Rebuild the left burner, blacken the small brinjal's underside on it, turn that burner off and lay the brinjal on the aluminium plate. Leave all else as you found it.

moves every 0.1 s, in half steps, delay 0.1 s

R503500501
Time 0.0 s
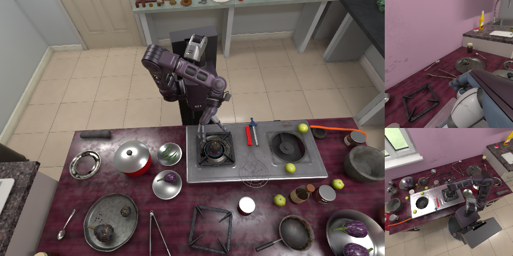C557 R517682357538572441411510455081t513490603i518589604m503590605r489590602l476588586e462631414

R500496504500490500500
R497490511498472501500
R492486515496458500500
R491484516496450500500
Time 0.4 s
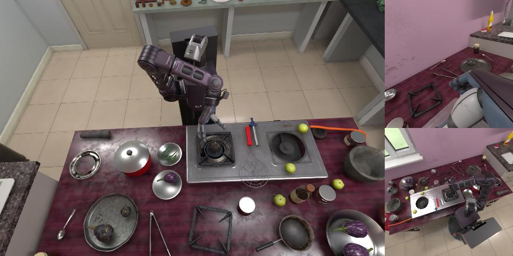C557 R517680359547571448420509440081t513490603i518589604m503590605r489590602l476588586e453632414

R493482517496446502500
R495480516498446501500e404544470
R495482516497446499500e408558456
R494482514496446500500e415564455
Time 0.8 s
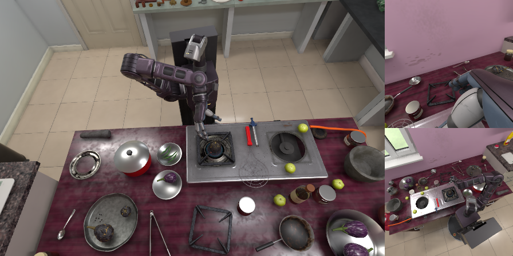C557 R516677363562570465445507417081t513490603i518589604m503590605r489590602l476588586e439637411

R495482516496446500500e425566458
R497480515496444500500e435568460
R497482515497446499500
R497482515498446501500
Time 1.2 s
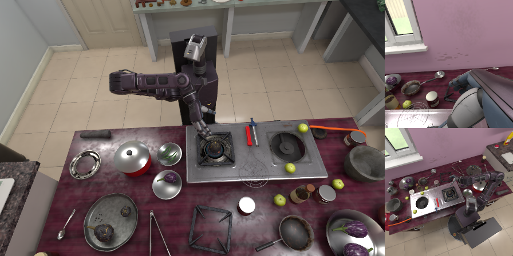C557 R515672367572569493486504401081t513490603i518589604m503590605r489590602l476588586e420653401

R498482517496446502500
R497480515496444500500
R497482515496444500500
R499482514496446500500
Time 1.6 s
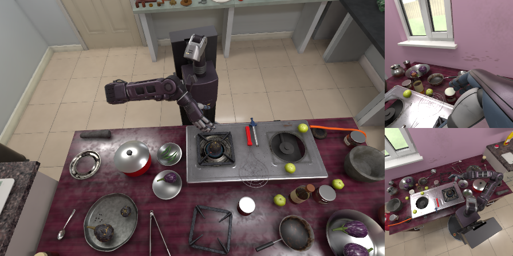C557 R514669370570570516520502402081t513490603i518589604m503590605r489590602l476588586e416660398

R501484515496450500500
R500486513496456500500
R501490511498470501500e505510488
hold
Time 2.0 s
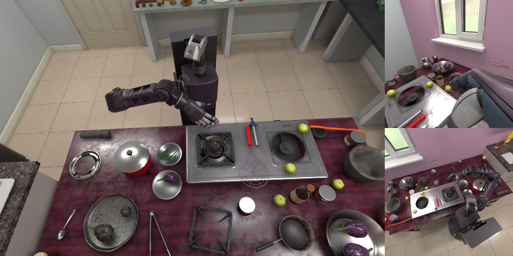C557 R513666374560571537553500415081t513490603i518589604m503590605r489590602l476588586e416667392

R502498504500496500500
hold
hold
hold
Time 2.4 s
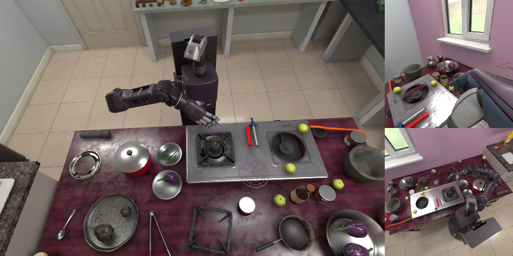C557 R513665374560570538554500416081t513490603i518589604m503590605r489590602l476588586e416667392

hold
R505502502
hold
hold
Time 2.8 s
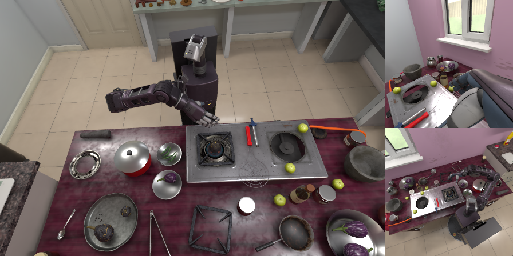C557 R513666374560570538554500416081t513490603i518589604m503590605r489590602l476588586e416667392

hold
hold
Rt500497499i500504498m500502499
Rt500490495i500512494m500508496r500505498l500502499
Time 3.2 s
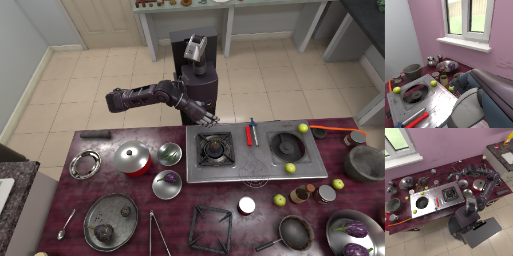C557 R513666374560570538554500416081t513490603i518589604m503590605r489590602l476588586e416667392

Rt500484491i500518489m500515491r500509495l499506496
Rt499484488i500518487m500517488r500516489l498513489
Rt499489490m500513489r500516488l498514487
Ri500506493m500507494l499510490
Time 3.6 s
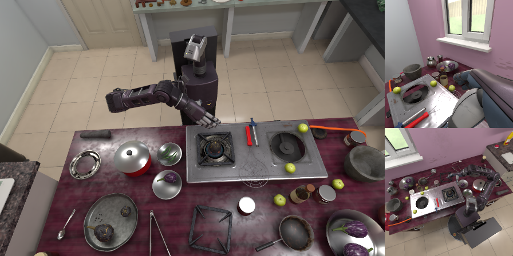C557 R513666374560570538554500416081t512473593i518606594m503606595r489603594l475597579e416667392

Rt501498498
Rt501499499i500501499r500502498l500503496
R503498501
R503490501e498488501
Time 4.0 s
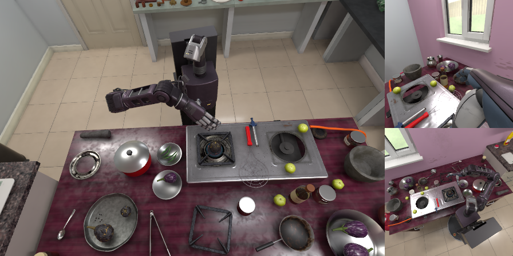C557 R513665374560570538554500416081t513469589i518610590m503611591r489611588l474604571e416667392

R503474501e498472501
R502458504e498458501
R502448504e500452500
R501440502e503448501
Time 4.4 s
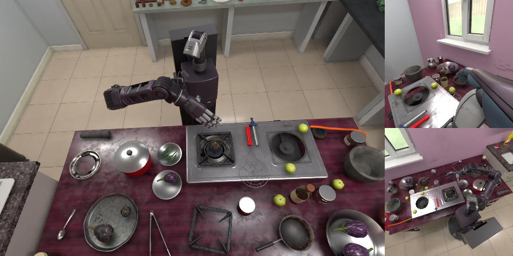C557 R513659374560570538554500416081t513469589i518610590m503611591r489611587l474605571e416662392

R503448501e503452501
R503454501e502456499
R503458501e500458500
R503462501e497460499
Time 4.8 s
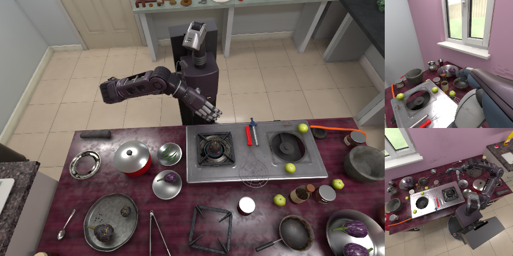C557 R513648374560571538554500416081t513469589i518610590m503611591r489611587l474605571e416652392

R503478501e496470500
Re496488500
R501500502
hold
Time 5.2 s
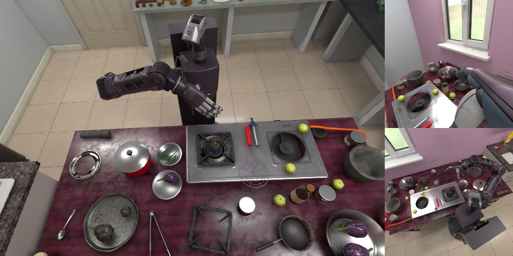C557 R513645374560571538554500416081t513469589i518610590m503611591r489611587l474605571e416646392

hold
hold
hold
B501505500
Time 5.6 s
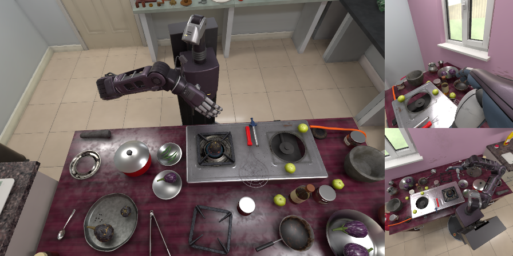C557 R513644374560570538554500416081t513469589i518610590m503611591r489611587l474605571e416646392

B502513501
B504522502
B506531503
B508539503
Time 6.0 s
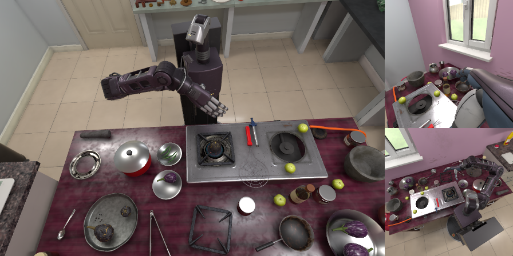C557 R520644375560570538554499416081t513469589i518610590m503611591r489611587l474605571e421645392

B509546504
B510553505
B511559505
B512563505
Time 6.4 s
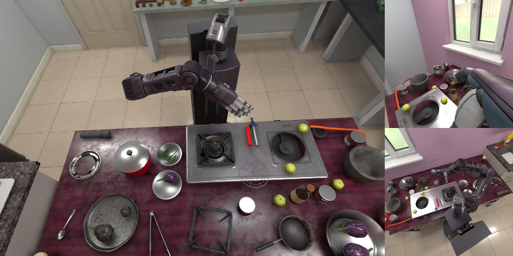C557 R542644375559570539555500417081t513469589i518610590m503611591r489611587l474605571e442645391

B513567505
B513568506
B512568506
B512567506
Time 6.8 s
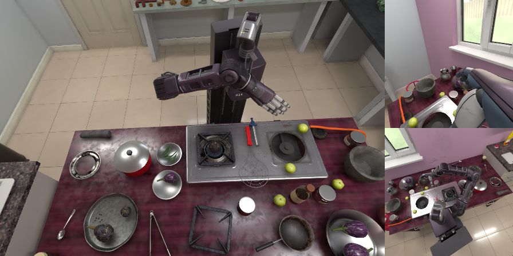C557 R574644376558570540557500418081t513469589i518610590m503611591r489611587l474605571e472645390

B512566505
B512564505
B511559505
B510553505
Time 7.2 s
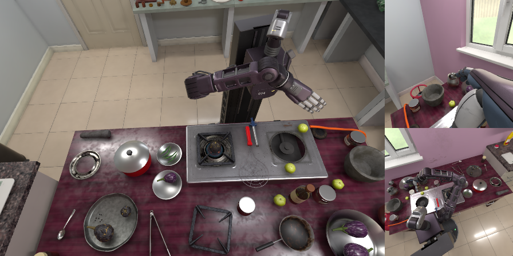C557 R604644377558571541558500419081t513469589i518610590m503611591r489611587l474605571e502646390

B509546504
B508538503
B506531503
B504523502
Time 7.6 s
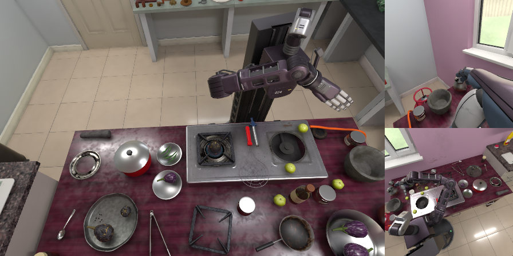C557 R625644378557570542559500419081t513469589i518610590m503611591r489611587l474605571e527646390

B503513501
hold
hold
hold
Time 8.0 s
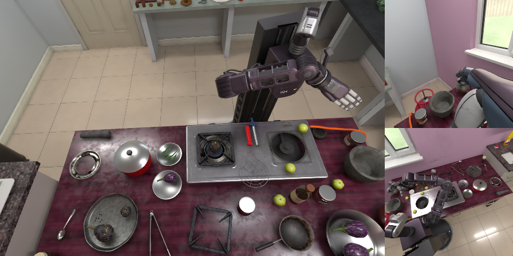C557 R629644379557570542559500420081t513469589i518610590m503611591r489611587l474605571e531646390

hold
hold
hold
hold
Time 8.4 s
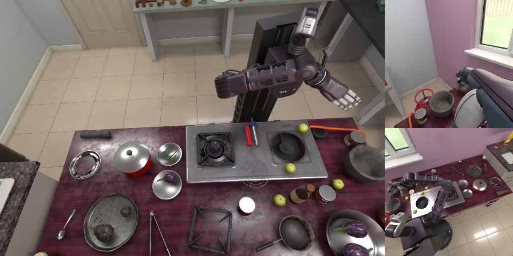C557 R629644379557571542559500419081t513469589i518610590m503611591r489611587l474605571e531646390

hold
hold
R507500505506500499500
R518500513518500495500
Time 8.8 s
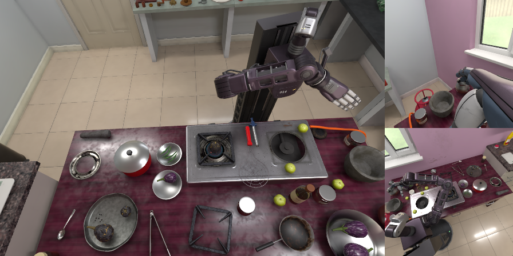C557 R629644379557570542559500419081t513469589i518610590m503611591r489611587l474605571e531646390

R531498520536500490500
R544494527554502487500
R555490530573504484500e524500481
R562486530591506483500e528502476
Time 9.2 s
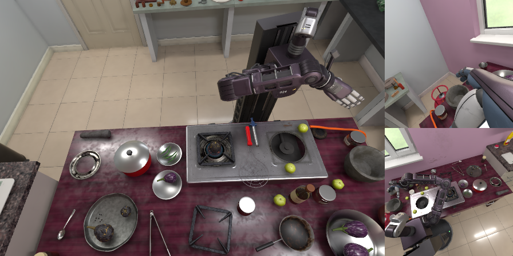C557 R637642385564544563559524423081t513469589i518610590m503611591r489611587l474605571e535646386

R567480523610510484500e534508470
R572478511629514490500e542514464
R578480492643518496500e547518461
R582488472656522503500e551522459
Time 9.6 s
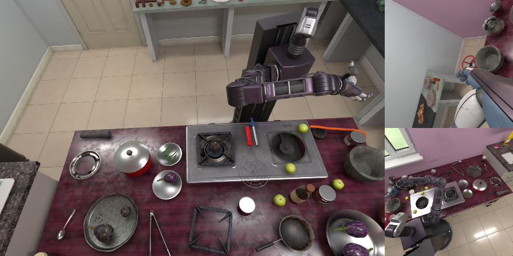C557 R652636387572477566557573464081t513469589i518610590m503611591r489611587l474605571e544648379

R585508450669524511500e555528459
R584538432678526518500e556534461
R584572423682530527500e560538463
R583608426686532534500
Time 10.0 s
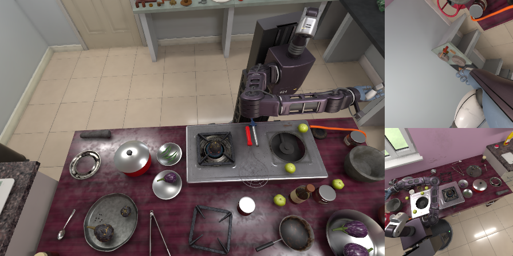C557 R668639374582443502551574544081t513469589i518610590m503611591r489611587l474605571e553652373

R575642442685534541500
R562668467678534545500
R548684497670538550500
R530690522657542556500
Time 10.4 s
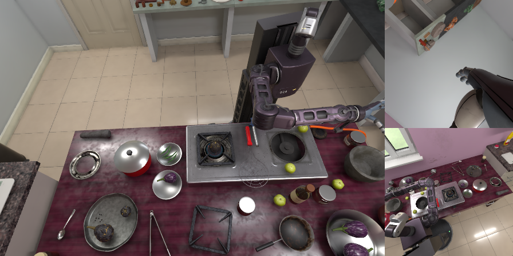C557 R682672361581513443558495582081t513469589i518610590m503611591r489611587l474605571e566662366

R513690545642544562500
R496678564624542565500
R484652576605538564500e547544495
R475624584588534562500e539544497
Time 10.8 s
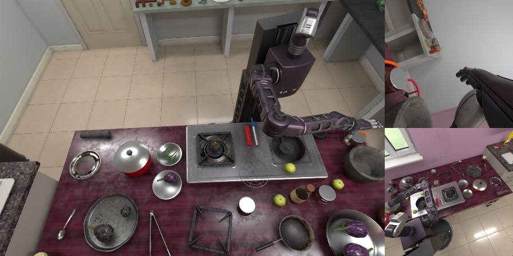C557 R683713371543587476588466534081t513469589i518610590m503611591r489611587l474605571e578672363

R471598581571528557500
R472570571555522548500
R477548555539516536500
R484528538524510523500
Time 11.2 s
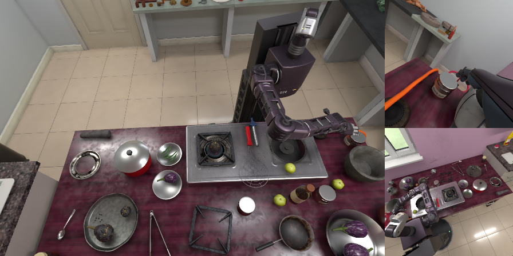C557 R675734390504598521600496503081t513469589i518610590m503611591r489611587l474605571e586681363

R492512518511504512500
hold
R501500502
hold
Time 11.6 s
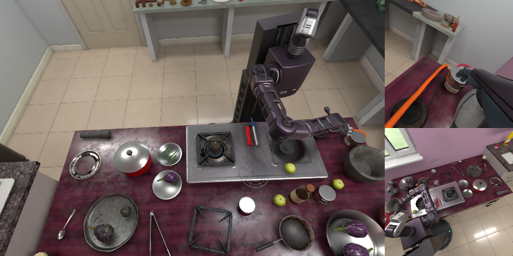C557 R674735392499597526600501501081t513469589i518610590m503611591r489611587l474605571e587682363

hold
hold
hold
R501498502
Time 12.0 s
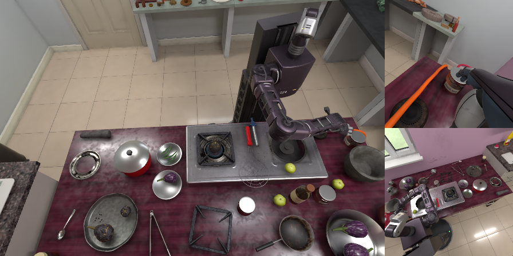C557 R674735392499597526600501502081t513469589i518610590m503611591r489611587l474605571e587682363

R499498503
hold
hold
hold
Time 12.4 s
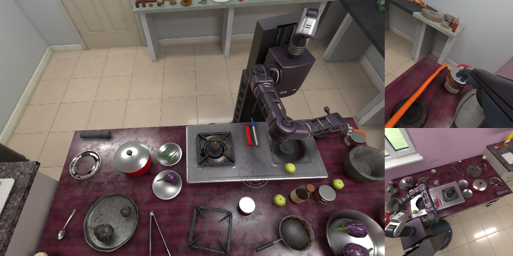C557 R673735392499597526600501502081t513469589i518610590m503611591r489611587l474605571e587682363

R501524511t500506506i500488509m500488509r500488509l502489511
R501552520t500512509
R502570524i500488509m500488509r500488509l501495505
R503572526500502500500t500507505i500494504m500495504r500496503l500498502
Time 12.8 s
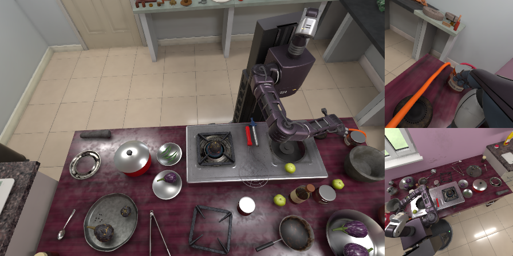C557 R674742394499597526600501502081t513477596i518600598m503600599r489601595l477594581e588685363

R501574527t500504503m500497502r500497502
R502570529t500503502
R500558525t500503501i500494502m500496501
R499544523t500494496i500499500m500499500
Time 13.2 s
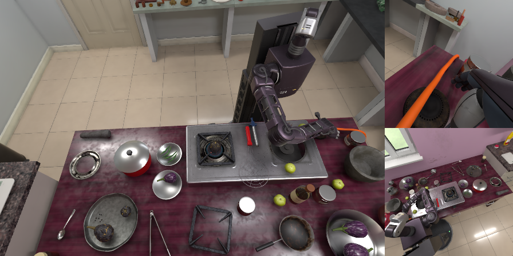C557 R674758400499597526600501501081t513484600i518594601m503596602r489597598l476594582e591698365

R500532521t500499500
R500524518t500511503i500496501m500498500
R501514511t500502501i500501500m500501500
Rt500504501i500499501m500499501
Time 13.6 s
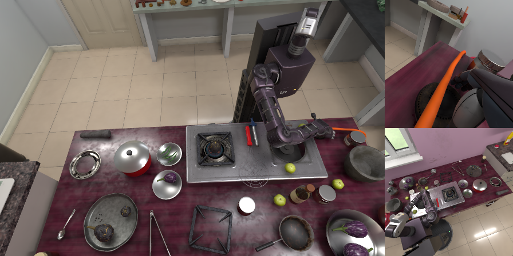C557 R674763403499597526600501501081t513488601i518592602m503594602r489597598l476594582e591703366

Rt500495498i500504499m500502500
Rt500498499i500502499
hold
Rt500510504i500489504m500487503r500489504l500487508
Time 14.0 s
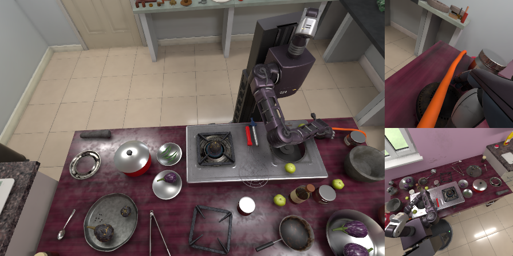C557 R674763403499597526600501501081t513484600i518595601m503596602r489597598l476594582e591703366

Rm500487503
Rm500489502r500490503
Rt500505501i500495501m500494500r500493501
Rt500499499i500494501m500499500r500492500l501498501
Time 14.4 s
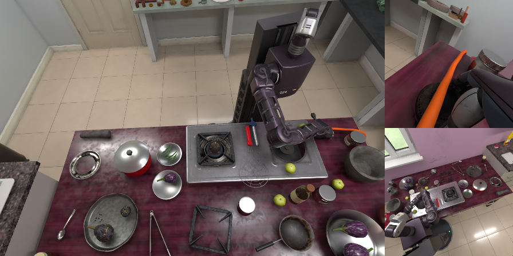C557 R674763403499597526600501501081t513492603i518586605m503584605r489585602l476581589e591703366

Rt500508501i500490502m500497500
Rt500518502i500487502m500495500
Rt501521503m500495501
Rt501521503i499486502m500493501r500498500l500498501
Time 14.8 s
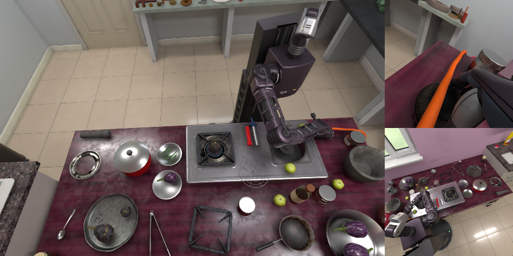C557 R674763403499597526600501501078t512493603i518584605m503582605r490578602l477580590e591703366

Rt501525504i499479500m500487500r500492500l500493502
Rt501526504
Ri499481500m501490499r500495500
hold
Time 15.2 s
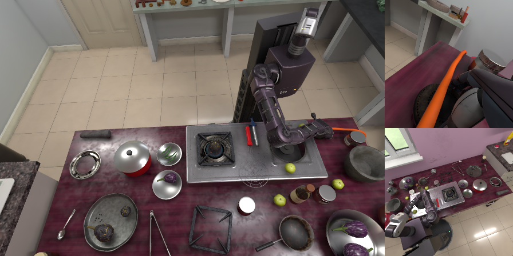C557 R674763403499597526600501501077t513490603i518581605m503578606r489572602l477573592e591702366

Rt500528504i499485501m501494500r500499500
R500502496
R501500486
R501498472
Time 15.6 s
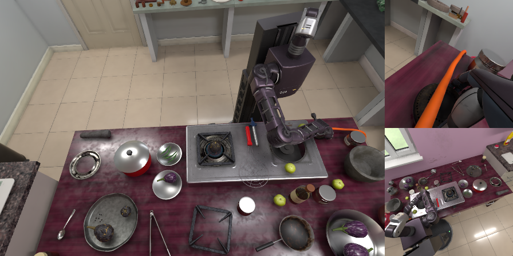C557 R674763403498597526600501501078t514490603i518581605m503579606r489573602l477572592e592702366

R503498462t498528503i499483500m501492499
R503494455
R504488452e494472494
R503470462
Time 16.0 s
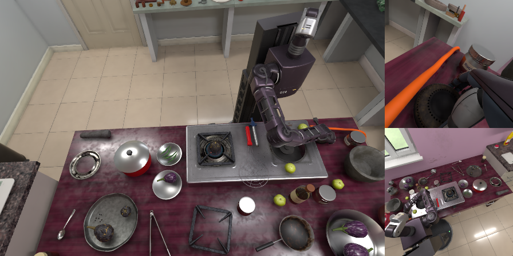C557 R674762393499597526600501501077t512491603i518581604m503579605r489573602l477572592e590698365

R501444481
R500434496
R501440502t502527504i499483501
R502460504
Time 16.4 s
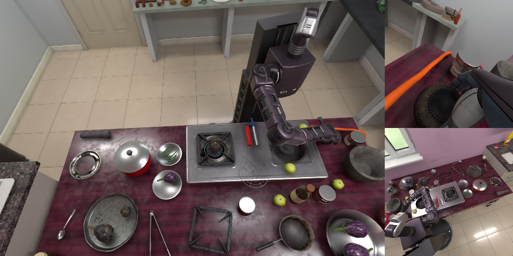C557 R674751390499597526600501501077t511490603i518581604m503579605r489573602l477572592e589690363

R501480502
R501494502
hold
hold
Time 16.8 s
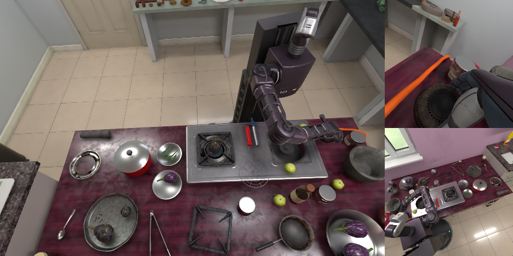C557 R674748390499597526600501501077t512491604i518582604m503579605r489573602l477572592e588689363

hold
R501472502
R501442502
R501416502
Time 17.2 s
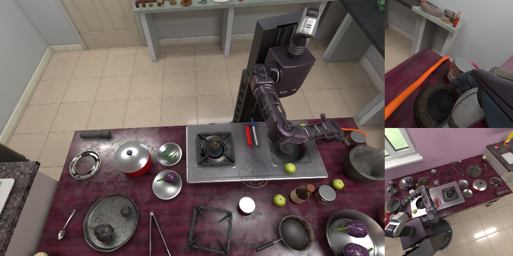C557 R674743390499597526600501501077t512491604i518582604m503579605r489573602l477572592e588686363

R499402503e496436500
R491398500e488432502
R478404496500502500500
R447432485500508500500
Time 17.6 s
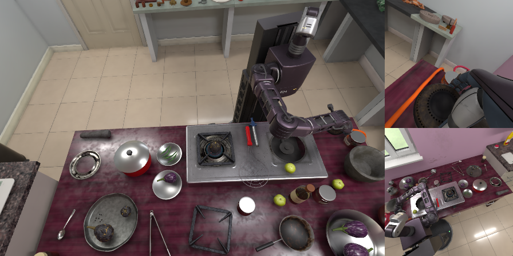C557 R673726390499597526600501501077t512491604i518582604m503579605r489573602l477572592e586676363

R419462475500514500500
R403488471501516502500
R398498471501518502500e389496514
R398502471500520500500e385498523
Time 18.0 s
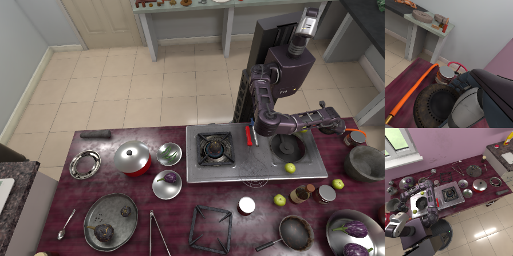C557 R653718384502597526599501489077t512491604i518582604m503579605r489573602l477572592e563671364

R398504471500520500500e387506531
R397504469501522502500e387510540
R400506470501524502500e392510549
R403506471501528502500e394512557
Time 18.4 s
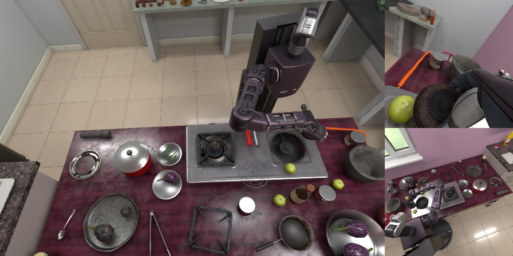C557 R632719377507597525596500473077t512491604i518582604m503579605r489573602l477572592e540672373

R406506473501532502500e406514562
R421506479499528503500e424514557
R441508484498522501500e448512546
R470506491
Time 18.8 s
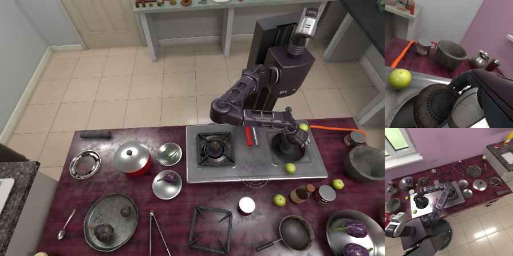C557 R616721373511597524590501456077t512491604i518582604m503579605r489573602l477572592e526674382

R491500496
R500498500501500502500
R503498501
Rt502527504m500492500r501499500
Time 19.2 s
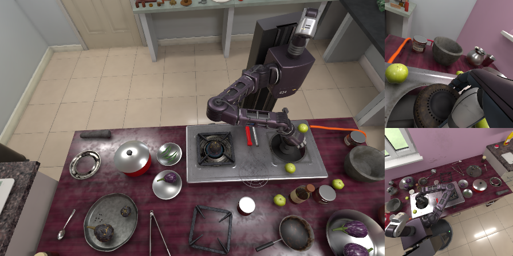C557 R613721372511597523588501453077t512491604i518582604m503579605r489573602l477572592e522675385

R504512500501500502500
R504534495505500502500
R505554493508500502500
R505564493508500502500
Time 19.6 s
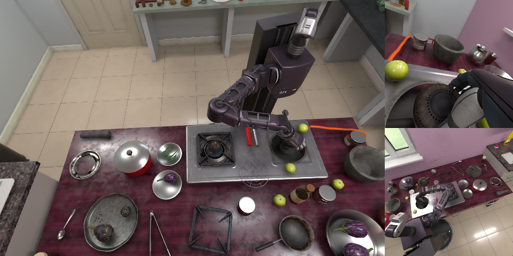C557 R614728371510596527588504453077t513491604i518582604m503579605r490573602l477572592e524678384

R506556494507500501500
R504542498
R503530501
R501526502
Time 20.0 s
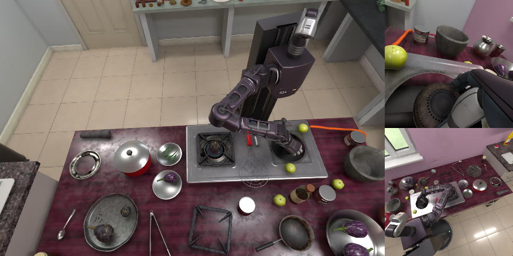C557 R615738370510595530588506453077t513491604i518582604m503579605r490573602l477572592e525682382

R501518502
hold
hold
hold
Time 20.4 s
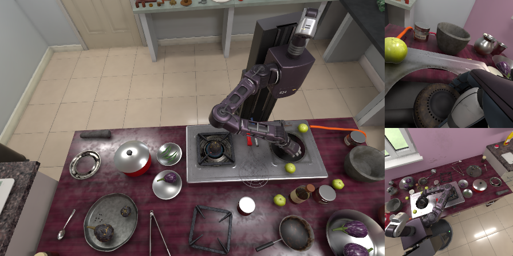C557 R614740370510595530588505453077t513491604i518582604m503579605r490573602l477572592e526684382

R501500502t500513503i499491501m500496500
Rt499500500i500500501m500499500r500499500
Rt500498499i500502500m500502500r500502500
Rt500497499i500504500m500504500r500505500l500502500
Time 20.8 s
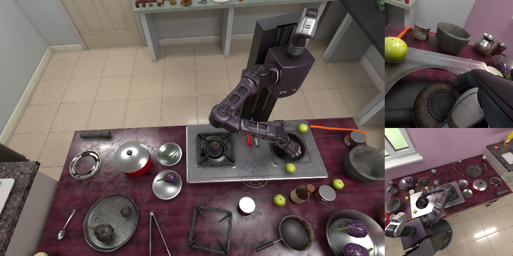C557 R614741370510595530588505453081t513489603i518583605m503580605r490573602l477572592e526684382

Rt500492495i500512496m500515497r500518500l499514495
Rt499489493i500513495m500516496r500521497l500518491
Rt500495497i500509496m501511497r500517496
Rt502501500i500503498r500508496l500508495
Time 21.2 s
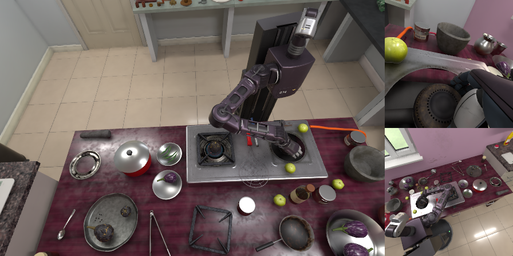C557 R614740370510595530588505453081t512479598i518596600m503596602r490594600l477587586e526684382

hold
Ri500499500
Rl499503498
Rl499503497
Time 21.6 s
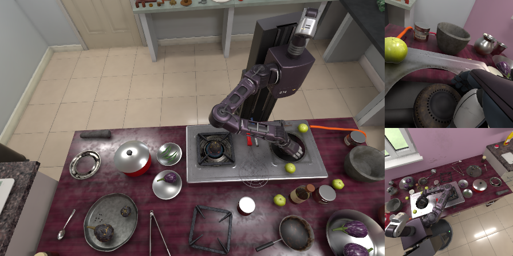C557 R614740370510595530588505453081t515483599i518596600m504597602r490597598l477591584e526684382

R503486501t498500500
R503462501
R503438501e494466506
R502418504l500502498
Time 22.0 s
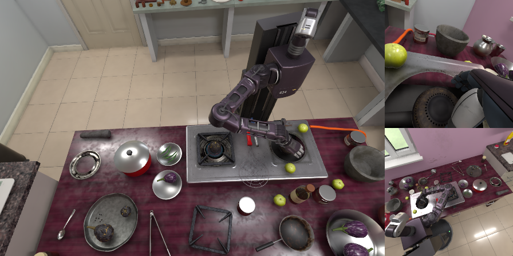C557 R615734370510595530588505453081t513483599i518596600m504597602r490597598l477592583e525680382

R501406502
R501400502
R503398501
R503400501
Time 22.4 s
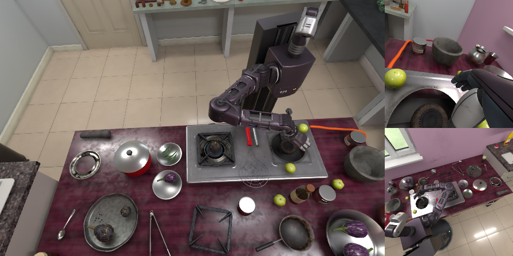C557 R614713370510595530588505453081t513483599i518596600m504597602r490597598l477592583e524672384

R503412501
R502432504e506466506
R502456504e505476504
R503480501
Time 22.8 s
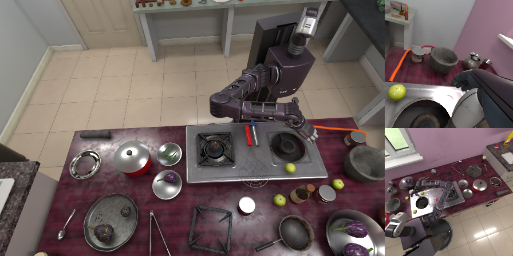C557 R614699370510595530588505453081t513483599i518596600m504597602r490597598l477592583e525667384

hold
hold
hold
hold
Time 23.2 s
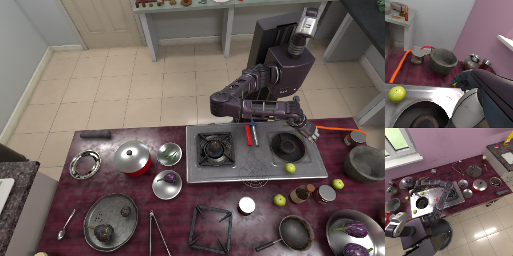C557 R615698370510595530588505453081t513483599i518596600m504597602r490597598l477592583e526666384

Rt500500501i500499501m500499500r500498501
Rt500502502i501497503m500498501r499484502l499498501
Rt500505503i502495504m501496503r500451493l502470507
Rt500506503i502494503m502494503r502442467l505445491
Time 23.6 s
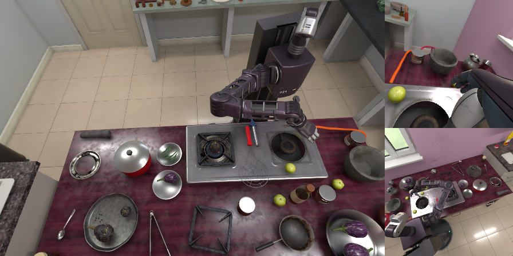C557 R615698370510595530588505453081t513485601i519594602m504595603r489574600l477583588e526666384

Rt500505502r503460459l505448467
Rr502486470l503474461
Rl501495479
Rr500499495l501500494
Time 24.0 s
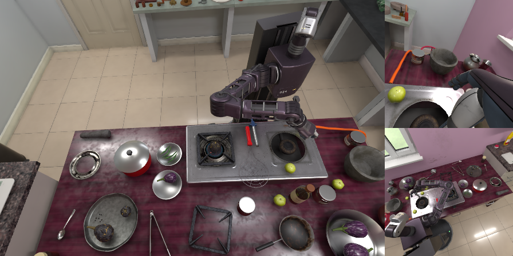C557 R615698370510595530588505453081t513490603i520589604m505590605r492534560l482532553e526666384

Rr500500496l500501497
Rr500500498l500500498 B500499500
Rr500500498 B499496498
Rl500500499 B498491496
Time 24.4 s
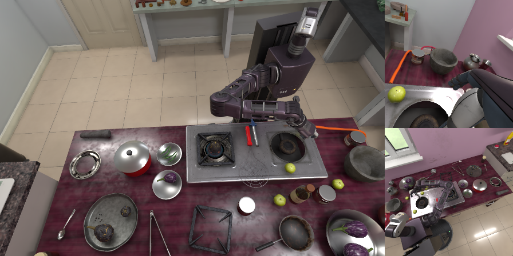C557 R614698370510595530588505453081t513490603i520589604m505590605r492534557l482533551e525666384

B496484494
B495478493
B493473490
B492469488
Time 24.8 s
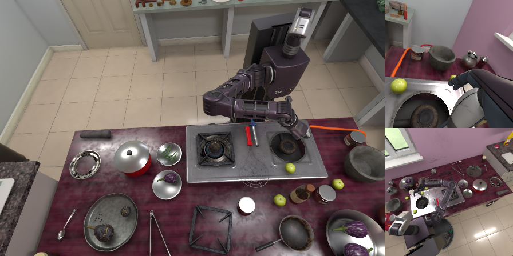C557 R605698370510595530587506452081t513490603i520589604m505590605r492534555l482533550e518666386

B491464486
B490459485
B489455483
B487450481
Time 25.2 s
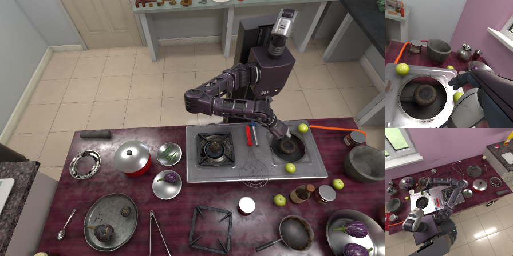C557 R581698370512595529585506447081t513490603i520589604m505590605r492534555l482533550e493666391

B486447480
B486444479
B485442478
B484439477
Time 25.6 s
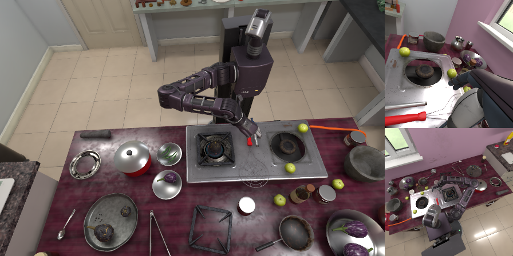C557 R550698372514595528581505442081t513490603i520589604m505590605r492534555l482533550e463666399

B484437477
B484436476
B484436475
B483435475
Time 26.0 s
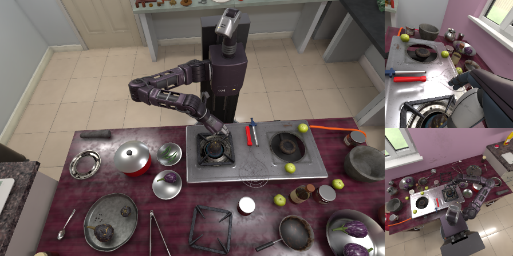C557 R514698377516595527577505436081t513490603i520589604m505590605r492534555l482533550e430666410

B483435476
B483436476
B484438476
B484438476
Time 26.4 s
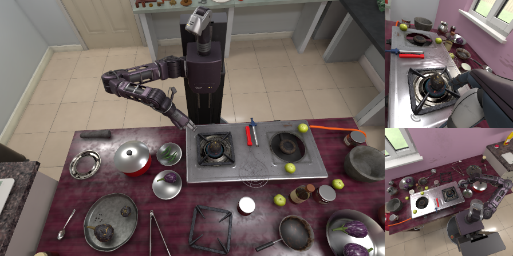C557 R479698385518595526572505431081t513490603i520589604m505590605r492534555l482533550e398666424

B485441478
B485444479
B486447480
B487450481
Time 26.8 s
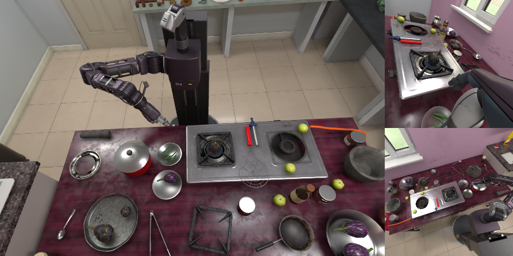C557 R449698395520595525567505426081t513490603i520589604m505590605r492534555l482533550e370666438

B489453483
B490457484
B491463486
B492468488
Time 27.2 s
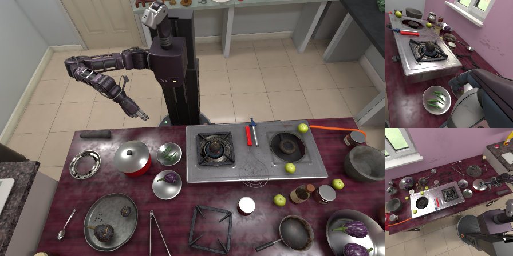C557 R428698402521595524564505423081t513490603i520589604m505590605r492534555l482533550e354666447

B493472490
B494478491
B496484493
B498489496
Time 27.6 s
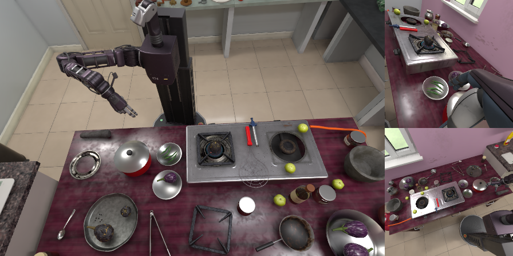C557 R414698408521595523562505421081t513490603i520589604m505590605r492534555l482533550e339666457

hold
hold
hold
hold
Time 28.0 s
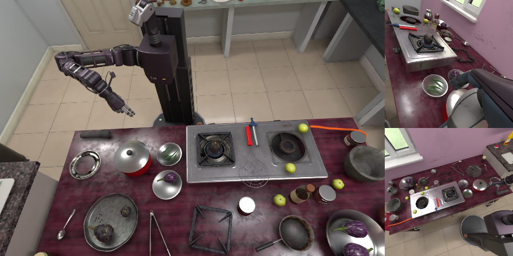C557 R413698408521595523561506421081t513490603i520589604m505590605r492534555l482533550e338666457

hold
hold
hold
hold
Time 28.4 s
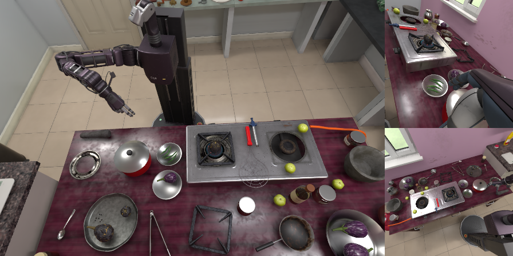C557 R413698408521595523561505421081t513490603i520589604m505590605r492534555l482533550e338666457

hold
R501498497
R499498489499502498500
R497496474495504496500e499514494
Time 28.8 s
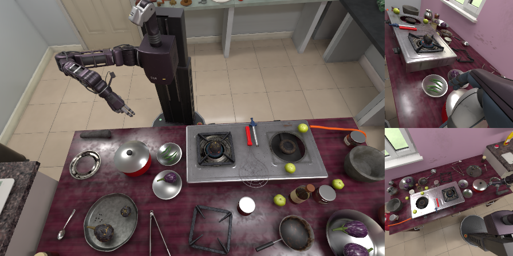C557 R413698407521595523561505421081t513490603i520589604m505590605r492534555l482533550e338666457

R493494456493506490500e499526489
R486494440491510487500e500534487
R476496425490514485500e500544484
R465500414489518483500e500552484
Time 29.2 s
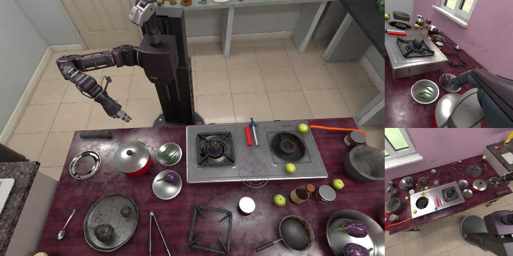C557 R410697395531594516556495417081t513490603i520589604m505590605r492534555l482533550e338672454

R451506408488522482500e501556486
R436518405490526481500e501562488
R418534406492532481500
R399550413495536482500e503572501
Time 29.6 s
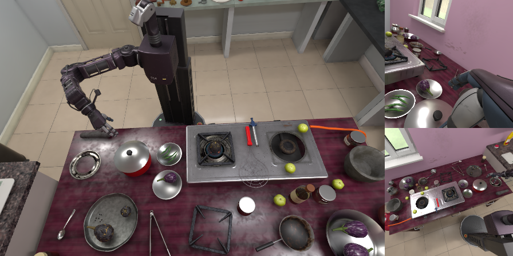C557 R399699377544590504541484410081t513490603i520589604m505590605r492534555l482533550e338681452

R384566424497538486500e506584506
R373588441502540487500e507582512
R371602462505542488500e504572520
R371610483507542492500e505570527
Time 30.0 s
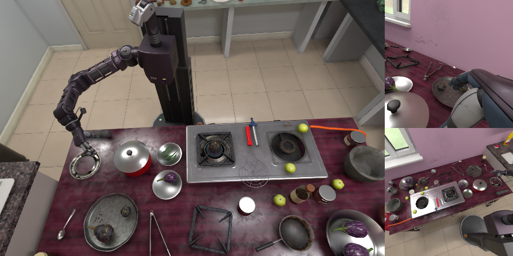C557 R371717361554584490510482402081t513490603i520589604m505590605r492534555l482533550e340700453

R378610502509538495500e506560528
R393604516511532499500e505548527
R411594525511528499500e503538526
R430576526511522499500e502528521
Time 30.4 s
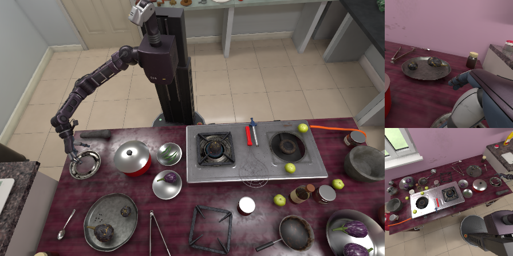C557 R348739363553583483486489402081t513490603i520589604m505590605r492534555l482533550e341711459

R451554522507516501500e503520514
R474530514505510502500e503512510
hold
R501500502
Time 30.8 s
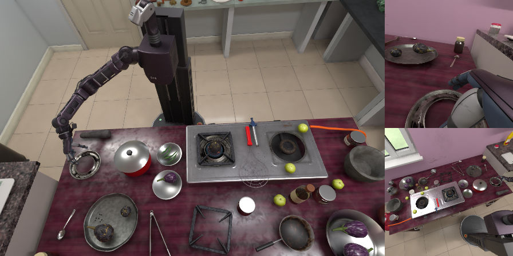C557 R341747367552583482478493403081t513490603i520589604m505590605r492534555l482533550e341714461

hold
hold
hold
hold
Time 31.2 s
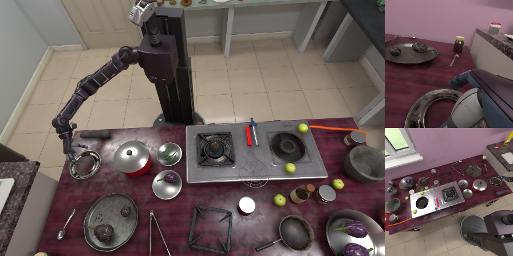C557 R341747367552584482478493403081t513490603i520589604m505590605r492534555l482533550e341714461

hold
hold
R503498501
hold
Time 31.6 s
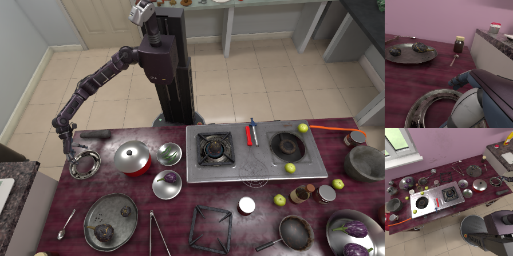C557 R341747367552584482478493403081t513490603i520589604m505590605r492534555l482533550e341714461

R502506490t500509501i500491501m500487500
R496524471
R495546464t500508501i500493501m500495500
R498566476498500501500t500505500i500495500m500497500
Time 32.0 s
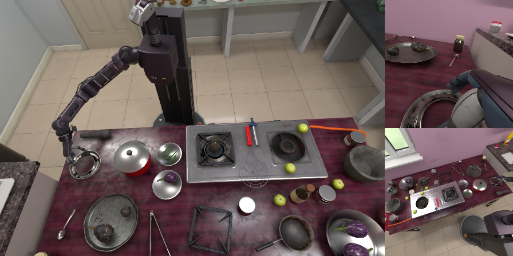C557 R340752362552584483478493403069t513498604i520581605m505579605r492534555l482533550e345716454

R500566491498500501500t500511501i500494501m500494500r500500499
R499554498t500502500i500498500m500498500r500500501
R500532500r500500501
R503514501m500502500
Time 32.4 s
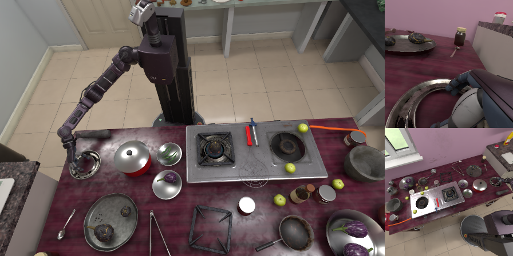C557 R339763360552583482478493403061t513503605i520577606m505576605r492534556l482533550e350719450

hold
hold
Rt500493500i500506500m500506500
Rt500488498i500510499m500513500
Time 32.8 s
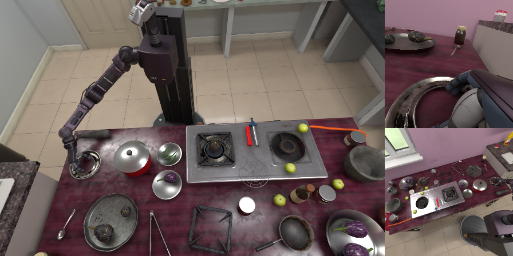C557 R340764360552584482478493403066t513500605i520579606m505578605r492534556l482533550e350720450

hold
Ri500506499
Rt500492498m500508499
Rt500490498m500509499
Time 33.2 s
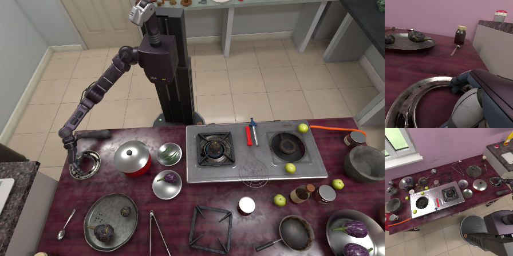C557 R340764360552584482478493403078t513496604i520589604m506584606r492534556l482533550e350720450

Rt500489497m500510499
Rt500489496m499511498
Rt501488496m499513498
Rt502487496m499514497
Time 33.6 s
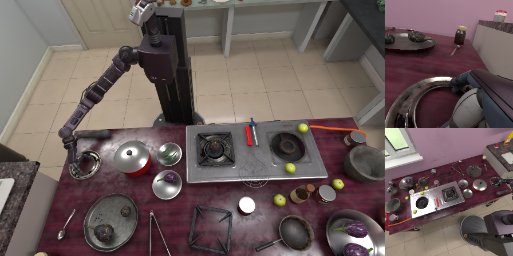C557 R340764360552584482478493403078t512496604i520589604m505583606r492534556l482533550e350720450

Rm499515497
Rt503487496m499517497
Rm499518496
Rt504486495m499519496
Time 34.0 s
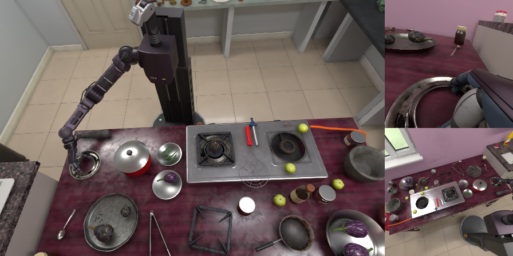C557 R340764360552584482478493403077t512497605i520589604m505584606r492534556l482533550e350720450

Rt503484494m499519495
Rm499520494
Rt502482493m499521494
Rm499522493
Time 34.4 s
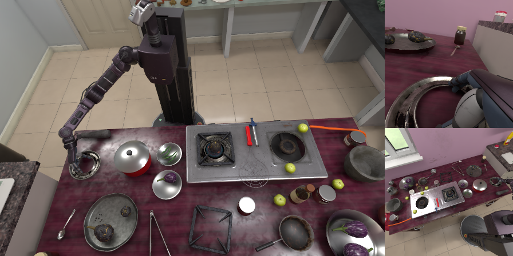C557 R340764360552584482478492403077t513497604i520589604m505585606r492534556l482533550e350720450

Rt499481492
Rt500480492m499523493
Rt502479491m499524492
Rt502478491m499525492
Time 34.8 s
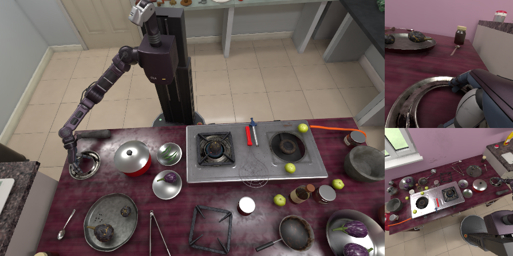C557 R340764360552584482478493403077t511497604i520589604m505585606r492534556l482533550e350720450

Rt502477490m499526491
Rt503476490m499527491
Rt502475489m499528490
Rt501474488
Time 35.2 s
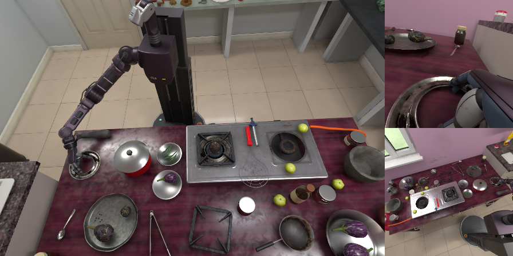C557 R340764360552584482478493403077t511497604i520589604m505585606r492534556l482533550e350720450

Rt501473487m499529489
Rt503472487m499531489
Rt504471486m499532488
Rt506470485m500533488
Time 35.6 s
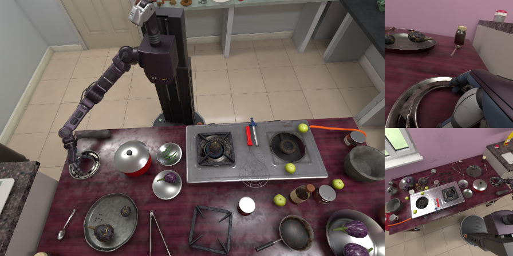C557 R340764360552584482478493403078t510496605i520589604m505584606r492534556l482533550e350720450

Rt503469484m500534487
Rt502468483m500535487
Rm499535486
Rt502467483
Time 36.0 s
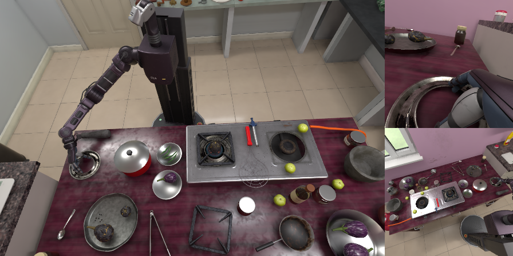C557 R340764360552584482478493403078t511497605i520589604m505584606r492534556l482533550e350720450

Rt503467483
hold
hold
Rt504467483
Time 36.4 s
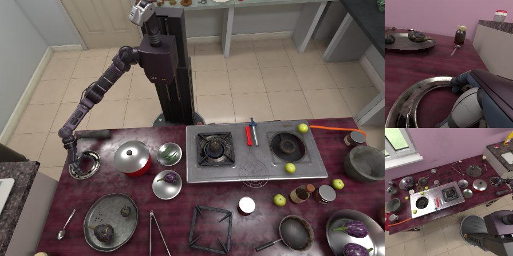C557 R340764360552584482478493403078t511496605i520589604m505584606r492534556l482533550e350719450

hold
hold
hold
Rt504467483m499535486
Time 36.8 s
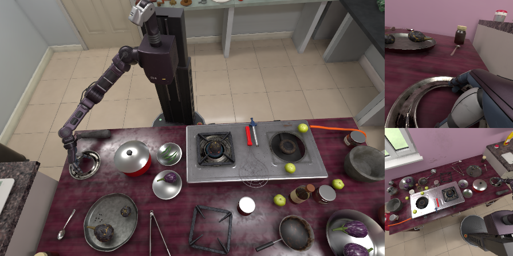C557 R340764360552584482478493403078t512496605i520589604m505584606r492534556l482533550e350719450

hold
Rt505466482
hold
Rt505466482
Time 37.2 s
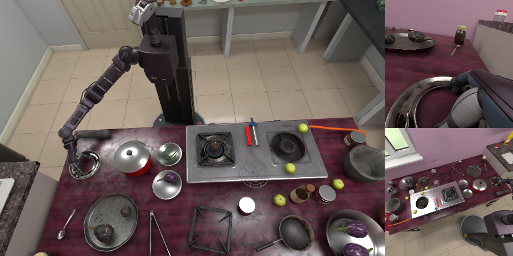C557 R340764360552584482478493403078t512496605i520589604m505584606r492534556l482533550e350720450

Rt505466482
hold
Rt506466482
hold
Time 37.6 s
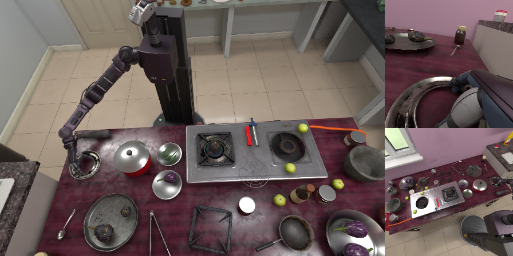C557 R340764360552584482478493403078t512496605i520589604m505584606r492534556l482533550e350720450

hold
hold
Rt506465481
hold
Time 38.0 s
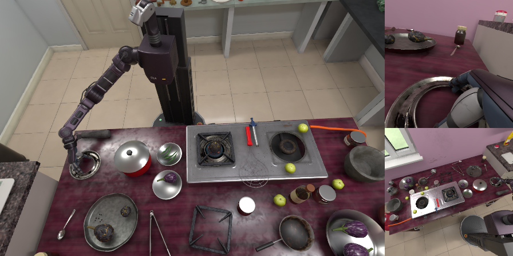C557 R340764360552584482478493403078t513496605i520589604m506584606r492534556l482533550e350720450

Rm498536486
hold
hold
hold
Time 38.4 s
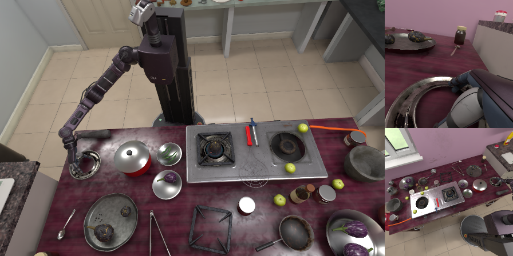C557 R340764360552584482478493403078t513496605i520589604m506583606r492534556l482533550e350720450

R501494502
R501476502
R503452501m497536486
R502422504
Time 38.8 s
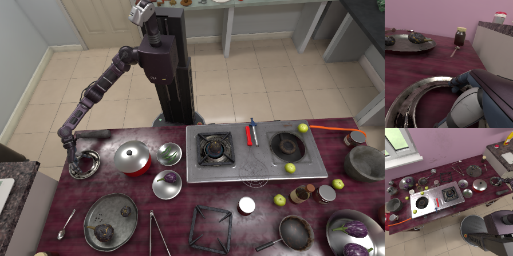C557 R339761360552584482478493403078t513496605i520589604m505583606r492534556l482533550e349719450

R504402503
R501388502
R503386501
R503386501t505465480e478450501
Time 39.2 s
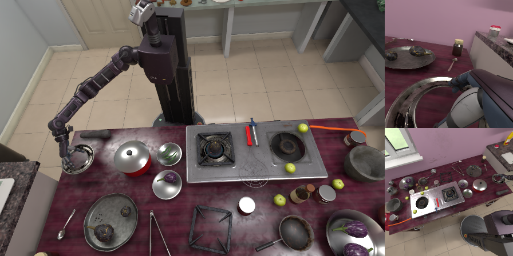C557 R340738360552584482478493403078t513496605i520589604m505583606r492534556l482533550e343711454

R501394502m499536485
R501410502
R503430501
R503464501m499537486
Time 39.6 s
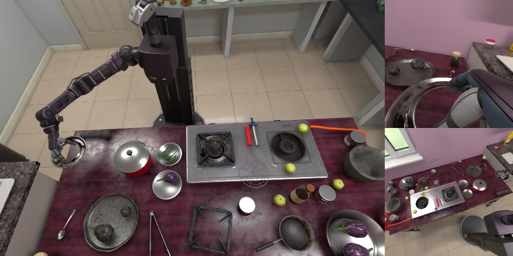C557 R340720361552584482478493403079t513494605i520589604m505582606r492534556l482533550e341702453

R503486501
hold
hold
hold
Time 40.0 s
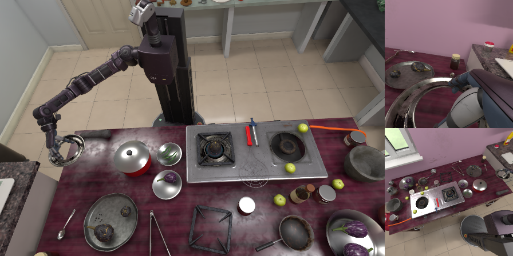C557 R339718360552584482478493403079t513494605i520589604m505582606r492534556l482533550e340702452

R502494504
R502484504e498484501
R501466502e500466500
R503450501e500454500
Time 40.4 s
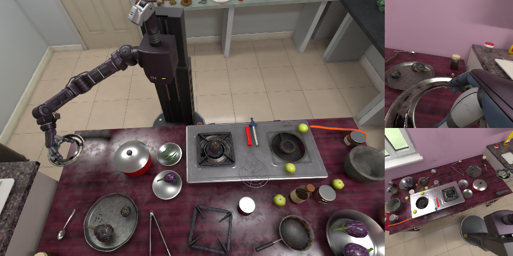C557 R339715361552584482478493403079t513494605i520589604m505582606r492534556l482533550e340699453

R504444503e499452498
R504448503e499454498
R503454501e500456500
R503458501e500458500
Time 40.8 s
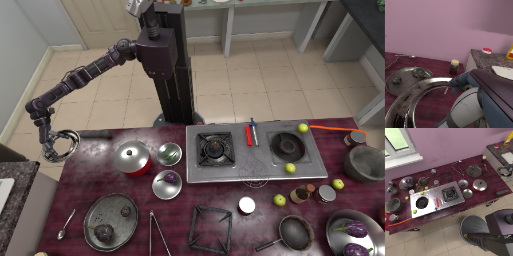C557 R340705361552584482478493403079t513494605i520589604m505582606r492534556l482533550e340691452

R501466502t505467481e501462502
Rt504467481e501478502
hold
Rt503467481
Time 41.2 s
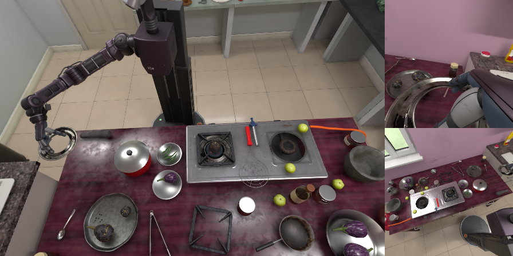C557 R339700361552584482478493403079t513494605i520589604m505582606r492534556l482533550e340684453

hold
Rt503467481
hold
hold
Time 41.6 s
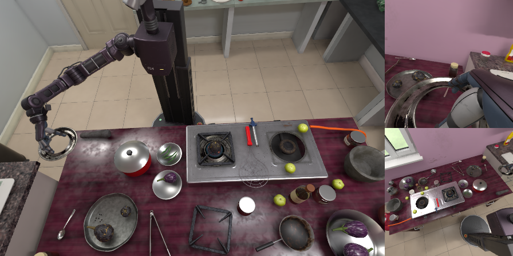C557 R339700361552584482478493403079t512494605i520589604m505582606r492534556l482533550e340684453

Rt503467481 B500503505
B501508513
B502513523
B502518532
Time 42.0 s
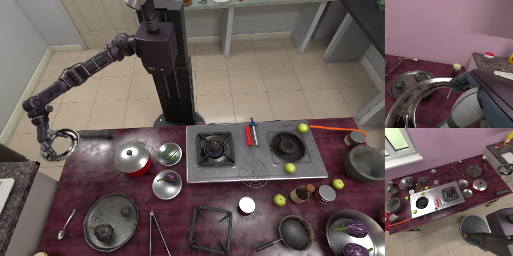C557 R347700356553583484482493402079t511494605i520589604m505582606r492534556l482533550e345684448

R506498499 B502523541
B502528549
B502532556
B502536563
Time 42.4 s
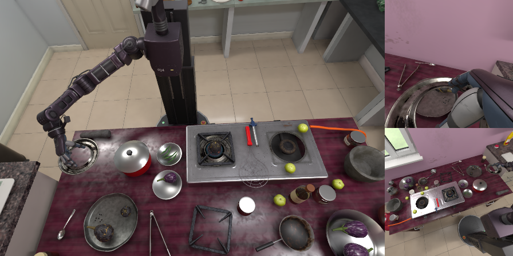C557 R380700340554584492496493400079t511494604i520589604m505582606r492534556l482533550e364684431

B502539569
Rm500537486 B502542574
Rt504468481 B502544577
B502545580
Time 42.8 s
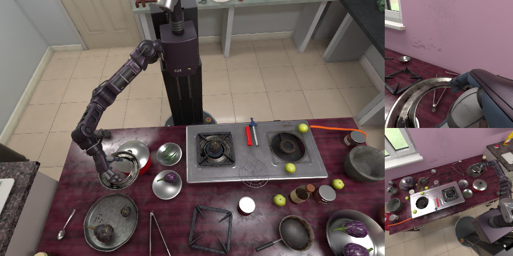C557 R433700325555584504517493402079t510494604i520589604m505582606r492534556l482533550e398684411

Rt504468482 B502546581
Rt503468482 B502546582
Rt504468482 B502545580
Rt505468483m499537486 B502545580
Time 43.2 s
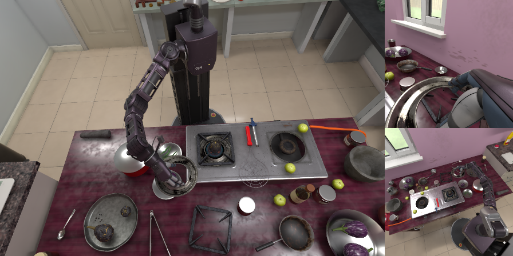C557 R495700323552584517541493409079t509495604i520589604m505582606r492534556l482533550e440684397

Rt505469483 B502544577
Rt505469483 B503541572
B503538567
Rt506469484 B502534561
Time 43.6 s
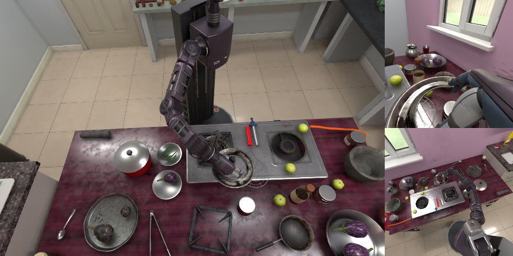C557 R544700332548584527558493419078t510495605i520589604m505583606r492534556l482533550e471684394

B502530554
B502526546
B502521538
B501516529
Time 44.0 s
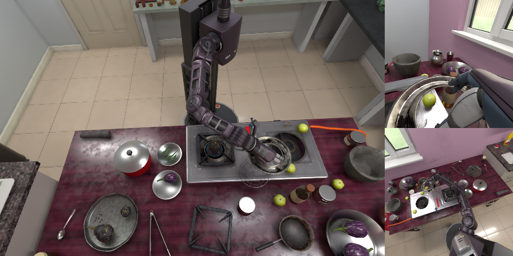C557 R583700347543584534570493429078t511496605i520589604m505584606r492534556l482533550e505684397

Rt505468483 B501511519
B501506509
hold
hold
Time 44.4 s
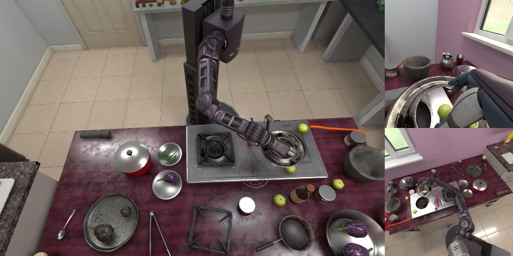C557 R591700352542584536573493432078t511496605i520589604m505583606r492534556l482533550e512684399

hold
hold
R504498507
R517504518500496500500
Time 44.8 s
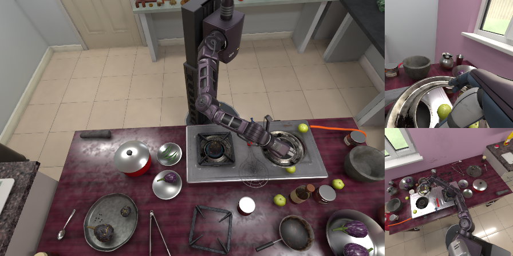C557 R591700351542584536573493432078t511496605i520589604m505583606r492534556l482533550e512684399

R533512532500492500500
R553522549500488500500
R562530557500484500500
R567542562500480500500t504468483
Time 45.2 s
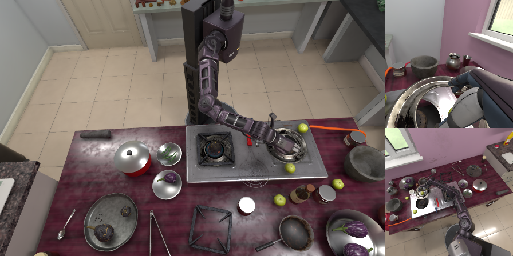C557 R599704358539583539577493437078t511496605i520589604m505583606r492534556l482533550e515686399

R562550557498478501500
R553560549500480500500
R543566538500482500500
R527556524500486500500m498536485
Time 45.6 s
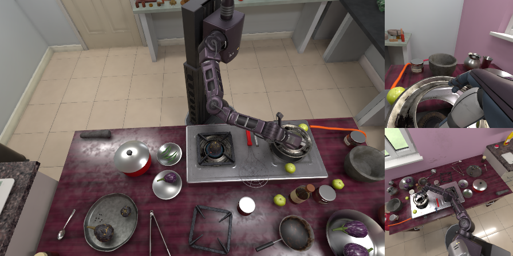C557 R611715369533584544586493449078t511496605i520589604m505583606r492534556l482533550e524692401

R516542517
R506522511
hold
hold
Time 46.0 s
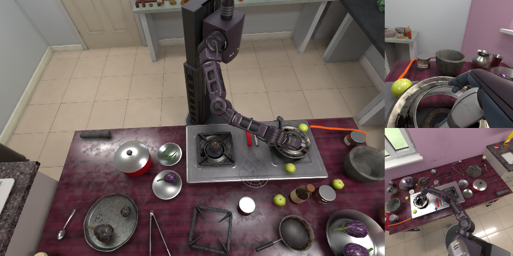C557 R614723372531584546588493453078t511496605i520589604m505583606r492534556l482533550e528696404

hold
R501496502500498500500m499536486
hold
R499498503
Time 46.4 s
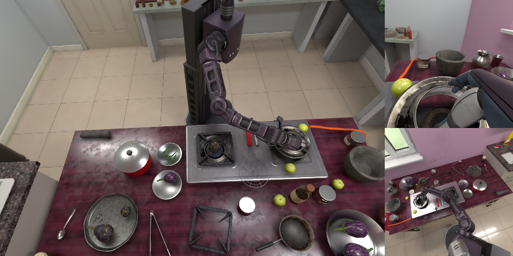C557 R614723372530584546588493454078t511495605i520589604m505583606r492534556l482533550e529695404

hold
R500510504m500536486
R503530505498500501500
R503544505
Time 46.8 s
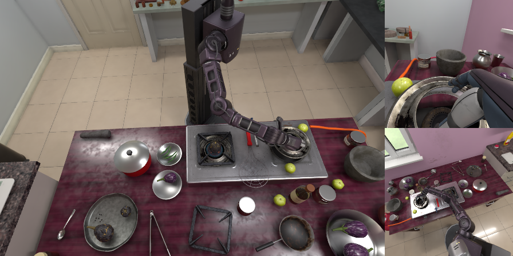C557 R614725372530584546588493454078t511495605i520589604m505583606r492534556l482533550e529696404

R503546505
R502538504
R502528504
R499522503m499536485
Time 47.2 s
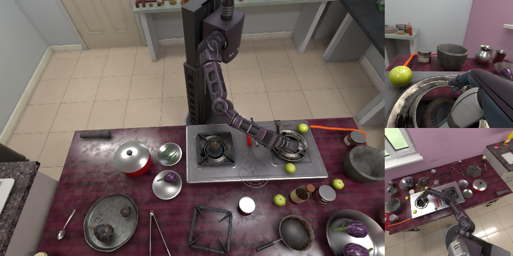C557 R615734372530584545588493454078t511495605i520589604m506583606r492534556l482533550e531700406

R499522503
R499516503
hold
R499502503499500503500
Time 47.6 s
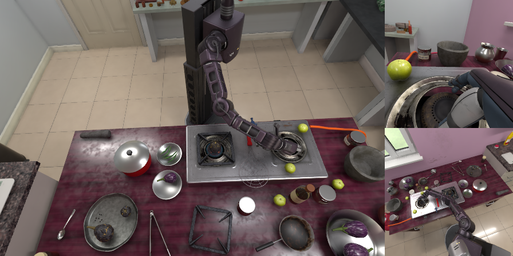C557 R615738372530584545588493454078t512495605i520589604m506583606r492534556l482533550e532701407

Rt502468482
hold
hold
R501500502499500498500m498537486
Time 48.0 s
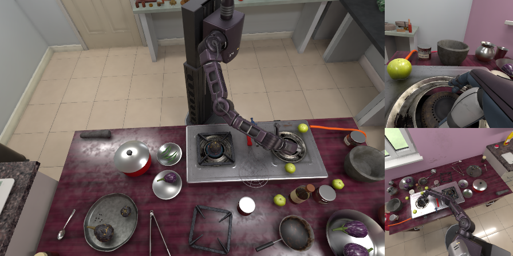C557 R615738372529584545588495454078t512495605i520589604m505583606r492534556l482533550e532701407

Rt501490497i500495501m500507498
Rt500496499m500500499
Rt500497499i500494500m500499499
Rt500508502i500497501m500498500r500500499
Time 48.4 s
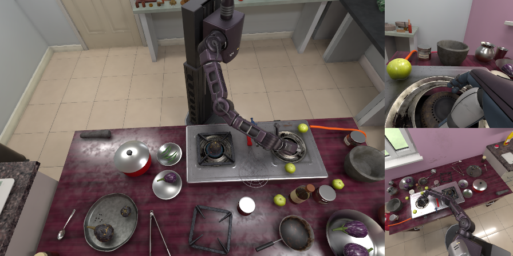C557 R615738372529584545588494454076t513494605i520584605m505581605r492534556l482533550e532701407

Rr500500498l501500499
Rt499510501i500497501m500497500
Rt499507501m500496500r500501498l500500498
R501496502t498505500m500495500
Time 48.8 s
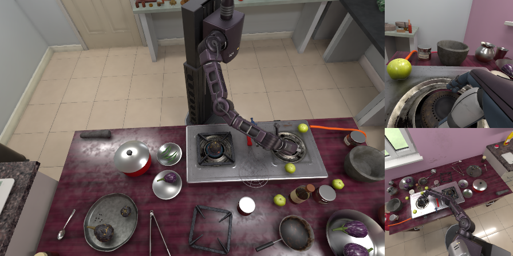C557 R615738372529584545588494454071t514498605i520580606m505582605r492534554l482533549e532701407

hold
R499494503
R499482503m500495500
R499464503t499505501
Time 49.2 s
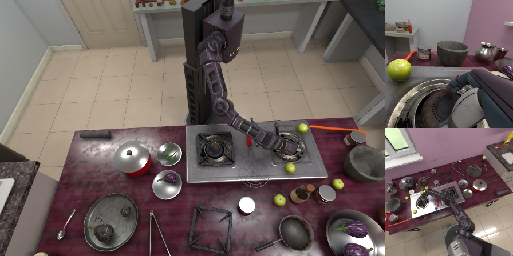C557 R615736372530584545588494454066t513500605i520579606m506578605r492535553l482533548e531700406

R502440504t500505501i500499500m500498500r500500499e488476486
R504418507t500496499i500502499m500504500r500500502l500500501e488466482
R524424523504500498500i500502499r500499502
R557460547508500498500r500500502
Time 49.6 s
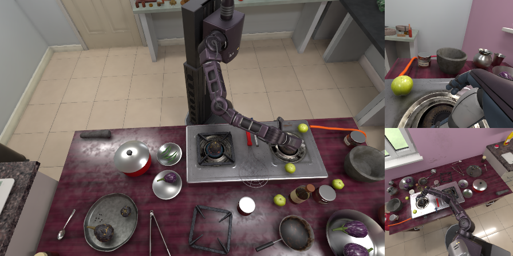C557 R617722374530584546588494453067t512500605i520580606m506579605r492534554l482533549e530695403

R574492558510498497500r500500501l501500502
R569506554511498494500
R545508537509498495500
R519504519
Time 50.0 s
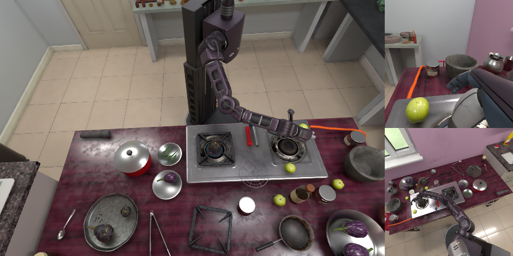C557 R630722384531579552589495454070t512498605i520581606m506580605r492534555l482533550e539696407

hold
hold
hold
hold
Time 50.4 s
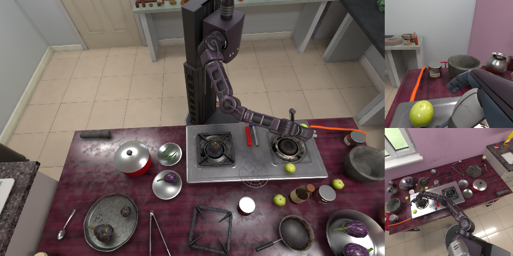C557 R631722384532579552589495454070t512498605i520581606m506580605r492534555l483533550e540696407

hold
hold
R510512522
R522526541502502499500
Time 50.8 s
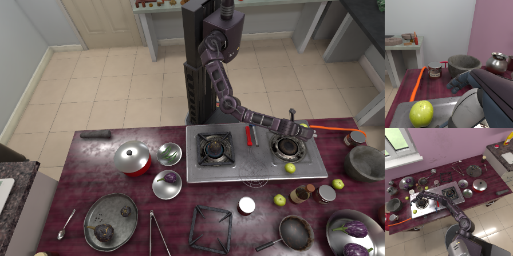C557 R631723385532579552589495454070t512498605i520581606m506580605r492534555l483533550e540697407

R529538555
R528542553
R519542535
R509538518
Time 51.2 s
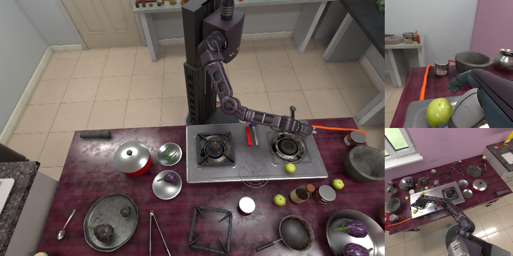C557 R636731394532578553588495454070t512498605i520581606m506580605r492534555l483533550e541702410

R503522505
hold
hold
hold
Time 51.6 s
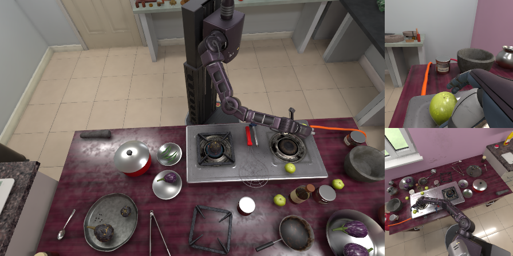C557 R637735395533578553588495454070t512498605i520581606m506580605r492534555l483533550e542704412

R499498503t500511500i500489500m500488500
hold
Rt500511500i500490500m500488500
Rt500510500i500489500m500490500
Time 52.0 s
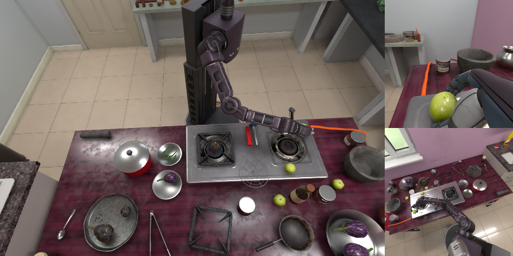C557 R637735395533578553588495454049t512508605i520570606m506569605r492534555l483533550e542704412

Rt500509500i500496500m500495500
Rt500498500i500498500m500500499
Rt500503500m500498499l500500499
Rt500507499i500496499m500495499r500500497l500500498
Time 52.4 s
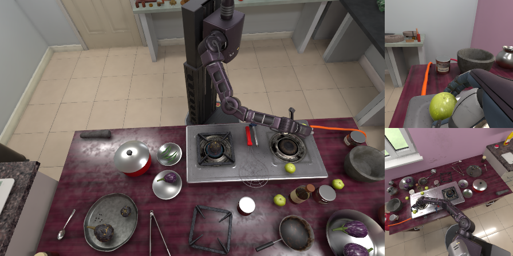C557 R637735395532578553588495454046t512509605i520566606m506567605r492534555l482533550e542704412

hold
Rt500508499l501500498
Ri499496500m500495499r500500498l501500498
Rr500500498
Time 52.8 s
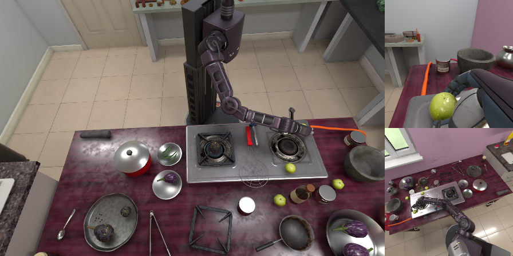C557 R637735395532578553588495454043t512510605i520565605m506566605r492534552l483533548e542704412

Rr500500498l500500498
hold
Rt501508499r500500498l500500498
hold
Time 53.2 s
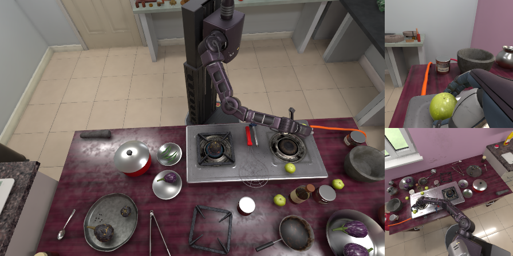C557 R637735395532578553588495454042t512510604i520565606m506565605r492534550l483533545e542704412

hold
hold
R500494509
R502486517r499501499l500501500
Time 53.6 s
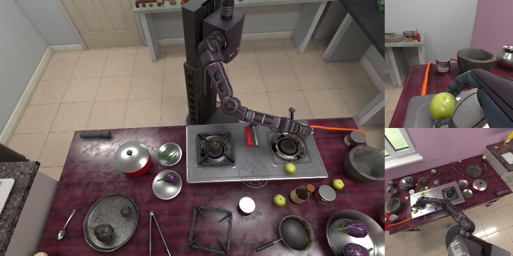C557 R637734395533578553588495454042t513510604i520565606m506565605r492534549l483533545e542704412

R504486525
R505492531
R505502531e493504499
R502508521r500501499l500501499
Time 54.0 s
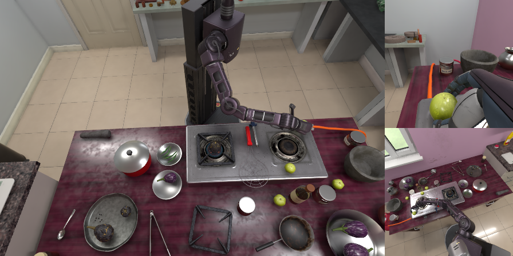C557 R638733401532579553588495454042t513511604i520565606m506565605r491535549l482534545e541705412

R500508509
R500506504
hold
hold
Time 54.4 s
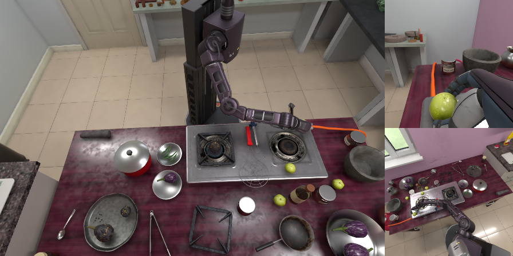C557 R638735402532578553588495454042t513511604i520565606m506565605r491535548l482535544e541705412

hold
Rt500504500i500498500m500498500
Rt500499500i500499500m500499500
Rt500498500i500502500m500502500
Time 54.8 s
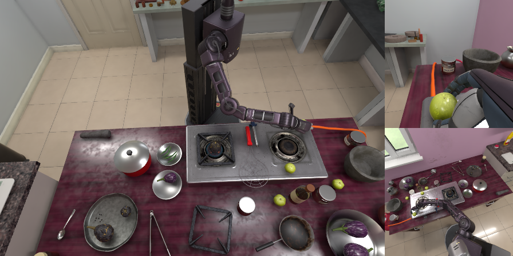C557 R638735402533578553588495454043t512510604i520565606m506566605r491535548l482535544e541705412

Rt500496500i500505500m500504500
Rt500491500i500512500m500512500r500500501l500500501
Rt500489500i500513500m500513500l501498502
Rt500493500r500499505l501498503
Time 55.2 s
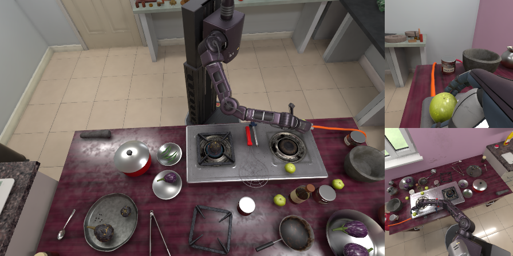C557 R638735402533578553588495454063t512501604i520576606m506576606r491535549l482534545e541705412

Rr500500504l501498503
Rr500499502
Rr500500502l500500501
Rl500500501
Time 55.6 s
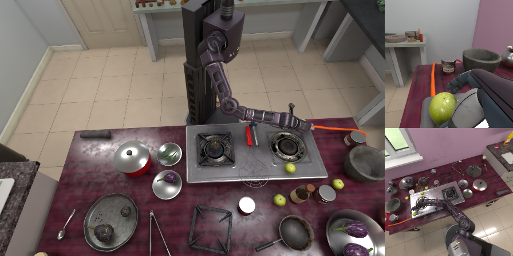C557 R638735402532578553588495454069t512498604i520580606m506580605r492534552l482532547e541705412

Rr500500502l500500501
Rl500500501
Rr500500501l500500501
R499488503r500500501
R499472503l500500501
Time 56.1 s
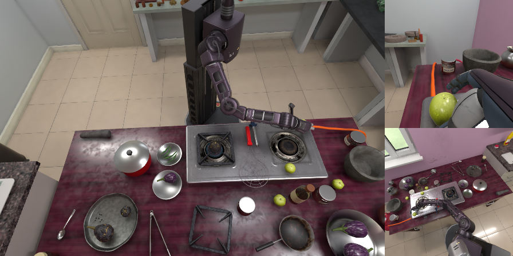C557 R638734402532578553588495454069t512498604i520580606m506580605r492534555l482532549e540705412

R501454502r500499501l500501501
R501442502
R499442503
R499452503
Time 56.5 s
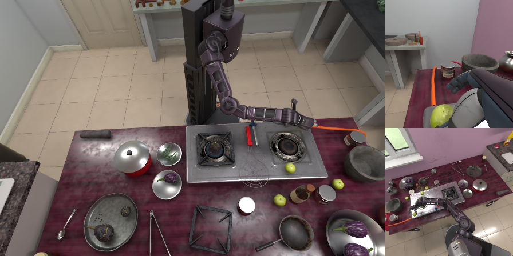C557 R638725402533578553588495454069t512498604i520580606m506580605r492534556l482533550e540702410

R499468503
hold
hold
hold
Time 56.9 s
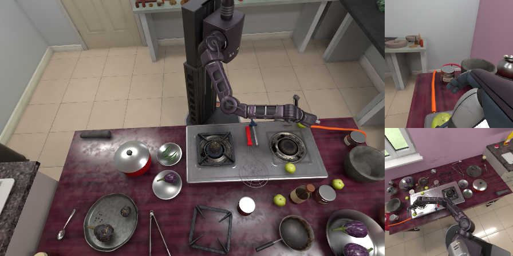C557 R638720402533578553588495453069t512498604i520580606m506580605r492533556l482533550e540700409

Rm499499500
Rt500498500i498503500m499488498
Rt501495500i496506499m499467484
Rt500493499i494507498m500462469
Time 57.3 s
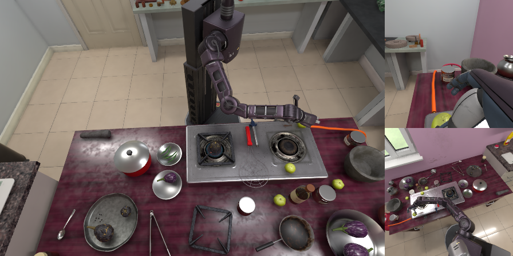C557 R638720402533578553588495454065t512496604i518583605m505564601r492533556l482533550e540700409

Rt500494499i495506499m500474464
Rm501489477
hold
Rm500498494
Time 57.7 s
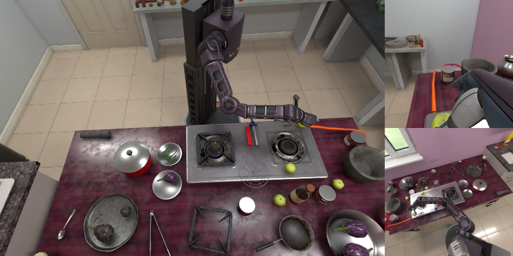C557 R638720402532578553588495454060t512490603i513588604m505537567r492533556l482533550e540700409

hold
R499494503m500500497
R499480503e499480498
R499464503e499462498
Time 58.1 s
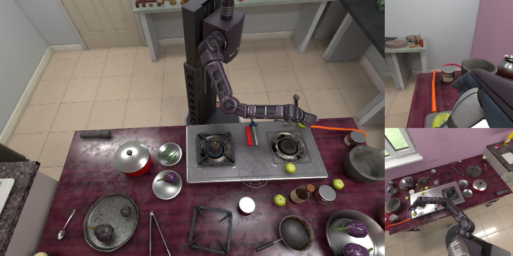C557 R638718402532578553588495454060t512490603i513587604m505537562r492533556l482533550e540698408

R499450503e499452498
R499446503e501452497
R501448502e501454497
R502456504e500458500
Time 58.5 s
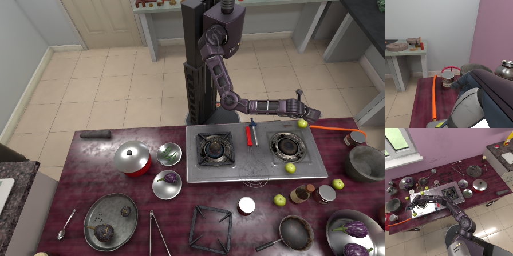C557 R638708402532578553588495454060t512490603i513587604m505537562r492533556l482533550e540688408

R500464504e499462503
R499472503e499466503
hold
hold
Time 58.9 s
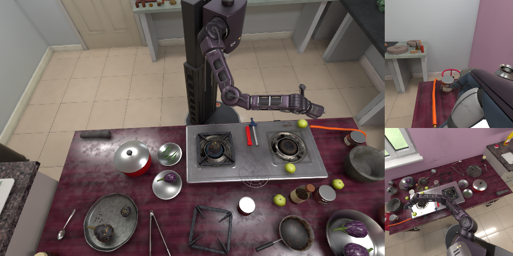C557 R638702402532578553588495454060t512490603i513587604m505537562r492533556l482533550e540682408

hold
hold
hold
B501499498
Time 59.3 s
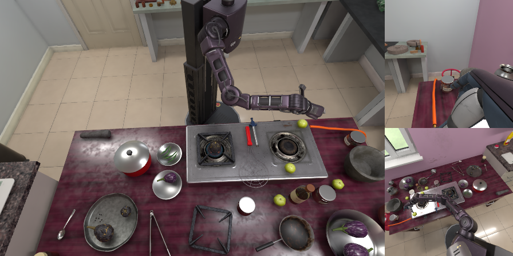C557 R638702402532578553588495454060t512490603i513587604m505537562r492533556l482533550e540682408

B505496491
B511491479
B518484465
B524478453
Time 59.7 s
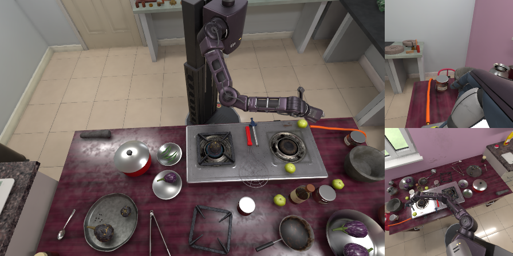C557 R634702394535579551586495450060t512490603i513587604m505537562r492533556l482533550e538682405

B529473443
B532469435
B535466429
B536464426
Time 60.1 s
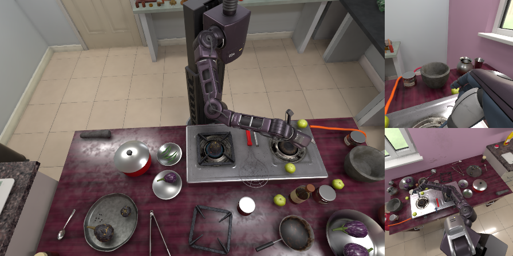C557 R608702354544578543574495433060t512490603i513587604m505537562r492533556l482533550e515682384

B537463425
B536464426
B535466429
B531470437
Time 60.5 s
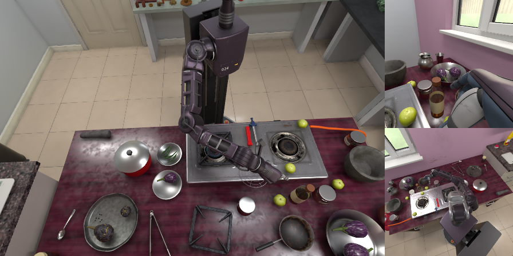C557 R571703318553578532558495418060t512490603i513587604m505537562r492533556l482533550e487682369

B527475447
B522480456
B515486469
B509492482
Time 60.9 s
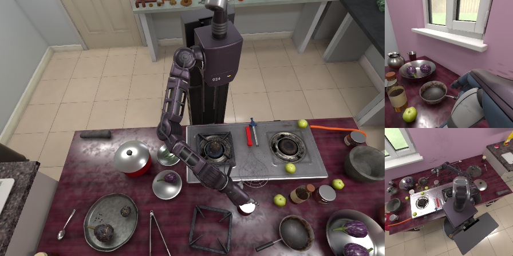C557 R545703301557578525546495411060t512490603i513587604m505537562r492533556l482533550e469682363

hold
hold
hold
hold
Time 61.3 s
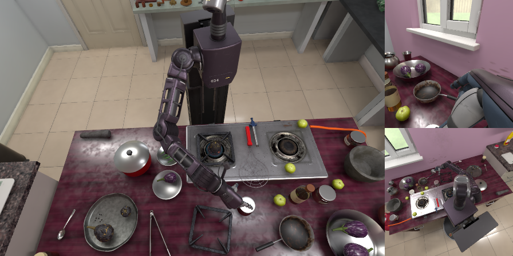C557 R544702301557579524545495411060t512490603i513587604m505537562r492533556l482533550e468682362

hold
hold
hold
hold
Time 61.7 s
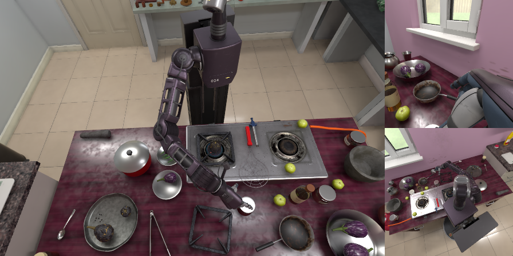C557 R544702300557578524545495411060t512490603i513587604m505537562r492533556l482533550e468682362

R480506504498498505500
R452516503495498512500
R426526506491496516500
R412534506488494520500
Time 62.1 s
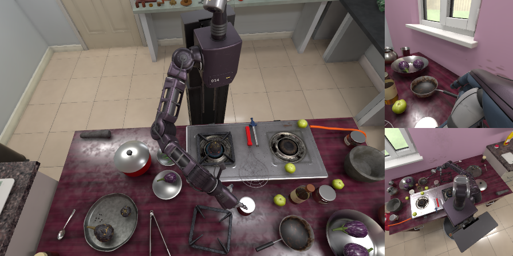C557 R535706300551583522547495412060t512490603i513587604m505537562r492533556l482533550e462682364

R411544507490494524500
R412550506489494526500
R417560506487494527500
R423568505487494527500
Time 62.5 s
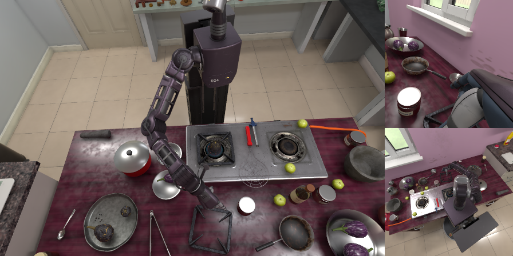C557 R516717301535592517551496414060t512490603i513587604m505537562r492533556l482533550e452683369

R435578505488494529500
R444584505488494529500
R455588506488494524500
R464590505489494522500
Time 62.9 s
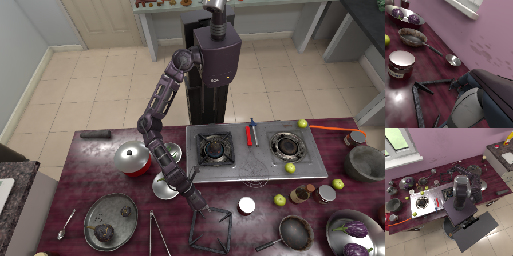C557 R502734302516598510556500417060t512490603i513587604m505537562r492533556l482533550e449686373

R478574505492496515500
R488554502496498509500
R494528501
hold
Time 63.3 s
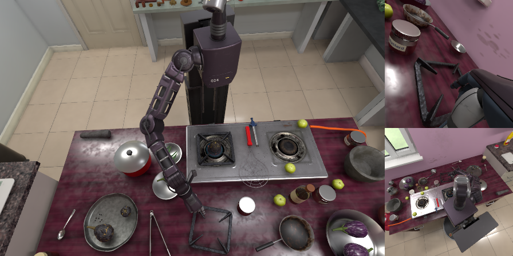C557 R498747302508599507557501418060t512490603i513587604m505537562r492533556l482533550e450690375

hold
hold
R510508485
R519522467
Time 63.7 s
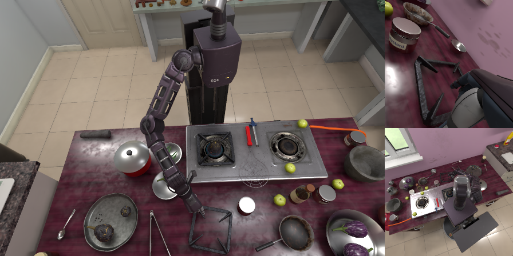C557 R499747301508599507557501418060t512490603i513587604m505537562r492533556l482533550e452690374

R520542469
R511558483
R504556495
R502544499
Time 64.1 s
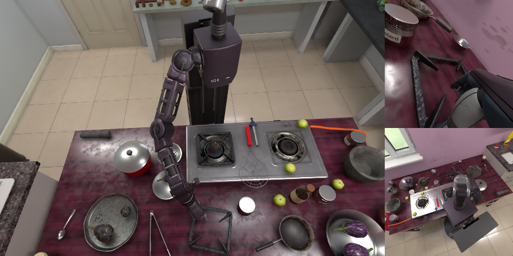C557 R501757296508599507557501418060t512490603i513587604m505537562r492533556l482533550e461692371

R501534502
R501530502
R501518502
hold
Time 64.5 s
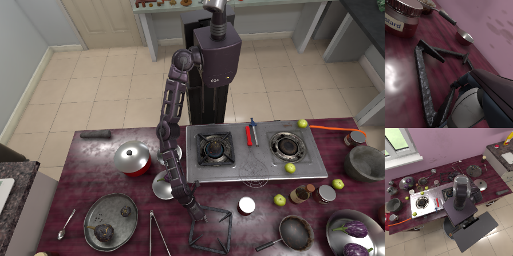C557 R501764296508599507557501418060t512490603i513587604m505537562r492533556l482533550e468694370

hold
Ri500502499
hold
R502498504
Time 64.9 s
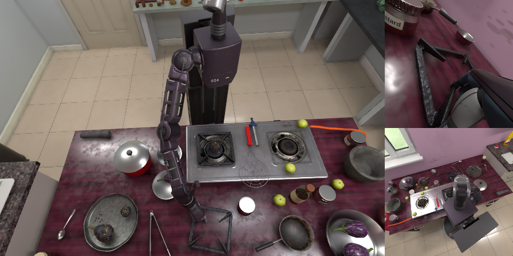C557 R501764296508599507557501418060t512490603i513588604m505537562r492533556l482533550e468695370

Ri500503499
hold
Ri500503499
Ri500501500
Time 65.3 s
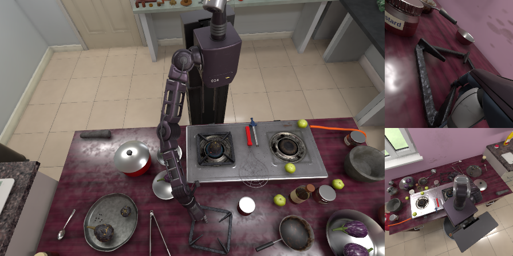C557 R501764296508599507557501418061t512490603i513590603m505537562r492533556l482533550e468695370

Ri500499500
hold
Rt500505501i500494502
Rt500511501i500483502
Rt500514501
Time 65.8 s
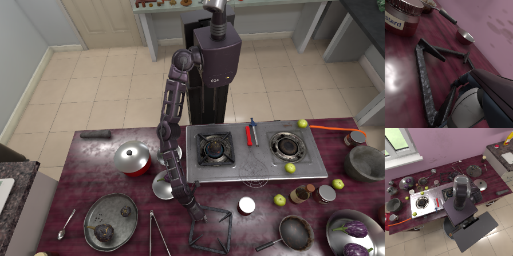C557 R501764296508599507557501418052t513495604i513583605m505537562r492533556l482533550e468695370

Rt500512500i499500500
Rt501518502i501487502m500500499r500500499l501500499
Rt502537498i503465497m500500497r500500497l501500498
R503498501t504550491i505446489
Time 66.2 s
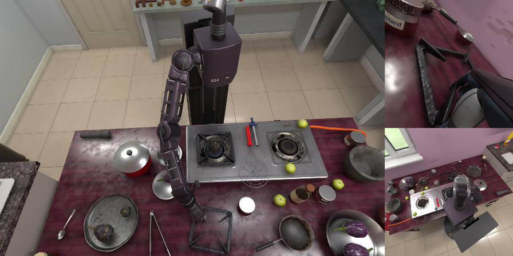C557 R501764296508599507557501418047t513499605i513581606m505537562r492533555l482533550e468695370

Rt503552490i504451489m500500497r500500497l500500498
Rt504553489i504456490m500500497l500500498
Rt504554489r500500498
Rm500500497r500500498l501500498
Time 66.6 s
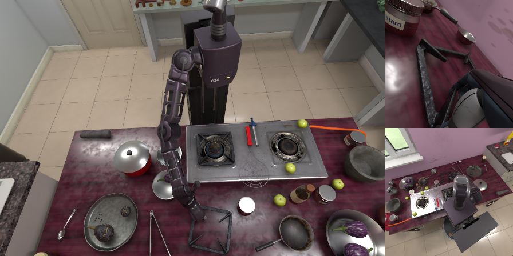C557 R502764296507599508557502418045t512498605i510573605m505537558r492533552l482533547e469694370

Rt504553490r500500498
R501488502
R501472502t504553489m500500498r500501498l500500498
R501446502e454484504
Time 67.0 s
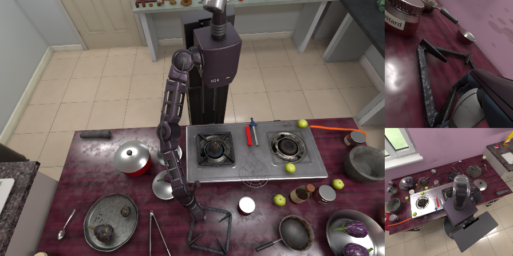C557 R501763296507599508557503418045t512498605i510574605m505537555r492533549l483533545e467694370

R503418501t503552490m500501498l500501499e444474501
R503396501e442468502
R502386504r500501499l500501499e448466501
R501384502e455462497
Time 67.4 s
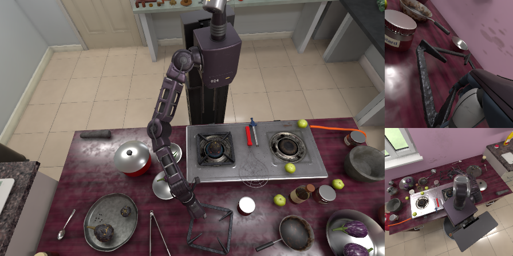C557 R501745296507599508557503418045t512498605i510574605m505538553r492534548l482534544e456688370

R503384501e461460496
R503386501e469460494
R503384501r499501499l500501500e474458494
R502386504e477456492
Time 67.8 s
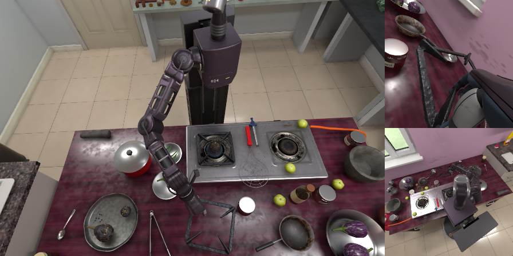C557 R501723296507599508557503418046t512498605i510574605m505538553r492535547l482535543e450679368

R502386504
R502388504
R501390502t502552490
R502402504
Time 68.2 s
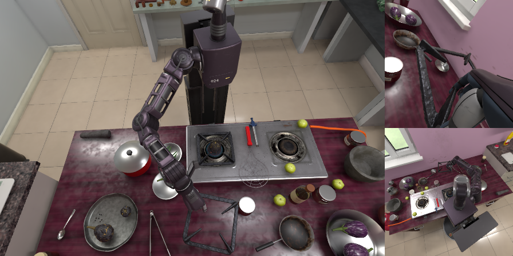C557 R501704296507599508557503418046t512498605i510574605m505538553r491536547l482535543e448673366

R502422504e492460493
R502450504e490470498
R501474502e493482499
Re495496503
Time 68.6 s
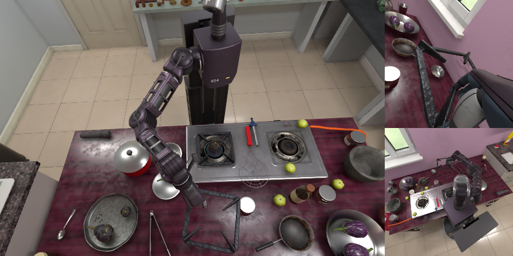C557 R501691296507599508557503418045t510498605i511574605m505538553r491536547l482535543e448665364

hold
R502494504495500496500
R502492504494500497500
hold
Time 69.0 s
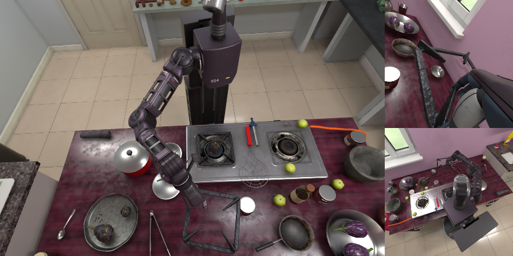C557 R501691296508599508557502418045t510498605i511574605m505538553r491536547l482535543e447664364

hold
hold
R502492504495500496500
B497501501
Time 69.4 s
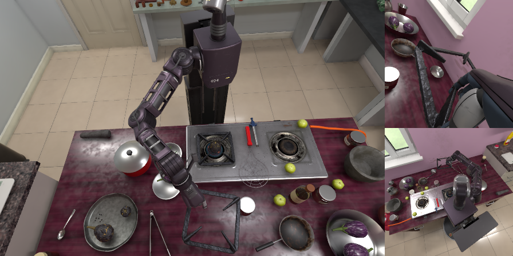C557 R501691296508599507557501418045t510498605i511574605m505538553r491536547l482535543e447664364

B488503503
B474505506
R502488512495500498500 B462508508
B452510510
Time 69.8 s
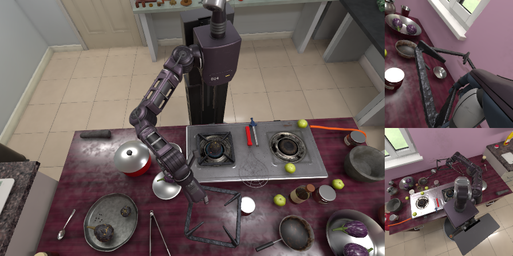C557 R503691305508599507559501419045t510498605i511574605m505538553r491536547l482535543e447664374

B444512512
B439512514
B439513514
B442512513
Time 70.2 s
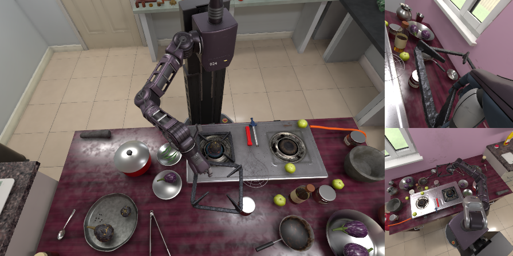C557 R507691328508599507561501421045t509498605i511574605m505538553r491536547l482535543e449664391

Rt506552490 B448511511
B455509510
B467507507
B479504504
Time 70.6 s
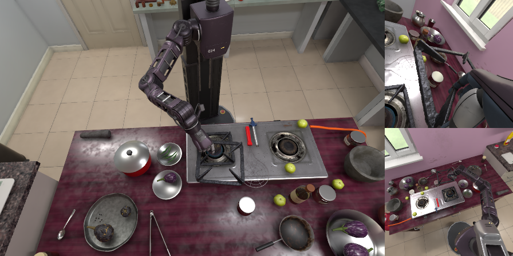C557 R510690351508599507564501423045t510498605i511574605m505538553r491536547l482535543e450665414

hold
hold
hold
hold
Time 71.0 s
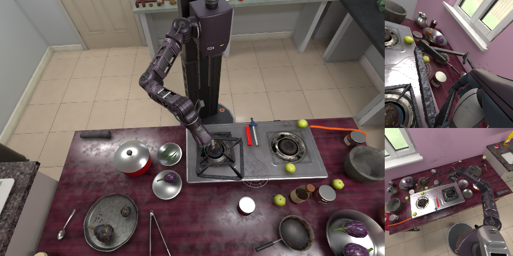C557 R510691352508599508564501423045t510498605i511574605m505538553r491536547l482535543e450665416

hold
hold
hold
hold
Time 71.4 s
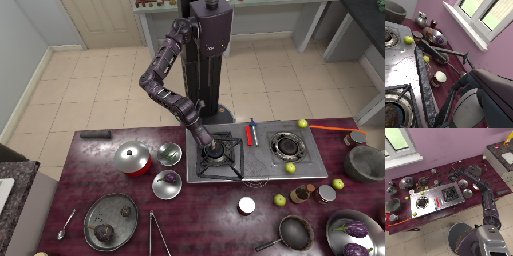C557 R510691353508599507564501423045t511498605i511574605m505538553r491536547l482535543e450664416

hold
hold
R506492506
R524494515
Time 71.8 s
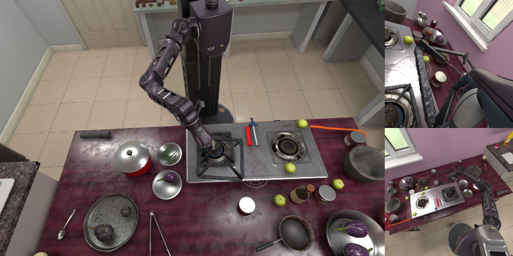C557 R510691352508599507564501423045t511498605i511574605m505538553r491536547l482535543e450665416

R548498522496498497500
R575500530e526496486
R592500537496498497500e535490481
R600500542496496497500
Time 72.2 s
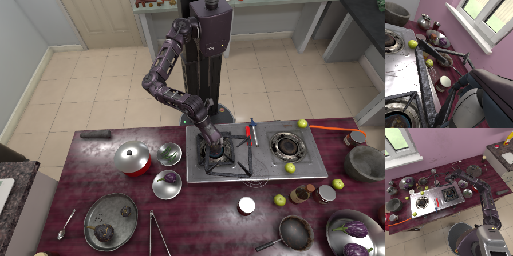C557 R524692357507599508565501424045t511498605i511574605m505538553r491536547l482535543e456664414

R600504542
R599506540496496497500
R599506540
R601506541495496496500
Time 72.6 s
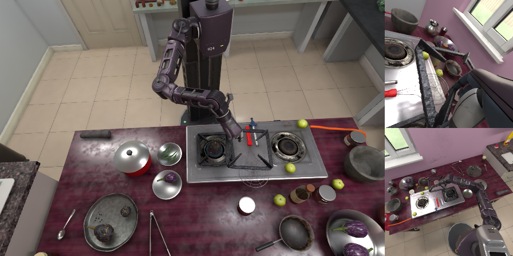C557 R542694364507599508567502426046t511498605i511574605m505538553r491536547l482535543e465666411

R601508541
R599510540496496497500
R597512541496496497500
R600516542496496497500e579506503
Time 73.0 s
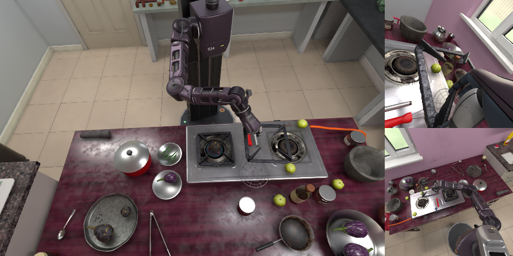C557 R566698373506599508569501427046t511498605i512574605m505538553r491536547l482535543e484669409

R597518541495496496500e579506508
R596522539495494496500e581506511
R593528539495494496500
R588536537496494497500
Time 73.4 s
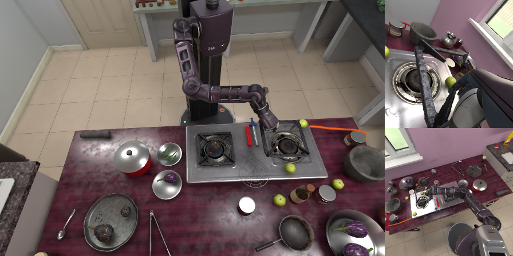C557 R586705381506599508571501430046t511498605i512574605m505538553r491536547l482535543e501670412

R579538533
R559536525495496496500
R539526518
R516512509
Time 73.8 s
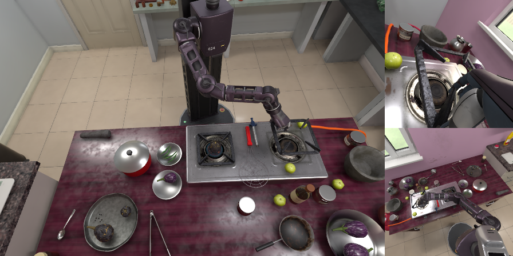C557 R599713386506599508573501432046t511498605i512574605m505538553r491536547l482535543e514673417

hold
Rt506552490
hold
hold
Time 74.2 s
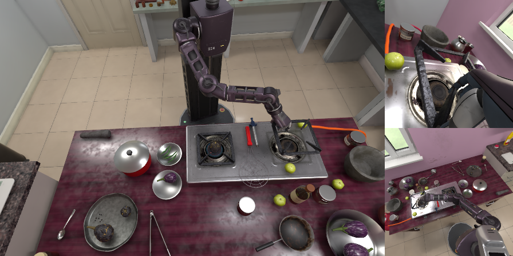C557 R599714386506600508573501432046t511498605i512574605m505538553r491536547l482535543e514674418

hold
hold
hold
hold
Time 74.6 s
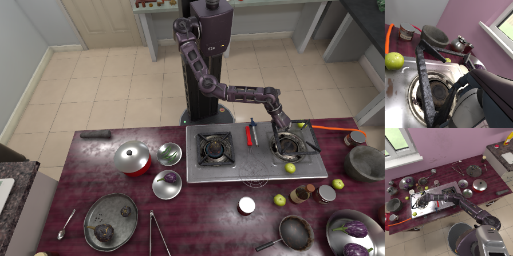C557 R599714386506599508573501432046t513498605i511574605m505538553r491536547l482535543e514674418

R502518499
R504546498498498496500
R504566498t503553489e512522514
R505566497e515512510
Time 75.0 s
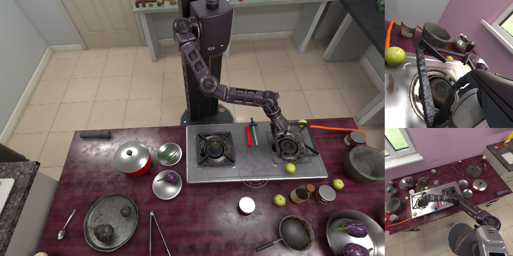C557 R600723385506599509574501433046t513498605i511574605m505538553r491536547l482535543e516677420

R502556499e513506507
R500540500e511504503
R500526500t503551490e508502502
R498520501e507504501
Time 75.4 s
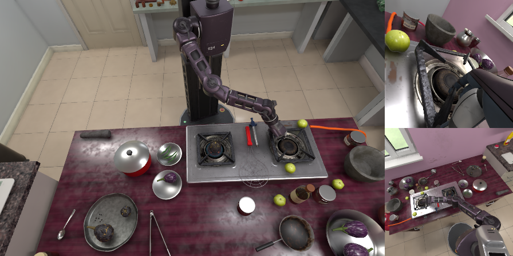C557 R600733385506599509574501433046t512498605i511574605m505538553r491536547l482535543e518677421

R499514503e504504500
R500512504e504504500
Re504500500
R501496502
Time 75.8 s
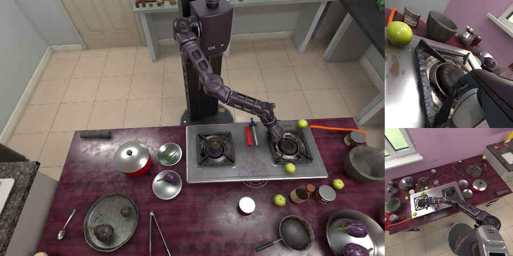C557 R600737385506599508574501433046t512498605i511574605m505538553r491536547l482535543e519678422

hold
hold
hold
hold
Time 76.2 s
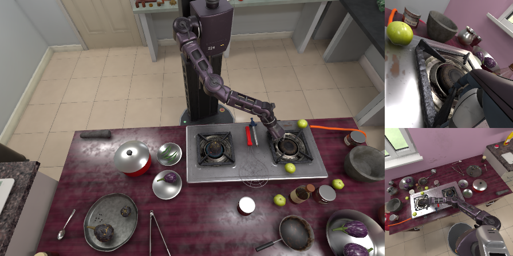C557 R600737385507599508574501433046t512498605i511574605m505538553r491536547l482535543e519678422

R499496498
hold
R500496500
hold
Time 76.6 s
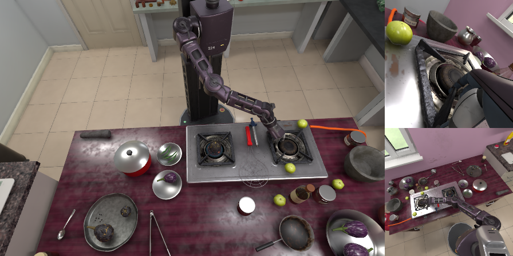C557 R600738385507599508574501433046t512498605i511574605m505538553r491536547l482535543e519678423

hold
R501500502500500500500t501527500i503477499
Rt500499500i500499500
Rt500498500i500502500
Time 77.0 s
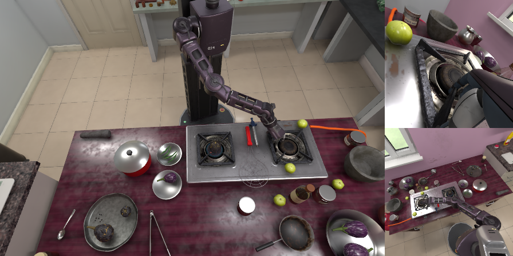C557 R600738385506599509574502433046t512497605i512574605m505538553r491536547l482535543e520677423

Rt500497500i499504500
Rt500496499i500512499m500499502r500500501l500500501
Rt501496499i501514498m500499506r501497503l500498504
Rt501497499i501516496m500499506r500498505l500499503
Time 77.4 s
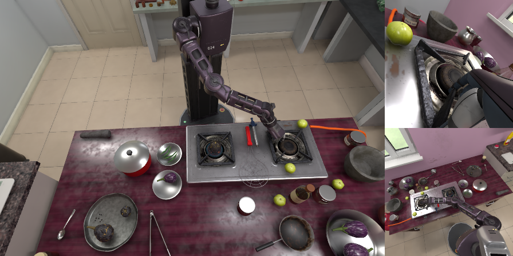C557 R600737385507599509574501433053t512491604i512576606m505537554r491536548l482535543e520678423

Ri501516495m500500505r500499503l501498504
Rt500502501m500500504r500500502l500500502
Rr500500502
Ri501512498m500500502l500500501
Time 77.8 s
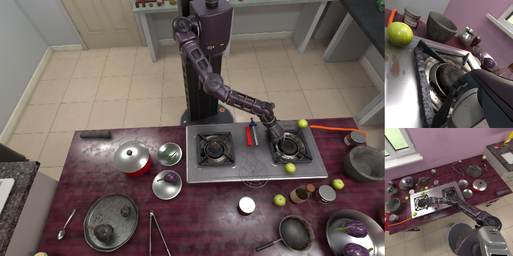C557 R600737385507599508574500433056t512490603i513580605m505536561r492534552l481534548e520678423

Ri501510498r500500502l500500501
Ri501509498r500500502
Ri501508498l501500501
Rr500500502l501499502
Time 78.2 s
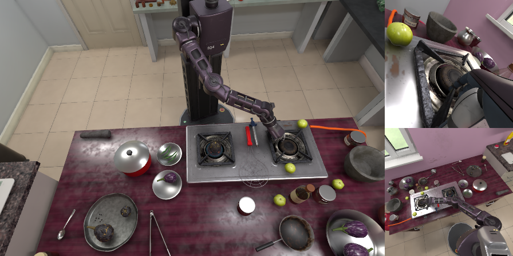C557 R600737385507599508574500433054t512491604i513579606m505537562r492533554l482534549e520678423

Ri500508498l500500501
Ri500507498l500500501
hold
Rt501501500i501506499
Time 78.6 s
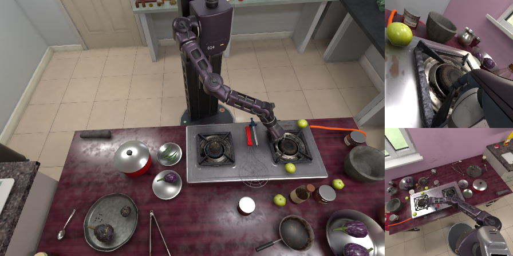C557 R600737385507599508574500433054t512491604i513579605m505537562r492533556l482533550e520678423

hold
Ri500505499
Ri500504500
Rt499499500i500503500
hold
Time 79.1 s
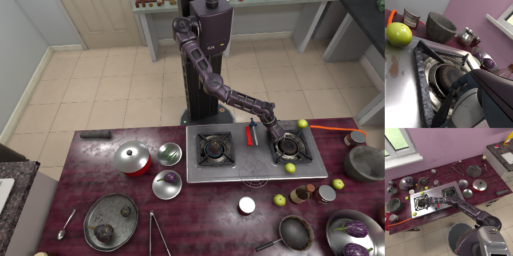C557 R600737385507599508574500433054t513491604i513578606m505537562r492533556l482533550e520678423

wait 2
Ri500503499
Rt500501500
hold
Ri501502500
hold
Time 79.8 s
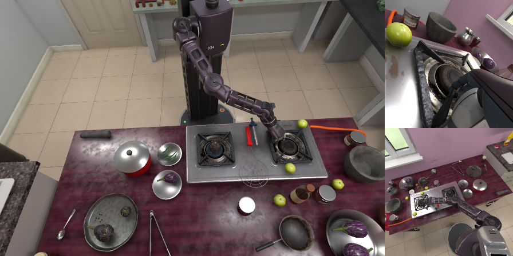C557 R600737385507599508574500433053t512492604i513578606m505537562r492533556l482533550e520678423

hold
Ri500501500
hold
hold
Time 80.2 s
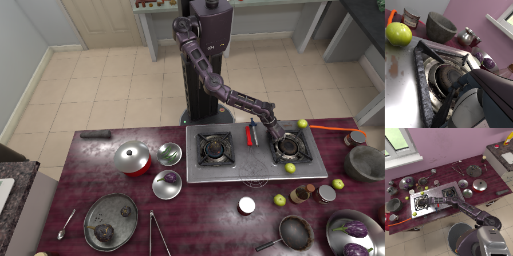C557 R600737385507599508574500433052t512492604i513577606m505537562r492533556l482533550e520678423

Ri500501500
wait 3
Ri500501500
hold
hold
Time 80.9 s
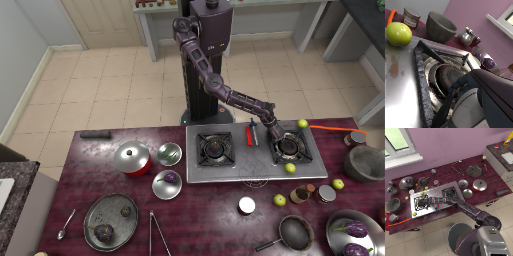C557 R600737385507599508574500433052t512492604i513576606m505537562r492533556l482533550e520678423

hold
hold
hold
hold
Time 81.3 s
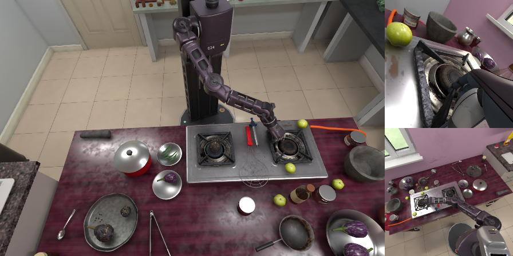C557 R600737385507599508574500433052t512491604i513576606m505537562r492533556l482533550e520678423

hold
hold
hold
hold
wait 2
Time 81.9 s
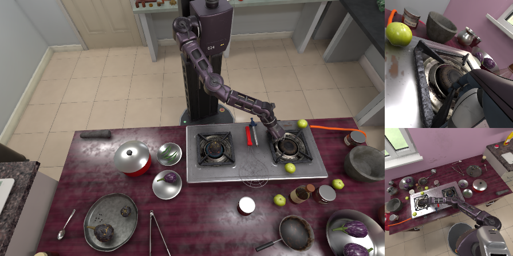C557 R600737385507599508574500433052t512491604i513576606m505537562r492533556l482533550e520678423

hold
Ri499502500
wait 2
R498502501
R498496501
R498480501i500503499
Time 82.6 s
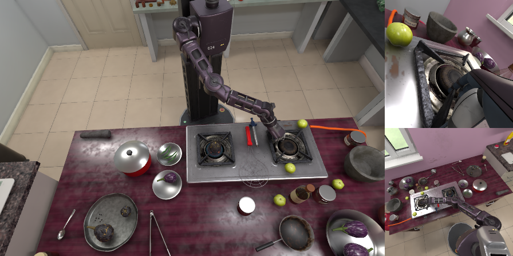C557 R600737385507599508574500433053t512491603i513577606m505537562r492533556l482533550e520677422

R498458501502500499500
R498440501506500494500i500507499
R498432501516500487500i500508499
R498434501520500482500i500506499e471480475
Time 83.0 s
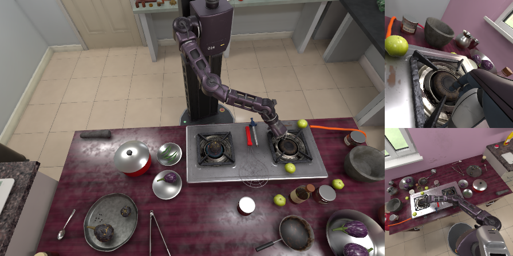C557 R600728385510599511574501433056t512491604i513583605m505537562r492533556l482533550e517675420

R497446499520500482500
R498462501516500487500
R499482503
hold
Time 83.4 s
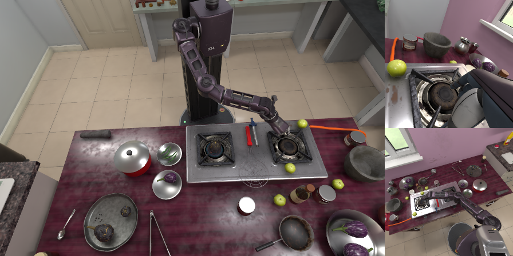C557 R600718385520595524574501433057t512492604i513587605m505537562r492533556l482533550e512672416

hold
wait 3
R502502504
hold
hold
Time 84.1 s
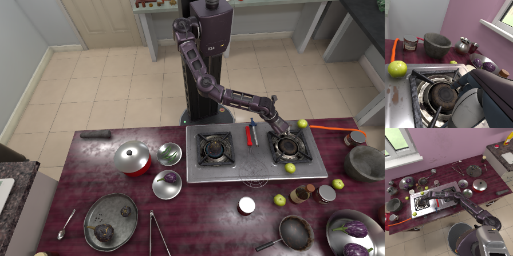C557 R600718385520595524574501433057t512492604i513587605m505537562r492533556l482533550e512672416

hold
Rm500500501
Rt500499500i502501500m500501510
Ri505502500m499512529
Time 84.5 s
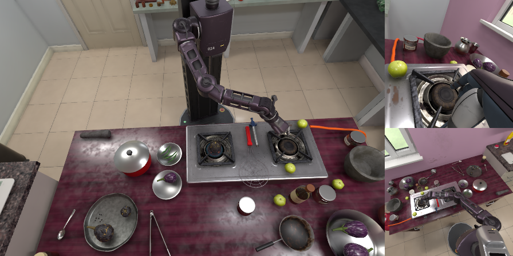C557 R600718385520595524574501433058t512491604i513587605m505536565r492533556l482533550e512672416

Rt500498500i506502500m499537539
Ri505502500m500548530
Rm501540513
Rm501521501
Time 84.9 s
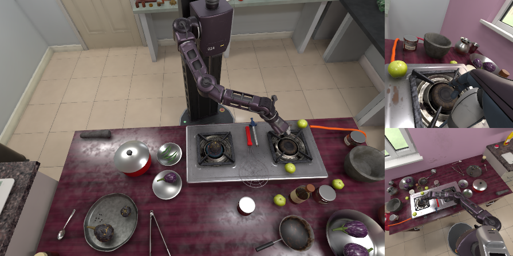C557 R600718385520595524574501433080t512489603i519588605m504576606r492533556l482533550e512672416

hold
hold
R476486497499504498500t500507502i500498501m500498500
R451472490496508497500t500513503i500495502m500495501r500500498l500500499
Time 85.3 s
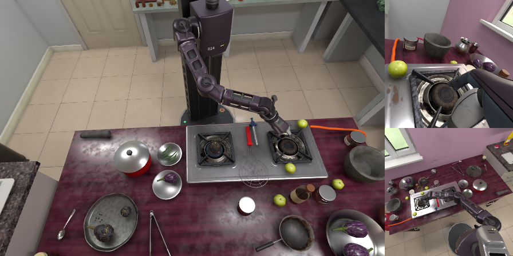C557 R600718385520595524574501433081t512490603i520588605m505589605r492533556l482533550e512672416

R425458483495512496500t500506502i500498501m500498501r500500499
R412450479495516496500t500498500m500498500l500499500
R405446478495518496500r500500501e398482480
R404446477495518496500e399476486
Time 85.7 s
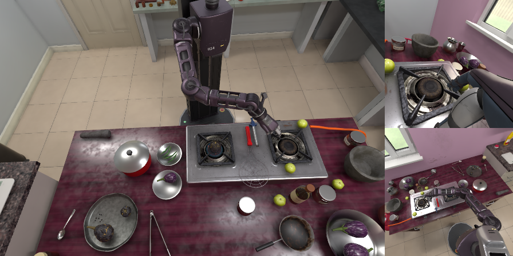C557 R581708380526595517565496424078t512495605i520585606m505585606r492533555l482532550e490670410

R402448478495518496500
R402454478495518496500
R401458476494520497500
R399464477494520497500
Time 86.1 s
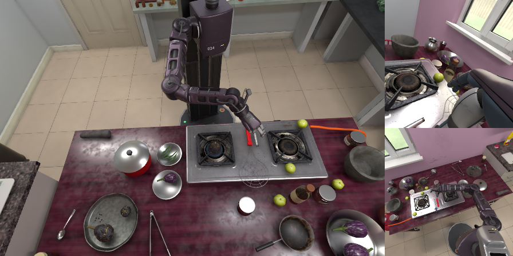C557 R560698374531595509554491416079t512494604i520585606m505585605r492533556l482532550e470666410

R396468476494520497500
R395472477495520496500e409482526
R394476475494522494500e412482531
R394484475493524495500e416490538
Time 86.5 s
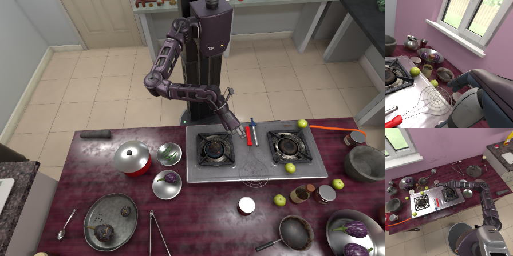C557 R538692369535594500540485410079t512494604i520585606m505585605r492533556l482532550e451663415

R394494475493524495500e421490542
R394500475493524495500
R394510475493526495500
R395518477492526493500
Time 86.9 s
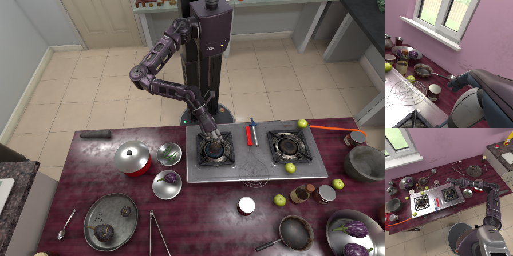C557 R515692363538592488523479405079t512494604i520585606m505585605r492533556l482532550e435662425

R399528477492526493500
R401536476493526495500
R404548477493526495500
R406556478492528493500
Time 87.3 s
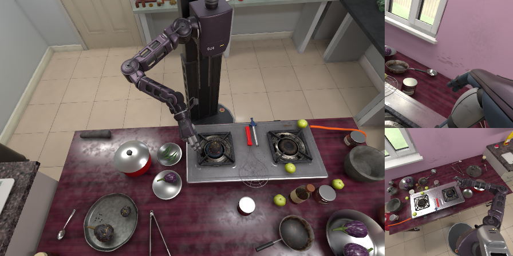C557 R497698358539589478506473404079t512494604i520586606m505585605r492533556l482532550e427662433

R414564480493526495500
R417572481493526495500
R425578483493522495500
R428584484494520497500
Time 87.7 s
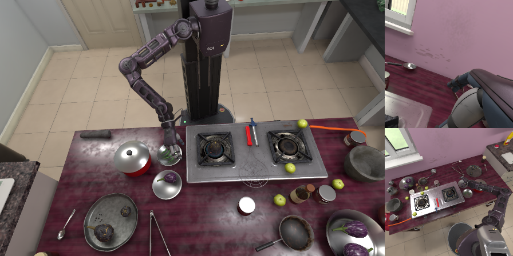C557 R476714353538586465485468406079t512494604i520586606m505585605r492533556l482532550e422666440

R432588484494518497500e507540510
R440588485494514497500
R445590486496512497500
R449588489497510499500
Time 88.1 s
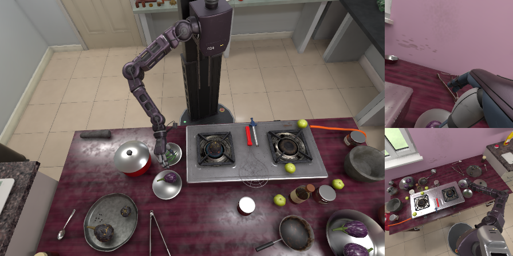C557 R463733349536583458475465410079t512494604i520586606m505585605r492533556l482532550e425676442

R459572490497508499500
R469556494497506499500
R483530498
hold
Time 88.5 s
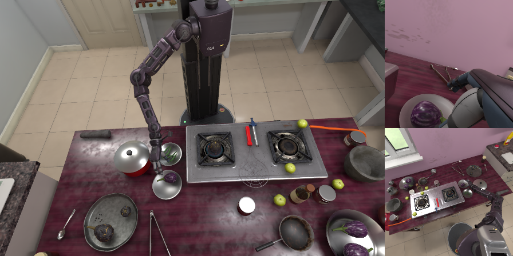C557 R456745348535582456471465411079t512494604i520586606m505585605r492533556l482532550e429686444

hold
hold
hold
hold
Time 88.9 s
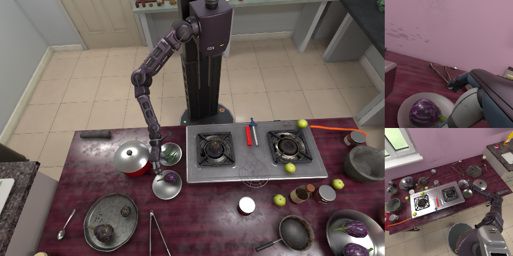C557 R456745348535582455471464411079t512494604i520586606m505585605r492533556l482532550e430686444

R504494498
hold
hold
hold
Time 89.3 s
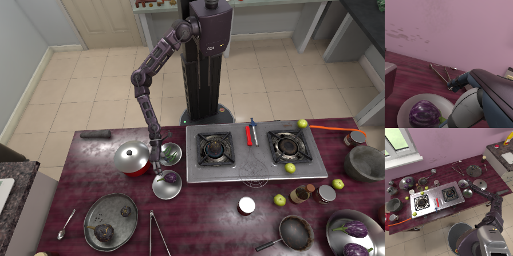C557 R456744347535582455471464411079t512494604i520586606m505585605r492533556l482532550e430686444

R516516487
R529534473
R535546468501502502500
R530548471
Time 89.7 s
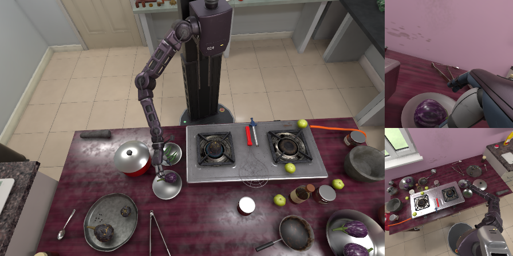C557 R460750343535583455470464411079t512494604i520586606m505585605r492533556l482532550e437692440

R520544482
R509538495500500500500
R502522504
R500508504
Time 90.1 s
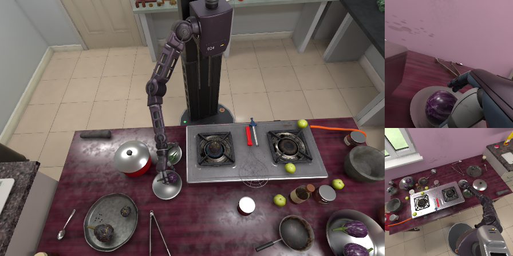C557 R463758340534583456471465411079t512494604i520586606m505585605r492533556l482532550e447699439

hold
hold
Rt500506500i500496500m500494500
Rt500512500i500490500m500488500
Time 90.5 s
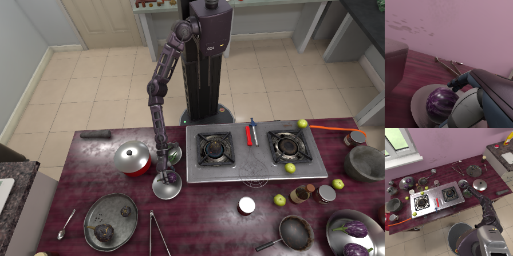C557 R463759340534583456470465411078t512494604i520585606m505585605r492533556l482532550e448699439

Rt500505501i500490500m500488500
Rt500495500i500490499m500496500
Ri500490500m500504500
Rt500497499i500494500m500501500
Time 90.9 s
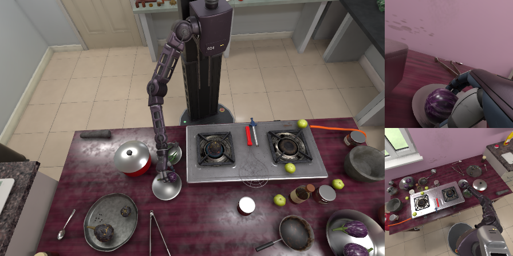C557 R462758340534583455470465411064t512496605i520572605m505574605r492533556l482532550e447699439

Rt500505500i500502500m500496499r500500499l501501499
Rt500509501i500502500m500493499r500500497l501500498
Rt500508501i500501500m500494500l501500498
Rt500506501i500498500m500496500r500500497l500500498
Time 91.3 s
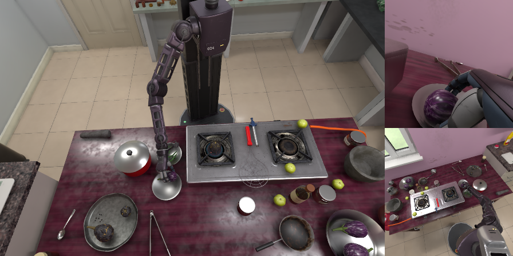C557 R463758340534583455470465411058t512500605i520571606m505571605r492533554l482533549e448699439

Rt500505500m500497500l500500498
Ri500498500r500500498l500500498
Rt500504500i500498500m500497500r500500498l501501498
Rt500504500i500497500m500497500
Rm500497500r500501498l500501498
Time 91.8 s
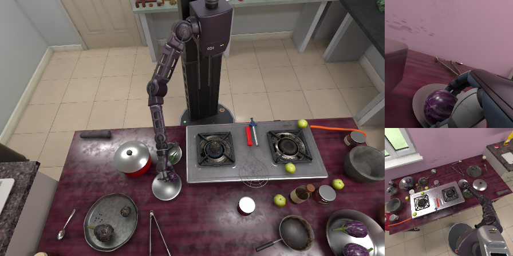C557 R462758340534583456470465411053t513504605i520570606m505569605r492533551l483533546e447699439

Rt500505500m500497500
Ri500497500m500496500
Rr500501499l500501499
Rt499505500
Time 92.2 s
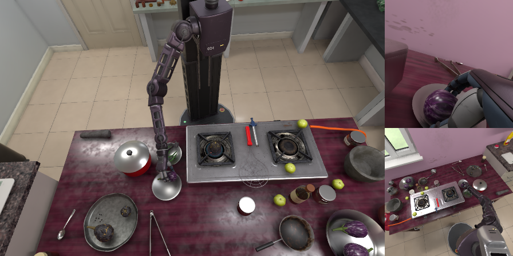C557 R462758340534583455470465411051t513504605i520568606m505568605r492535548l482535543e447699439

Rt499506500
Rr499501500
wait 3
R503494501i500496500m500496499
R502474499
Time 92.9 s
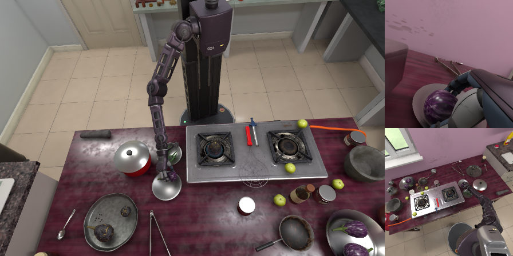C557 R463758340534583456470465411051t513504605i520568606m505568605r491536548l482535543e447699439

R502448499
R501424502
R502406504t501507500i499498499e434418488
R502398504e442412488
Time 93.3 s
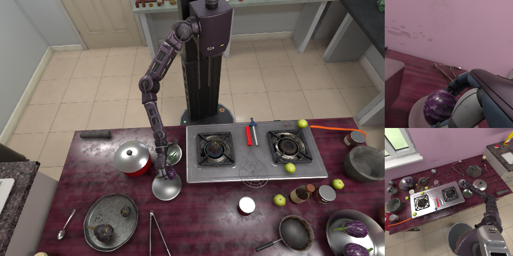C557 R463744340534583455470464411051t512504605i520567606m505567605r491536548l482535543e436686437

R501396502e452416491
R501398502e460424497
R501402502
R501420502
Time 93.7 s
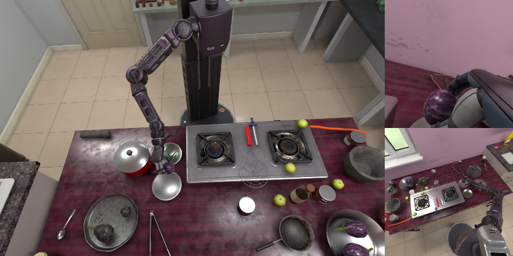C557 R463726340534583455470464411051t513504605i519568605m505567605r491536548l482535543e428674436

R503440501
R503468501
R501488502
hold
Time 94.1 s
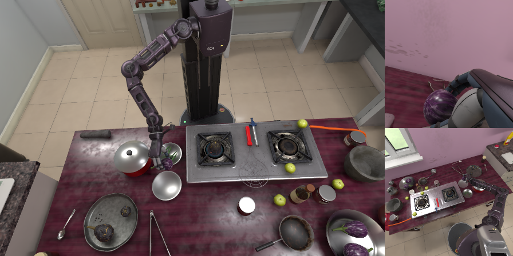C557 R463716340534583456470465411051t513504605i519568605m505567605r491536548l482535543e425666437

hold
hold
B500501499
B499505495
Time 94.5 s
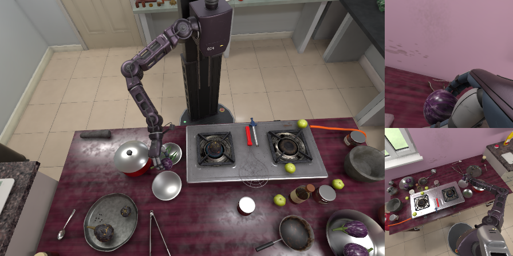C557 R462716340534583455470465411051t513504605i519568605m505567605r491536548l482535543e425666437

B498512489
B497519483
B496525478
B495530473
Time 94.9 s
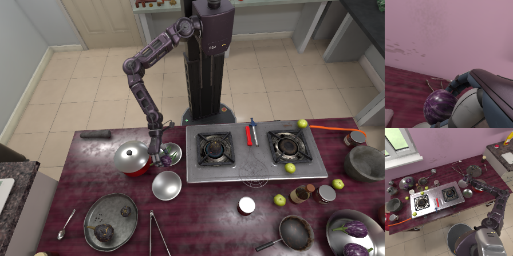C557 R461716346532583454466465413051t513504605i519568605m505567605r491536548l482535543e428666445

B494536468
B494542462
B493547457
B492552453
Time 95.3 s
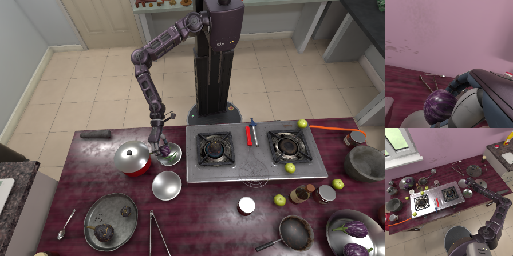C557 R458716362527583451457465417051t513504605i519568605m505567605r491536548l482535543e436666463

B492556450
B492560447
B492563444
B491567440
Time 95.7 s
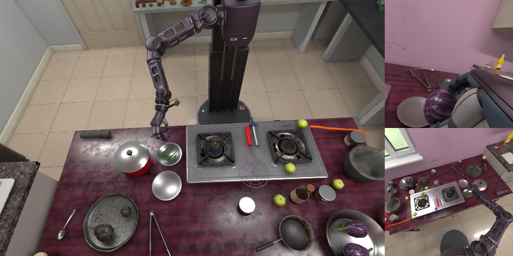C557 R458716384519583447444465425051t513504605i519568605m505567605r491536548l482535543e453666487

B491568438
B491571436
B491572435
B491573434
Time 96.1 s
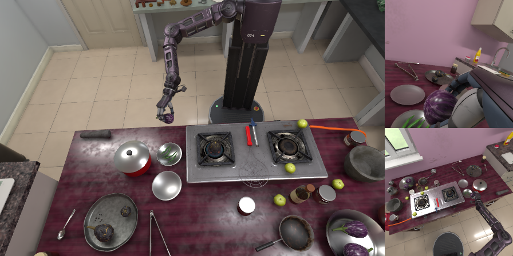C557 R462716410508583444431465437051t513504605i519568605m505567605r491536548l482535543e476666513

B491573434
B491574434
B491573435
B491571436
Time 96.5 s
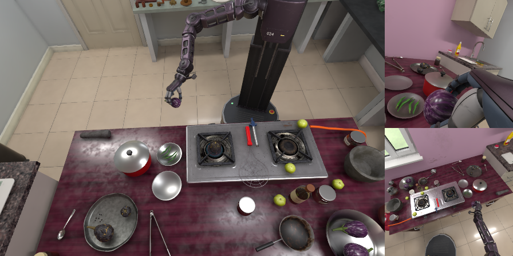C557 R472716436497583444420464452051t513504605i519568605m505567605r491536548l482535543e506666534

B491569438
B491566441
B492563443
B492560446
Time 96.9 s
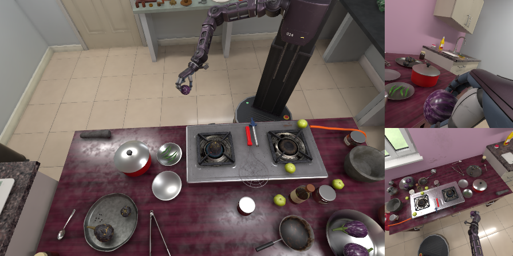C557 R485716458487583445413464467051t513504605i519568605m505567605r491536548l482535543e536666548

B492556450
B492552453
B493547457
B494542462
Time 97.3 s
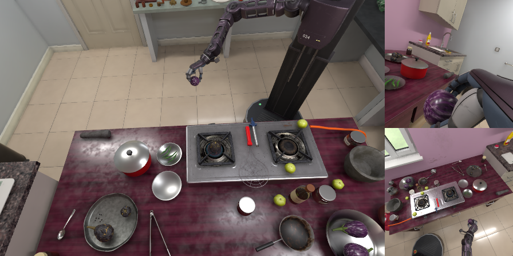C557 R498716473479583448409464480051t513504605i519568605m505567605r491536548l482535543e561666555

Rt499507500i501498500m500496499 B495537467
B495531472
B496525477
R502498499 B497519483
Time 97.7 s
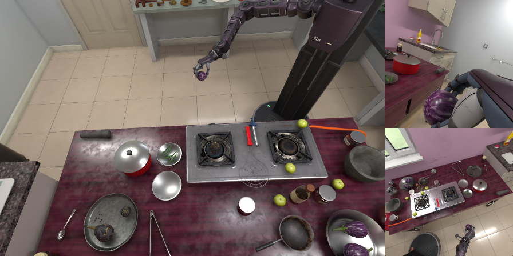C557 R507716481475583450407464488051t512504605i520568605m505567605r491536548l482535543e577666557

B498513489
B498506494
hold
hold
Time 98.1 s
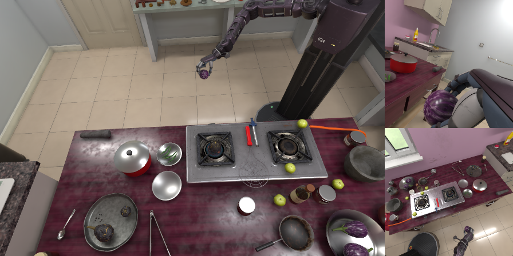C557 R509716483474583450407464490051t512504605i520568605m505567605r491536548l482535543e581666557

Rt501507500
hold
hold
hold
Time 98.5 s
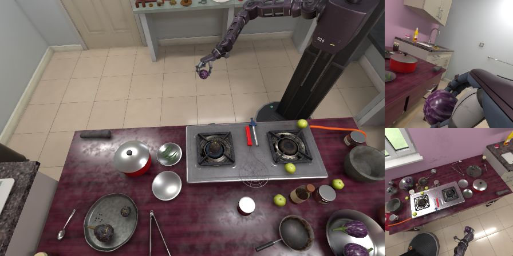C557 R509716483474583450407465490051t513504605i520568605m505567605r491536548l482535543e581666557

hold
R521498480500498500500
R544498459500496500500
R564498436500492500500
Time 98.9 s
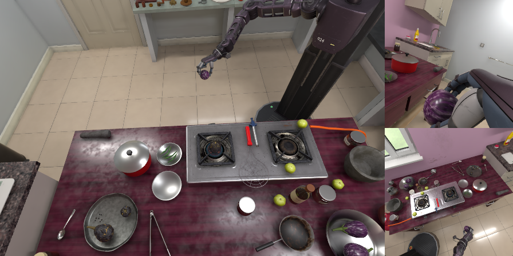C557 R513716479475583450407465489051t513504605i520568605m505567605r491536548l482535543e581667557

R572498427500492500500
R578498422500492500500
R579498419500490500500e493518470
R581498418500490500500e491518462
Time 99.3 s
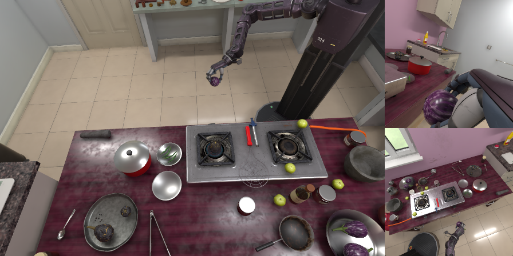C557 R528716463478583449408465483051t513504605i520568605m505567605r491536548l482535543e580671552

R581498418500490500500
R581498418500490500500
R581498418500488500500
R582498420500488500500
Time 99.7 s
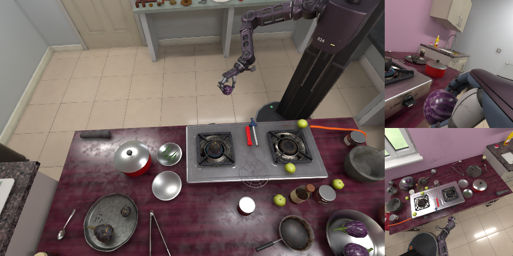C557 R543715448481583447409465477051t513504605i520568605m505567605r491536548l482535543e579675544

R582498420500488500500e500528436
R581498418498490501500e502526431
R579498419498490501500t501507500i499497500e507526428
R581498418500488500500e510526426
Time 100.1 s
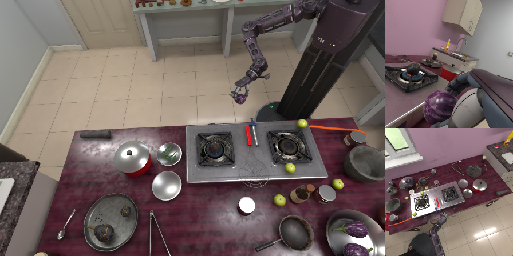C557 R561715429485582445412464470051t513504605i520568605m505567605r491536548l482535543e579683527

R580498421500486500500e514522424
R582498420500486500500e518520424
R580498421500486500500e522518422
R580498421500486500500e526514422
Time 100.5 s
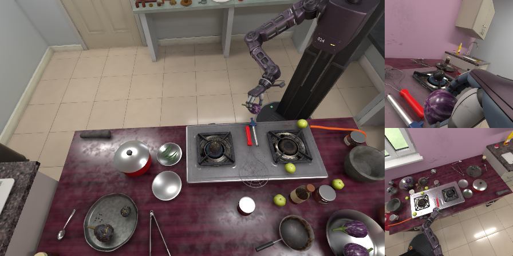C557 R576715414490583445415464462050t514504605i520568605m505567605r491536548l482535543e582687515

R580500421500486500500e528510421
R580498421500484500500e532506424
R580498421500482500500e535504425
R582498420498480501500e537500426
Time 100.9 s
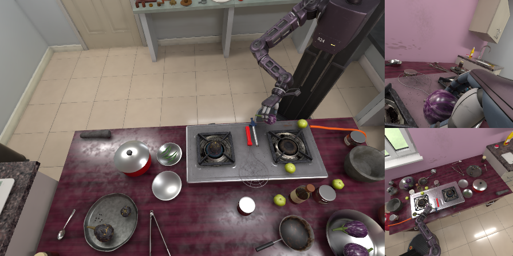C557 R594715395497583444420465451050t514504605i520568605m505567605r491536548l482535543e590689495

R580498421498480501500e539496429
R578498422500480500500e543492432
R574498426500480500500e545490435
R561496440499484498500e538490448
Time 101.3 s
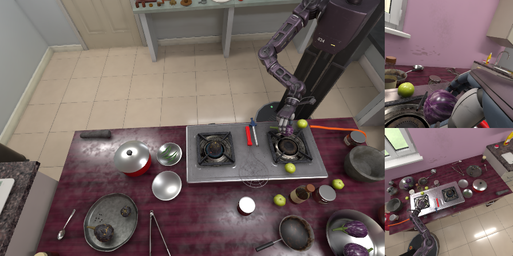C557 R608715380504583444427464442050t514504605i520568605m505567605r491536548l482535543e596688483

R545498458499488498500
R523498479
R508498494
Rt499507500
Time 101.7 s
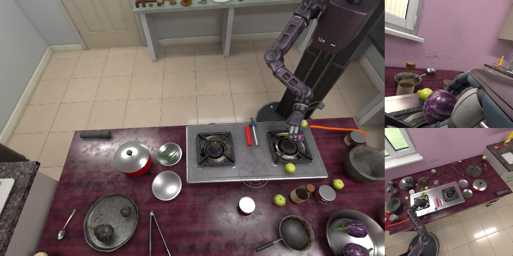C557 R616715372509583444431465437050t514504605i520568605m505567605r491536548l482535543e602687475

hold
hold
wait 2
R502500504
hold
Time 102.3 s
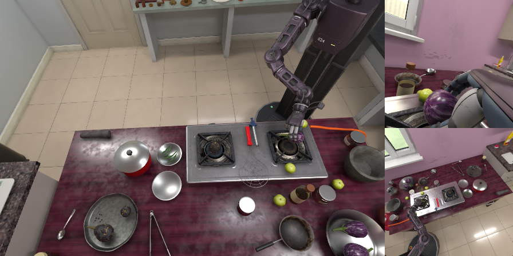C557 R616715372509582444431465437050t513504605i520568605m505567605r491536548l482535543e602687475

R504500503
hold
hold
hold
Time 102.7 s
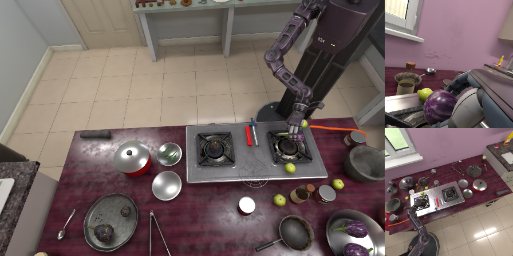C557 R616716373509582444431465437050t513504605i520568605m505567605r491536548l482535543e602687475

R500518500
R498536496499500503500
R498548496
R498548496
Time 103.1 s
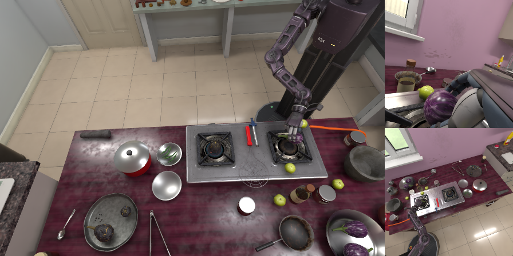C557 R615721372508582444431464437050t513504605i520568605m505567605r491536548l482535543e605690475

R499538498
R502528499e508506498
R503520501
R503516501
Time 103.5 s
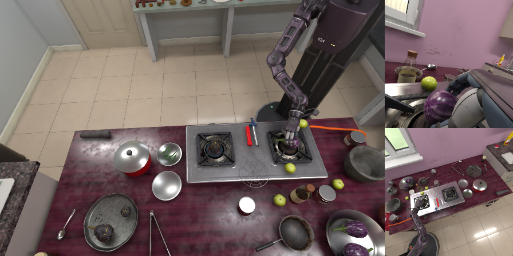C557 R615728372508582444431464437050t513504605i520568605m505567605r491536548l482535543e607692475

R501510502
hold
hold
hold
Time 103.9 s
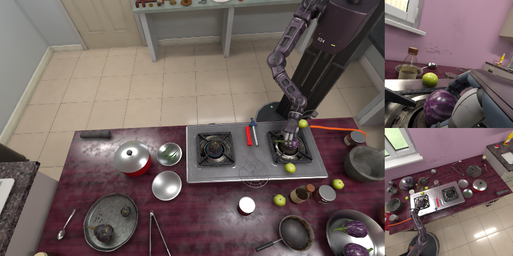C557 R615730372508582444431464437050t513504605i520568605m505567605r491536548l482535543e607693475

Rt500505500i500498500m500497499
Rt500502500i500499500m500499500
Rt500499500i500501500m500501500
Rt500497500i500503500m500503500
Rt500495500i500506500m500505500
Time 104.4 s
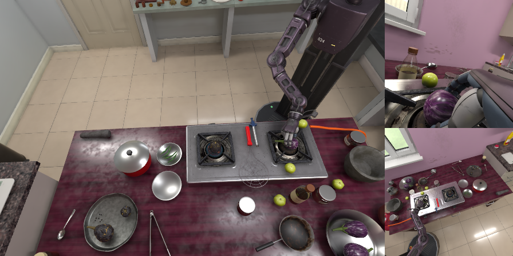C557 R615730372508582444431464437053t513503605i520568605m505568605r491536548l482535543e607693475

Rt500489499i500514500m500515500r500499502l500500502
Rt500494500m500513500r500498503l500498504
Rt500498500r501498503l500499503
Rt500498499r501498503
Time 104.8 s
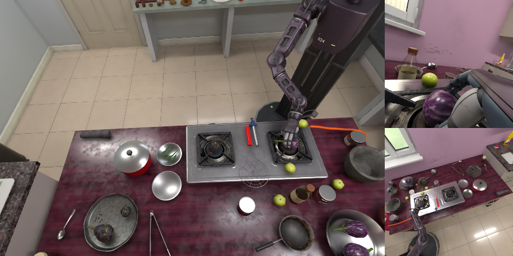C557 R615730372508582444431464437073t513497605i520582605m505582605r491534551l482534546e607693475

Rr500500502l501499502
Rt500497499r500501503l501499503
Rr500500501l500500501
R503496501t500496499r500500502l500500501
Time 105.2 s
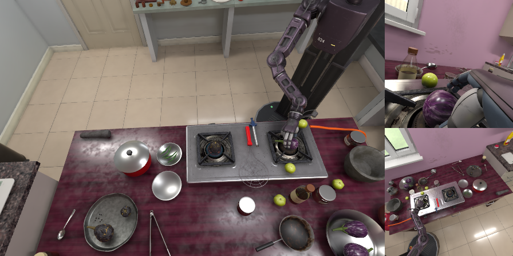C557 R615730372508582444431464437073t513498605i520583605m505583605r492533554l482533549e607693475

R503480505l500500501
R502462512t500496499
R501444515
R500436513t500500501
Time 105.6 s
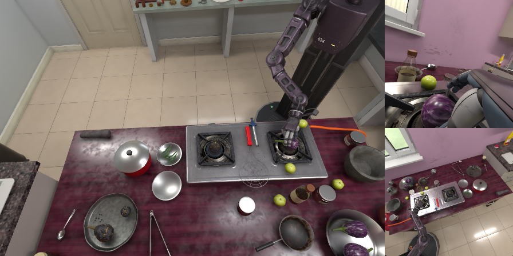C557 R615725373508582444431464437076t513494604i520583605m505583605r492533555l482533550e604691477

R499440507t500501501e475472500
R502452504e482474496
R503472501t500502500
hold
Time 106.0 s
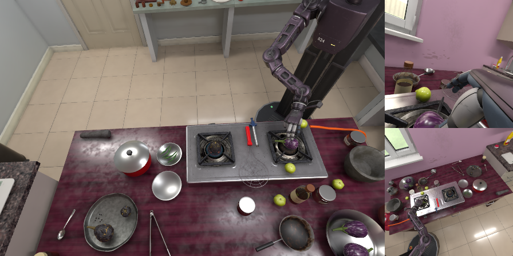C557 R615715375508582444431464437076t513494605i520583605m505583605r492533555l482533550e601687477

hold
R502500499
hold
R500500513500504491500t500512500i500488500m500487500
R498502539498510479500
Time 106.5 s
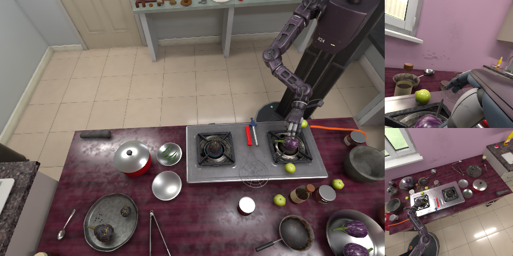C557 R615713375508582444431464437073t513496605i520582605m505582605r492533555l482533550e600687477

R496504565496514463500t500511500i500489500m500488500
R496506582495518453500t500510500i500489500m500488500
R494508587494520446500t500511500i500488500m500488500e474536579
R496512586494522446500t500510500i500489500m500490500e479534584
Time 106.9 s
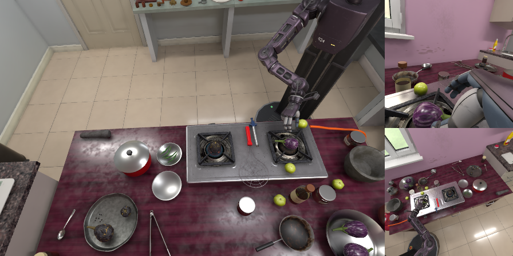C557 R614714388524576440417484447041t513512605i520566606m505565605r492533555l482533550e595694491

R496514582496522446500t500505500i500494500m500495500
R498516576495520444500t500504500i500497500
R498520569495520444500t500503499i500497499m500498499
R498522564494520446500t501512497i499493498m500494498r500501498l500500499
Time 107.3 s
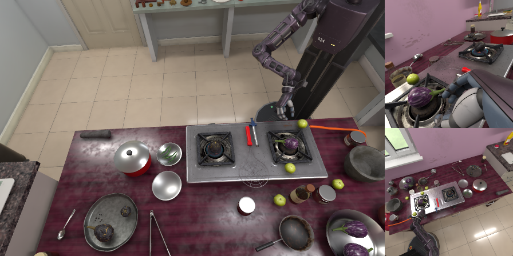C557 R614716403540563433410513459026t513519605i520558606m505558605r492533555l482533550e594700505

R498524560494522446500t500502500i500501500m501500500r500501500l501500500
R500528555496522446500i500503501e511518571
R501532549496520446500m500503501r500500501l500500501
R499534544494520446500t500498500
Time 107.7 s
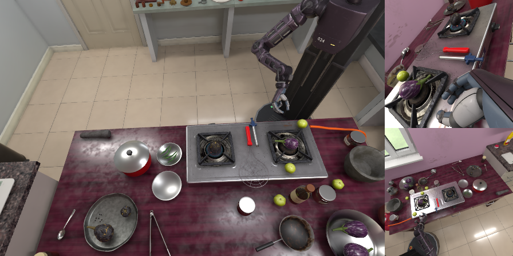C557 R613721416549541423416546471020t513524604i520556605m506556605r492534555l483533550e596705520

R498534539494520446500
R501536536496522446500
R503540530496522446500
R503544523495520448500
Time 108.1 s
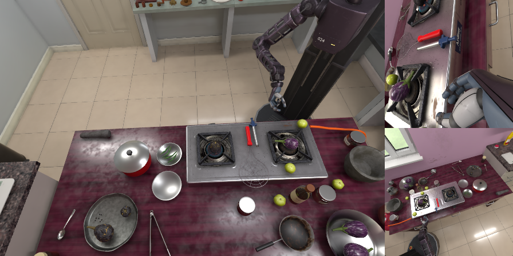C557 R613727424549518415437575480023t513522604i520557605m505557605r492534555l482533550e601708533

R503544519494520446500
R503548514494522446500e521510523
R504558507495520448500
R504570500497520447500
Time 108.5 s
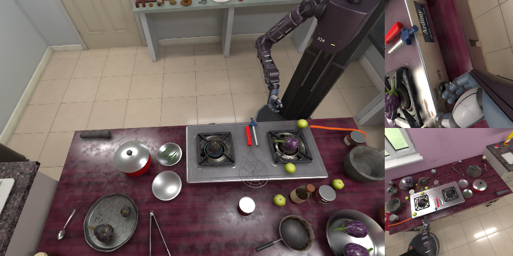C557 R613736428538497408467593484023t513522604i520557605m505557605r492534555l482533550e606711539

R504570495496518454500
R505562493497514465500
R502542492499508480500
R500518496500504491500
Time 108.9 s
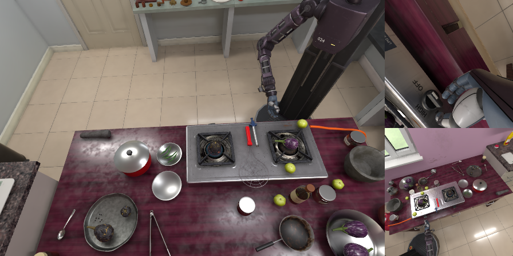C557 R613750427522483404498598482023t513522604i520557605m505557605r492534555l482533550e608713536

R502504499
hold
hold
hold
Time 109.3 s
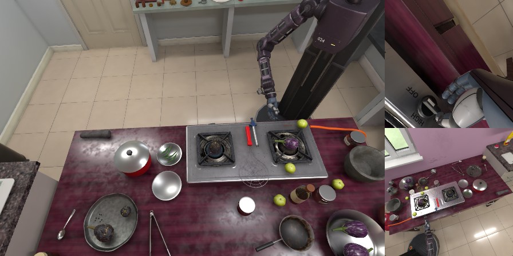C557 R613751427521483404500598482023t513522604i520557605m505557605r492534555l482533550e608713536

hold
R501500497
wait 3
R502500478
R502500461500498500500
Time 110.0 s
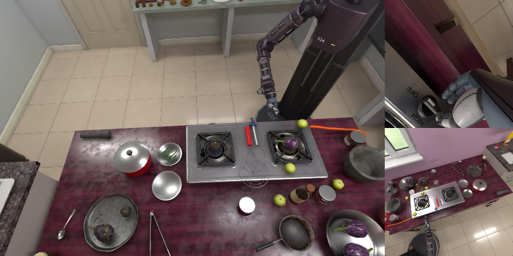C557 R613751427521483404500598482023t513522604i520557605m505557605r492534555l482533550e608713535

R501500456
R502500465
R501500481
R501498493
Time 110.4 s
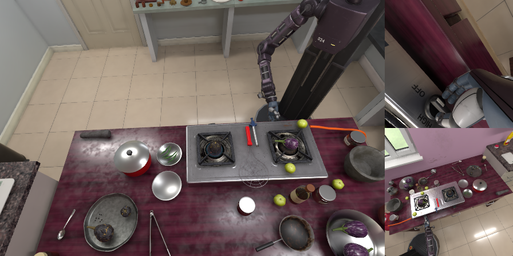C557 R613751419522483404501598482023t513522604i520557605m505557605r492534555l482533550e608714528

hold
hold
Rt500504500m500496500
hold
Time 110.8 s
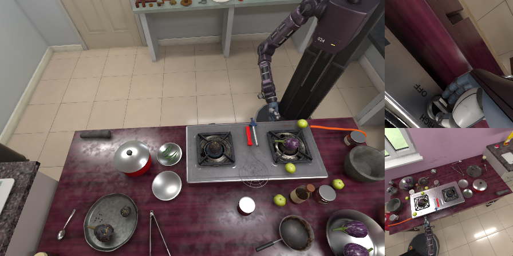C557 R613751419522483404501598482023t513522604i520558606m505557605r492534555l482533550e608714528

Rt500504500m500496500
Rt500503500m500496500
Rt500503500m500496500
Rt500503500m500496500
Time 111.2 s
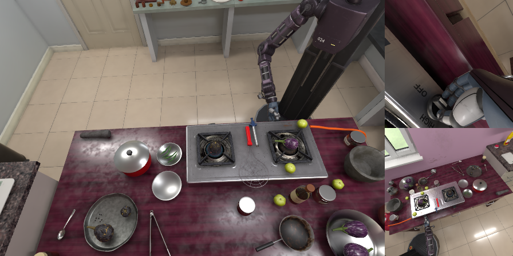C557 R613751419522483404501598482015t513527604i520558606m505551605r492534555l482533550e608714528

Rt500503500m500496500
R504500498502502504500t500503500m500501500
R504500498500500518500t500504499i500496499m500497499
R502498499498500535500t501514495i499492498m500493497r500500498l500500498
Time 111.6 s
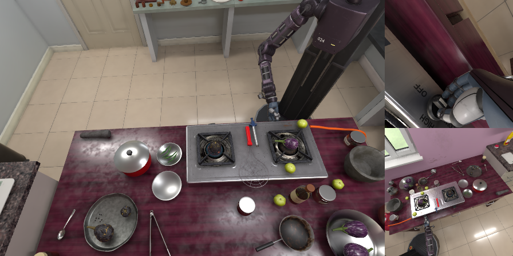C557 R613751419522484404496598483013t513529605i520557605m505550605r492534555l482533550e610715528

R502498499497500545500t502523490i499487496m499488494l501500498
R501498497497500549500t502524489i499486496r500500497l501500498
R500500500499500553500t502523489m499488494l501500498
R500500500499502553500t500523489r500500498
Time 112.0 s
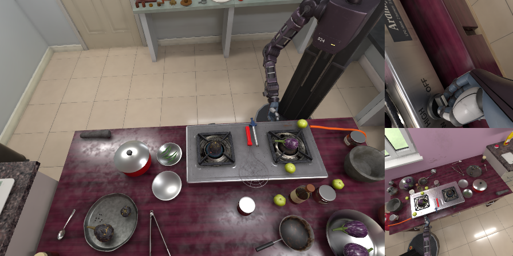C557 R613751419527490404467593481006t515531604i519552604m504547604r492534553l483533548e618719529

R499498498496502552500m501490495r500500498l500500498
R499498498497500554500t498523489r500500498l500500498
R499498498497500554500
R499496498496500552500t497523489r500500498l500500498
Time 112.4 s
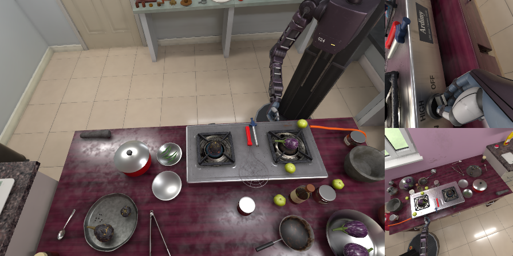C557 R613751419528500404432571480006t516531604i520553605m506547605r492534550l482533546e632723529

R499496498496500552500
R499496498496500552500
R501496497498500551500t496523489r499501498l500501499
R501496497496500552500
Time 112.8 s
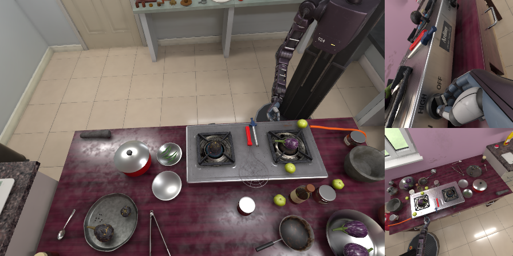C557 R613751419527510404411541479006t516531604i520553604m506547605r492534549l482533544e642725527

R501494497496500552500
R501494497496500552500
R502496499496500552500
R502496499498500551500
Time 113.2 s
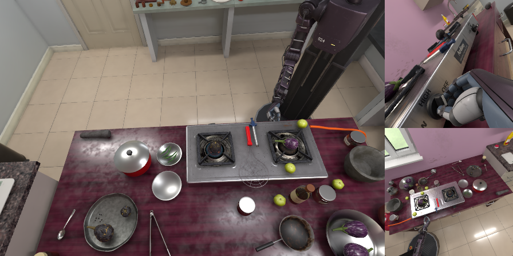C557 R613751419522516404403509479006t515531604i519552604m506547605r491535548l482534543e651725524

R504496498498500547500
R504496498497500538500e519496481
R502498499499500523500
R502498499
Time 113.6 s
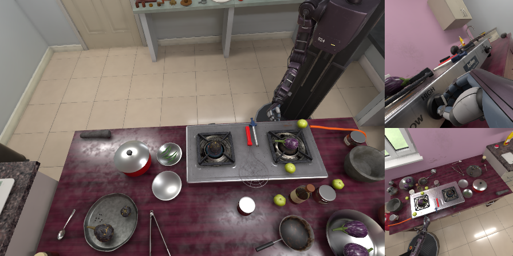C557 R613751419516521404404479479006t515531604i520552604m506548605r491535548l482534543e659724519

hold
hold
Rt497518493i499494498m499491496r500501500
Rt499506498i500498500m499497499
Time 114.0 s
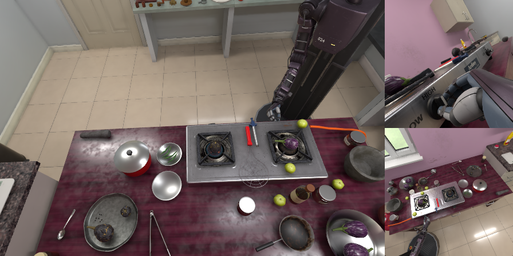C557 R613751419516522404405478479007t514531604i520552604m506548605r491535548l482534543e659724518

Rt500499500i500501500m500501500r500499500
Rt500497500i500503500m500503500r500499500
Rt500496500i500505500m501505500
Rt499486500i500515501m500516500r500500503l500500501
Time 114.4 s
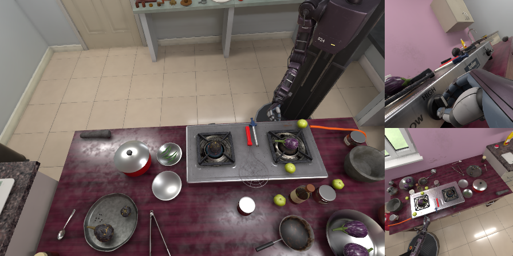C557 R613751419516521404405478479012t514528604i520554605m506550605r491534548l482534543e659724518

Ri500511501m500513500r500499503l500499504
Rt499491500m499508500r500500506
Ri500499500
Rl500500501
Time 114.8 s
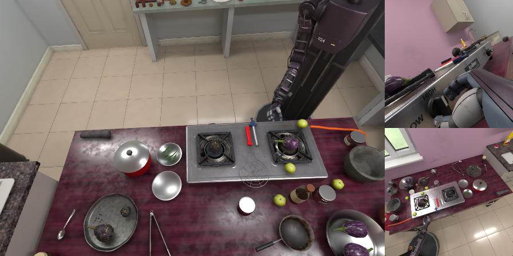C557 R613751419516521404405478479036t513515604i520565606m505563605r492534553l482533547e659724519

Ri500498500r500500502l500500501
Rl500500501
Rl501500501
Rl501500501
R501500502l500500501
R499496519500498500500l500500501
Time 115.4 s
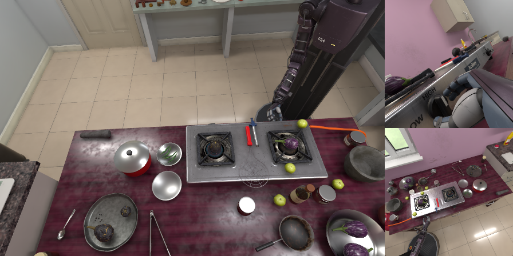C557 R613751419516522404405478479036t513515604i520563606m505563605r492534555l482533549e659724519

R497488536503496501500l500500501
R495462537515488503500
R495430525527482504500
R497408506533476503500e333482578
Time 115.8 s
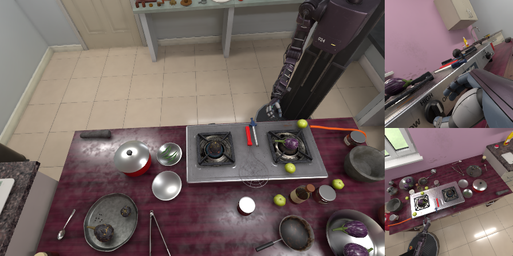C557 R612743425523531408407479470036t513515604i520563606m505563605r492534555l482533550e648725534

R499400489536474503500
R502402478536472503500
R501408472534474504500
R500424475529480503500
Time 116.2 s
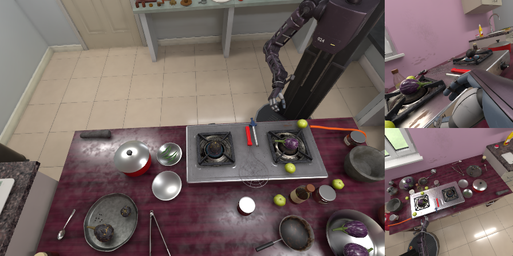C557 R613726424536551422414486452036t513515604i520563606m505563605r492534555l482533550e620719537

R501444481520484503500
R502468490511490503500
R502488495
hold
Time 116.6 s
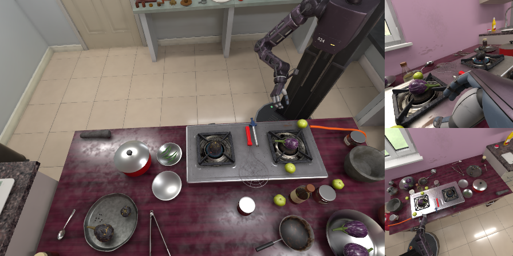C557 R613717421542561432419491442036t513515604i520563606m505563605r492534555l482533550e603710529

hold
hold
Ri500501500m500499500
Rt500494501i499508501m499492497
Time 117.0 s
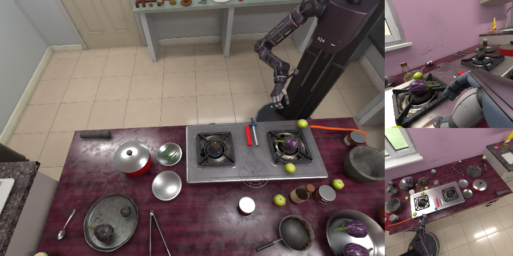C557 R613717421542561432419491442036t513515604i520563606m505563605r492534555l482533550e603710529

Rt500485501i497517501m499479483
Rt500479500i495521499m500475466
Rt500481498i495517497m501483466
Ri496509497m501495479
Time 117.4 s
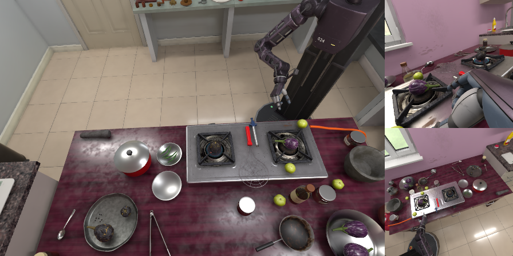C557 R613717421542561432419491442054t513494605i515586605m505537573r492534555l482533550e603710529

Rm500499492
Rm500500496
Rm500500497
R487500498504496503500t500509501i500495501
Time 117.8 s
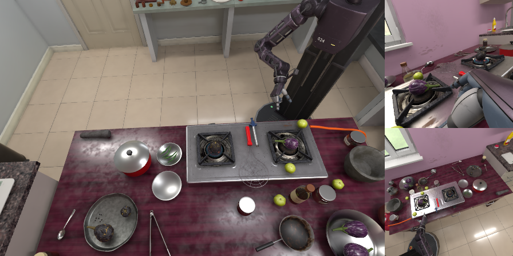C557 R613717421542561432419491442060t513490603i513588604m505536564r492534555l482533550e603710529

R461500491508490507500m500500499
R432502484514480513500i500495500e423432487
R409504478520470516500i500499499
R396504479525466521500t500501500i500501499
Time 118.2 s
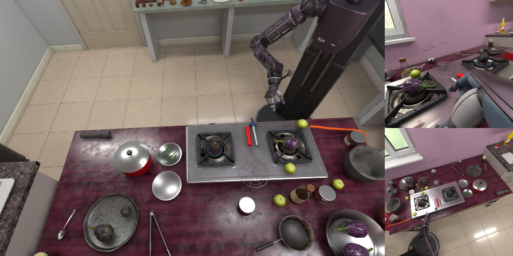C557 R603718419544568441426490433046t513499605i513579607m505536563r492534555l482533550e594703527

R393504478526462523500i500503498
R400506479528460526500i500503498
R414506480528460526500i500503498
R434508483527460524500t500504500i500504499
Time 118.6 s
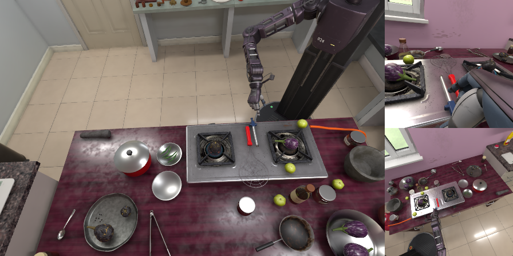C557 R579720415543586472451496413045t513499605i513577607m505536563r492534555l482533550e578679515

R447512485524462523500t500518500i500490501m500500498r500500499l500500499
R465512489517472518500t500499500i500504498m500500499r500500501l501500500
R484506495i500506498r500500501
R498500501i499510497m500500501l500500501
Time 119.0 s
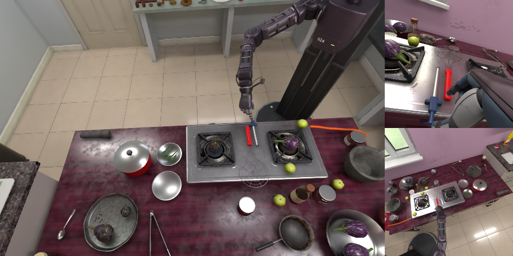C557 R570723413536593490469502405040t513503605i513575608m505536562r492534556l482533550e578675504

R504498503501500502500
Ri500504498r500500499
Ri500505498
Rt501518500i501491501m500500499r500500498l500500499
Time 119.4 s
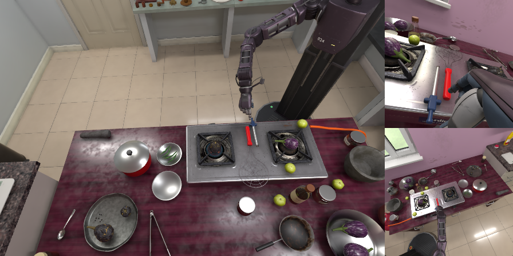C557 R570723414536593490469502405045t513499605i513577607m505536562r492534555l482533550e578675504

Rt502535496i502472499m500500497r500500497l501500498
Rt503545489i503459492
R503498501t499484500i499516497m500500501r500500502l500500501
Rt498483503i498517499r500500502
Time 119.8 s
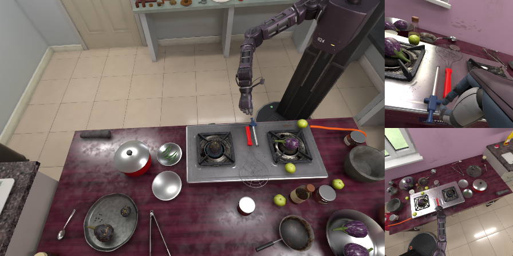C557 R570722414536593490469502405000t514532602i514548606m505536560r492534554l482533549e578675504

Rt498470503i499528500
Rt500484500i500514499
hold
hold
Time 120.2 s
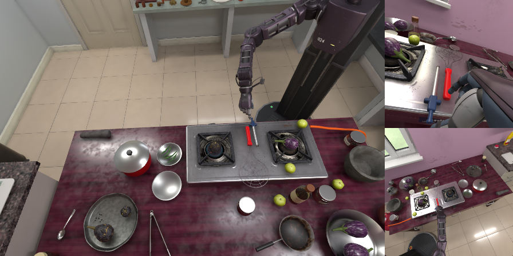C557 R570722414536593490469502405043t513502605i512577606m505536562r492534555l482533550e578675504

R511512483500498500500
R518528466500494500500
R516550471
R509562486
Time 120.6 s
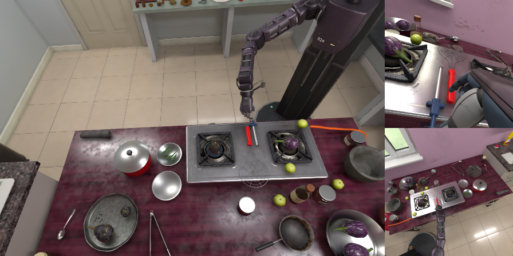C557 R572726409537593491472502404045t513500605i512578606m505536562r492534555l482533550e580676500

R504556498
R501542502
R503520501
R503506501
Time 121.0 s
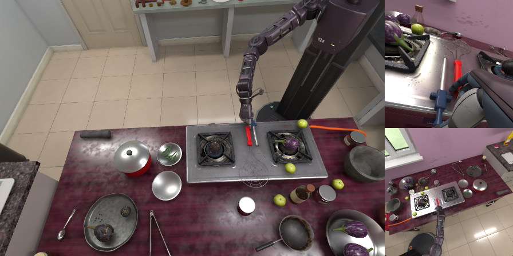C557 R573737409537593491472502404045t513500605i512578606m505536562r492534555l482533550e584682496

hold
hold
R502498499
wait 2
Rt500510500i500490500
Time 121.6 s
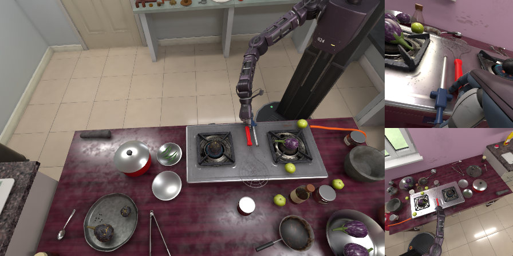C557 R573737409536593491472502404045t513500605i512578606m505536562r492534555l482533550e584682496

hold
Rt500509499i500491499
Rt500494499i500490499
Rt500499500i500498500
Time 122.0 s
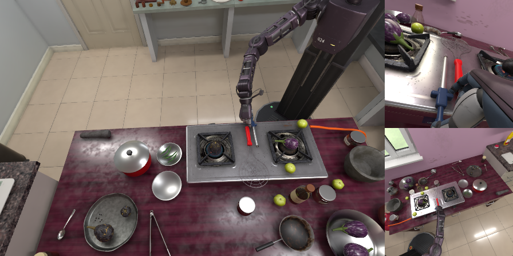C557 R573737409536593491472502404033t513506605i512568605m505536562r492534555l482533550e584682496

Rt500510500i501494500m500500498r500500498l501500498
Rt501521499i502490499m500500497
Ri502487498r500500497
Rt501519496i502481496m500500497l501500498
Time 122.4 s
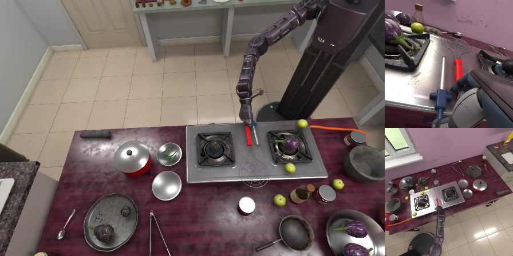C557 R573737409536593491472502404024t513513605i513564605m505536560r492534553l482533549e584682496

Rt500517496i501480495r500500498
Rt500517496m500500497r500500498l500500498
R502494499r500500498l500500498
R502474499i503482496m500500497r500500498l500500498
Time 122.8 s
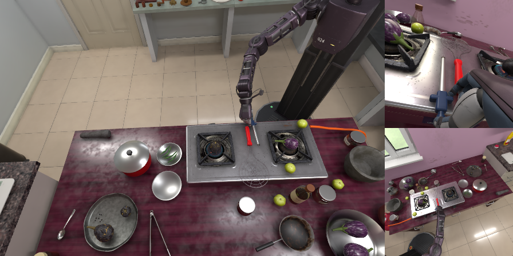C557 R573737409536593491472502404021t513515604i512561605m505537556r492534551l482533546e584682496

R504450500t501518496r500500498
R508432502
R519426506m500501498r500501498l500501499e476464522
R549442515499502498500e476472536
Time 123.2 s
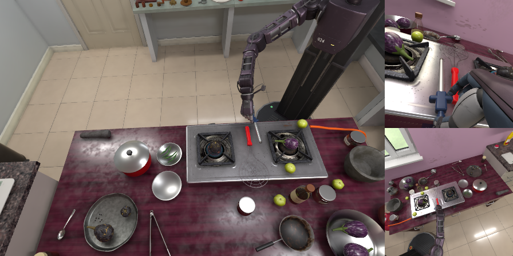C557 R574725409536593491472502404021t513515604i513562605m505537554r492534549l482533544e580677500

R580468523500504500500
R600488530500506500500
R606496532499506498500r499501499l500501499
R607500531499506498500
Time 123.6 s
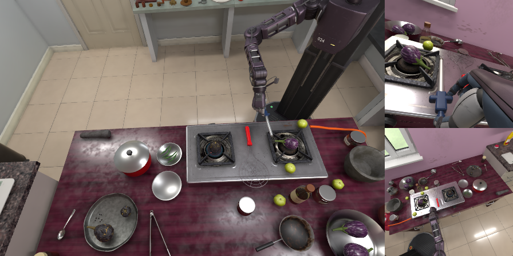C557 R592721415535593490468502405022t513515604i513562605m505538553r492535547l482534544e578676508

R606502529499506498500
R601510528500506500500
R592518523500504500500
R559538509
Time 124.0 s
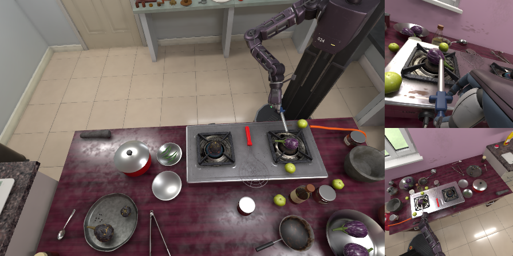C557 R613723420535593488464501407022t513515604i513562605m505538553r491535547l482535543e580682510

R527554495501502497500
R508552489
R502538490500500500500e508512494
R502520495
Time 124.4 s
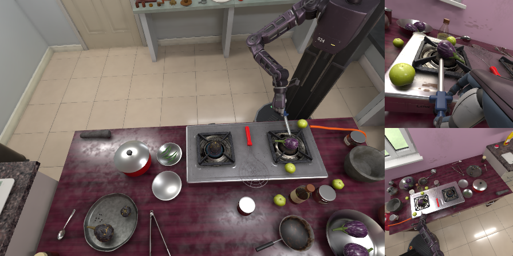C557 R616732419536593488463502407022t513515604i513562605m505538553r491535547l482535543e583688509

hold
hold
hold
Rt502517496r500501500
Rt501509498i501491498
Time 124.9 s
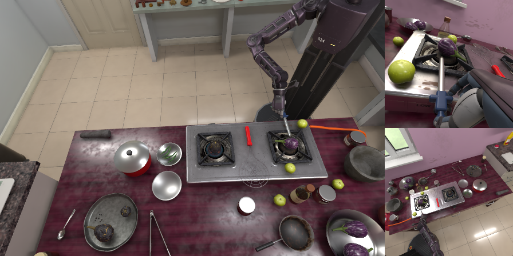C557 R616734419536593488464502407022t513515604i513562605m505538553r491535547l482535543e584688509

Rt499500500i500499500r500499500
Rt500498500i500502500r500499500
Rt500496500i500504500
Ri500502500
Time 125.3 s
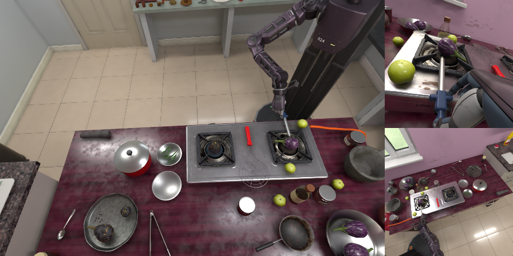C557 R616734419536593488464502407027t512512605i513565606m505538553r491535547l482535543e584688509

hold
hold
Rt500504500m500499510r500499508l501498507
Rt500509499i500493499m500499509l501498506
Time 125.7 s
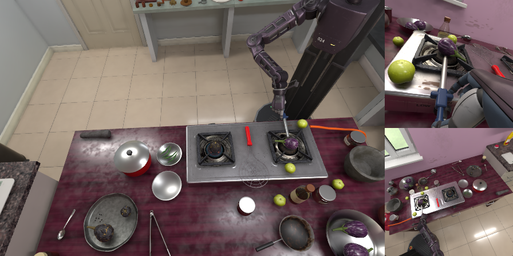C557 R616734419536593488464502407032t512508604i513568606m505537553r491535547l482535543e584688509

Rt501515498i501487498m500500504r500500503l500499503
Rt501518498i501482497m500500497r500500498l500500498
Rt500511499i501489499m500500497
Rt500510499i501490499m500500497r500500498
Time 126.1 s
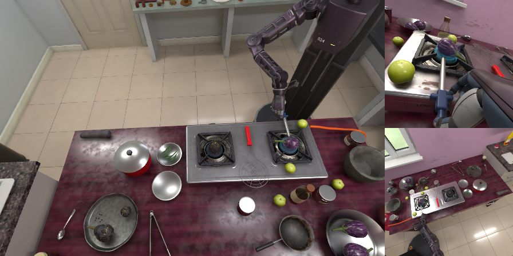C557 R616734419536593488463502407021t513515604i513562605m505536558r492534552l482533547e584688509

Rt501516497i502485497m500500497r500500498l501501498
Rt501517496i502484496r500500498
Rt501519496i502482496m500500498r500501498l500501498
Rm500501498
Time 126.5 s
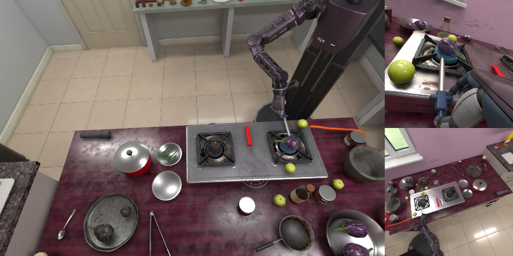C557 R616734419536593488463502407021t513516604i513562605m505536555r492534549l482534545e584688509

Rr500501499l500501499
Rr500501499l500501499
hold
R503490501
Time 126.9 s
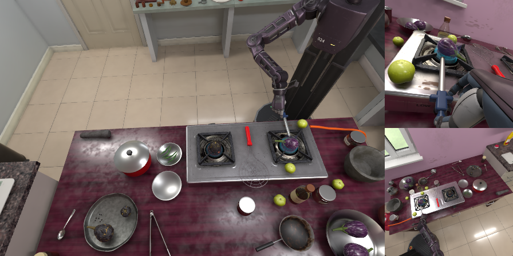C557 R616734419536593488464502407021t512516604i513562605m505537553r492535548l482535543e584688509

R503468505
R495448507i502482495m500500499r500501499
R476440506500498500500
R451446497500496500500
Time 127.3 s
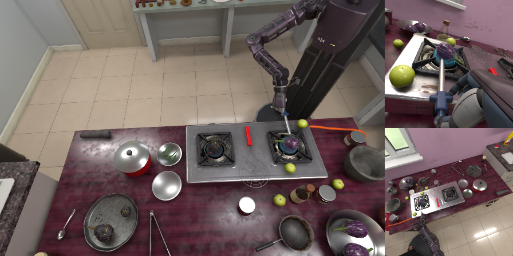C557 R615728420536593488463502407021t512516604i512562605m505537553r492535547l482535543e582685509

R423468482500496500500
R405488471500494500500
R396498467500494500500
R399498468500494500500
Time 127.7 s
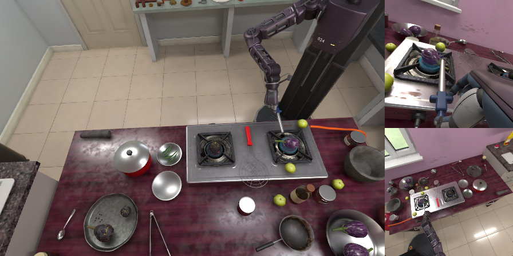C557 R598721416536593489467502406021t512516604i512562605m505537552r492536547l482535543e578676509

R399498468500494500500
R407506470499494503500
R427530478499496503500
R454552486
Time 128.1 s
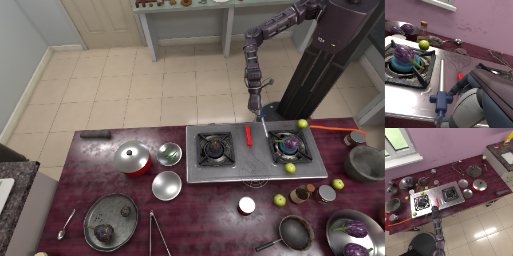C557 R579722410537592491471502404021t512516604i512562605m505537552r492536547l482535543e579675503

R481562494
R497558499
R503546501
R503530501
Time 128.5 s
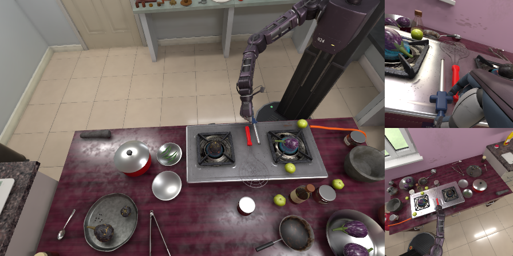C557 R573734409537593491471502404021t512516604i512562605m505537552r492536547l482535543e584681497

R503514501
hold
hold
Rt500511498i502489498
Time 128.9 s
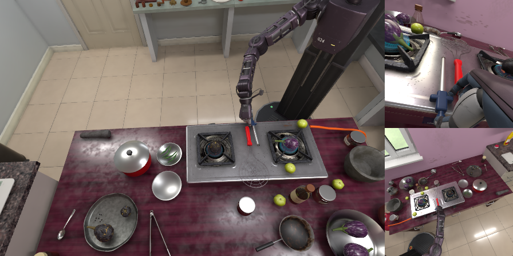C557 R573737409536593491471502404021t512516604i512562605m505537552r492536547l482535543e584682496

R502500499t500502500i500498500
Rt500498500i500502500
Rt500496500i500504500
Rt500494500i500506500m500500502r500499501l500499501
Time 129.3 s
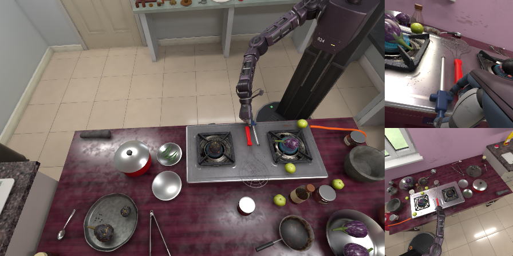C557 R573738408536593491471502404025t512513605i512565605m505537552r492536547l482535543e585682496

Rt500485499i500516499m500500505r500498503l500500502
Rt501485499i501516499r500499505l500499503
Rt501491499i501510499m500500505r500499503
Rt500499500i501500500m500500505r500500502l501498503
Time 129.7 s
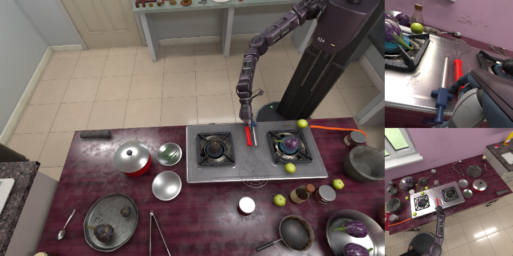C557 R573738408536593491471502404050t513497604i512582605m505537557r492534551l482534546e585682496

Rt500502501i500497501m500499504r500500502l501499503
Rt500502501l501499503
Rm500500501r500500502
R503498501t500501500m500500501r500500502
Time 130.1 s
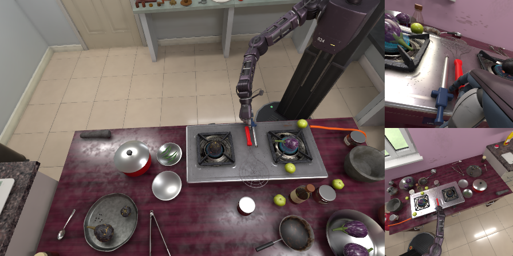C557 R573738408536593491471502404048t513498605i513581605m505536562r492534553l482533549e585682496

Rl500500501
Rr500500501
hold
R503492501
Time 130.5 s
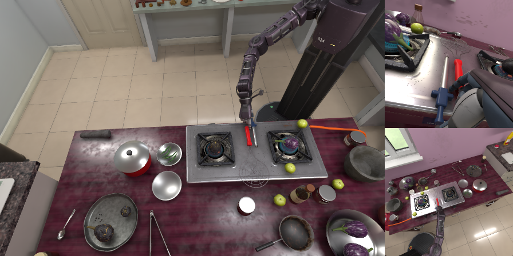C557 R573737409536593491471502404047t513499605i513580606m505536562r492534555l482533550e584682496

R504474500e489482508
R509458504499498498500e482474517
R526452515497498495500
R546454527497496490500
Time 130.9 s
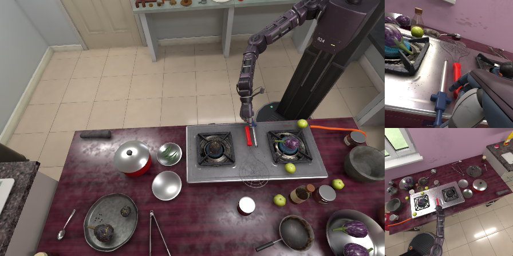C557 R574732409537592491472502404047t513499605i513580606m505536562r492534555l482533550e581678500

R566464539495494487500
R577474547496494484500
R581478550495494482500
R574480544494496485500
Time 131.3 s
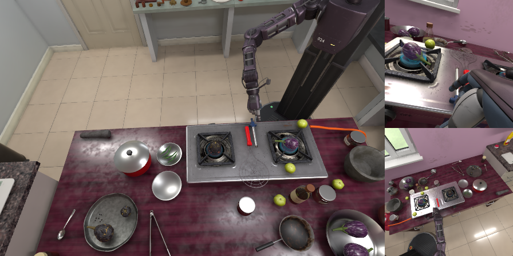C557 R587725417546588489475501403047t513499605i513580606m505536562r492534555l482533550e578678512

R559484534495496487500
R542490523497496490500
R522494511
hold
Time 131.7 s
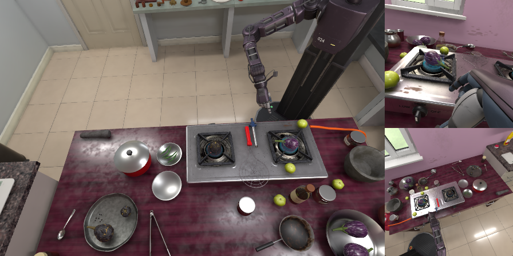C557 R598722424553584488478500403047t513499605i513580606m505536562r492534555l482533550e578679519

hold
hold
hold
hold
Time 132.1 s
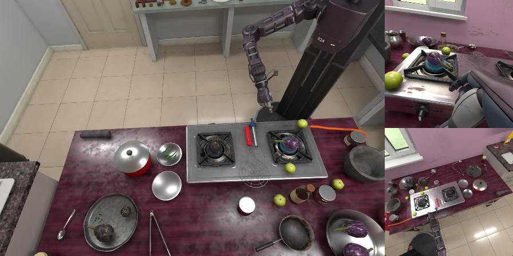C557 R598722424553584488478500402047t513499605i513580606m505536562r492534555l482533550e578679519

Rt500498500i501502500m500500507
Rt500495500i504505500m499506524
Rt500493499i506507499m499528538
Rt500493499i506506499m500549533
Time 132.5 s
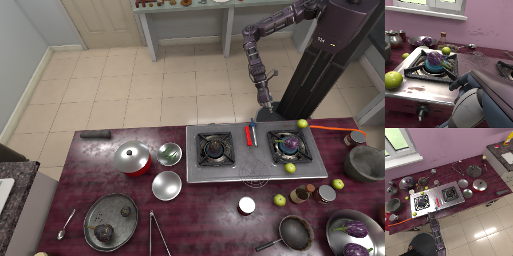C557 R598722424553584488478500402051t513496605i514583606m505536573r492534555l482533550e578679519

hold
Rm501527503
Rm501511499
hold
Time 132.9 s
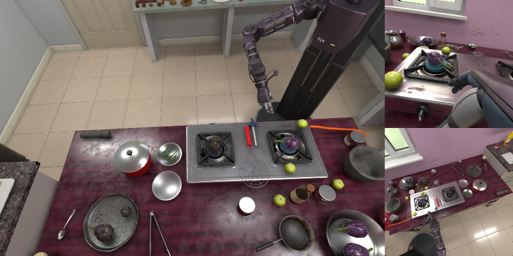C557 R598722424553584488478500402081t513490603i520589605m505585606r492534555l482533550e578679519

Rm500502500
hold
hold
hold
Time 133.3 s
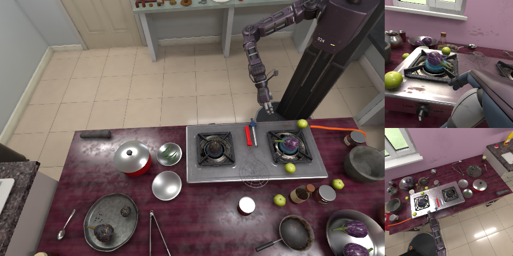C557 R598722424553584488478500402081t513490603i520589604m505590605r492534555l482533550e578679519

hold
hold
hold
hold
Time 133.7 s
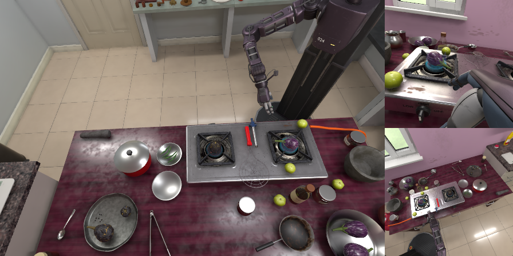C557 R598722424553584488478500402081t513490603i520589604m505590605r492534555l482533550e578679519

hold
hold
hold
hold
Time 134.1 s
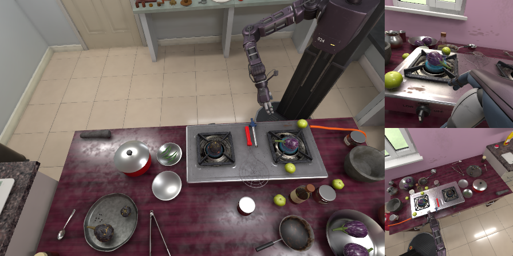C557 R598722424553584488478500402081t513490603i520589604m505590605r492534555l482533550e578679519

hold
hold
hold
hold
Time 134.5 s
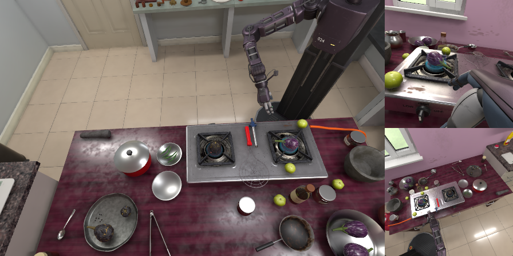C557 R598722424553584488478500402081t513490603i520589604m505590605r492534555l482533550e578679519

hold
hold
hold
hold
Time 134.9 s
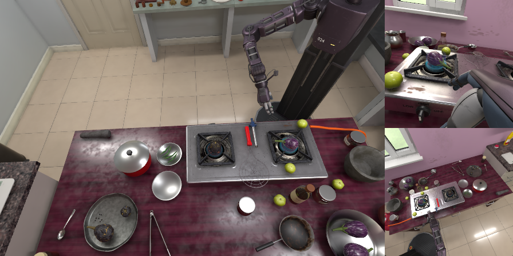C557 R598722424553584488478500402081t513490603i520589604m505590605r492534555l482533550e578679519

hold
hold
hold
hold
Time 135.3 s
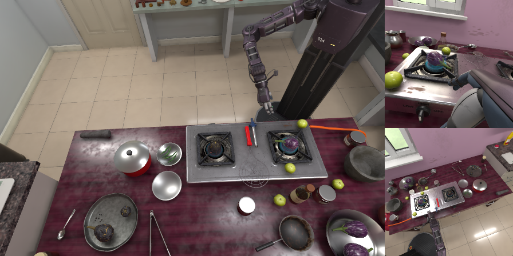C557 R598722424553584488478500402081t513490603i520589604m505590605r492534555l482533550e578679519

hold
hold
hold
hold
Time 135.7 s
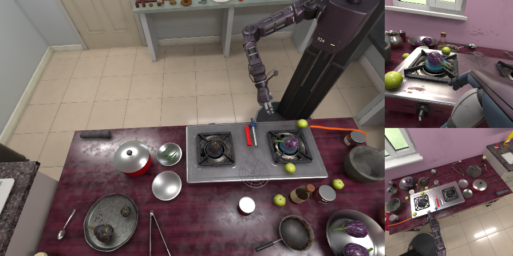C557 R598722424553584488478500402081t513490603i520589604m505590605r492534555l482533550e578679519

hold
hold
hold
hold
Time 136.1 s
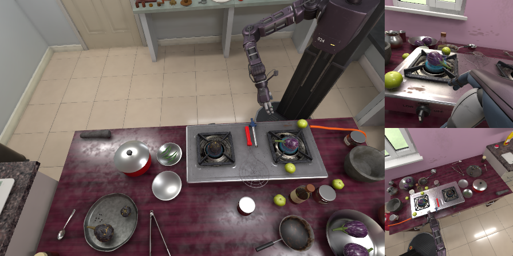C557 R598722424553584488478500402081t513490603i520589604m505590605r492534555l482533550e578679519

hold
hold
hold
hold
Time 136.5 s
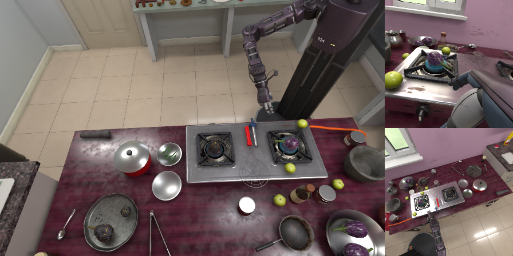C557 R598722424553584488478500402081t513490603i520589604m505590605r492534555l482533550e578679519

hold
hold
hold
hold
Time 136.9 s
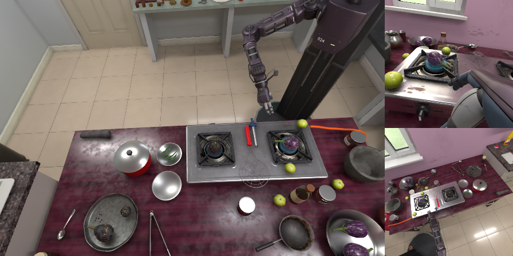C557 R598722424553584488478500402081t513490603i520589604m505590605r492534555l482533550e578679519

hold
hold
hold
hold
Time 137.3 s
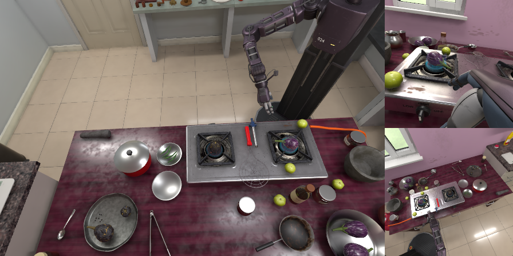C557 R598722424553584488478500402081t513490603i520589604m505590605r492534555l482533550e578679519

hold
hold
hold
hold
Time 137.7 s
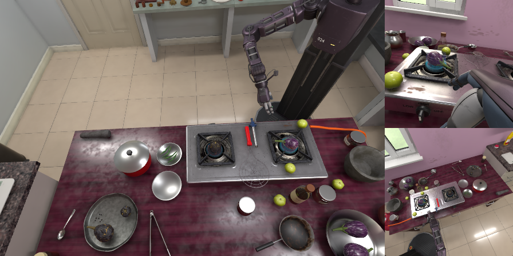C557 R598722424553584488478500402081t513490603i520589604m505590605r492534555l482533550e578679519

hold
hold
hold
hold
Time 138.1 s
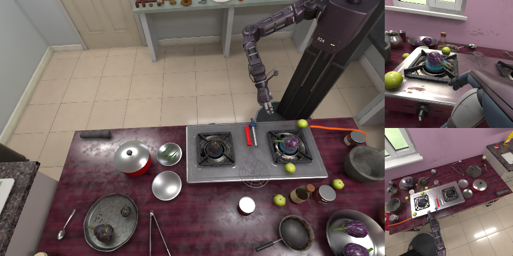C557 R598722424553584488478500402081t513490603i520589604m505590605r492534555l482533550e578679519

hold
hold
hold
hold
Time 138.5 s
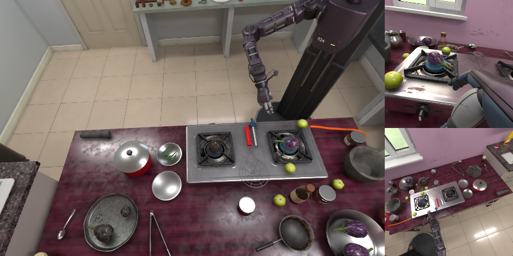C557 R598722424553584488478500402081t513490603i520589604m505590605r492534555l482533550e578679519

hold
hold
hold
hold
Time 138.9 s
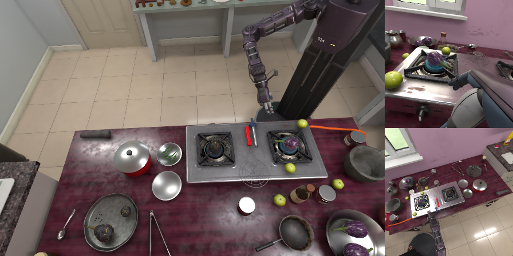C557 R598722424553584488478500402081t513490603i520589604m505590605r492534555l482533550e578679519

hold
hold
hold
hold
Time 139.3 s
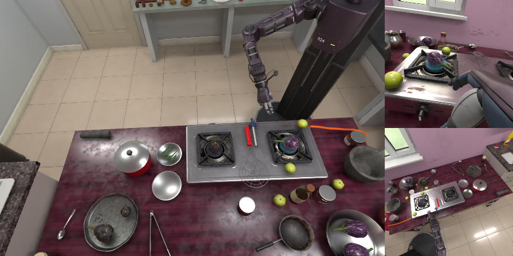C557 R598722424553584488478500402081t513490603i520589604m505590605r492534555l482533550e578679519

hold
hold
hold
hold
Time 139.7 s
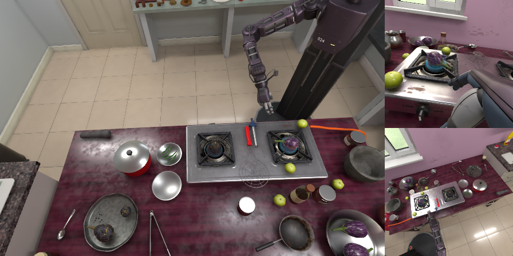C557 R598722424553584488478500402081t513490603i520589604m505590605r492534555l482533550e578679519

hold
hold
hold
hold
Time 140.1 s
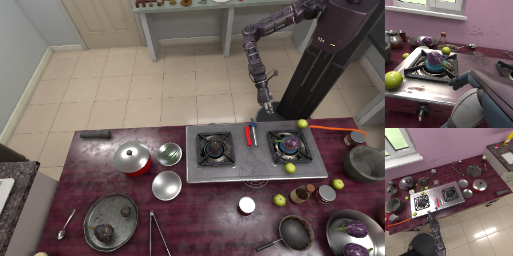C557 R598722424553584488478500402081t513490603i520589604m505590605r492534555l482533550e578679519

hold
hold
hold
hold
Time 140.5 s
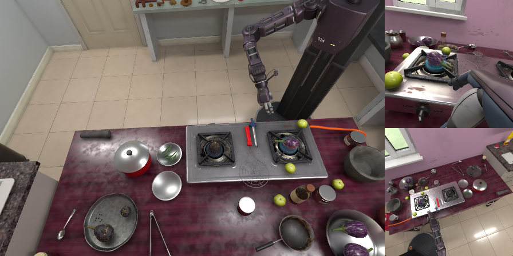C557 R598722424553584488478500402081t513490603i520589604m505590605r492534555l482533550e578679519

hold
hold
hold
hold
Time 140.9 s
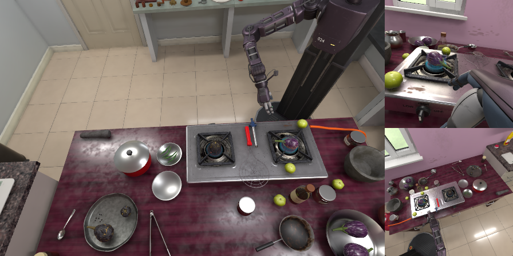C557 R598722424553584488478500402081t513490603i520589604m505590605r492534555l482533550e578679519

hold
hold
hold
hold
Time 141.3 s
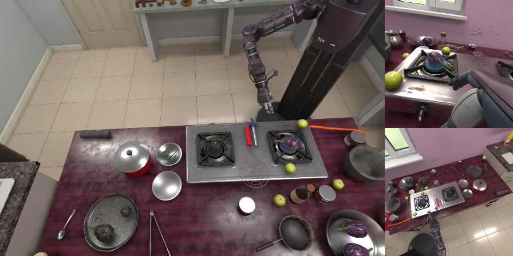C557 R598722424553584488478500402081t513490603i520589604m505590605r492534555l482533550e578679519

hold
hold
hold
hold
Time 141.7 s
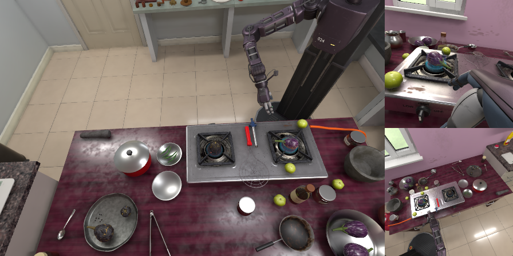C557 R598722424553584488478500402081t513490603i520589604m505590605r492534555l482533550e578679519

hold
hold
hold
hold
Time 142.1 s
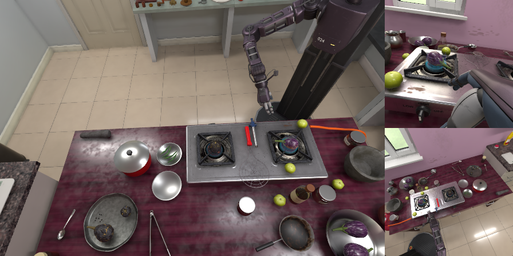C557 R598722424553584488478500402081t513490603i520589604m505590605r492534555l482533550e578679519

hold
hold
hold
hold
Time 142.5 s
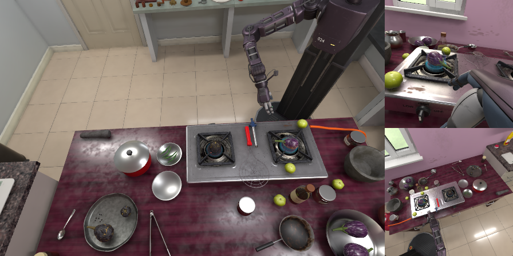C557 R598722424553584488478500402081t513490603i520589604m505590605r492534555l482533550e578679519

hold
hold
hold
hold
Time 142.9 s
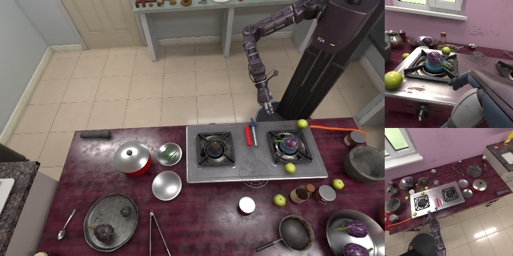C557 R598722424553584488478500402081t513490603i520589604m505590605r492534555l482533550e578679519

hold
hold
hold
hold
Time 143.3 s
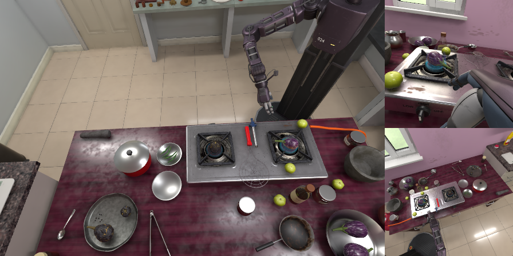C557 R598722424553584488478500402081t513490603i520589604m505590605r492534555l482533550e578679519

hold
hold
hold
hold
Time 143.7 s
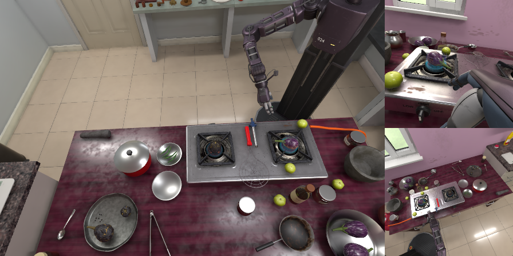C557 R598722424553584488478500402081t513490603i520589604m505590605r492534555l482533550e578679519

hold
hold
hold
hold
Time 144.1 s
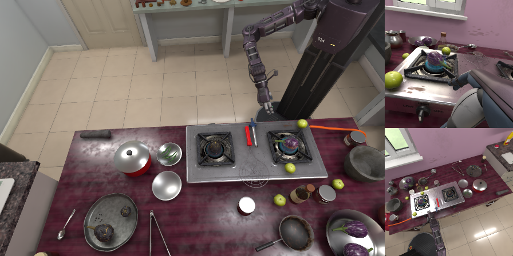C557 R598722424553584488478500402081t513490603i520589604m505590605r492534555l482533550e578679519

hold
hold
hold
hold
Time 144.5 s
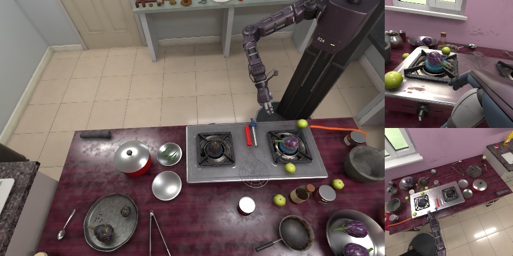C557 R598722424553584488478500402081t513490603i520589604m505590605r492534555l482533550e578679519

hold
hold
hold
hold
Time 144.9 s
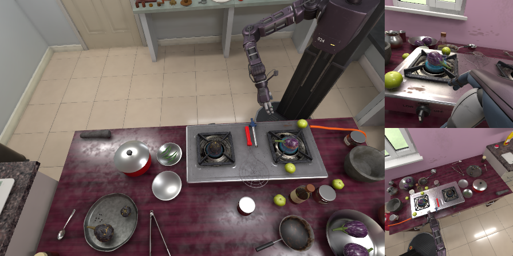C557 R598722424553584488478500402081t513490603i520589604m505590605r492534555l482533550e578679519

hold
hold
hold
hold
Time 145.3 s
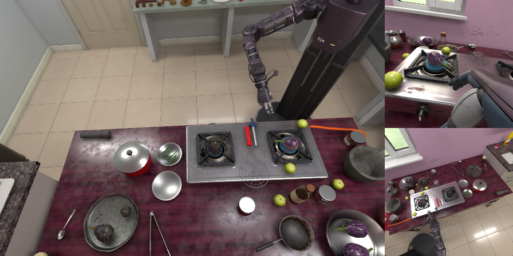C557 R598722424553584488478500402081t513490603i520589604m505590605r492534555l482533550e578679519

hold
hold
hold
hold
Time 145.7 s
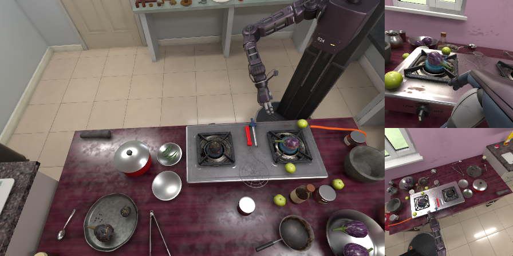C557 R598722424553584488478500402081t513490603i520589604m505590605r492534555l482533550e578679519

hold
hold
hold
hold
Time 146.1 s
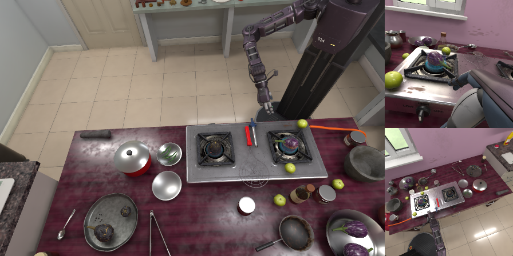C557 R598722424553584488478500402081t513490603i520589604m505590605r492534555l482533550e578679519

hold
hold
hold
hold
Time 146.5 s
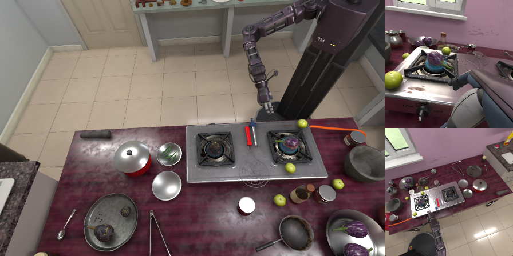C557 R598722424553584488478500402081t513490603i520589604m505590605r492534555l482533550e578679519

hold
hold
hold
hold
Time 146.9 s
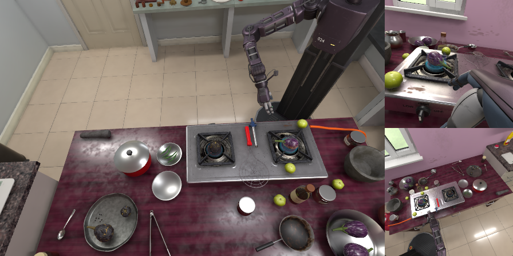C557 R598722424553584488478500402081t513490603i520589604m505590605r492534555l482533550e578679519

hold
hold
hold
hold
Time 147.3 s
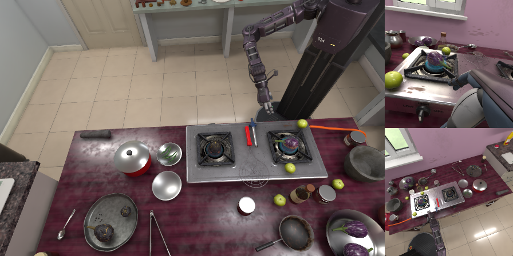C557 R598722424553584488478500402081t513490603i520589604m505590605r492534555l482533550e578679519

hold
hold
hold
hold
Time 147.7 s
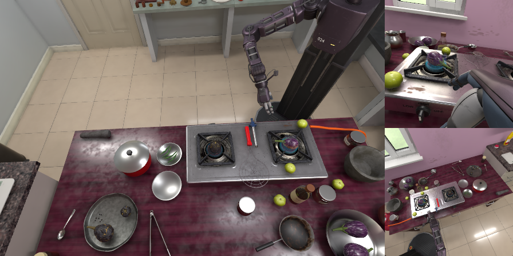C557 R598722424553584488478500402081t513490603i520589604m505590605r492534555l482533550e578679519

hold
hold
hold
hold
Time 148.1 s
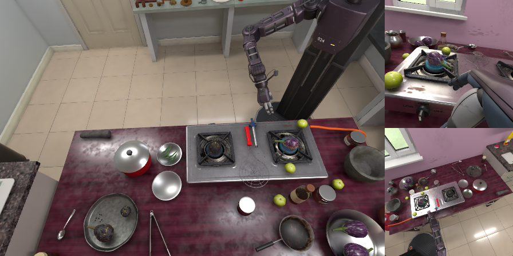C557 R598722424553584488478500402081t513490603i520589604m505590605r492534555l482533550e578679519

hold
hold
hold
hold
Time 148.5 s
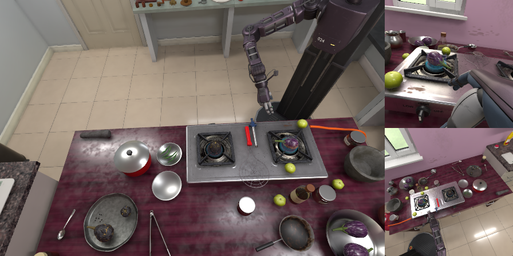C557 R598722424553584488478500402081t513490603i520589604m505590605r492534555l482533550e578679519

hold
hold
hold
hold
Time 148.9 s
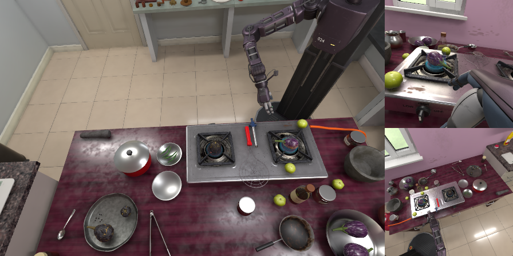C557 R598722424553584488478500402081t513490603i520589604m505590605r492534555l482533550e578679519

hold
hold
hold
hold
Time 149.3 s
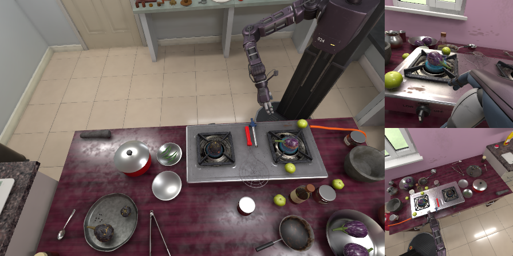C557 R598722424553584488478500402081t513490603i520589604m505590605r492534555l482533550e578679519

hold
hold
hold
hold
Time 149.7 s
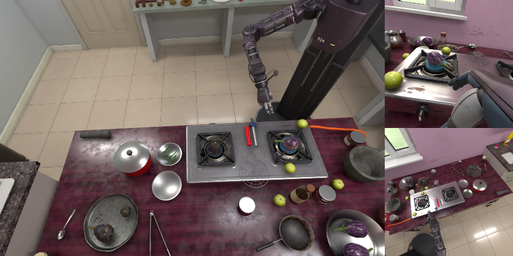C557 R598722424553584488478500402081t513490603i520589604m505590605r492534555l482533550e578679519

hold
hold
hold
hold
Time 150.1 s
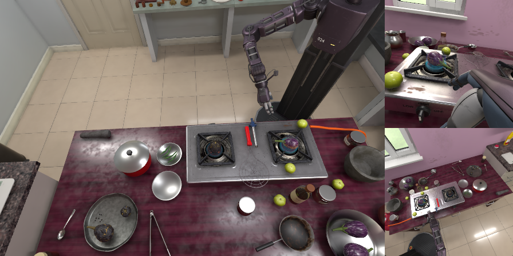C557 R598722424553584488478500402081t513490603i520589604m505590605r492534555l482533550e578679519

hold
hold
hold
hold
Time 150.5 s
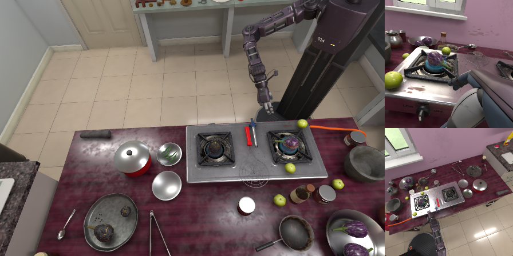C557 R598722424553584488478500402081t513490603i520589604m505590605r492534555l482533550e578679519

hold
hold
hold
hold
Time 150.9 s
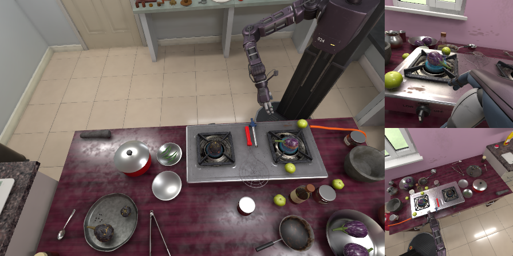C557 R598722424553584488478500402081t513490603i520589604m505590605r492534555l482533550e578679519

hold
hold
hold
hold
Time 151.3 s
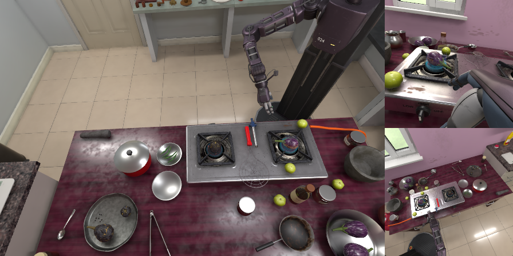C557 R598722424553584488478500402081t513490603i520589604m505590605r492534555l482533550e578679519

hold
hold
hold
hold
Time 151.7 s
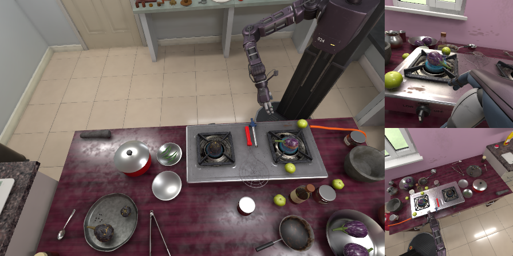C557 R598722424553584488478500402081t513490603i520589604m505590605r492534555l482533550e578679519

hold
hold
hold
hold
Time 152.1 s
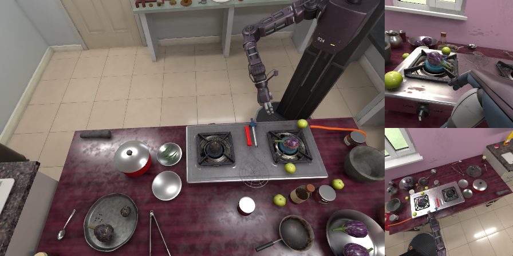C557 R598722424553584488478500402081t513490603i520589604m505590605r492534555l482533550e578679519

hold
hold
hold
hold
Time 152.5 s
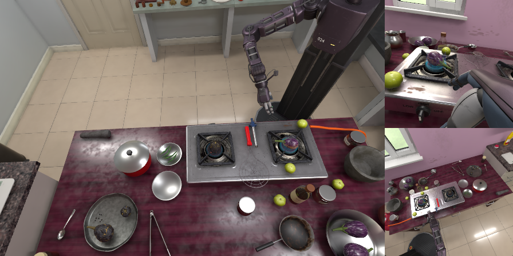C557 R598722424553584488478500402081t513490603i520589604m505590605r492534555l482533550e578679519

hold
hold
hold
hold
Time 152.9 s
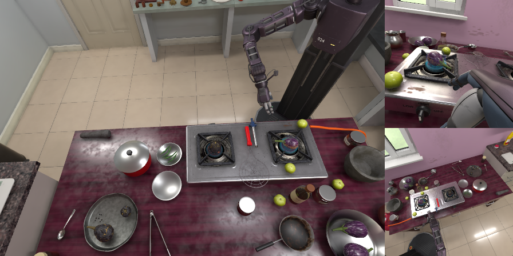C557 R598722424553584488478500402081t513490603i520589604m505590605r492534555l482533550e578679519

hold
hold
hold
hold
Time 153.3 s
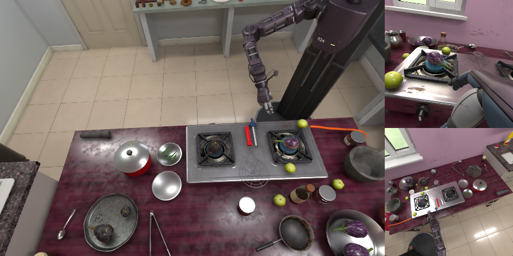C557 R598722424553584488478500402081t513490603i520589604m505590605r492534555l482533550e578679519

hold
hold
hold
hold
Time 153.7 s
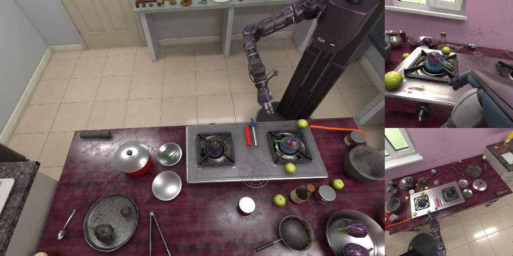C557 R598722424553584488478500402081t513490603i520589604m505590605r492534555l482533550e578679519

hold
hold
hold
hold
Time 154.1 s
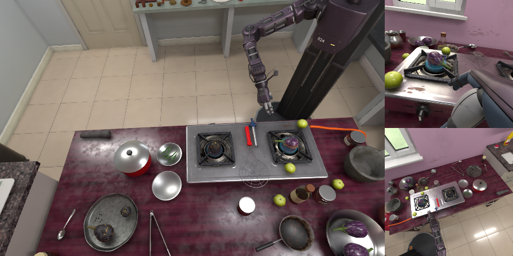C557 R598722424553584488478500402081t513490603i520589604m505590605r492534555l482533550e578679519

hold
hold
hold
hold
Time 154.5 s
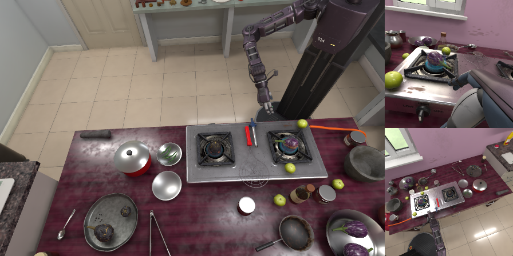C557 R598722424553584488478500402081t513490603i520589604m505590605r492534555l482533550e578679519

hold
hold
hold
hold
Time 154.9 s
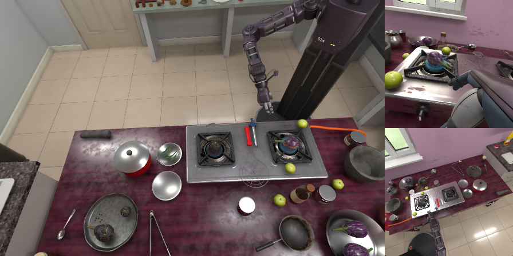C557 R598722424553584488478500402081t513490603i520589604m505590605r492534555l482533550e578679519

hold
hold
hold
hold
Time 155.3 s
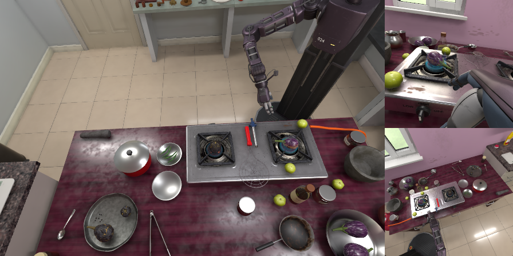C557 R598722424553584488478500402081t513490603i520589604m505590605r492534555l482533550e578679519

hold
hold
hold
hold
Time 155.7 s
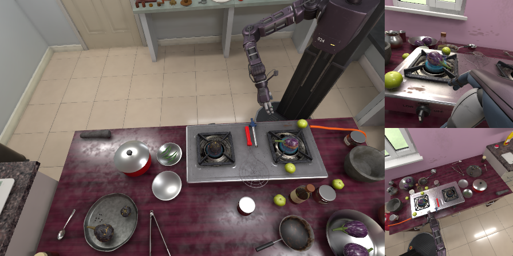C557 R598722424553584488478500402081t513490603i520589604m505590605r492534555l482533550e578679519

hold
hold
hold
hold
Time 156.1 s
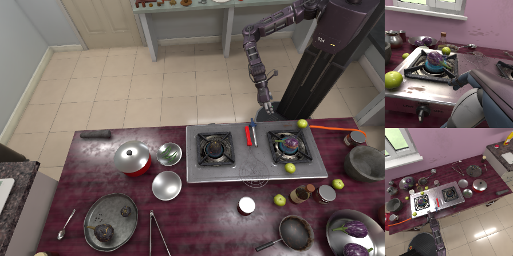C557 R598722424553584488478500402081t513490603i520589604m505590605r492534555l482533550e578679519

hold
hold
hold
hold
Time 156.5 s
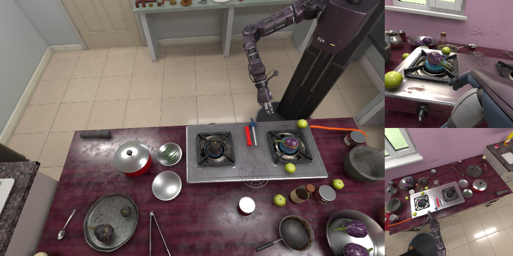C557 R598722424553584488478500402081t513490603i520589604m505590605r492534555l482533550e578679519

hold
hold
hold
hold
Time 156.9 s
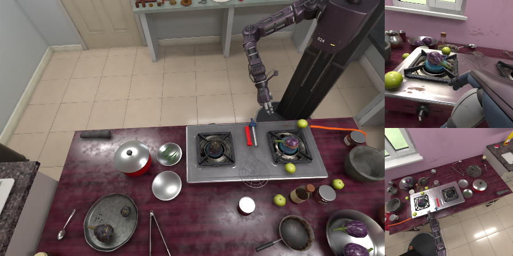C557 R598722424553584488478500402081t513490603i520589604m505590605r492534555l482533550e578679519

hold
hold
hold
hold
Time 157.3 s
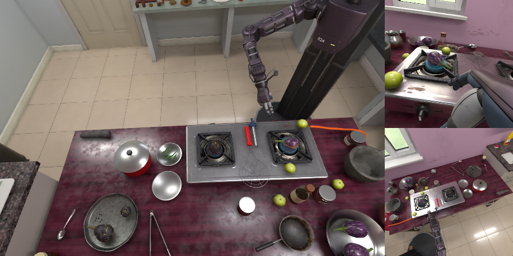C557 R598722424553584488478500402081t513490603i520589604m505590605r492534555l482533550e578679519

hold
hold
hold
hold
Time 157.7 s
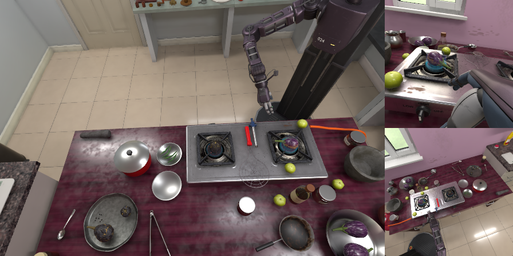C557 R598722424553584488478500402081t513490603i520589604m505590605r492534555l482533550e578679519

hold
hold
hold
hold
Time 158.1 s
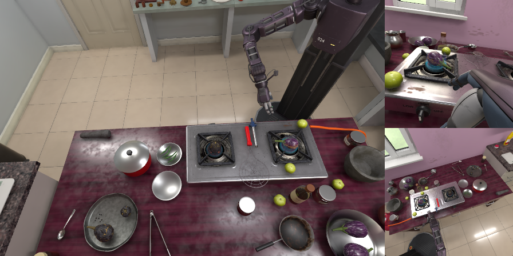C557 R598722424553584488478500402081t513490603i520589604m505590605r492534555l482533550e578679519

hold
hold
hold
hold
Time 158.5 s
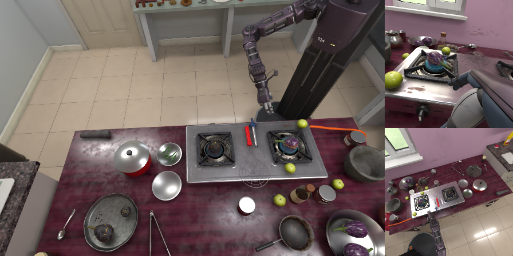C557 R598722424553584488478500402081t513490603i520589604m505590605r492534555l482533550e578679519

hold
hold
hold
hold
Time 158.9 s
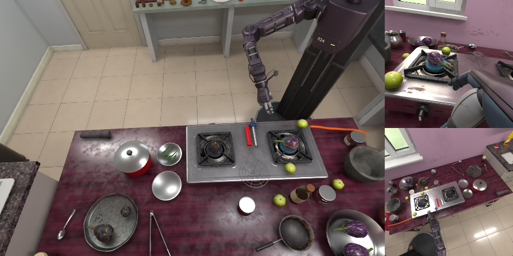C557 R598722424553584488478500402081t513490603i520589604m505590605r492534555l482533550e578679519

hold
hold
hold
hold
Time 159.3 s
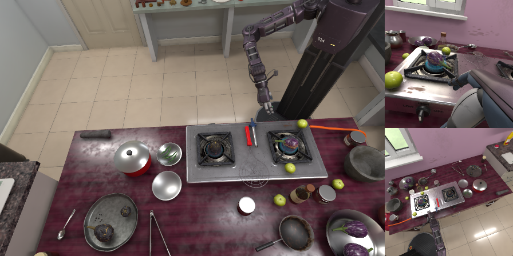C557 R598722424553584488478500402081t513490603i520589604m505590605r492534555l482533550e578679519

hold
hold
hold
hold
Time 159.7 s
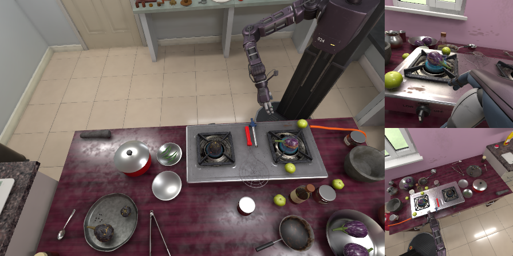C557 R598722424553584488478500402081t513490603i520589604m505590605r492534555l482533550e578679519

hold
hold
hold
hold
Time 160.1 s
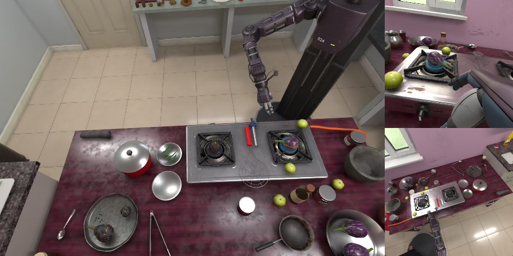C557 R598722424553584488478500402081t513490603i520589604m505590605r492534555l482533550e578679519

hold
hold
hold
hold
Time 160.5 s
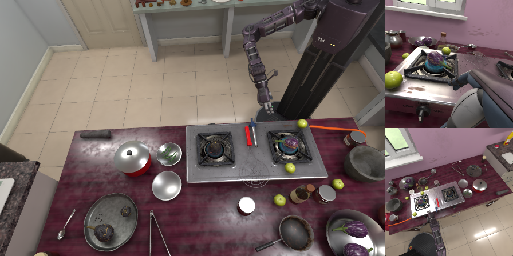C557 R598722424553584488478500402081t513490603i520589604m505590605r492534555l482533550e578679519

hold
hold
hold
hold
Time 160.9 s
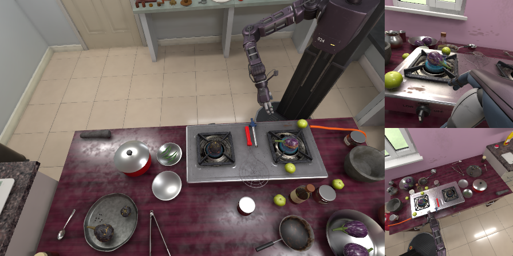C557 R598722424553584488478500402081t513490603i520589604m505590605r492534555l482533550e578679519

hold
hold
hold
hold
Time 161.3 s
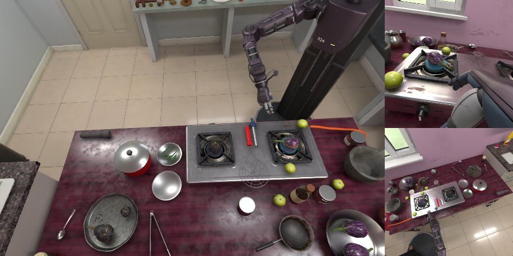C557 R598722424553584488478500402081t513490603i520589604m505590605r492534555l482533550e578679519

hold
hold
hold
hold
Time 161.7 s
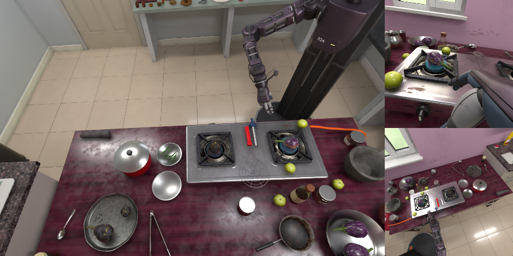C557 R598722424553584488478500402081t513490603i520589604m505590605r492534555l482533550e578679519

hold
hold
hold
hold
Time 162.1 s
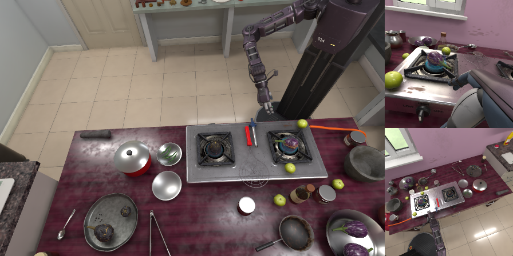C557 R598722424553584488478500402081t513490603i520589604m505590605r492534555l482533550e578679519

hold
hold
hold
hold
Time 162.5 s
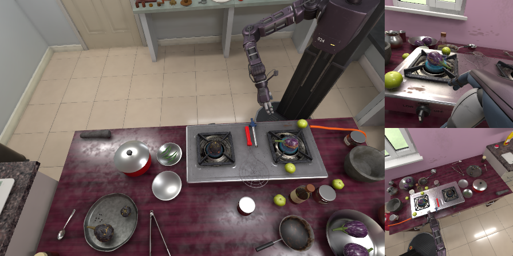C557 R598722424553584488478500402081t513490603i520589604m505590605r492534555l482533550e578679519

hold
hold
hold
hold
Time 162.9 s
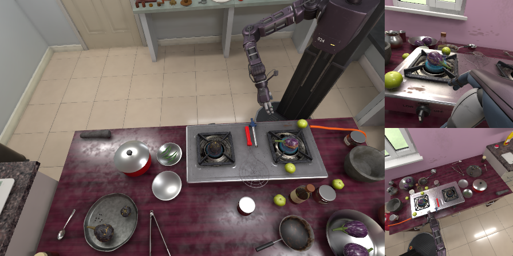C557 R598722424553584488478500402081t513490603i520589604m505590605r492534555l482533550e578679519

hold
hold
hold
hold
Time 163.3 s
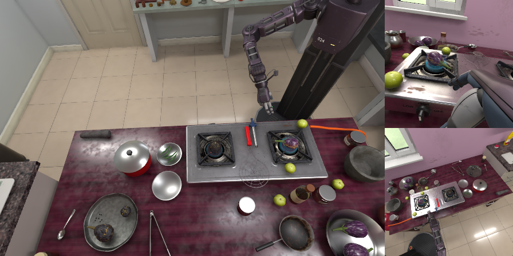C557 R598722424553584488478500402081t513490603i520589604m505590605r492534555l482533550e578679519

hold
hold
hold
hold
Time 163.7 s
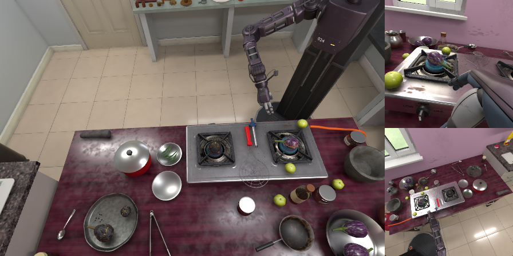C557 R598722424553584488478500402081t513490603i520589604m505590605r492534555l482533550e578679519

hold
hold
hold
hold
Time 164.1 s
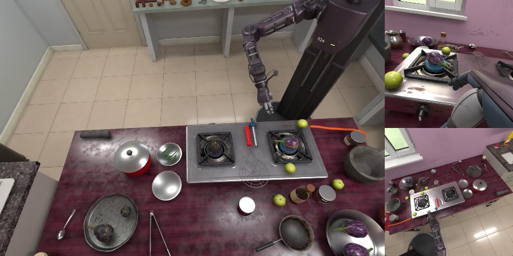C557 R598722424553584488478500402081t513490603i520589604m505590605r492534555l482533550e578679519

hold
hold
hold
hold
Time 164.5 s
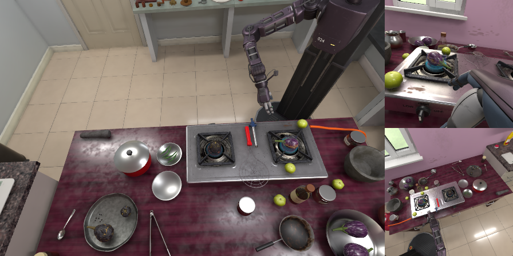C557 R598722424553584488478500402081t513490603i520589604m505590605r492534555l482533550e578679519

hold
hold
hold
hold
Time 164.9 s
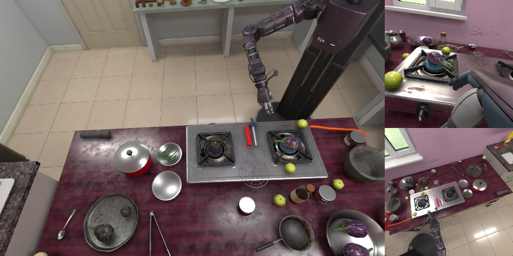C557 R598722424553584488478500402081t513490603i520589604m505590605r492534555l482533550e578679519

hold
hold
hold
hold
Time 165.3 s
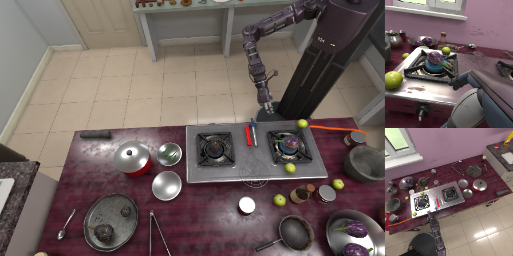C557 R598722424553584488478500402081t513490603i520589604m505590605r492534555l482533550e578679519

hold
hold
hold
hold
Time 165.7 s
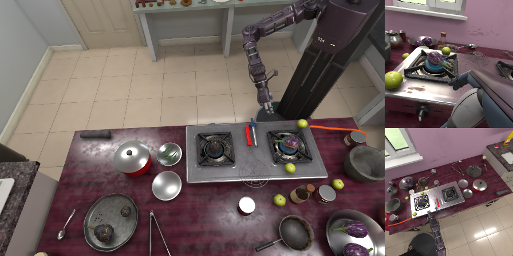C557 R598722424553584488478500402081t513490603i520589604m505590605r492534555l482533550e578679519

hold
hold
hold
hold
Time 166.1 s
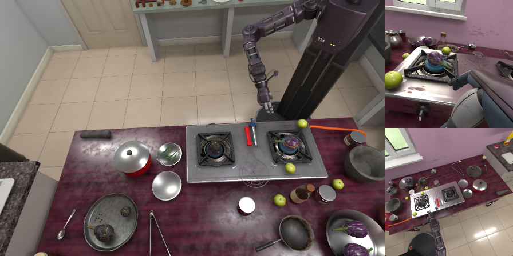C557 R598722424553584488478500402081t513490603i520589604m505590605r492534555l482533550e578679519

hold
hold
hold
hold
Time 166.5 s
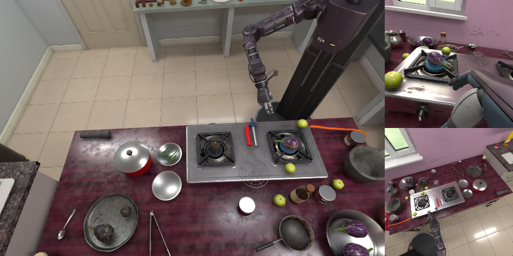C557 R598722424553584488478500402081t513490603i520589604m505590605r492534555l482533550e578679519

hold
hold
hold
hold
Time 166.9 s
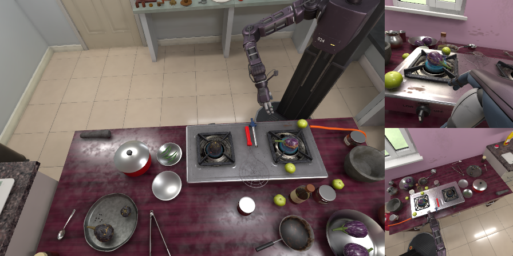C557 R598722424553584488478500402081t513490603i520589604m505590605r492534555l482533550e578679519

hold
hold
hold
hold
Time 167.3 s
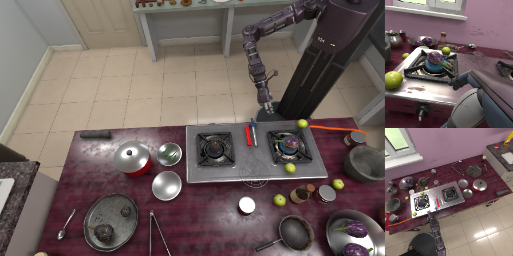C557 R598722424553584488478500402081t513490603i520589604m505590605r492534555l482533550e578679519

hold
hold
hold
hold
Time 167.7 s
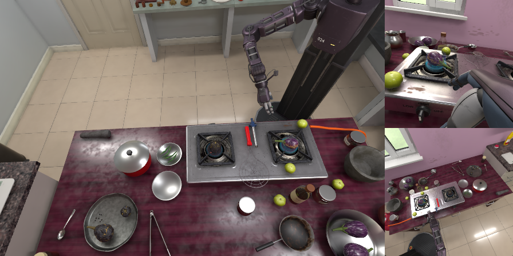C557 R598722424553584488478500402081t513490603i520589604m505590605r492534555l482533550e578679519

hold
hold
hold
hold
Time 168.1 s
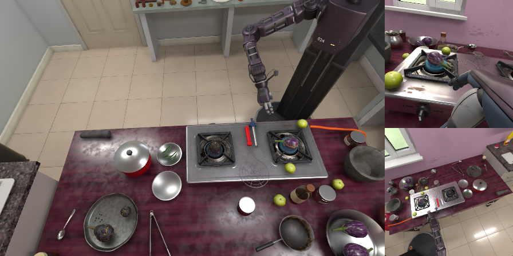C557 R598722424553584488478500402081t513490603i520589604m505590605r492534555l482533550e578679519

hold
hold
hold
hold
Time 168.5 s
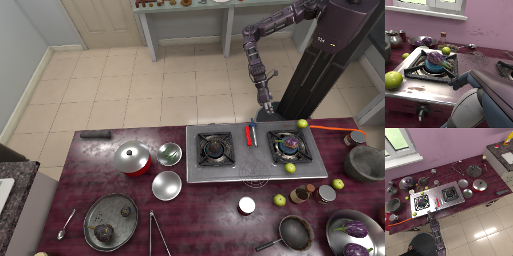C557 R598722424553584488478500402081t513490603i520589604m505590605r492534555l482533550e578679519

hold
hold
hold
hold
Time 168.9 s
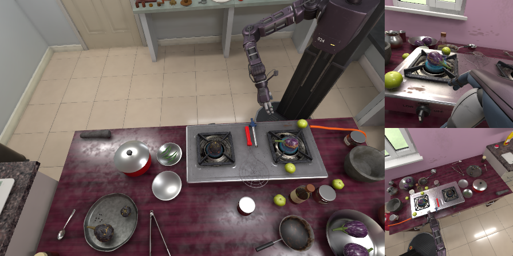C557 R598722424553584488478500402081t513490603i520589604m505590605r492534555l482533550e578679519

hold
hold
hold
hold
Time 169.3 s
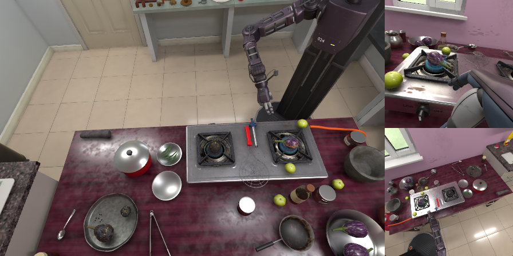C557 R598722424553584488478500402081t513490603i520589604m505590605r492534555l482533550e578679519

hold
hold
hold
hold
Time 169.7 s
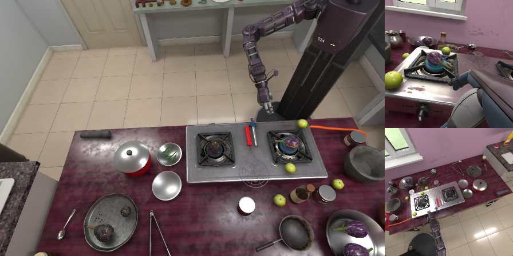C557 R598722424553584488478500402081t513490603i520589604m505590605r492534555l482533550e578679519

hold
hold
hold
hold
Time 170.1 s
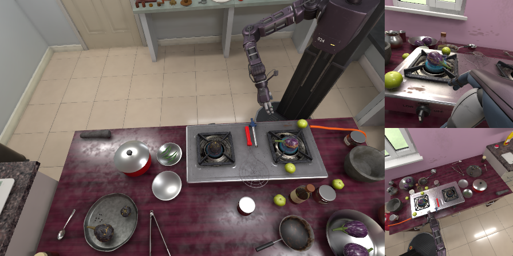C557 R598722424553584488478500402081t513490603i520589604m505590605r492534555l482533550e578679519

hold
hold
hold
hold
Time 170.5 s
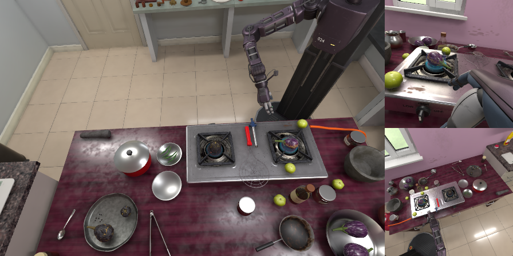C557 R598722424553584488478500402081t513490603i520589604m505590605r492534555l482533550e578679519

hold
hold
hold
hold
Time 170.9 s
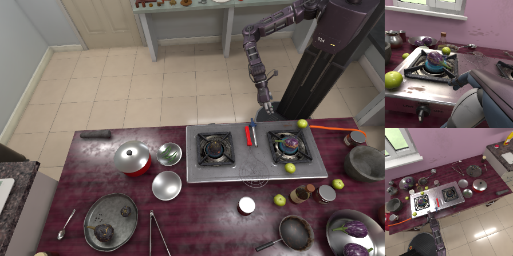C557 R598722424553584488478500402081t513490603i520589604m505590605r492534555l482533550e578679519

hold
hold
hold
hold
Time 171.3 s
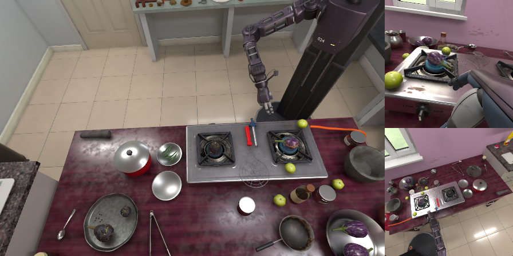C557 R598722424553584488478500402081t513490603i520589604m505590605r492534555l482533550e578679519

hold
hold
hold
hold
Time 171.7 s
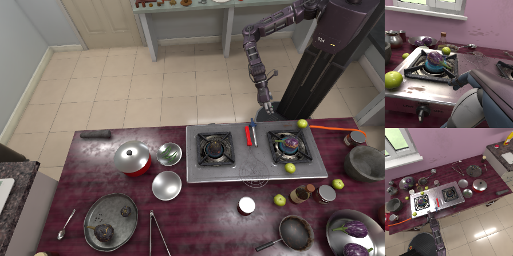C557 R598722424553584488478500402081t513490603i520589604m505590605r492534555l482533550e578679519

hold
hold
hold
hold
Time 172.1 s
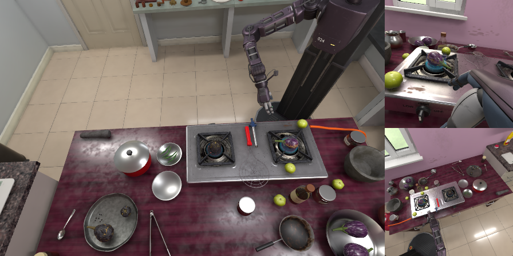C557 R598722424553584488478500402081t513490603i520589604m505590605r492534555l482533550e578679519

hold
hold
hold
hold
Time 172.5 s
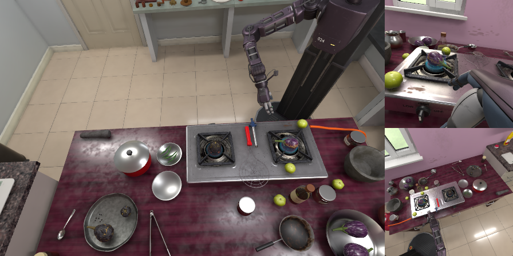C557 R598722424553584488478500402081t513490603i520589604m505590605r492534555l482533550e578679519

hold
hold
hold
hold
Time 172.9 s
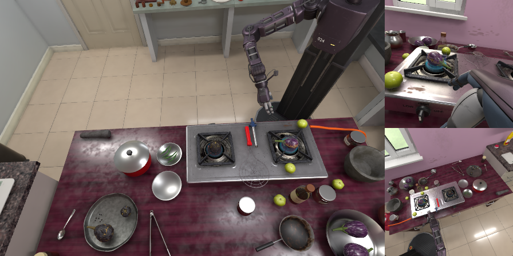C557 R598722424553584488478500402081t513490603i520589604m505590605r492534555l482533550e578679519

hold
hold
hold
hold
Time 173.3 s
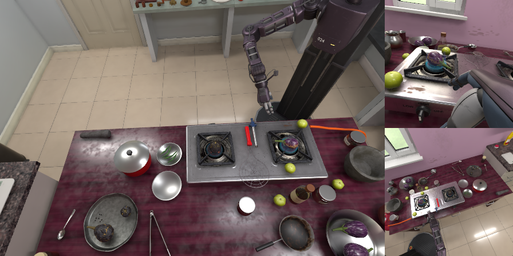C557 R598722424553584488478500402081t513490603i520589604m505590605r492534555l482533550e578679519

R503500501499502498500t500502501i500499501m500499500
R510502510494512494500t500517501i500488501m500488500
R520506521486524487500i500487501
R525510530481534481500i500488500m500488500
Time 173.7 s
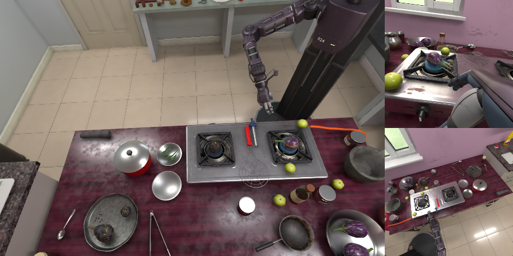C557 R599722425555582483472498404070t513499605i520581606m505583605r492534555l482533550e578681523

R531512533476540477500t500511500i500490500m500488500
R532516530475542475500t500515500i500489500m500488500
R531520524475542475500t500514500i500489500m500488500
R528528519475544475500t500505500i500489500m500488500
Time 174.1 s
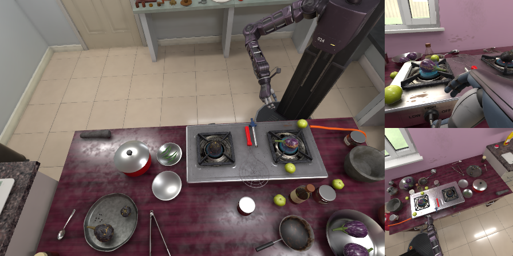C557 R605725430558567454446490417039t513516605i520567606m505568605r492534555l482533550e587694538

R525534514473544476500t500503500i500494500m500495500
R523540508476544477500t500502500i500495500m500495500
R521544505476544477500t501510498i499494499m500495499l500500499
R518552500475544475500t500501500i500499500m500497500l500501500
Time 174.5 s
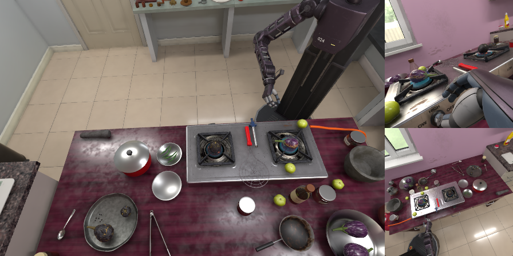C557 R610731432550546427421488439025t513521605i520558606m505559605r492534555l482533550e615714545

R517558493475544475500l500501500
R515568485478544476500m500501500l500500501
R514574479480538479500
R513568477485530485500
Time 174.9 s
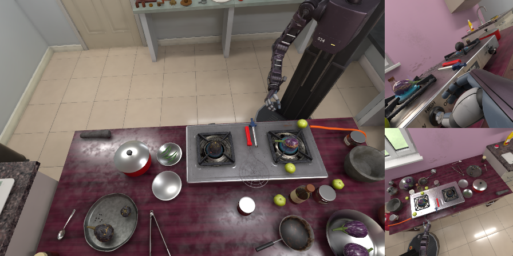C557 R611740431533527410407494464022t513522604i520557606m505557605r492534555l482533550e640723541

R509550479493518490500
R504528486497510495500
R501510493
R501502497500500500500
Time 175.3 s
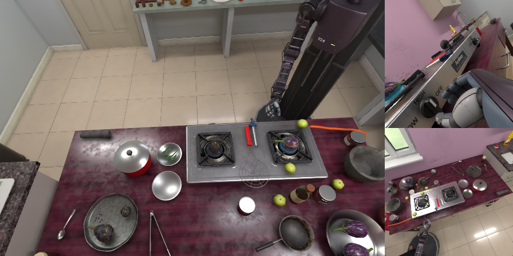C557 R613751427520517404402500479023t512521605i520557606m505557605r492534555l482533551e653725531

hold
hold
R501500477
R502502458
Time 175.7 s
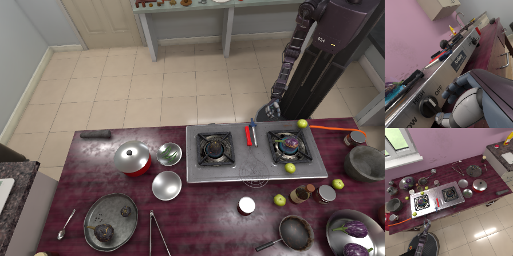C557 R613751427521517404402500479023t512521605i520557606m505557605r492534555l482533551e653725530

R502502453
R503502462
R500500479
R501500493
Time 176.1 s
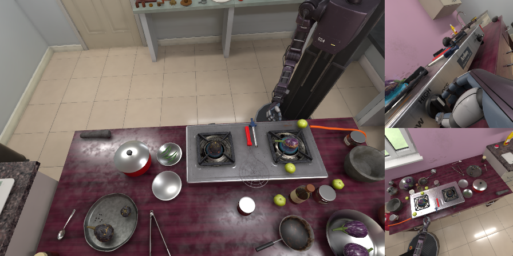C557 R613751419521517404402500479023t512521605i520556605m505557605r492534555l482533551e653725523

Ri500501500
hold
hold
R501500497501500497500t500506500i500496500m500496500
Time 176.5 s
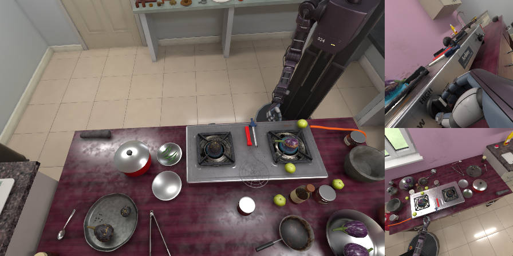C557 R613751419521517404402500479023t512521605i520556605m505557605r492534555l482533551e653725523

hold
Ri500496500m500495500
Rt500505500i500496500m500495500
Rt500505500i500496500m500495500
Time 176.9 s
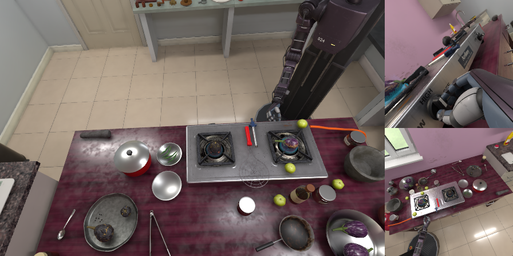C557 R613751419521517404402501479013t513527605i520552605m505552605r492534555l482533551e653725523

Rt500505500i500496500m500495500
Rt500504498i500498499m500498499l500500499
R501500497501500497500t501514495i499494498m500494497r500500499l500500498
R501502497501500486500t503524489i498489495m499490494r500500497
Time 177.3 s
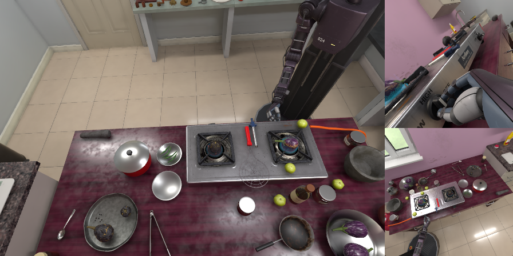C557 R613751419521517404402501479009t513529605i520550606m505550606r492534555l482533550e653725523

R501502497502500470500t503526488i498488495m499489494l501500498
R501502497502500458500i498488495m499488494r500500498l501501498
R500502500502500453500i498489496r500500498
R500504500503500451500r500500498l500500498
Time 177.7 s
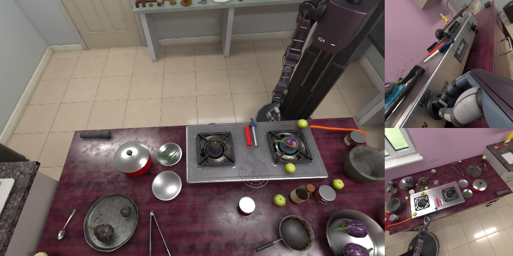C557 R613751418524514404404519479006t511530604i520548604m505550605r492534552l482533548e652725524

R502504499503500451500t505526488r500500498l500500498
R502504499503500451500
R502504499501498452500r500500498l500500498e473500505
R502502499501498452500
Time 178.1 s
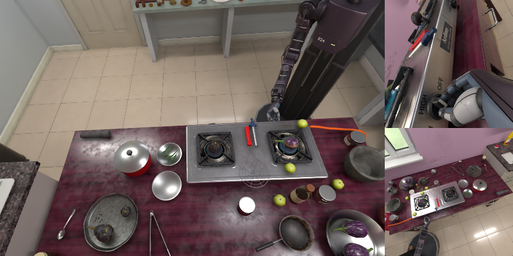C557 R613751418527505404419556480006t512530604i520548605m505550605r492534550l482534545e648725524

R502502499503500451500
R502502499503500451500r499501499l500501499e473500501
R502502499501500452500e455498508
R502502499501500452500e442494511
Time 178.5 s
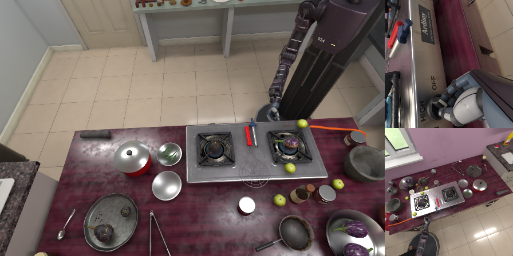C557 R613751418528496404444580481006t512530604i520548605m505550605r492534548l482534544e642725525

R502502499503500451500e438490511
R504502498503498451500t505526488r500501499l500501499e441490509
R504502498501498452500
R504502500501500452500
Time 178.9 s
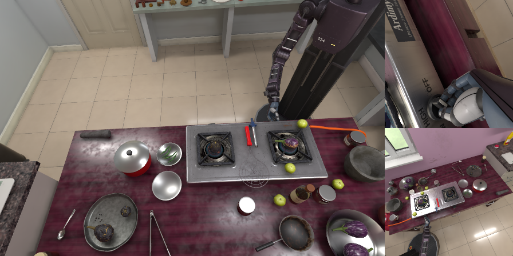C557 R613751418525489404471594482006t512530604i520548605m505550605r491535548l482535543e633724527

R504502500504500452500
R504502500503498451500
R504502500501498452500
R504502500501500456500
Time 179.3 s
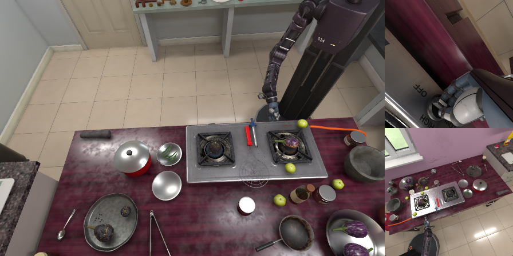C557 R613751418520482404510598483006t512530604i520548605m505549605r491536547l482535543e628723525

R504500500502500465500
R504500498500500479500t507526488r500501500
hold
hold
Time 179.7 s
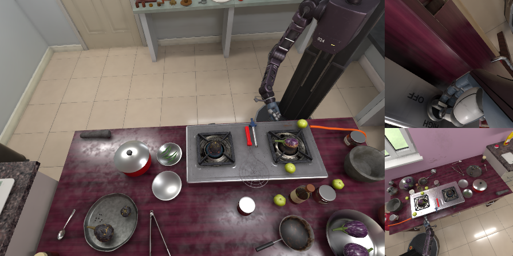C557 R613752418516479403530594484006t510530604i520546604m505551605r491536547l482535543e628723524

Rt506521491i498494497m500489495
Rt502507498i499498499m500496499
Rt500499500i500501500m500501500
Rt500497500i501503500m499504500
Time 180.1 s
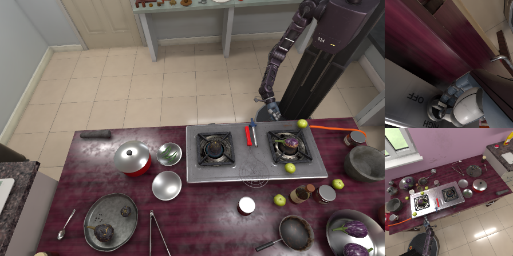C557 R613752418515479404530594484008t510529605i520547604m506551605r492536547l482535543e628723524

Rt500496500i501505500m499506500
R502498499t502486500i500515501m499515500r500498503l500499503
Rt502488500m500510500r500499503l500499502
Rt502492500i500512501m501505500r500499504l500499503
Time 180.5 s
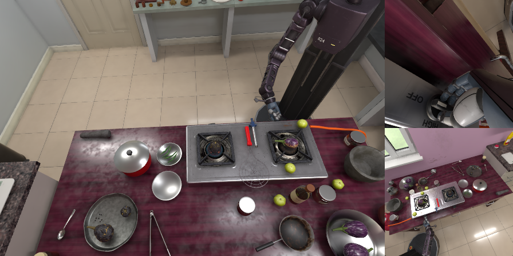C557 R613751418515478404530594484020t510523605i520552604m505558605r492536548l482535543e628723524

Ri500508500l501498503
Rt501500500i500502500l501498503
Rr500500502l501499503
Ri500499500
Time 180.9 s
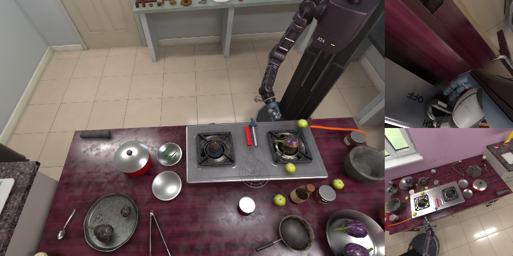C557 R613751418515478404530594484037t512515605i520565605m506563605r492535552l482533547e628723524

Ri500499500r500500502
Rl500500501
R502500504r500500501
R501498522500498504500
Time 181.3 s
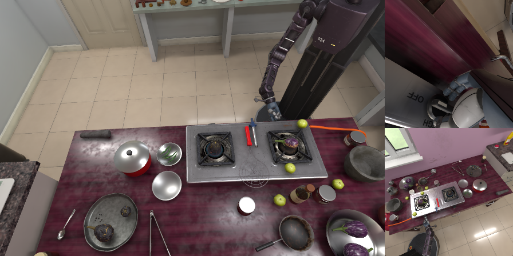C557 R613751418515478404530594484036t513515605i520563605m506563605r492535554l482533549e628723524

R498494539500496509500r500499501
R498484535498490522500
R497474520497484536500
R498466508496478548500
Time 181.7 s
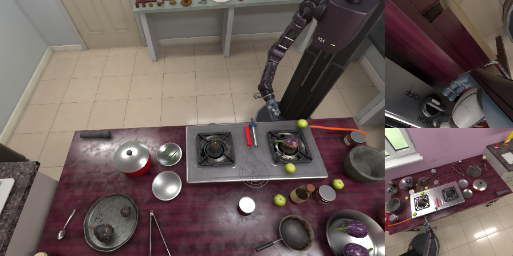C557 R613749425523480405520597484036t513515605i520563605m506563605r492534555l482532550e625722531

R497460504496476552500
R496458502494476553500
R496456500494476553500
R498456496494474553500
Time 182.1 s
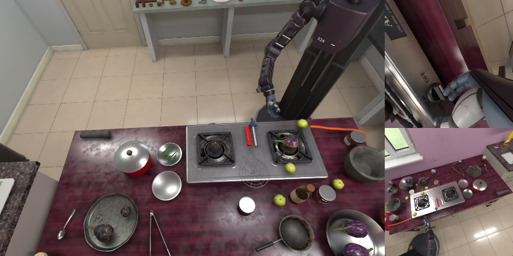C557 R612741426544489411486597482036t513515605i520563605m506563605r492534555l482532550e619719533

R499454494495474555500
R499452489495476555500e460480492
R499452485495476555500
R500450482494476553500
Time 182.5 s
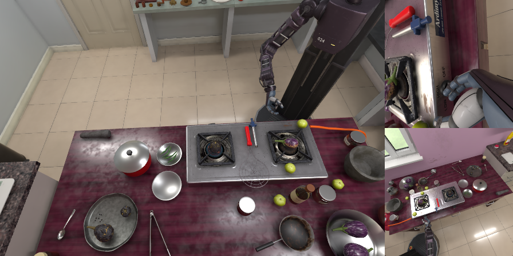C557 R612732425560508420454585474036t513515605i520563605m506563605r492534555l482532550e611715532

R500450484494474553500
R500450484495474555500
R503452485494476553500
R503456485495480546500
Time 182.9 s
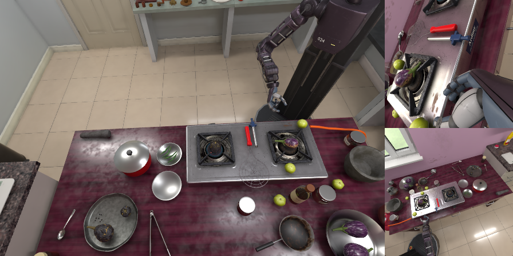C557 R612723422566530431431561460036t513515605i520563605m506563605r492534555l482532550e603711527

R503466489497484536500
R502482495497490520500
R501494497499496507500
R502500499
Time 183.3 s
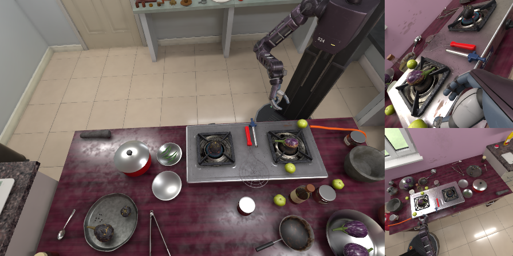C557 R612717421565543437424544452036t513515605i520563605m506563605r492534555l482532550e600709525

hold
hold
hold
hold
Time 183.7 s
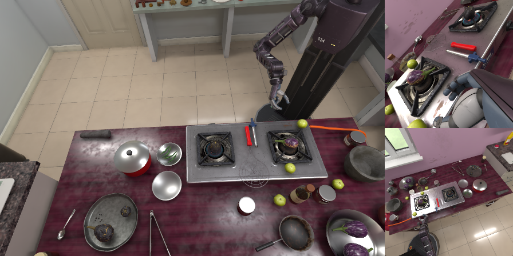C557 R612717421565543437424544452036t513515605i520563605m506563605r492534555l482532550e600709525

hold
R501500497
hold
R502500499
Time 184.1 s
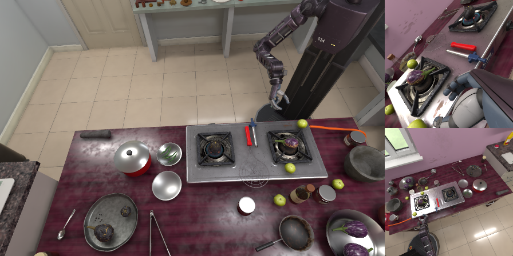C557 R612718421565543437424544452036t513515605i520563605m506563605r492534555l482532550e600709524

hold
hold
R497500474498492508500t500488500i500512500m500512500
R492500447497484515500t500478500i500520501m500522500
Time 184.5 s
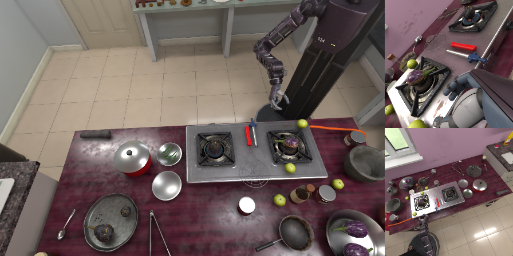C557 R612718421565543437424544452036t513515605i520563605m506563605r492534555l482532550e600709525

R489498429495478521500
R487498425494476523500i500510499
R487496425493474524500
R487498430493474524500
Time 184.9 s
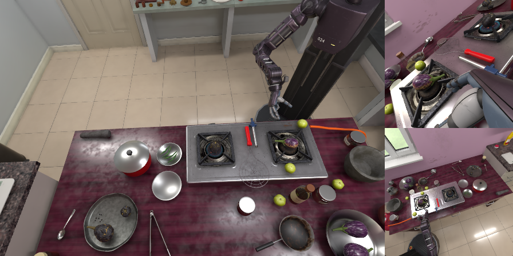C557 R610718406567551446428530438078t513494605i520583606m506585605r492534555l482532550e596703509

R490498435493474524500
R492498438494474526500
R492498443494474526500
R492498447494476526500
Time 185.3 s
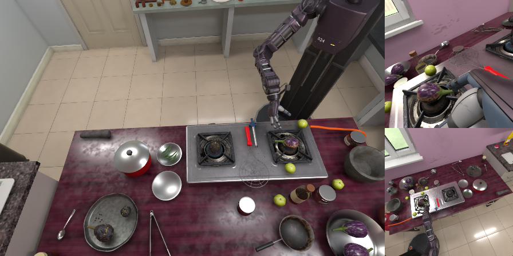C557 R607718394567559456436517425078t513493604i520583606m506585605r492534555l482532550e595698499

R493498454494476526500
R495496457493474524500
R495496462493474524500
R497498465494474526500
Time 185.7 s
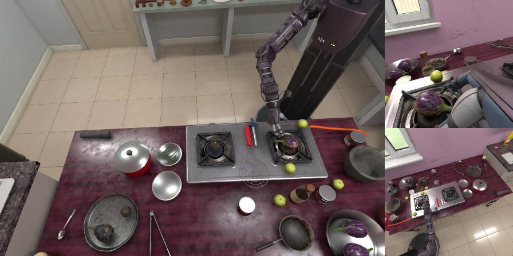C557 R605718383563570466451501413078t513493604i520583606m506585605r492534555l482532550e596690485

R498500467494476526500
R499500469493478522500
R500498479496486514500
hold
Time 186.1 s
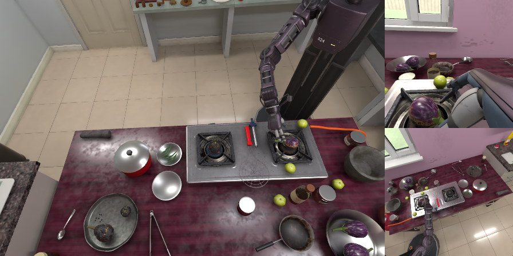C557 R604718378556578472466491406078t513493604i520583606m506585605r492534555l482532550e599686478

hold
R501500502
hold
hold
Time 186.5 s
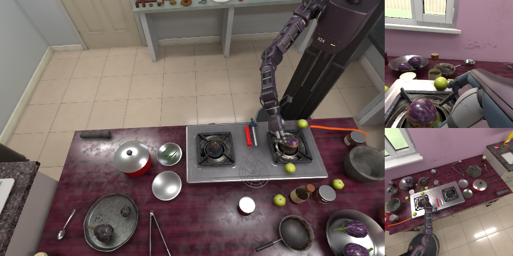C557 R604718377555579473468490406078t513493604i520583606m506585605r492534555l482532550e600685476

R525510491
R547524482501500502500
R557536479
R551544482
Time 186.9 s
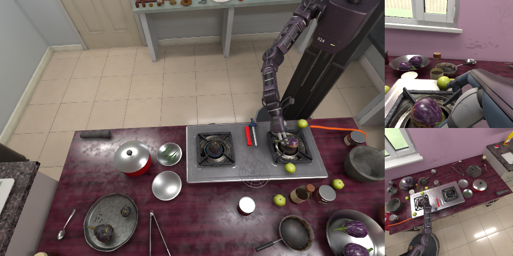C557 R609722374555579473468490406078t513493604i520583606m506585605r492534555l482532550e604687473

R533542489e522504486
R515536494e511496492
R502522499
hold
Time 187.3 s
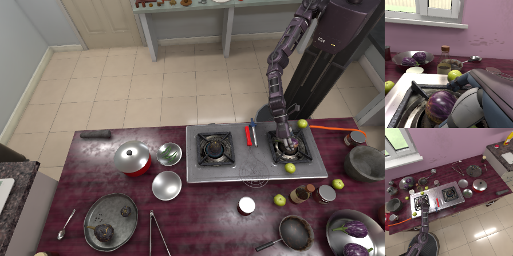C557 R615730372555579473468490406078t513493604i520583606m506585605r492534555l482532550e607687471

hold
hold
R503498501
Rt500506500i500498499m500494500
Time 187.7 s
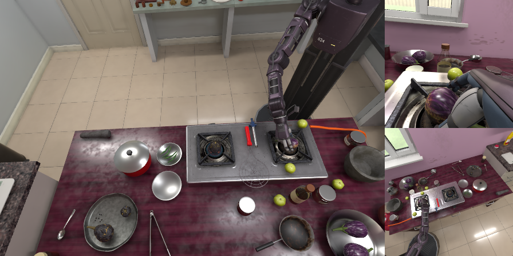C557 R615730372555579473468490406078t513493604i520583606m506585605r492534555l482532550e608687471

Rt500512500i500492499m500488500
Rt500511500m500488500
Rt500510500m500488500
Rt500511500i500493499m500489500
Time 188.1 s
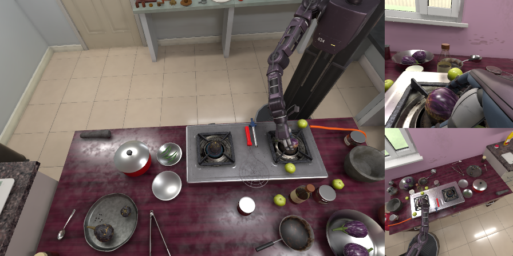C557 R615730372555579473468490406059t513504605i520575606m506575605r492534555l482532550e608687471

Rt500505500i500489500m500495500
Rt500503500i499500500m500499500
Rt500508499i499501500m500498499r500500498l500501498
Rl501500498
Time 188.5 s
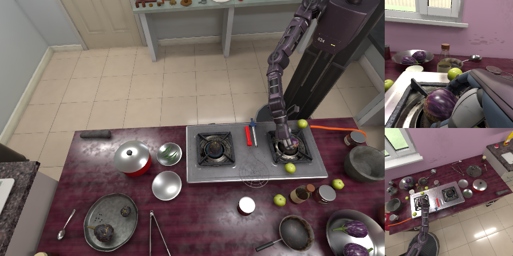C557 R615730372555579473468490406052t513507605i520572605m506570606r492534555l482533550e607687471

Rt500508499i500497500m500496499r500500497l501500498
Rt500507500i500495500m500494499l501500498
Rr500500498l500500498
Ri500496500r500500498l500500498
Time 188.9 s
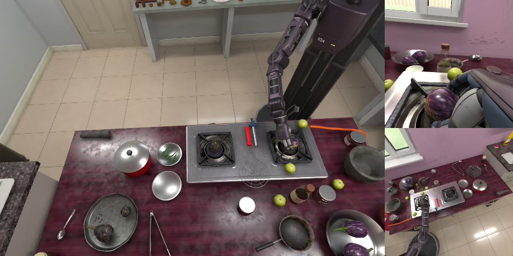C557 R615730372555579473468490406050t513509604i520573605m506570605r492534552l483533547e607687471

hold
Rt501509499r500501498l500501499
hold
hold
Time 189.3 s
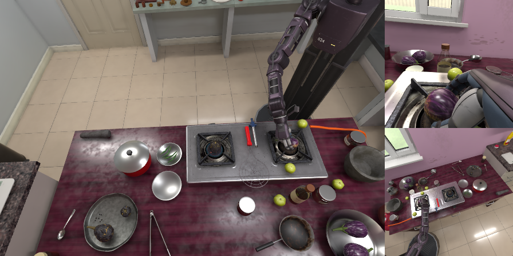C557 R615730372555579473468490406050t513508605i520572605m506570605r492534550l482533545e607687471

hold
R503494501t500508500r500501499l500501499
R503472501
R503446501
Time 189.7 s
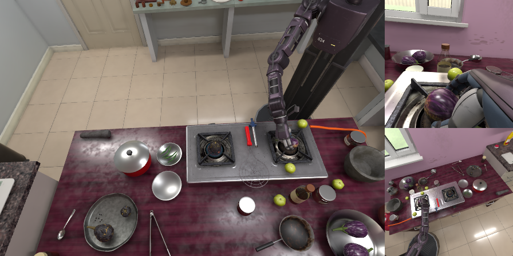C557 R615730372555579473468490406050t513508604i520572605m506570605r492535549l482534544e606687471

R503418501
R501400502
R500392500
R502396499
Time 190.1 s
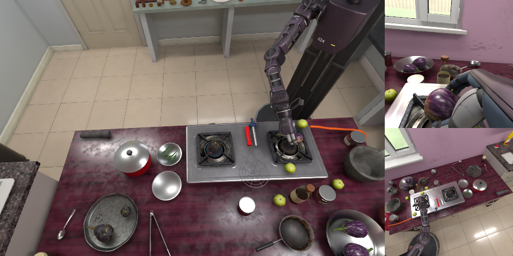C557 R615712372554579473468490406050t512508605i520572605m506570605r492535549l482535544e599680473

R504412498
R504436500e485466497
R503464501e490478498
Re496490500
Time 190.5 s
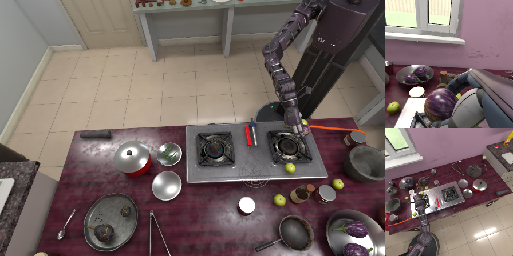C557 R615696372554579473468490406050t512508605i520572605m506570605r492535549l482535544e596673472

hold
hold
hold
B501499500
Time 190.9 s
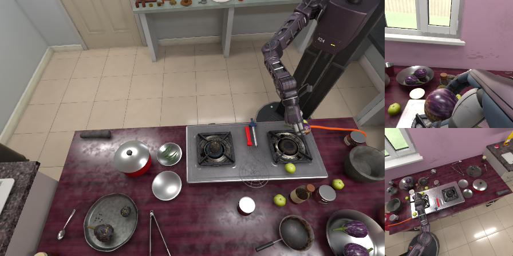C557 R615696372555579473468490406050t512508605i520572605m506570605r492535549l482535544e596673472

B503497501
B506494503
B509490505
B512486506
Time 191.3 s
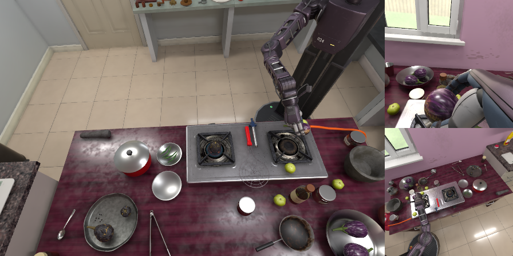C557 R613696371555579473469490406050t512508605i520572605m506570605r492535549l482535544e593673472

Rt502508500 B515483507
B517480509
B520477510
B523474511
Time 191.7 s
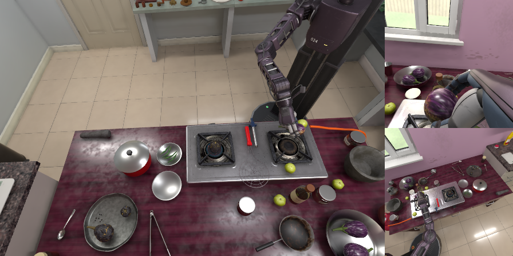C557 R606696371555579475471490405050t514508605i520572605m506569605r492535549l482535544e583673470

B526471513
B529468514
B532466515
Rt499508499m499495499 B534463517
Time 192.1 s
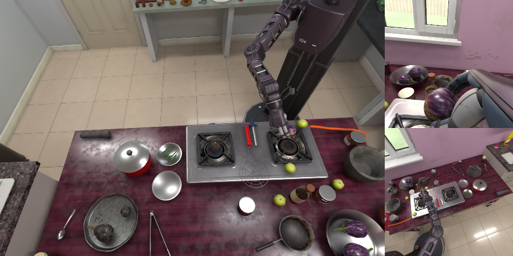C557 R594696368556579477475490404050t514508605i520572605m506569605r492535549l482535544e566673467

B536460518
B538458518
B540456519
B543454521
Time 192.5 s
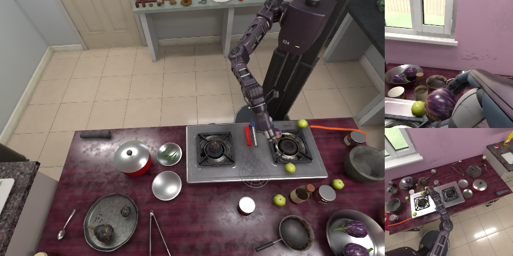C557 R578696365557579480480490403050t512508604i520572605m505569605r492535549l482535544e544673461

B544452522
B545451522
B547449523
B548448523
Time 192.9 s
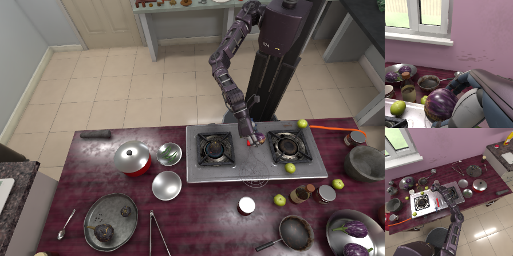C557 R560696359559579484486490401050t512508604i520572605m505569605r492535549l482535544e519673453

B549447523
B550446524
B551445525
B552444525
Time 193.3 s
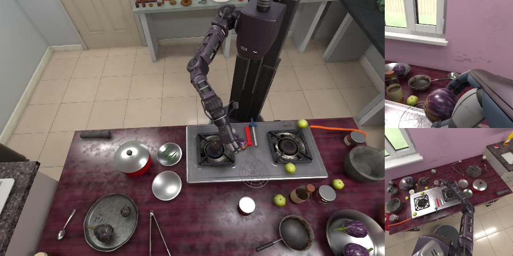C557 R539696351560579488494490401050t512508604i520572605m505569605r492535549l482535544e491673442

B551444525
B552443525
B552444525
B552445525
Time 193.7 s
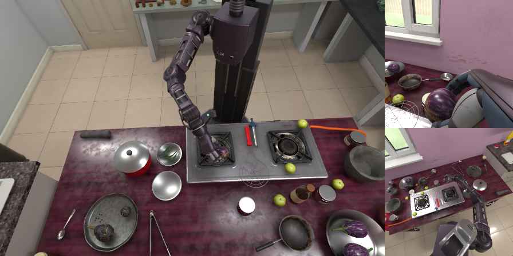C557 R518696341560579493501490401050t512508604i520572605m505569605r492535549l482535544e464673428

B551445525
B550445524
B549447523
B548448523
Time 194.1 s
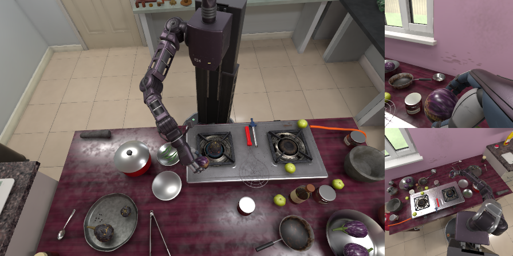C557 R498696330561579497508490401050t512508604i520572605m505569605r492535549l482535544e438673413

B547449523
B545451522
B544452522
B542454521
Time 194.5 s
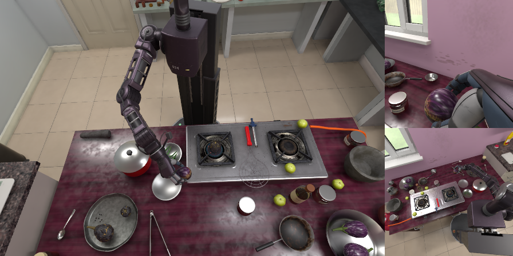C557 R481696319561579501515490402050t512508604i520572605m505569605r492535549l482535544e416673397

B540456520
B539457519
B536460517
B534463516
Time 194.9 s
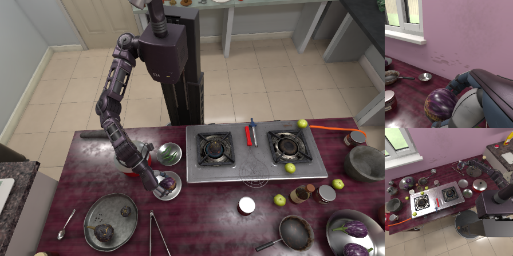C557 R467696308561579505521490403050t512508604i520572605m505569605r492535549l482535544e398673383

B532466515
B530468514
B527470513
B524473512
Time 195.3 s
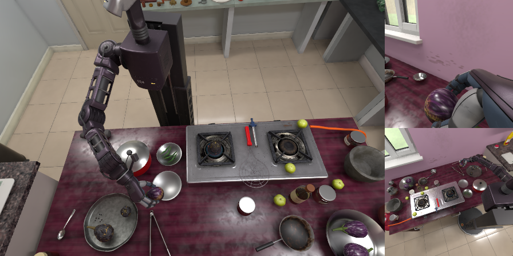C557 R458696300560579507525490404050t512508604i520572605m505569605r492535549l482535544e387673374

B520477510
B518480509
B515483508
B512486506
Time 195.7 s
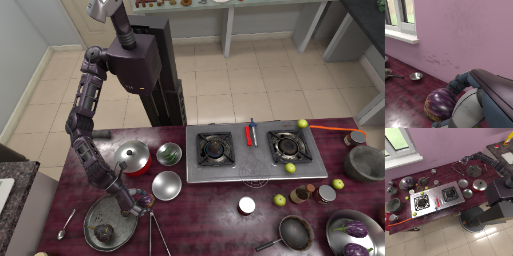C557 R450696294560579509528490404050t512508604i520572605m505569605r492535549l482535544e378673365

B509490504
B506493503
B503496502
hold
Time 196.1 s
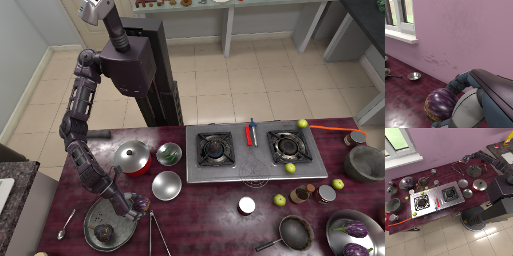C557 R447696291560579510529490405050t512508604i520572605m505569605r492535549l482535544e373673361

hold
hold
hold
R496500502
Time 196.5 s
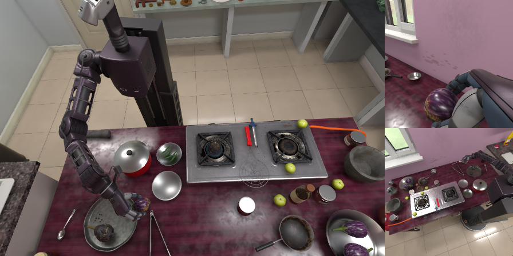C557 R447696291560579510529490405050t512508604i520572605m505569605r492535549l482535544e373673361

R479506507500502500500
R454514511500504500500t501508500i499497500m501496500
R429522515500506500500
R413528519500508500500
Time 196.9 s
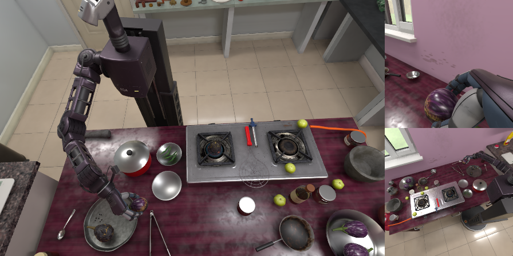C557 R440698292560579509527490404050t512508604i519572605m505570605r492535549l482535544e365676364

R405536521500510500500
R405542521500510500500
R409548521500510500500
R413554519500510500500e443522546
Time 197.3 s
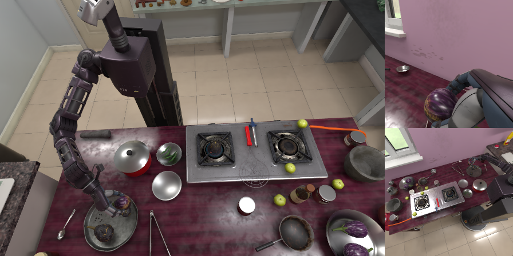C557 R420706296561579504520490403050t513508605i519572605m506570606r492535549l482535544e351682374

R419564518500512500500e450522547
R424570518500512500500
R432578516501512502500
R440584514501512502500
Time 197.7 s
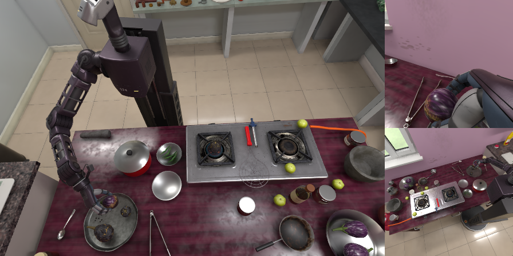C557 R403720299561579499512490401050t513508605i519572605m506570606r492535549l482535544e342688383

R452588512500510500500
R462588509498510501500
R474574507
R484554504500504500500
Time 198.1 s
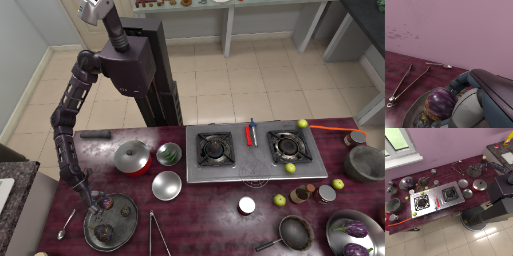C557 R393738301561579495505490401050t513508605i519572605m506570606r492535549l482535544e343694388

R493528504
R499510503
hold
hold
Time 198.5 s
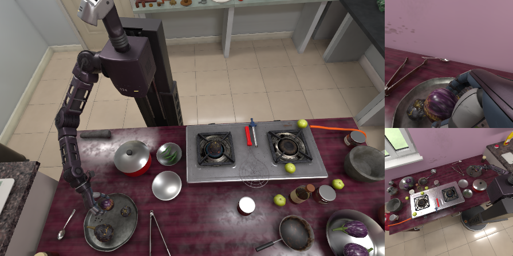C557 R392744301561579494504490401050t513508605i519572605m506570606r492535549l482535544e344696389

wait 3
R503496501
hold
hold
R501498502
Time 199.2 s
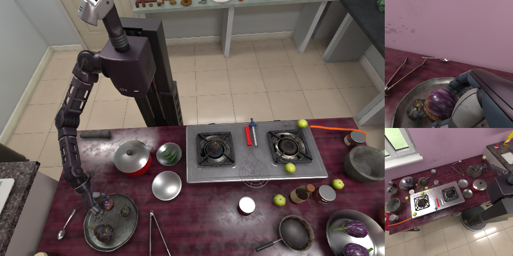C557 R392743301561579494504490401050t513508605i519572605m506570606r492535549l482535544e344696389

hold
hold
R496516502t500508500i501498500m499495499
R489536501
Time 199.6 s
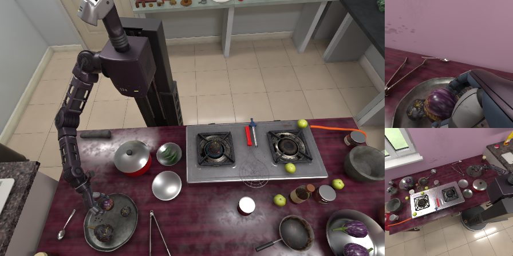C557 R391743301561579494504490401050t513508605i519572605m506570606r492535549l482535544e344696389

R486548499
R487548498499500503500
R491538500
R496528502
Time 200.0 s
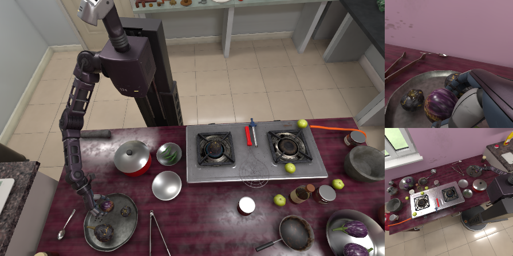C557 R388753301560580494504490401050t512508605i520572605m505570605r492535549l482535544e350700388

R501520502
R501518502
hold
hold
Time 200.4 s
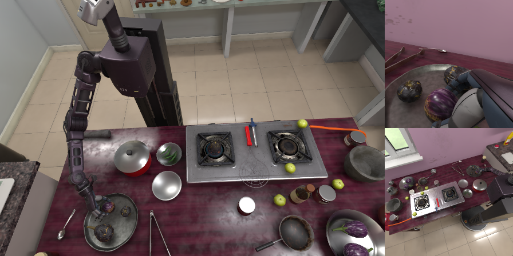C557 R388757301560580494504490401050t512508605i520572605m505570605r492535549l482535544e353701388

hold
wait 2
Rt500504500i500499500m500498500
R503500501t500499500i500499500m500499500
Rt500498500i500502500m500502500
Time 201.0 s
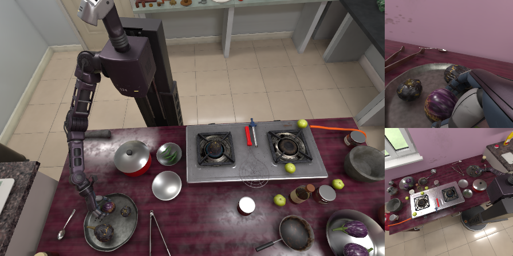C557 R388758301560580494504490401051t512507605i520572605m505570606r492535549l482535544e353701388

Rt500496500i500505500m500504500
Rt500490500i500511500m500513500r500500502l500500501
Rt500490500i500509500l500500502
R501498502r500497503l500498504
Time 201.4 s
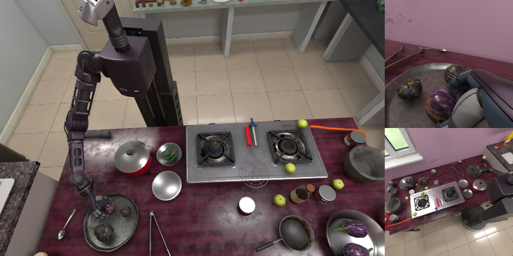C557 R388758301560580494504490401067t512500605i520581606m505579606r492535550l482535544e353702388

Rr500498503
Rr500499503l500500502
Rr500500502l500500501
Rr500500502l500500501
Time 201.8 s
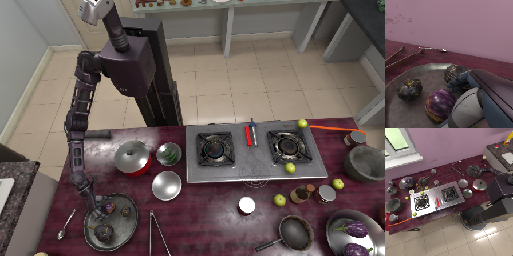C557 R388758301560580494504490401075t512496605i520583605m505583606r492533553l482533548e353701388

Rr500500502l501499502
R498486501
R492464502
R488438502e447470508
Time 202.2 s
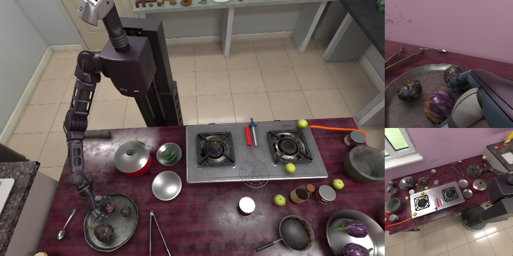C557 R387755301560580494504490401075t512496605i520583605m505583606r492533555l482532550e350700389

R488418502e438460508
R492404502e442454506
R499398503e450452504
R502406504e460458501
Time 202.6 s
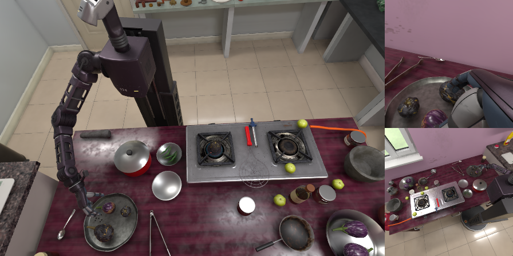C557 R385736301560580493504489401075t512496605i520583605m505583606r492533555l482532550e339691390

R504426503e472468499
R503450501
R503476501
hold
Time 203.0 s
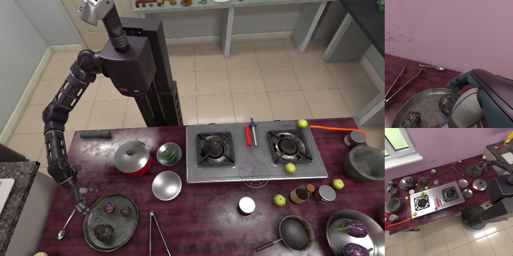C557 R385726302560580494504490401075t512496605i520583605m505583606r492533555l482532550e335687390

hold
hold
hold
hold
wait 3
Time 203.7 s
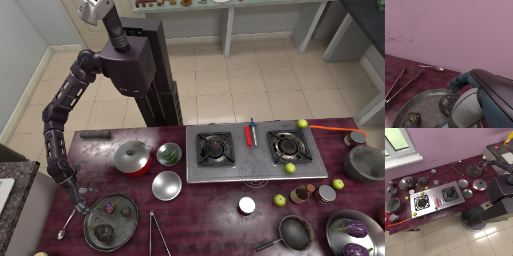C557 R385725302560580494504490401075t512496605i520583605m505583606r492533555l482532550e335686390

hold
hold
hold
hold
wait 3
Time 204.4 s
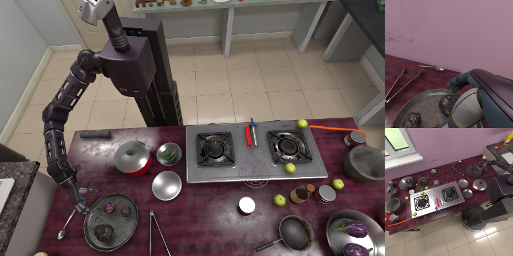C557 R385726302560580494504490401075t512496605i520583605m505583606r492533555l482532550e335687390

done
